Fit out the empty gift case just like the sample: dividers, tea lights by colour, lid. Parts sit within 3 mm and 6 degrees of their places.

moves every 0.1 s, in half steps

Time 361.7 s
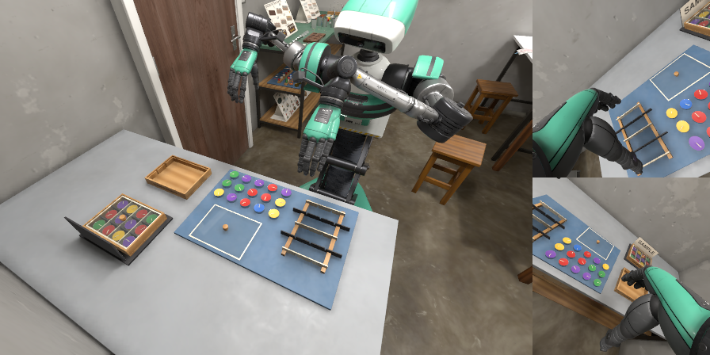C544 R481595459500600499452499412096t515488623i521606624m504606625r487607622l472604602e495569563 L527603377500600500549500587096t515512623i521394624m504394625r487393622l472396602e618588394

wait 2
Ri501500500r500489501l500498501
Ri502500500m501500500r500458494l502476507
Rm502500500r502437467l506446496
Rm502500500r503449447l507439468
Ri501500500r502476456l505461455
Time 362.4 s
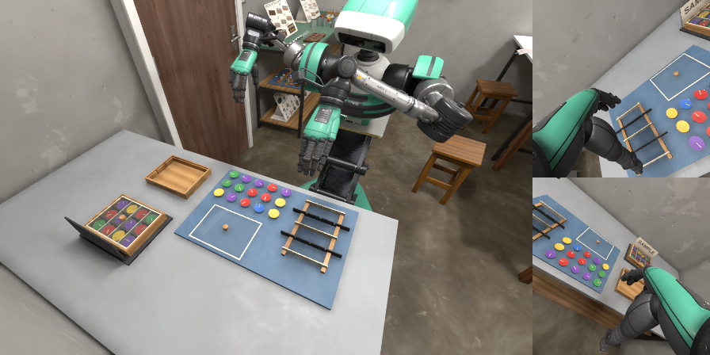C544 R481595459500600499452499413096t515488623i523606624m506606625r489543591l477550598e495569563 L527603377500600500549500587096t515512623i521394624m504394625r487393622l472396602e618588394

Rr501496479l501489465
Rl500501483
Rr500500498
Rr500501496l501500497 B502498500
B508493502
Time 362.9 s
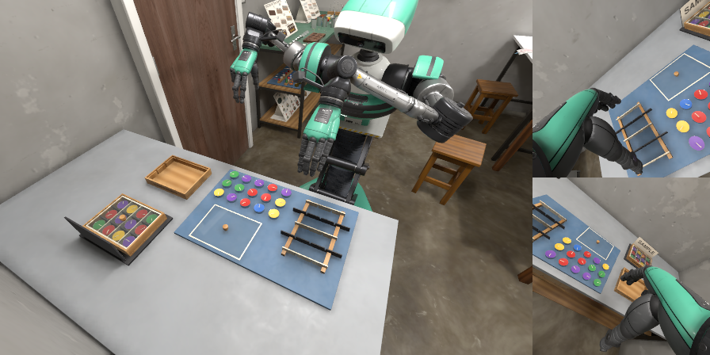C544 R481595459500600499452499413096t515488623i524605624m506606625r490539569l478539561e494569563 L527603377500600500549500587096t515512623i521394624m504394625r487393622l472396602e618588394

Rr500500498 L498500499 B516485503
Rr500500499 B524478505
B531472506
B535468506
R498500499 B537467506
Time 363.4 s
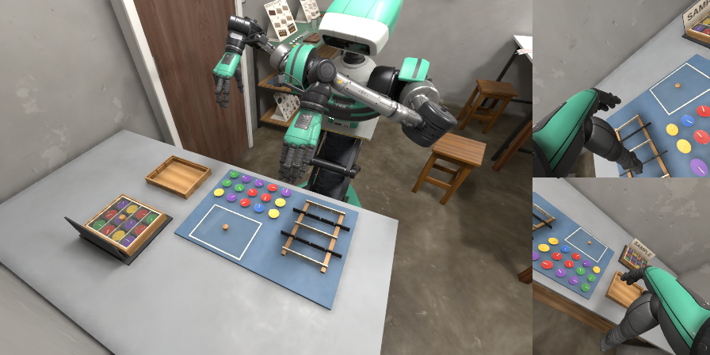C544 R465595451500600499453499412096t515488623i524605624m506606625r490540566l479539560e476569555 L512603370500600500547500588096t515512623i521394624m504394625r487393622l472396602e603588389

B536467507
B534469507
B530473506
B524478505
B517484503
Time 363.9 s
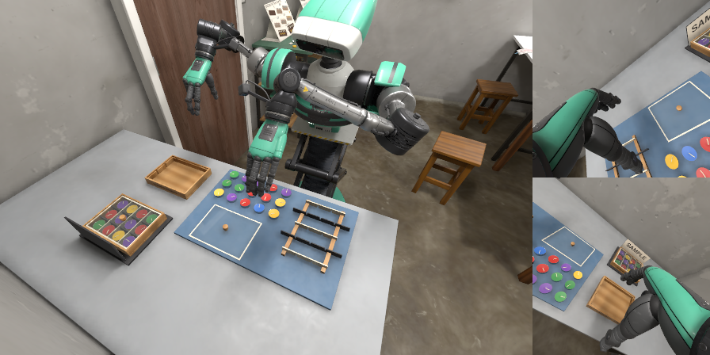C544 R445595441500600499455500411096t515488623i524605624m506606625r490540566l479539560e454569545 L494603361501600500545499589096t515512623i521394624m504394625r487393622l472396602e584588381

B509492502
hold
hold
hold
hold
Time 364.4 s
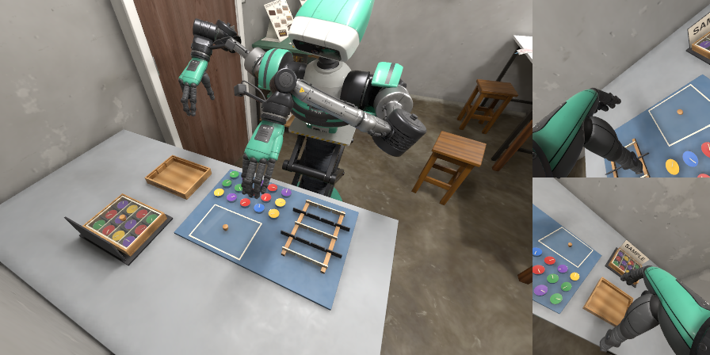C544 R443594439500600499455499410096t515488623i524605624m506606625r490540566l479539560e451569544 L492603359500600500545500589096t515512623i521394624m504394625r487393622l472396602e582588380

hold
hold
hold
hold
hold
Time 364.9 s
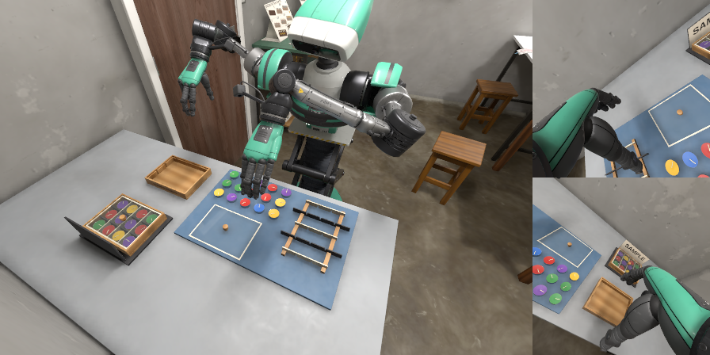C544 R442595439500600499455499410096t515488623i524605624m506606625r490540566l479539560e451569544 L492603359500600500545500589096t515512623i521394624m504394625r487393622l472396602e582588380

hold
Rt500503501i500494501m500497500 L524500504
Rt500509501i500488501m500491500 L555500508
Rt500512501i500486501m500488500 L584498511
Rt500512500i500488500m500488500 L600498516
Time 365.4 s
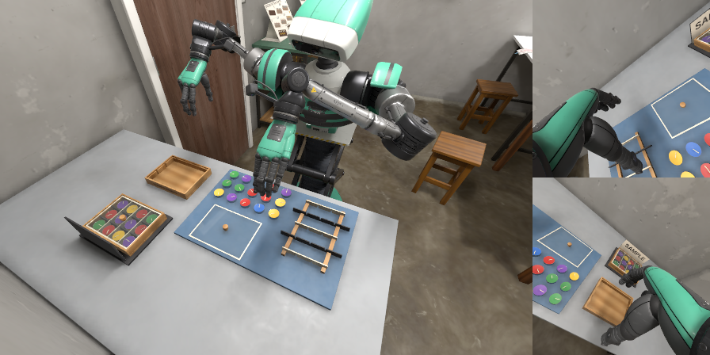C544 R442595439500600499455499410085t515496624i524594626m506598625r490540566l479539560e451569544 L501603361500600500545500589096t515512623i521394624m504394625r487393622l472396602e591590378

Rt500511500i500489500m500488500 L610498518
Rt500513500i500489500m500488500 L612500519e600512499
Rt500514500i500489500m500488500 L612500517e602510506
Rt500512500i500488500m500488500 L614500517e605510514
Rt500510500i500488500m500488500 L614500517
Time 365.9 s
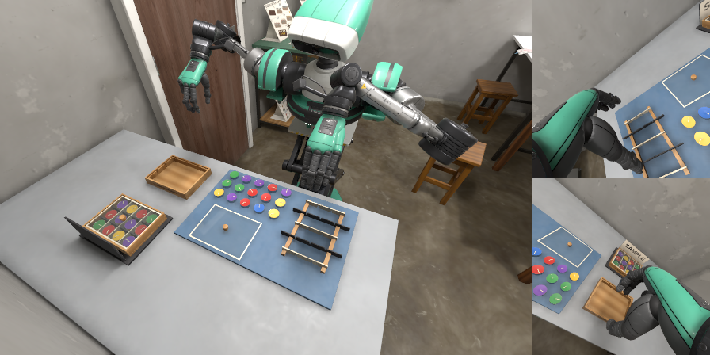C544 R442595439500600499455499410048t515515624i524576626m506579625r490540566l479539560e451569544 L531603365500600500545500589096t515512623i521394624m504394625r487393622l472396602e618594379

Rt500509500i500487500m500488500 L612498519
Rt500509500i500494500m500488500 L612498519
Rt500510500i500494500m500495500 L613500519
Rt500503500m500495500 L614500517
Rt500504500 L614498517
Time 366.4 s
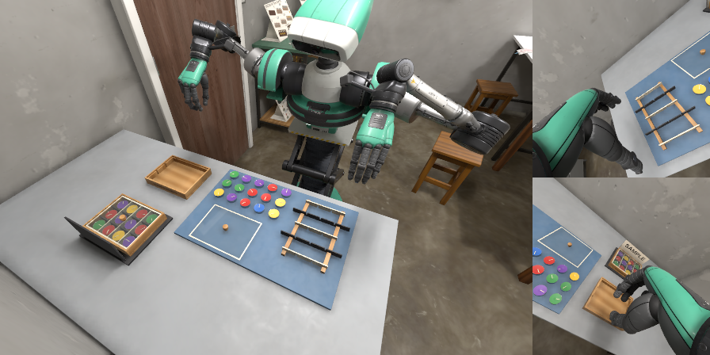C544 R442595439500600499455499410023t515527625i524564626m506566625r490540566l479539560e451569544 L557603370500600500545500589096t515512623i521394624m504394625r487393622l472396602e647595392

Rt500502499i500498499m500498499 L612498517
Rt501510497i499495498m500495498r500500498l500500498 L612498519
Rt500501500i500500499m500499500r500500499l500500499 L612498519e591458660
Rt500505499i500498499m500497499r500500499l500500499 L613498519e570468670
Rt501509497i500496499m500496498r500500497l500500498 L614498517
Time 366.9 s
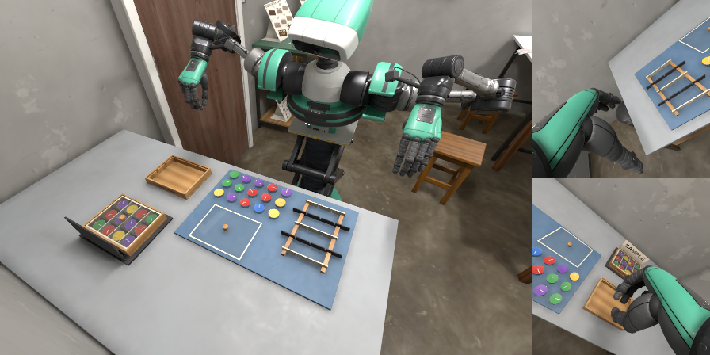C544 R442595439500600499455499410013t515533623i523560624m506561625r490540565l479539559e451569544 L590603375500600500545500589096t515512623i521394624m504394625r487393622l472396602e673587430

Rt501513496i499494499m500494498l501500497 L610500516
Rt501508498i499496500m500496499r500500497 L602500515
Rt499490504i501506502m500505503r500500502l500500502 L588500513
Rr500501503 L567500511
Ri501506501m500506502r500501503 L547500507
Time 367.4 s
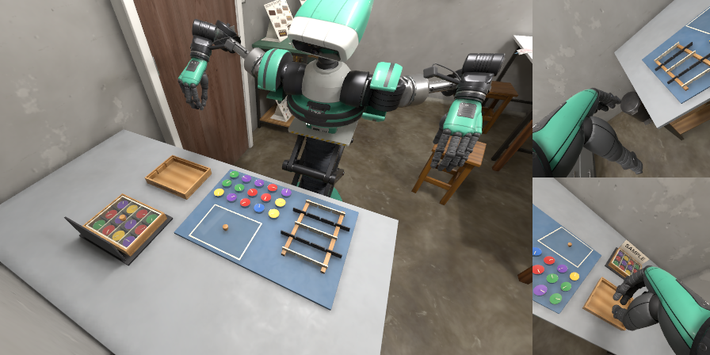C544 R442595439500600499455499410011t516535624i524560625m506561625r490540564l479539558e451569544 L614603379499600500545500589096t515512623i521394624m504394625r487393622l472396602e675589459

Rr500500502l500500502 L524498504
L508500501
hold
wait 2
R500500500
R497502497499502497500
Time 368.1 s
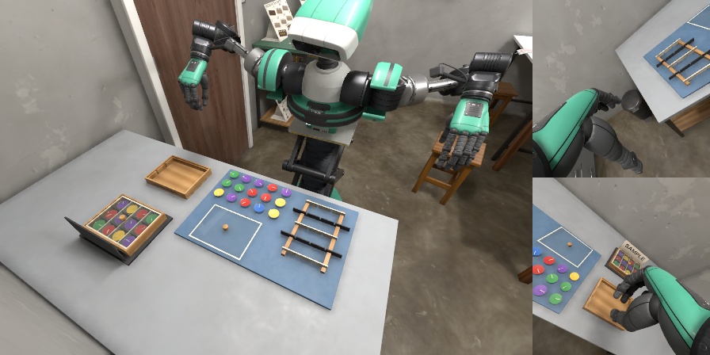C544 R442595439500600499455499410017t515531625i524562625m506563625r490540566l478539560e451569544 L617603379500600501545499589096t515512623i521394624m504394625r487393622l472396602e675590462

R494508493498502495500e488514493
R489512489497502492500e479526489
R488516486498504490500e474534485
R489522480496506488500e470538479
R487528473497506486500e466546473 Le502506496
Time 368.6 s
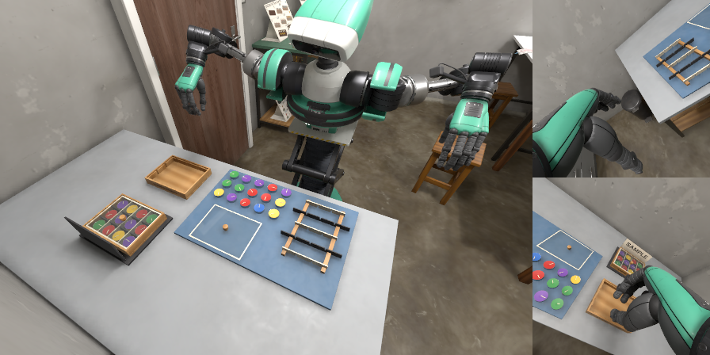C544 R440598436506600497453501412017t515531625i524562625m506563625r490540566l478539560e445576540 L617603379500600501545499589096t515512623i521394624m504394625r487393622l472396602e675590462

R488534467497506486500e465550466
R493542460498506484500e462558456
R499546452499506482500e461562447
R506550444501506481500
R516558437503506482500
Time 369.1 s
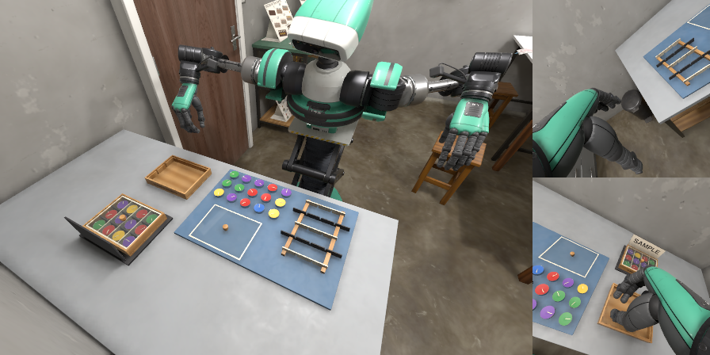C544 R440610424523597495448508415017t515531625i524563625m506563625r490540566l478539560e436591527 L617603379500600501545499589096t515512623i521394624m504394625r487393622l472396602e675590461

R526560428504504484500e473564419
R537560422506502485500e480558414
R552558418507502488500e487556401
R566560415508500490500e496556396
R579558414509498495500e505548389
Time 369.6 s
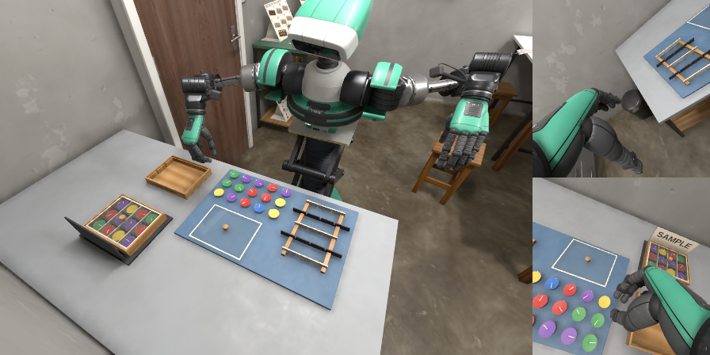C544 R450624406535594500448519417017t515531625i524563625m506563625r490540566l478539560e431607502 L617603379500600501545499589096t515512623i521394624m504394625r487393622l472396602e675590461

R589552416510498498500e515540387
R601548419510498502500e525534385
R610542425508496506500e535526385
R617534432505496509500e542518390
R619528439504496512500
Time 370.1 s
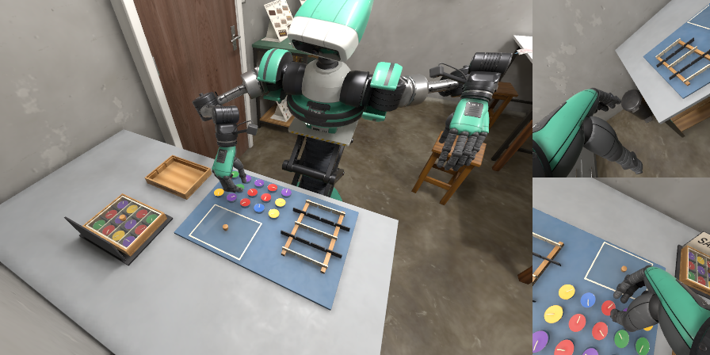C544 R479638383534594510451526417017t515531625i524563625m506563625r490540566l478539560e439615472 L617603379500600501545499589096t515512623i521394624m504394625r487393622l472396602e675591461

R620524446502494516500
R619516454499494517500
R614512465497494518500
R607508473494494519500e562488430
R598504478492496518500e560484439
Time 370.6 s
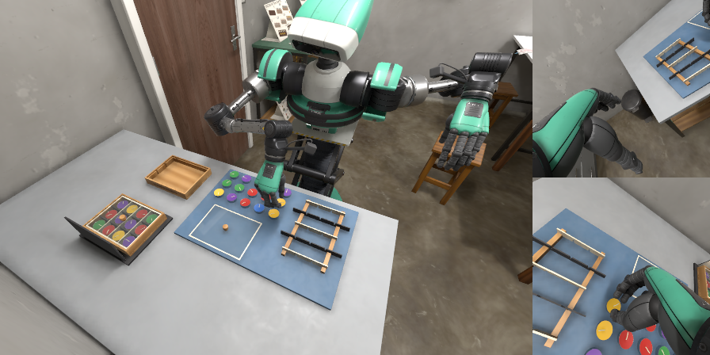C544 R509643372518598511452518414017t515531625i524563625m506563625r490540566l478539560e455615448 L617603379500600501545499589096t515512623i521394624m504394625r487393622l472396602e675591461

R589500483490496518500
R581500488491496516500
R570498493490496513500
R558498496491498511500
R546498498492498510500
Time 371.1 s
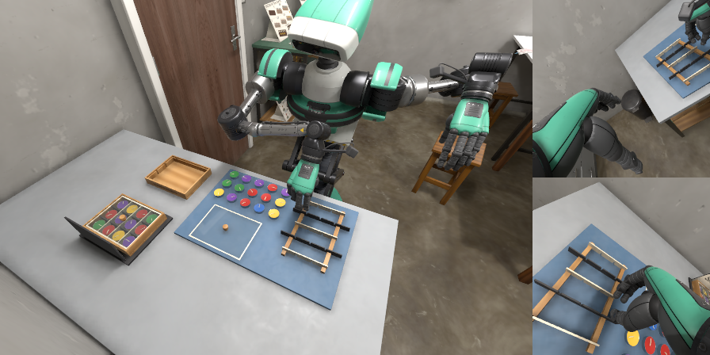C544 R529642369504600503453504412017t515531625i524563625m506563625r490540566l478539560e470612437 L617603379500600501545499589096t515512623i521394624m504394625r487393622l472396602e675590461

R535498499495498507500
R522498500496498505500
hold
hold
R500498500
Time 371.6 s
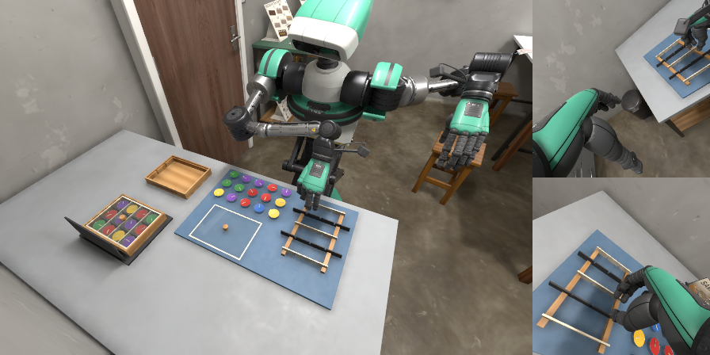C544 R534642369500600500454500411017t515531625i524563625m506563625r490540566l478539560e474612435 L617603379500600501545499589096t515512623i521394624m504394625r487393622l472396602e675591461

hold
hold
R504514500500498500500e500500500
R508532501e499508502
R506550502501498498500e498518506
R501558503
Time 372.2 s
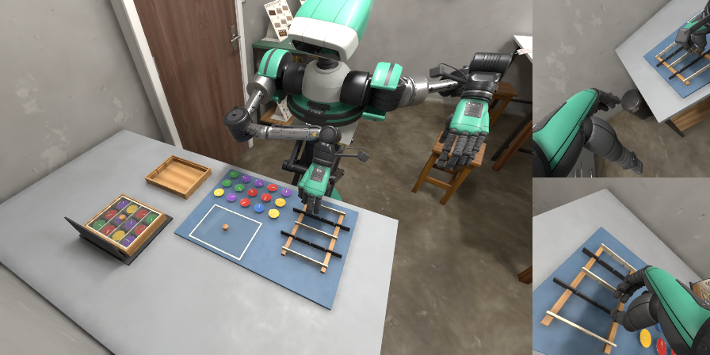C544 R536648369500600500455500411017t515531625i524563625m506563625r490540566l478539560e474613435 L617603379500600501545499589096t515512623i521394624m504394625r487393622l472396602e675591461

R499550502
R500536500
R500524500
R500516500
R500508500
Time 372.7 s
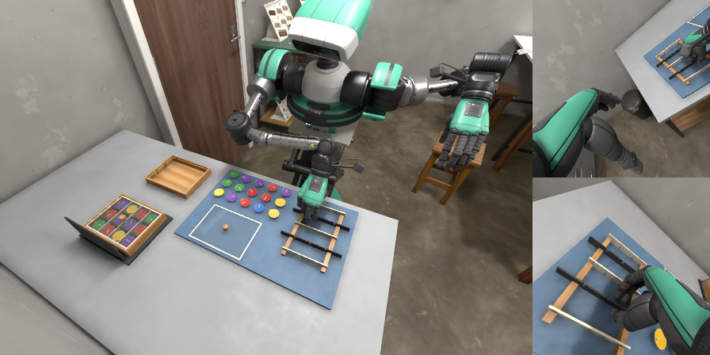C544 R536657369501600500455500411017t515531625i524563625m506563625r490540566l478539560e473618437 L617603379500600501545499589096t515512623i521394624m504394625r487393622l472396602e675591461

hold
hold
hold
Rt500507500i500495500m500495500
hold
Rt500507500i500495500m500495500
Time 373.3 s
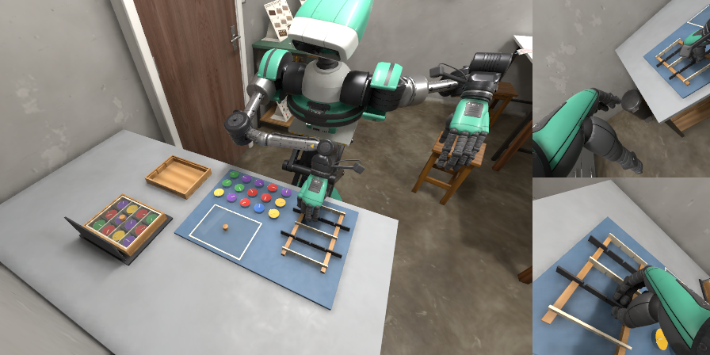C544 R536658369501600500455500411007t515537625i524558625m506559625r490540566l478539560e473618437 L617603379500600501545499589096t515512623i521394624m504394625r487393622l472396602e675591461

Rt500506500i500495500m500495500
Rt500506500i500495500m500495500
Ri500495500m500495500
R499496502t500503498i499499499m500499499
R499492502t500508497i499498499m500498498r500500499l500500499
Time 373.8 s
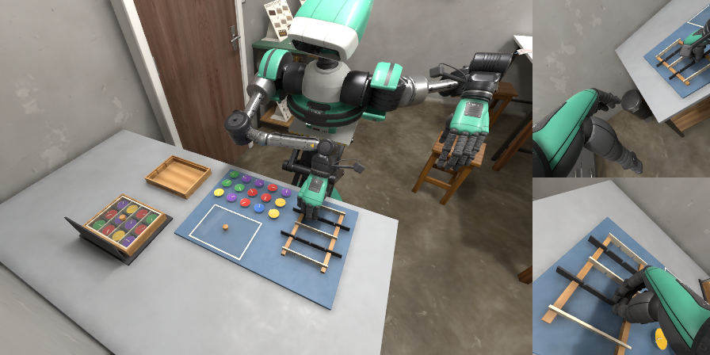C544 R536658369501600500455500411000t515539626i524554626m506555626r490540566l478539560e473618437 L617603379500600501545499589096t515512623i521394624m504394625r487393622l472396602e675591461

R500484500t501513495i499496498m500496497r500500497l501500497
R500476500t501513495i499494498m500495497
R500472500r500500497l501501497
R500470500m499494498r500500497l501500497
R500476500r500500497
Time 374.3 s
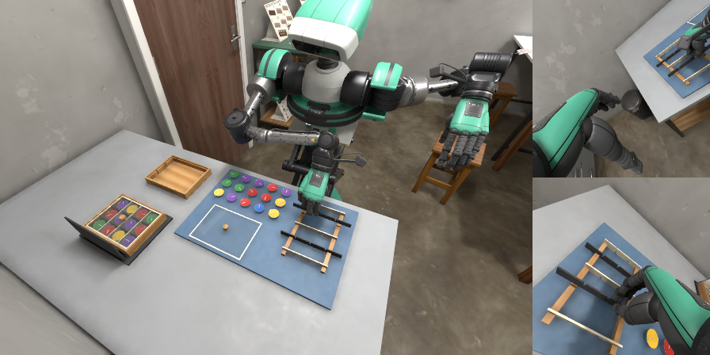C544 R535652369501600500455500411000t515541624i524555626m506555625r490540562l479540556e473616436 L617603379500600501545499589096t515512623i521394624m504394625r487393622l472396602e675591461

Rr500500497l500500498
hold
Rt501512496r500501497l500500498
hold
R490494504l500501498
R469486513m500495497r499501498
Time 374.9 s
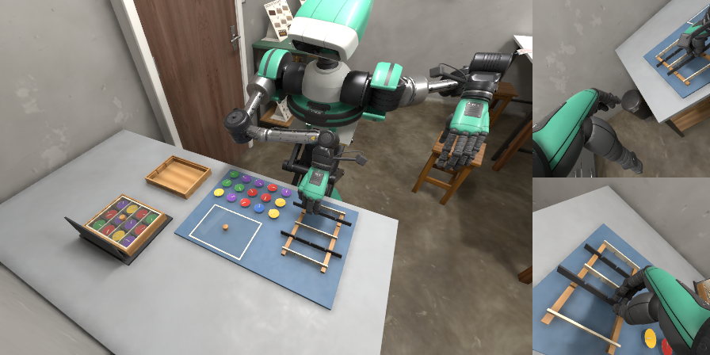C544 R535650369501600500455500411000t515541624i524555625m506555625r491540558l479540553e473615436 L617603379500600501545499589096t515512623i521394624m504394625r487393622l472396602e675591461

R443482522499500502500e450490527
R421482532e431490540
R406486539r500502499l500501499e420494556
R401490541500500500500e418500567
R399492540e423498574
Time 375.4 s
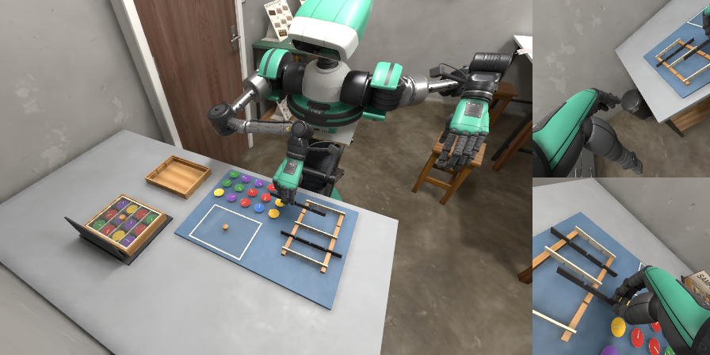C544 R514646377500600499455499411000t515541624i524555625m506555625r490542556l478541551e455614448 L617603379500600501545499589096t515512623i521394624m504394625r487393622l472396602e675590461

R399494540498500499500e427494582
R398496542
R400496543499500502500
R399498540499500502500
R399498540
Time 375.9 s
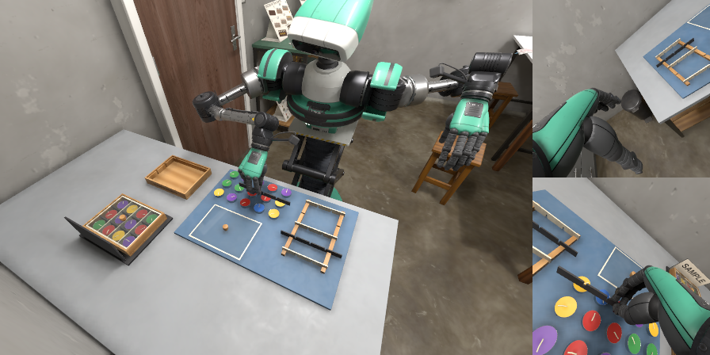C544 R487645388500600497455498411000t515541624i524555625m506555625r490543556l478542551e438612472 L617603379500600501545499589096t515512623i521394624m504394625r487393622l472396602e675591461

R399498540497500501500
R401500541e469472604
R401500541
R399500540498500499500
R399500540
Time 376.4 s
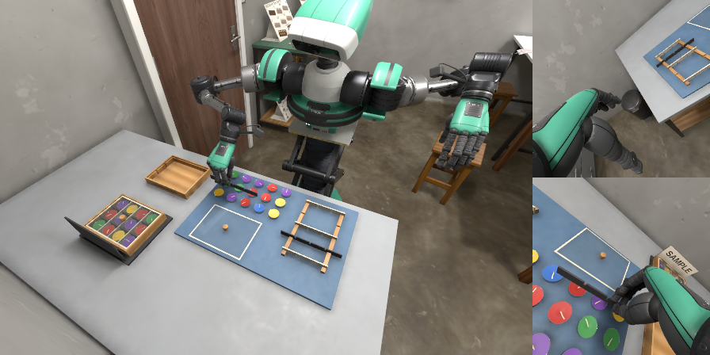C544 R463645397499600496456496410000t515541624i524555625m506555625r490543556l478542551e431606499 L617603379500600501545499589096t515512623i521394624m504394625r487393622l472396602e675591461

R398500542497500501500
R398502542497500501500
R399504540497500501500
R399504540
R399504540497500501500
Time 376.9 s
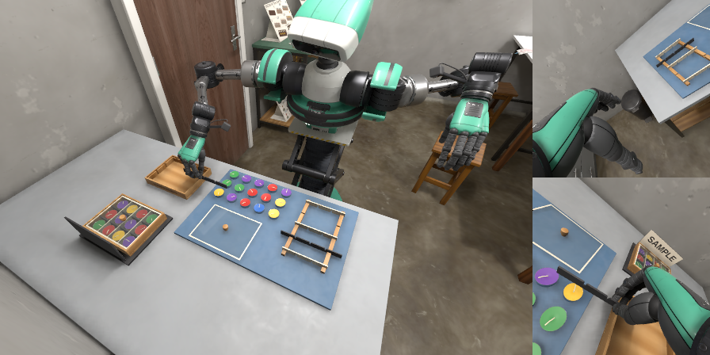C544 R433646409498600494456494410000t515541624i524555625m506555625r490543556l478542551e433599519 L617603379500600501545499589096t515512623i521394624m504394625r487393622l472396602e675591461

R399504540
R401508541498500499500
R407510537498500499500i498493497m500495498
R417512532497500501500
R435514527
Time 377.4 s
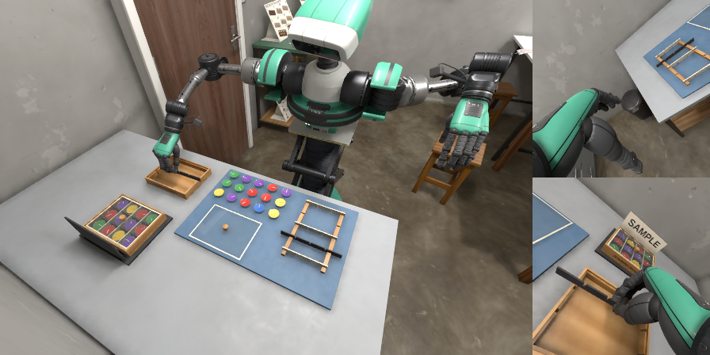C544 R407649418498600492456492410000t515541624i524554625m506555625r490543556l478542551e436595527 L617603379500600501545499589096t515512623i521394624m504394625r487393622l472396602e675591461

R453516519
R474512511
R490506504
hold
hold
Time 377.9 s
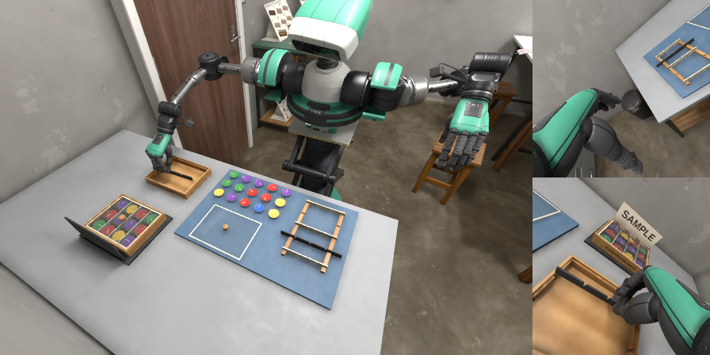C544 R400651421498600492456492410000t515541624i523554625m506555625r490543556l478542551e436594528 L617603379500600501545499589096t515512623i521394624m504394625r487393622l472396602e675591461

hold
hold
R501502498503502503500
R502506496504506506500
R504506495502504505500
R501504498
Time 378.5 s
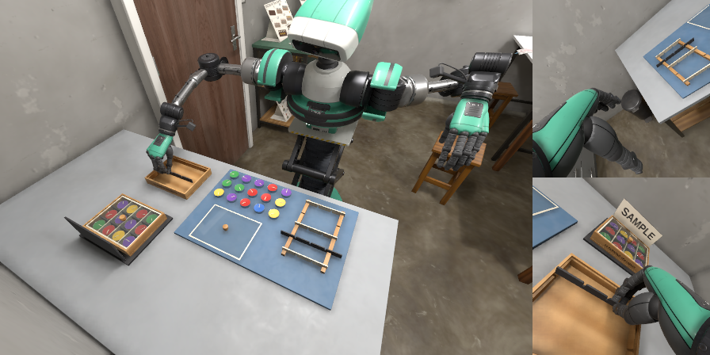C544 R401652421495600494454492411000t515541624i523554625m506555625r490543556l478542551e435595527 L617603379500600501545499589096t515512623i521394624m504394625r487393622l472396602e675591461

R500504500
R500508500
R503508499
hold
R502502501499500497500
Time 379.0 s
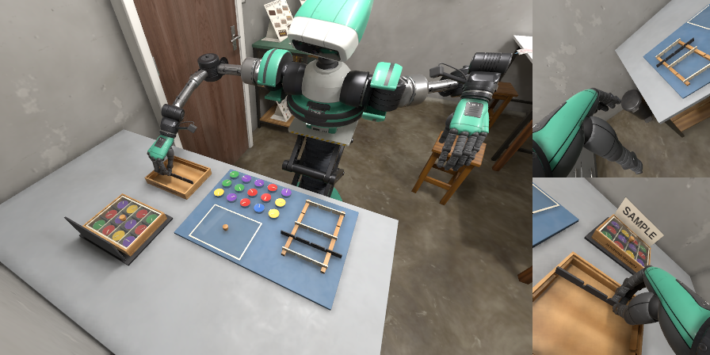C544 R401654420495600494454492411000t515541624i523554625m506555625r490543556l478542551e435595527 L617603379500600501545499589096t515512623i521394624m504394625r487393622l472396602e675591461

R500504500498500495500
R497510501
R497514501499500497500t502512496i499495498
R499516502
R500518500
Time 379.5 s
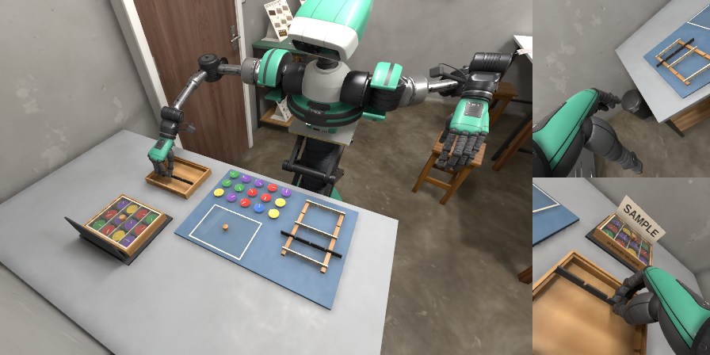C544 R401657421498600493454492411000t515541624i524554625m506555625r490543556l478542551e435596527 L617603379500600501545499589096t515512623i521394624m504394625r487393622l472396602e675591461

R500522500
R500520500
R500512500
hold
R500502500
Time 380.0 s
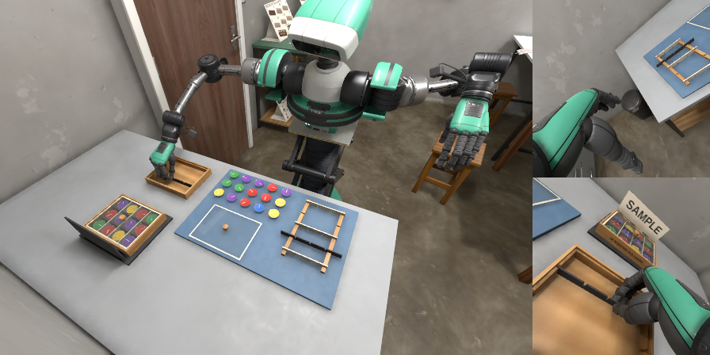C544 R401660421498600492454492411000t515541624i524555625m506555625r490543556l478542551e435596526 L617603379500600501545499589096t515512623i521394624m504394625r487393622l472396602e675591461

hold
Rt502508497i499496498m499496498
Rt501503499i500498499m500499499
Rt500499500i500501500m500501500
Rt500499500i500501500m500501500
Rt500498500i500502500m500502500
Rt500498500i500503500m500503500
Rt500493500i500506500m500506500r500499501l500499501
Rt500492500i500506500r500499502
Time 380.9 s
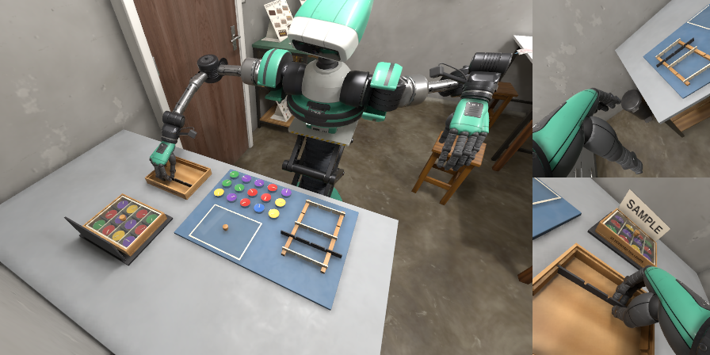C544 R401661421498600493454492411010t515535625i524560625m506560625r490542556l478541551e435596526 L617603379500600501545499589096t515512623i521394624m504394625r487393622l472396602e675591461

Ri500504500r500498506l501498505
Rt500497500r500499504l501499504
R500496500l501498504
R500488500r500498503l500500504
R500476500r500498503l500500504
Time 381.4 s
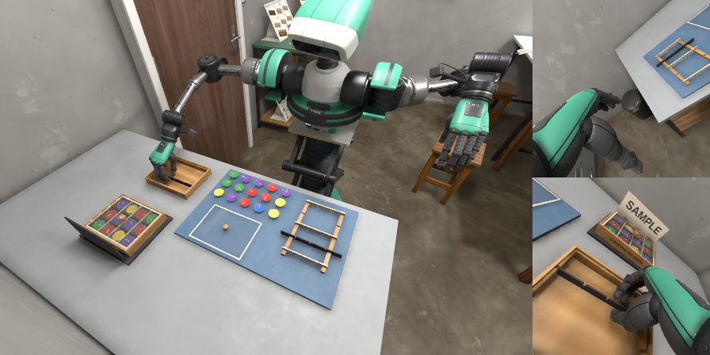C544 R401659421498600492454492411017t515531625i524563625m506562625r490540562l479539558e435596526 L617603379500600501545499589096t515512623i521394624m504394625r487393622l472396602e675591461

R500466500r500499503
R503460499
R517462490r500501501
R535468478r500501501
R561476463r500501501
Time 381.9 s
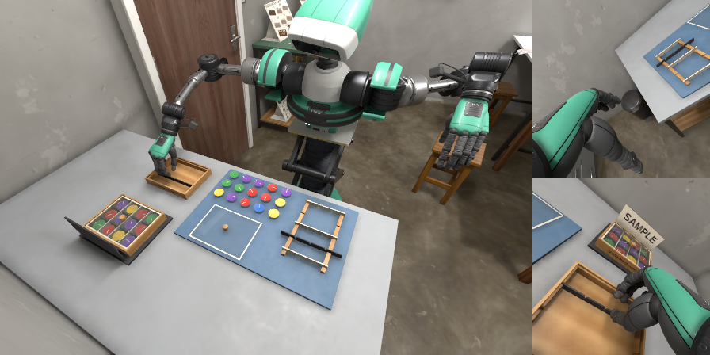C544 R406650418497600492454492411017t515531625i524563625m506562625r490540565l478539560e435595526 L617603379500600501545499589096t515512623i521394624m504394625r487393622l472396602e675591461

R579482451503500499500
R590486445r500500501
R593490444e486520451
R593492444e487520443
R591492443503500499500e488524430
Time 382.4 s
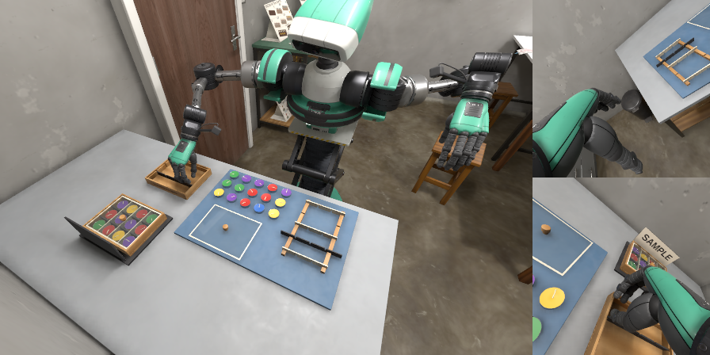C544 R430647403498600493454493411017t515531625i524563625m506562625r490540566l478539560e432600515 L617603379500600501545499589096t515512623i521394624m504394625r487393622l472396602e675591461

R593496444e491526423
R594498442503500499500
R593498444
R593498444503500499500
R593500444
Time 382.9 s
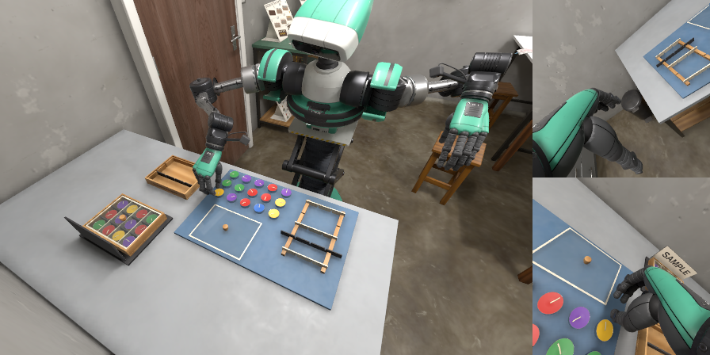C544 R455646388499600496454496411017t515531625i524563625m506562625r490540566l478539560e432608493 L617603379500600501545499589096t515512623i521394624m504394625r487393622l472396602e675591461

R593502444502500501500
R593500444502500501500e527512405
R593500444503500499500
R593502444
R593504444
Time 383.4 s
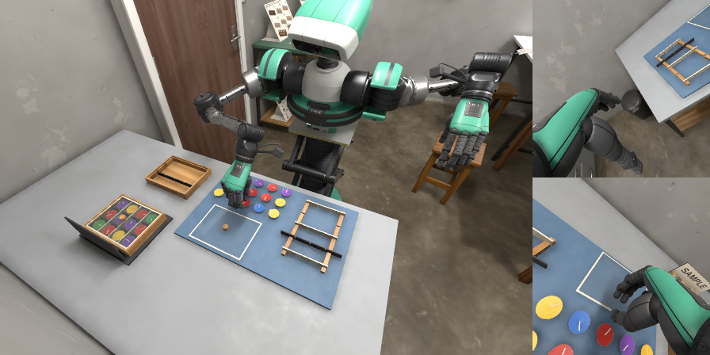C544 R477647375499600498454498411017t515531625i524563625m506562625r490540566l478539560e440612468 L617603379500600501545499589096t515512623i521394624m504394625r487393622l472396602e675590461

R591502443502500501500e553504414
R593504444e559498416
R593504444e566498421
R593506444501498498500e571500428
R591506443e576498432
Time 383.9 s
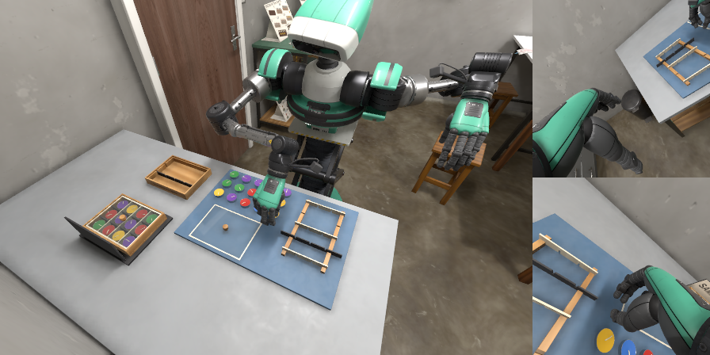C544 R505648358500600500454500411017t515531625i524563625m506562625r490540566l478539560e457612446 L617603379500600501545499589096t515512623i521394624m504394625r487393622l472396602e675590461

R590510445501500498500e579496440
R582514450
R570512458
R552514470
R532516481
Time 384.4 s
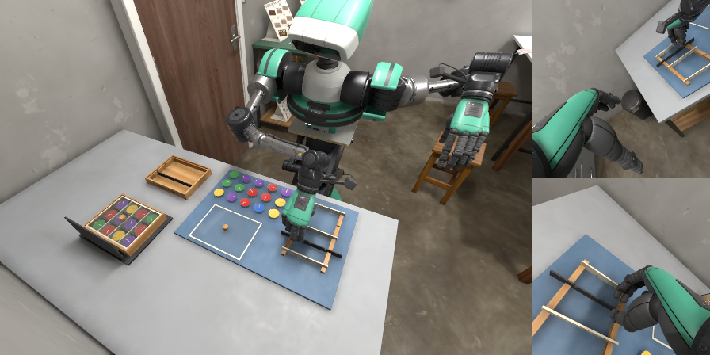C544 R522651348500600501454501411017t515531625i524563625m506562625r490540566l478539560e476612434 L617603379500600501545499589096t515512623i521394624m504394625r487393622l472396602e675591461

R515510491
R503504497500500500500
hold
hold
R499514502500498500500
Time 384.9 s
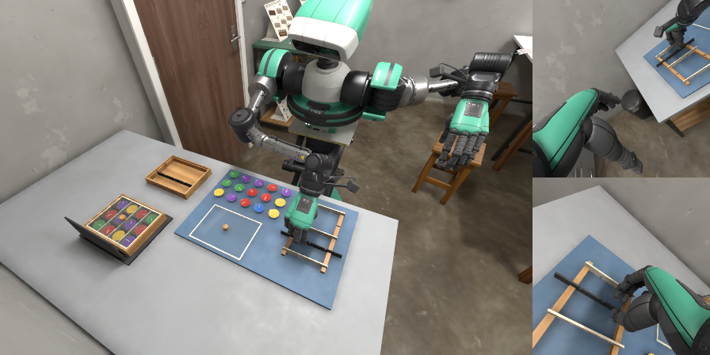C544 R524653347500600500454500411017t515531625i524563625m506562625r490540566l478539560e478612433 L617603379500600501545499589096t515512623i521394624m504394625r487393622l472396602e675591461

R498528504
R497528501500498500500
R498518499
R500508500
hold
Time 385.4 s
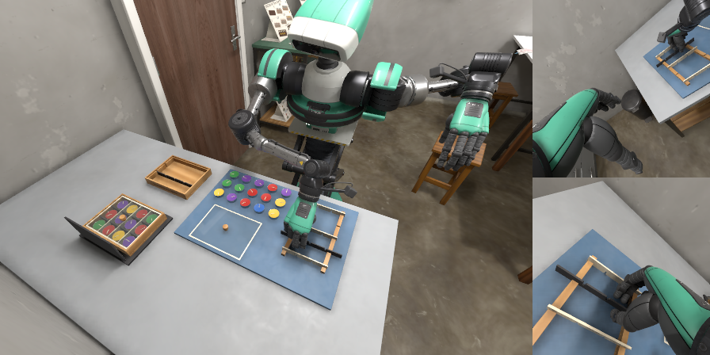C544 R524658347500600501455500411017t515531625i524563625m506562625r490540566l478539560e478615434 L617603379500600501545499589096t515512623i521394624m504394625r487393622l472396602e675591461

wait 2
Rt500506500i500496500m500495500
hold
Rt500506500i500496500m500495500
Rt500505500i500496500m500495500
Rt500505500i500496500m500495500
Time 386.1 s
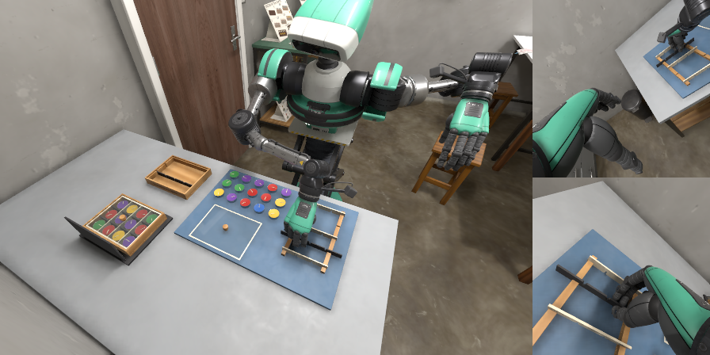C544 R524658347500600501455501411005t515537625i524558625m506557625r490540566l478539560e478615434 L617603379500600501545499589096t515512623i521394624m504394625r487393622l472396602e675591461

Rt500505500i500496500m500495500
Rt500501499i500496500m500500499
Rt500501499i500495500m500500499
Rt500504499i499500500m500497499
Rt500510498i499499499m500495499r500500499l500500499
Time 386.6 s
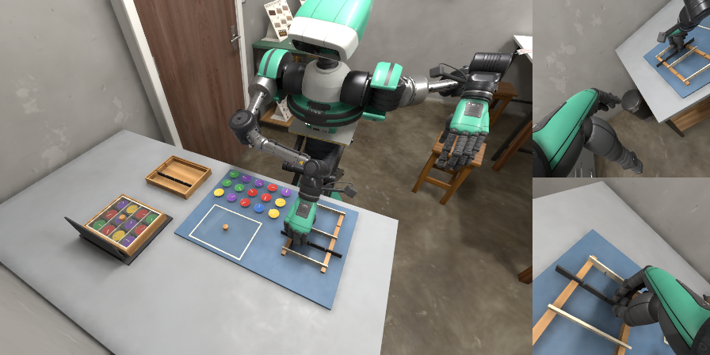C544 R524658347500600501455500411001t515538625i524554626m506555625r490540566l478539560e478615434 L617603379500600501545499589096t515512623i521394624m504394625r487393622l472396602e675591461

Rt501514496i499497498m500494498r500500497l501500497
Rt501514495i499495498m499493497
R500496500r500500497
R500492500r500500497l501500498
R500484500t501512496l500500498
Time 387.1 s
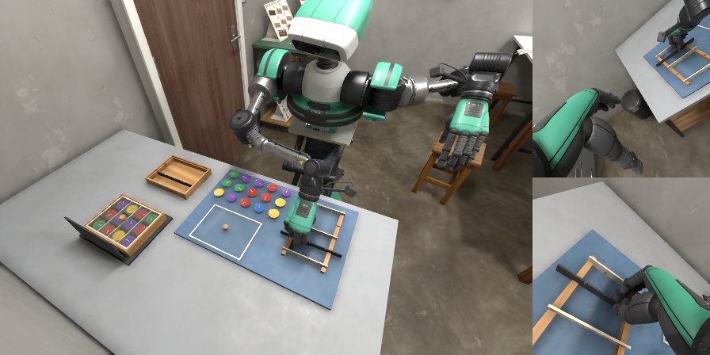C544 R524658347500600501455501411000t515541625i524555625m506554626r490540563l479539557e478615434 L617603379500600501545499589096t515512623i521394624m504394625r487393622l472396602e675591461

R499476502m500492496r500500497l500500498
R499470502r500500497l500500498
R500470500
R500478500r500501498l500501498e497484497
R500488500
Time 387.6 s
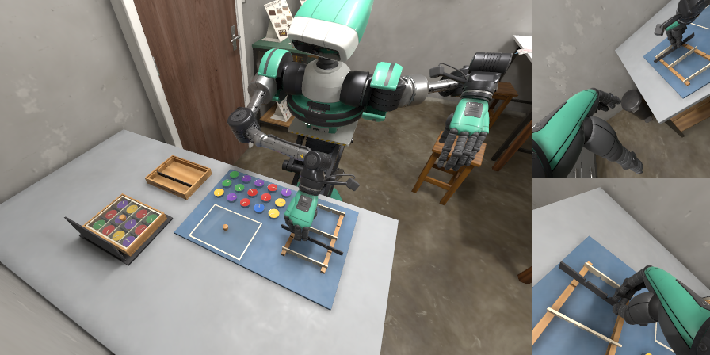C544 R524651347500600500455500411000t515541625i524555625m507553626r491540558l479540553e478612433 L617603379500600501545499589096t515512623i521394624m504394625r487393622l472396602e675591461

hold
Rr499501499l500501499
hold
R491496507
R474486520r500501499l500501499
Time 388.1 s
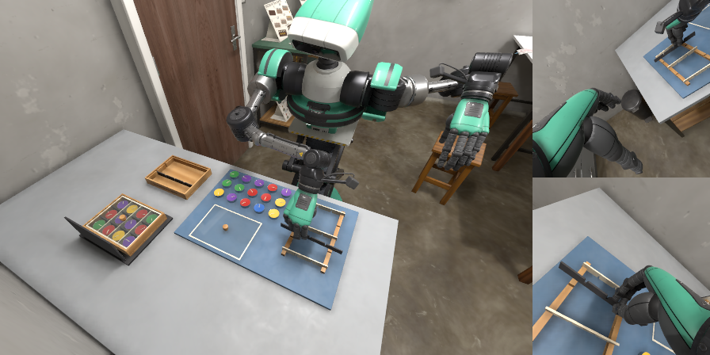C544 R523651348500600500455500411000t515541625i524555625m507553626r490541557l478541552e477611433 L617603379500600501545499589096t515512623i521394624m504394625r487393622l472396602e675591461

R450482536
R429482550500498500500
R416486560
R412490565500498500500e415502564
R412494565e418498572
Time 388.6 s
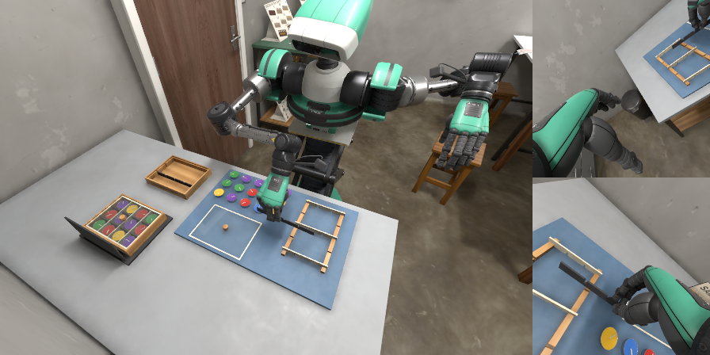C544 R503647362500600499456499410000t515541625i524555625m507553626r490542556l478542551e458613445 L617603379500600501545499589096t515512623i521394624m504394625r487393622l472396602e675591461

R412494565500498500500e424498577
R412496565e433498582
R410496564e440496587
R412496565499498502500e444494592
R411498567e451492597
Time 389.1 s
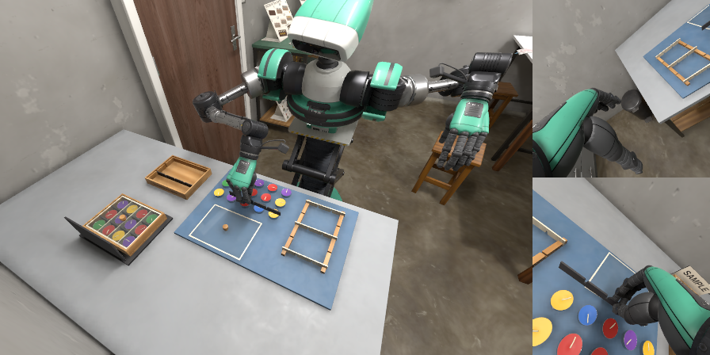C544 R479646379499600498458498409000t515541625i524555625m507553626r490542556l478542551e440612468 L617603379500600501545499589096t515512623i521394624m504394625r487393622l472396602e675590461

R412498565500498500500e458488600
R413498563e466482603
R412500565500498500500e474478604
R412500565
R412502565
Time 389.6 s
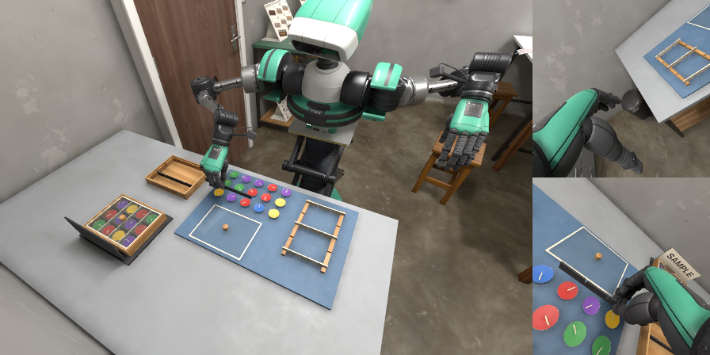C544 R455646396499600498459498409000t515541625i524555625m507553626r490542556l478542551e431607495 L617603379500600501545499589096t515512623i521394624m504394625r487393622l472396602e675591461

R413502563498498499500
R411502562
R410502564
R410502564499500502500
R412504565499498502500
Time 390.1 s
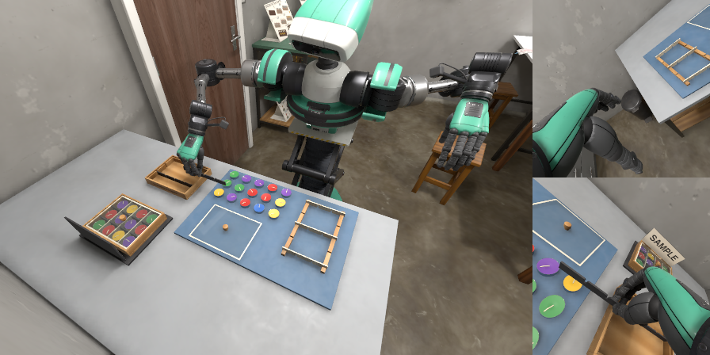C544 R432647413498600497460496408000t515541625i524555625m507553626r490542556l478542551e433598520 L617603379500600501545499589096t515512623i521394624m504394625r487393622l472396602e675591461

R413506563t501512496m498492496r500501499
R413508563
R418510561498500499500
R427512554
R441514543499500502500
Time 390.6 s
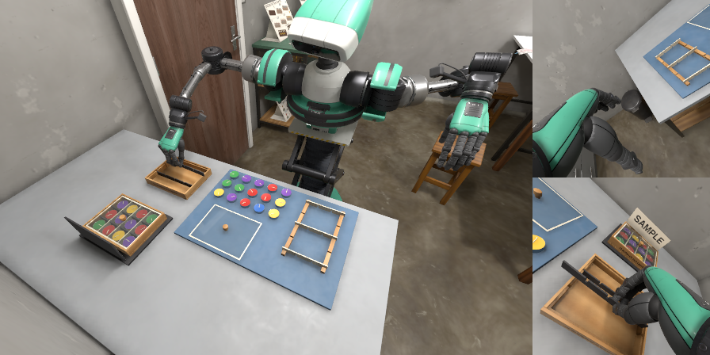C544 R410649428498600496461495408000t515540625i524555625m505553625r490543556l478542551e439590534 L617603379500600501545499589096t515512623i521394624m504394625r487393622l472396602e675591461

R460516529
R476514516
hold
hold
R502498501
hold
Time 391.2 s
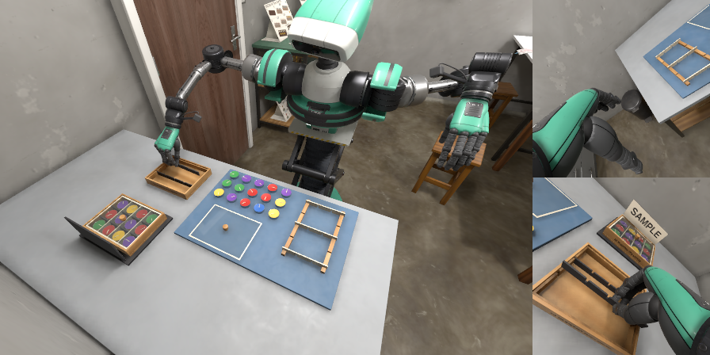C544 R406652431498600496461495408000t515540625i524555625m505553625r490543556l478542551e440589535 L617603379500600501545499589096t515512623i521394624m504394625r487393622l472396602e675591461

R500500500500496500500
R500504500499490502500
R500506500499490502500
R500504500
R500504500
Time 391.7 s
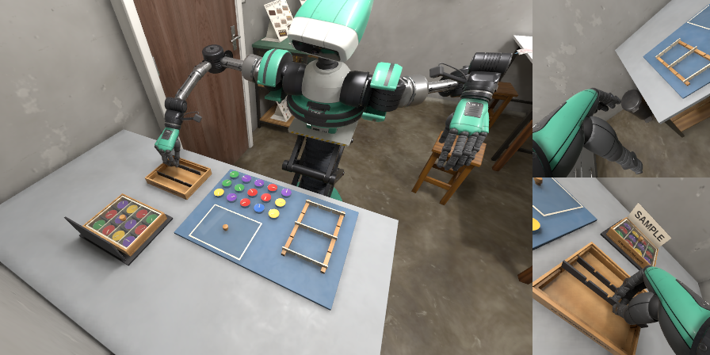C544 R406652431497600496466495406000t515540625i524555625m505553625r490543556l478542551e440589535 L617603379500600501545499589096t515512623i521394624m504394625r487393622l472396602e675591461

R500508500
R502508501
R503506499
R503504499
R501504498499500497500
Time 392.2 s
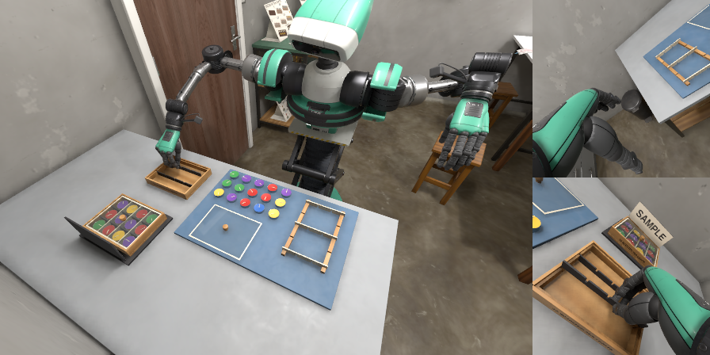C544 R406654431497600496466495406000t515540625i524555625m505553625r490543556l478542551e440589535 L617603379500600501545499589096t515512623i521394624m504394625r487393622l472396602e675591461

R500506500498500495500t500511496
R499510502
R499514502499500497500
R500516500
R500520500
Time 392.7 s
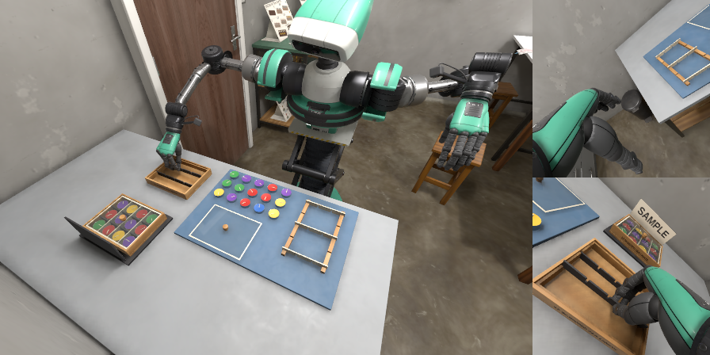C544 R406658431500600495466495406000t515540625i524555625m505553625r490543556l478542551e439590535 L617603379500600501545499589096t515512623i521394624m504394625r487393622l472396602e675591461

R500522500
R500518500
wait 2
Rt500509497i499496498m500495497
Rt500503499i500499499m500498499
Rt500499500i500501500m500501500
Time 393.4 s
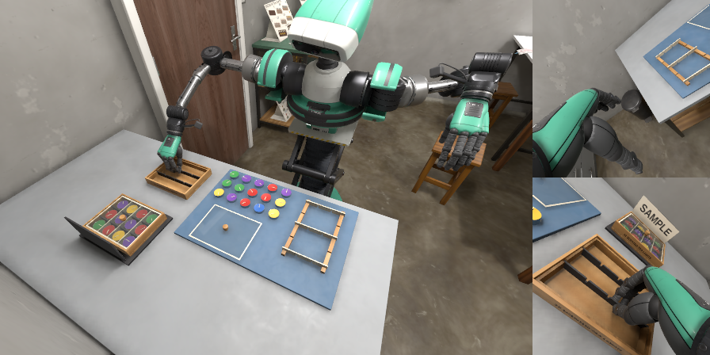C544 R406661431500600495466495406000t515539625i524555625m505553625r490543556l478542551e439591534 L617603379500600501545499589096t515512623i521394624m504394625r487393622l472396602e675591461

Rt500499500i500501500m500501500
Rt500498500i500502500m500502500
Rt500498500i500503500m500503500
Rt500494499i500506500m500506500r500499502l500499501
R500500500t500493499i500506500m500507500l500500503
Ri500504500m501506500r500499505l500499504
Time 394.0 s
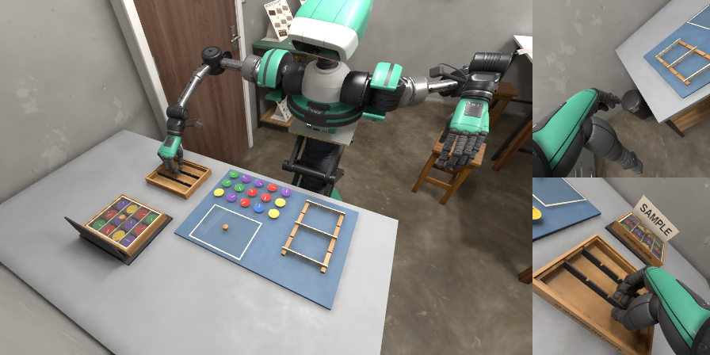C544 R406661431500600495466495406014t515532624i524562625m505560625r490542557l478542553e439591534 L617603379500600501545499589096t515512623i521394624m504394625r487393622l472396602e675591461

Rt500497500r500499504l501498506
R500498500r500499507
R500488500l500499502
R500474500r500500504l500500502
R500464500r500500502
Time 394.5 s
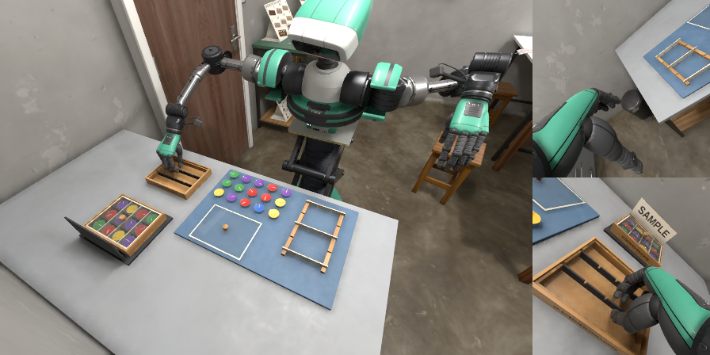C544 R406657431500600495466495406017t515530624i524563625m506563625r490541565l478540558e439590534 L617603379500600501545499589096t515512623i521394624m504394625r487393622l472396602e675591461

R504462500
R521464491
R542468483l501499501
R567474474e498508499
R588480465502502501500
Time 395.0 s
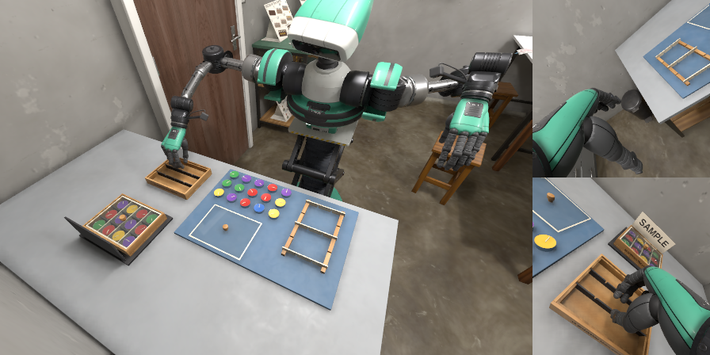C544 R417649427500600494466495406017t515530624i524563625m506563625r490540566l479539560e440590535 L617603379500600501545499589096t515512623i521394624m504394625r487393622l472396602e675591461

R601486460
R606492460503502499500
R604492459
R604494459501504498500
R606496460502504501500
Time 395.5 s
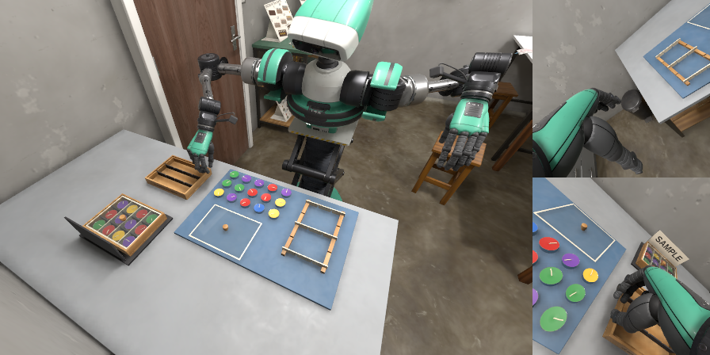C544 R444647416500600496463496407017t515530624i524563625m506563625r490540566l479539560e435595527 L617603379500600501545499589096t515512623i521394624m504394625r487393622l472396602e675590461

R607496458
R605496457503502499500
R604498459503504499500
R606498460e494542389
R606500460502502501500e504538382
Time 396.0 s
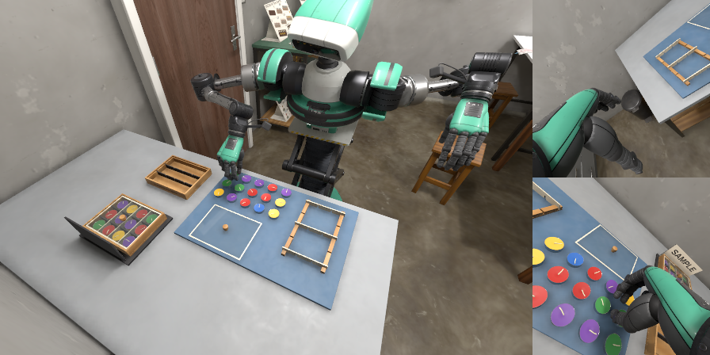C544 R473646406500600497461497408017t515530624i524563625m506563625r490540566l479539560e431606502 L617603379500600501545499589096t515512623i521394624m504394625r487393622l472396602e675590461

R605500457502502501500e515536376
R605500457e528534375
R604500459501502498500e540528378
R606502460502504501500e550524380
R606504460502504501500e561518385
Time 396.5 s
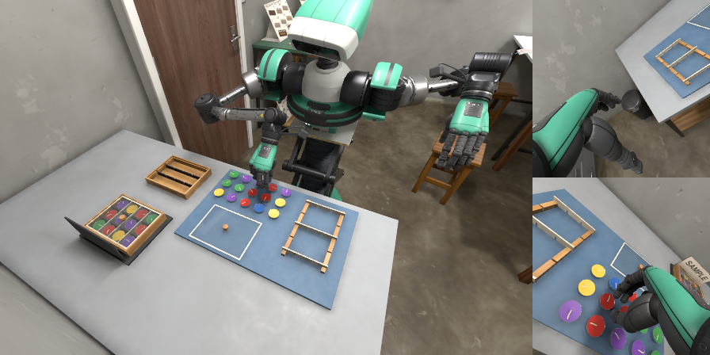C544 R501647395500600499458499409017t515530624i524563625m506563625r490540566l479539560e440614469 L617603379500600501545499589096t515512623i521394624m504394625r487393622l472396602e675591461

R607502458e570514395
R606504460501502498500e575510404
R606506460
R606508460500502500500e585500421
R603508461e585474427
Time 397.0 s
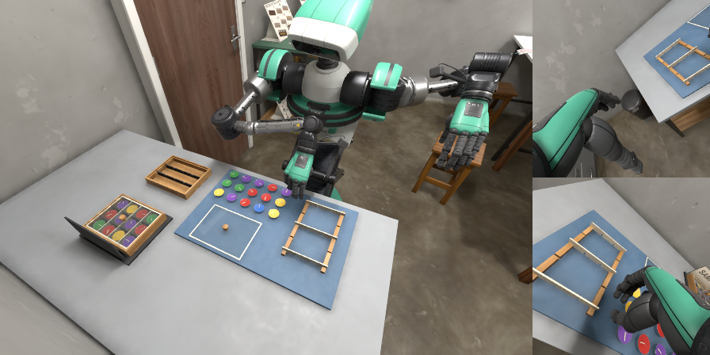C544 R529648384500600500456500410017t515530624i524563625m506563625r490540566l479539560e461617444 L617603379500600501545499589096t515512623i521394624m504394625r487393622l472396602e675591461

R593510463500502500500e574456438
R580512469e566464452
R559514477e552486470
R539514484
R518510492
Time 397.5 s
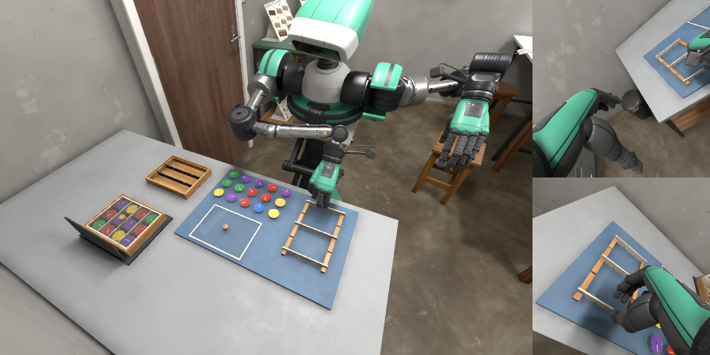C544 R546652378500600500455500411017t515530624i524563625m506563625r490540566l479539560e477610433 L617603379500600501545499589096t515512623i521394624m504394625r487393622l472396602e675591461

hold
hold
hold
hold
R502514501
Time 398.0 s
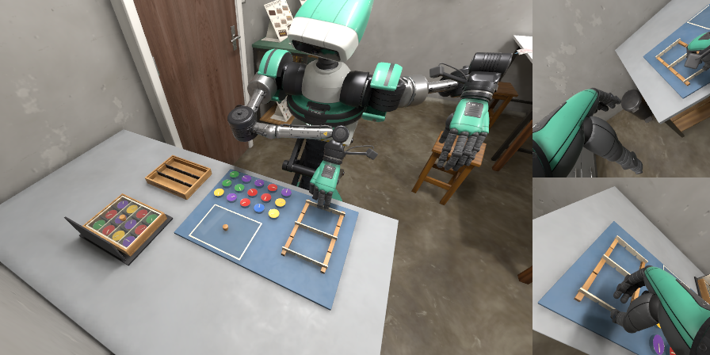C544 R546652378500600500455500411017t515530624i524563625m506563625r490540566l479539560e477611433 L617603379500600501545499589096t515512623i521394624m504394625r487393622l472396602e675591461

R504530502
R504530502
R502520501
hold
R499502502
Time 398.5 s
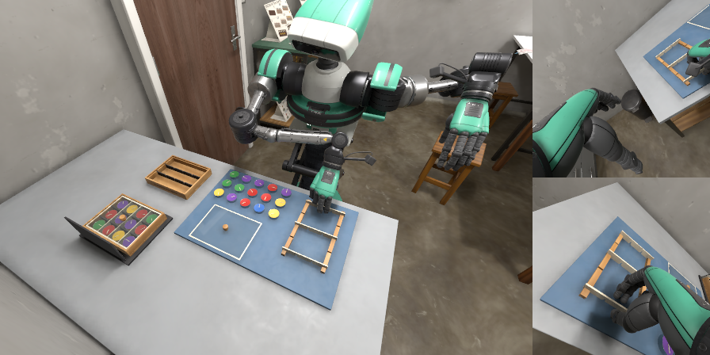C544 R546658378500600500455500411017t515530624i524563625m506563625r490540566l479539560e478613434 L617603379500600501545499589096t515512623i521394624m504394625r487393622l472396602e675591461

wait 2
Rt500502500i500498500m500498500
Rt500505500i500496500m500495500
Ri500496500
Rt500504500i500496500m500495500
Rt500504500i500496500m500495500
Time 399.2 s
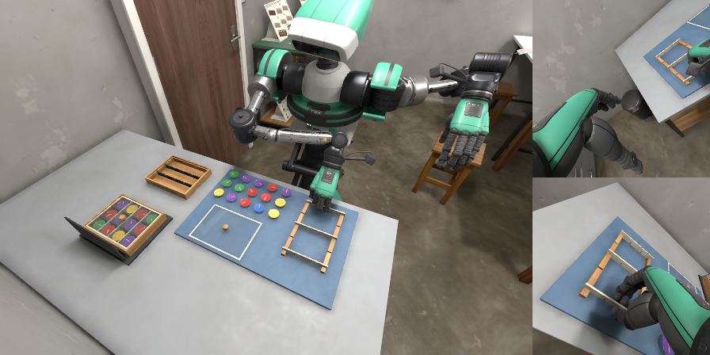C544 R546658378500600500455500411008t515535624i524559625m506558625r490540566l479539560e478613434 L617603379500600501545499589096t515512623i521394624m504394625r487393622l472396602e675591461

Rt500504500i500496500m500495500
Rt500504500i500495500m500495500
Rt500504500i500495500m500498500
Rt500501499i500498500
Rt500505498i499499499m500497498r500500499l500500499
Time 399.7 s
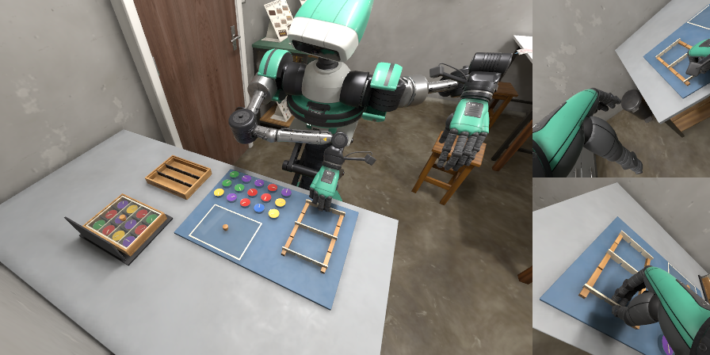C544 R546658378500600500455500411001t515538625i524554626m506554626r490540566l479539560e478613434 L617603379500600501545499589096t515512623i521394624m504394625r487393622l472396602e675591461

Rt501510496i499497498m499495497r500500497l500500498
Rt501512496i499496498m499494497l501500497
Rr500500497
R502494501r500500497l501501497
R502486501t501510497
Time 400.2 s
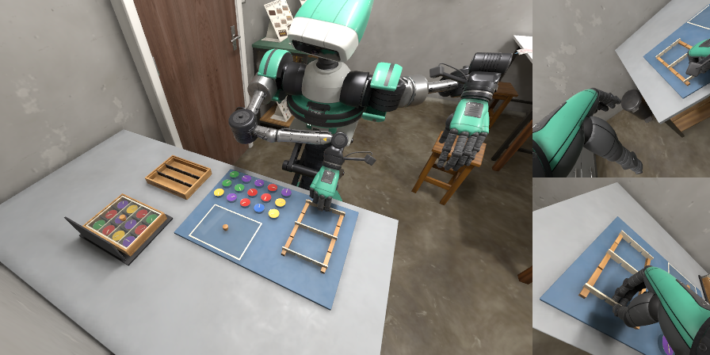C544 R546658378500600500455500411000t515540624i524554625m506553625r491540562l480539556e478613434 L617603379500600501545499589096t515512623i521394624m504394625r487393622l472396602e675591461

R500478500r500500497l500500498
R499474502r499500497l500500498
R500472500
R500472500r500501497l500501498
R500482500
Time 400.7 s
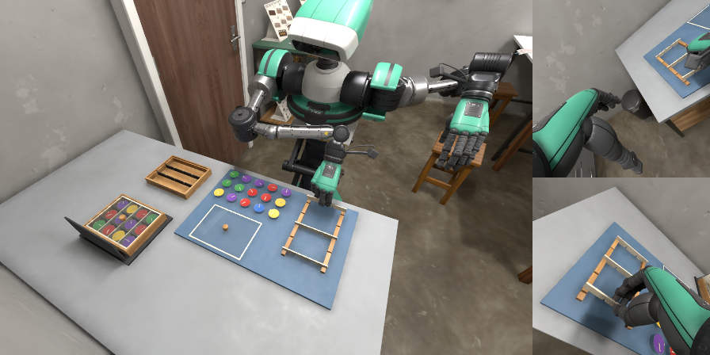C544 R546651378500600500455500411000t515540624i524554625m506553625r490540558l479540553e478611433 L617603379500600501545499589096t515512623i521394624m504394625r487393622l472396602e675591461

hold
Ri499495498m500494497r499501499l500501499
hold
R497498501
R480490507500494500500r500501499l500501499e475490509
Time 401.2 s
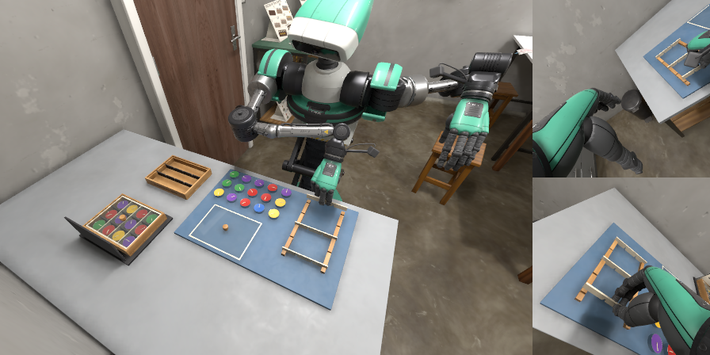C544 R546650378500600500455500411000t515540624i524553625m506553625r490542557l478541552e478611433 L617603379500600501545499589096t515512623i521394624m504394625r487393622l472396602e675591461

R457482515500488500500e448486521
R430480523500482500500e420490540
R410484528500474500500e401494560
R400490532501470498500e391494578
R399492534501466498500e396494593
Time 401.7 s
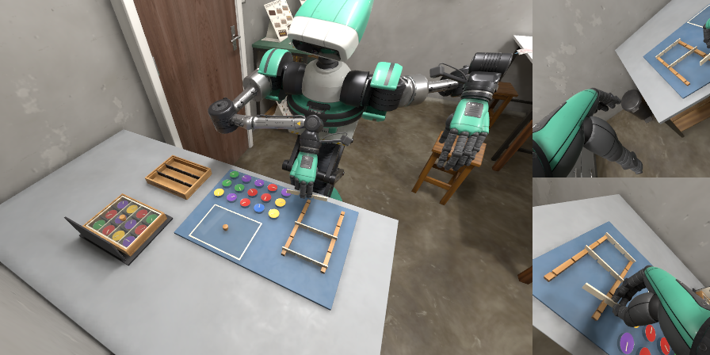C544 R527646384500600500473500404000t515540624i524553625m506553625r490542556l478542551e457608445 L617603379500600501545499589096t515512623i521394624m504394625r487393622l472396602e675591461

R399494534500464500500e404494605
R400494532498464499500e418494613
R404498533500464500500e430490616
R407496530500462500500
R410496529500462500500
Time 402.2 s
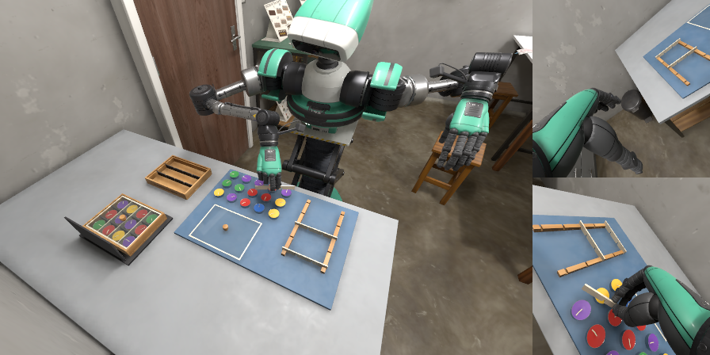C544 R501645392500600499506499400000t515540624i524553625m506553625r490542556l478542551e436606474 L617603379500600501545499589096t515512623i521394624m504394625r487393622l472396602e675591461

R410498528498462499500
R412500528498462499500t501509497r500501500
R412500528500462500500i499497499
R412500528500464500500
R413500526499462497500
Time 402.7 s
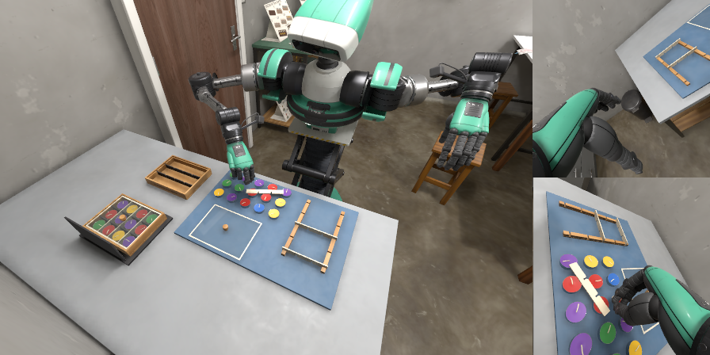C544 R478645399501600498539498408000t515543623i523552624m506551624r490543556l478542551e431603498 L617603379500600501545499589096t515512623i521394624m504394625r487393622l472396602e675591461

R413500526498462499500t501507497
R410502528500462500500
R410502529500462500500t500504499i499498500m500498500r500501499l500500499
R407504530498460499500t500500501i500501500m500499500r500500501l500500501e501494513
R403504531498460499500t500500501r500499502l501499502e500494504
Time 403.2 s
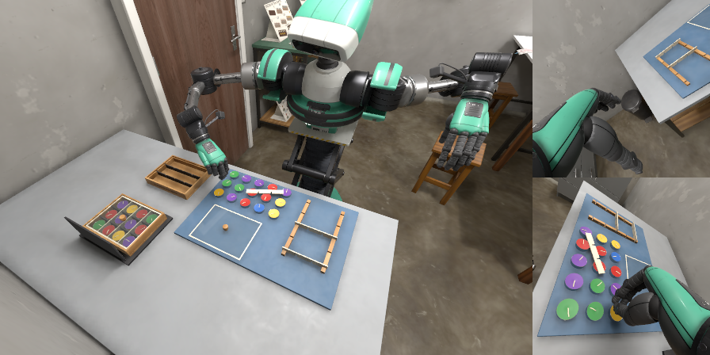C544 R456646406502600498565497424000t515543623i523552625m506551625r490544556l478542550e431601507 L617603379500600501545499589096t515512623i521394624m504394625r487393622l472396602e675591461

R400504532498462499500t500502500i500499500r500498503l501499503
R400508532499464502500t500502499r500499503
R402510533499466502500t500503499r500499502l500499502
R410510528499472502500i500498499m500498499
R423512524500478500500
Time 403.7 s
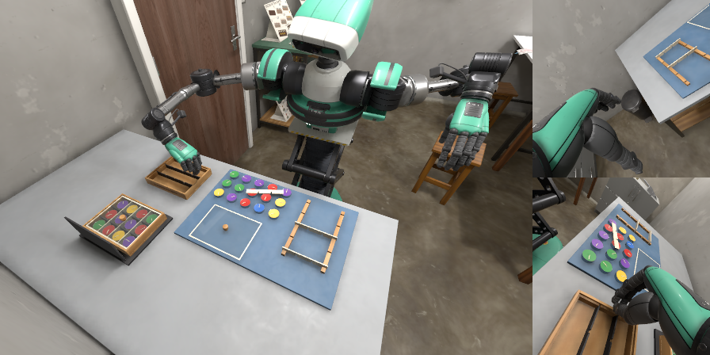C544 R428648415503600497587496450000t515542624i524552625m506551625r490541560l478540554e431603503 L617603379500600501545499589096t515512623i521394624m504394625r487393622l472396602e675590461

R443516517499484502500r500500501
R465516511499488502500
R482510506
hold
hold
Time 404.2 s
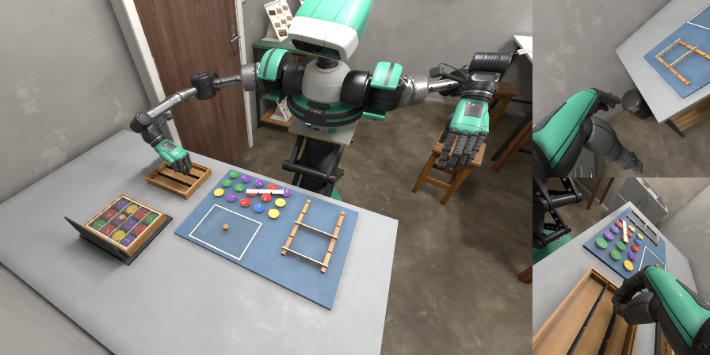C544 R419651417503600497591496458000t515542624i524552625m506551625r490541561l478540554e431604499 L617603379500600501545499589096t515512623i521394624m504394625r487393622l472396602e675590461

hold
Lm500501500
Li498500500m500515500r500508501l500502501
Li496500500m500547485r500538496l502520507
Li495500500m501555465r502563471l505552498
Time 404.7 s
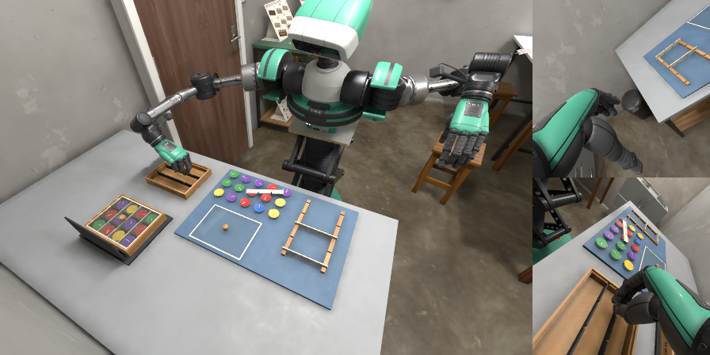C544 R419651417503600497591496458000t515542624i524552625m506551625r490541561l478540554e431604499 L617603379500600501545499589093t515512623i519394624m504414624r487407623l472401605e675590461

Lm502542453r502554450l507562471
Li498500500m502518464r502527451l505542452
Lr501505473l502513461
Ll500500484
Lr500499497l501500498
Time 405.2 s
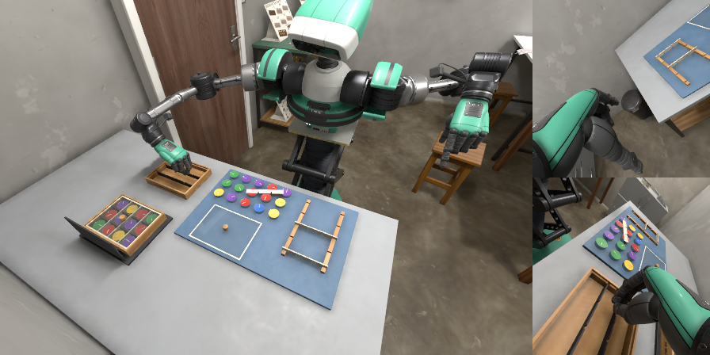C544 R419651417503600497591496458000t515542624i524552625m506551625r490541561l478540554e431604499 L617603379500600501545499589072t515512623i516395624m506457575r490460568l478461562e675590461

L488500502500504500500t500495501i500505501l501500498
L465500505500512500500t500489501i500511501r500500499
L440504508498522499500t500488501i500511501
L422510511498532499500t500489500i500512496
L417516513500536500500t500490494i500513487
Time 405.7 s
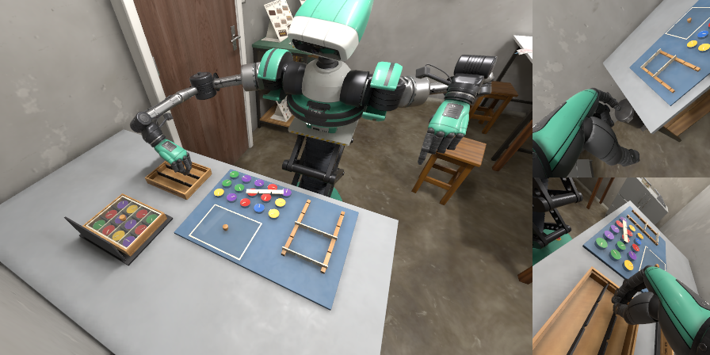C544 R419651417503600497591496458000t515542624i524552625m506551625r490541561l478540554e431604499 L604604381501600500561500580049t515498624i516411623m506457575r490460566l479461560e676590454

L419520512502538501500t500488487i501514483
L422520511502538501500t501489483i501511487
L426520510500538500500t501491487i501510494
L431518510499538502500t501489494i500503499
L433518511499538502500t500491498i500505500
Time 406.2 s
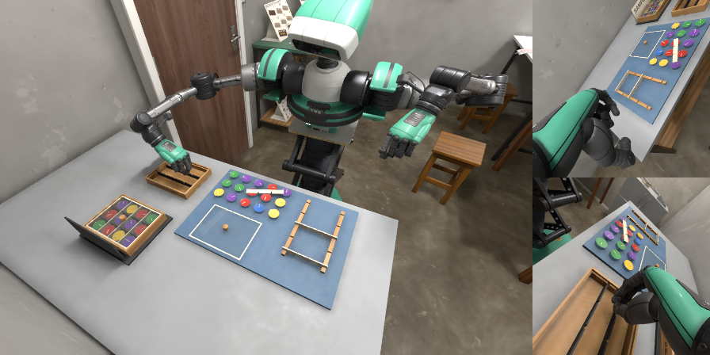C544 R419651417503600497591496458000t515542624i524552625m506551625r490541561l478540554e431604499 L584610384501600500584499554024t517480607i517427608m506457575r490460566l479461560e674589437

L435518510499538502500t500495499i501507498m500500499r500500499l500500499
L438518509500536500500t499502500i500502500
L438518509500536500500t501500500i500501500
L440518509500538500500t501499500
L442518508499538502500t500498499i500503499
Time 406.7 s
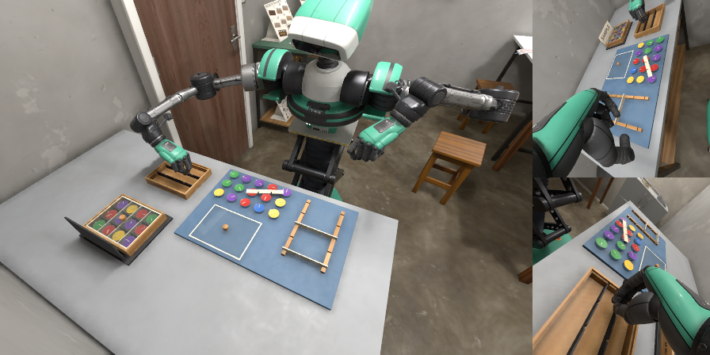C544 R419651417503600497591496458000t515542624i524552625m506551625r490541561l478540554e431604499 L569614386501600500597499526019t517477607i517431607m506457574r490460565l479461559e668590417

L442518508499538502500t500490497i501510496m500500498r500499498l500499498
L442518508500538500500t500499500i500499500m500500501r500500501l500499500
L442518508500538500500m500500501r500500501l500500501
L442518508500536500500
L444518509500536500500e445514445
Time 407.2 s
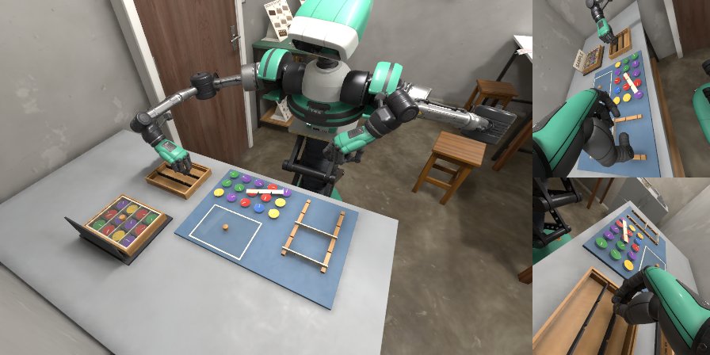C544 R419651417503600497591496458000t515542624i524552625m506551625r490541561l478540554e431604499 L552620389501600500599499488017t517475606i517431607m506457574r490460566l478461560e655595400

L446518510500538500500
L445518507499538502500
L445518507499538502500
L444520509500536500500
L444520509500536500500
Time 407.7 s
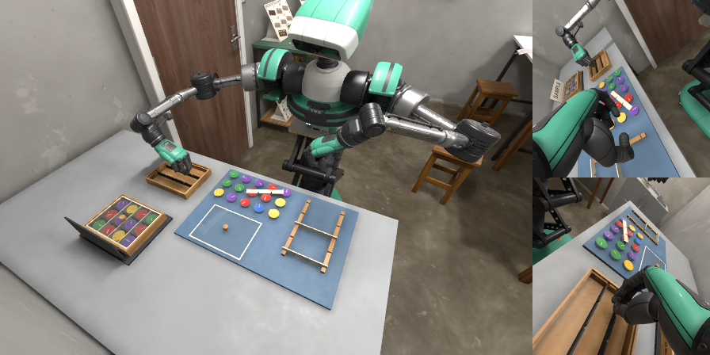C544 R419651417503600497591496458000t515542624i524552625m506551625r490541561l478540554e431604499 L537625391501600500589499455017t517475606i517430607m506457574r490460566l478461560e638600387

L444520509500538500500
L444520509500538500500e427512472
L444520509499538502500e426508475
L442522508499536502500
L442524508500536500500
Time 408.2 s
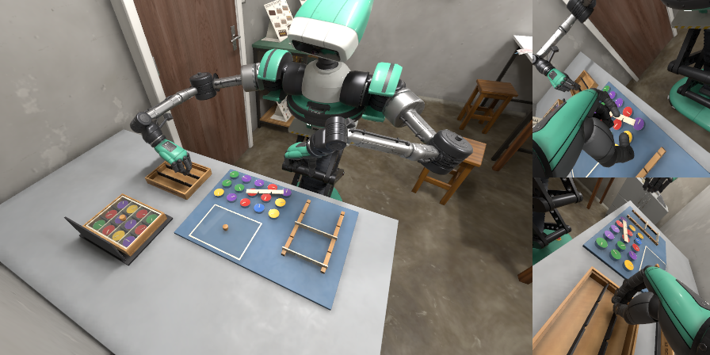C544 R419651417503600497591496458000t515542624i524552625m506551625r490541561l478540554e431604499 L522631393501600500568500427017t517475606i517430607m506457574r490460566l478461560e618604379

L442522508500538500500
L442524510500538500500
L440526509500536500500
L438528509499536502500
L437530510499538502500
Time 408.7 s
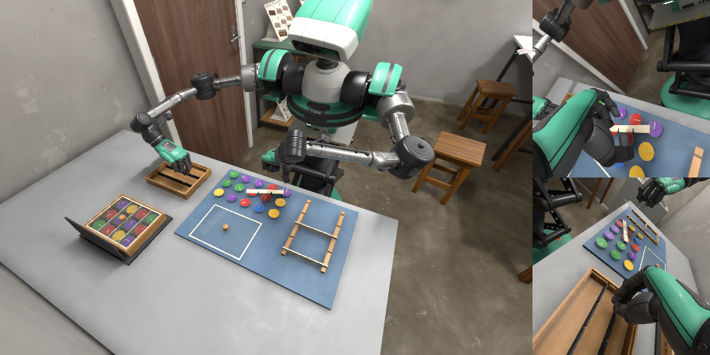C544 R419651417503600497591496458000t515542624i524552625m506551625r490541561l478540554e431604499 L506638395500600500539500408017t517475606i517430607m506457574r490460566l478461560e595607378

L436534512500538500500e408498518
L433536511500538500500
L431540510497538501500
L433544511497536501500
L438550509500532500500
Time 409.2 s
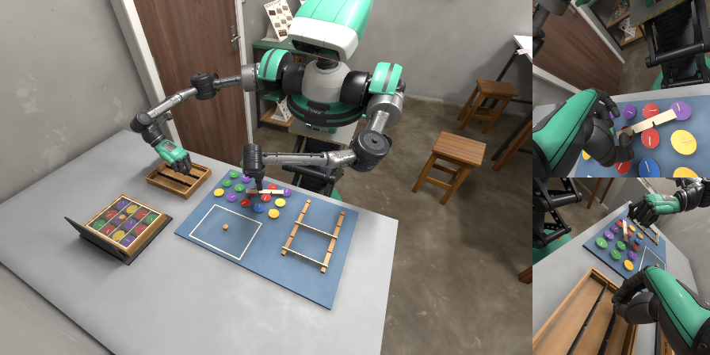C544 R419651417503600497591496458000t515542624i524552625m506551625r490541561l478540554e431604499 L488649398501600500506500400017t517475606i517430607m506457574r490460566l478461560e569607386

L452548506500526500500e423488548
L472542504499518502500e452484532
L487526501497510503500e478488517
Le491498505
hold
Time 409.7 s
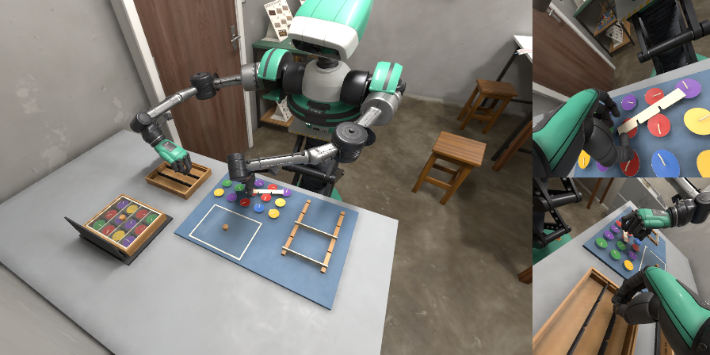C544 R419651417503600497591496458000t515542624i524552625m506551625r490541561l478540554e431604499 L483657399500600499494499400017t517475606i517430607m506457574r490460566l478461560e557605394

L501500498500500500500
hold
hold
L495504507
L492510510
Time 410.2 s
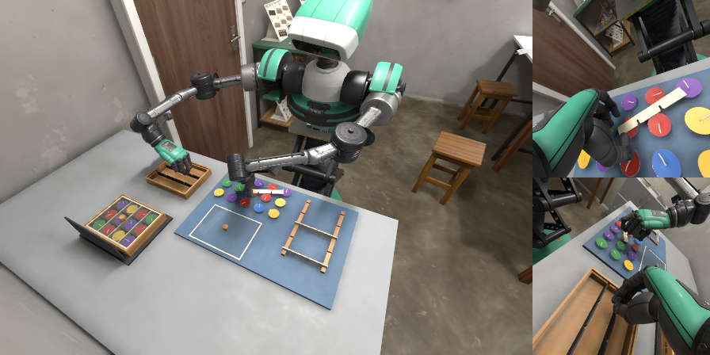C544 R419651417503600497591496458000t515542624i524552625m506551625r490541561l478540554e431604499 L482658399500600499493499400017t517475606i517430607m506457574r490460566l478461560e556605395

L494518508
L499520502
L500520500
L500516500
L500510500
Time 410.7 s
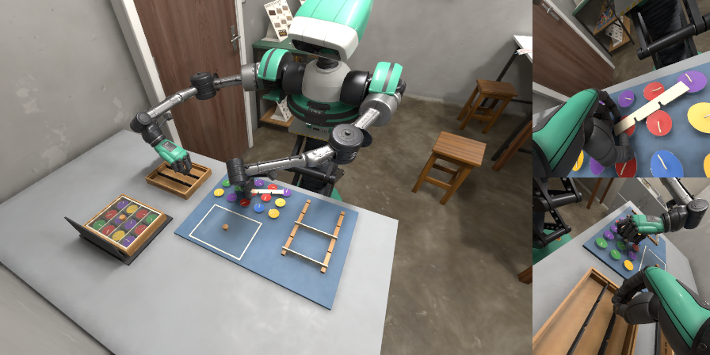C544 R419651417503600497591496458000t515542624i524552625m506551625r490541561l478540554e431604499 L481662400500600500494500400017t517475606i517430607m506457574r490460566l478461560e555607396

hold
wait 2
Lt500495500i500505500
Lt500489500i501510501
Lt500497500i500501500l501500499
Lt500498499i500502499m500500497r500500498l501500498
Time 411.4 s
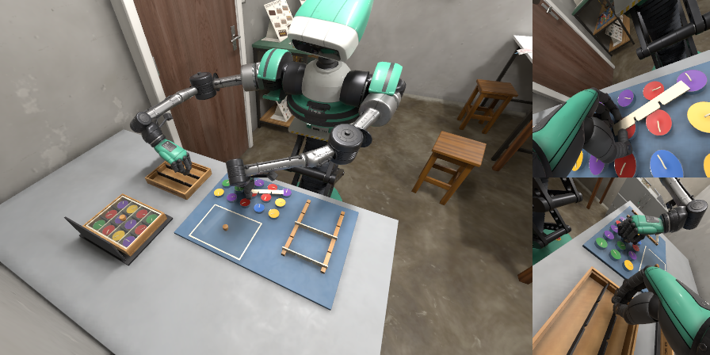C544 R419651417503600497591496458000t515542624i524552625m506551625r490541561l478540554e431604499 L481663400500600499494499400007t517468606i518437608m506457574r490460566l479461560e555608396

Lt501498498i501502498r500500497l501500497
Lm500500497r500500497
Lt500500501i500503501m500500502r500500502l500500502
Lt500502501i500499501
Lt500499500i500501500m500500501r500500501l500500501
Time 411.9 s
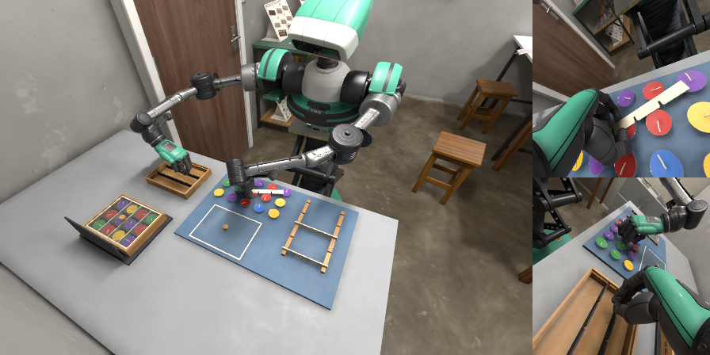C544 R419651417503600497591496458000t515542624i524552625m506551625r490541561l478540554e431604499 L481663400500600499494499400006t518468606i518438607m506457573r490460565l479461559e555607396

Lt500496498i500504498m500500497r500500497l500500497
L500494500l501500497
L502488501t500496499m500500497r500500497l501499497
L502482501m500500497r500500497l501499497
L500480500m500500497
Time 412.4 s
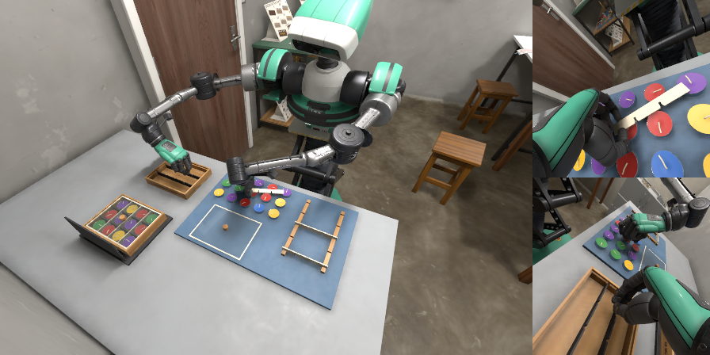C544 R419651417503600497591496458000t515542624i524552625m506551625r490541561l478540554e431604499 L482661400500600499494499400005t518468606i518438607m506457569r490460562l479460555e555607396

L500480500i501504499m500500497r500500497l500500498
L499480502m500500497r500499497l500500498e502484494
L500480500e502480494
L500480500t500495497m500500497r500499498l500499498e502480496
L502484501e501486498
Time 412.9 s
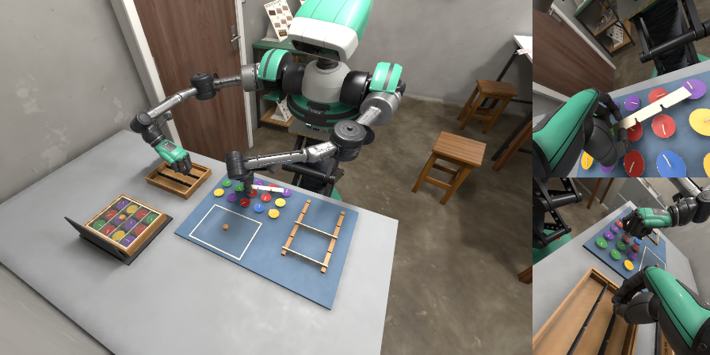C544 R419651417503600497591496458000t515542624i524552625m506551625r490541561l478540554e431604499 L481656400500600499494499400005t518468606i518439608m506457565r490459558l479460553e556603395

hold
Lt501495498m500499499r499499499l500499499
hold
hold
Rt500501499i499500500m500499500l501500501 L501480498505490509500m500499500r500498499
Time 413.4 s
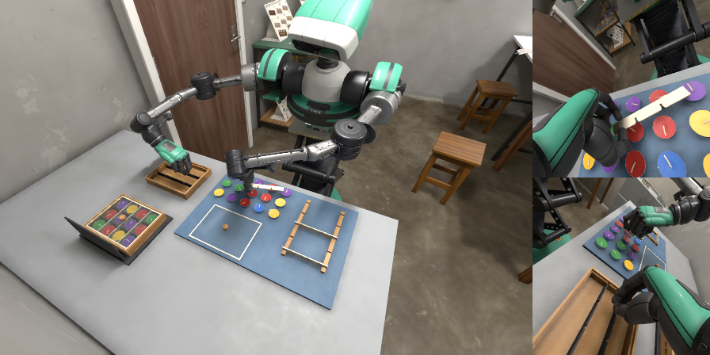C544 R419651417503600497591496458000t515542624i524552625m506551625r490541561l478540554e431604499 L482655400500600499494499400005t518467606i518438608m506456563r490458556l478458551e556602394

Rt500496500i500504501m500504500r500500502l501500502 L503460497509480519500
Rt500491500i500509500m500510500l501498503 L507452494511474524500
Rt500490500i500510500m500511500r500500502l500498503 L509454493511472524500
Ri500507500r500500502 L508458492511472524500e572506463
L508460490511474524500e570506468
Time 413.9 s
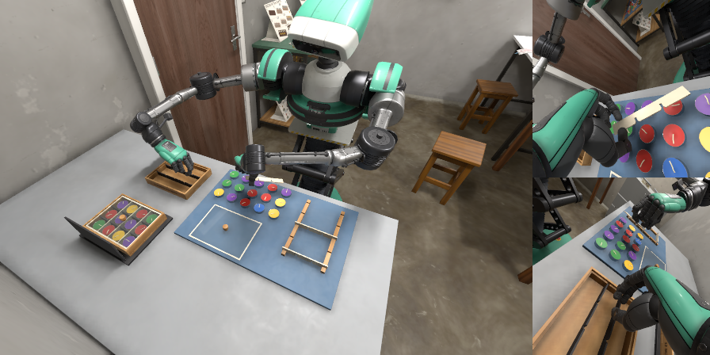C544 R419651417503600497591496458014t515533624i523562625m506562625r490541563l479538558e431604499 L482644398480598506515509402006t518467606i518438608m506455563r490457556l478458551e573603384

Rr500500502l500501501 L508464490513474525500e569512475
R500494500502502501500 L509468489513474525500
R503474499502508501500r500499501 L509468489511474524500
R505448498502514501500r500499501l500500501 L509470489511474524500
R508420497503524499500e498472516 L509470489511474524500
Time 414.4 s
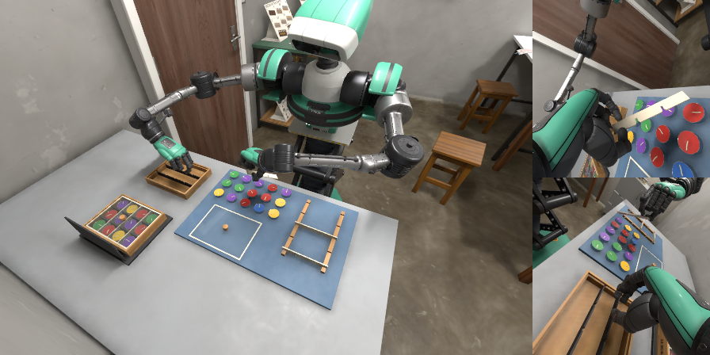C544 R419648417503600498589497455016t515532624i524562625m506562625r490541565l478539559e431603500 L483635396459591508533523408006t518467606i518438608m506455563r490457556l478458551e591607379

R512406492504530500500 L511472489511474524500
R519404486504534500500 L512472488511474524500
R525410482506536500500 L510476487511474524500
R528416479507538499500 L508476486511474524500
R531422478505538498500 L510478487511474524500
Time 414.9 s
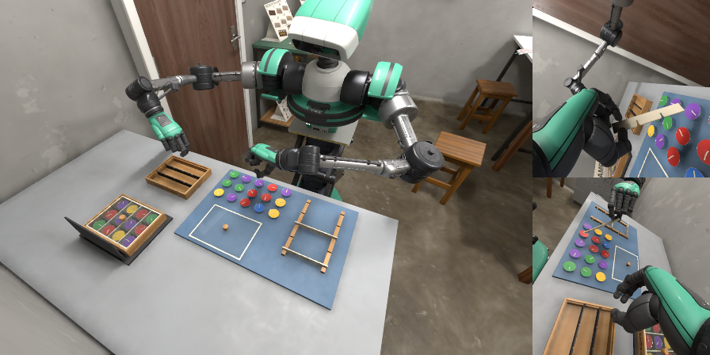C544 R424622413503600502570500428016t515532624i524562625m506562625r490540566l478539560e430596503 L485627392437578504548543423006t518467606i518438608m506455563r490457556l478458551e606613380

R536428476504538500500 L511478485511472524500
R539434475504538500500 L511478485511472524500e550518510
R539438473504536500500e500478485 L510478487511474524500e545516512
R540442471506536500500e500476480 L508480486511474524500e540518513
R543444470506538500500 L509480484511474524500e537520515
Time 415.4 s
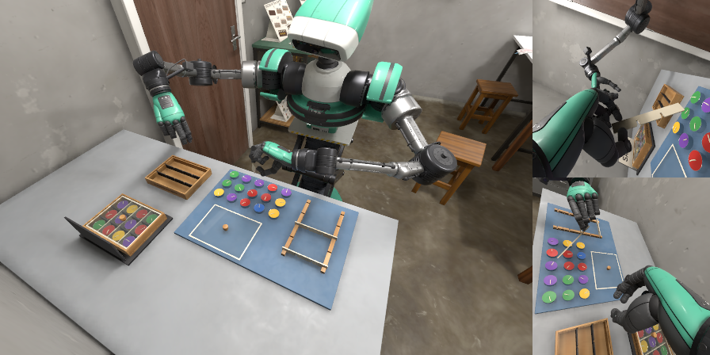C544 R433606407504600505545502411016t515532624i524562625m506562625r490540566l478539560e430591500 L487621388423564495553559439006t518467606i518438608m506455563r490457556l478458551e618618383

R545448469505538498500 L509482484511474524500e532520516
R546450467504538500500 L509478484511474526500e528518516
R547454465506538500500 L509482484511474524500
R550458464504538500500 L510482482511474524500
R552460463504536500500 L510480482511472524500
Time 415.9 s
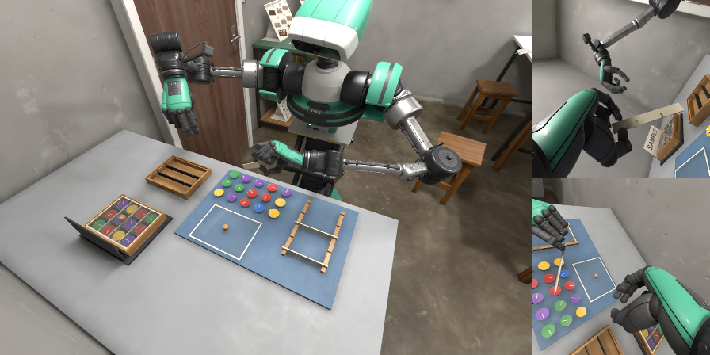C544 R445593399506599508512507401016t515532624i524562625m506562625r490540566l478539560e432585490 L489616383414547481550576459006t518467606i518438608m506455563r490457556l478458551e625623387

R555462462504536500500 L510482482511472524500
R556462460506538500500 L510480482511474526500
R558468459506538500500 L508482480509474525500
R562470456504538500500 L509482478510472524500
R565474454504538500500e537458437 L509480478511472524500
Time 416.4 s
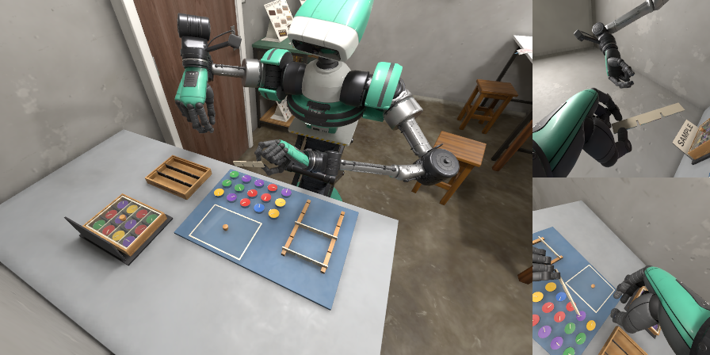C544 R460583388510599510478512403016t515532624i524562625m506562625r490540566l478539560e437576474 L491610377412530463539590479006t518467606i518438608m506455563r490457556l478458551e627627389

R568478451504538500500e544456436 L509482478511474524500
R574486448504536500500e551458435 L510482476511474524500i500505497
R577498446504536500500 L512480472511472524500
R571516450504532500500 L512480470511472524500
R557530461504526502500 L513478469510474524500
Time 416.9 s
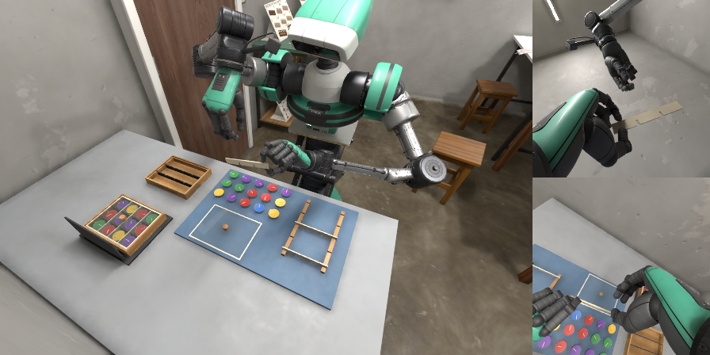C544 R481581374514598511445517418016t515532624i524562625m506562625r490540566l478539560e451567457 L495604369420515442519598498006t518467606i518439608m506455563r490457556l478458551e622634392

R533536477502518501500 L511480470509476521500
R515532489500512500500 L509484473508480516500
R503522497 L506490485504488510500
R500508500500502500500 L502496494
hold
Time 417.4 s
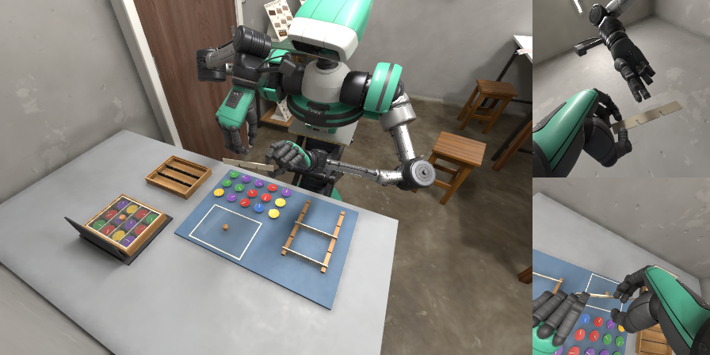C544 R486588370515598510437517424016t515532624i524562625m506562625r490540566l478539560e454568453 L497600363427509432507600506006t518467606i518439608m506455563r490457556l478458551e618638393

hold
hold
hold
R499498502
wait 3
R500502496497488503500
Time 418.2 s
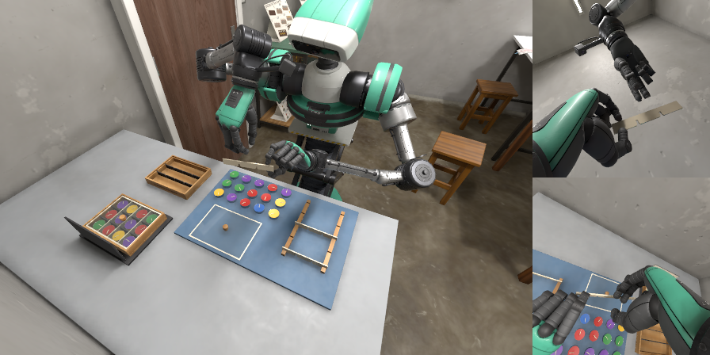C544 R486588371515598510437517424016t515532624i524562625m506562625r490540566l478539560e454568453 L497600363427509432507600505006t518467606i518439608m506455563r490457556l478458551e618638393

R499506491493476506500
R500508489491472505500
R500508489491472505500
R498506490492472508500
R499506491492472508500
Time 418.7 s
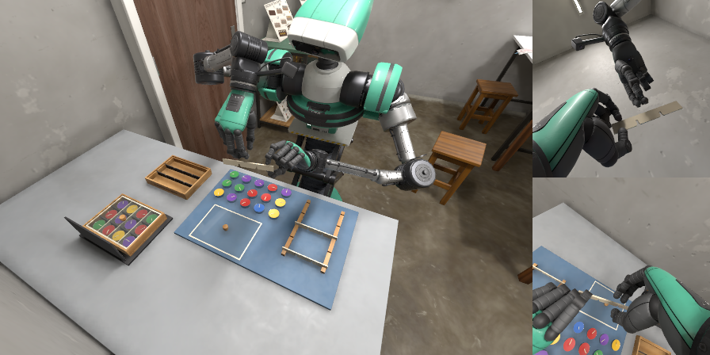C544 R485590368507600506456509410016t515532624i524562625m506562625r490540566l478539560e451571455 L497601363427509432507600505006t518467606i518439608m506455563r490457556l478458551e618638393

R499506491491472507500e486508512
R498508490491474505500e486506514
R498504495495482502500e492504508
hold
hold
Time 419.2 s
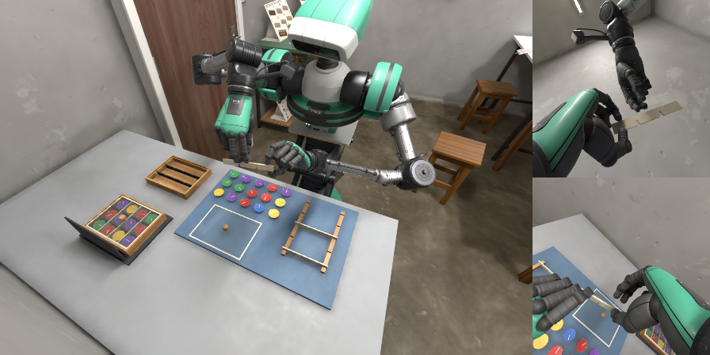C544 R485591366502600502473502404016t515532624i524562625m506562625r490540566l478539560e448573457 L497600363427509432507600505006t518467606i518439608m506455563r490457556l478458551e618638393

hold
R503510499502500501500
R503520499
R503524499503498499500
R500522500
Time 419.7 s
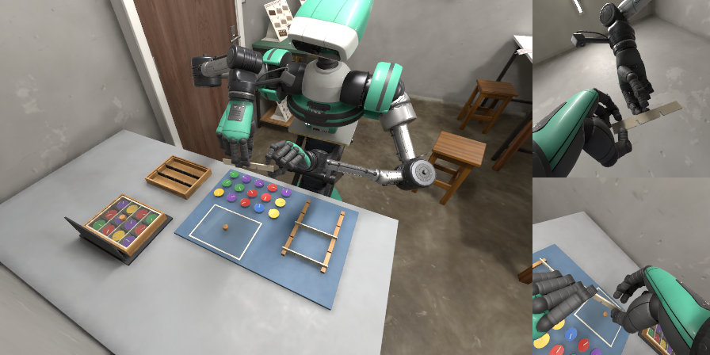C544 R485595365503600503474504403016t515532624i524562625m506562625r490540566l478539560e448574456 L497601363427509432507600505006t518467606i518439608m506455563r490457556l478458551e618638393

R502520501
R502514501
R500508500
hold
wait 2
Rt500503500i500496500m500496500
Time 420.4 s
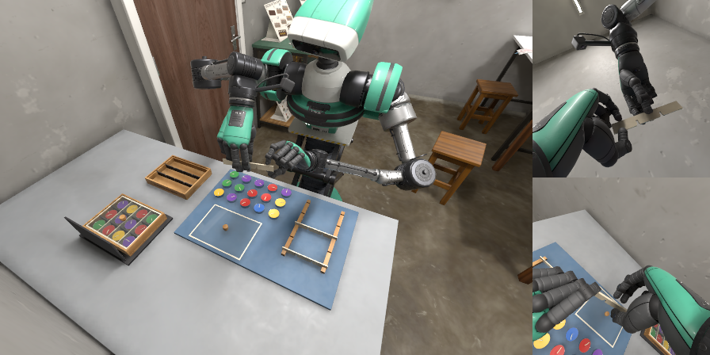C544 R485598365503600503474504403016t515532624i524562625m506562625r490540566l478539560e447576457 L497600363427509432507600505006t518467606i518439608m506455563r490457556l478458551e618638393

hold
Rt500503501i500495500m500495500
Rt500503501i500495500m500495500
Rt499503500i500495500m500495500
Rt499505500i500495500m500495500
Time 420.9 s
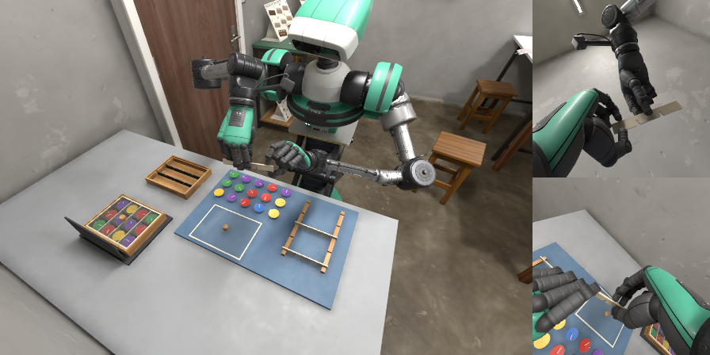C544 R486598365503600503474504403005t515536625i524555625m506555625r490540566l478539560e447576457 L497601363427509432507600505006t518467606i518439608m506455563r490457556l478458551e618638393

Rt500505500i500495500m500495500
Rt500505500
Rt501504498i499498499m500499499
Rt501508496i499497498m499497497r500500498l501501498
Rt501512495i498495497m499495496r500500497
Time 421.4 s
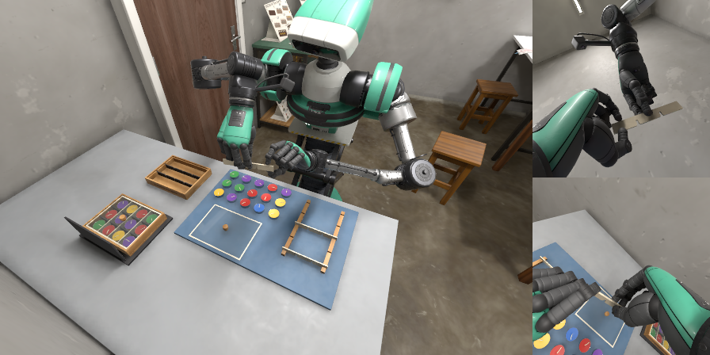C544 R486598365503600503474504403000t515538625i524553626m507553626r490540566l478539560e447576457 L497601363427509432507600505006t518467606i518439608m506455563r490457556l478458551e618638393

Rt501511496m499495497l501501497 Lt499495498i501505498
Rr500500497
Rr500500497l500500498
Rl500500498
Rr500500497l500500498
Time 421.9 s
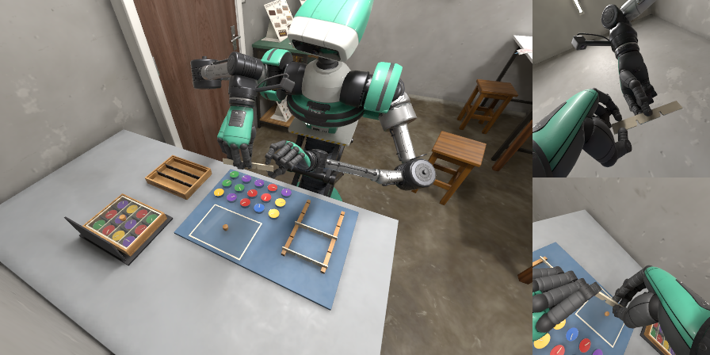C544 R486598365503600503474504403000t515539624i523552625m506552624r490540561l479540555e447576457 L497600363427509432507600505006t518467606i518439608m506455563r490457556l478458551e618638393

hold
Rm500496498r500501497l500501498 Lt500498499i501503499
Lt501500500i500501500
Lt500501500i500499500
Rr499501498l500501498 Lt500502500i500498500
Lt500503500i500497500
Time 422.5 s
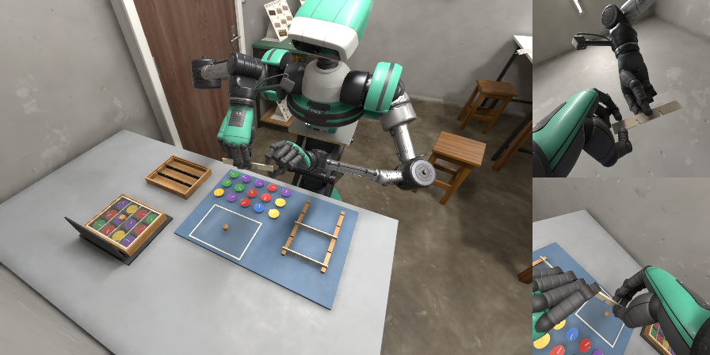C544 R485598365503600503474504403000t515539624i523552625m506552625r490541557l478541552e447576457 L497601363427509432507600505007t518468606i518438608m506455563r490457556l478458551e618638393

Lt499506500i499494500m500501504r500501502l500501501
Lt498510501i498489500m500502507r500502506l501502505
Lt498511502i498489500m500502508r500501504l500501504
Lt499508501m500500506r500503504l500501503
Lt500504499m500499504r500502504l500500502
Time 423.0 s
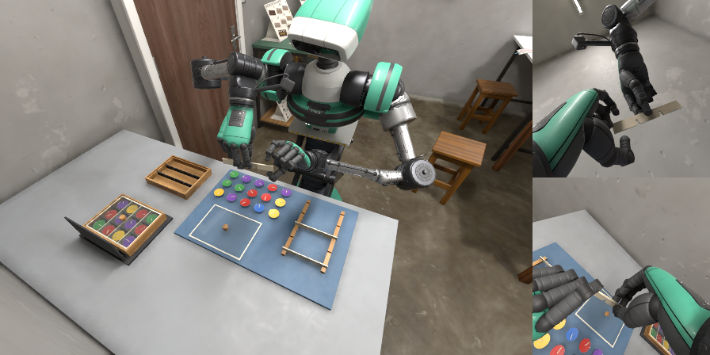C544 R486598365503600503474504403000t515539624i523552625m506552625r490542556l478542551e447576457 L497601363427509432507600505023t516480608i516426608m506457570r490458560l478460555e618638393

hold
Lt500500499m500500502l501500502
L505498504r500500502
L512498512l500500502
L522496520r500499501l500500502
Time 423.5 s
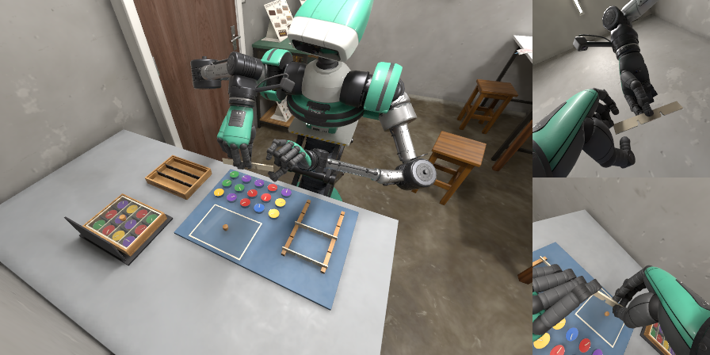C544 R485598365503600503474504403000t515539624i523552625m506552625r490542556l478542551e447576457 L498600364427509432507600506026t516481607i516424608m506456574r490461565l479460558e619638394

L528496527r500499501
L523496523
L512498512l501501501
hold
hold
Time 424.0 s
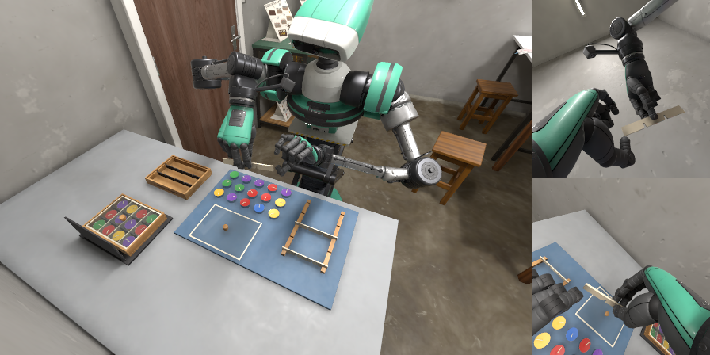C544 R486598365503600503474504403000t515539624i523552625m506552625r490542556l478542551e447576457 L503600368427509432507600506026t516481607i516424608m506456574r490460566l479461560e623638395

hold
R485508515500494500500 L499498502
R465518531500488500500t500510497r500501500
R444528546498478499500
R432534554498470499500 L502498501
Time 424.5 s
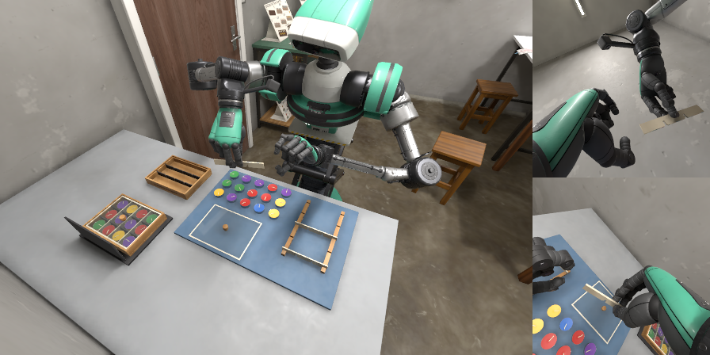C544 R477602372502600503486503401000t514539624i523552625m506553625r490542556l478542551e441580464 L503600368427509432507600506026t516481607i516424608m506456574r490460566l479461560e623638395

R430540558498466499500 L522496490508496497500
R433540556498464499500e463534584 L544494477516492494500
R436536554498464499500 L566490467522490490500
R440536551498464499500 L576488463527486487500
R443538548498462499500 L575490462532484485500
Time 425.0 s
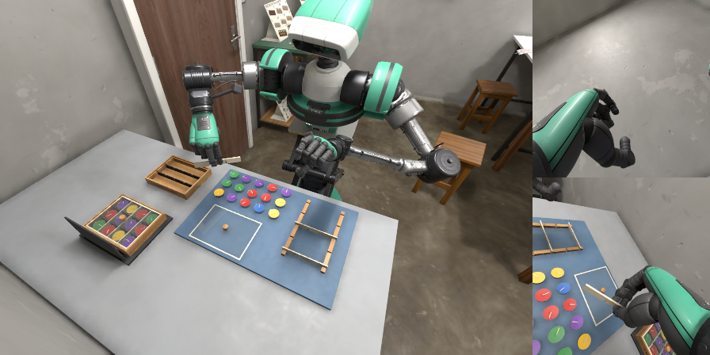C544 R460613386502600502518501402000t514539624i523552625m506553625r490542556l478542551e432590485 L517599360435527429513596524026t516481607i516424608m506456574r490460566l479461560e634631395

R447532543498464499500 L564490466530486486500
R465520527498478499500 L539494479519492491500
R487506510 L516498494508496497500
hold
hold
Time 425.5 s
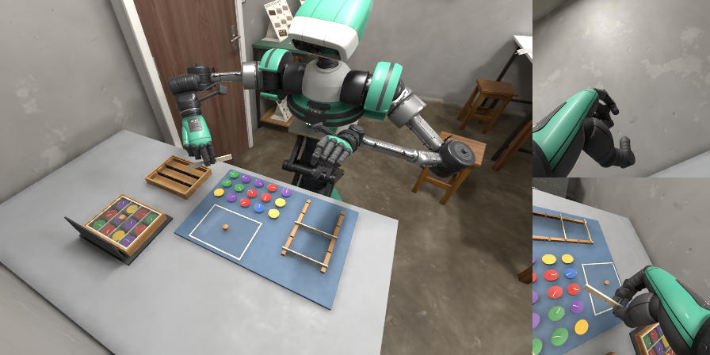C544 R454616391502600501531500405000t514539624i523552625m506553625r490542556l478542551e431593492 L525598357440538430517592536026t516481607i516424608m506456574r490460566l479461560e641624395

hold
hold
R500500500 L500500500
R500502500 Le501492498
Re501490503 L500502500
hold
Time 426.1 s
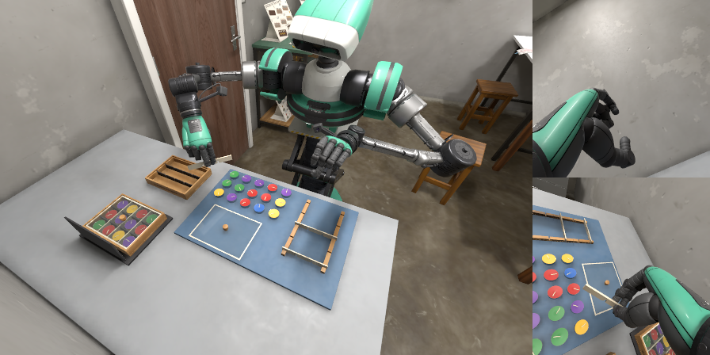C544 R454617391502600501531501405000t514539624i523552625m506553625r490542556l478542551e431592492 L525598357440538430516592536026t516481607i516424608m506456574r490460566l479461560e641623395

Re503484503 Le503488508
R500502500e505482504 L500502500e504484512
R500500500500500500500e504478506 Le505480515
Re505480504 Le503482514
Re504476506 Le503478514
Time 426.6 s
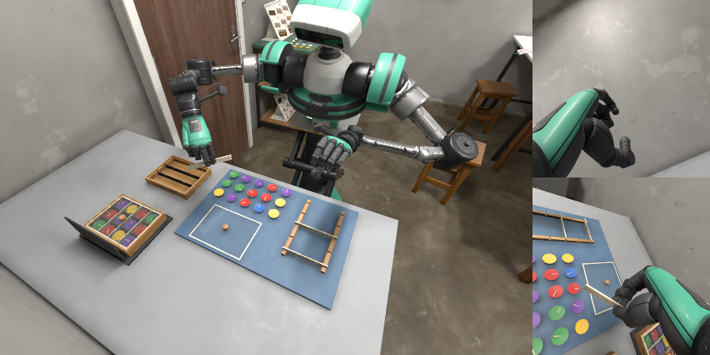C544 R454617391502600501531501405000t514539624i523552625m506553625r490542556l478542551e432588494 L525598357440538430516592536026t516481607i516424608m506456574r490460566l479461560e642619398

Re506472507 Le505476515
Re506472507 Le504474517
R500500500e507470505 L500502500e504472517
Re507468505 Le501470518
Re507466505 L500502500e501470518
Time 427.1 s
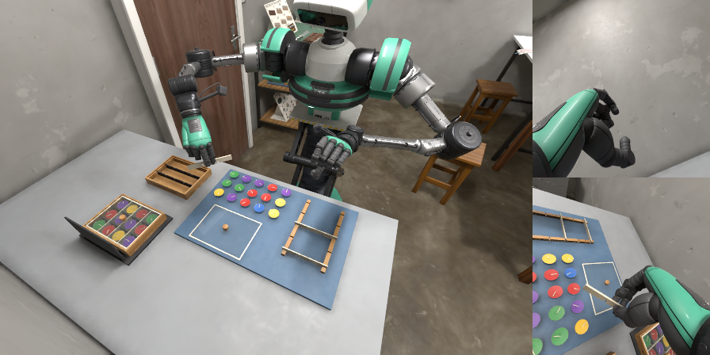C544 R454617391502600502531501405000t514539624i523552625m506553625r490542556l478542551e433580495 L524598357440538430516592536026t516481607i516424608m506456574r490460566l479461560e643611402

Re507466505 Le501470518
Re507468503 Le499470517
Re507468503 Le499470517
Re507468503 Le499468517
Re507466503 Le498468514
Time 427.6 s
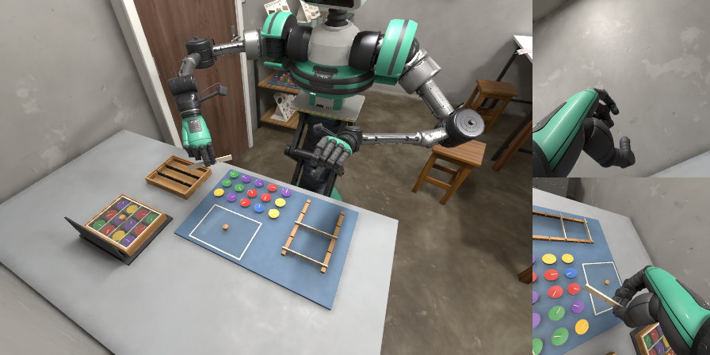C544 R454617391502600502531501405000t514539624i523552625m506553625r490542556l478542551e435571496 L524598357440538430516592536026t516481607i516424608m506456574r490460566l479461560e643603407

Re508468501 Le498470514
R500500500e506470500 Le496470514
Re507470499 Le496470514
Re507470499 Le496470514
Re507470499 Le495470513
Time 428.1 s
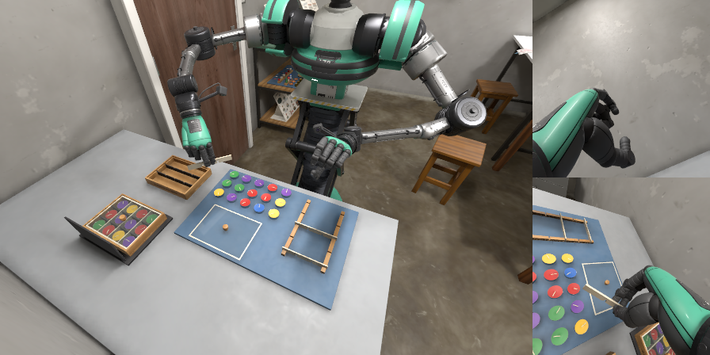C544 R454617391502600502531501405000t514539624i523552625m506553625r490542556l478542551e437563496 L524598357440538430516592536026t516481607i516424608m506456574r490460566l479461560e642595410

Re507468499 Le495468511
R500500500e508470497 Le494468510
Re508470497 L500500500e494468510
Re508470497 Le494468510
R500498500e508470497 Le492468510
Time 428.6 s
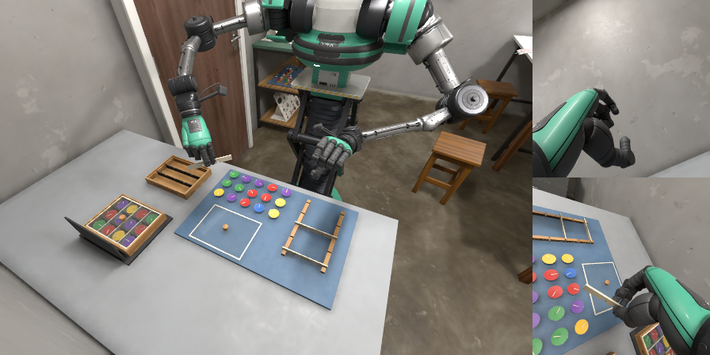C544 R454617391502600502531501405000t514539624i523552625m506553625r490542556l478542551e439555495 L525598357440538430516592536026t516481607i516424608m506456574r490460566l479461560e640587413

Re508470497 L500500500e492468510
Re506472496 Le492470510
Re506478496 Le492476508
Re505482498 L500500500e493480506
Re503486497 Le495482502
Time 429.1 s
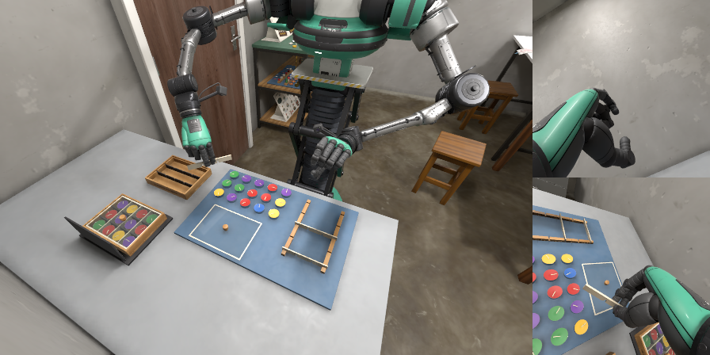C544 R454617391502600502531501405000t514539624i523552625m506553625r490542556l478542551e441548494 L525598357440538430516592536026t516481607i516424608m506456574r490460566l479461560e638580415

Re503486499 Le497484503
hold
R500496500e503492499 Le497490501
Re502494496 L500498500
hold
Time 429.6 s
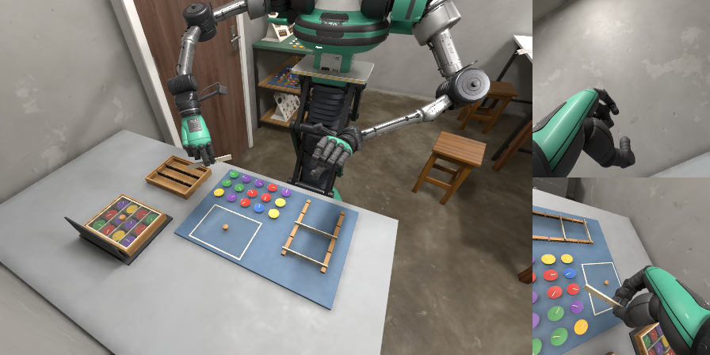C544 R454616391502600501531501405000t514539624i523552625m506553625r490542556l478542551e442546493 L524598357440538430516592536026t516481607i516424608m506456574r490460566l479461560e637577416

hold
hold
hold
hold
Le502508512
Le502526531
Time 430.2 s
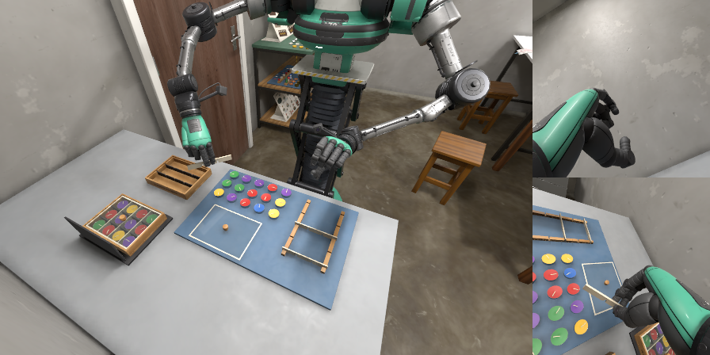C544 R454616391502600502531501405000t514539624i523552625m506553625r490542556l478542551e442546493 L524598357440538430516592536026t516481607i516424608m506456574r490460566l479461560e637577416

Le500542548
L501500503e496548557
L501498503500500500500e492548562
Le484544563
L500500500e479542565
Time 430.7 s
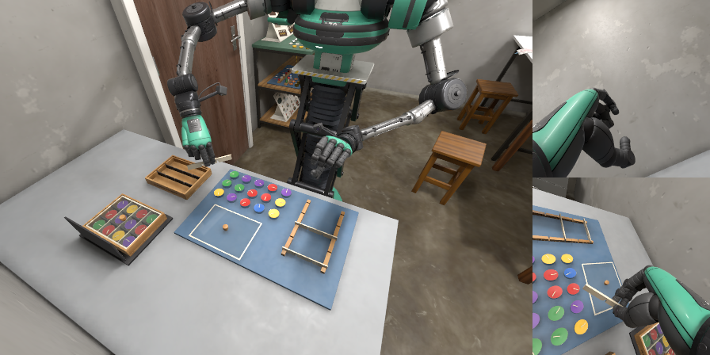C544 R454616391502600501531501405000t514539624i523552625m506553625r490542556l478542551e442546493 L524598357440538430517592536026t516481607i516424608m506456574r490460566l479461560e635589431

Le473540565
Le468538565
Le465532563
Ri500496499m500496499 Le463526558
L502500501e463520552
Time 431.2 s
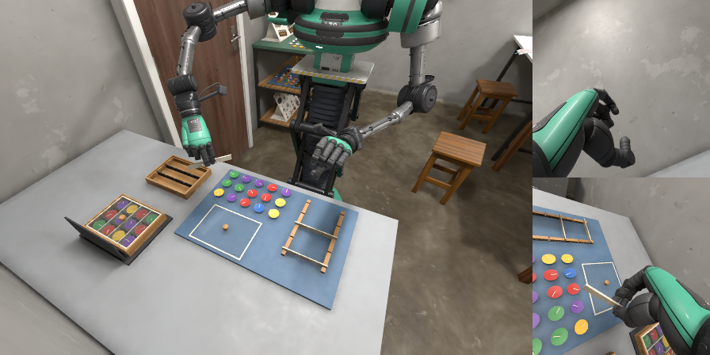C544 R454616391502600501531501405000t514539624i523553625m506553625r490542556l478542551e442545493 L524598357440538430517592536026t516481607i516424608m506456574r490460566l479461560e626598447

Le465516546
L500498500500500500500e467512538
L500498500e469510533
Rt501510496m500494497 Le473508528
Le475506524
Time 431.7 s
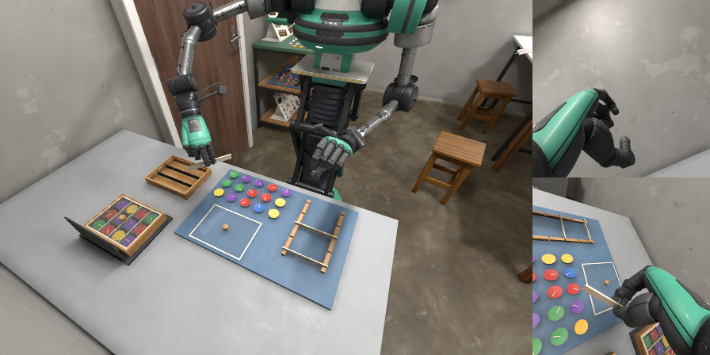C544 R454616391502600501531501405000t514539624i524553625m506553626r490542556l478542551e442546493 L525598357440538430517592536026t516481607i516424608m506456574r490460566l479461560e618601457

hold
Le480502518
L500500500
Le477502519
hold
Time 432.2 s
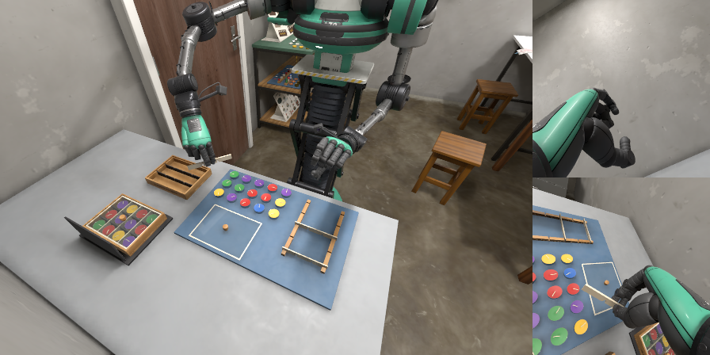C544 R454616391502600501531501405000t515539624i524553625m507553625r490542556l478542551e442545494 L525598357440538430517592536026t516481607i516424608m506456574r490460566l479461560e613602461

Le480502518
R497502503500498500500 L504498500503498499500
R477514519498486499500 L525496487514494493500
R457528534498472499500 L548490474524488489500
R447536543496464498500 L559488468530486486500e507498503
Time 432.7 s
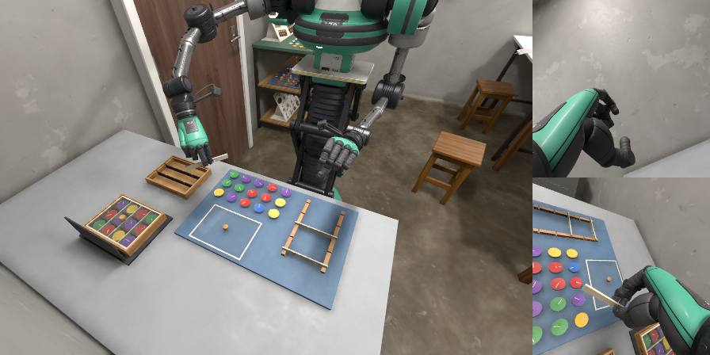C544 R449619394502600501541500409000t515539624i524553625m507553625r490542556l478542551e442548495 L530598354445547431519587545026t516481607i516424608m506456574r490460566l479461560e611602465

R447538545496462498500 L559490468532484485500e508498492
R445540544498462499500 L560490466532484485500e505500483
R445542544497462501500t502510497m499494497 L557492467532484485500e508500471
R443546543497462501500 L555492467533486483500e525496452
R445546542497464501500 L554490469530486485500e536492439
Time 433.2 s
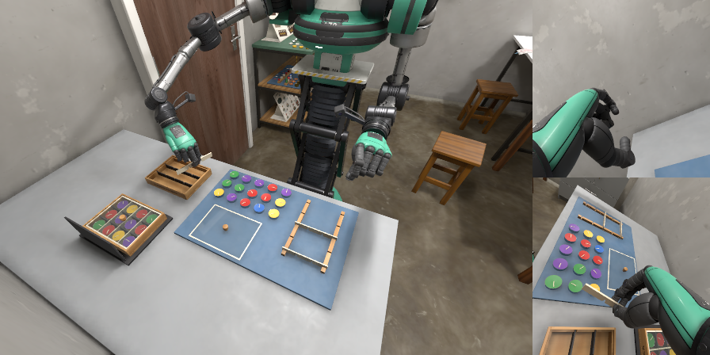C544 R434631406502600500569498428000t515539624i524553625m507553625r490542556l478542551e444554493 L546597346461572443521567571026t516481607i516424608m506456574r490460566l479461560e614602458

R458536532498474499500 L542492477524488489500e531490448
R471528523500482500500 L528496486516492494500e520492463
R478520517499486502500 L520496489511494494500e511494474
R480520516499488502500 L517496490510494496500
R477522514499490502500 L517496490510494496500
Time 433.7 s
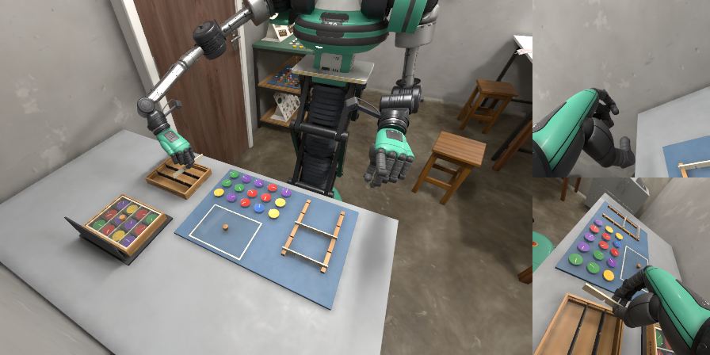C544 R427638412503600499580497440000t515539624i524553625m507553625r490542556l478542551e450558484 L554596342470582452520555581026t516481607i516424608m506456574r490460566l479461560e619600449

R479520513500490500500 L517496490509496495500
R490512509500492500500e544500436 L512498492506498496500
Re522498473 L506500496
R499500502
hold
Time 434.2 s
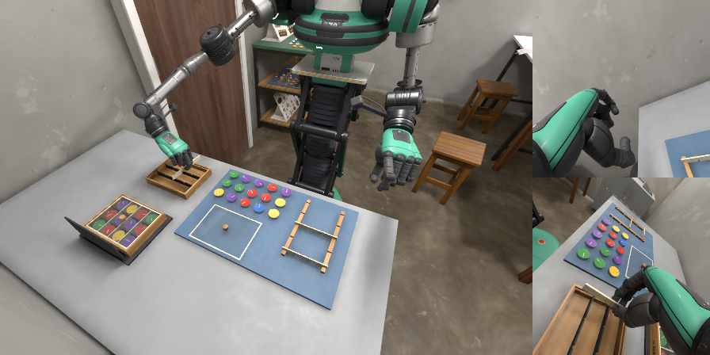C544 R424642415503600499584497446000t515539624i524553625m507553625r490543556l478542551e457559473 L557596340474586456519550585026t516481607i516424608m506456574r490460566l479461560e619599446

hold
hold
hold
L501500498
R498498499e486502518
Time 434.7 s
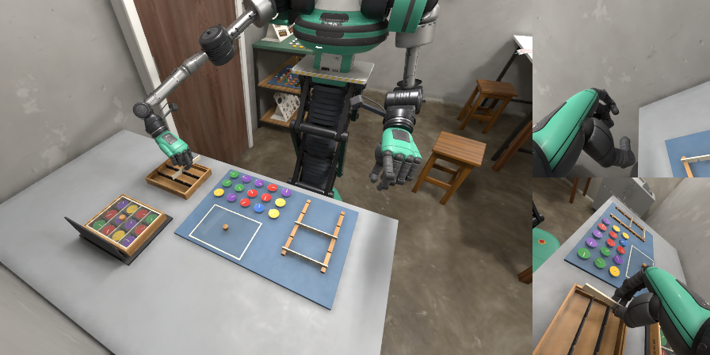C544 R424642415503600499584497445000t515539624i524553625m507553625r490543556l478542551e457559473 L557596340474586456519550585026t516481607i516424608m506456574r490460566l479461560e619599446

Re476506536
R499500502e474508537
Re478506532
Re483508525 L500498500
Re483510525 Le498514490
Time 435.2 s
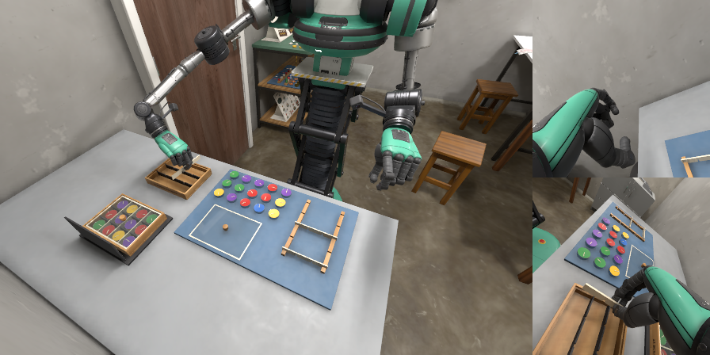C544 R423642415503600499584497445000t515539624i524553625m507553625r490542556l478542551e451561480 L556596340474586456519550585026t516481607i516424608m506456574r490460566l479461560e619602445

Re481510525 Le498516488
Re481510525 Le496520488
R499496502t501509497i498495498e482512523 Le496522488
Re484514524 Le495522487
Re485514520 Le495522485
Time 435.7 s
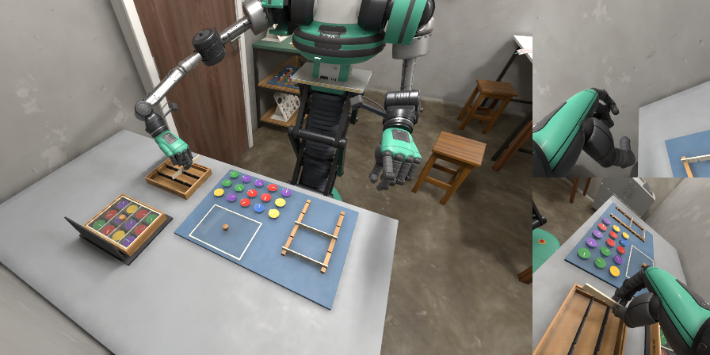C544 R423641415503600499584497445000t515539624i523553625m507553625r490543556l478542551e446564487 L556596340474586456519550585026t516481607i516424608m506456574r490460566l479461560e619607442

Re486516518 Le496524483
Re486516518 Le495526481
Re486518518 L502498501e493528480
Re487518516 Le493528480
Re487518516 Le493526480
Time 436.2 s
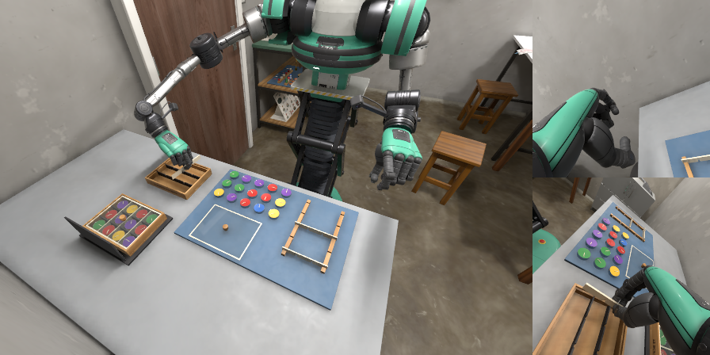C544 R423641415503600499584497445000t515539624i523553625m507553625r490543556l478542551e443569491 L557596340474586456519550585026t516481607i516424608m506456574r490460566l479461560e617614438

R502498501e488518514 Le493526480
Re488518512 Le492526477
Re489518511 Le492524477
Re491518511 Le492524477
Re492518510 Le491522479
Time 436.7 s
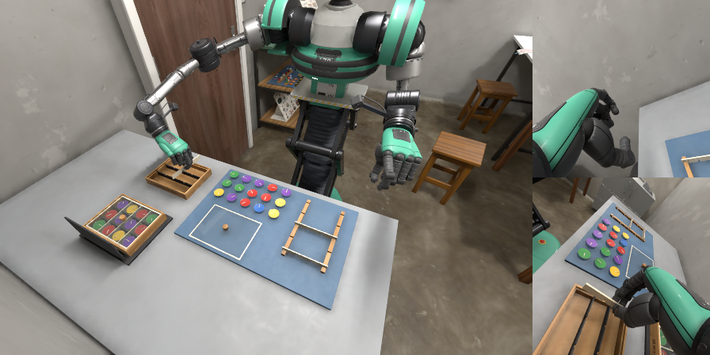C544 R423641415503600499584497445000t515539624i523553625m507553625r490543556l478542551e440573495 L557595340474586456519550585026t516481607i516424608m506456574r490460566l479461560e616621432

Re492518508 Le491522479
Re492516508 Le491522479
Re492518508 Le491520479
Re493516506 Le493518480
R500500500e494514504 L500500500e492516482
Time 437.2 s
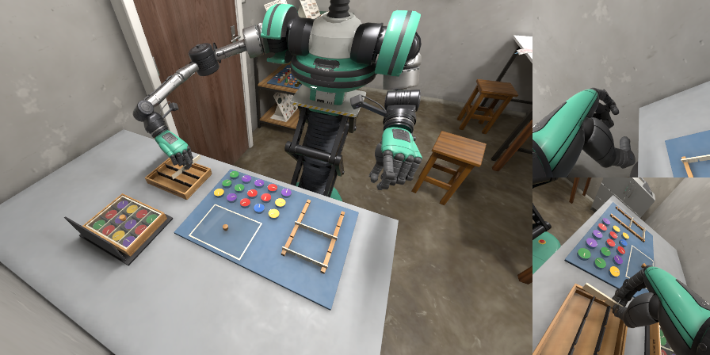C544 R423641415503600499584497445000t515539624i523553625m507553625r490543556l478542551e437578498 L557595340474586456519550585026t516481607i516424608m506456574r490460566l479461560e614627427

Re494514504 Le494516484
Re496514505 Le494514484
hold
Re497508501 Le496510490
R500500500
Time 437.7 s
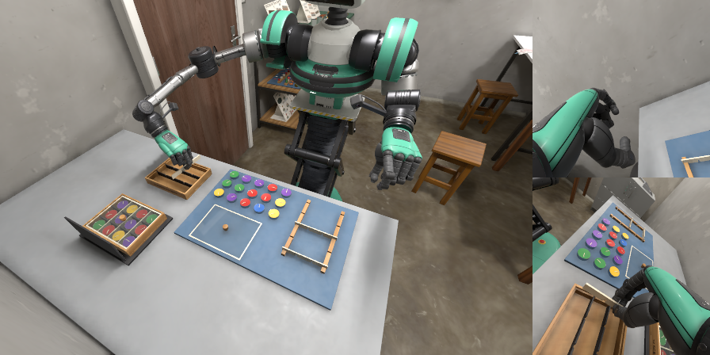C544 R423641414503600499584497445000t515539624i523553625m507553625r490543556l478542551e436580499 L557595340474586455519550584026t516481607i516424608m506456574r490460566l479461560e612630423

Re497510501 L499504502e497510492
R500500500 L500500500e498504495
Le499504497
hold
hold
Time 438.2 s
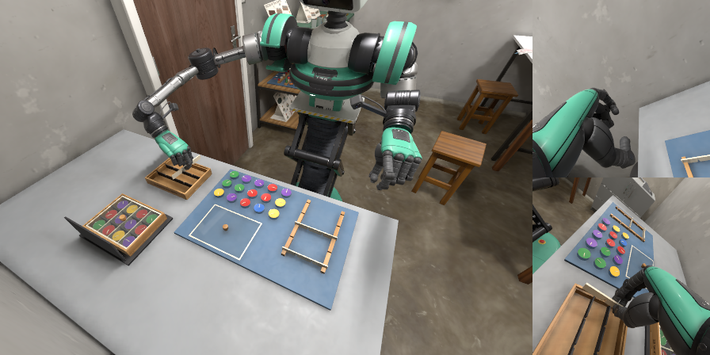C544 R423641415503600499584497445000t515539624i523553625m507553625r490543556l478542551e436582499 L556596340474586456519550585026t516481607i516424608m506456574r490460566l479461560e612631422

R486526512500490500500 L523498486513494495500
R474550521500482500500 L549496471527488487500
R477554519500484500500 L561494463532484485500
R488540508500488500500 L559494464531486487500
R496520505 L540494478519490491500
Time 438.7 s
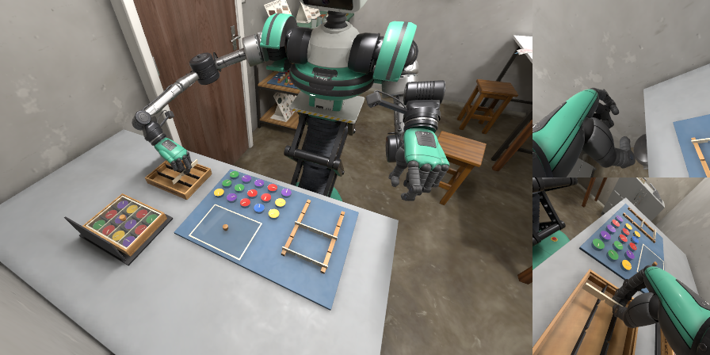C544 R419651418503600499589497455000t515539624i523553625m507553625r490543556l478542551e437585494 L568595334485595473514530594026t516481607i516424608m506456574r490460566l479461560e611623411

R499506502
hold
L499500502500500500500
hold
hold
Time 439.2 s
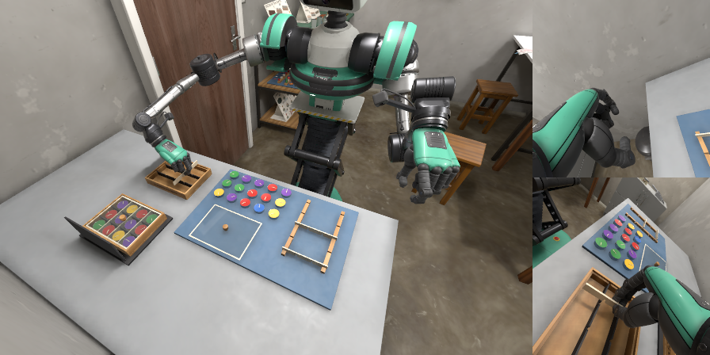C544 R419652418503600499589497455000t515539624i523553625m507553625r490543556l478542551e438586494 L570595333488596475513526596026t516481607i516424608m506456574r490460566l479461560e611622409

hold
hold
hold
R501510498491500496500t500509497m499494496
R501518498483498495500
R500514500484498496500
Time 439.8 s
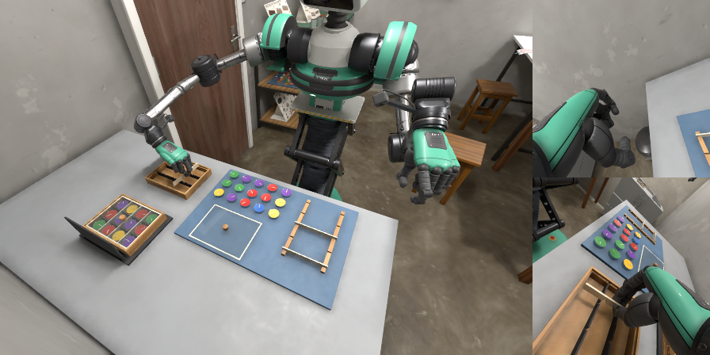C544 R419654418505600493590493456000t515539624i523553625m506552624r490543556l478542551e438587495 L570595333488596475513526596026t516481607i516424608m506456574r490460566l479461560e611622409

R498506499494500498500
R500506500
R502508501 L500500500
R502508501
R501504503
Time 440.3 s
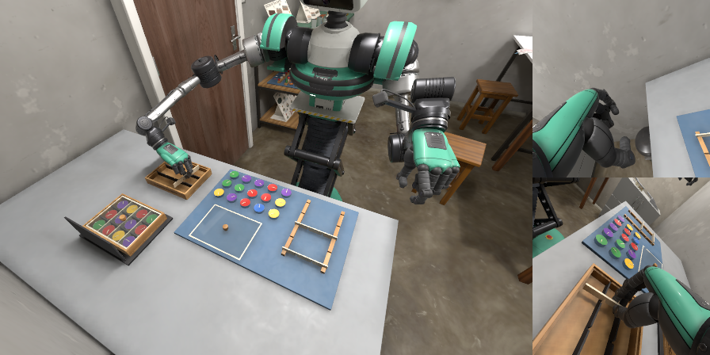C544 R419656418506599491589491456000t515539624i523553625m506552624r490543556l478542551e438588495 L570595333488596475513526596026t516481607i516424608m506456574r490460566l479461560e611622409

R501502503503500499500
R500502500506500496500
R501508498506500496500m499495498
R499512497505500498500
R498514499
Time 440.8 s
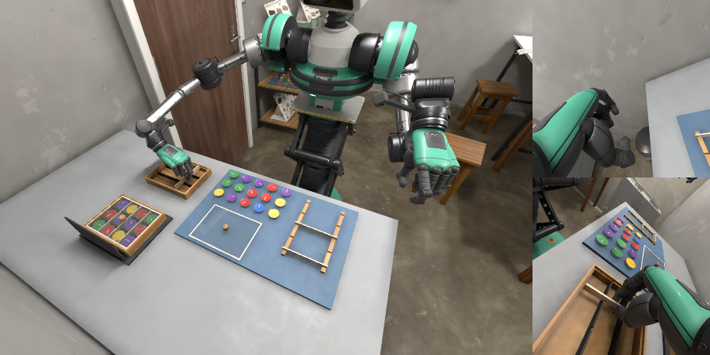C544 R420658418508600495589490456000t514539624i523553625m506552625r490543556l478542551e439589491 L570595333488596475513526596026t516481607i516424608m506456574r490460566l479461560e611622409

R500514500
R502516501
R500514500
hold
R500502500
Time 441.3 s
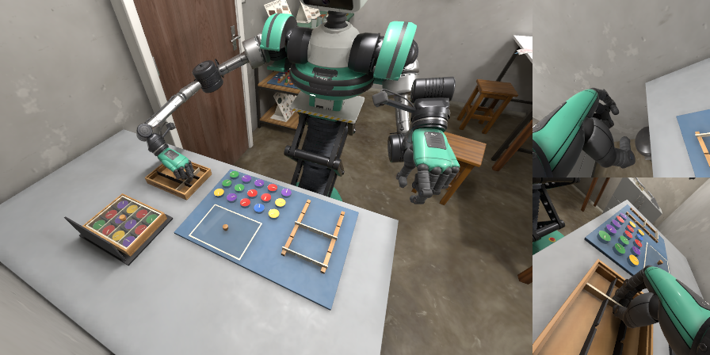C544 R419661418508600495589490456000t514539624i523553625m505552625r490543556l478542551e440591489 L570595333488596475513526596026t516481607i516424608m506456574r490460566l479461560e611622409

hold
hold
Rt500504499i500498499m500497499 L521500502
R500498500t501500500i500499500m500499500 L544500503
R500488500t500499500i500501500m500501500 L569500505
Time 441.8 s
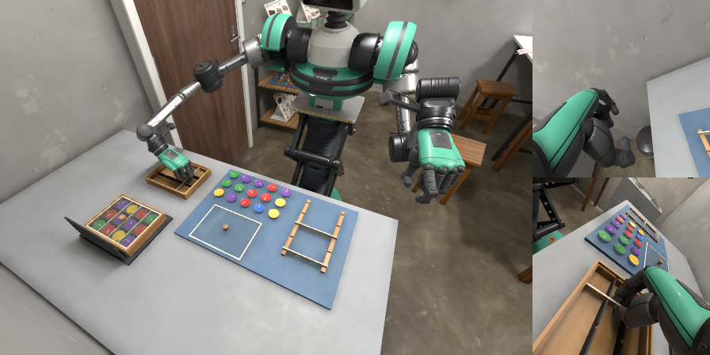C544 R419661418508600495589490456000t514538624i524553625m505553625r490543556l478542551e440591489 L574595334488596475513526596026t516481607i516424608m506456574r490460566l479461560e613622410

R500476500t500499500i500502500m500502500 L584498507
R500466500t500498500i500503500m500503500 L592498508
R502460501t500497500i500503500m500503500 L594498509
R516458494500504500500t500494500i500508500m500507500r500500503l501498502 L586500508
R533460483500512500500t500496500r500499504l501498503e486478533 L573500507
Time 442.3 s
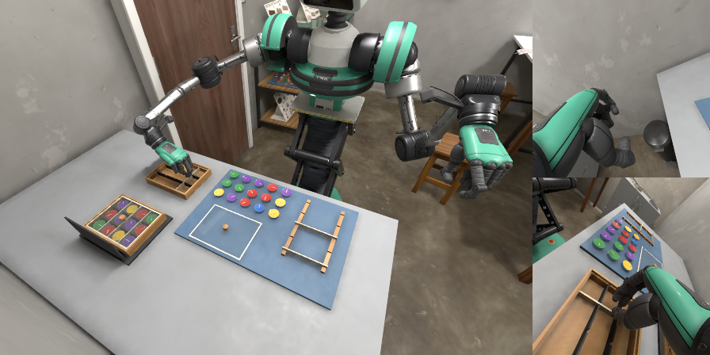C544 R420652417508600495589491455008t514534624i523557625m505557625r490542557l478541552e438588494 L597595336487596475513527596026t516481607i516424608m506456574r490460566l479461560e622624415

R556464469503520499500m501505500r500497504l500498505 L555500503
R575466460503524499500r500498505l500499504 L538500503
R588468455502528501500r500500504 L519500501
R592472452502532501500r500500504l501500502 L506498500
R590476451503536499500
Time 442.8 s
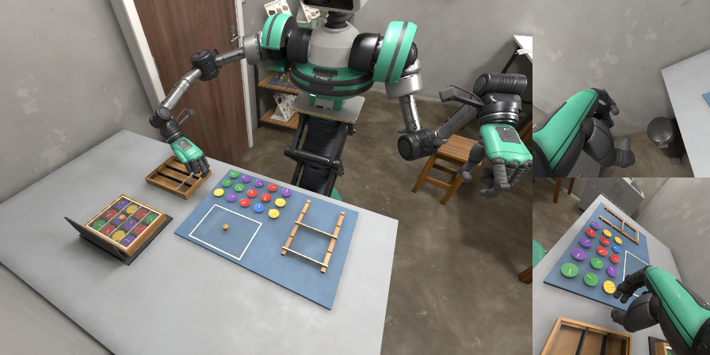C544 R440644407506600495576492436016t515532624i524563625m506562625r490540564l478539557e436584502 L606595336487596475513526596026t516481607i516424608m506456574r490460566l479461560e625624416

R590478451503538499500r500500502l500500502e497486501
R589480453502538501500l500500502 L500500500
R587482454502538501500r500500501
R584484455503538499500
R582484454503538499500
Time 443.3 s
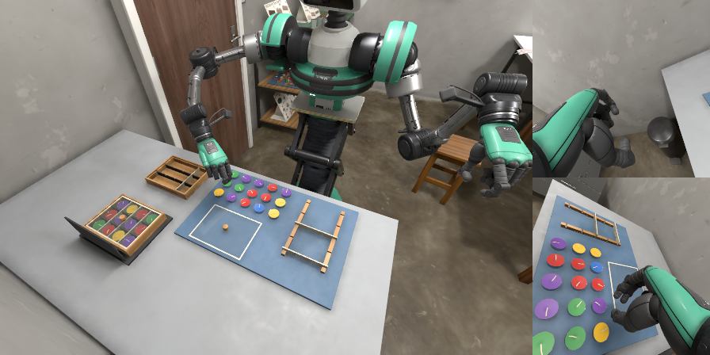C544 R461639395504600495553494416016t515531624i524563625m506562625r490540566l479539559e436581499 L606595336488596475513526596026t516481607i516424608m506456574r490460566l479461560e625624416

R579484455502538501500
R579486455502538501500
R579486455502538501500e514496436
R579486455504538502500e521500429
R579486455504538502500e528506423
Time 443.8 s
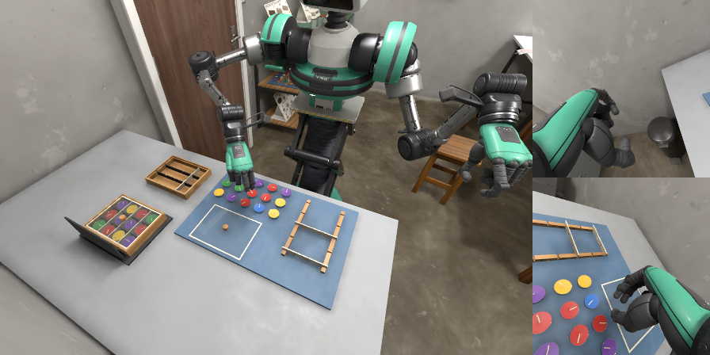C544 R484635382502600497519496402016t514531624i524563625m506562625r490540566l479539560e439581483 L606595336488596475513526596026t516481607i516424608m506456574r490460566l479461560e625624416

R582486454502540501500e538510419
R584488455502540501500e548510412
R587484452502538501500e558504407
R590488451502536501500e572504406
R593486450502536501500e584500407
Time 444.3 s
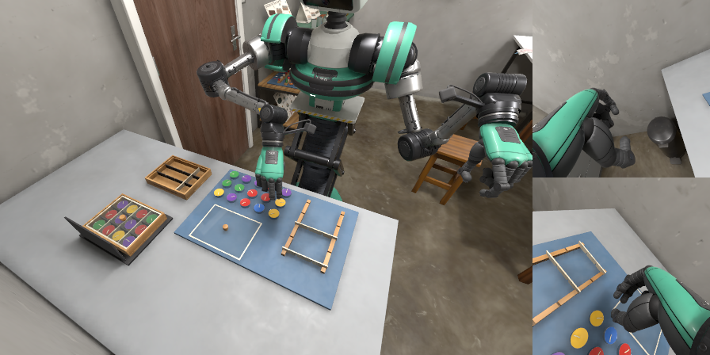C544 R507631370501600499485499401016t514531624i524563625m506562625r490540566l479539560e453583460 L606595336488596475513526596026t516481607i516424608m506456574r490460566l479461560e625624416

R593486448502536501500e594496411
R593488450501532503500e600494421
R584488455501526503500e598492437
R573490461502520501500e589492453
R555492471500514500500e568492468
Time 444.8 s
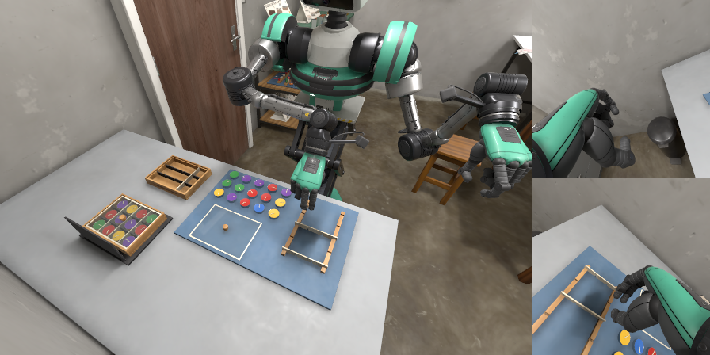C544 R530628358500600501459501409016t514531624i524563625m506562625r490540566l479539560e479581441 L606595336488596475513526596026t516481607i516424608m506456574r490460566l479461560e625624416

R538494481500510500500e548486479
R517496490e524486489
hold
R500500500498500499500
hold
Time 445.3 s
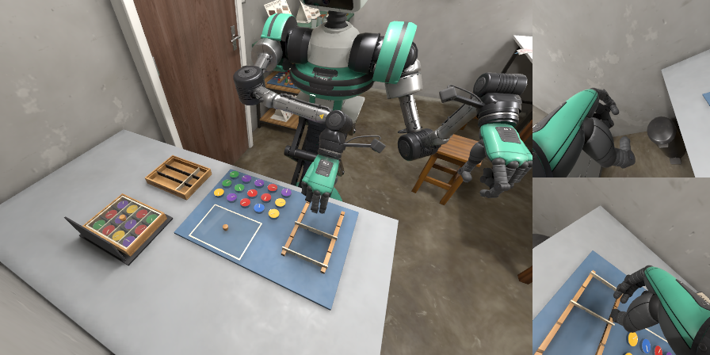C544 R535628355500600501455501411016t514531624i524563625m506562625r490540566l479539560e485579439 L606595336488596475513526596026t516481607i516424608m506456574r490460566l479461560e625624416

hold
L500500500
R500512500e504536502 L500510500e504510500
R500530500e508578501 L498528499e510526498
R500548500502500501500e510606502 L499546497e514542497
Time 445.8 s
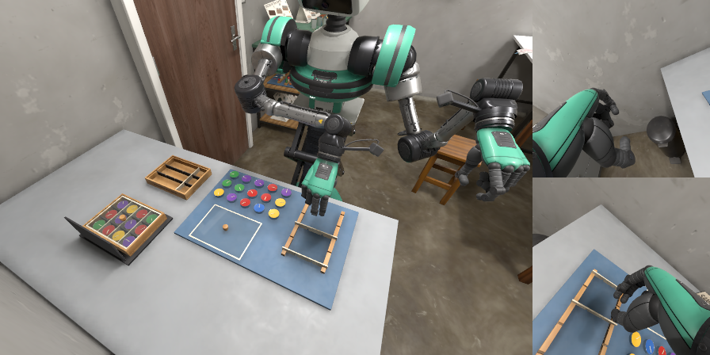C544 R535631355501600500455501411016t514531624i524563625m506562625r490540566l479539560e486587439 L606597336488596475513526596026t516481607i516424608m506456574r490460566l479461560e626627416

R498556499e513612501 L499556497502500501500e513550499
R500558500e514608504 L501556498e513550501
R502548501500500500500e513594501 L500546500e510546498
R502538501e513584499 L501538503e509544493
R500536500e515584500 L501534503e510542491
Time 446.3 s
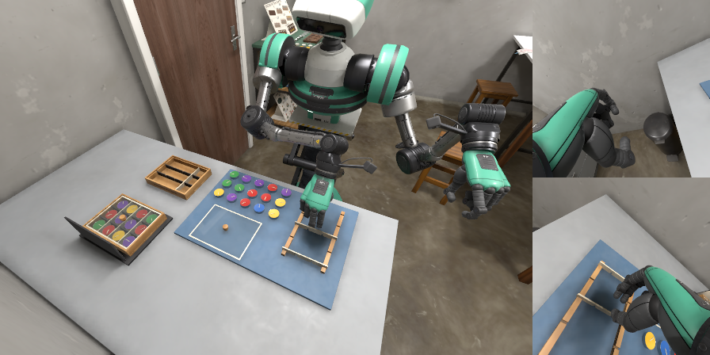C544 R535644355501600501455501411016t514531624i524563625m506562625r490540566l479539560e489613439 L606611336487596476513526596026t516481607i516424608m506456574r490460566l479461560e629640416

R500528500e520582500 L501528503e512538486
R502512501499500502500e523566501 L501510503498500499500e513522484
R501498503e518534503 Le508506490
hold
L499498502
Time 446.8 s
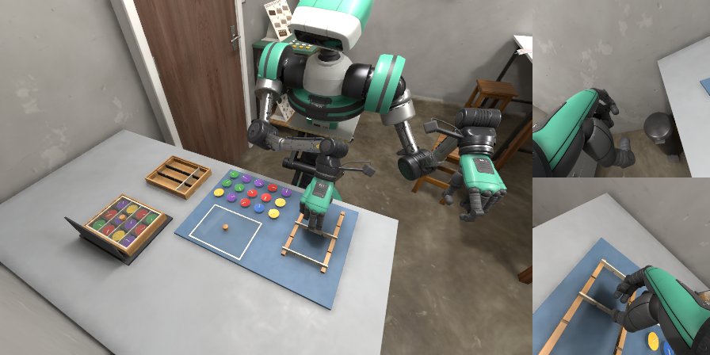C544 R535647355500600501455500411016t514531624i524563625m506562625r490540566l479539560e493626439 L606614336488596475513526596026t516481607i516424608m506456574r490460566l479461560e632645413

hold
R501504498
R500516500
R498530504498500499500e481502505
R496538505e472498505
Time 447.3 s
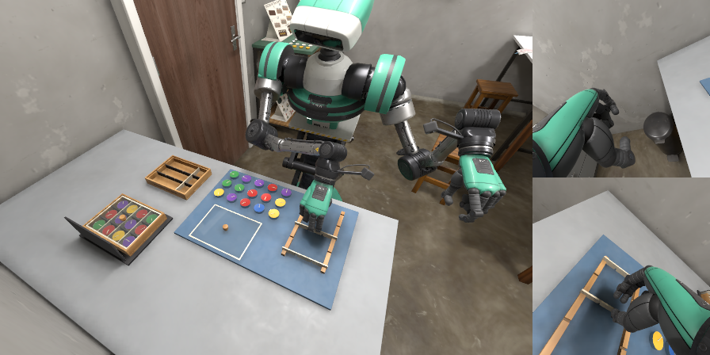C544 R535650355500600500455500411016t514531624i524563625m506562625r490540566l479539560e492627440 L606615336488596475513526596026t516481607i516424608m506456574r490460566l479461560e632645414

R497534503e476492501
R500530500e483492499
R500524500e487494499
R500518500e491496501
R497512501e492494499
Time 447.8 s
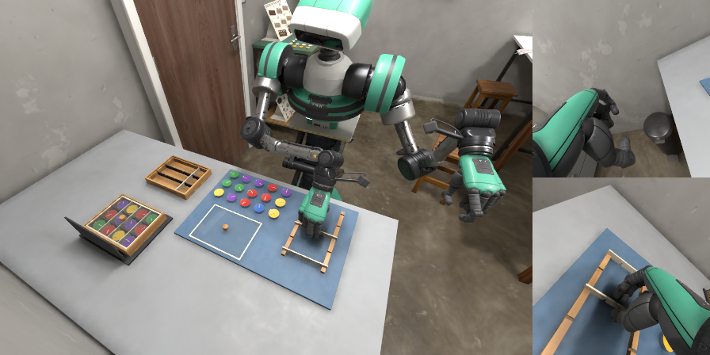C544 R535658356500600500455500411016t514531624i524563625m506562625r490540566l479539560e488625440 L606615336488596475513526596026t516481607i516424608m506456574r490460566l479461560e632645414

R499508502e494494500
R500504500
hold
hold
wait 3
R501498503
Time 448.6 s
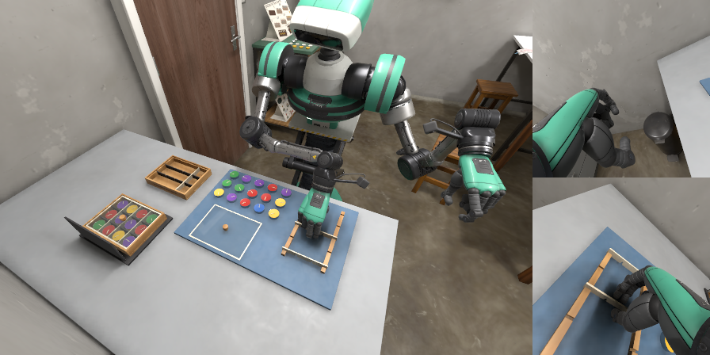C544 R535659356500600500455500411016t514531624i524563625m506562625r490540566l479539560e487624440 L606615336488596475513526596026t516481607i516424608m506456574r490460566l479461560e632645414

hold
hold
Rt501501500i500499500m500499500
Rt501505500i500495500m500495500
hold
Rt500504500i500495500m500495500
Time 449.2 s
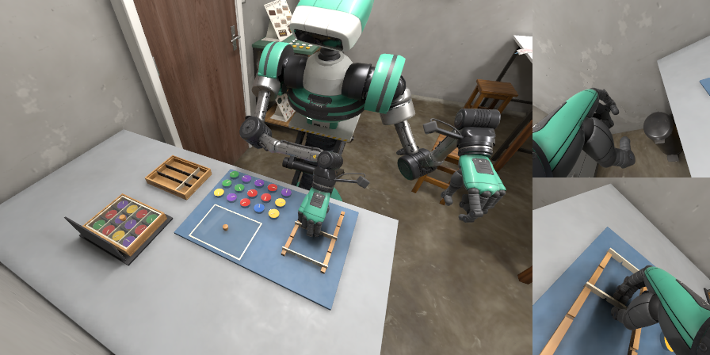C544 R535659356500600500455500411008t515536624i524558626m506558625r490540566l479539560e487624440 L606615336488596475513526596026t516481607i516424608m506456574r490460566l479461560e632645414

Rt500504500i500494500m500495500
Rt500504500i500495500m500495500
Rt500504500i500494500m500495500
Rt500504500i500499500m500500499
Rt500503499i499497499m500498499
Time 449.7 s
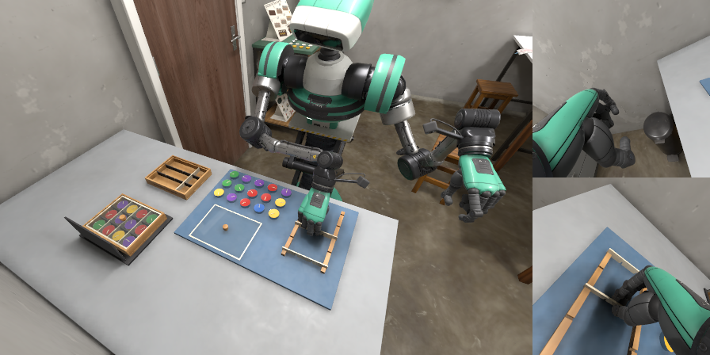C544 R535659356500600500455500411001t515539625i524554626m507555626r490540566l479539560e487624440 L606615336488596475513526596026t516481607i516424608m506456574r490460566l479461560e632645414

Rt500508497i499495498m499496498r500500498l500500498
Rt501511496i498493497m499493497r500500497l501500497
R500496500t501510496
R500490500r500500497l501501497e493490495
R499480502r500500497e490480492
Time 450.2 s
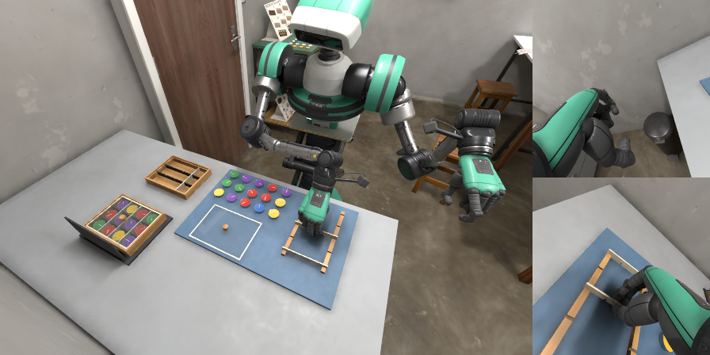C544 R535658356500600500455500411000t515540624i523553626m506554625r490540562l479540556e487624439 L606615336488596475513526596026t516481607i516424608m506456574r490460566l479461560e632645414

R499474502l500500498e490478492
R500470500r500500497l500500498e493476491
R500472500e493476491
R500478500r500501497l500501498e494482493
hold
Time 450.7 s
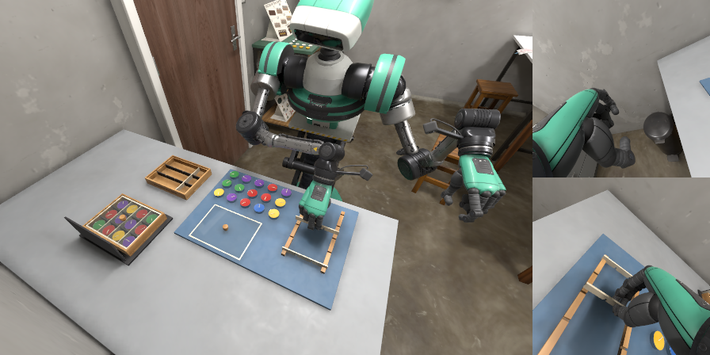C544 R535651356500600500455500411000t515540624i523553626m506553625r490541558l479540553e485618437 L606615336488596475513526596026t516481607i516424608m506456574r490460566l479461560e632645414

hold
Rr500501498l500501498
R499498502
R485492509500496500500
R466484518500490500500r499502499
R441482532500484500500
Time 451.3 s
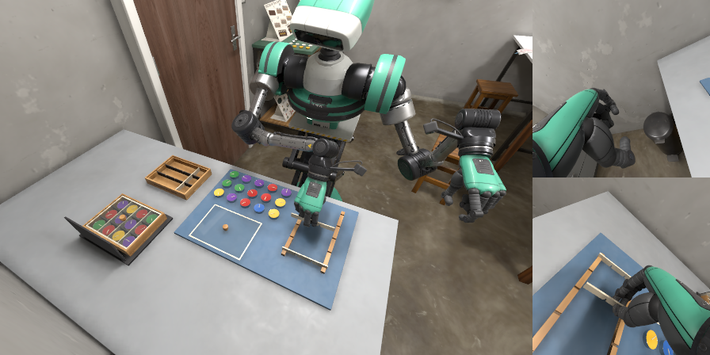C544 R530649358500600500459500409000t515540624i523553626m506553625r490542556l478541551e480618439 L606615336488596475513526596026t516481607i516424608m506456574r490460566l479461560e632645414

R421484545500478500500
R407490552498474499500e396506567
R403492555498470499500
R403494555500466500500
R404494553501464498500
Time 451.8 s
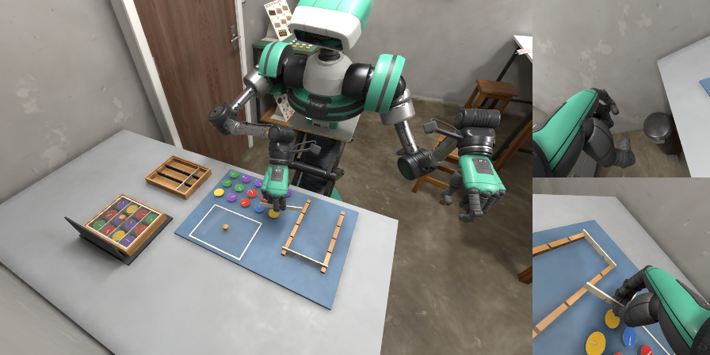C544 R505647372500600498485498401000t515540624i523553626m506553625r490543556l478541551e455620457 L606615336488596475513526596026t516481607i516424608m506456574r490460566l479461560e632645414

R404496553501464498500
R404496553500462500500
R407498552500462500500e443474600
R407500550499462497500e453468597
R409500551499462497500
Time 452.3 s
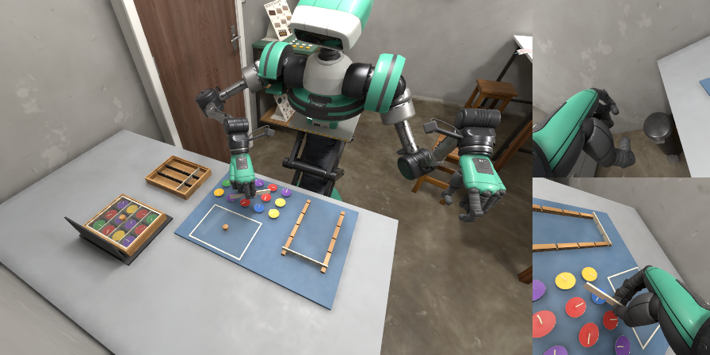C544 R480646385502600498519497402000t515540624i523553626m506553625r490543556l478541551e439615483 L606615336488596475513526596026t516481607i516424608m506456574r490460566l479461560e632645414

R410500549498462499500
R410500549498460499500
R410500549500460500500
R410500549500462500500
R410502549499462497500
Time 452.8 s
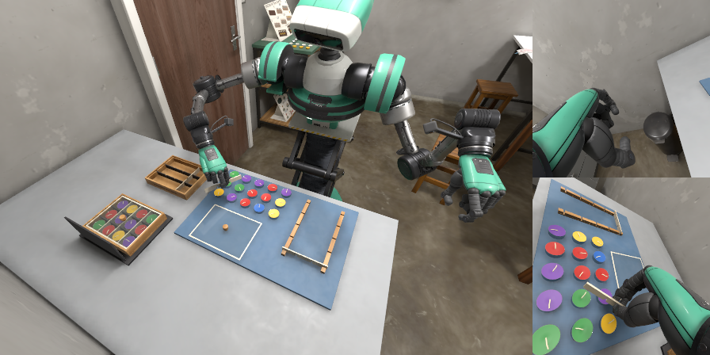C544 R459647397502600497548497413000t515540624i523553626m506553625r490543556l478541551e434608501 L606615336488596475513526596026t516481607i516424608m506456574r490460566l479461560e632645414

R407502550499460497500
R407504552498460499500
R404504553497462501500
R404506553500464500500
R404506553500466500500
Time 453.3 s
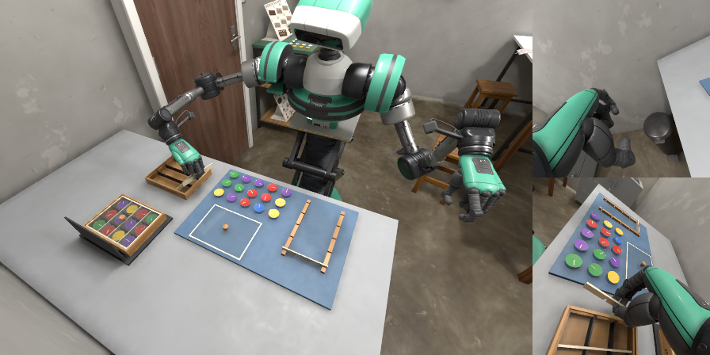C544 R431648412504600497577495436000t515540624i523553626m506553625r490543556l478541551e433607505 L606615336488596475513526596026t516481607i516424608m506456574r490460566l479461560e632645414

R405508551499468502500e498496480
R411512547499472502500e497496475
R421514543499476502500e498498469
R440516534500482500500
R458516522502488501500
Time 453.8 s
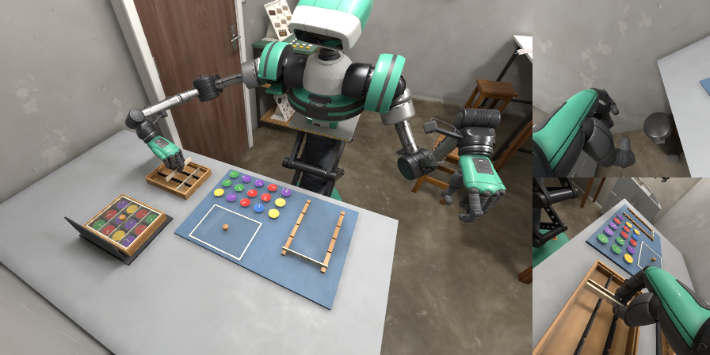C544 R410652423506600497588493454000t515540624i523553626m506553625r490543556l478541551e433606499 L606614336488596475513526596026t516481607i516424608m506456574r490460566l479461560e632645414

R478514512
R492504503501496503500
R500500500
hold
hold
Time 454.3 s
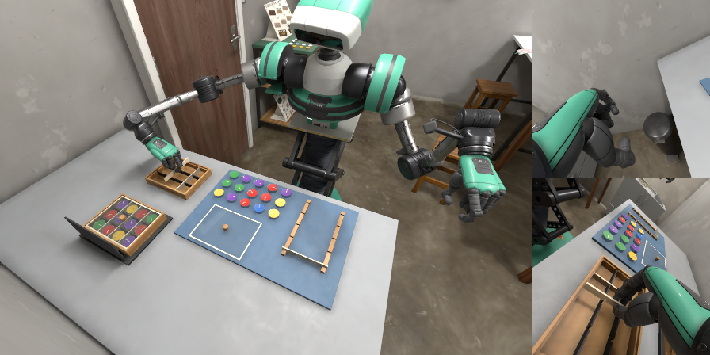C544 R409653424505600497590495456000t515540624i523553625m506553625r490543556l478541551e433607497 L606615336488596475513526596026t516481607i516424608m506456574r490460566l479461560e632645414

hold
R500508496494502500500
R500514494487504499500
R500510496
R500504500
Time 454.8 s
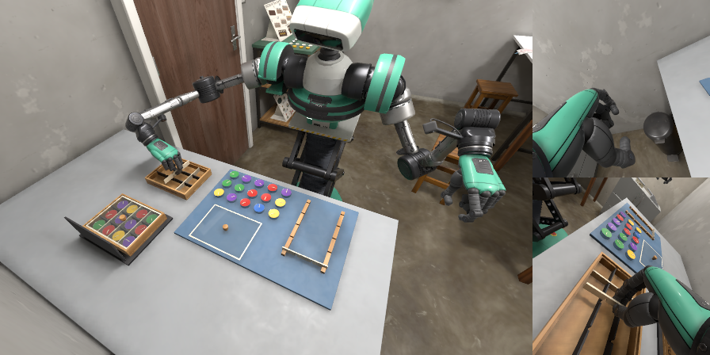C544 R409655423505600492589492455000t515540624i523553625m506553625r490543556l478541551e434608499 L606615336488596475513526596026t516481607i516424608m506456574r490460566l479461560e632645414

R500506500
R500508500
R501508503
hold
R501502503503500499500
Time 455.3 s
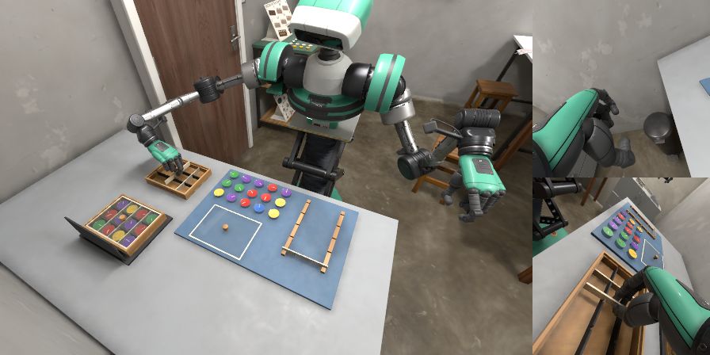C544 R409657423505600492589492455000t515540624i523553625m506553625r490543556l478541551e434608499 L606615336488596475513526596026t516481607i516424608m506456574r490460566l479461560e632645414

R500502500505500498500
R499508497505500498500
R499512497505500498500
R501512498t500510497i499495498m500495498
R500512500
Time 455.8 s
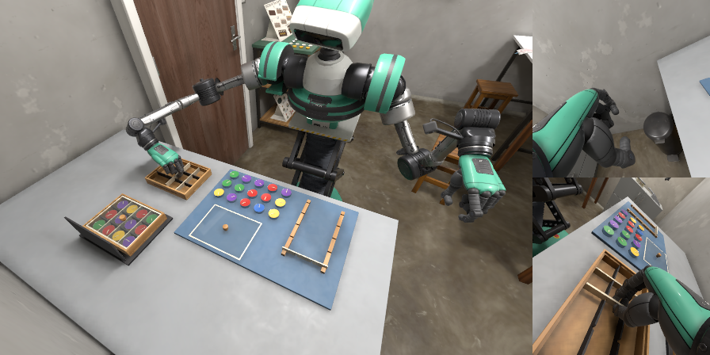C544 R409659423507600496589492454000t515540624i523553625m506553625r490543556l478541551e434609496 L606615336488596475513526596026t516481607i516424608m506456574r490460566l479461560e632645414

R500514500
R500512500
R500506500
hold
hold
Rt500508498i499496499m499496498
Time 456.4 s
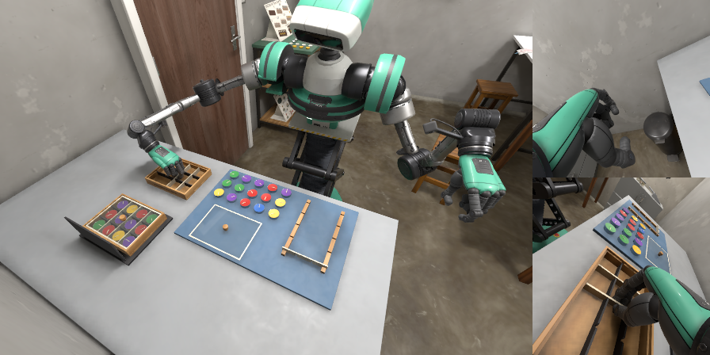C544 R409662423506600496589492454000t515540624i523553625m507553625r490543556l478541551e434610496 L606615336488596475513526596026t516481607i516424608m506456574r490460566l479461560e632645414

Rt500503499i500499499m500499499
Rt500499500i500501500m500501500
Rt500499500i500501500m500501500
Rt500498500i500502500m500502500
Rt500498500i500502500m500503500
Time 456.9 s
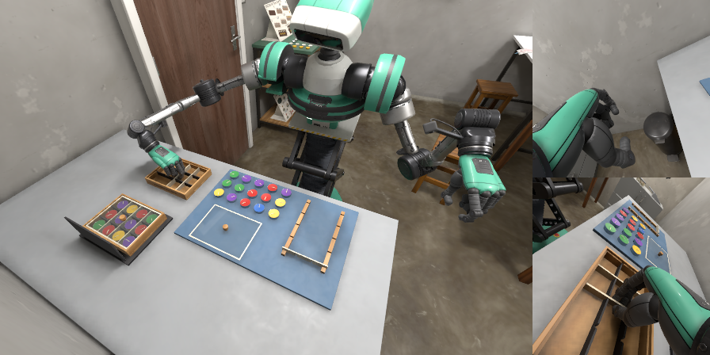C544 R409661423506600496589492454002t515538625i523555626m506555626r490543556l478541551e434610496 L606615336488596475513526596026t516481607i516424608m506456574r490460566l479461560e632645414

Rt500494500i500506500m500506500r500499501l500499501
Rt500494500i500507500m500507500r500499502
Rr500498506l500499504
Rr500499504l501499504
Rr500497504l501499506
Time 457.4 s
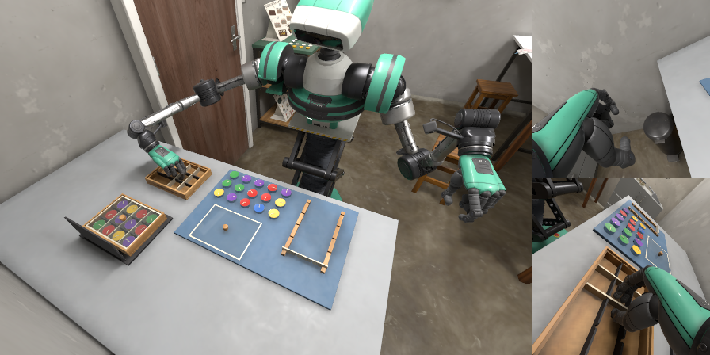C544 R409661423506600496589492454016t515532624i523562625m506563626r490541559l478540553e434610496 L606615336488596475513526596026t516481607i516424608m506456574r490460566l479461560e632645414

Rr500499505
R500498500l501499504
R500488500r500501503l500500502
R500476500
R500466500r500500501
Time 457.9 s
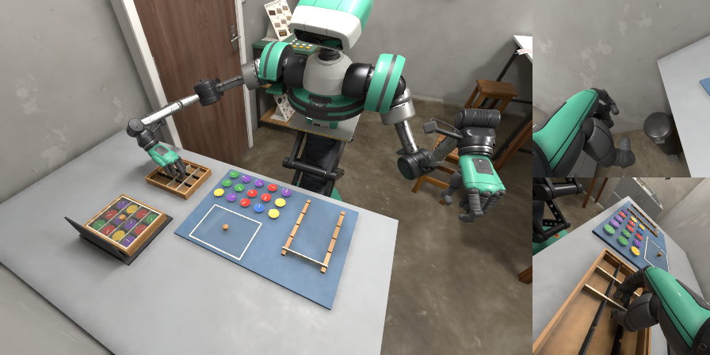C544 R409659423506600496589492454017t515531624i523563625m507563626r490540565l478539559e434609496 L606615336488596475513526596026t516481607i516424608m506456574r490460566l479461560e632645414

R503460499
R518462488500504500500
R537470474501510498500
R557478457503518499500e498496516
R574482442502524501500e498496516
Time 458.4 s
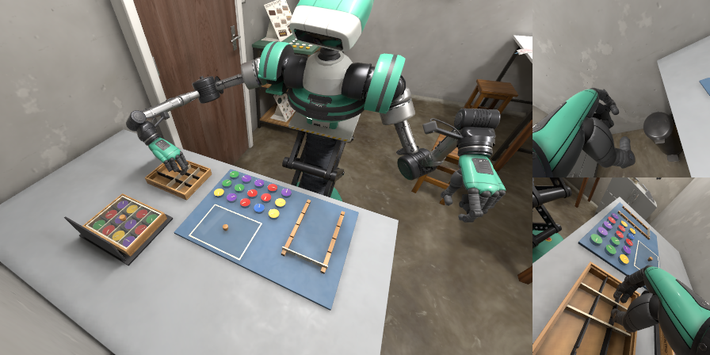C544 R414651419507600496586492450017t515531624i523563625m507563626r490540566l478539559e434607498 L606615336488596475513526596026t516481607i516424608m506456574r490460566l479461560e632645414

R584484433500528500500
R590488431500530500500
R590492431502534501500
R590496431502536501500
R588496430501538498500
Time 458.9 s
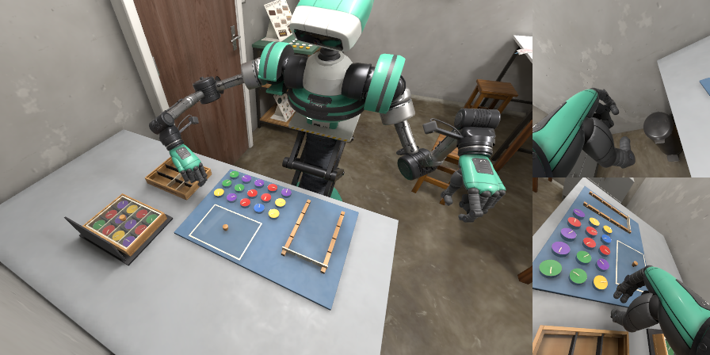C544 R438648400504600496567495426017t515531624i523563625m507563626r490540566l478539559e434609498 L606615336488596475513526596026t516481607i516424608m506456574r490460566l479461560e632645414

R588496430500538500500
R588498430502538501500e505506461
R587500432502538501500
R584500433502540501500
R582500433502540501500
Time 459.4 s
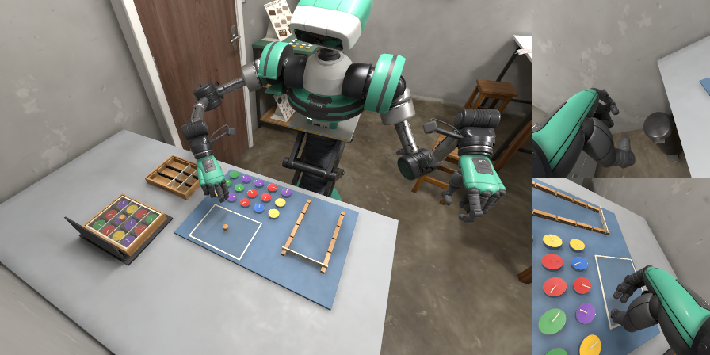C544 R461647382503600497538496408017t515531624i523563625m507563626r490540566l478539559e436612487 L606615336488596475513526596026t516481607i516424608m506456574r490460566l479461560e632645414

R582498433499540502500
R584500433501540503500
R584502433502540501500
R585504432502538501500
R585504432501538503500
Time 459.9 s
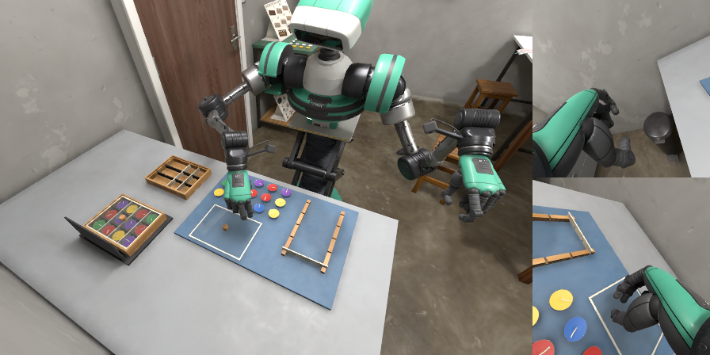C544 R484648364502600498504498400017t515531624i523563625m507563626r490540566l478539559e446615466 L606615336488596475513526596026t516481607i516424608m506456574r490460566l479461560e632645414

R588504430501538503500e570498406
R588506430502538501500e580492408
R588506430502536501500e591490412
R588508430501532503500e601486419
R585510432501530503500e611482427
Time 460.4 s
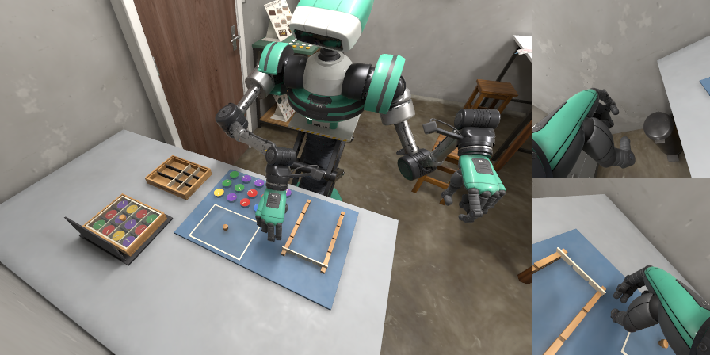C544 R507649346501600499472500404017t515531624i523563625m507563626r490540566l478539559e468613442 L606615336488596475513526596026t516481607i516424608m506456574r490460566l479461560e632645414

R578512437500526500500e607474441
R567514448500522500500e595462453
R549516462500516500500e574462468
R530516476500510500500e552472479
R512512488
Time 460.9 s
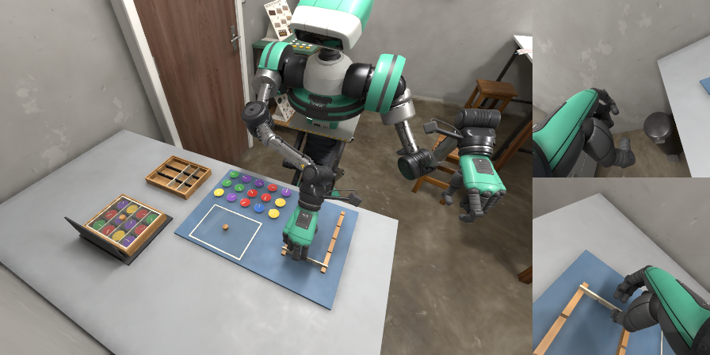C544 R523653334501600500456500410017t515531624i523563625m507563626r490540566l478539559e491605431 L606615336488596475513526596026t516481607i516424608m506456574r490460566l479461560e632645414

hold
hold
hold
R502512501e501498498
R504522502e501496498
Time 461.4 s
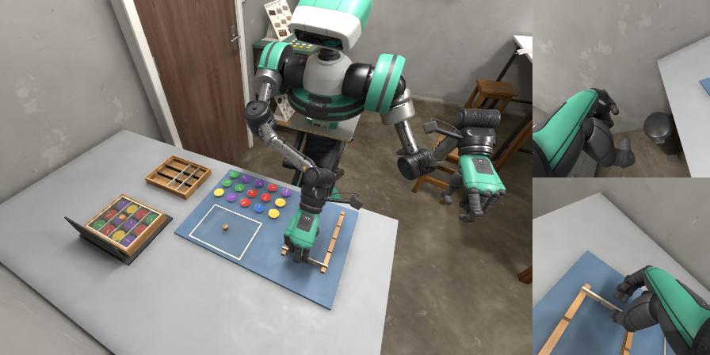C544 R524654333501600500455500410017t515531624i523563625m507563626r490540566l478539559e492605431 L606615336488596475513526596026t516481607i516424608m506456574r490460566l479461560e632645414

R502522501e501494498
R500516500e500496500
hold
hold
hold
Rt500505500i500495500m500494500
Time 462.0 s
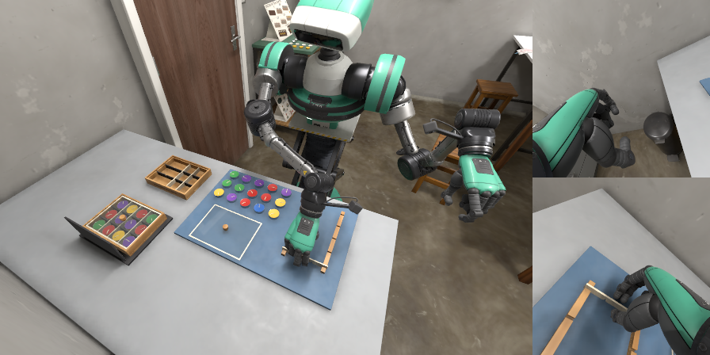C544 R524658333501600500455500410017t515531624i523563625m507563626r490540566l478539559e492604431 L606615336488596475513526596026t516481607i516424608m506456574r490460566l479461560e632645414

hold
Rt500505500i500495500m500494500
Rt500505500i500494500m500494500
Rt500505500i500495500m500494500
Rt500505500i500494500m500494500
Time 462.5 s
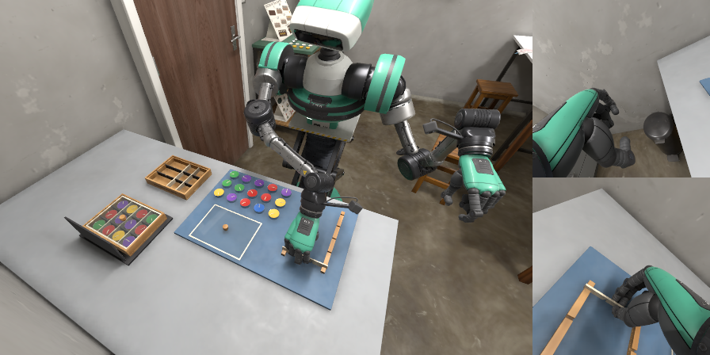C544 R524658333501600500455500410001t515538625i524555626m507554626r490540566l478539559e492604431 L606615336488596475513526596026t516481607i516424608m506456574r490460566l479461560e632645414

R499496502t500502499i500498499m500498499
R499492502t501506497i499497498m499497497r500500499l501500499
R499484502t501511496i499496498m499495496r500500497l501500497
R502476501t501512496i499495498m499494497
R502472501r500500497
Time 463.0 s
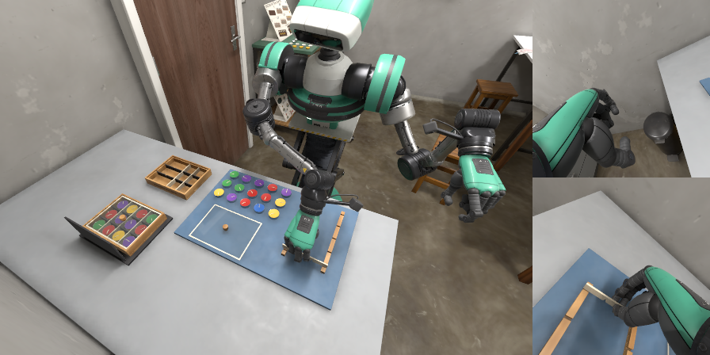C544 R524655333501600500455500410000t515540624i524554626m506553625r490540564l479539557e491603431 L606615336488596475513526596026t516481607i516424608m506456574r490460566l479461560e632645414

R502470501i498494498r500500497l501500498e495480496
R499476502l501501498e494480498
R497488501r500500497l500501498e496488498
Rr500500497l500500498
hold
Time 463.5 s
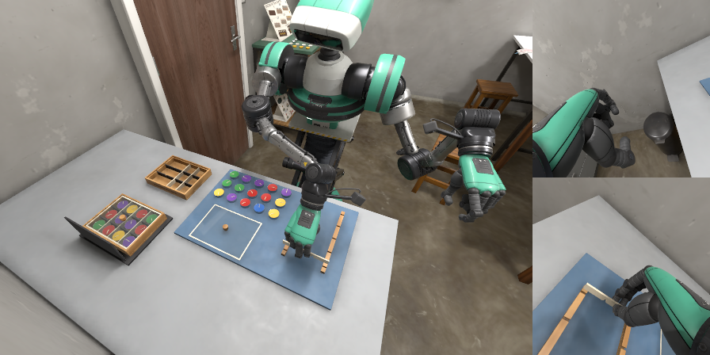C544 R524651334501600500455500410000t515540624i523553626m506553625r490540560l479540554e491600430 L606615336488596475513526596026t516481607i516424608m506456574r490460566l479461560e632645414

Rr500501498l500501498
R491494507500496500500
R474486520500492500500
R451482538500488500500r500501499l500501499
R429484555500482500500
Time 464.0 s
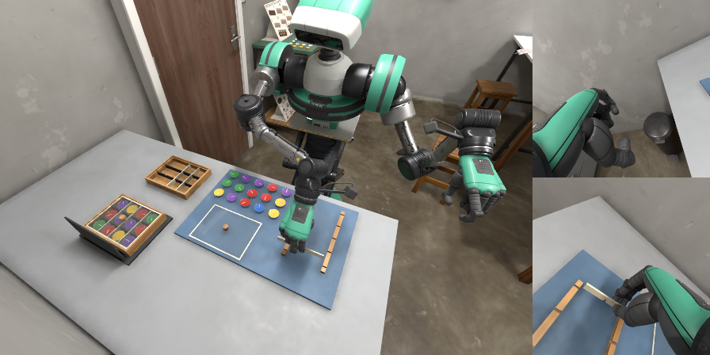C544 R520649336500600500459500409000t515540624i523553626m506553625r490541558l478541552e481600433 L606615336488596475513526596026t516481607i516424608m506456574r490460566l479461560e632645414

R418488566500476500500
R413492568500474500500r499501499l500500499e386502569
R413494568501472498500e396498578
R412494570501468498500e405500586
R412496570499466497500e416502593
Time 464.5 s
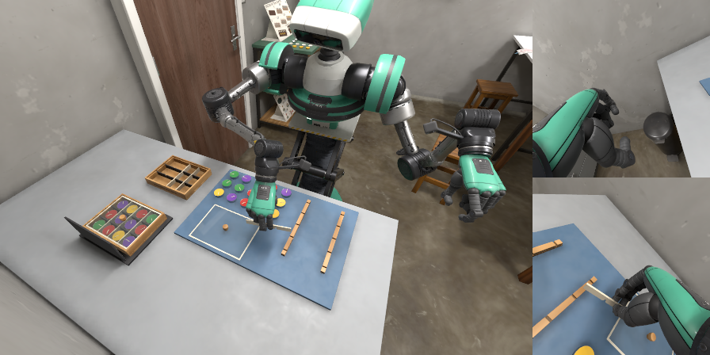C544 R498646353500600499480499402000t515540624i523553626m506553625r490542556l478542551e452601451 L606615336488596475513526596026t516481607i516424608m506456574r490460566l479461560e632645414

R412498570499466497500e426498595
R412498570500464500500
R413498568500464500500
R413498568499462497500
R412498570499462497500
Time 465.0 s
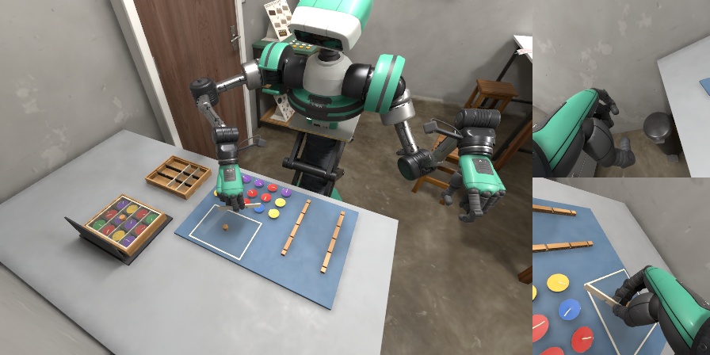C544 R473646372501600498515498401000t515540624i523553626m506553625r490542556l478542551e436600476 L606615336488596475513526596026t516481607i516424608m506456574r490460566l479461560e632645414

R410498569498462499500
R413502568500462500500
R412502565501462498500e489492563
R411502567499462497500e493490553
R411500567498462499500
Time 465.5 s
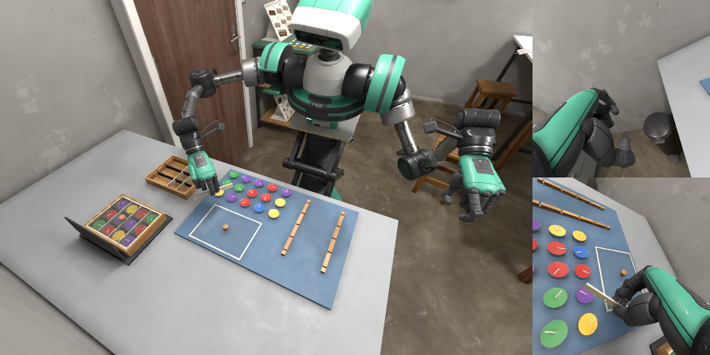C544 R449646390503600497547496412000t515540624i523553626m506553625r490542556l478542551e432599495 L606615336488596475513526596026t516481607i516424608m506456574r490460566l479461560e632645414

R413502568498462499500
R413504568498464499500
R413504568500466500500
R414504566500466500500
R414506566500466500500t500510496r500501499
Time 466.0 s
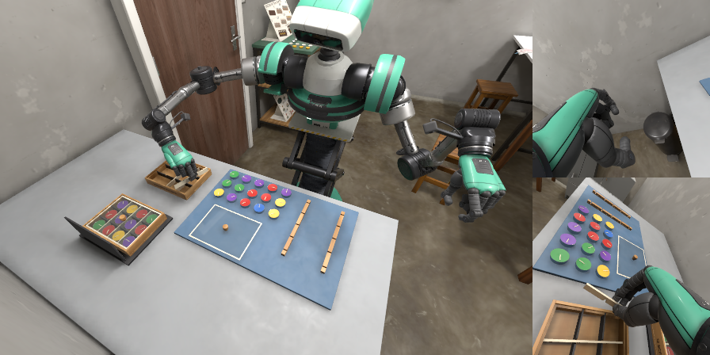C544 R426647408504600497573495431000t515540624i523553626m506553625r490542556l478542551e432599502 L606615336488596475513526596026t516481607i516424608m506456574r490460566l479461560e632645414

R414508566499468502500
R413510568499472502500e500496485
R417512563500476500500e501496477
R427512556500478500500e501498468
R443516543502482501500
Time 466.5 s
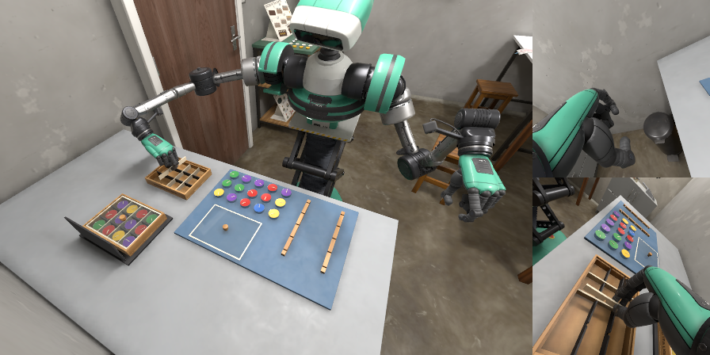C544 R404650425505600496587494451000t514540624i523553626m506553625r490543556l478542551e432599498 L606615336488596475513526596026t516481607i516424608m506456574r490460566l479461560e632645414

R460514529501488503500
R478514517
R491506507
hold
hold
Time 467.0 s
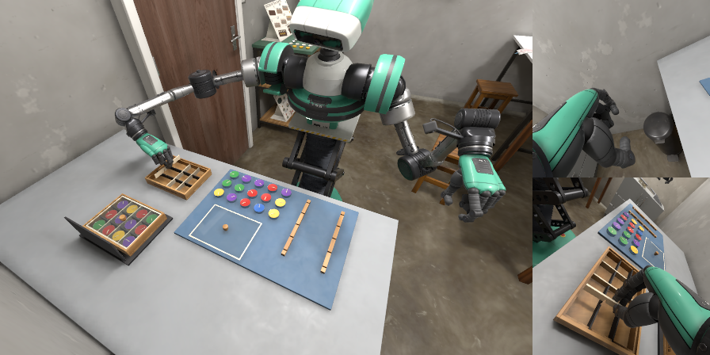C544 R398652429505600497590494456000t514540624i523553626m506553625r490543556l478542551e432600494 L606615336488596475513526596026t516481607i516424608m506456574r490460566l479461560e632645414

hold
R501506498495502502500
R499512497490504502500
R498510499491502501500
hold
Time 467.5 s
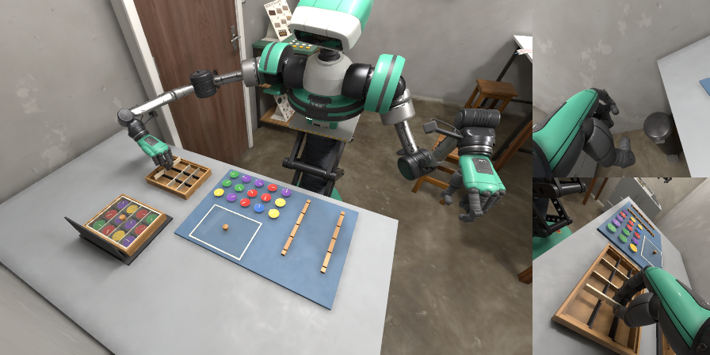C544 R398654429504600492589493455000t514540624i523553626m506553625r490543556l478542551e432600496 L606615336488596475513526596026t516481607i516424608m506456574r490460566l479461560e632645414

R500506500
R500510500
R502508501
R501504503
R501502503503500497500
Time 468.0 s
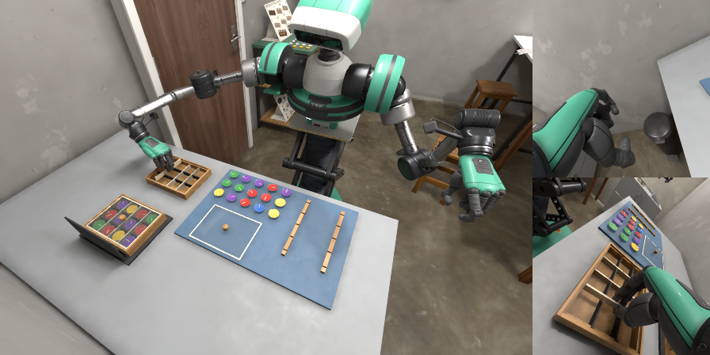C544 R398656429504600492589493455000t514540624i523553626m506553625r490543556l478542551e432601496 L606615336488596475513526596026t516481607i516424608m506456574r490460566l479461560e632645414

R500502500506500496500
R501506498508500497500
R499510497
R499512497
R500514500
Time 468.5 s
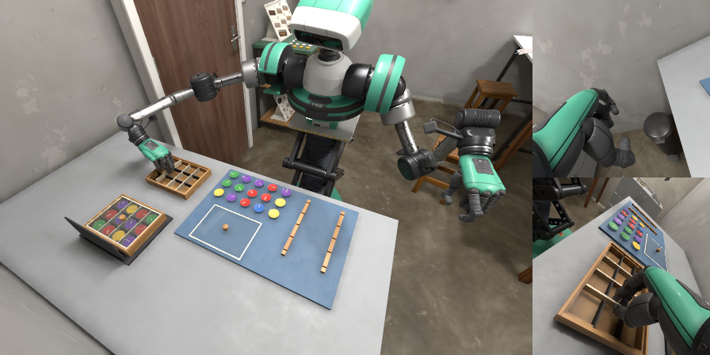C544 R398658428506600496589493455000t514540624i523553626m506553625r490543556l478542551e433602492 L606615336488596475513526596026t516481607i516424608m506456574r490460566l479461560e632645414

R500516500
R500514500
R500508500
hold
hold
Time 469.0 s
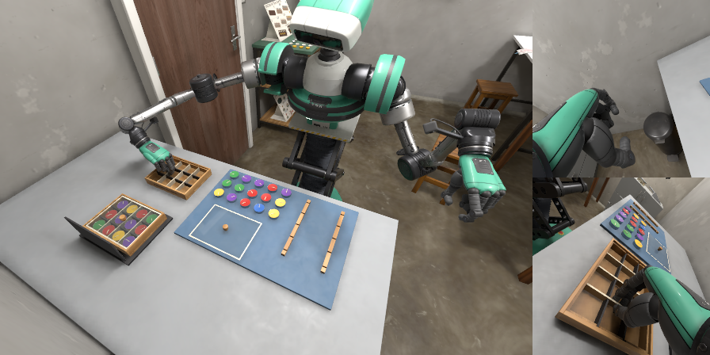C544 R398661429506600496589493455000t514540624i523553625m506553625r490543556l478542551e433603491 L606615336488596475513526596026t516481607i516424608m506456574r490460566l479461560e632645414

Rt500505499i500497499m500497499
Rt501500500i500499500m500499500
Rt500499500i500501500m500501500
Rt500499500i499502500m500502500
Rt500498500i500503500m500503500
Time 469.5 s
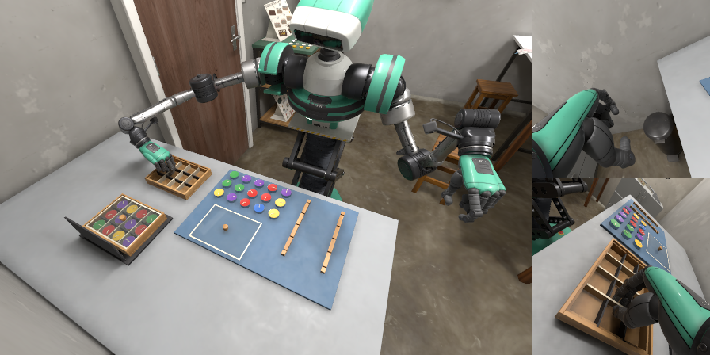C544 R398661428506600496589493455002t514537624i523555626m506555626r490543556l478542551e433603491 L606615336488596475513526596026t516481607i516424608m506456574r490460566l479461560e632645414

Rt500498500i500503500m500503500
R500500500t500493500i500508500m500508500r500499504l500499503
Rt500495500
Ri500505500r500498507l501498506
Rt501499500r500499504l501499504
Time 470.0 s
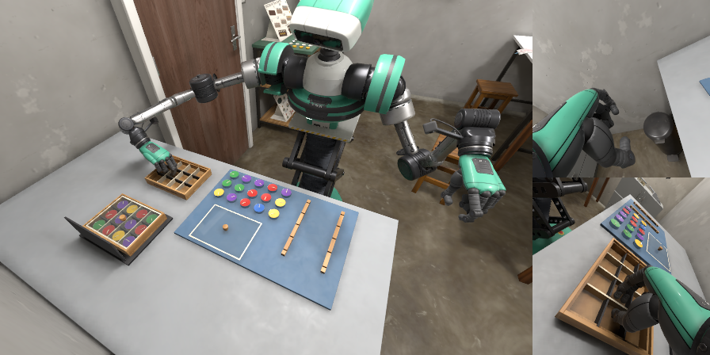C544 R398661428506600496589493455016t514532624i523563626m506563626r490541561l478540555e433603491 L606615336488596475513526596026t516481607i516424608m506456574r490460566l479461560e632645414

R500492500i501500500r500500502l500500503
R500482500r500500502l500500502
R499470502r500499503
R501462503
R502464501r500500502l501500501
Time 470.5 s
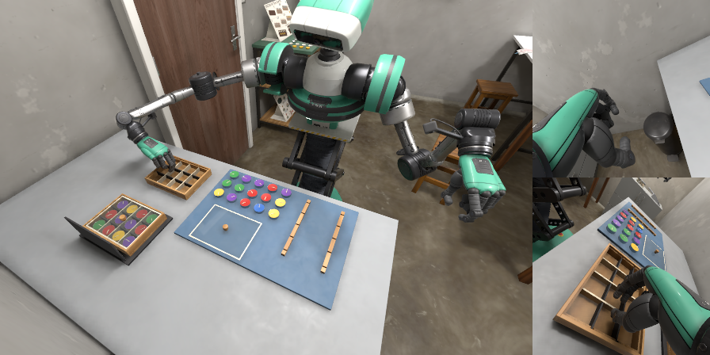C544 R398655429506600496589493455016t515532624i524563626m506563626r490540565l478540558e433601492 L606615336488596475513526596026t516481607i516424608m506456574r490460566l479461560e632645414

R500474500
R500486500
Rl500499501
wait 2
Rt500498500i500502500m500499499
Rt500489502i499513502m499491492
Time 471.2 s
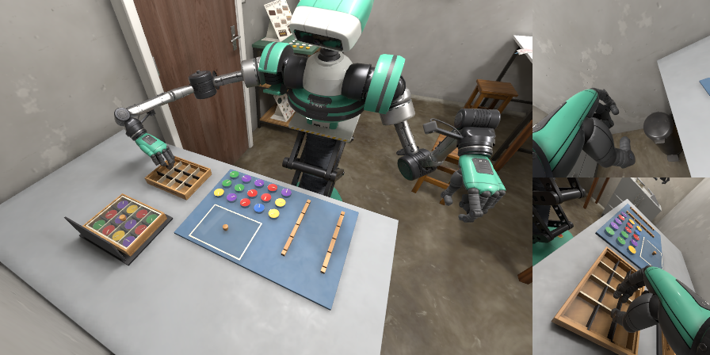C544 R398652429506600496589493455017t515531624i524563626m506563626r490540566l478539560e432600493 L606615336488596475513526596026t516481607i516424608m506456574r490460566l479461560e632645414

Rt499474502i498528502m499481476
Rt500464500i495535499m500481460
Rt500467497i492530496m501492463
Rm501499477
Rm500500491
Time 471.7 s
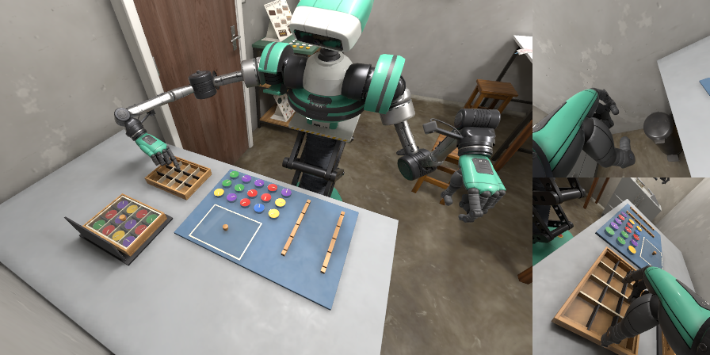C544 R398652429506600496589493455068t515491624i516604624m506544580r490540566l478539560e432600493 L606615336488596475513526596026t516481607i516424608m506456574r490460566l479461560e632645414

Rm500500494
hold
R507492499500504500500t500505501i499495501
R522480494502508501500t500511502i499489502
R545476486502514501500t500513501i500487501
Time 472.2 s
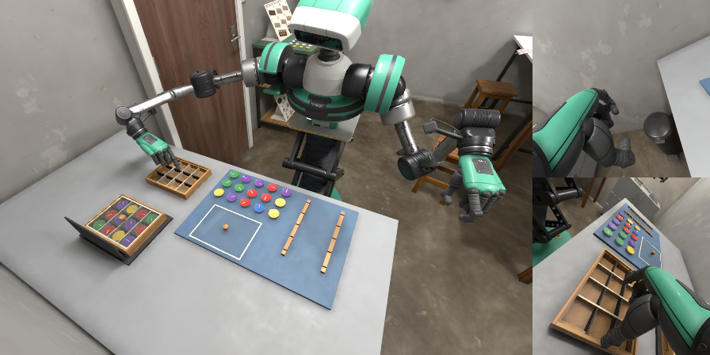C544 R399651428506600496588493453067t515491624i515603624m506544574r490540566l478539560e432600496 L606615336488596475513526596026t516481607i516424608m506456574r490460566l479461560e632645414

R572480478502522501500t500511499i500486495
R589490474502528501500t500510493i500489490e502484577
R595498475502532501500t500511486i501488483e504480569
R593504474502536501500t501511484i501491487e506480559
R590510472502536501500t500505491i501496493
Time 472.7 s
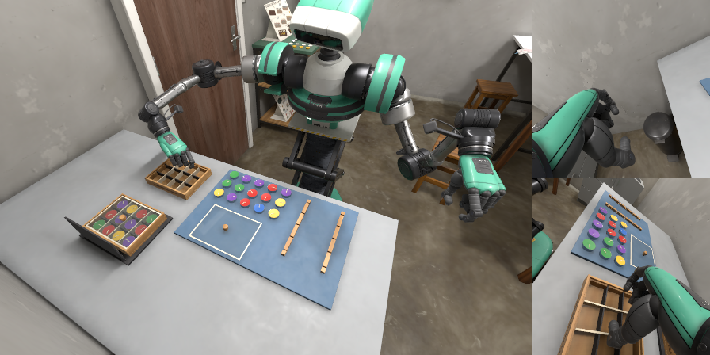C544 R422648422503600498573496431033t516513612i516578609m506544574r490540566l478539560e432596513 L606615336488596475513526596026t516481607i516424608m506456574r490460566l479461560e632645414

R588512472502536501500t500503496i500501500
R587514474502536501500t500503498i500498499m500500499r500500499l501500499
R589516474502536501500t500502498i500499499m501500500r500500501l501500500
R590520472502534501500t500501500i500499500m501500500r501500500
R584524475502530501500t500504499i500497499m500500499r500500499l500501499
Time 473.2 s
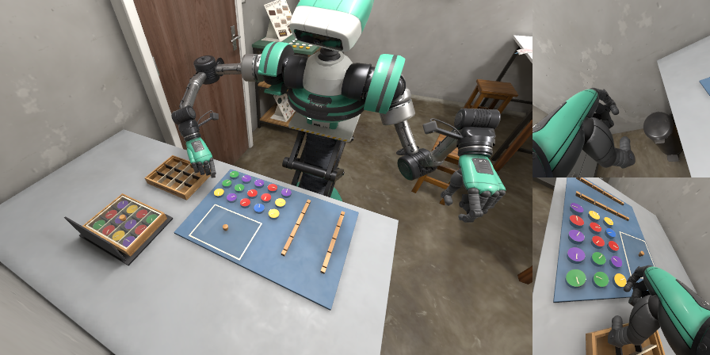C544 R443652415501600499550498413028t516517607i516576607m507544574r490540566l479539559e433595518 L606615336488596475513526596026t516481607i516424608m506456574r490460566l479461560e632645414

R575526477502526501500t500502499i500499500m499500500r499500500l500501500
R557526483502520501500t501504498i501497499m499500500r500500499l500500499
R538526488500514500500t501498499i500501500m500500501r500500501l500500501
R520520493500508500500
hold
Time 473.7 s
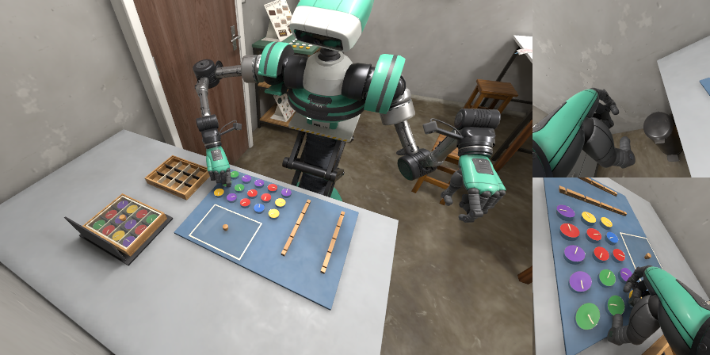C544 R458658410500600500533500406025t517519606i517575607m506544574r490540566l479539559e433598515 L606615336488596475513526596026t516481607i516424608m506456574r490460566l479461560e632645414

hold
hold
R503510499
R503520499
R503522499
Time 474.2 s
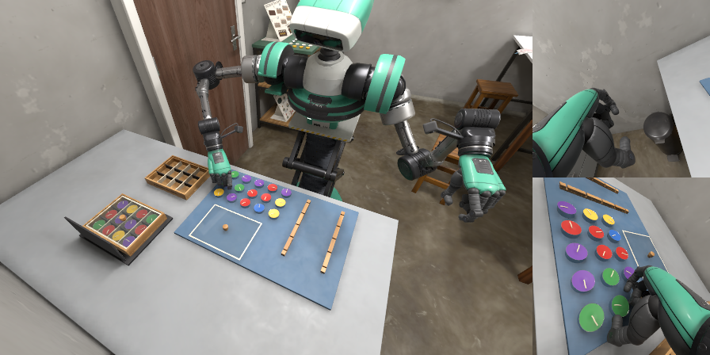C544 R459662410500600500533500405027t517518606i516576607m506544574r490540566l479539560e433599514 L606615336488596475513526596026t516481607i516424608m506456574r490460566l479461560e632645414

R501514498
hold
hold
R499500502500502500500
hold
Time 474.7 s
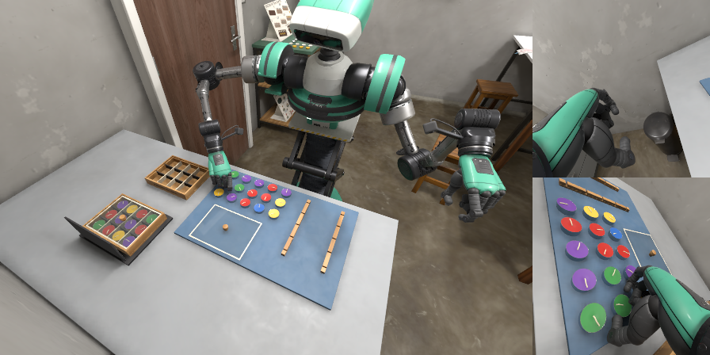C544 R459663410500600500532500405027t517518606i516576607m506544574r490540566l479539560e433599514 L606615336488596475513526596026t516481607i516424608m506456574r490460566l479461560e632645414

R500500500
Rt500503500i500498500
Rt500505500i500495500
hold
Rt500503500i500495500
Rt500502500i500496500
Rt500499500i500499500
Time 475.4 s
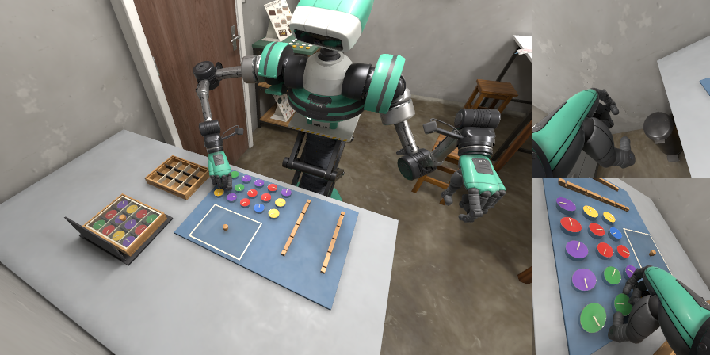C544 R459663410500600500532500405020t517522607i517570608m506544574r490540566l479539560e433599514 L606615336488596475513526596026t516481607i516424608m506456574r490460566l479461560e632645414

Ri500499500r500500499l500500499
Rt500501499i500497499m500500497r500500497l500500498
R500498500l501500497
R500494500t500504499i500496499m500500497r500500497
R500488500t500504499i501495499m500500497r500500497l501500498
R499484502t500505499i501494498m500500497r500500497l500500498
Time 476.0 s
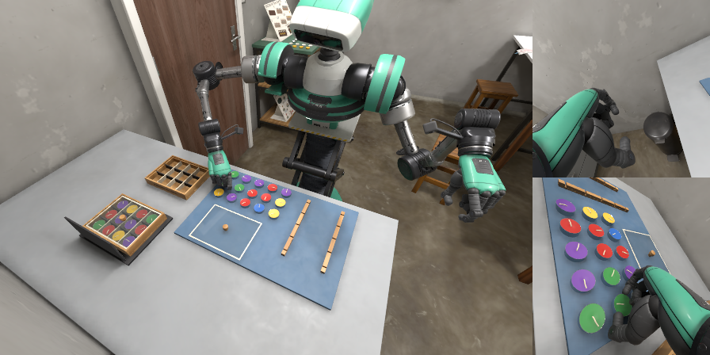C544 R459662410500600500532500405019t517522606i517569608m506544570r490540562l479539557e433599514 L606615336488596475513526596026t516481607i516424608m506456574r490460566l479461560e632645414

R499478502m500500497r500500497l500500498
R488468508t500502499i501496499m500500497r500500497l500500498
R472458516m500500497r500501498l500501498
R449460529m500500499
R431472540r500502500l500501500
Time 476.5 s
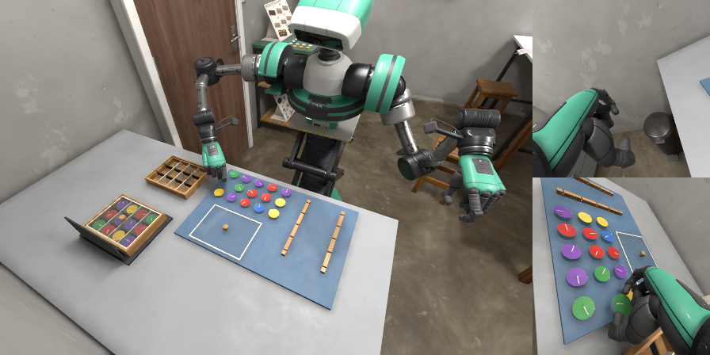C544 R455655412500600500532500405019t517523607i517570608m506544566r490540559l479540553e433595519 L606615336488596475513526596026t516481607i516424608m506456574r490460566l479461560e632645414

R421484545
R418496546500502500500
R427506541
R440512534
R460518522
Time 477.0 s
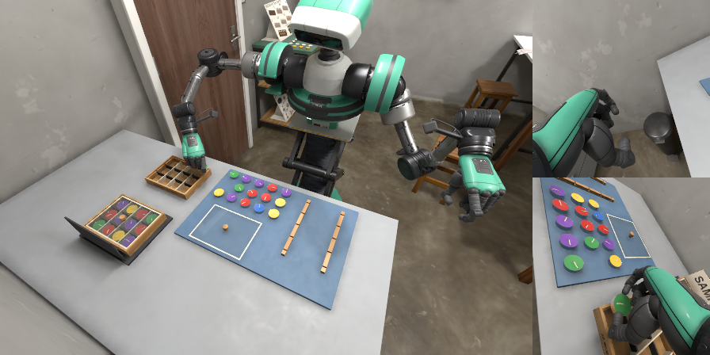C544 R435653423500600500531500405019t517523607i518570608m506544566r490542559l478541554e436590528 L606615336488596475513526596026t516481607i516424608m506456574r490460566l479461560e632645414

R477520514
R489514506
hold
hold
hold
R499506497
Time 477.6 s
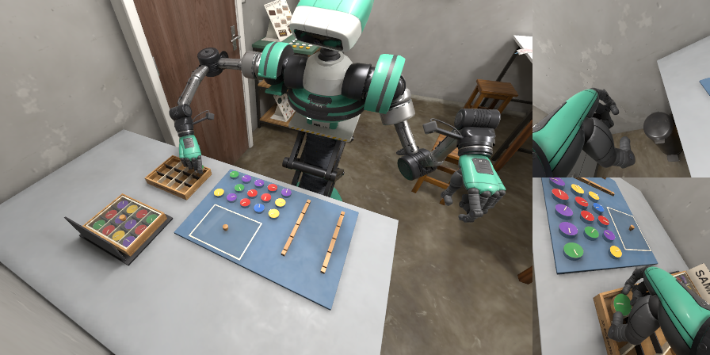C544 R430656426500600500531500405019t517523607i518570608m506544566r490542559l478541554e436590528 L606615336488596475513526596026t516481607i516424608m506456574r490460566l479461560e632645414

R500514496
R499516497
R500514500
R500510500
hold
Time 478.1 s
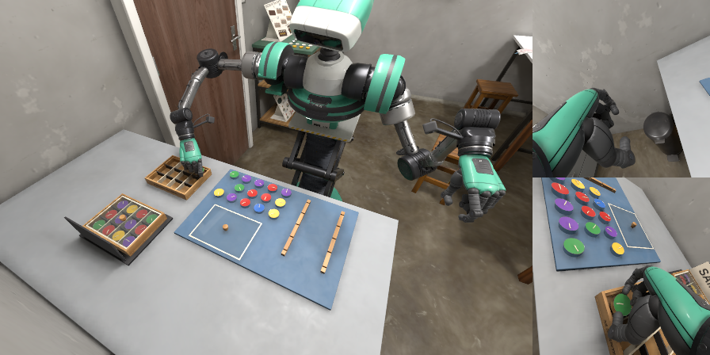C544 R430660425500600500531500405019t517523607i518570608m506544566r490542559l478541554e436591527 L606615336488596475513526596026t516481607i516424608m506456574r490460566l479461560e632645414

hold
R500500500
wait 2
R500498500t500501499i500498499
Rt501500500i500499500
R500496500t500499500i500501500
R500494500t500498500i500502500
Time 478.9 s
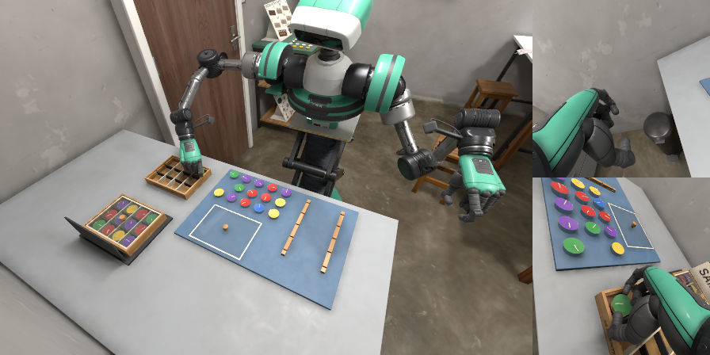C544 R430660425500600500531500405019t518522607i517570608m506544566r490542559l478541554e436591527 L606615336488596475513526596026t516481607i516424608m506456574r490460566l479461560e632645414

R500488500t499497500i500503500
R503480499t499495500i499506500m500500504r500499503l500499502
R515472489m500500505r500498503l501498503
R532468476t499498500m500500506r500498504
R553474455m500500504r500499503l501499503
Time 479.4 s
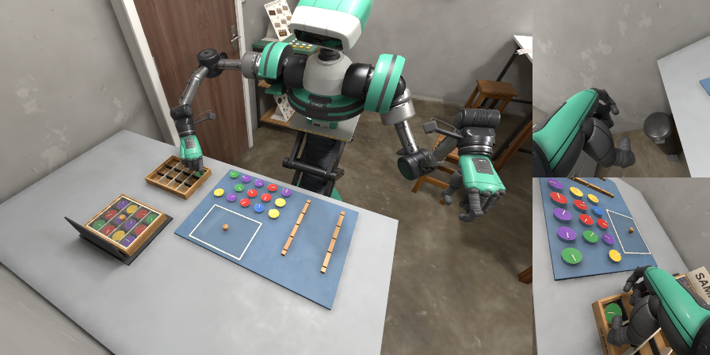C544 R433654423500600500531500405028t516517607i516576608m506544571r490540562l479539556e436591527 L606615336488596475513526596026t516481607i516424608m506456574r490460566l479461560e632645414

R570482441i500500499l500500502
R582492433r500500502e485522444
R584498429m500500501l500500501e486520431
R586504430r500500502l500500501e489526428
R585510432500498500500e494530422
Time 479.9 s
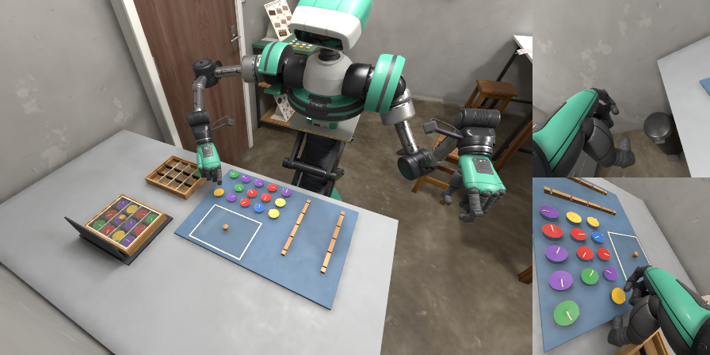C544 R452652407500600500531500405028t516517607i517576607m506544574r491540565l479539559e432597511 L606615336488596475513526596026t516481607i516424608m506456574r490460566l479461560e632645414

R585516432
R581516430
R576522438
R563524448
R543526464
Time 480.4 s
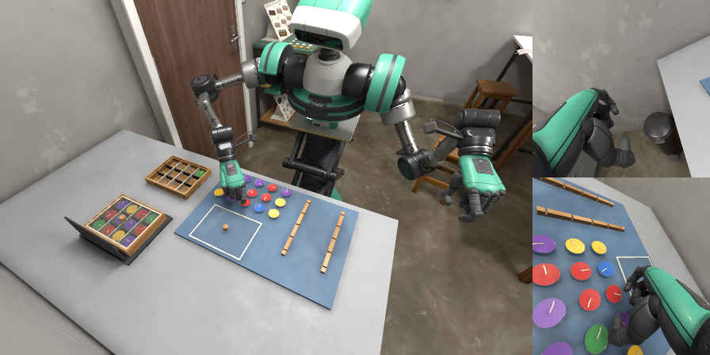C544 R475658389500600500532500405028t516517607i517576607m506544574r491540566l479539559e434605490 L606615336488596475513526596026t516481607i516424608m506456574r490460566l479461560e632645414

R526524479
R513514490
hold
hold
hold
R500506500
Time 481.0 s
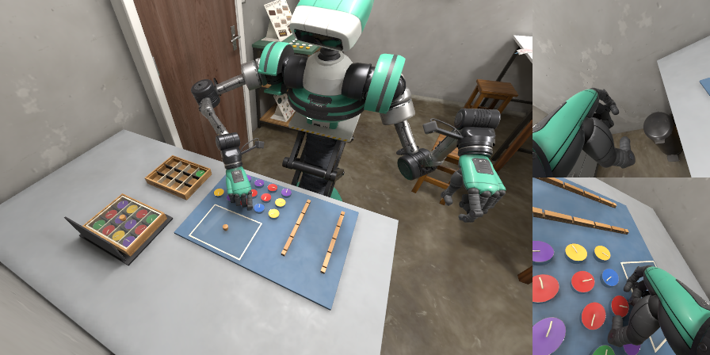C544 R478661386500600500532500405028t516517607i517576607m506544574r491540566l479539559e435608486 L606615336488596475513526596026t516481607i516424608m506456574r490460566l479461560e632645414

R500514500
hold
hold
hold
Rt501503499i500497500
Rt501506499i500495500
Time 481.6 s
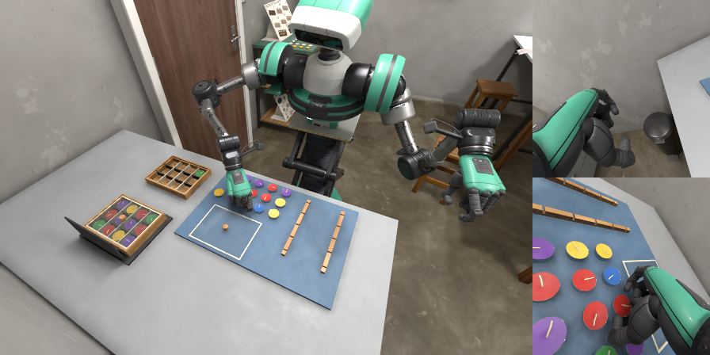C544 R478663386500600500532500405028t516517607i517576607m506544574r491540566l479539559e435608486 L606615336488596475513526596026t516481607i516424608m506456574r490460566l479461560e632645414

Rt501505500
Ri501495500
Ri500496500
Rt500501500
Rt500498500i500499500r500500499
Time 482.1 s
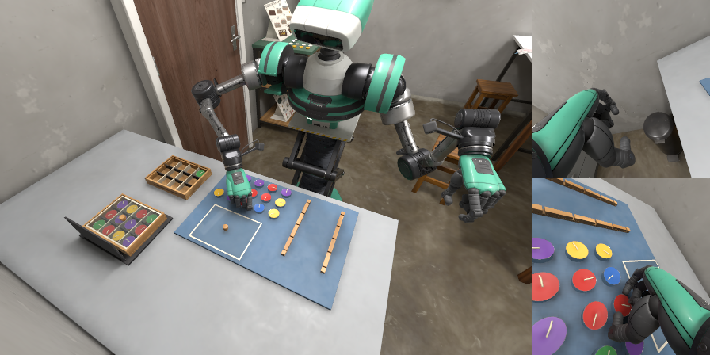C544 R478663386500600500532500405020t517522607i517569608m506544574r491540566l479539559e435608486 L606615336488596475513526596026t516481607i516424608m506456574r490460566l479461560e632645414

Rt500501499i501497499m500500498r500501498l500501499
Rt500504498i501495498m500500497r500500497l501500497
Rt500507498i501493498m500500497r500500497l501501497
Rm500500497r500500497
R500496500m500500497r500500497l500500498
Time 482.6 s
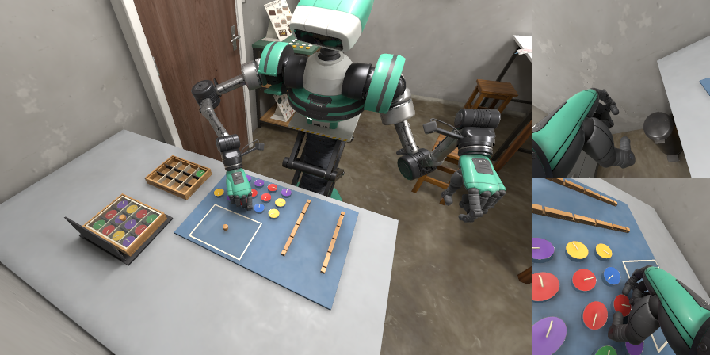C544 R478663386500600500532500405019t517522607i517569608m506544571r491540563l479539556e435608486 L606615336488596475513526596026t516481607i516424608m506456574r490460566l479461560e632645414

R500490500m500500497r499500497l500500498
R500484500i501492497m500500497l500500498
R497478503m500500497r500500497l500501498
R483468510e492478514
R464458519m500500497r500501497l500501498
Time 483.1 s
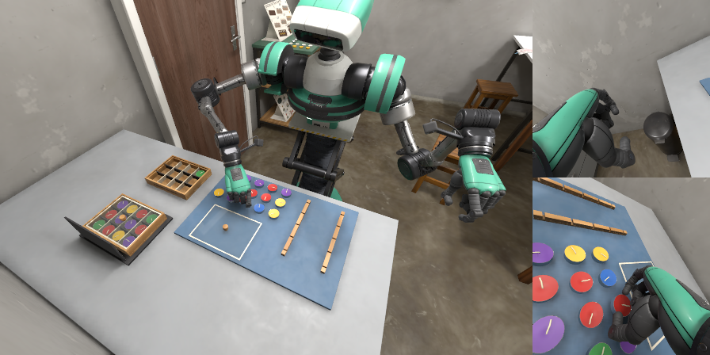C544 R478659386500600500532500405019t517522607i517569608m506544567r490540559l479540553e435606487 L606615336488596475513526596026t516481607i516424608m506456574r490460566l479461560e632645414

R438460535
R420470547
R409482551m500501498r500501499l500501499
R409488551
R407492550
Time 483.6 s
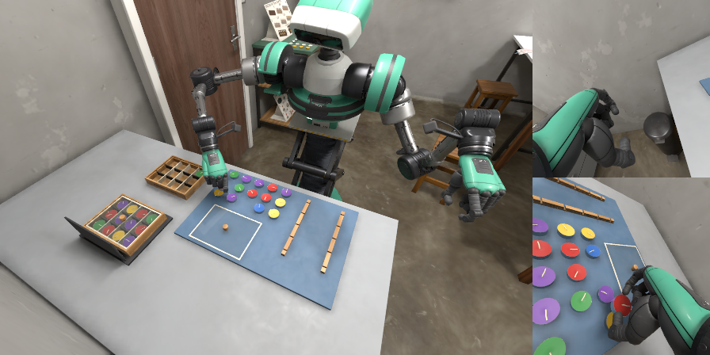C544 R456651398500600500532500405020t517522607i517569608m506545563r490541556l478542551e432600503 L606615336488596475513526596026t516481607i516424608m506456574r490460566l479461560e632645414

R407498552500502500500r499502499
R407502552
R409508551
R419510544
R432516539
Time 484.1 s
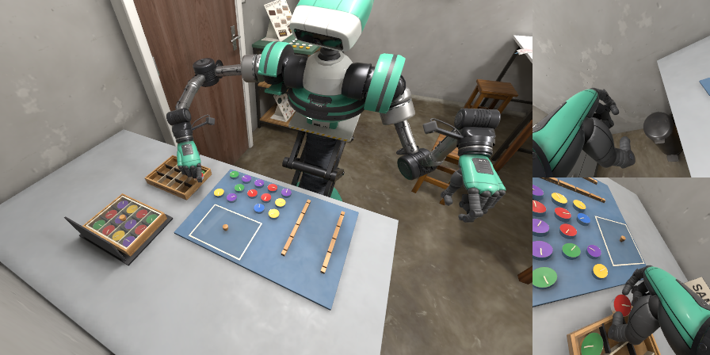C544 R432652411500600500531500405020t517522607i517569608m506545563r490543556l478542551e433596516 L606615336488596475513526596026t516481607i516424608m506456574r490460566l479461560e632645414

R452520527
R469520517
R486512507
hold
hold
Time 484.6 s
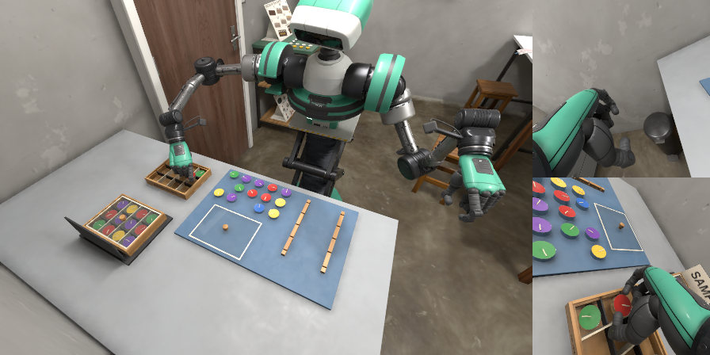C544 R425656415500600500531500405020t517522607i517569608m506545563r490543556l478542551e433596518 L606615336488596475513526596026t516481607i516424608m506456574r490460566l479461560e632645414

hold
R500500500
R500502500
R500508500
R501514498
R501516498
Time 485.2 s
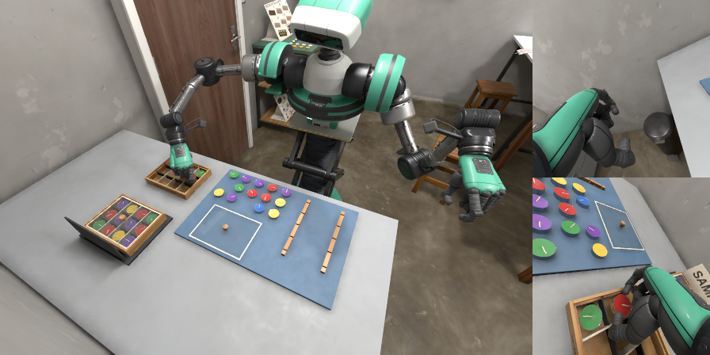C544 R425658414500600500531500405020t517522607i517569608m506545563r490543556l478542551e433596518 L606615336488596475513526596026t516481607i516424608m506456574r490460566l479461560e632645414

R500514500
R499510502
R500506500
hold
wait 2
Rt500503499i501496498
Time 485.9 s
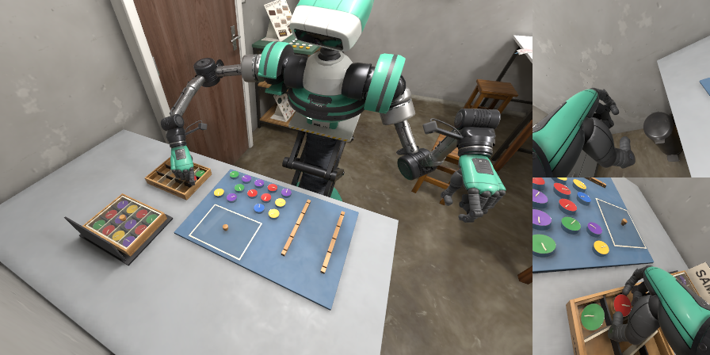C544 R425660414500600500531500405020t517522607i517569608m506545563r490543556l478542551e433597517 L606615336488596475513526596026t516481607i516424608m506456574r490460566l479461560e632645414

R499498502t500499500i500499500
R499496502i500501500
R502494501t500498500i500502500
R502488501t500497500i500504500m500500501
R503480499t499495500i499507500m500499505r500499502l500500503
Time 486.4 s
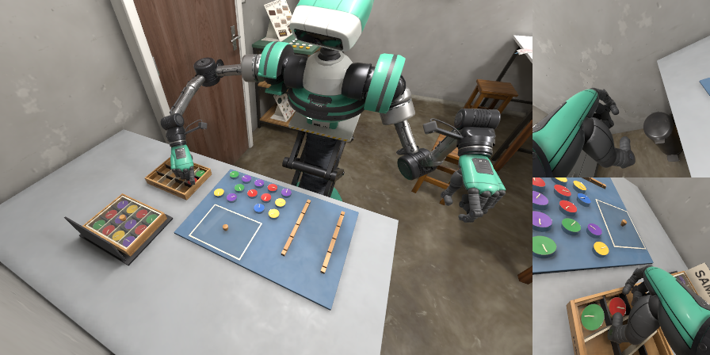C544 R425659415500600500531500405023t517520607i517571608m506545563r490543556l478542551e433596517 L606615336488596475513526596026t516481607i516424608m506456574r490460566l479461560e632645414

R512470492t499497500i499505500m500498507r500498506l501498505
R528466484m500498508r500499504l501497505
R556472469m500500506r500499506l501498504
R576484458m500501504r500499505l500500503e495502472
R588494450l500500502
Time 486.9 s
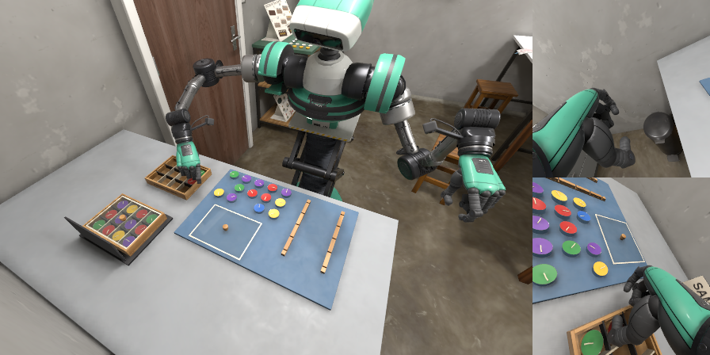C544 R436652409500600500531500405027t516517607i516576608m506543573r490541563l478539557e433596514 L606615336488596475513526596026t516481607i516424608m506456574r490460566l479461560e632645414

R591502449500498500500m500500502l500500502
R593512450m500500501r500500501
R589518453l501500501
R579524457
R565526464
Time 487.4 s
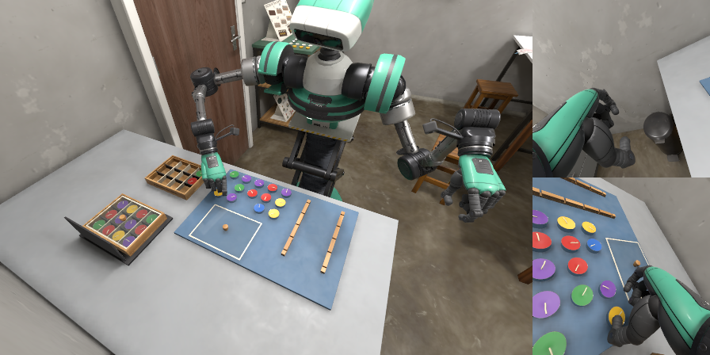C544 R459656396500600500532500405028t516517607i516576608m506543574r490540566l479539559e432602501 L606615336488596475513526596026t516481607i516424608m506456574r490460566l479461560e632645414

R545526475e503512467
R528524486
R511516494
hold
hold
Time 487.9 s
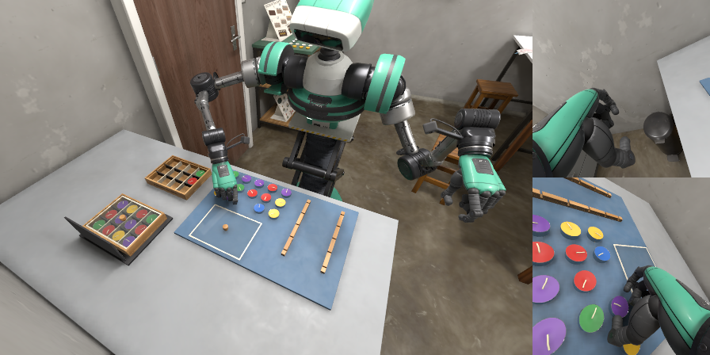C544 R466661392500600500532500405028t516517607i516576608m506543574r490540566l479539560e433604495 L606615336488596475513526596026t516481607i516424608m506456574r490460566l479461560e632645414

hold
R498508499
R498516499
R498514499
hold
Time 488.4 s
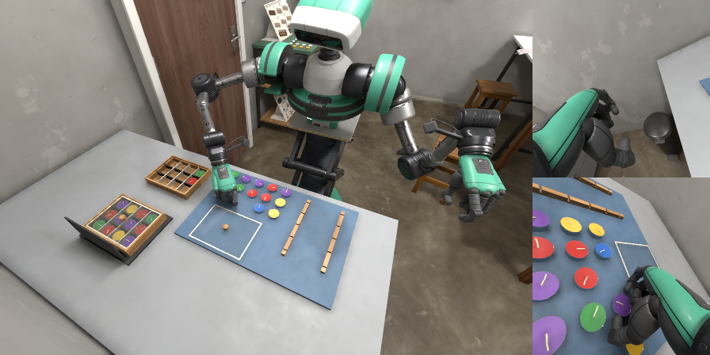C544 R465663392500600500532500405028t516517607i516576608m506543574r490540566l479539560e433605495 L606615336488596475513526596026t516481607i516424608m506456574r490460566l479461560e632645414

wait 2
Rt501506499i501495499
hold
Ri501495500
Rt500502500i500495500
hold
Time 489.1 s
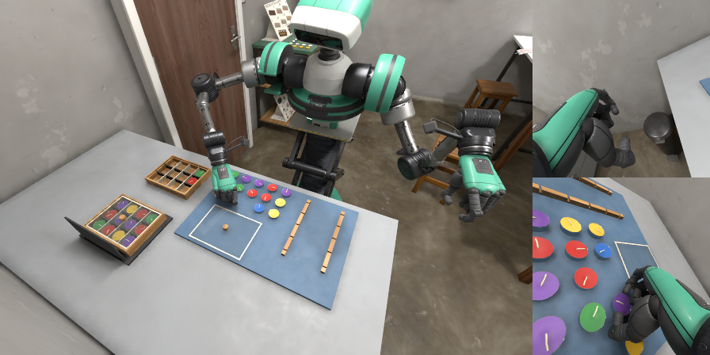C544 R466663392500600500532500405019t517522606i517570608m506543574r490540566l479539559e433605495 L606615336488596475513526596026t516481607i516424608m506456574r490460566l479461560e632645414

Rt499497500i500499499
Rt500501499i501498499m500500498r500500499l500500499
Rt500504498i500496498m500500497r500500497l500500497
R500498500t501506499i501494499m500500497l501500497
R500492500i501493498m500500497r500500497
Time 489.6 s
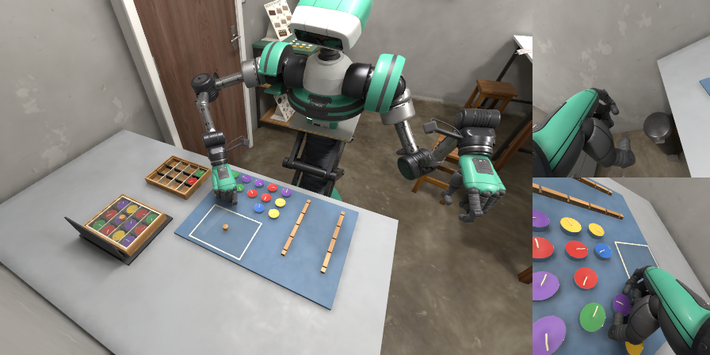C544 R465663392500600500532500405019t517522607i517569608m506544571r490540563l479539557e433605495 L606615336488596475513526596026t516481607i516424608m506456574r490460566l479461560e632645414

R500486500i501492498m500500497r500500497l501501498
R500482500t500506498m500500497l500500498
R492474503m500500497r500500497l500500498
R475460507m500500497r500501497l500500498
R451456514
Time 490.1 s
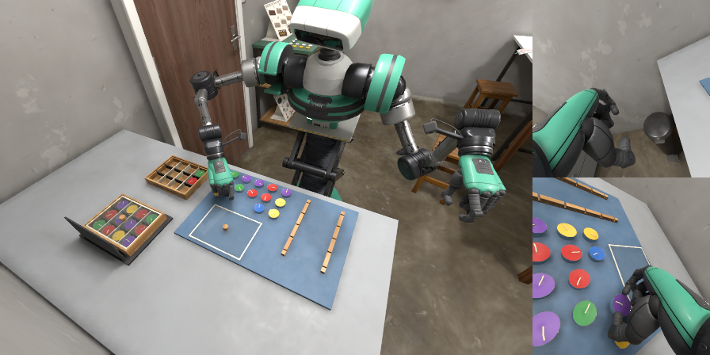C544 R462655393500600500532500405019t517522607i517569608m506544566r490541559l479540554e433603497 L606615336488596475513526596026t516481607i516424608m506456574r490460566l479461560e632645414

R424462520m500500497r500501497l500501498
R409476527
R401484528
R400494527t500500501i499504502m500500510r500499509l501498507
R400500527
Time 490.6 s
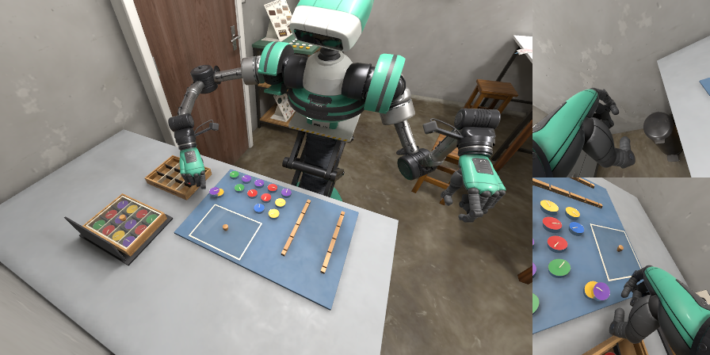C544 R437651400500600500532500405011t517528606i518564607m506543569r490540562l479539556e432599505 L606615336488596475513526596026t516481607i516424608m506456574r490460566l479461560e632645414

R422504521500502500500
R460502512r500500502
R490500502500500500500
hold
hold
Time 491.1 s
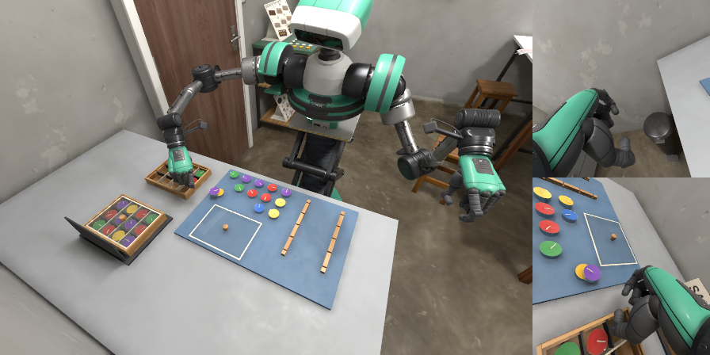C544 R429651402500600500531500405014t517527606i517567608m506544574r490540566l479539559e432599507 L606615336488596475513526596026t516481607i516424608m506456574r490460566l479461560e632645414

R518494494500492500500t500496500i500504500
R537490489500484500500t499491501i499509500
R557502483500474500500t499491501
R565520480500468500500t499495500
R565532480500466500500t500498499
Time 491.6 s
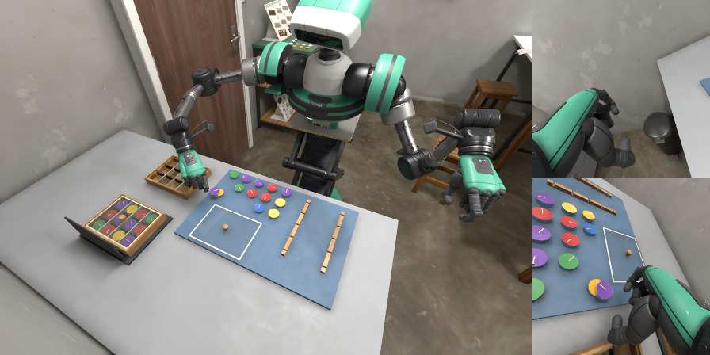C544 R442653398500600500550500413027t516518607i516576608m506544574r490540566l479539559e432601502 L606615336488596475513526596026t516481607i516424608m506456574r490460566l479461560e632645414

R558536481500470500500
R545534486500476500500
R527528492500484500500
R512516496
hold
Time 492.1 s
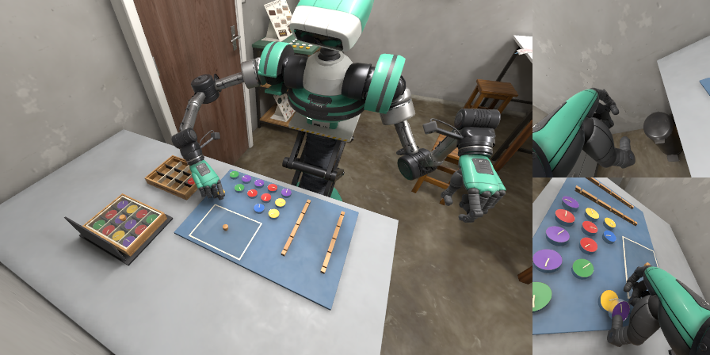C544 R450660395500600500562500422027t516518606i516576608m506544574r490540566l479539559e433606496 L606615336488596475513526596026t516481607i516424608m506456574r490460566l479461560e632645414

hold
hold
R500496500
R500492500
R500486500
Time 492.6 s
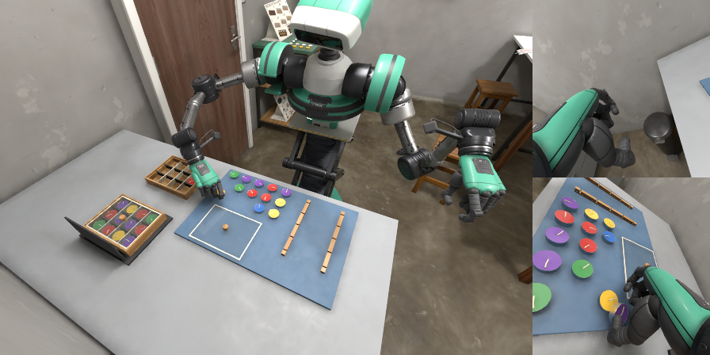C544 R450659395500600500562500422027t516518606i516576608m506544574r490540566l479539559e433606496 L606615336488596475513526596026t516481607i516424608m506456574r490460566l479461560e632645414

R499480502
R500474500
R500472500
R502480501
hold
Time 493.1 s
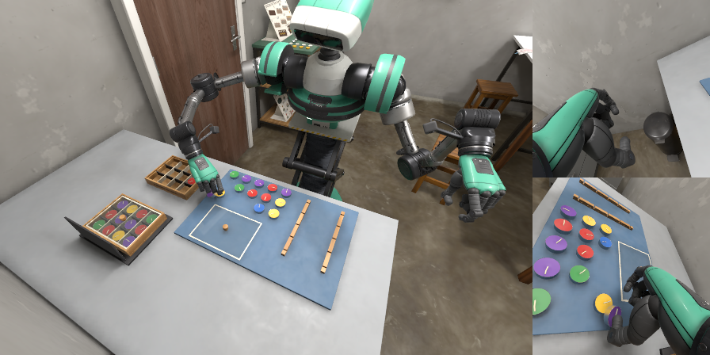C544 R450654395500600500562500422027t516518606i516576608m506544574r490540566l479539559e433604496 L606615336488596475513526596026t516481607i516424608m506456574r490460566l479461560e632645414

R500498500
hold
R500500500500502500500
R505508504500514500500
R512518507500526500500
R516520509500532500500e497492527
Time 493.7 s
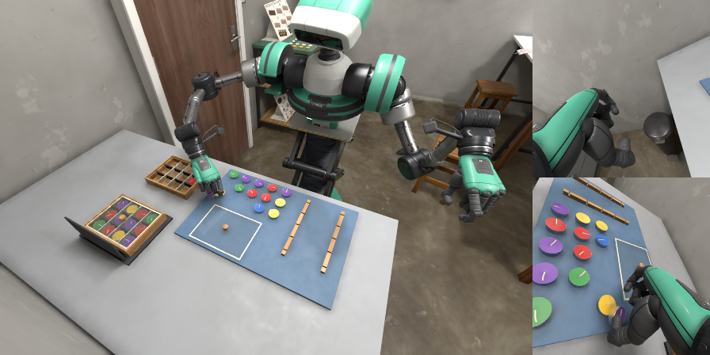C544 R451656396500600500552500415027t516518606i516576608m506544574r490540566l479539559e433604498 L606615336488596475513526596026t516481607i516424608m506456574r490460566l479461560e632645414

R514518508500532500500e497490523
R512518507500532500500
R511520505500528500500
R507512503500518500500
hold
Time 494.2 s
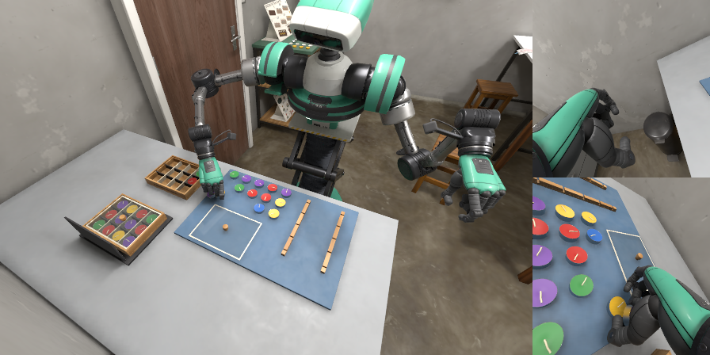C544 R454660397500600500532500405027t516518606i516576608m506544574r490540566l479539559e432603503 L606615336488596475513526596026t516481607i516424608m506456574r490460566l479461560e632645414

hold
hold
R499508502
R499516502
R499518502
R500512500
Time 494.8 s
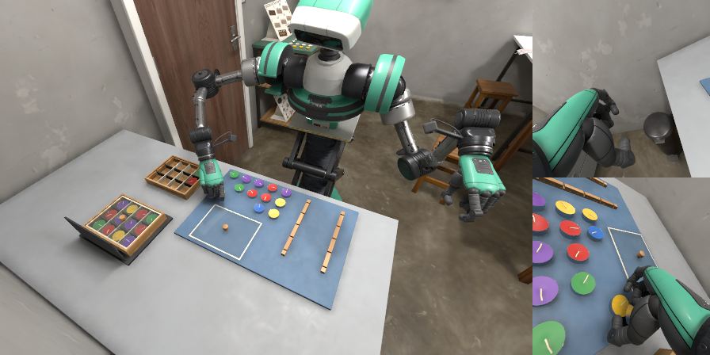C544 R454663398500600500532500405027t516518606i516576608m506544574r490540566l479539559e433604503 L606615336488596475513526596026t516481607i516424608m506456574r490460566l479461560e632645414

hold
hold
hold
Rt500505500i500495500
hold
Ri501495500
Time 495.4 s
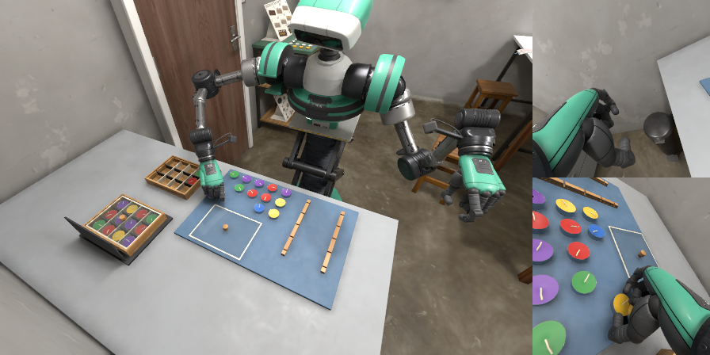C544 R454663398500600500532500405021t516521606i517572608m506544574r490540566l479539559e433604503 L606615336488596475513526596026t516481607i516424608m506456574r490460566l479461560e632645414

Ri501495500
hold
Rt500498500i500499499
Rt500501499i500498498m500500498r500500499l500501499
Rt500502499i500498498m500500497r500500497l500501498
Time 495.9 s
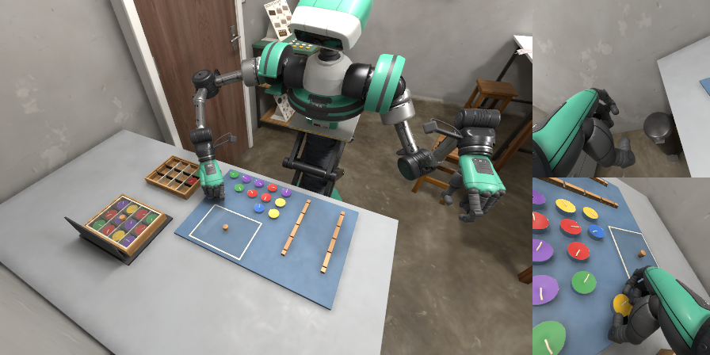C544 R454663398500600500532500405020t516521606i517569607m506544573r490540565l479539559e433604503 L606615336488596475513526596026t516481607i516424608m506456574r490460566l479461560e632645414

R502500501t501504499i501496499m500500497l500500497
R504500502i501495499m500500497r500500497l500500497
R507498503t500504499i501494499m500500497r500500497
R511500505t500505499i501493498m500500497r500500497l501501498
R514500504i501492497m500500497r500500497l501501498
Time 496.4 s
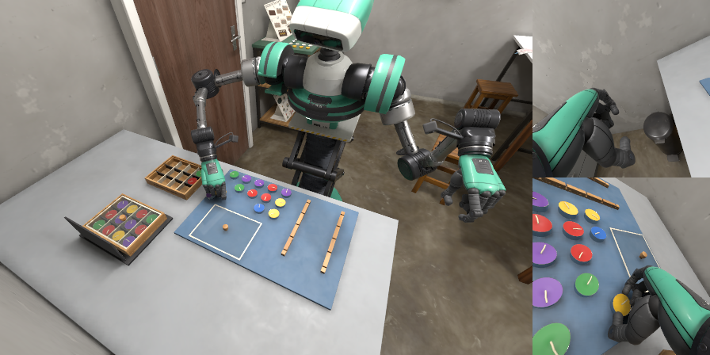C544 R456663398500600500532500405019t517522607i517569608m506544568r490540560l479540555e433604503 L606615336488596475513526596026t516481607i516424608m506456574r490460566l479461560e632645414

R516500504t500506498m500500497r500500497l501501498
R516498504
R516496504i501492498m500500497r500501498l500501498
R512490503
R508480501
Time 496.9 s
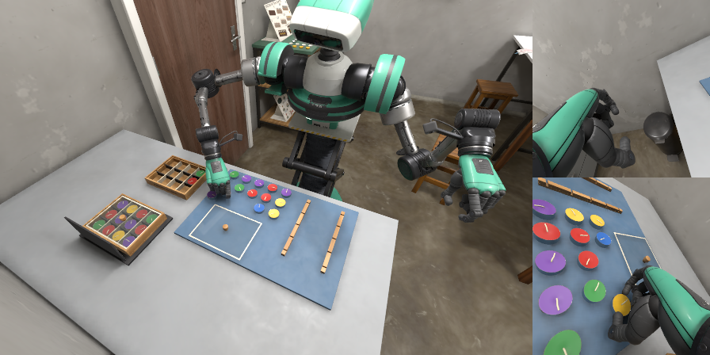C544 R459662399500600500532500405019t517522607i517569608m506544564r491541557l479541552e433604504 L606615336488596475513526596026t516481607i516424608m506456574r490460566l479461560e632645414

R495464502i501492497m500501498r499501499l500501499
R478450506
R452448512
R421456519r500502499
R400468521
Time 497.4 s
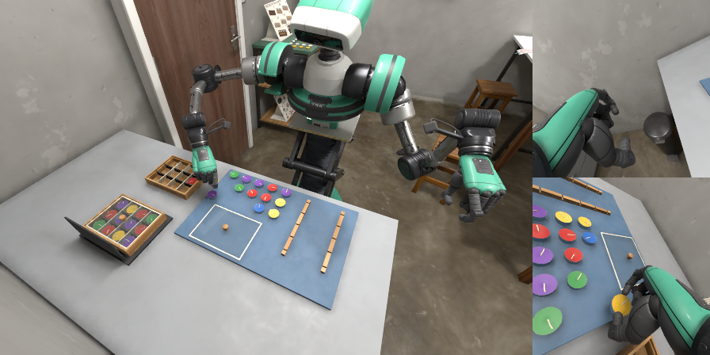C544 R447650402500600500531500405020t517522607i517569608m506545563r490542556l478542551e432600508 L606615336488596475513526596026t516481607i516424608m506456574r490460566l479461560e632645414

R391482522
R389494523
R390504523e500494504
R397510524e500494500
R406516522499502502500
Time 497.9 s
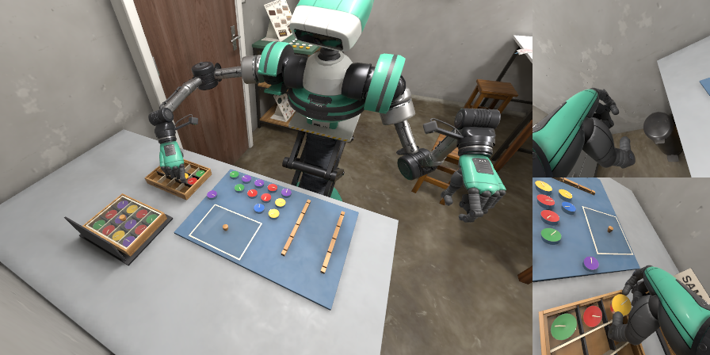C544 R418650408500600500531500405020t517522607i517569608m506545563r490543556l478542551e432598510 L606615336488596475513526596026t516481607i516424608m506456574r490460566l479461560e632645414

R428522516
R453526509
R476520505
R490510502
hold
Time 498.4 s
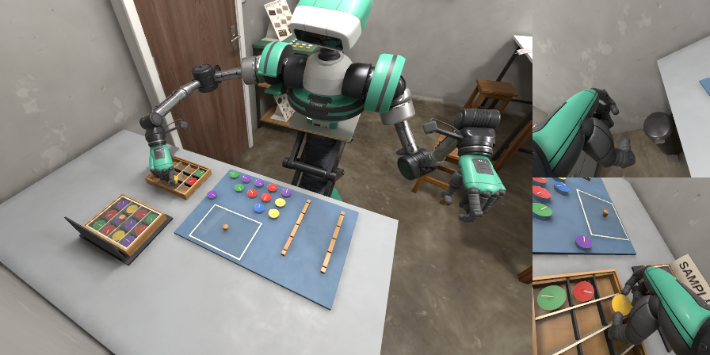C544 R409655410500600500531500405020t517522607i517569608m506545563r490543556l478542551e432599508 L606615336488596475513526596026t516481607i516424608m506456574r490460566l479461560e632645414

hold
hold
R500510500
R498520499
R498524499
R500520500
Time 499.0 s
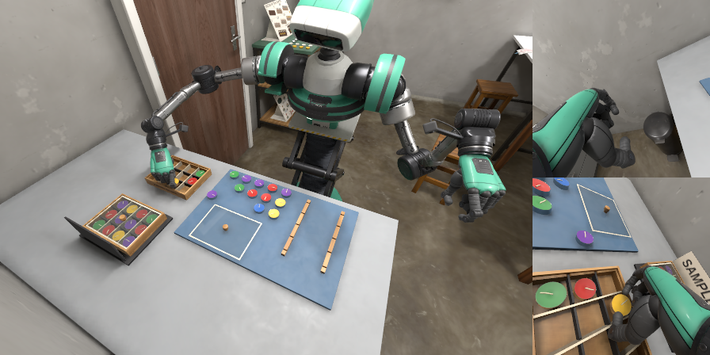C544 R409659410500600500531500405020t517522607i517569608m506545563r490543556l478542551e432601507 L606615336488596475513526596026t516481607i516424608m506456574r490460566l479461560e632645414

R501514498
R501506498t499506498
R500502500
hold
hold
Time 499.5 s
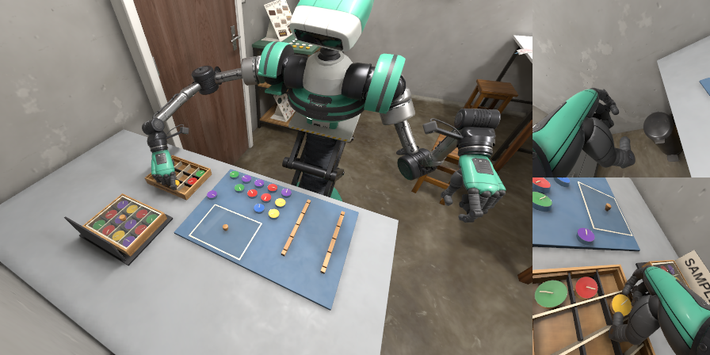C544 R409661409500600500531500405020t516522607i517569608m506545563r490543556l478542551e432601507 L606615336488596475513526596026t516481607i516424608m506456574r490460566l479461560e632645414

hold
Rt500503499i501496499
R500498500t501500500i500499500
R500496500t500499500i500501500
R500494500t500498500i500502500
R502488501t499497500i500503500
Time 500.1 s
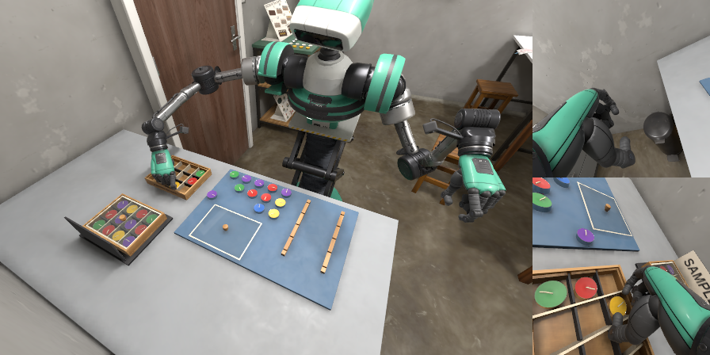C544 R409660409500600500531500405022t516521607i517570609m506545563r490543556l478542551e432601507 L606615336488596475513526596026t516481607i516424608m506456574r490460566l479461560e632645414

R502480501t499495500i499507500m500499505r500499502l500500502
R512470496t500497499i499506499m500498507r500498506l501498505
R527466492m500499509r500499504l500499503
R551472482i500501499m500500506r500497504l501498505
R571482476m500501504r500498504l500499504
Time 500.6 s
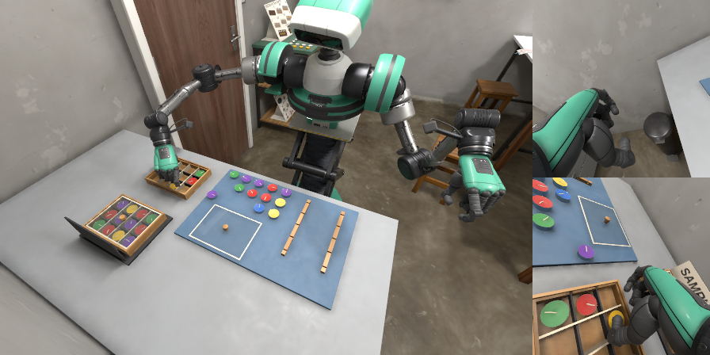C544 R414654407500600500531500405027t516517607i516577608m506543572r490541561l478540555e432599508 L606615336488596475513526596026t516481607i516424608m506456574r490460566l479461560e632645414

R584492470m500500502
R589500468
R589510468m500500501r500501502l500500501e499502487
R587516469
R574522473500498500500
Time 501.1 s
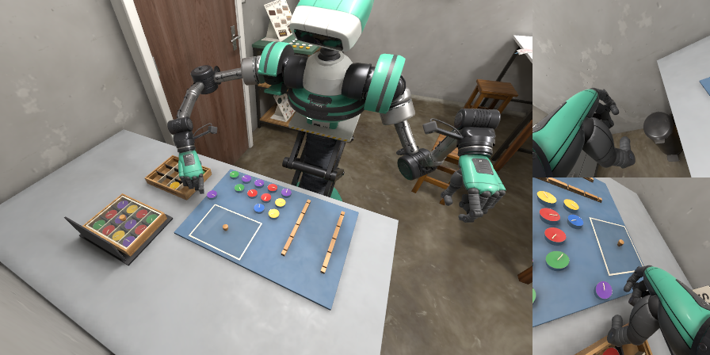C544 R439655399500600500531500405028t516517606i516576607m506544574r490540566l478539559e432600505 L606615336488596475513526596026t516481607i516424608m506456574r490460566l479461560e632645414

R560526480
R540526487
R525524493
R510514498
R503504499
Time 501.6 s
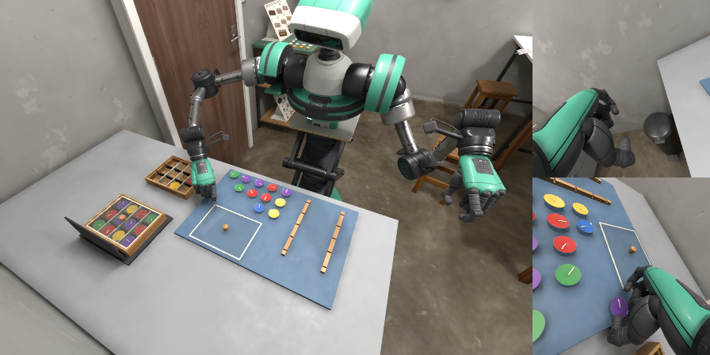C544 R447660396500600500532500405028t516517606i516576607m506544574r490540566l478539559e432603502 L606615336488596475513526596026t516481607i516424608m506456574r490460566l479461560e632645414

hold
hold
R497508501
R496514500
R496514498
R499510497
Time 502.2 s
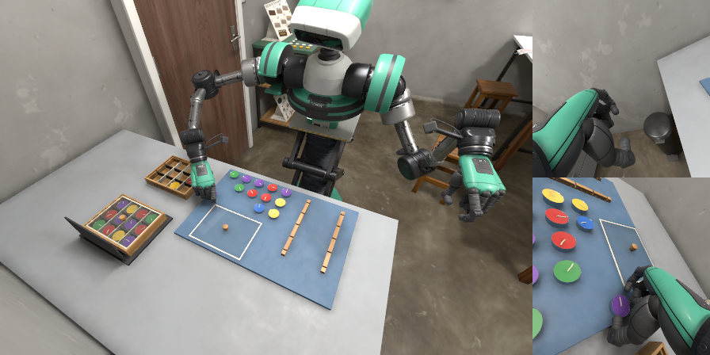C544 R447663396500600500532500405028t516517606i516576607m506544574r490540566l478539559e433604501 L606615336488596475513526596026t516481607i516424608m506456574r490460566l479461560e632645414

hold
hold
hold
Rt500505500i500495500
hold
Ri500495500
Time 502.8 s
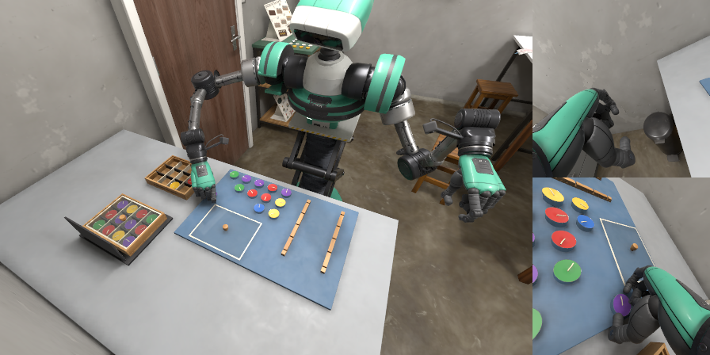C544 R447663396500600500532500405022t516521606i517573607m506544574r490540566l478539559e433604501 L606615336488596475513526596026t516481607i516424608m506456574r490460566l479461560e632645414

Ri501495500
Rt500501500
Rt500499500i500500501
Rt500500499i500499499
Rt500502499i500497499m500500497r500500497l501500498
R499498502
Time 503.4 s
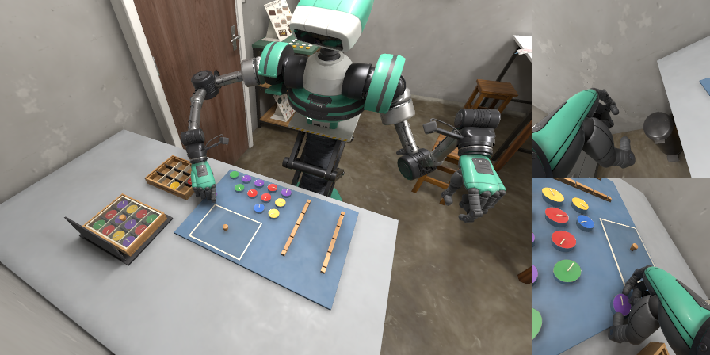C544 R447663396500600500532500405020t516522606i517569607m506544573r490540564l479539558e433604501 L606615336488596475513526596026t516481607i516424608m506456574r490460566l479461560e632645414

R499494502t501504499i501495499m500500497r500500497l501500497
R500486500t500505499i501493498m500500497r500500497
R500480500t500503499i501495499m500500497r500500497l500500498
R490472502t500502499m500500497l500500498
R472460510m500500497r500501498
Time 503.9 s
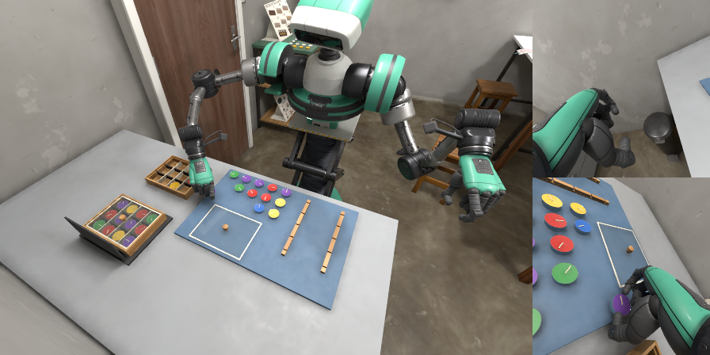C544 R445658396500600500532500405019t517522607i517569608m506544568r490540560l479540555e432603502 L606615336488596475513526596026t516481607i516424608m506456574r490460566l479461560e632645414

R447458519l500501499
R419466527m500500499
R407482530
R411496530501502498500
R430508523e500492506
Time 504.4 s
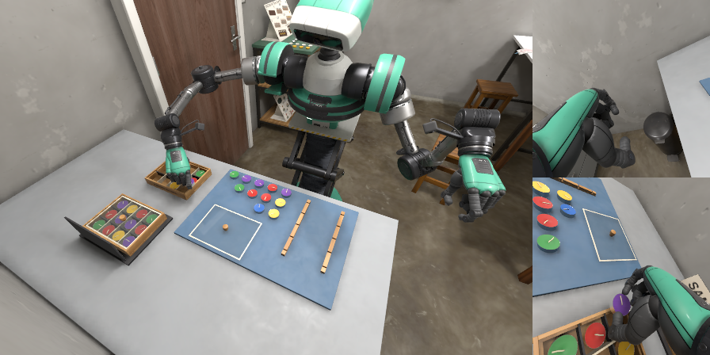C544 R424653403500600500531500405019t517522607i517569608m506544566r490541559l479541554e432600507 L606615336488596475513526596026t516481607i516424608m506456574r490460566l479461560e632645414

R453516515
R475516507499500502500
R492510503
R497502501
hold
hold
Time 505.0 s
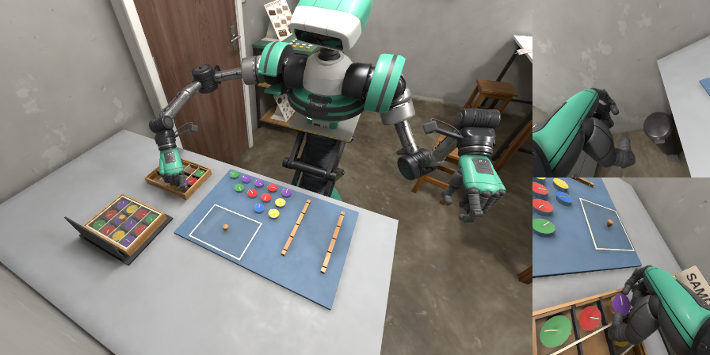C544 R419656404500600500531500405019t517522607i517569608m506544566r490541559l479541554e432600507 L606615336488596475513526596026t516481607i516424608m506456574r490460566l479461560e632645414

R500508500
R498516499
R498520499
R500516500
R500510500
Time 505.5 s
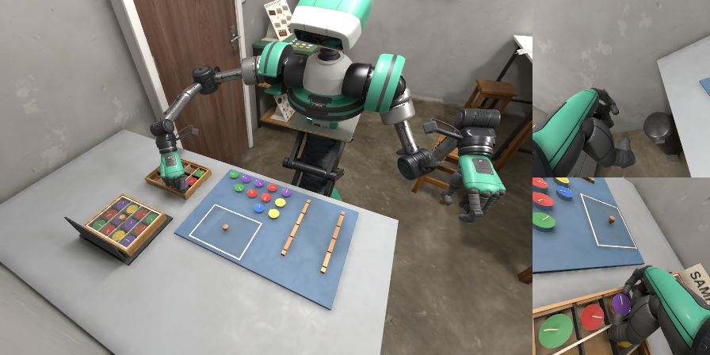C544 R419659404500600500531500405019t517522607i517569608m506544566r490541559l479541554e432601506 L606615336488596475513526596026t516481607i516424608m506456574r490460566l479461560e632645414

R500506500
hold
hold
hold
Rt499501499i500498499
Rt499500500i500499500
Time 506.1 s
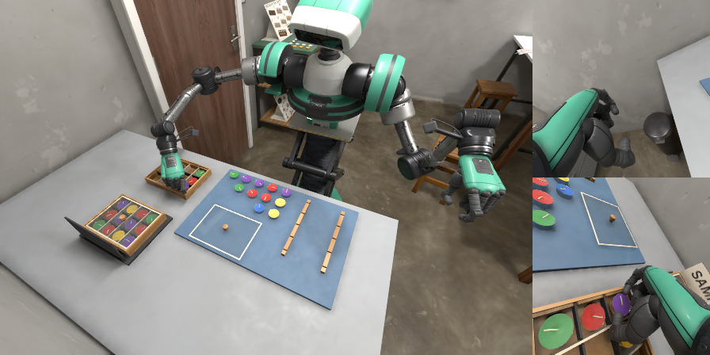C544 R419660404500600500531500405019t517522607i517569608m506544566r490541559l479541554e432601506 L606615336488596475513526596026t516481607i516424608m506456574r490460566l479461560e632645414

R499496502t500499500i500501500
R499494502t500498500i500502500
R500488500t500497500i500504500
R504480500t499495500i499507500m500500504r500500502l500499502
R516472498t500497500m500500506l500499504
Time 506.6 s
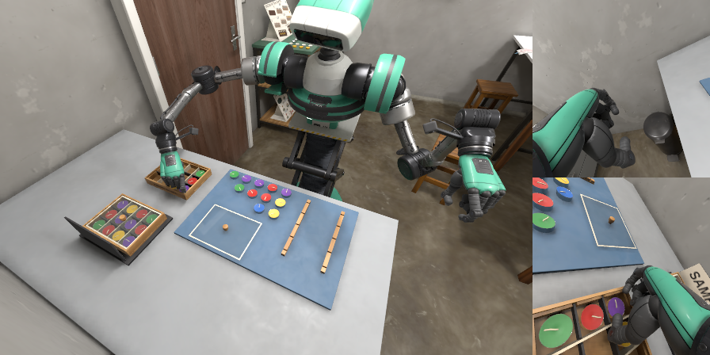C544 R419658404500600500531500405025t516519607i517574608m506544567r490541560l478540555e432600507 L606615336488596475513526596026t516481607i516424608m506456574r490460566l479461560e632645414

R534468497i499503499m500500506
R560474492m500500504r500500502l501499503
R582482491l500500502
R593490489r500500502
R598496489r499500502l500500501
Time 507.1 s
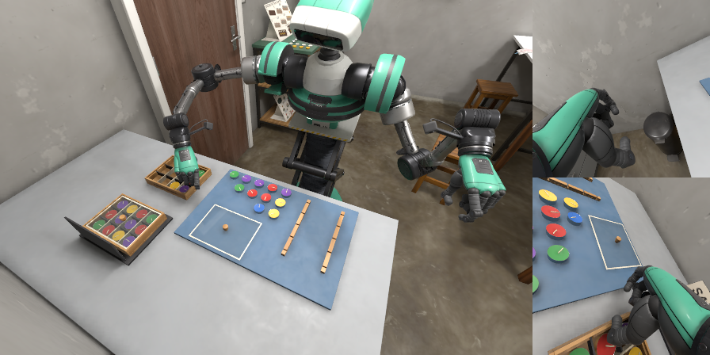C544 R436652402499600500531500405028t517517607i516576607m506544574r491541563l478539559e432599508 L606615336488596475513526596026t516481607i516424608m506456574r490460566l479461560e632645414

R600502488
R600504488r500500502
R600508488500498500500e499506476
R600510488
R599512487
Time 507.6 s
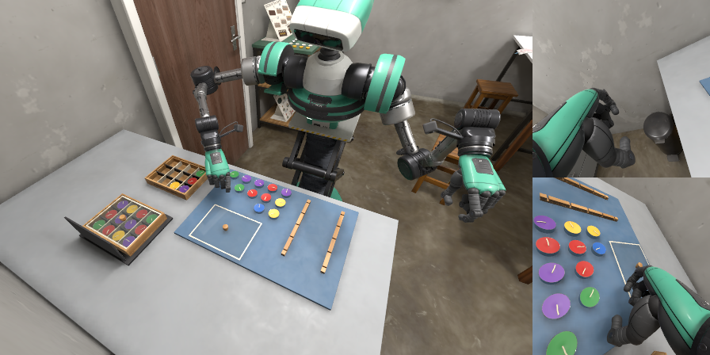C544 R463653399499600500532500405028t517517607i516576607m506544574r490541565l478539560e432601503 L606615336488596475513526596026t516481607i516424608m506456574r490460566l479461560e632645414

R594518487r500499501
R583520489
R568522492
R550522495
R529522497
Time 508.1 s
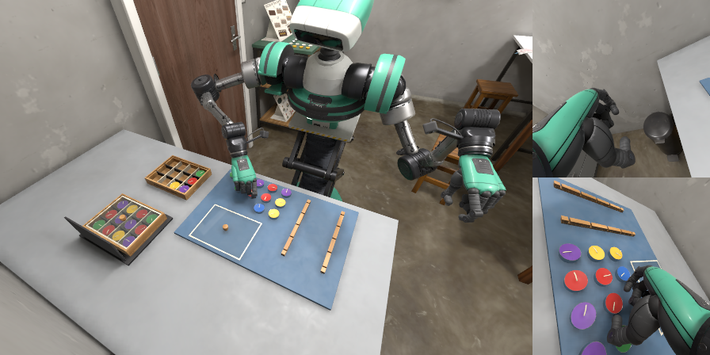C544 R483659397500600500532500405028t517517607i516576607m506544574r490540566l478539560e434607494 L606615336488596475513526596026t516481607i516424608m506456574r490460566l479461560e632645414

R513512499
hold
R500500500
hold
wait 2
R499508502
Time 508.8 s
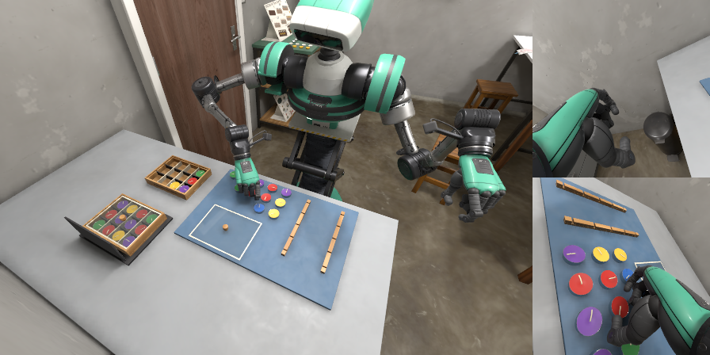C544 R485661397500600499532499405028t517517607i516576607m506544574r490540566l478539560e434608493 L606615336488596475513526596026t516481607i516424608m506456574r490460566l479461560e632645414

R499516502
hold
hold
hold
R500500500t500506499i500495500
hold
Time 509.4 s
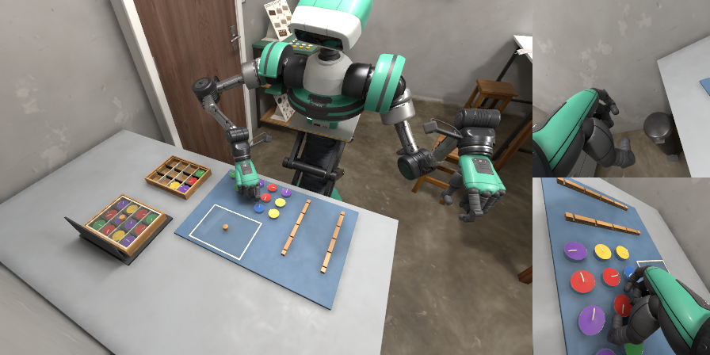C544 R484663397500600499532499405024t517520607i516574608m506544574r490540566l478539560e434609494 L606615336488596475513526596026t516481607i516424608m506456574r490460566l479461560e632645414

Ri500495500
Rt500502500i500495500
hold
Rt500496500i500499500
Rt500500499i500498499m500500499r500501499l500500499
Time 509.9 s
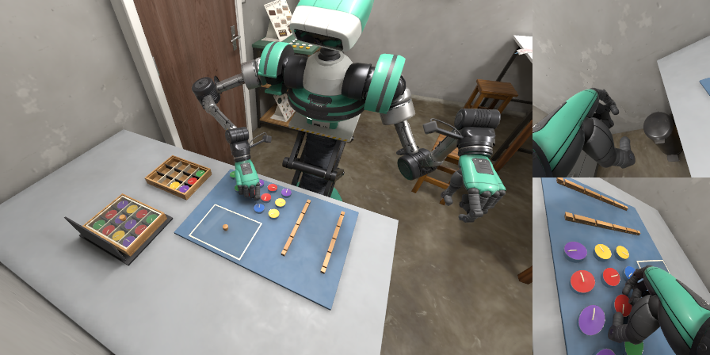C544 R484663397500600499532499405020t517521606i517569608m506544574r490540566l478539560e434609494 L606615336488596475513526596026t516481607i516424608m506456574r490460566l479461560e632645414

Rt500502499i501496498m500500497r500500497l501500497
R500496500t500505499i501495498
R500492500m500500497r500500497l501501497
R500486500t500503499m500500497r500500497l501500497
R500482500m500500497r500500497l500500498
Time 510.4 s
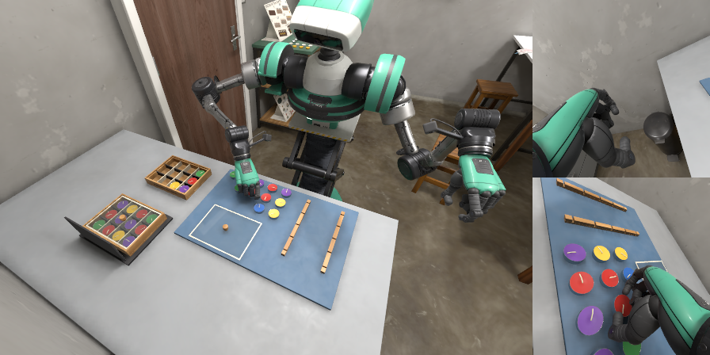C544 R484661397500600499532499405019t517522607i517569607m506544569r490540562l479539555e434608494 L606615336488596475513526596026t516481607i516424608m506456574r490460566l479461560e632645414

R490474504m500500497r500500497l500500498
R472464514t500503498m500500497r500500497l500500498
R449460529m500500497l500501498
R428466542m500500497r500501497l500501498e491456563
R413476548t499503498i501494498e495456574
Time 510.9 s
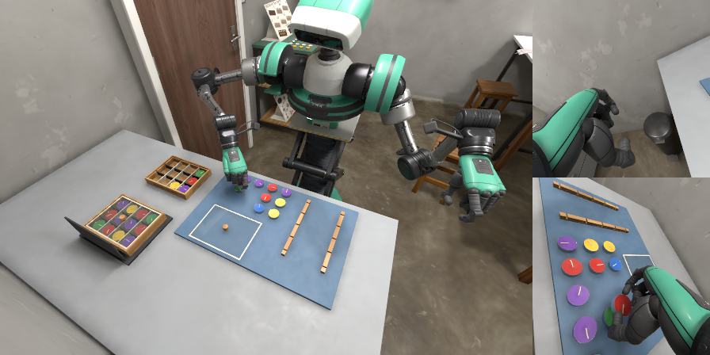C544 R472653403500600499532499405019t518523607i517569607m506544564r491540558l479540552e432602503 L606615336488596475513526596026t516481607i516424608m506456574r490460566l479461560e632645414

R407482550m500501498l500501499
R407488552t499504498r499501499l500501499
R407492552
R405496551r499501499
R406498549
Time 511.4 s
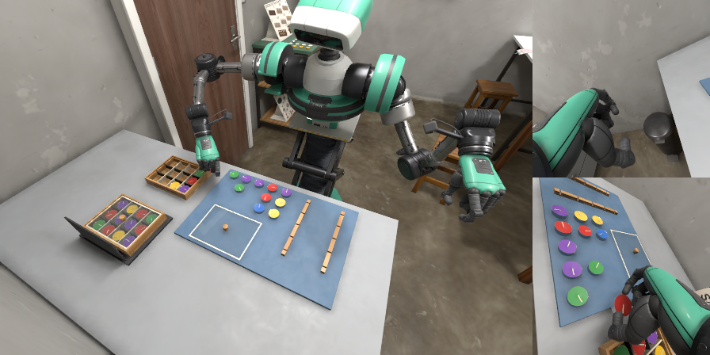C544 R447650416500600499531500405019t517523607i517570608m506545563r490542556l478541551e434593521 L606615336488596475513526596026t516481607i516424608m506456574r490460566l479461560e632645414

R406504549i501493498r500502499
R406506549
R413508548
R424512542500502500500
R439516531
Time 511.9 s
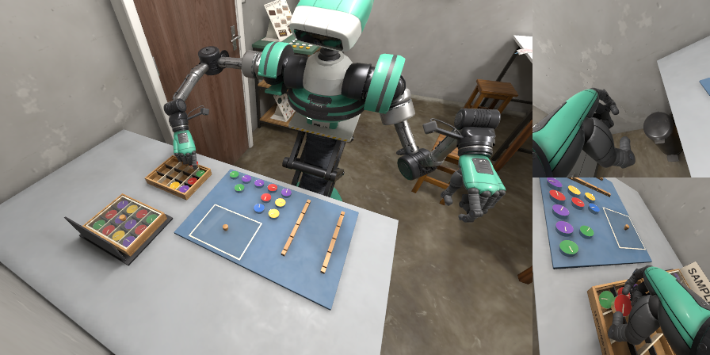C544 R424653428500600500531500405019t517523607i517569608m506545563r490543556l478541551e437589530 L606615336488596475513526596026t516481607i516424608m506456574r490460566l479461560e632645414

R458520522
R478516512
R491508505
hold
hold
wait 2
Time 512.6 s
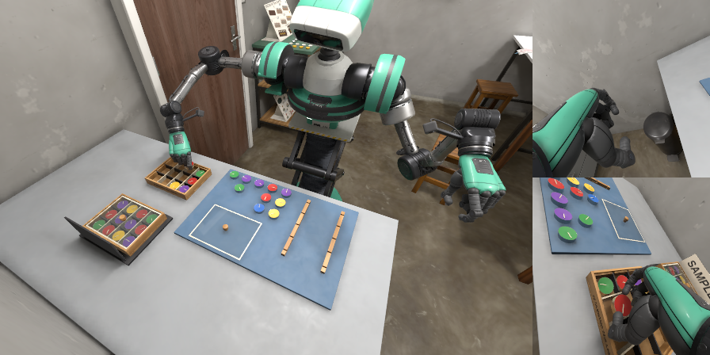C544 R420656431500600500531500405019t517523607i517569608m506545563r490543556l478541551e437589530 L606615336488596475513526596026t516481607i516424608m506456574r490460566l479461560e632645414

R500508500
R500518500
R500520500
R500516500
R500512500
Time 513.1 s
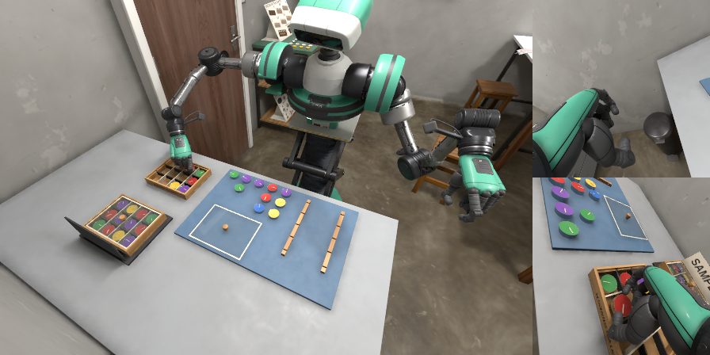C544 R420660431500600500531500405019t517523607i517569608m506545563r490543556l478541551e437590529 L606615336488596475513526596026t516481607i516424608m506456574r490460566l479461560e632645414

hold
R500502500
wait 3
Rt500502499i501496499
R500496500t501500500i500499500
Rt500499500i500501500
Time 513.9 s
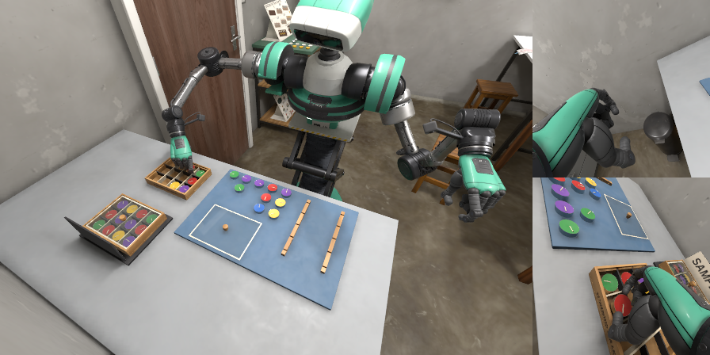C544 R420660431500600500531500405019t517523607i518570608m506545563r490543556l478541551e436590529 L606615336488596475513526596026t516481607i516424608m506456574r490460566l479461560e632645414

R500494500t500498500i500502500
R500488500t499497500i499504500m500500501
R502480501t499495500i499506500m500499505r500499502l501498503
R517472496m500500506r500498506l500498505
R536468491t499498500m500500506r500498504l500499504
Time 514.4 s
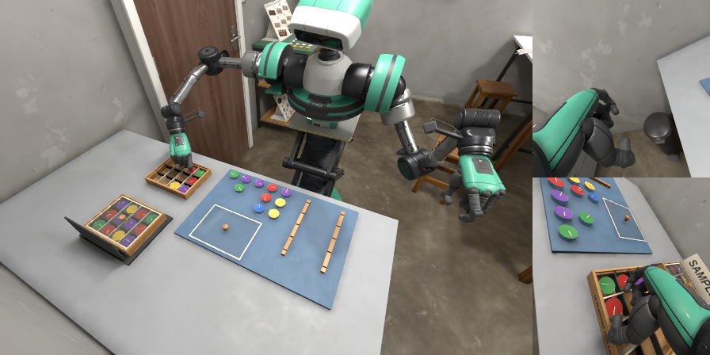C544 R421656430500600500530500405027t516518607i517575608m506544567r490542558l479540554e437589530 L606615336488596475513526596026t516481607i516424608m506456574r490460566l479461560e632645414

R564474486m500500506r500499506l500500502
R586482480m500499505r500499505l501500502
R600490474501498498500r500499505
R605496472r500500502
R605504472r500500501l500500502
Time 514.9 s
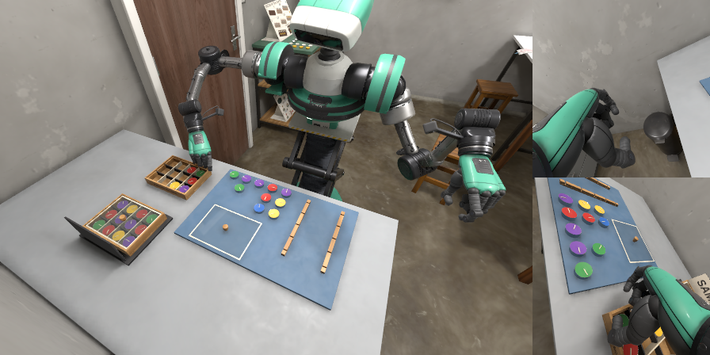C544 R440652425500600500531500405027t516517607i516576608m506543574r490540565l479539557e437589530 L606615336488596475513526596026t516481607i516424608m506456574r490460566l479461560e632645414

R604508474500500500500
R602512473l500500502
R600516473
R590520477500500500500e489526450
R575522482
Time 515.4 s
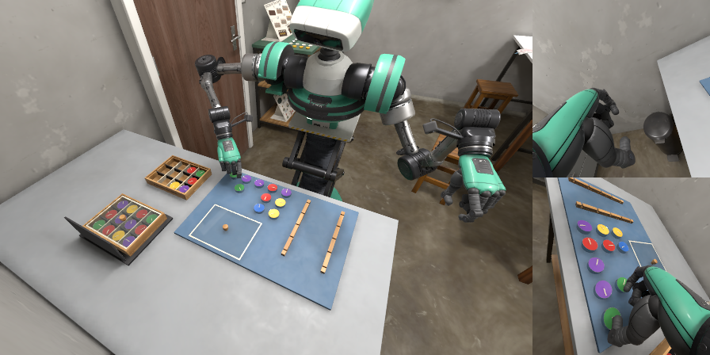C544 R470656418500600500532500405027t516517607i516576608m506543574r490540566l478539559e434596520 L606615336488596475513526596026t516481607i516424608m506456574r490460566l479461560e632645414

R552524485
R534526492
R514514497
R504504500
R502500501500498500500
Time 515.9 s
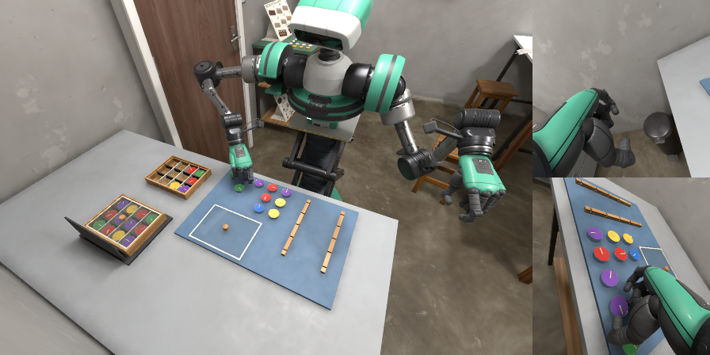C544 R478660416500600500532500405027t516517607i516576608m506543574r490540566l478539559e433599514 L606615336488596475513526596026t516481607i516424608m506456574r490460566l479461560e632645414

hold
hold
R498508499
R498518499
hold
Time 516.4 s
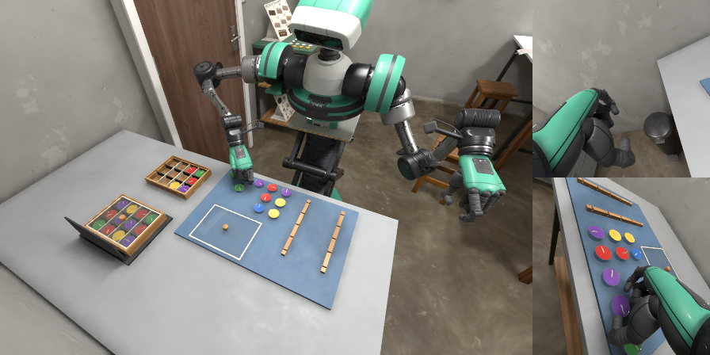C544 R478662416500600500532500405027t516517607i516576608m506543574r490540566l478539559e433600514 L606615336488596475513526596026t516481607i516424608m506456574r490460566l479461560e632645414

R500504500
R500500500
hold
Rt501503500i500497500
Rt501506500i500494500
hold
Ri501494500
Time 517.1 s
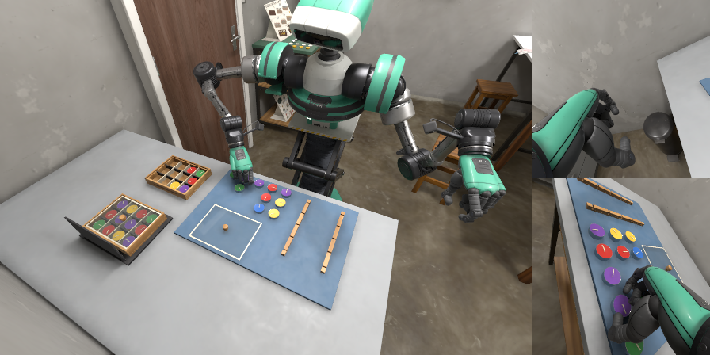C544 R478663416500600500532500405020t517522607i517571608m506543574r490540566l478539559e433600514 L606615336488596475513526596026t516481607i516424608m506456574r490460566l479461560e632645414

hold
Rt499497499i500499499
Rt499499499i500497498r500500499
Rt500503499i501496498m500500497r500500497l500500498
Rt501506499i501493498l501500497
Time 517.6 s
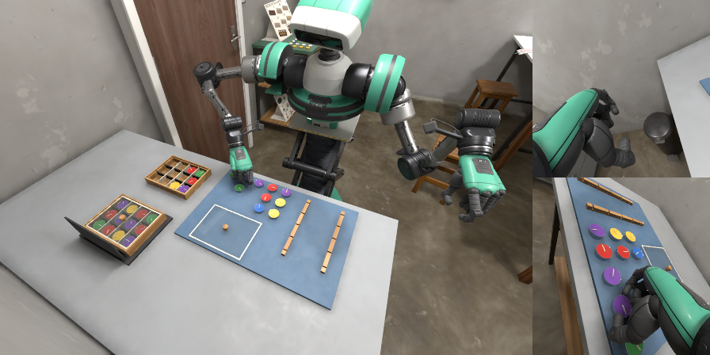C544 R478663416500600500532500405020t516521606i517568607m506543573r490540565l478539559e433600514 L606615336488596475513526596026t516481607i516424608m506456574r490460566l479461560e632645414

R500494500m500500497r500500497
R500490500t500506498i501492498m500500497r500500497l501501498
R500484500i501492497m500500497r500500497l501500498
R497478501m500500497r500500497l500500498
R480466502m500500497r500500497l500500498
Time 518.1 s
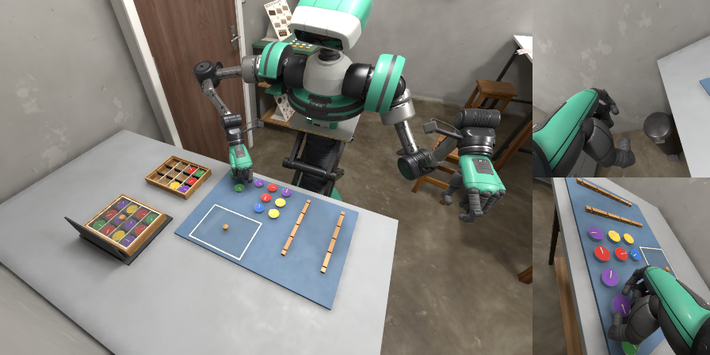C544 R478660416500600500532500405019t517522607i517569608m506543568r490540561l479540555e433599514 L606615336488596475513526596026t516481607i516424608m506456574r490460566l479461560e632645414

R455458503
R426462506m500500497r500501498l500501498
R406470508
R395478508
R392484509m500501498r499501499l500501498
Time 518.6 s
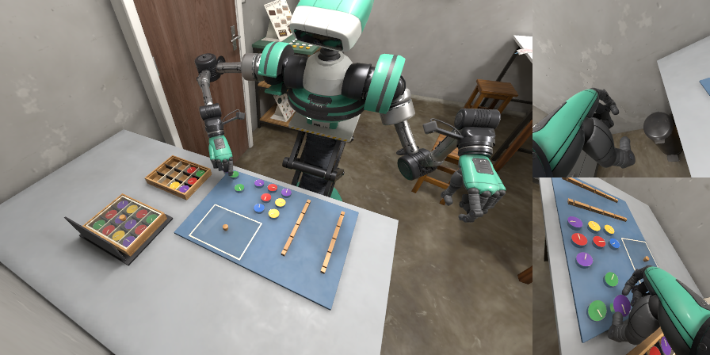C544 R458651417500600500532500405019t517522607i517569608m507543564r490541558l479541552e434593522 L606615336488596475513526596026t516481607i516424608m506456574r490460566l479461560e632645414

R390492508
R390498508500502500500
R390502508r500501499
R392506509
R404510507
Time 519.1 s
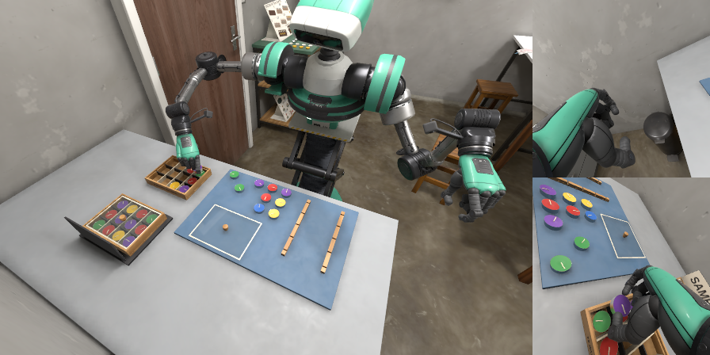C544 R429651419500600500531500405020t517522607i517569608m507544563r490542556l478542551e434593523 L606615336488596475513526596026t516481607i516424608m506456574r490460566l479461560e632645414

R419514507
R442518504
R464520502
R482514501
hold
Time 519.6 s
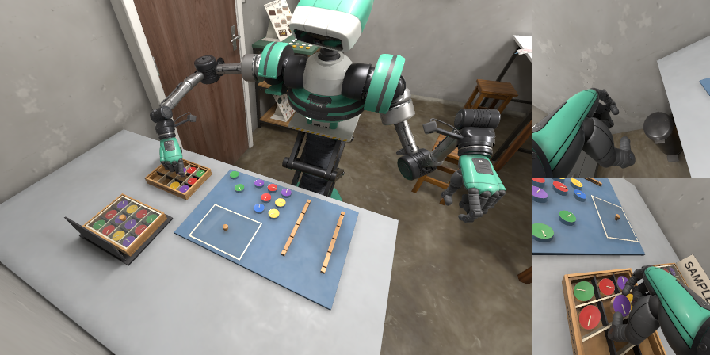C544 R415655420500600501531501405020t517522607i517569608m507544563r490542556l478542551e434595520 L606615336488596475513526596026t516481607i516424608m506456574r490460566l479461560e632645414

hold
hold
hold
R498510499
R498522499498500499500
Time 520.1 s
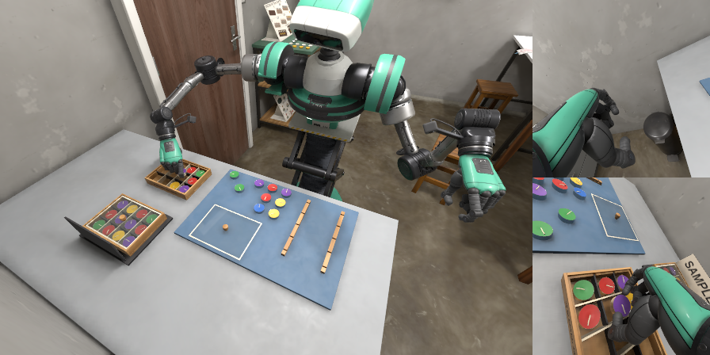C544 R414657420500600500531500405020t517522607i517569608m507544563r490542556l478542551e434595519 L606615336488596475513526596026t516481607i516424608m506456574r490460566l479461560e632645414

R500528500
R500524500
R500516500t498505497m500501500r500501500
R500508500
R500504500
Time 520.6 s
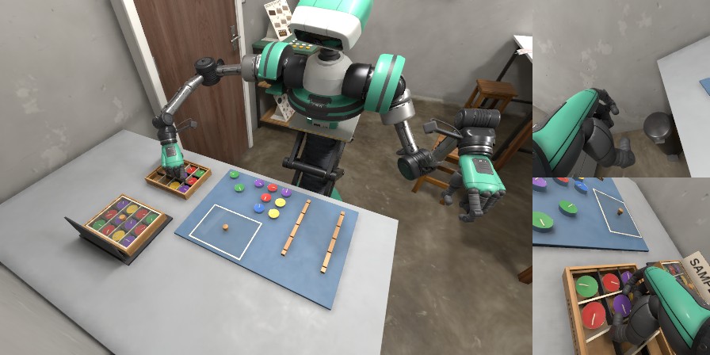C544 R414661420500600500531500405020t516522607i517569608m506545563r490543556l478542551e434597519 L606615336488596475513526596026t516481607i516424608m506456574r490460566l479461560e632645414

hold
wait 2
R500498500t500503499i501496499
R500496500t501500500i500499500
Rt500499500i500501500
R500494500t500498500i500502500
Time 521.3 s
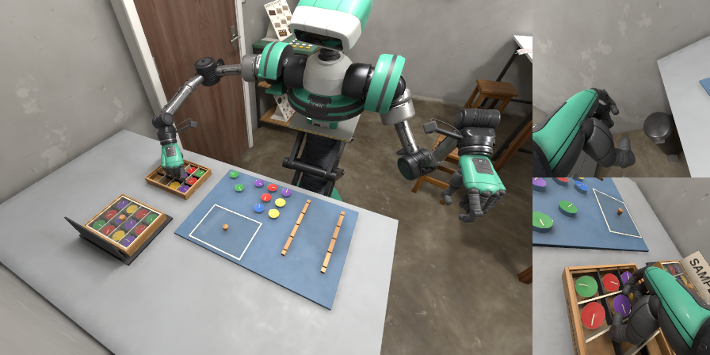C544 R414661420500600500531500405021t516522607i517569608m506545563r490543556l478542551e433597519 L606615336488596475513526596026t516481607i516424608m506456574r490460566l479461560e632645414

R502488501t499497500i500503500
R504480500t499494500i499507499m500499504r500499502l500499503
R518472492t500497499m500498507r500498506
R536470481m500498507r500499505l501498506
R564474466m500499507l500499503
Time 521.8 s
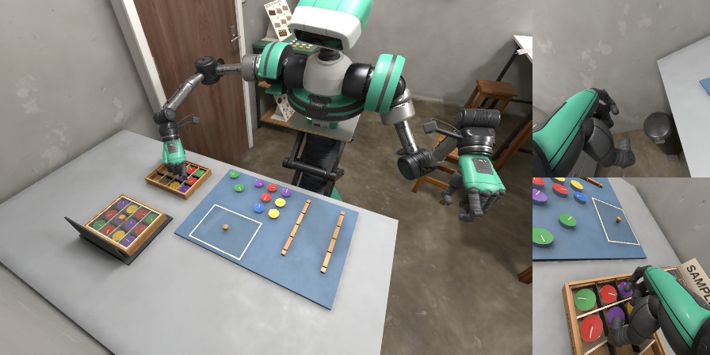C544 R420655417500600500531500405028t516517607i516576608m506543570r490541561l478540555e434596519 L606615336488596475513526596026t516481607i516424608m506456574r490460566l479461560e632645414

R586480456m500500505r500500502e495498481
R597486450r500500502l500500502
R600490447
R600496448502500501500r500500502
R600498448l501500502
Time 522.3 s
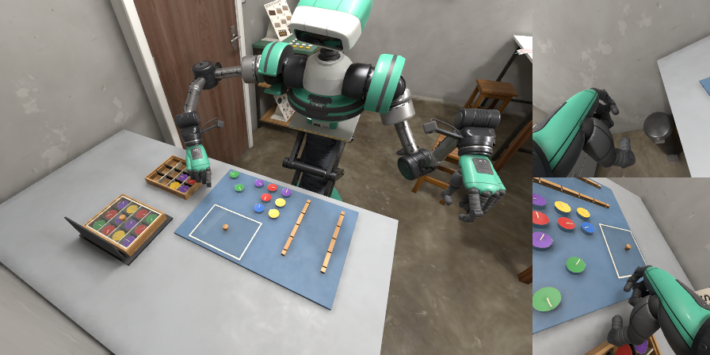C544 R445652404500600500531500405028t516517606i516577608m506543574r490541564l478540558e432597511 L606615336488596475513526596026t516481607i516424608m506456574r490460566l479461560e632645414

R600500448r500500502
R600502447r500499501
R600502447r500499501
R600504448500498500500e508516425
R600506448
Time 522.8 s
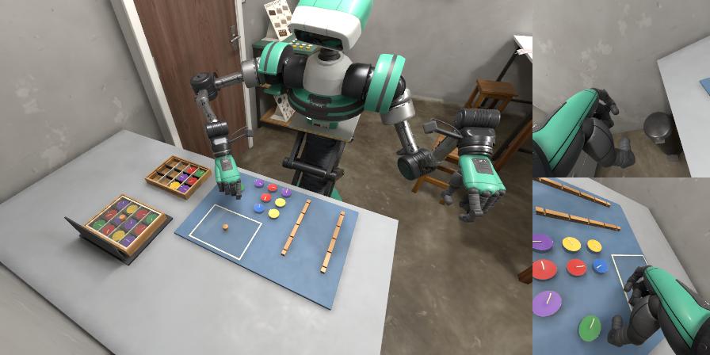C544 R470653391500600501532501405028t516517606i516577608m506543574r490540566l479540559e433603494 L606615336488596475513526596026t516481607i516424608m506456574r490460566l479461560e632645414

R600508448
R600512448
R597512450
R588514455e534516425
R575516460
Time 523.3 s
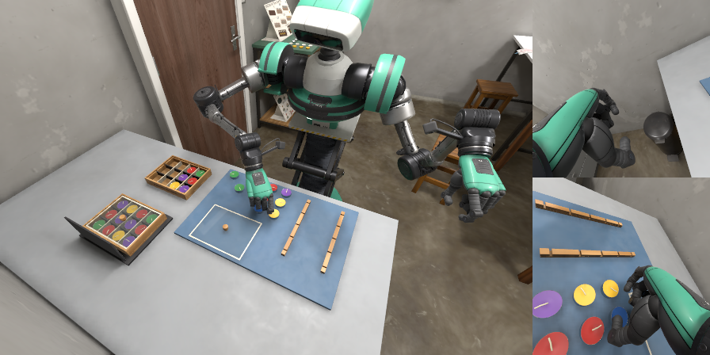C544 R495656378500600501532501405028t516517606i516577608m506543574r490540566l479540559e440609472 L606615336488596475513526596026t516481607i516424608m506456574r490460566l479461560e632645414

R555518471
R536520482
R516512492
R505504498
hold
hold
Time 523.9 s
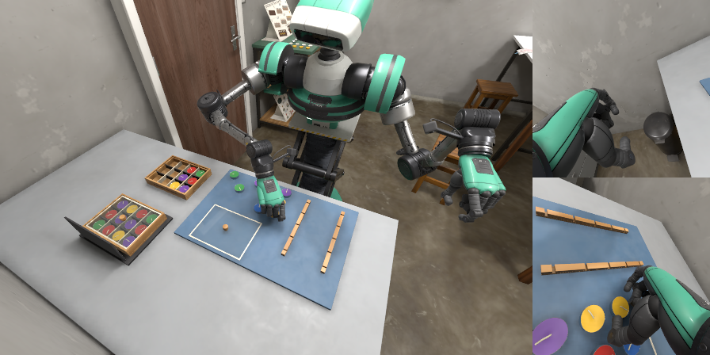C544 R504660374500600500532500405028t516517606i516577608m506543574r490540566l479540559e445611465 L606615336488596475513526596026t516481607i516424608m506456574r490460566l479461560e632645414

R496502498
R493506495
R495508496
R498510499
R500510500
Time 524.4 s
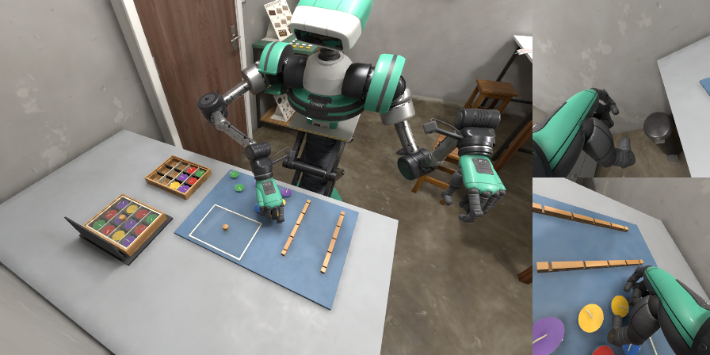C544 R503662373500600500532500405028t516517606i516577608m506543574r490540566l479540559e445612465 L606615336488596475513526596026t516481607i516424608m506456574r490460566l479461560e632645414

R500508500
hold
R499502502
hold
hold
Rt500503500i500497500
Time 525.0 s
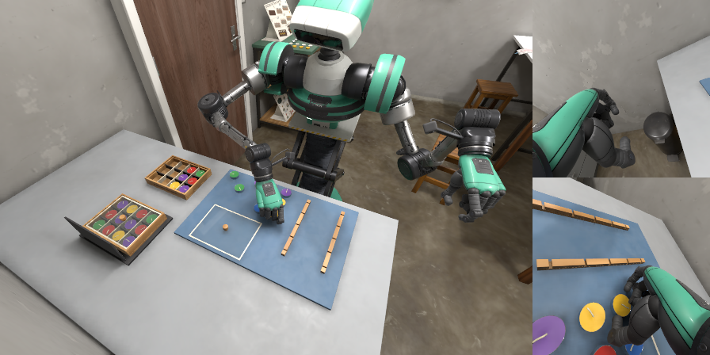C544 R503663373500600500532500405028t516517606i516576608m506543574r490540566l479540559e445613465 L606615336488596475513526596026t516481607i516424608m506456574r490460566l479461560e632645414

Rt501505500i501495500
hold
Ri501495500
Rt500502500i500495500
hold
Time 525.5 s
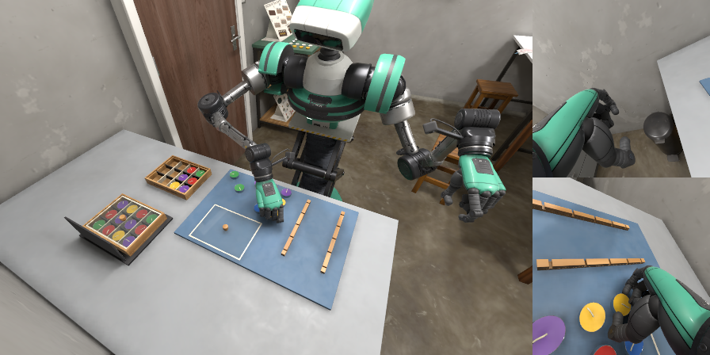C544 R503663373500600500532500405019t517522607i517570608m506543574r490540566l479540559e445613465 L606615336488596475513526596026t516481607i516424608m506456574r490460566l479461560e632645414

Rt499498500i500499500
Rt500501499i501498499m500500499r500500499l500500499
Rt500504499i501496498m500500497r500500497l500500497
Ri501495498
Rt500505499i501493498m500500497r500500497
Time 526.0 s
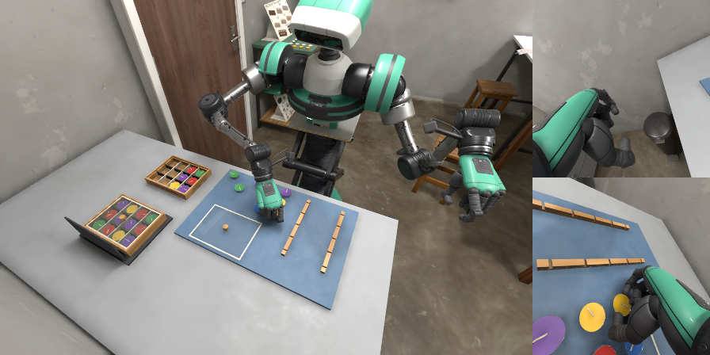C544 R503663373500600500532500405019t517522607i517569608m506543571r490540563l479540557e445613465 L606615336488596475513526596026t516481607i516424608m506456574r490460566l479461560e632645414

R500496500t501506498i501492498m500500497r500500497l501501498
R500490500m500500497l501501498
R500482500m500500497r500500497l501501498
R497478503t500506498i501492497m500500497l500500498
R481470514m500500497r500501497l500500498
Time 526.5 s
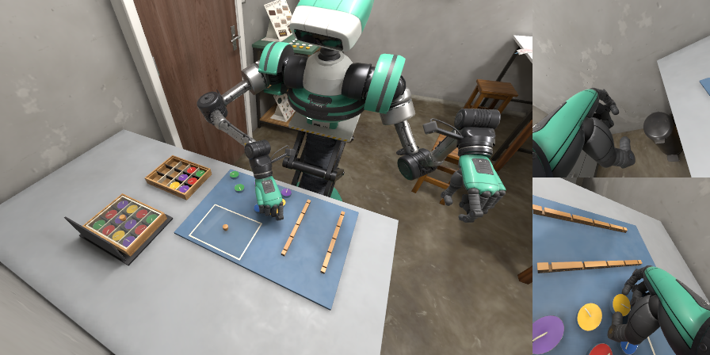C544 R503659374500600500532500405019t517522607i517569608m507543566r490540559l479541554e445612465 L606615336488596475513526596026t516481607i516424608m506456574r490460566l479461560e632645414

R460464529
R434466544500502500500t499506497m500501497r500501498l500501498e461474562
R418474557e458472580
R411482562r499501499e462474590
R408486564
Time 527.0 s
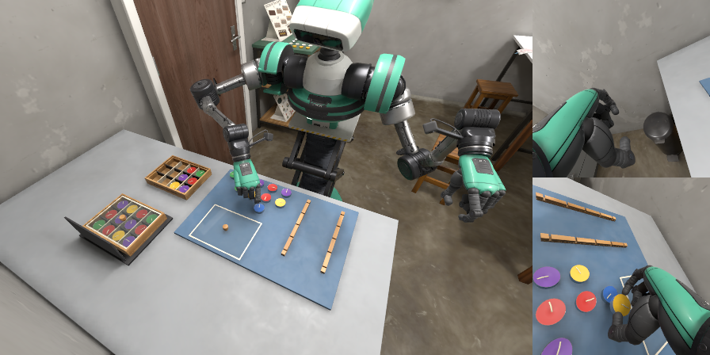C544 R486652385500600500532500405020t517522607i517569608m507544563r490542557l478541551e436605482 L606615336488596475513526596026t516481607i516424608m506456574r490460566l479461560e632645414

R408490564
R408492564r500501499
R408494564
R409494562
R409496562
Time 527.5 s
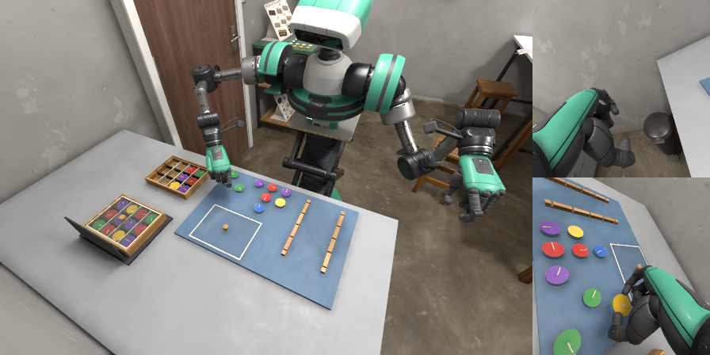C544 R461650401500600500532500405020t517522607i517569608m507544563r490543556l478542551e432599506 L606615336488596475513526596026t516481607i516424608m506456574r490460566l479461560e632645414

R409496562
R408498564
R408500564
R408502564498502499500
R409504562
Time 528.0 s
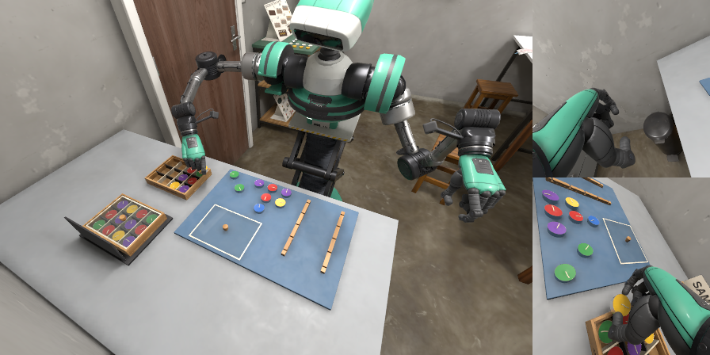C544 R434651420500600499531499405020t517522607i517569608m507544563r490543556l478542551e435592523 L606615336488596475513526596026t516481607i516424608m506456574r490460566l479461560e632645414

R407506561
R409508562
R418510557
R430512549
R449516535
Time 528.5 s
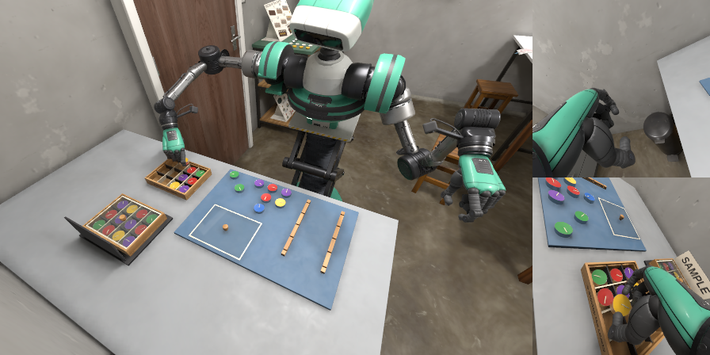C544 R412653434500600499531500405020t517522607i517569608m507544563r490543556l478542551e437588530 L606615336488596475513526596026t516481607i516424608m506456574r490460566l479461560e632645414

R467516523
R485510511
R497504503
hold
hold
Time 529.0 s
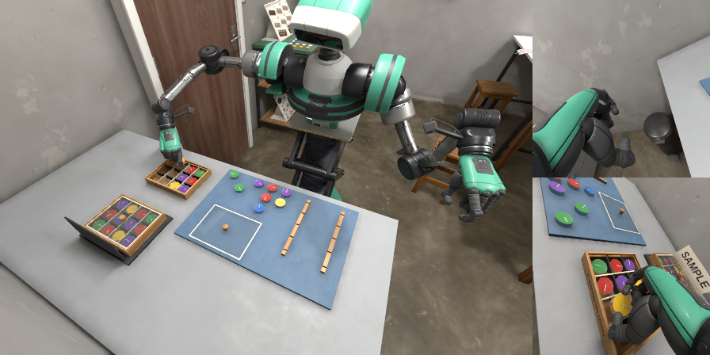C544 R409655436500600500531500405020t517522607i517569608m507544563r490543556l478542551e437589530 L606615336488596475513526596026t516481607i516424608m506456574r490460566l479461560e632645414

R500510500
R497518501
R497522501
R500518500
R501512498
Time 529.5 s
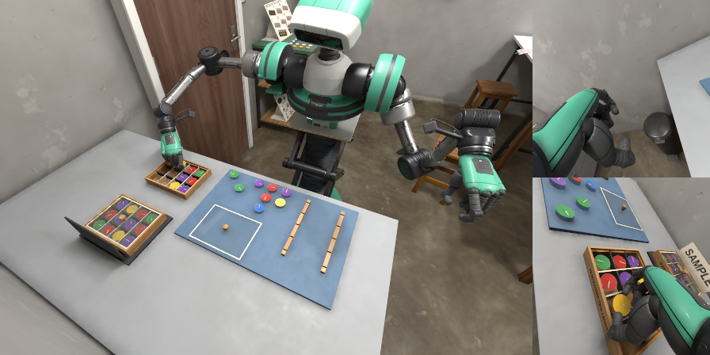C544 R409660436500600500531500405020t517522607i517569608m507544563r490543556l478542551e437589530 L606615336488596475513526596026t516481607i516424608m506456574r490460566l479461560e632645414

R501506498
R500504500
hold
hold
R500500500t500503499i501496499
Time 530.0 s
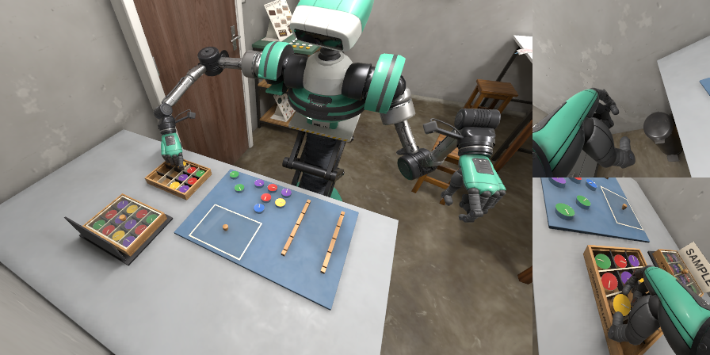C544 R409660436500600500531500405020t517522607i517569608m507544563r490543556l478542551e437590529 L606615336488596475513526596026t516481607i516424608m506456574r490460566l479461560e632645414

R500498500t500500501i500499500
R500496500t500499500i500501500
R500494500t500498500i500502500
R500488500t500497500i500503500
R504480500t499495500i499506500m500499503r500499502l500499502
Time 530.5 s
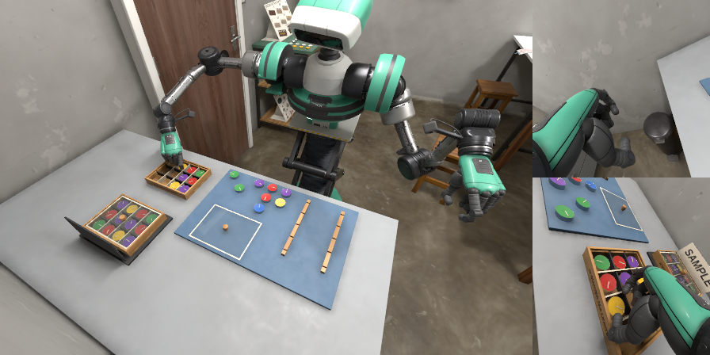C544 R409659436500600500531500405023t517520607i517571609m507544563r490543556l478542551e437589530 L606615336488596475513526596026t516481607i516424608m506456574r490460566l479461560e632645414

R519472495t499497499i499506499m500500506r500497503l500499504
R538470488i499504499m500499507r500498506l500499503
R565474480m500500506r500499504l501499505
R588482472m500500505
R600490468r500500502l501499504
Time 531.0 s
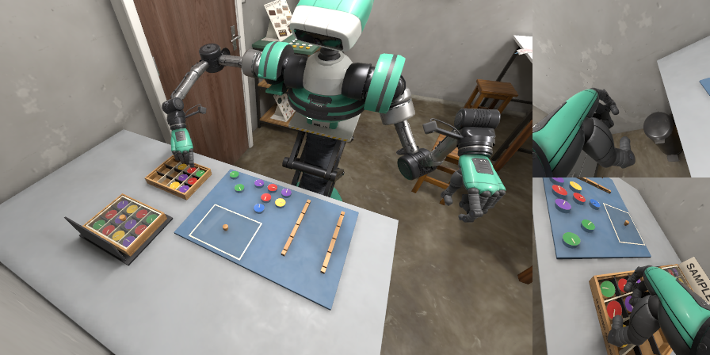C544 R425653431499600500531500405027t516518606i516576608m507544572r490540562l479540557e438587532 L606615336488596475513526596026t516481607i516424608m506456574r490460566l479461560e632645414

R603494465m500500502r500500502l500500502
R603496465501498498500r500500502
R605500466m500500501r500500502l500500501
R605504466r500500502
R603506465500500500500
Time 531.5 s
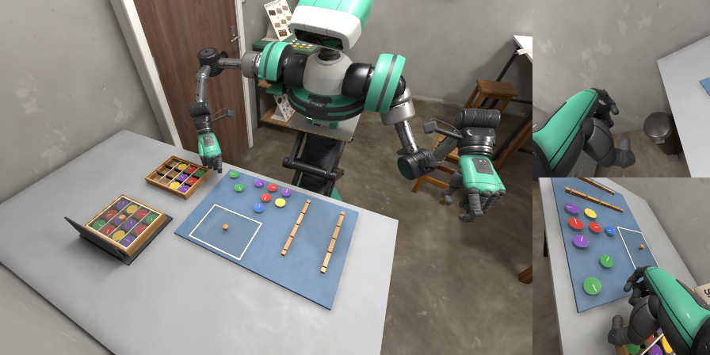C544 R453652422500600500532500405027t516518606i516576608m507544574r490540565l478539560e436590528 L606615336488596475513526596026t516481607i516424608m506456574r490460566l479461560e632645414

R603508467
R603510467e486528446
R603512467500500500500
R599512466
R590518471
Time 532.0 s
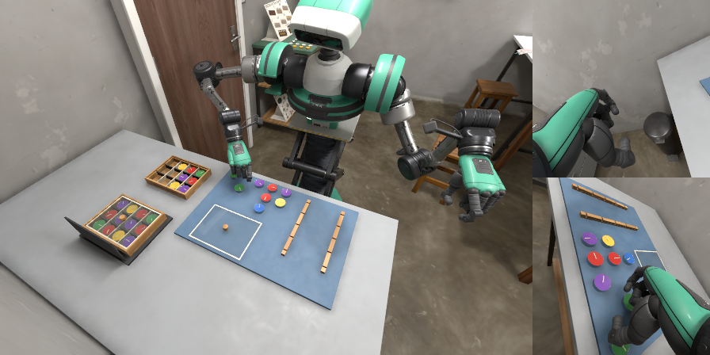C544 R480656413500600500532500405028t516518606i516576608m507544574r490540566l479539560e433599513 L606615336488596475513526596026t516481607i516424608m506456574r490460566l479461560e632645414

R578520474
R555522482
R535520489
R515514495
R504504500
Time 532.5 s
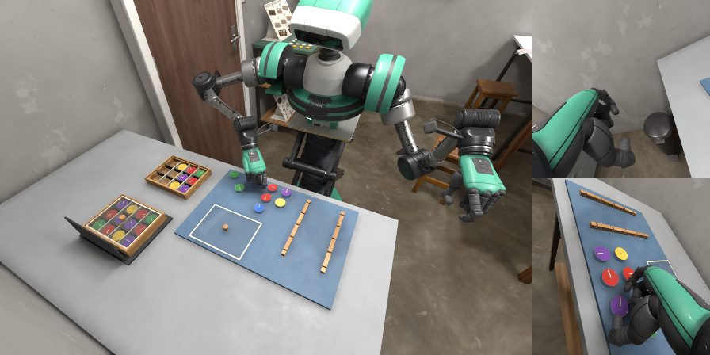C544 R490660410500600500532500405028t516518606i516576608m507544574r490540566l479539560e433606502 L606615336488596475513526596026t516481607i516424608m506456574r490460566l479461560e632645414

hold
hold
R501508498
R501516498
hold
R500504500
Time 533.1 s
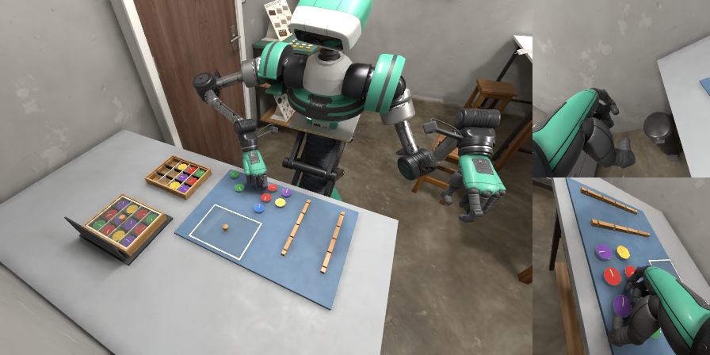C544 R491662410500600500532500405028t516518606i516576608m507544574r490540566l479539560e433607502 L606615336488596475513526596026t516481607i516424608m506456574r490460566l479461560e632645414

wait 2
Rt501503500i501497500
Rt501505500i501495500
hold
Ri500495500
Ri500495500
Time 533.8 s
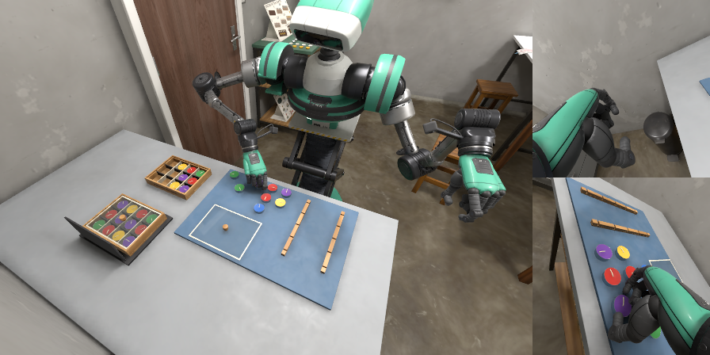C544 R491662410500600500532500405020t517522606i517571608m507544574r490540566l479539560e433607502 L606615336488596475513526596026t516481607i516424608m506456574r490460566l479461560e632645414

Rt500501500
Rt499497500i500499500
Rt500501499i501498498m500500499r500500499l500500499
Rt500503499i501495498m500500497r500500497l501500497
Rt501506499i501493498
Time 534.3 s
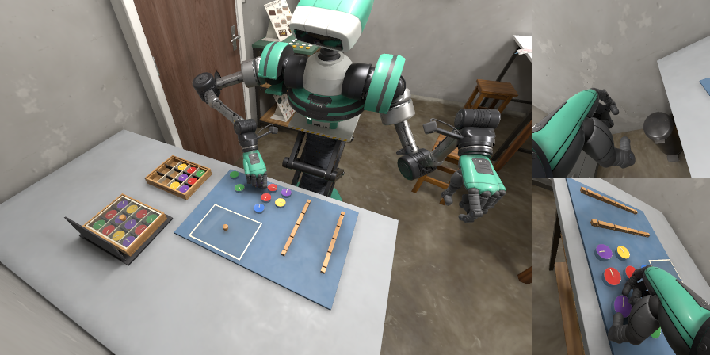C544 R491662410500600500532500405020t517522606i517569607m507544573r490540564l479539559e433607502 L606615336488596475513526596026t516481607i516424608m506456574r490460566l479461560e632645414

R500498500m500500497r500500497
R500494500m500500497r500500497l501500498
R500490500t500506498m500500497l501500498
R500484500m500500497r500500497l500500498
R496478500m500500497r500500497l500500498
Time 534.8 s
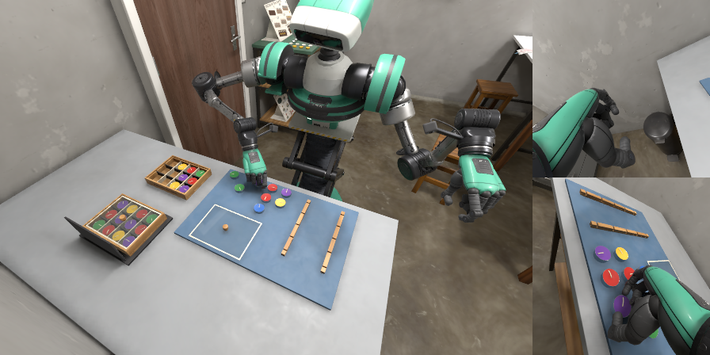C544 R491660409500600500532500405019t517522607i517569608m507544568r490540560l479539555e433606502 L606615336488596475513526596026t516481607i516424608m506456574r490460566l479461560e632645414

R476470505
R454464511i501492497m500500497r500501498l500501498
R427464515
R405472519
R394480521m500501498r499501499l500501499
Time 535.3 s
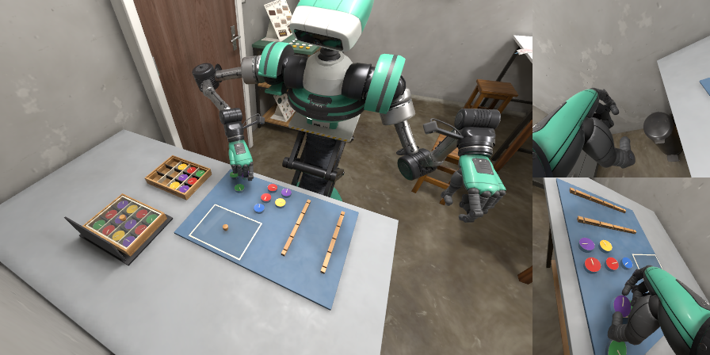C544 R476652412500600500532500405019t517522607i517569608m507544564r491541557l479540553e433599512 L606615336488596475513526596026t516481607i516424608m506456574r490460566l479461560e632645414

R391486522
R392490520
R394494521t499506497r500502499l500501499
R393496522
R391498522
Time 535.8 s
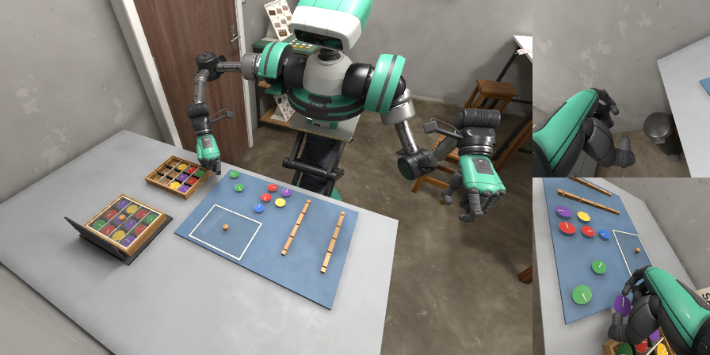C544 R450650417500600500532500405019t517522607i517569608m507545563r490542556l478542551e435593523 L606615336488596475513526596026t516481607i516424608m506456574r490460566l479461560e632645414

R391500522
R392502520500500500500
R392506520
R394508521
R405510519499502502500
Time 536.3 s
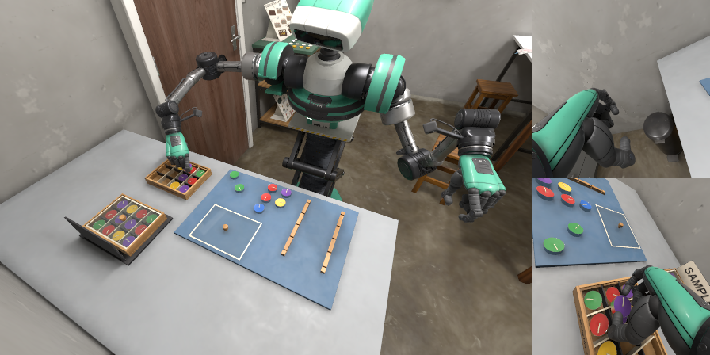C544 R418651423500600500531500405019t517522607i517569609m507545563r490543556l478542551e435593523 L606615336488596475513526596026t516481607i516424608m506456574r490460566l479461560e632645414

R420514516
R441518512
R462518508
R481512503
hold
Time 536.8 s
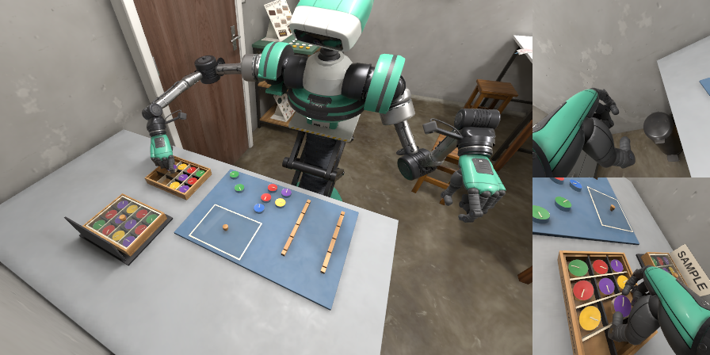C544 R404656426500600500530500405019t517522607i517569609m507545563r490543556l478542551e434595520 L606615336488596475513526596026t516481607i516424608m506456574r490460566l479461560e632645414

hold
hold
hold
R500510500e499494497
R500522500t498505497
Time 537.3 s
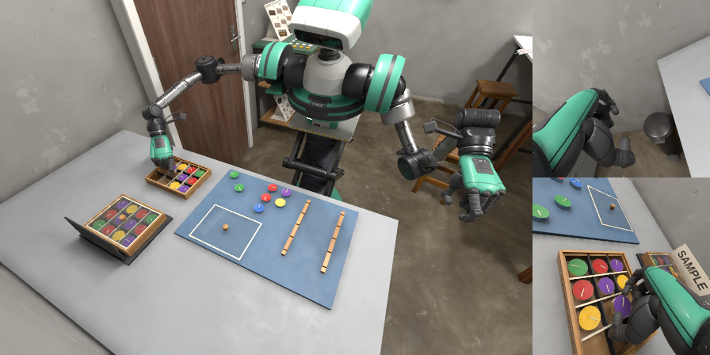C544 R404656426500600500530500405019t517522607i517569609m507545563r490543556l478542551e434595520 L606615336488596475513526596026t516481607i516424608m506456574r490460566l479461560e632645414

R498524499
R500524500
R500514500
R500508500
hold
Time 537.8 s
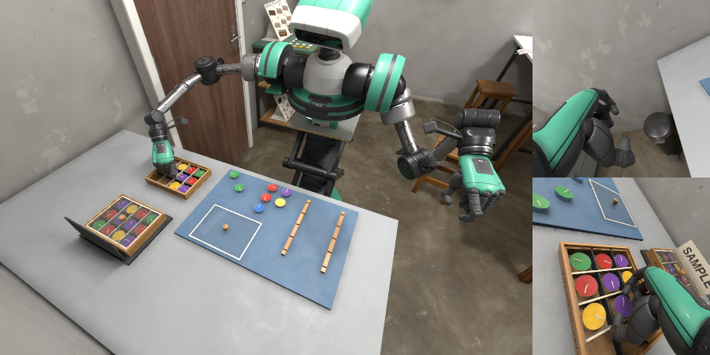C544 R404661425500600500530500405019t516523607i517569609m507545563r490543556l478542551e434596519 L606615336488596475513526596026t516481607i516424608m506456574r490460566l479461560e632645414

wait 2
Rt500502499i501496498
R500496500t500500501i500499500
Rt500499500i500501500
R500494500t500498500i500502500
R502488501t500497499i500504500m500500501
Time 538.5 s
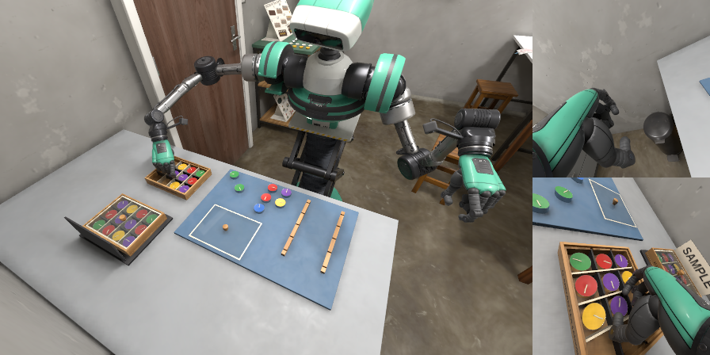C544 R404661425500600500530500405020t516522607i517569609m507545563r490543556l478542551e434596519 L606615336488596475513526596026t516481607i516424608m506456574r490460566l479461560e632645414

R504480500t499494500i499507499m500499505r500499502l500500503
R519474495t500497499m500500506r500498506l501498505
R538470486m500500506r500499504l501497506
R567474476m500500506r500497504l500499503
R589480468m500499505r500498503l500500502
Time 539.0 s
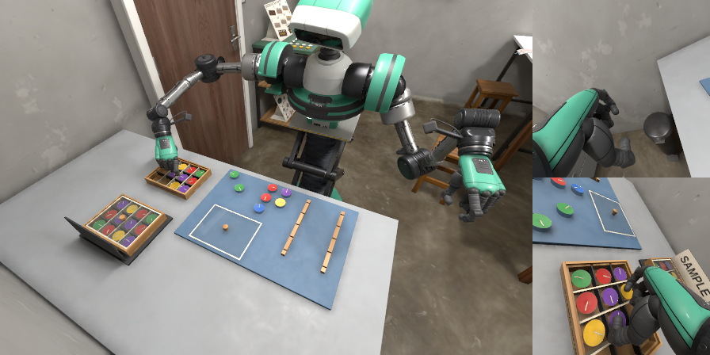C544 R412655423499600500530500405028t516518606i516577608m507544570r490541561l478540557e434594521 L606615336488596475513526596026t516481607i516424608m506456574r490460566l479461560e632645414

R600486464r500499503l500500502
R602492463501498498500r500500502l501499503
R605496462r500500502
R605498462r500500502
R605500462m500500501r500501501
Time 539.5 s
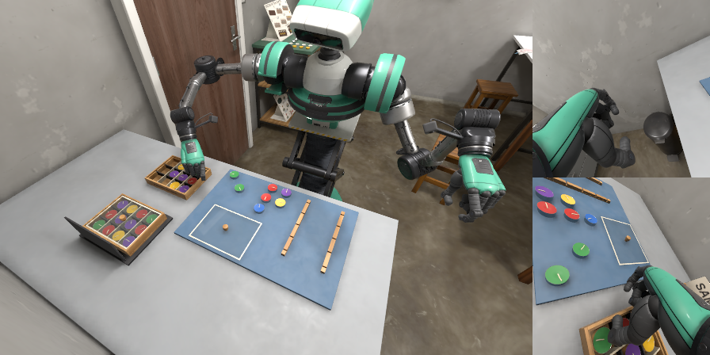C544 R439652413500600500531500405027t516518606i516577608m507543574r490539565l479539560e433595518 L606615336488596475513526596026t516481607i516424608m506456574r490460566l479461560e632645414

R605500462r500501501e493512465
R605502462500500500500
R603504461
R602506463
R602508463
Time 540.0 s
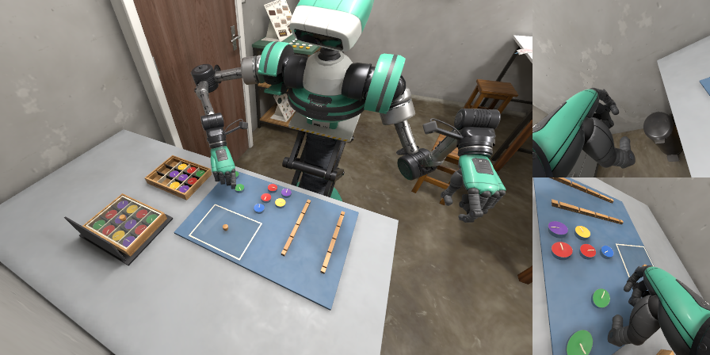C544 R467653403500600500531500405027t516518606i516577608m507543575r490540566l479539560e432600506 L606615336488596475513526596026t516481607i516424608m506456574r490460566l479461560e632645414

R604510463
R602512463e509526421
R593514465e514522426
R578516470499500502500
R556520480
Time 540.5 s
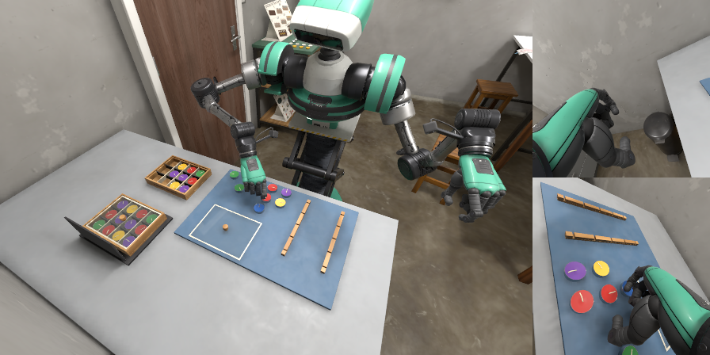C544 R492657393500600500532500405027t516518606i516577608m507543575r490540566l479539560e435607486 L606614336488596475513526596026t516481607i516424608m506456574r490460566l479461560e632645414

R537522489
R518512494
hold
hold
R497502497
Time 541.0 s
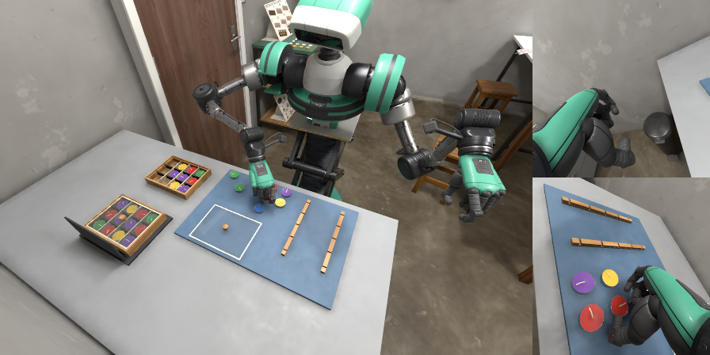C544 R497660392500600500531500405027t516518606i516577608m507543575r490540566l479539560e437610482 L606615336488596475513526596026t516481607i516424608m506456574r490460566l479461560e632645414

R496506494
R498510495
R501512498
R500510500
R499508502
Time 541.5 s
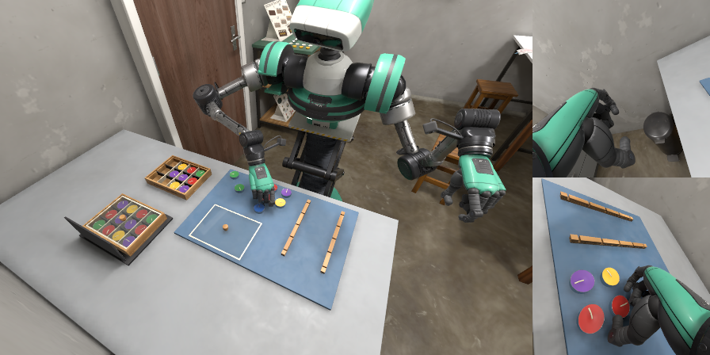C544 R497662391500600500532500405027t516518606i516577608m507543575r490540566l479539560e437611482 L606615336488596475513526596026t516481607i516424608m506456574r490460566l479461560e632645414

R499506502
R500502500
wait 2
Rt500502500i500497500
Rt501504500i501495500
Rt501504500i501495500
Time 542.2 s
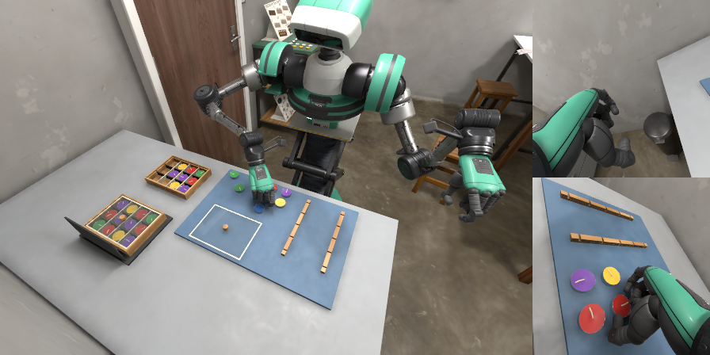C544 R497663391500600500532500405024t516519606i516574608m507543575r490540566l479539560e437611482 L606615336488596475513526596026t516481607i516424608m506456574r490460566l479461560e632645414

Rt501503500i501495500
Rt500502500i500495500
hold
Rt500498500i500499500
Rt500501499i501497498m500500499r500500499l500500499
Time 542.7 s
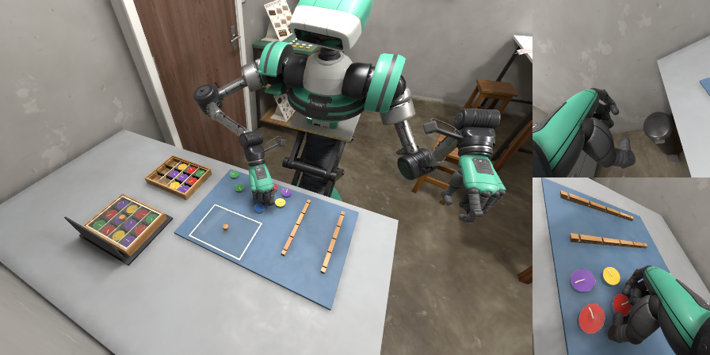C544 R497663391500600500532500405020t516522607i517569608m507543575r490540566l479539560e437611482 L606615336488596475513526596026t516481607i516424608m506456574r490460566l479461560e632645414

Rt500504499i501495498m500500497r500500497l500500497
Ri501495498l501500497
Rt500506499i501493498m500500497r500500497
R500496500t500506498m500500497r500500497l501501497
R500490500m500500497
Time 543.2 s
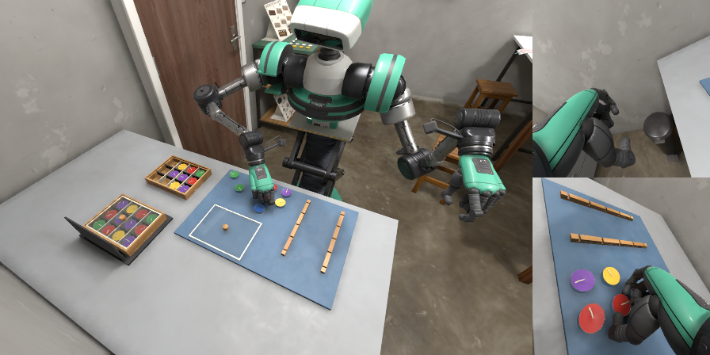C544 R497662391500600500532500405019t517522607i517569608m507543570r490540562l479539556e437611482 L606615336488596475513526596026t516481607i516424608m506456574r490460566l479461560e632645414

R500484500m500500497r500500497
R497478503i501492497m500500497r500500497l500500498
R477470508
R453462513m500500497r500501497l500500498
R425466518
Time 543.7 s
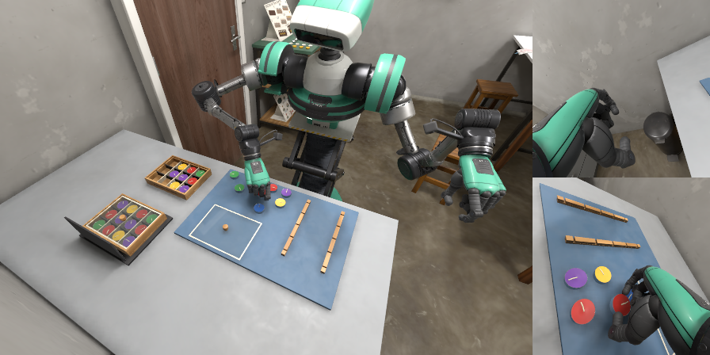C544 R492656392500600500531500405019t517522607i517569608m507544566r491540558l479540553e436608486 L606615336488596475513526596026t516481607i516424608m506456574r490460566l479461560e632645414

R405474525
R393480527m500501498r499501499l500501499
R393486529
R393490529501500498500
R393492527m500501499r500502499l500501499e496472550
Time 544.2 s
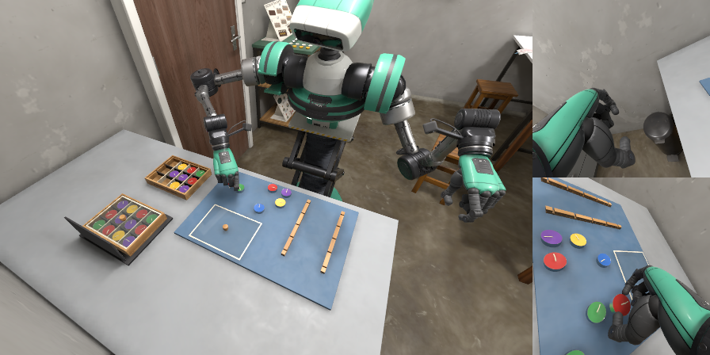C544 R468651398500600500531500405020t517522607i517569608m507544563r490541556l478541552e432601503 L606615336488596475513526596026t516481607i516424608m506456574r490460566l479461560e632645414

R393494527
R391494526
R393496529
R393498529
R393502529
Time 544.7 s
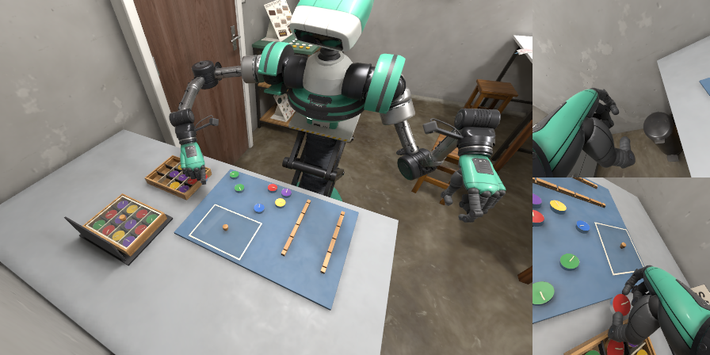C544 R439650405500600500531500405020t517522607i517569608m507545563r490543556l478542551e432597512 L606615336488596475513526596026t516481607i516424608m506456574r490460566l479461560e632645414

R393502527
R391504526
R393508527
R405512525499502502500
R420512521
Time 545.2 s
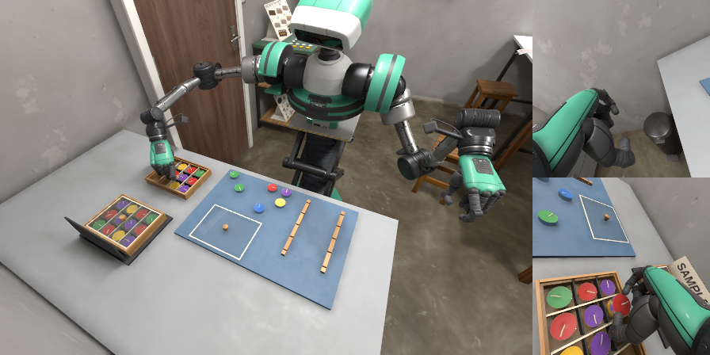C544 R408652413500600500531500405020t517522607i517569608m507545563r490543556l478542551e432598511 L606615336488596475513526596026t516481607i516424608m506456574r490460566l479461560e632645414

R439516516
R461518510
R481512503
R495502502500500500500
hold
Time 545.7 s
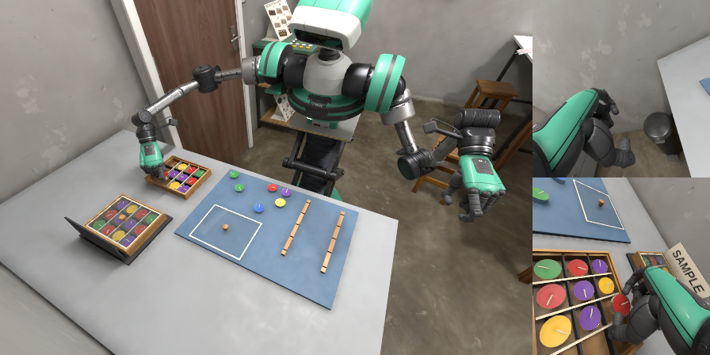C544 R398655415500600500530500405020t517522607i517569608m507545563r490543556l478542551e432600508 L606615336488596475513526596026t516481607i516424608m506456574r490460566l479461560e632645414

hold
R501510498e499496497
R501520498
R501522498
R502520501
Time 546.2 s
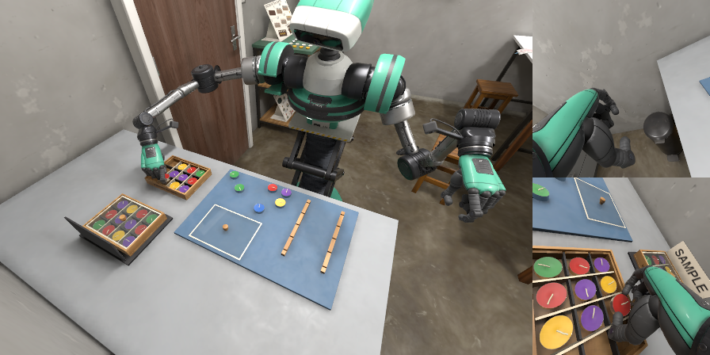C544 R399659415500600500530500405020t517522607i517569608m507545563r490543556l478542551e432600507 L606615336488596475513526596026t516481607i516424608m506456574r490460566l479461560e632645414

R500512500
R500508500
hold
hold
hold
R499498502t500503499i501496499
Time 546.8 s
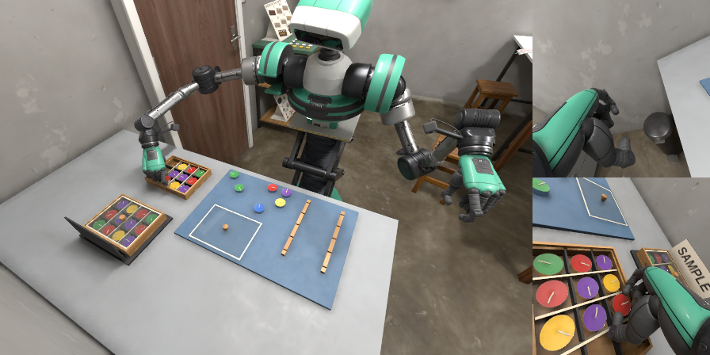C544 R399661415500600500530500405020t517522607i517569608m507545563r490543556l478542551e432601507 L606615336488596475513526596026t516481607i516424608m506456574r490460566l479461560e632645414

R499496502t499500500i500499500
R500496500t500499500i500501500
R500494500t500498500i500502500
R500488500t500497500i500503500
R504480500t499495500i499507500m500499505r500499502l500499501
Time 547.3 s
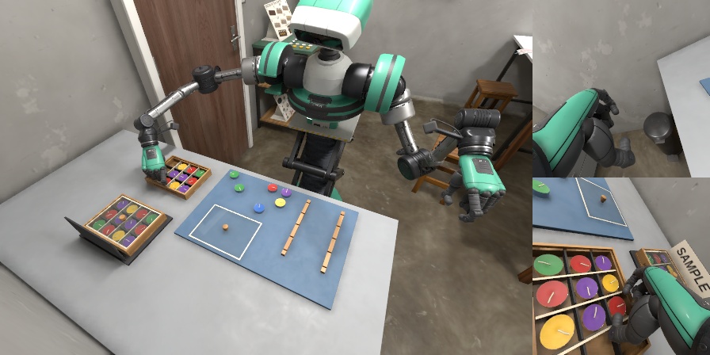C544 R399660415500600500530500405022t516521607i517570608m507545563r490543556l478542551e432600507 L606615336488596475513526596026t516481607i516424608m506456574r490460566l479461560e632645414

R520474498t500497499m500499506r500498506l501498505
R542472494i499504499m500500506r500498504l500498504
R567476489i500501499m500500506r500497504l501498504
R589482485m500499505r500499505l500499504
R601488486m500499504
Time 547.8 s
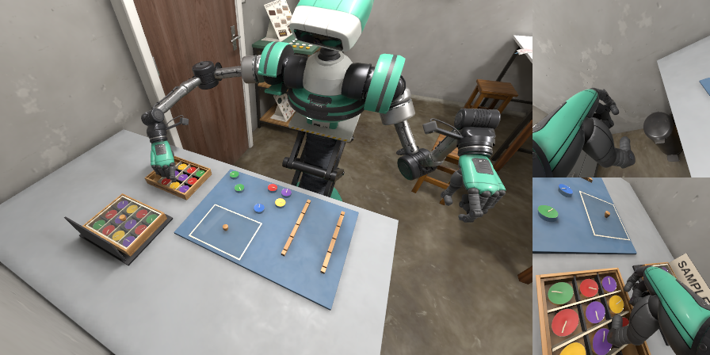C544 R412653413500600500530500405028t517518606i516576607m507544572r490539562l478539556e432597513 L606615336488596475513526596026t516481607i516424608m506456574r490460566l479461560e632645414

R606492484l500501503
R606496484r500500502l501500502
R605498483r500500501
R605500483
R607500482e497500486
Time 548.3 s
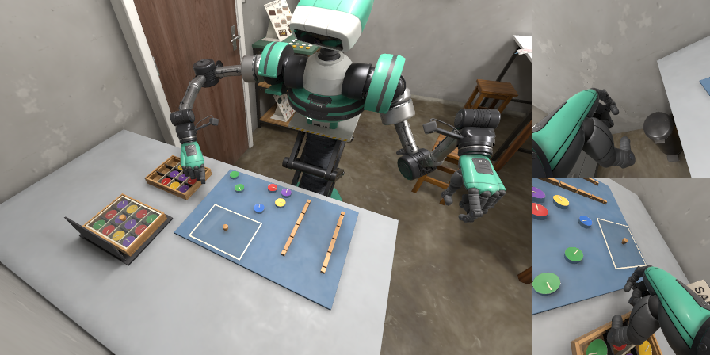C544 R440652409500600500530500405027t517518606i516576607m507544574r490540566l479539560e433597515 L606615336488596475513526596026t516481607i516424608m506456574r490460566l479461560e632645414

R606502484
R605502483500498500500
R606504484
R605504483
R605506481
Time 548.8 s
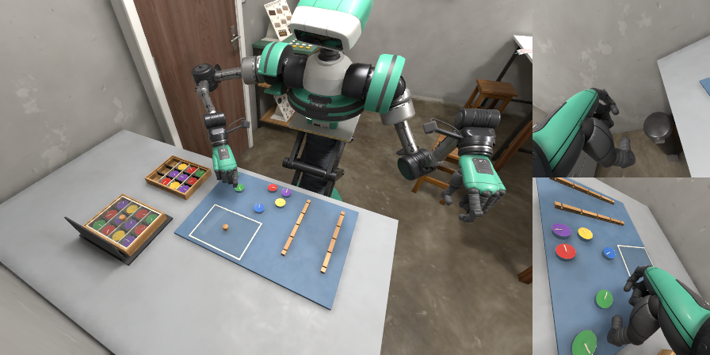C544 R466653405500600500531500405027t517518606i516576607m507544574r490540566l479539560e432600507 L606615336488596475513526596026t516481607i516424608m506456574r490460566l479461560e632645414

R605506481
R606508484502500501500
R606508484e510526428
R605510483e516526424
R603512482e524530423
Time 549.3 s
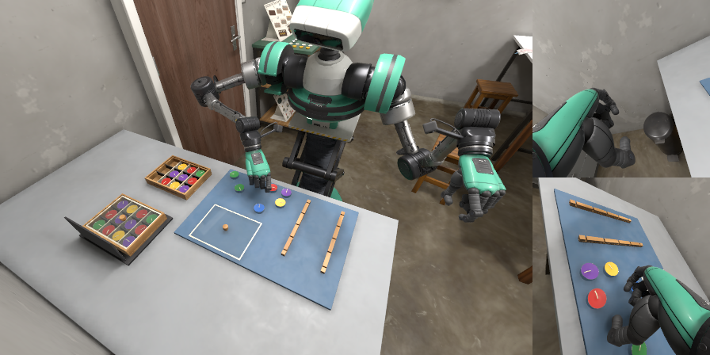C544 R497655400500600500531500405027t517518606i516576607m507544574r490540566l479539560e435607489 L606614336488596475513526596026t516481607i516424608m506456574r490460566l479461560e632645414

R593516485e526532428
R577516487
R556518491
R536518496
R518512499
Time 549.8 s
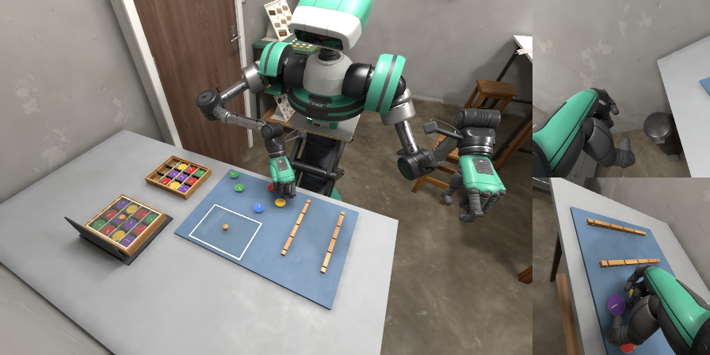C544 R515660397500600500531500405028t517518606i516576607m507544574r490540566l479539560e441614475 L606615336488596475513526596026t516481607i516424608m506456574r490460566l479461560e632645414

hold
hold
hold
R500508500
R499514502
R499512502
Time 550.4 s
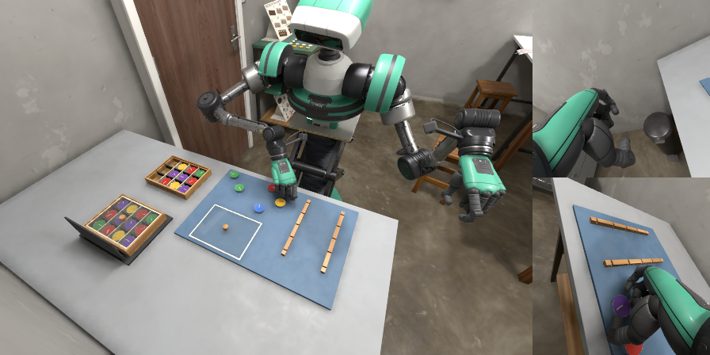C544 R516662397500600500532500405028t517518606i516576607m507544574r490540566l479539560e442615475 L606615336488596475513526596026t516481607i516424608m506456574r490460566l479461560e632645414

hold
R500500500
hold
Rt500503500i500497500
Rt500505500i500495500
hold
Ri500495500
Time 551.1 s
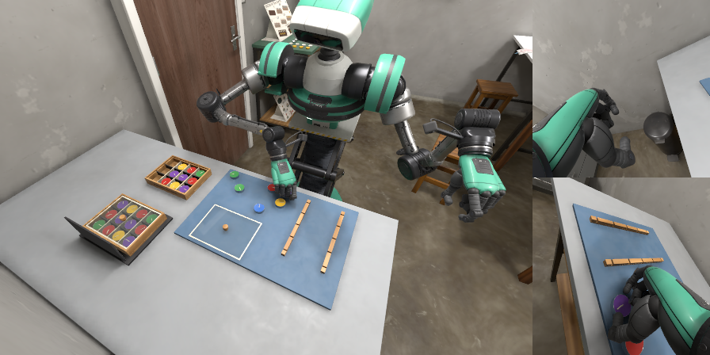C544 R516662397500600500532500405021t516522606i517572607m507544574r490540566l479539560e442616475 L606615336488596475513526596026t516481607i516424608m506456574r490460566l479461560e632645414

Rt500502500i500495500
hold
Rt500497500i500499500
Rt500500499i500498499m500500499r500500499l500500499
Rt500503499i501496498m500500497r500500497l500500497
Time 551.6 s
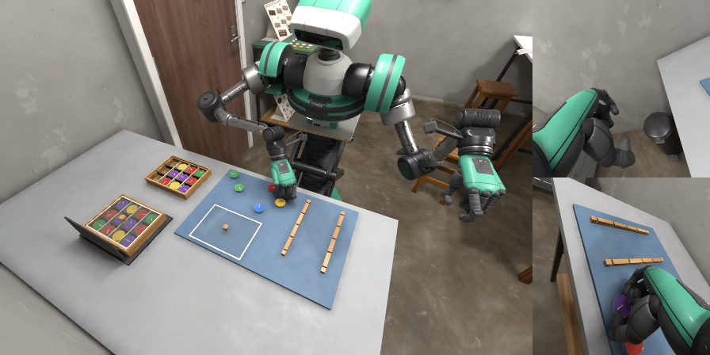C544 R516662397500600500532500405020t516521606i517569608m507544574r490540566l479539560e442616475 L606615336488596475513526596026t516481607i516424608m506456574r490460566l479461560e632645414

Rt500507499i501493498l501500497
R500498500m500500497r500500497
R500494500m500500497r500500497l501501497
R500490500m500500497
R500484500m500500497r500500497l500500498
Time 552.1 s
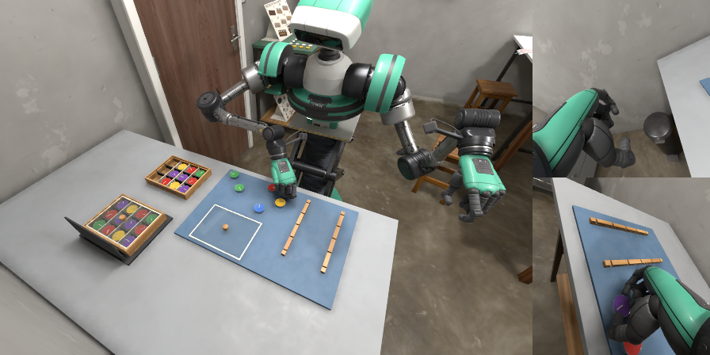C544 R516661397500600500531500405019t516522607i517569608m507544569r490540561l479540555e441615475 L606615336488596475513526596026t516481607i516424608m506456574r490460566l479461560e632645414

R497478503m500500497r500500497l500500498
R476470510
R453466519t500506497m500500497r500501498l500501498
R427470530
R408476538
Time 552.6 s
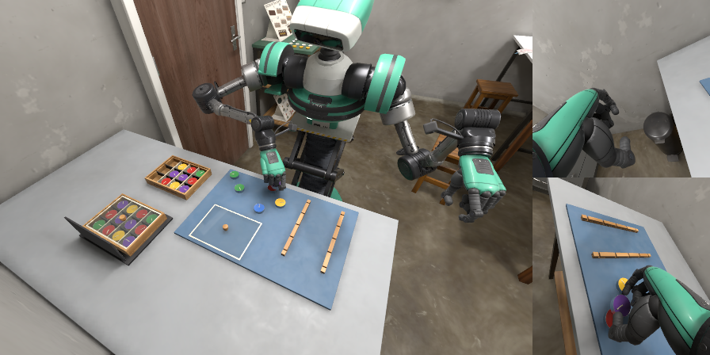C544 R504654401500600500531500405019t517522607i517569608m507544564r491541558l479540552e437610483 L606615336488596475513526596026t516481607i516424608m506456574r490460566l479461560e632645414

R399482540m500501498r499501499l500501499e471454601
R399486540e479452602
R399490540
R396492541r500501499l500501499
R396492541
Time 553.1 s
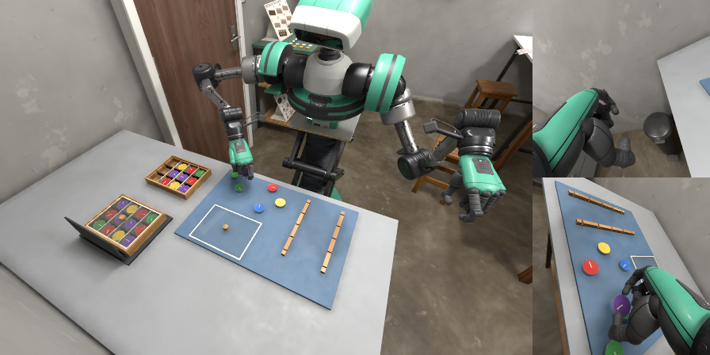C544 R476651412500600500531500405020t517522607i517569608m507545562r490542556l478542551e432599509 L606615336488596475513526596026t516481607i516424608m506456574r490460566l479461560e632645414

R396494541
R397496539501500498500
R397496539
R399498540500500500500
R398500542
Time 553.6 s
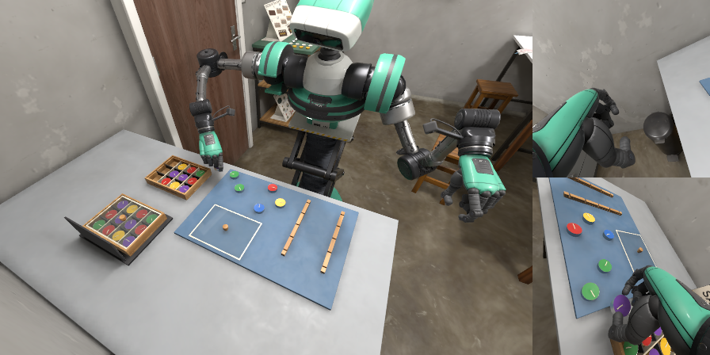C544 R449650423500600500531500405020t517522607i517569608m507545562r490542556l478542551e436590527 L606615336488596475513526596026t516481607i516424608m506456574r490460566l479461560e632645414

R396500541
R397500539500500500500
R397502539
R399506540500500500500
R396506541
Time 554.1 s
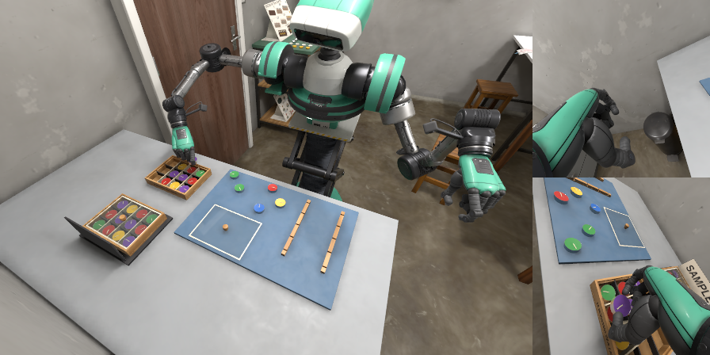C544 R421651433500600500531500405020t517522607i517569608m507545562r490542556l478542551e438587533 L606615336488596475513526596026t516481607i516424608m506456574r490460566l479461560e632645414

R399508540
R409510536
R422514530499500502500
R443516522
R463516515
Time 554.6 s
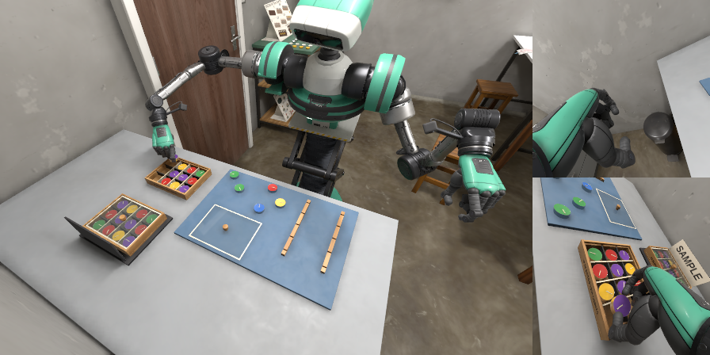C544 R401654441500600500531500405020t517522607i517569608m507545562r490542556l478542551e437589530 L606615336488596475513526596026t516481607i516424608m506456574r490460566l479461560e632645414

R482510508
hold
hold
R500498500
R500500500
R498508499
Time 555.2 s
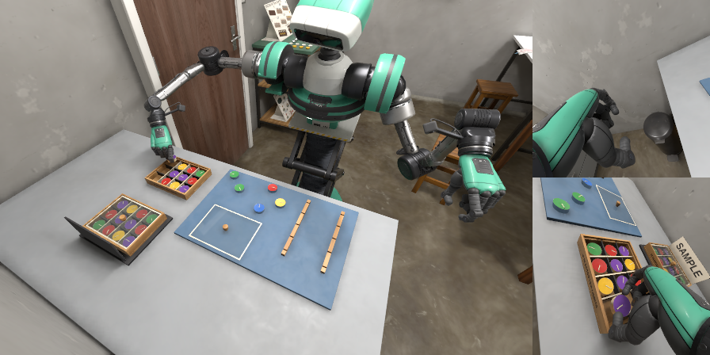C544 R399655441500600500531500405020t517522607i517569608m507545562r490542556l478542551e437589529 L606615336488596475513526596026t516481607i516424608m506456574r490460566l479461560e632645414

R498518499
R498520499
R500518500
R500512500
R500508500
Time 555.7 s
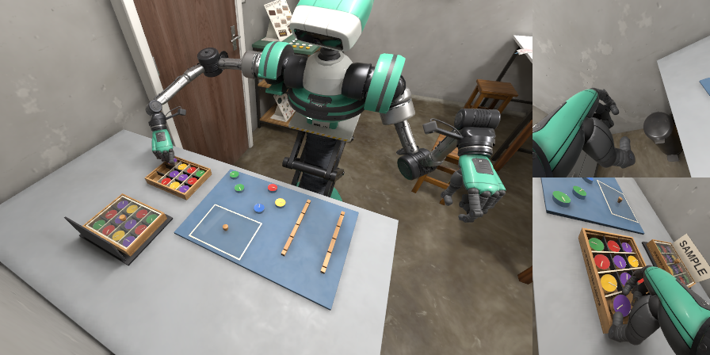C544 R399660441500600500531500405020t517522607i517569608m507545562r490542556l478542551e436590528 L606615336488596475513526596026t516481607i516424608m506456574r490460566l479461560e632645414

hold
hold
hold
R501498503t500503499i501496499
R501496503t500499500i500499500
R500496500i500501500
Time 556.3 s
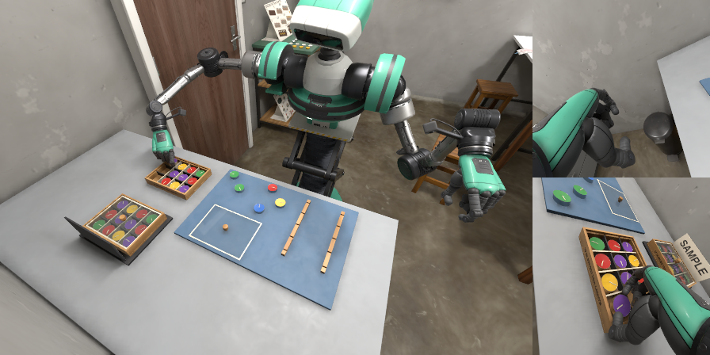C544 R399660441500600500531500405020t517522607i517569609m507545562r490542556l478542551e436590528 L606615336488596475513526596026t516481607i516424608m506456574r490460566l479461560e632645414

R500494500t500498500i500502500
R500488500t500497500i500503500
R504480500t499495500i499507499m500499505r500499504l500498504
R520474493t500497499m500499506l500499503
R540472487m500500506r500499507l501498506
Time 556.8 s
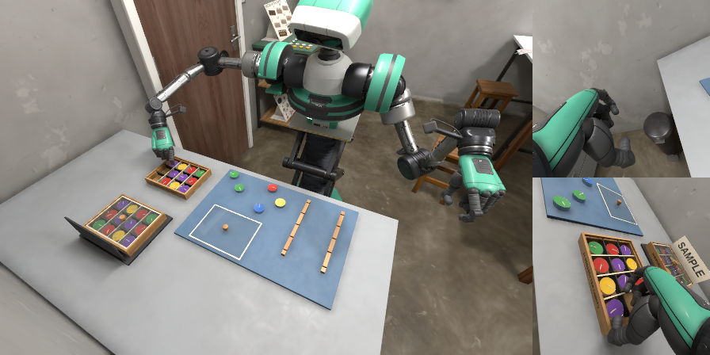C544 R400656441500600500531500405027t516517607i516575608m507544566r490541559l478541554e437589530 L606615336488596475513526596026t516481607i516424608m506456574r490460566l479461560e632645414

R567476474i500501500m500500506l500500503
R589482468m500500506r500500504l500500503
R602488463r500500502l500500502
R602492463r500500502
R605496462501500498500
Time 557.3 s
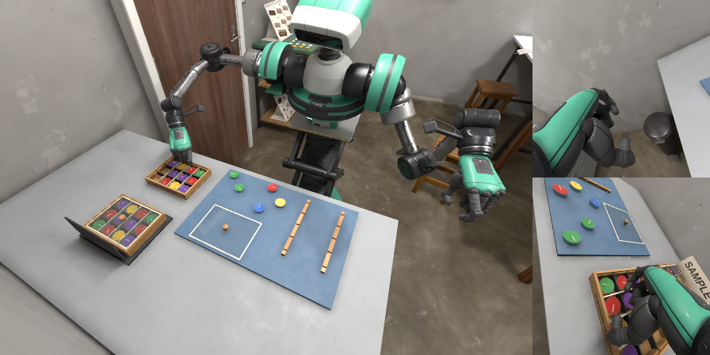C544 R423652433499600500531500405028t517517606i516576608m507544574r490540565l478540558e438586533 L606615336488596475513526596026t516481607i516424608m506456574r490460566l479461560e632645414

R605498462l501500501
R605498462
R603500461500500500500l500499501
R605502462l500499501
R603504461
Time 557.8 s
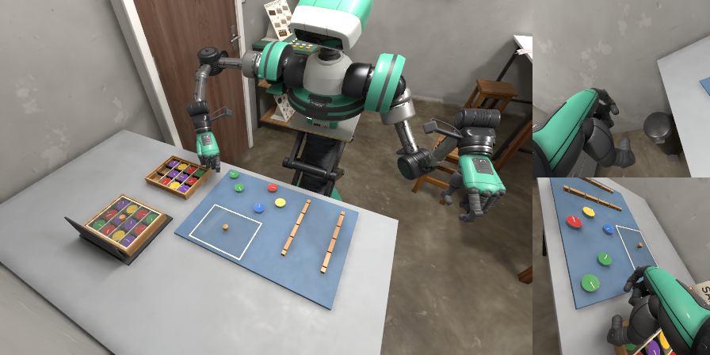C544 R448652423500600500531500405028t517517606i516576608m507544574r490541566l479539559e436590528 L606615336488596475513526596026t516481607i516424608m506456574r490460566l479461560e632645414

R603506461e483528452
R603506461500500500500e483528441
R603506461
R604510463
R602510463500500500500
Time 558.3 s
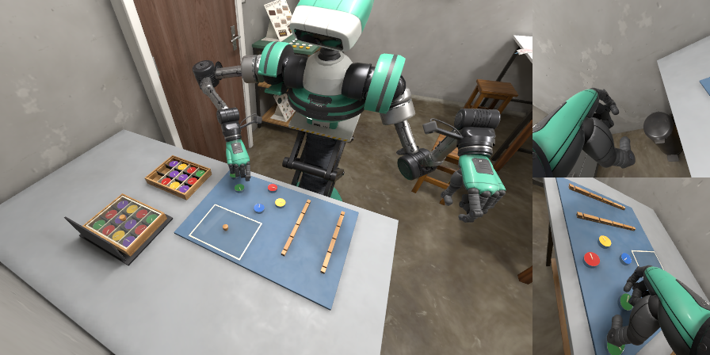C544 R479654412500600500531500405028t517517606i516576608m507544574r490541566l479539560e432599511 L606615336488596475513526596026t516481607i516424608m506456574r490460566l479461560e632645414

R602512463
R592516467
R579518472
R557520478e512524444
R537518485
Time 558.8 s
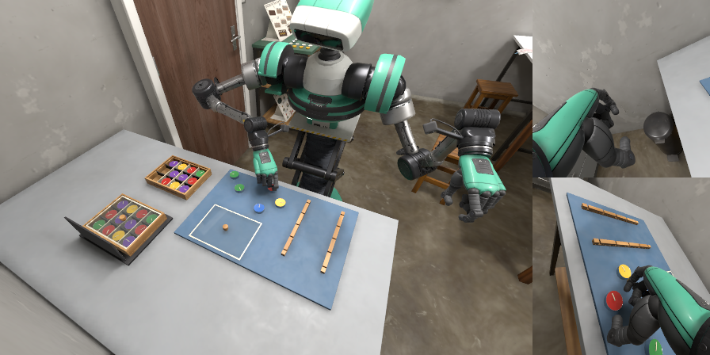C544 R501658404500600500531500405028t517517606i516576608m507544574r490541566l479539560e435610490 L606615336488596475513526596026t516481607i516424608m506456574r490460566l479461560e632645414

R518510494
R506504500
hold
hold
R496502498
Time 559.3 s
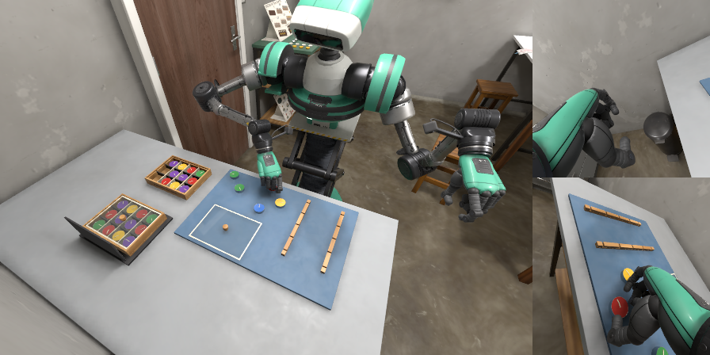C544 R504659404500600500531500405028t517517606i516576608m507544574r490541566l479539560e436611488 L606615336488596475513526596026t516481607i516424608m506456574r490460566l479461560e632645414

R493506497
R494510498
R498512499
R500512500
R500510500
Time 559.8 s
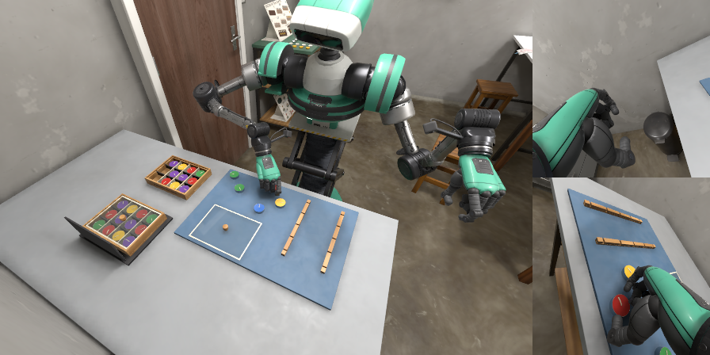C544 R503662403500600500531500405028t517517606i516576608m507544574r490541566l479539560e436611488 L606615336488596475513526596026t516481607i516424608m506456574r490460566l479461560e632645414

hold
hold
hold
Rt500505500i500495500
hold
Ri500495500
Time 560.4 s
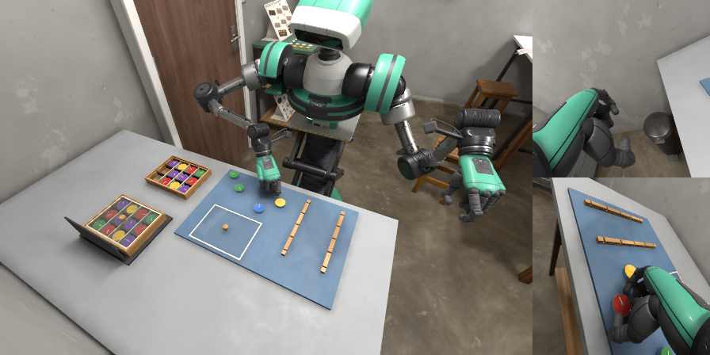C544 R503663403500600500531500405023t516521606i516573608m507544574r490541566l479539560e436612489 L606615336488596475513526596026t516481607i516424608m506456574r490460566l479461560e632645414

Ri501495500
Rt500501500
Rt500499500i500499500
Ri500498499l500500499
Rt500503499i500496498m500500497r500500497l501500498
Rt500505499i501495498l501500497
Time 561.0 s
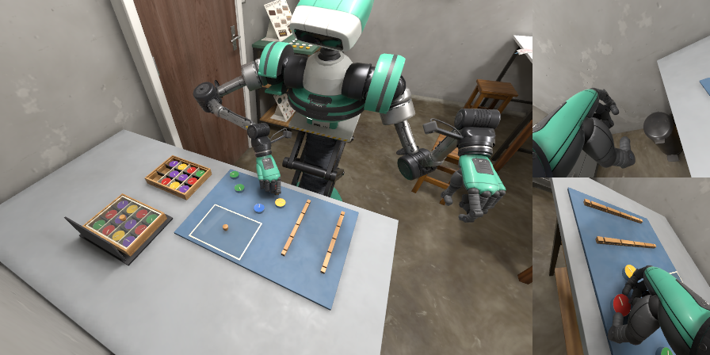C544 R503663403500600500531500405020t516521607i517569608m507544573r490540565l479539559e436612488 L606615336488596475513526596026t516481607i516424608m506456574r490460566l479461560e632645414

Rm500500497r500500497
R500498500t500506498i501493498m500500497r500500497l501500497
R500494500t501506498m500500497r500500497
R500486500m500500497r500500497l500500498
R500480500t500504498i501494498m500500497r500500497l500500498
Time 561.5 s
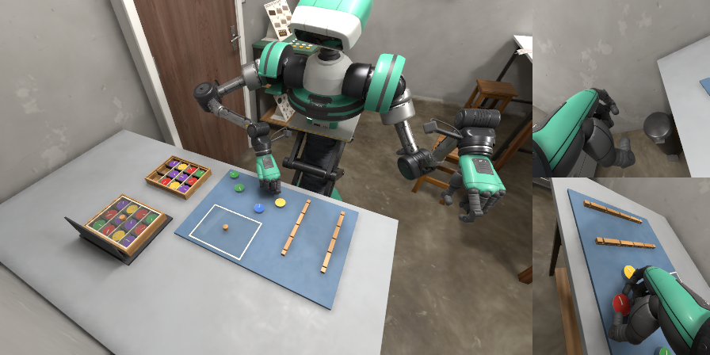C544 R503662403500600500531500405019t517522607i517569608m507544569r490540561l479539555e436611488 L606615336488596475513526596026t516481607i516424608m506456574r490460566l479461560e632645414

R490474504t500502499i501496499m500500497r500501498l500501498
R468466510
R437466517r499502500l500501500
R412472524m500500501
R400478527
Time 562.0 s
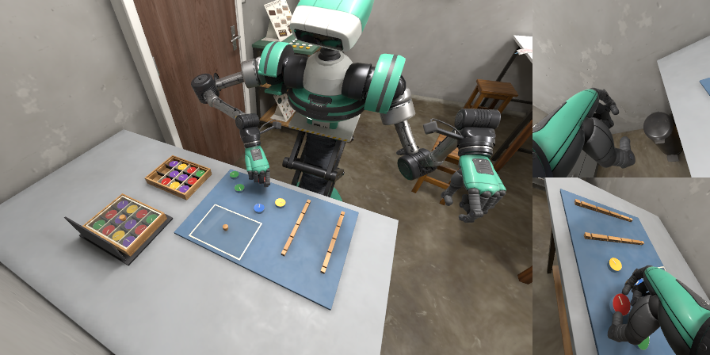C544 R490654406500600500531500405019t517522607i517569608m507544565r490542559l479540553e433605499 L606615336488596475513526596026t516481607i516424608m506456574r490460566l479461560e632645414

R395482528
R393486529
R393490529
R393492529
R394494529
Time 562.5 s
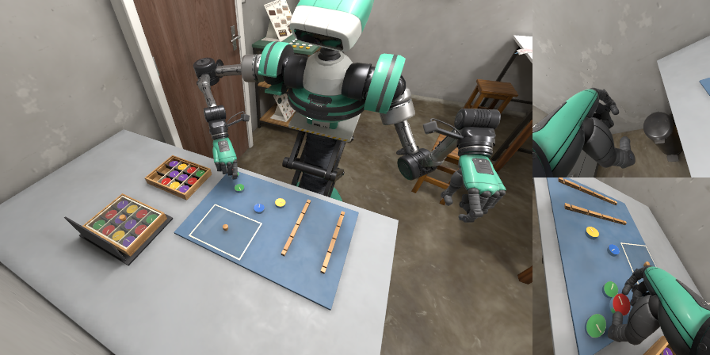C544 R462651413500600500531500405019t517522607i517569608m507544566r490542559l479540553e433595518 L606615336488596475513526596026t516481607i516424608m506456574r490460566l479461560e632645414

R393496529
R393498527500500500500
R393498527
R393500529500500500500t499502498
R393500529t499503498i500495498
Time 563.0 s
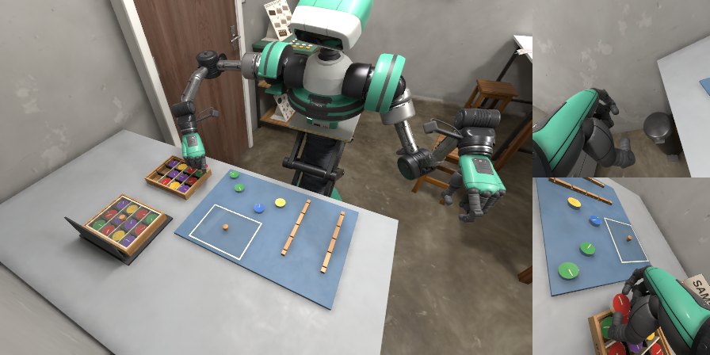C544 R436650420500600500531500405019t517522607i517569608m507544566r490542559l479540553e435591525 L606615336488596475513526596026t516481607i516424608m506456574r490460566l479461560e632645414

R393502529t499504498i500494498m500500499r500500499l500501499
R393504527m500501498r500501498
R395508528t500505498i501493497l500501498
R400510527t500506498i501492497m500501498r500501498
R410510523m500500498
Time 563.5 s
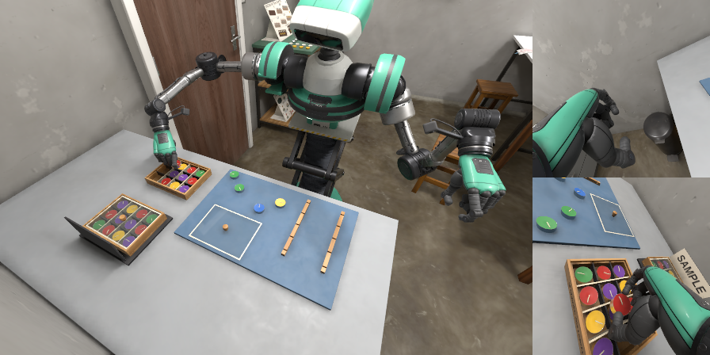C544 R408652427500600500531500405020t517523607i517570608m507545565r490543557l478541552e434593523 L606615336488596475513526596026t516481607i516424608m506456574r490460566l479461560e632645414

R430514518
R452518512499500502500e495504481
R473514508t500505498i501493497
R488504504t500503498i501495498
Rt500502499m500500502r500499501l501500501
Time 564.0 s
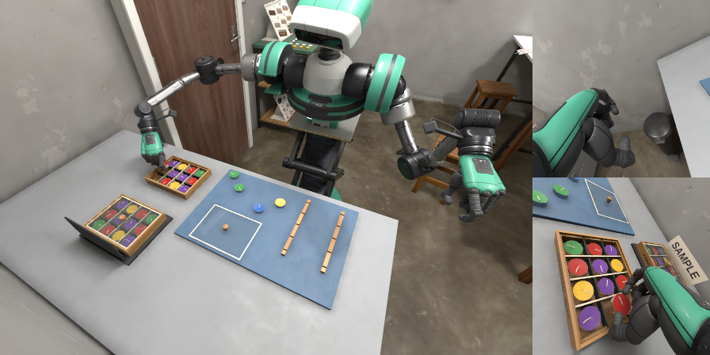C544 R393656431500600500531500405020t517522607i517569608m507545563r490543556l478542551e433595518 L606615336488596475513526596026t516481607i516424608m506456574r490460566l479461560e632645414

Rm500500503r500499502l501499502
hold
R500504500r500500502
R497514501
R497520501
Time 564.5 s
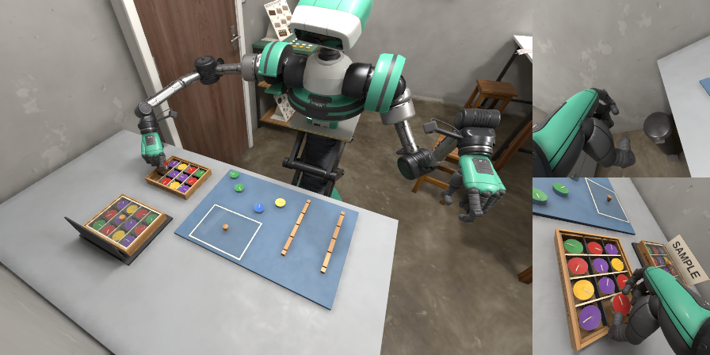C544 R393657431499600500531500405020t517522607i517569608m507545566r490542559l479541553e433595518 L606615336488596475513526596026t516481607i516424608m506456574r490460566l479461560e632645414

R500520500
R503516499
R500510500
R500504500m500499501l500500501
R500502500
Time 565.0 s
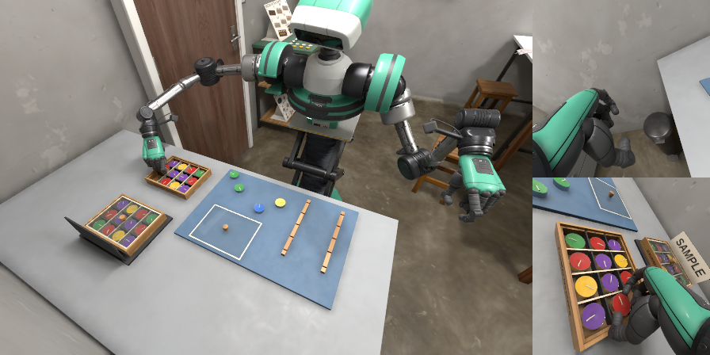C544 R393661431499600500531500405020t517522607i517569608m507544566r490542559l479541554e433596517 L606615336488596475513526596026t516481607i516424608m506456574r490460566l479461560e632645414

hold
hold
hold
Rt499501499i500498499
R500496500t500499500i500499500
Ri500501500
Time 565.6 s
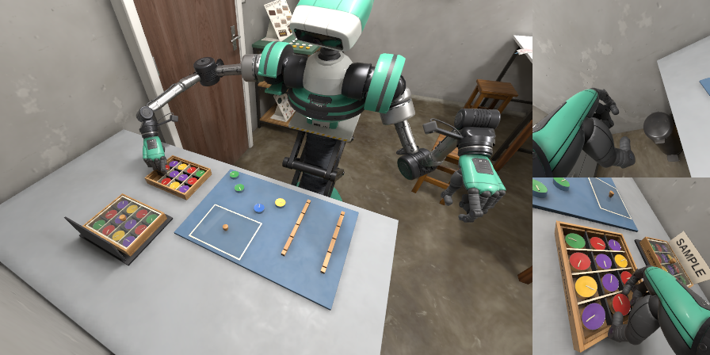C544 R393660431499600500531500405020t517522607i517569608m507544567r490542559l478541554e433596517 L606615336488596475513526596026t516481607i516424608m506456574r490460566l479461560e632645414

R500494500t500498500i500502500
R499488502t500497500i500505500m500500501r500500501l500500501
R504480502t499496500i499506500m500500504r500500502l500499502
R520472500m500500506l501499504
R539468495i499503499r500500502l501499503
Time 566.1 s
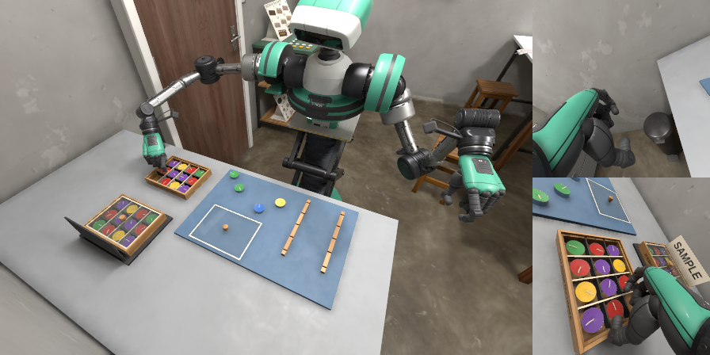C544 R396656431499600500531500405027t516518607i516576608m507544571r490542561l478540557e433595519 L606615336488596475513526596026t516481607i516424608m506456574r490460566l479461560e632645414

R567472491m500500503r500500502l501499503
R592480488m500500502r500500502l500500502
R605490488501500498500r500500502
R608494487
R609500487r500499501
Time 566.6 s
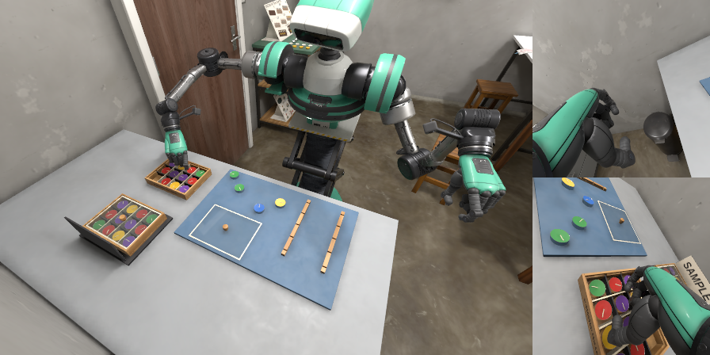C544 R421652428499600500531500405028t516517607i516577607m507544574r490542564l478539559e436590528 L606615336488596475513526596026t516481607i516424608m506456574r490460566l479461560e632645414

R608504487r500499501
R608506487
R608508487r500499501
R608512487500498500500
R606514486
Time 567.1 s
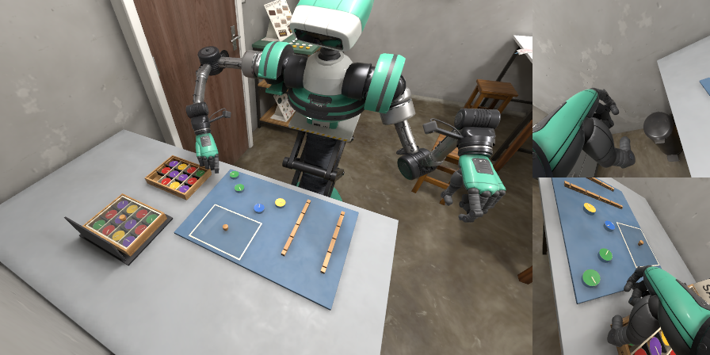C544 R449654424499600500532500405028t516517607i516577607m507544574r490540566l478539560e437589529 L606615336488596475513526596026t516481607i516424608m506456574r490460566l479461560e632645414

R594518487
R578520489
R557522493
R536522496
R518514499
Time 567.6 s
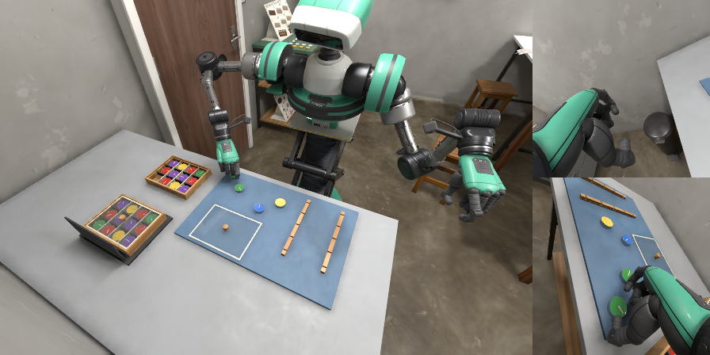C544 R466660422500600500532500405028t516517607i516577607m507544574r490540566l478539560e435593525 L606615336488596475513526596026t516481607i516424608m506456574r490460566l479461560e632645414

R504506500
hold
hold
R496502498
R494506498
R496512498
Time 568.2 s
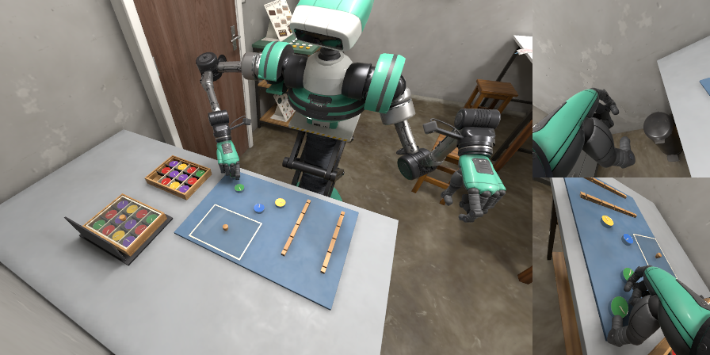C544 R465661422500600500532500405028t516517607i516577607m507544574r490540566l478539560e435594524 L606615336488596475513526596026t516481607i516424608m506456574r490460566l479461560e632645414

R497516501
hold
R500504500
hold
hold
Rt500503499i500497500
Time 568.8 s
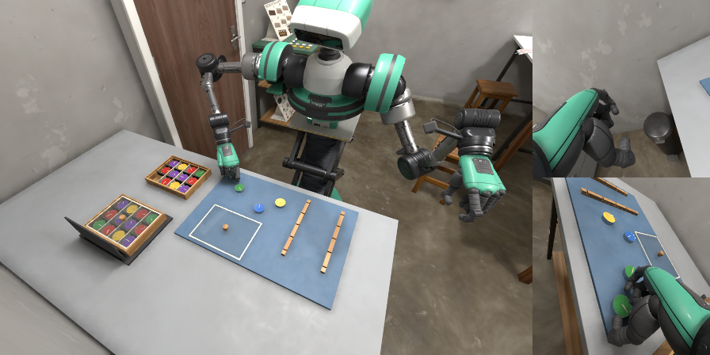C544 R465663422500600500532500405028t516517607i516577607m507544574r490540566l478539560e435595524 L606615336488596475513526596026t516481607i516424608m506456574r490460566l479461560e632645414

Rt501506499i501495500
hold
Ri501495500
Rt500501500i500495500
hold
Rt500498500i500499500
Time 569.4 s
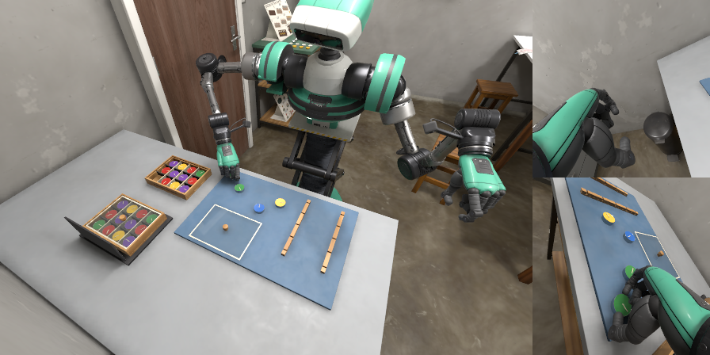C544 R465663422500600500532500405020t517522606i517569608m507544574r490540566l478539560e435595524 L606615336488596475513526596026t516481607i516424608m506456574r490460566l479461560e632645414

Rt500501500i500498499m500500498r500500499l500500499
Rt500504499i501496498m500500497r500500497l501500497
Rm500500497
R500498500t500506498i501493498m500500497r500500497
R500494500i501492498m500500497r500500497l501500498
R500490500m500500497l501500498
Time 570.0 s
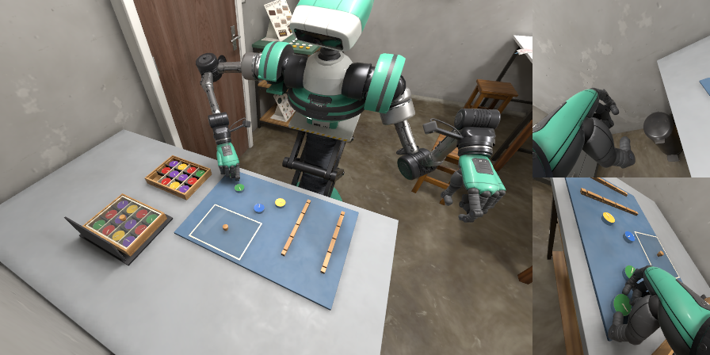C544 R465663422500600500532500405019t517523607i517570608m507544569r490540562l479539556e435594524 L606615336488596475513526596026t516481607i516424608m506456574r490460566l479461560e632645414

R500484500m500500497r500500497l500500498
R497478501m500500497l500500498
R478468500m500500497r500501497l500500498
R454460500
R425462499m500501497r500501498l500501498
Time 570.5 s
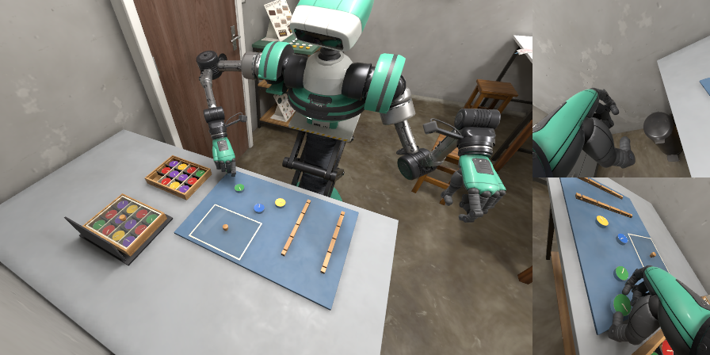C544 R462657422500600500532500405019t517523607i517569608m507544565r490541558l479539553e435592526 L606615336488596475513526596026t516481607i516424608m506456574r490460566l479461560e632645414

R403470498
R392480500
R388486499r499501499l500501499
R388490499
R388494499
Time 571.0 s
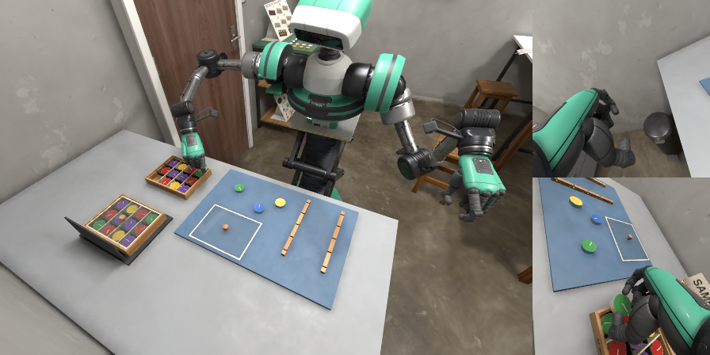C544 R432651421500600500532500405019t517523607i517569608m507545563r490542556l478541551e435591526 L606615336488596475513526596026t516481607i516424608m506456574r490460566l479461560e632645414

R390498499500500500500
R390500499e489510465
R390502499e491514459
R389504497499502502500e490518450
R400514500
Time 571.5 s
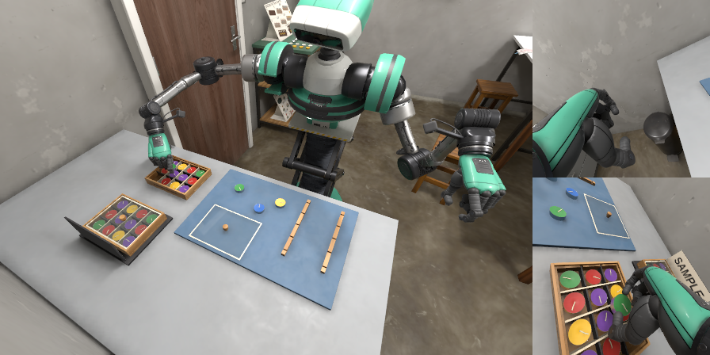C544 R406651421500600500532500405019t517523607i517569608m507545563r490542556l478541551e433595515 L606614336488596475513526596026t516481607i516424608m506456574r490460566l479461560e632645414

R414514499
R437518500
R461520501
R482514501
hold
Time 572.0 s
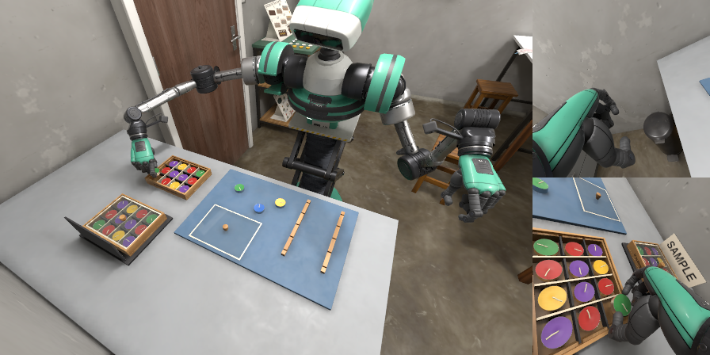C544 R388656420500600500531500405019t517523607i517569608m507545563r490542556l478541551e432599505 L606615336488596475513526596026t516481607i516424608m506456574r490460566l479461560e632645414

hold
hold
R497510501
R496520500
R497522501
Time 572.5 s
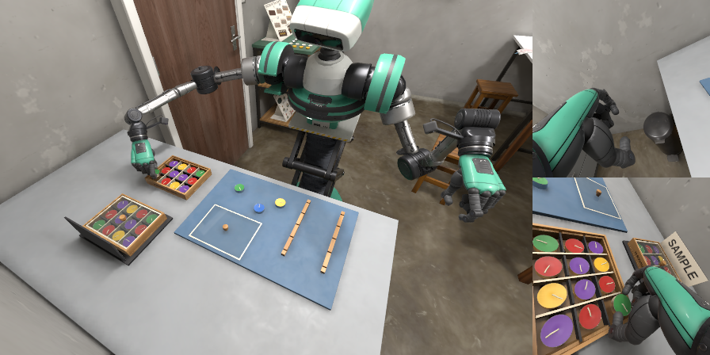C544 R388658421500600500531500405019t517523607i517569608m507545563r490542556l478541551e432600504 L606615336488596475513526596026t516481607i516424608m506456574r490460566l479461560e632645414

R500518500
R500512500
R500508500
hold
hold
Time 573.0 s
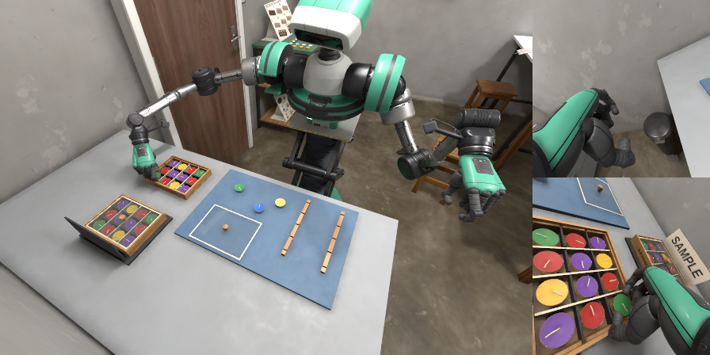C544 R388661421500600500531500405019t517523607i517569608m507545563r490542556l478541551e432601504 L606615336488596475513526596026t516481607i516424608m506456574r490460566l479461560e632645414

R500498500t500504499i501494498r500501500
Rt500501499i500498499
R500496500t500499500i500501500r500499500
R500494500t500498500i500502500r500499500
R500488500t500497500i500502500
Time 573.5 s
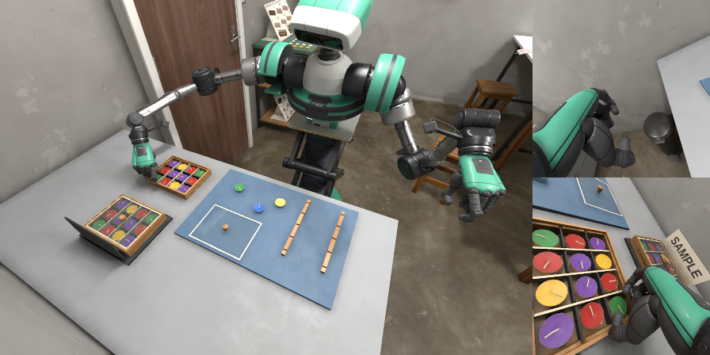C544 R388660420500600500531500405021t517521607i517571608m507545563r490542556l478541551e432601504 L606615336488596475513526596026t516481607i516424608m506456574r490460566l479461560e632645414

R499480502t499494500i499506500m500499504r500499502l500499502
R501468503t499497500m500499506r500499506l501498505
R502462501m500500507
R500466500m500500506l500499503
R500474500i500500499m500500505r500500502l500500502
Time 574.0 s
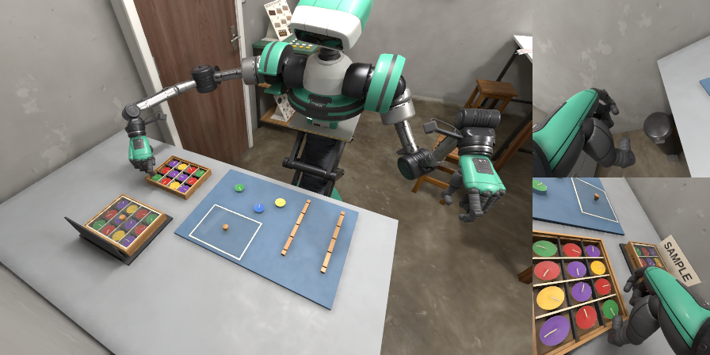C544 R388652421500600500531500405027t516518607i516576608m507544571r490541562l478539556e432599505 L606615336488596475513526596026t516481607i516424608m506456574r490460566l479461560e632645414

Rr500500502
R500496500m499500502r500500502l501500502
Rr500500502
Rm500500501r500500502l500500502
hold
Rt501498504i500504506m500500505l500500501
Rt502491512i501513514m499505522
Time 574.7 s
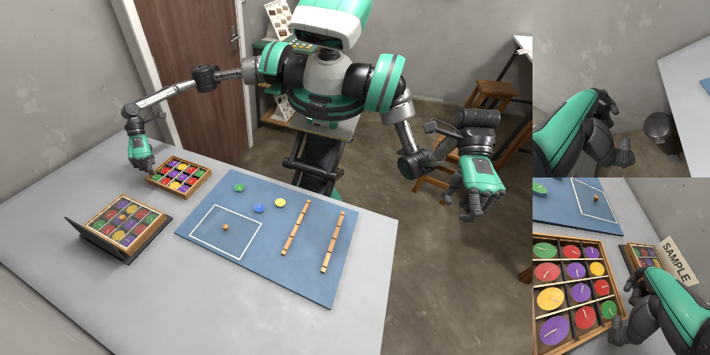C544 R388651421500600500531500405030t516516609i516579611m506543577r490540566l478539559e432599505 L606615336488596475513526596026t516481607i516424608m506456574r490460566l479461560e632645414

Rt501480516i503523516m498528544
Rt498474512i505523510m500554544
Rt499480505i505512504m500552527
Rt499490500i505504500m502537507
Rt499496499i503502500m501516500
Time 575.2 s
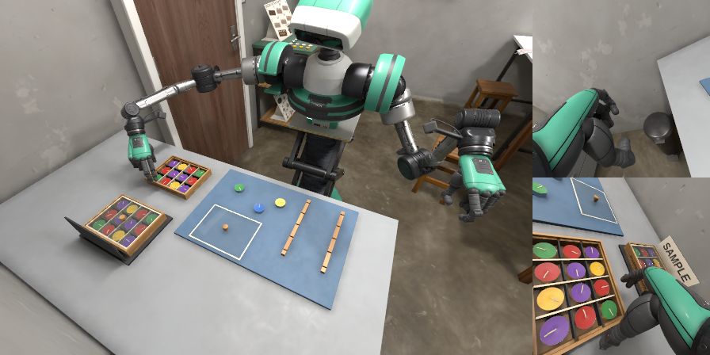C544 R388651421500600500531500405096t516489623i522603625m505599626r490540566l478539559e432599505 L606615336488596475513526596026t516481607i516424608m506456574r490460566l479461560e632645414

hold
R503496499t499503501i501499500m501497500
R516486487t500509502i500492501m500490500
R532474475t500511502i500486501m500489500
R555474456t500512501i500488500m500489500
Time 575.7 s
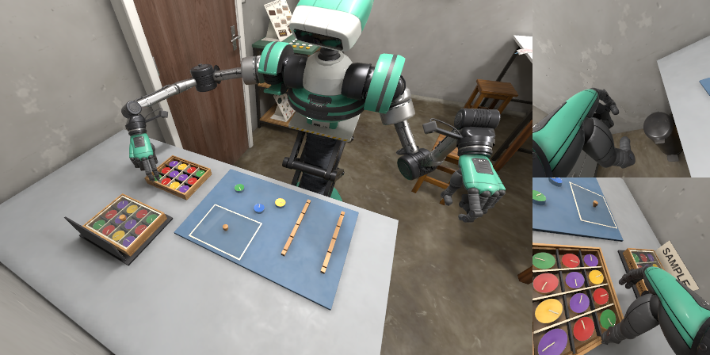C544 R392648417500600500531500405082t515497625i523593626m506595626r490540566l478539559e432598505 L606615336488596475513526596026t516481607i516424608m506456574r490460566l479461560e632645414

R572480441t500510500i500490500m500489500e500492496
R584486433t500508499i500490500m500488500e498494488
R585490432t500508499i500489500m500488500e500500480
R585496432t500509500i500490500m500488500e500508470
R585498432t500511500i500489500m500488500e501504466
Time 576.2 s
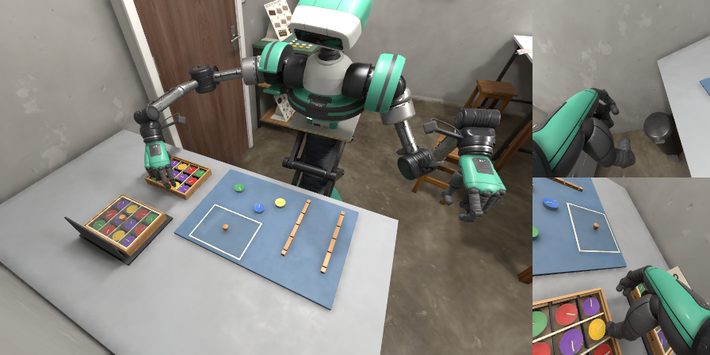C544 R412645401500600500531500405054t515510624i523579626m506579626r490540566l478539559e432598501 L606614336488596475513526596026t516481607i516424608m506456574r490460566l479461560e632645414

R587502432t500511500i500494500m500494500
R586500430t500510500i500494500m500494500
R586502430t500500499i500497499m500498499
R585504432t500503499i500494499m500494499r500500499l501500499
R585506432t500503500i500498500m500499500r500500501l501500500e510502439
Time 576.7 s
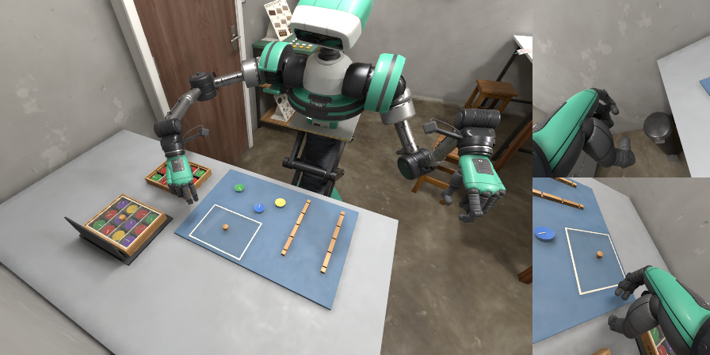C544 R435646383500600500531500405034t515520624i523569625m506569625r490540565l479539559e433600488 L606615336488596475513526596026t516481607i516424608m506456574r490460566l479461560e632645414

R585508432t500503500m500499500r500500501
R583510431500500500500t500507499i500498499m500498499r500500499l500500499
R582512433t500499500i500501500m500501500r500499500l500500501
R576514438t500501500r500499500
R565516449t500499501m500502501r500500501l500500501
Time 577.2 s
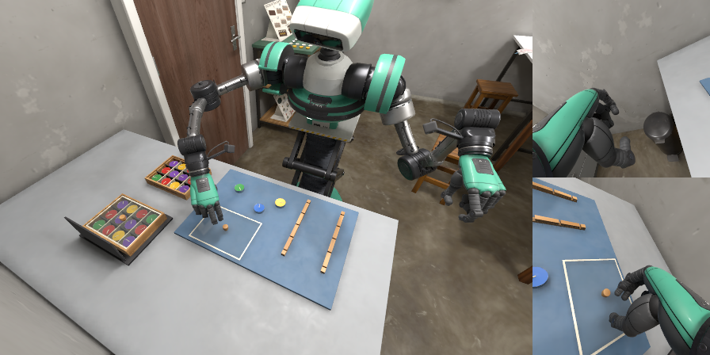C544 R459649364500600500531500405029t515524624i523569625m506569625r490540566l479539560e439602471 L606615336488596475513526596026t516481607i516424608m506456574r490460566l479461560e632645414

R546518463
R529520477
R513512490
R503504497
hold
hold
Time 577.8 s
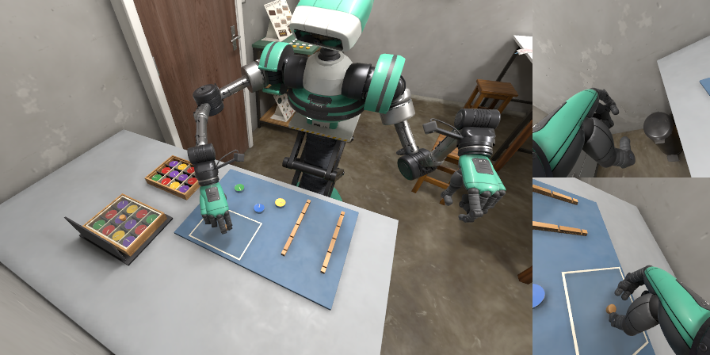C544 R464653359500600500531500405030t515525625i523569625m506569625r490540566l479539560e443604465 L606615336488596475513526596026t516481607i516424608m506456574r490460566l479461560e632645414

R499518502e500500500
R497534501
R497534501
R500524500
hold
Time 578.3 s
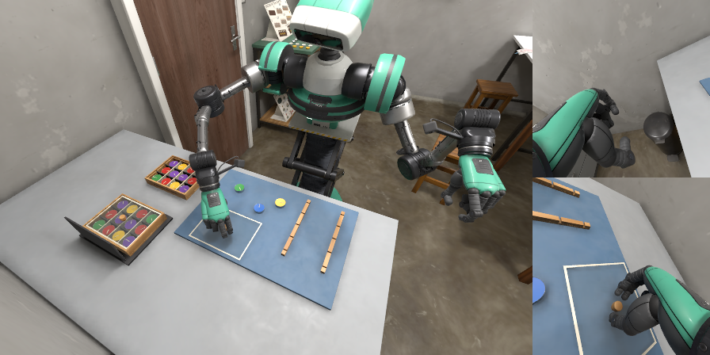C544 R464659359500600500531500405030t515525625i523569625m506569625r490540566l479539560e443605465 L606615336488596475513526596026t516481607i516424608m506456574r490460566l479461560e632645414

R500502500
hold
hold
Rt500506500i500494500m500494500
Ri500489500m500489500
Rt500506500i500495500m500494500
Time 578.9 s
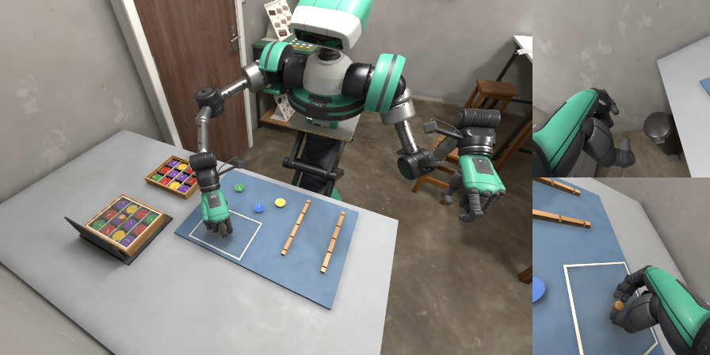C544 R464659359500600500531500405018t515529625i524562626m506562626r490540566l479539560e443605465 L606615336488596475513526596026t516481607i516424608m506456574r490460566l479461560e632645414

Rt500505500i500495500m500495500
Rt500505500
Rt500503499i500497499m500497499
Rt501511496i499494498m500494497r500500498l500500498
Rt501518493i499491496m500491495r500500497l501500497
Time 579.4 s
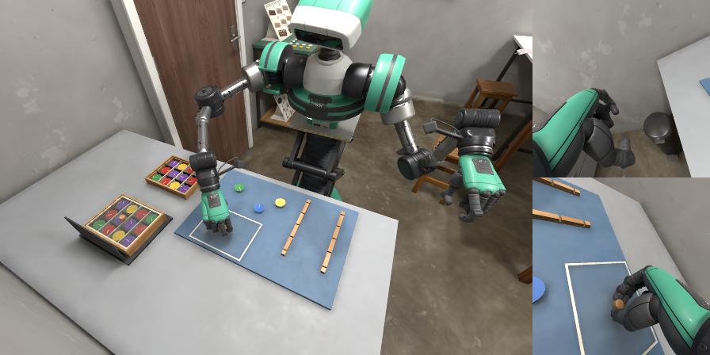C544 R464659359500600500531500405011t516533624i524559625m506560625r490540566l479539559e443605465 L606615336488596475513526596026t516481607i516424608m506456574r490460566l479461560e632645414

R502496501t501516494i499493497m500492496r500500497
R502490501t501513496i499493498m499492497r500500497l501501497
R499484502t501514496r500500497
R499478502t501515495m499491497r500500497l500500498
R500472500t501514496m500492497r500500497l500500498
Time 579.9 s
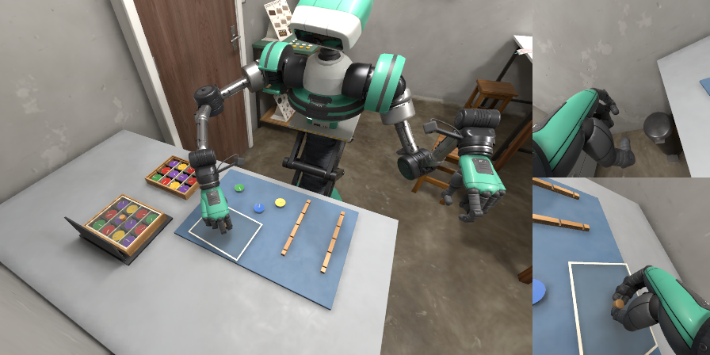C544 R464656359500600500531500405009t516534624i524558625m506559625r490540561l479540555e443605465 L606615336488596475513526596026t516481607i516424608m506456574r490460566l479461560e632645414

R500464500t500513496l500500498
R500470500r500501497l500501498
R500482500i498494498l500501498
Rt500512496i498495498m500493497l500501498
Rt500511496m500494497r499501499
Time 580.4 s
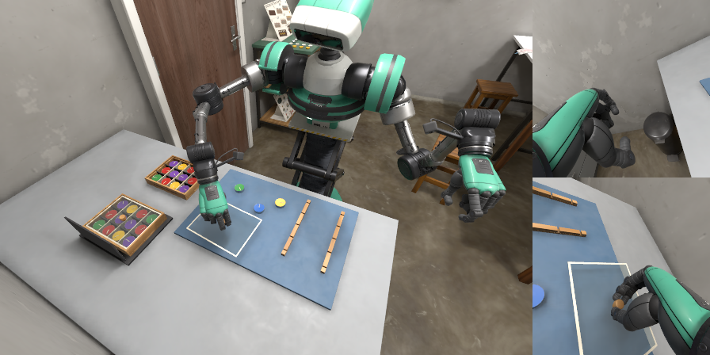C544 R464651359500600500531500405010t516534624i523558625m506559625r490541557l478541552e442603465 L606615336488596475513526596026t516481607i516424608m506456574r490460566l479461560e632645414

Rt500510497i499496498l500501499
R494492508t500509497r500501499
R484478522t500511496i499495498r500501499
R466468540498498499500t500514495i499494498m500492496r500502499
R449470561t501516495i499493498
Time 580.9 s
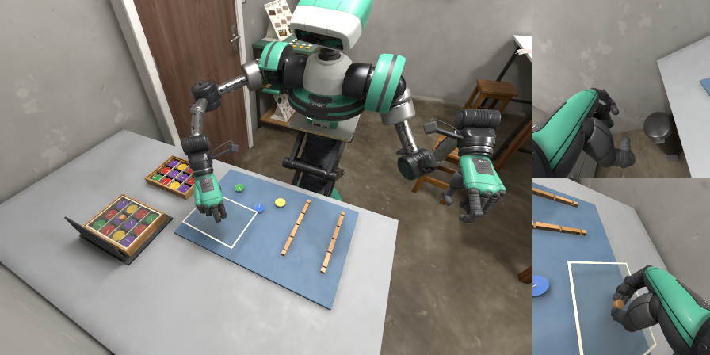C544 R459647365500600499532499405010t516534624i523558625m506559625r490543556l478542551e440602470 L606615336488596475513526596026t516481607i516424608m506456574r490460566l479461560e632645414

R436478575498498499500t501518494i499492498m499490496e467486579
R431484582497498501500
R430488584498498499500t501517494i498492497
R430492584496498498500t500515495i498493497m500491495
R429494581496498498500t500512496i498494498m500492496
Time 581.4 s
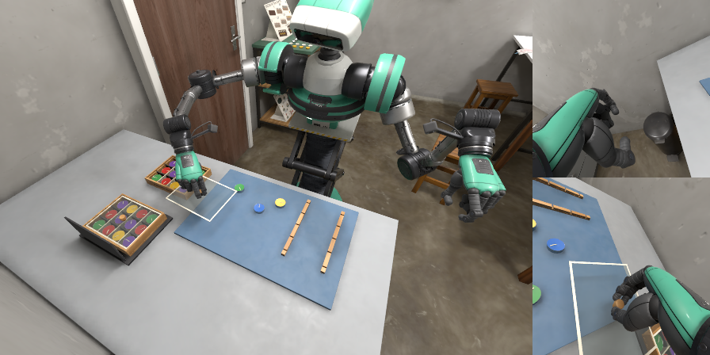C544 R440644386500600496533496406009t516534624i524558625m506559625r490543556l478542551e433599492 L606615336488596475513526596026t516481607i516424608m506456574r490460566l479461560e632645414

R429496581498498499500t500511496m500493496
R429498581498498499500i499495498m500493497
R428502583496498498500
R430506584496498498500t500513496
R431508582498498499500t500515495i499493498m500492496
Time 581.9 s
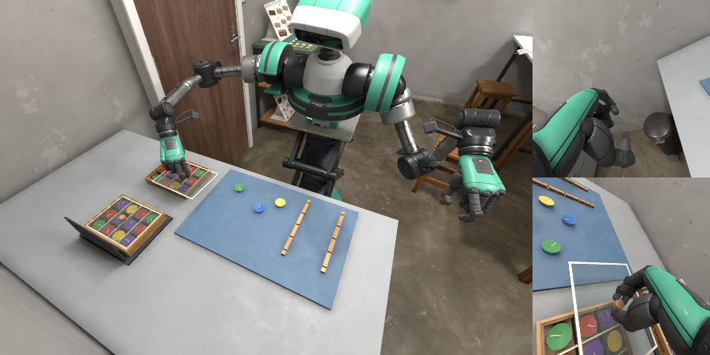C544 R423644406501600493534493406009t516534624i523558625m506559625r490543556l478542551e432596512 L606615336488596475513526596026t516481607i516424608m506456574r490460566l479461560e632645414

R434512574498498499500t500516495m500491496
R442516565498498499500
R457522551
R471524533t500515495
R484520517t500513496i499494498m500492496
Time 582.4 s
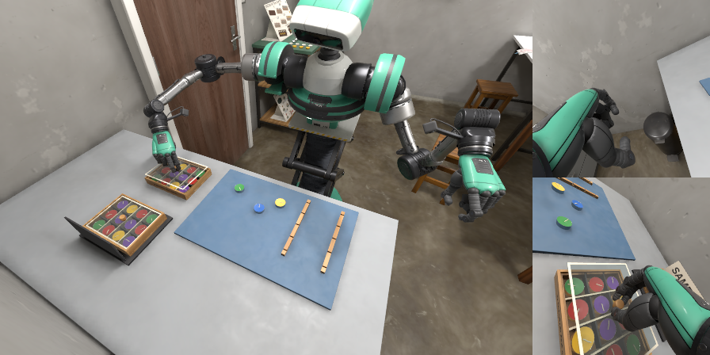C544 R409650421502600492536492407009t516534624i524558625m506559625r490543556l478542551e434594521 L606615336488596475513526596026t516481607i516424608m506456574r490460566l479461560e632645414

Rt500512496i499495498m500493497
Rt500511497
Rt499510497i499496498
hold
R502500501i499497499m500494497
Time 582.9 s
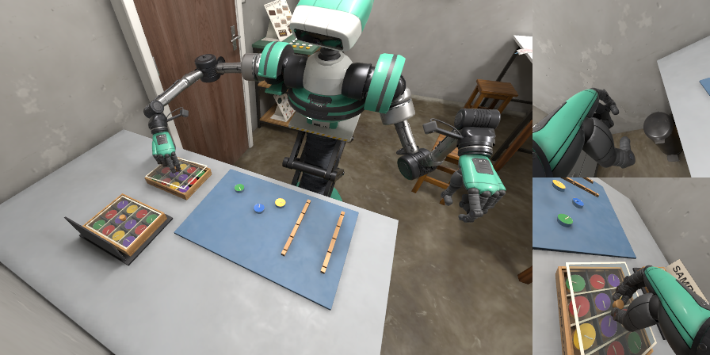C544 R409650422502600492536492407010t515533624i524557625m506559625r490543556l478542551e434594521 L606615336488596475513526596026t516481607i516424608m506456574r490460566l479461560e632645414

R500504500498502499500t500511497i499496499
R500508500496504498500
R500510500
R501510503500500500500
R499504508
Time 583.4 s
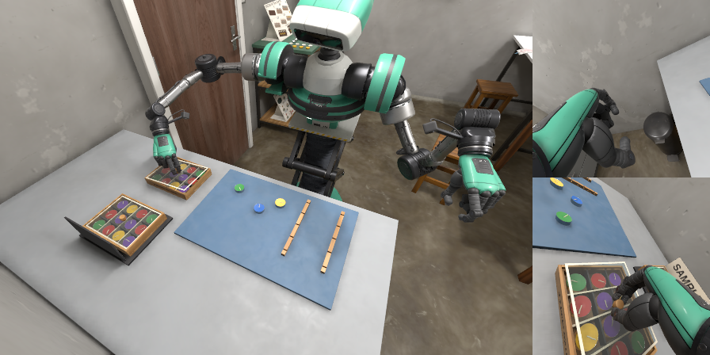C544 R409653422502600491534491407010t515534624i524558625m507559625r490543556l478542551e434594521 L606615336488596475513526596026t516481607i516424608m506456574r490460566l479461560e632645414

R497500512
R497498512
R500500506502500501500t501509497i499496499m499493497
R499504502504500500500
R501508498506500500500
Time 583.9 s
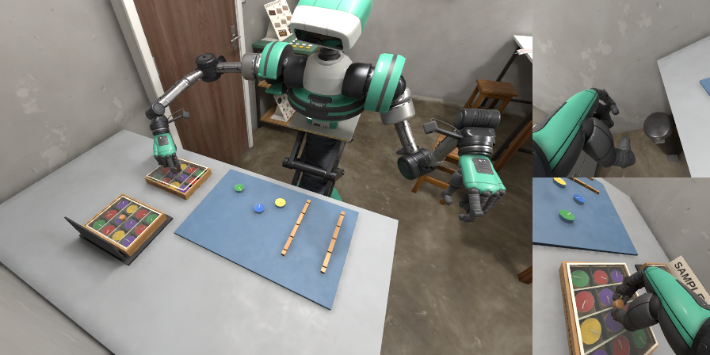C544 R408653424502600493534493406010t515534624i524558625m506559625r490543556l478542551e434594522 L606615336488596475513526596026t516481607i516424608m506456574r490460566l479461560e632645414

R501508498508500501500
R501506498t500510497
R501506498504500502500
R501504498
hold
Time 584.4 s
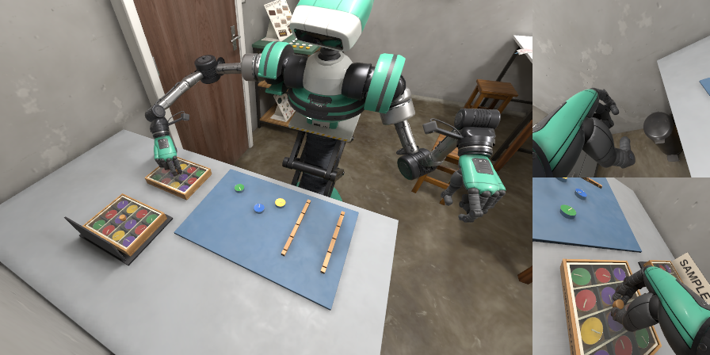C544 R408655423501600497534497406010t515533624i524558625m506559625r490543556l478542551e434595520 L606615336488596475513526596026t516481607i516424608m506456574r490460566l479461560e632645414

hold
R500500500t500508498i499497499m500495498
Rt500503499i500499499m500498499
Rt500499500i500501500m500501500
Rt500499500i500501500m500501500
Rt500498500i500502500m500502500
Rt500498500i500503500m500503500
Rt500494500i500508500m500507500r500499501l500499501
Rt500490500i500512500m500511500r500500503l500500503
Rt500492500r500498506l500499503
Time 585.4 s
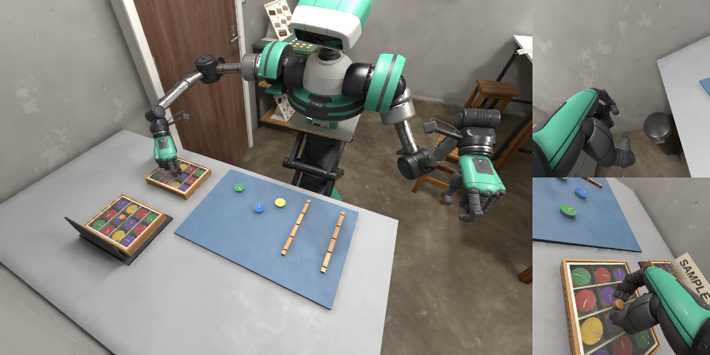C544 R408655423501600497534497406026t515526624i524567625m506567625r490543557l478541552e434595520 L606615336488596475513526596026t516481607i516424608m506456574r490460566l479461560e632645414

Rm500505500r500499503l501498506
Rr500498506
Ri499500500l500500503
R500498500r500499504l500500502
R500490500r500500502
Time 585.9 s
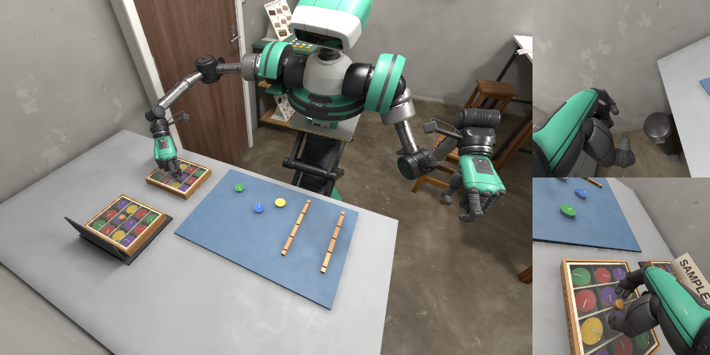C544 R408655423501600497534497406035t515522624i524572625m506572626r490540565l478540558e434595520 L606615336488596475513526596026t516481607i516424608m506456574r490460566l479461560e632645414

R500478500
R500470500l501500501
R501464503
R501454507
R500442515
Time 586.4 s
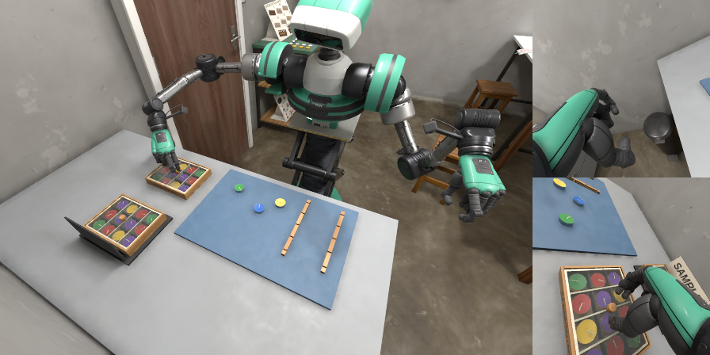C544 R408647424501600497534497406035t515522624i523572625m506572626r490540566l479539559e434593522 L606615336488596475513526596026t516481607i516424608m506456574r490460566l479461560e632645414

R499432532
R499428549
R499430560
R499434565
R499444560e517484542
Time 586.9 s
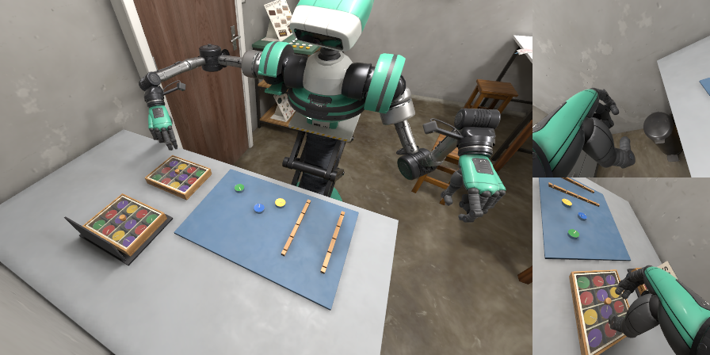C544 R408629436501600496534496406035t515522624i523572625m506572626r490540566l479539559e438586532 L606615336488596475513526596026t516481607i516424608m506456574r490460566l479461560e632645414

R497456553
R498468540
R500478530
R500488515
hold
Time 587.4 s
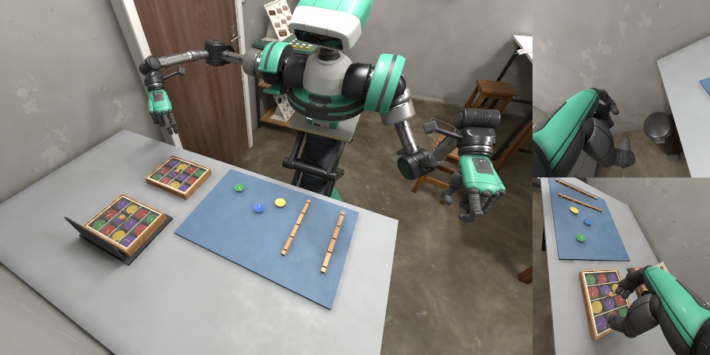C544 R408621446501600497534497406035t515522624i523572625m506572626r490540566l479539559e441584539 L606615336488596475513526596026t516481607i516424608m506456574r490460566l479461560e632645414

hold
hold
hold
hold
hold
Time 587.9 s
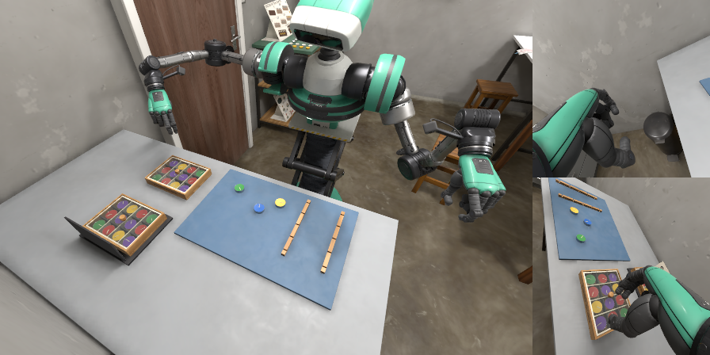C544 R407621446501600497534497406035t515522624i523572625m506572626r490540566l479539559e441584538 L606615336488596475513526596026t516481607i516424608m506456574r490460566l479461560e632645414

hold
hold
hold
hold
hold
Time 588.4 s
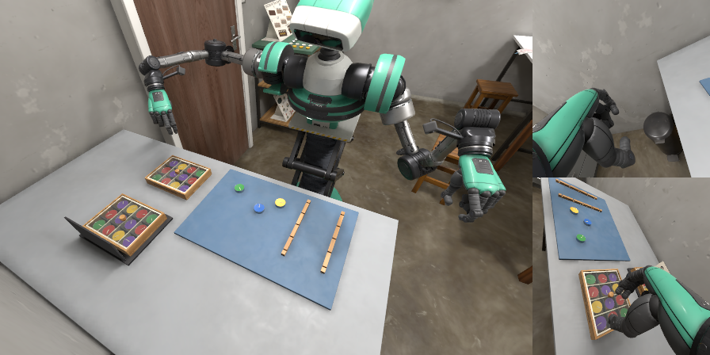C544 R407621446501600497534497406035t515522624i523572625m506572626r490540566l479539560e441584538 L606615336488596475513526596026t516481607i516424608m506456574r490460566l479461560e632645414

done
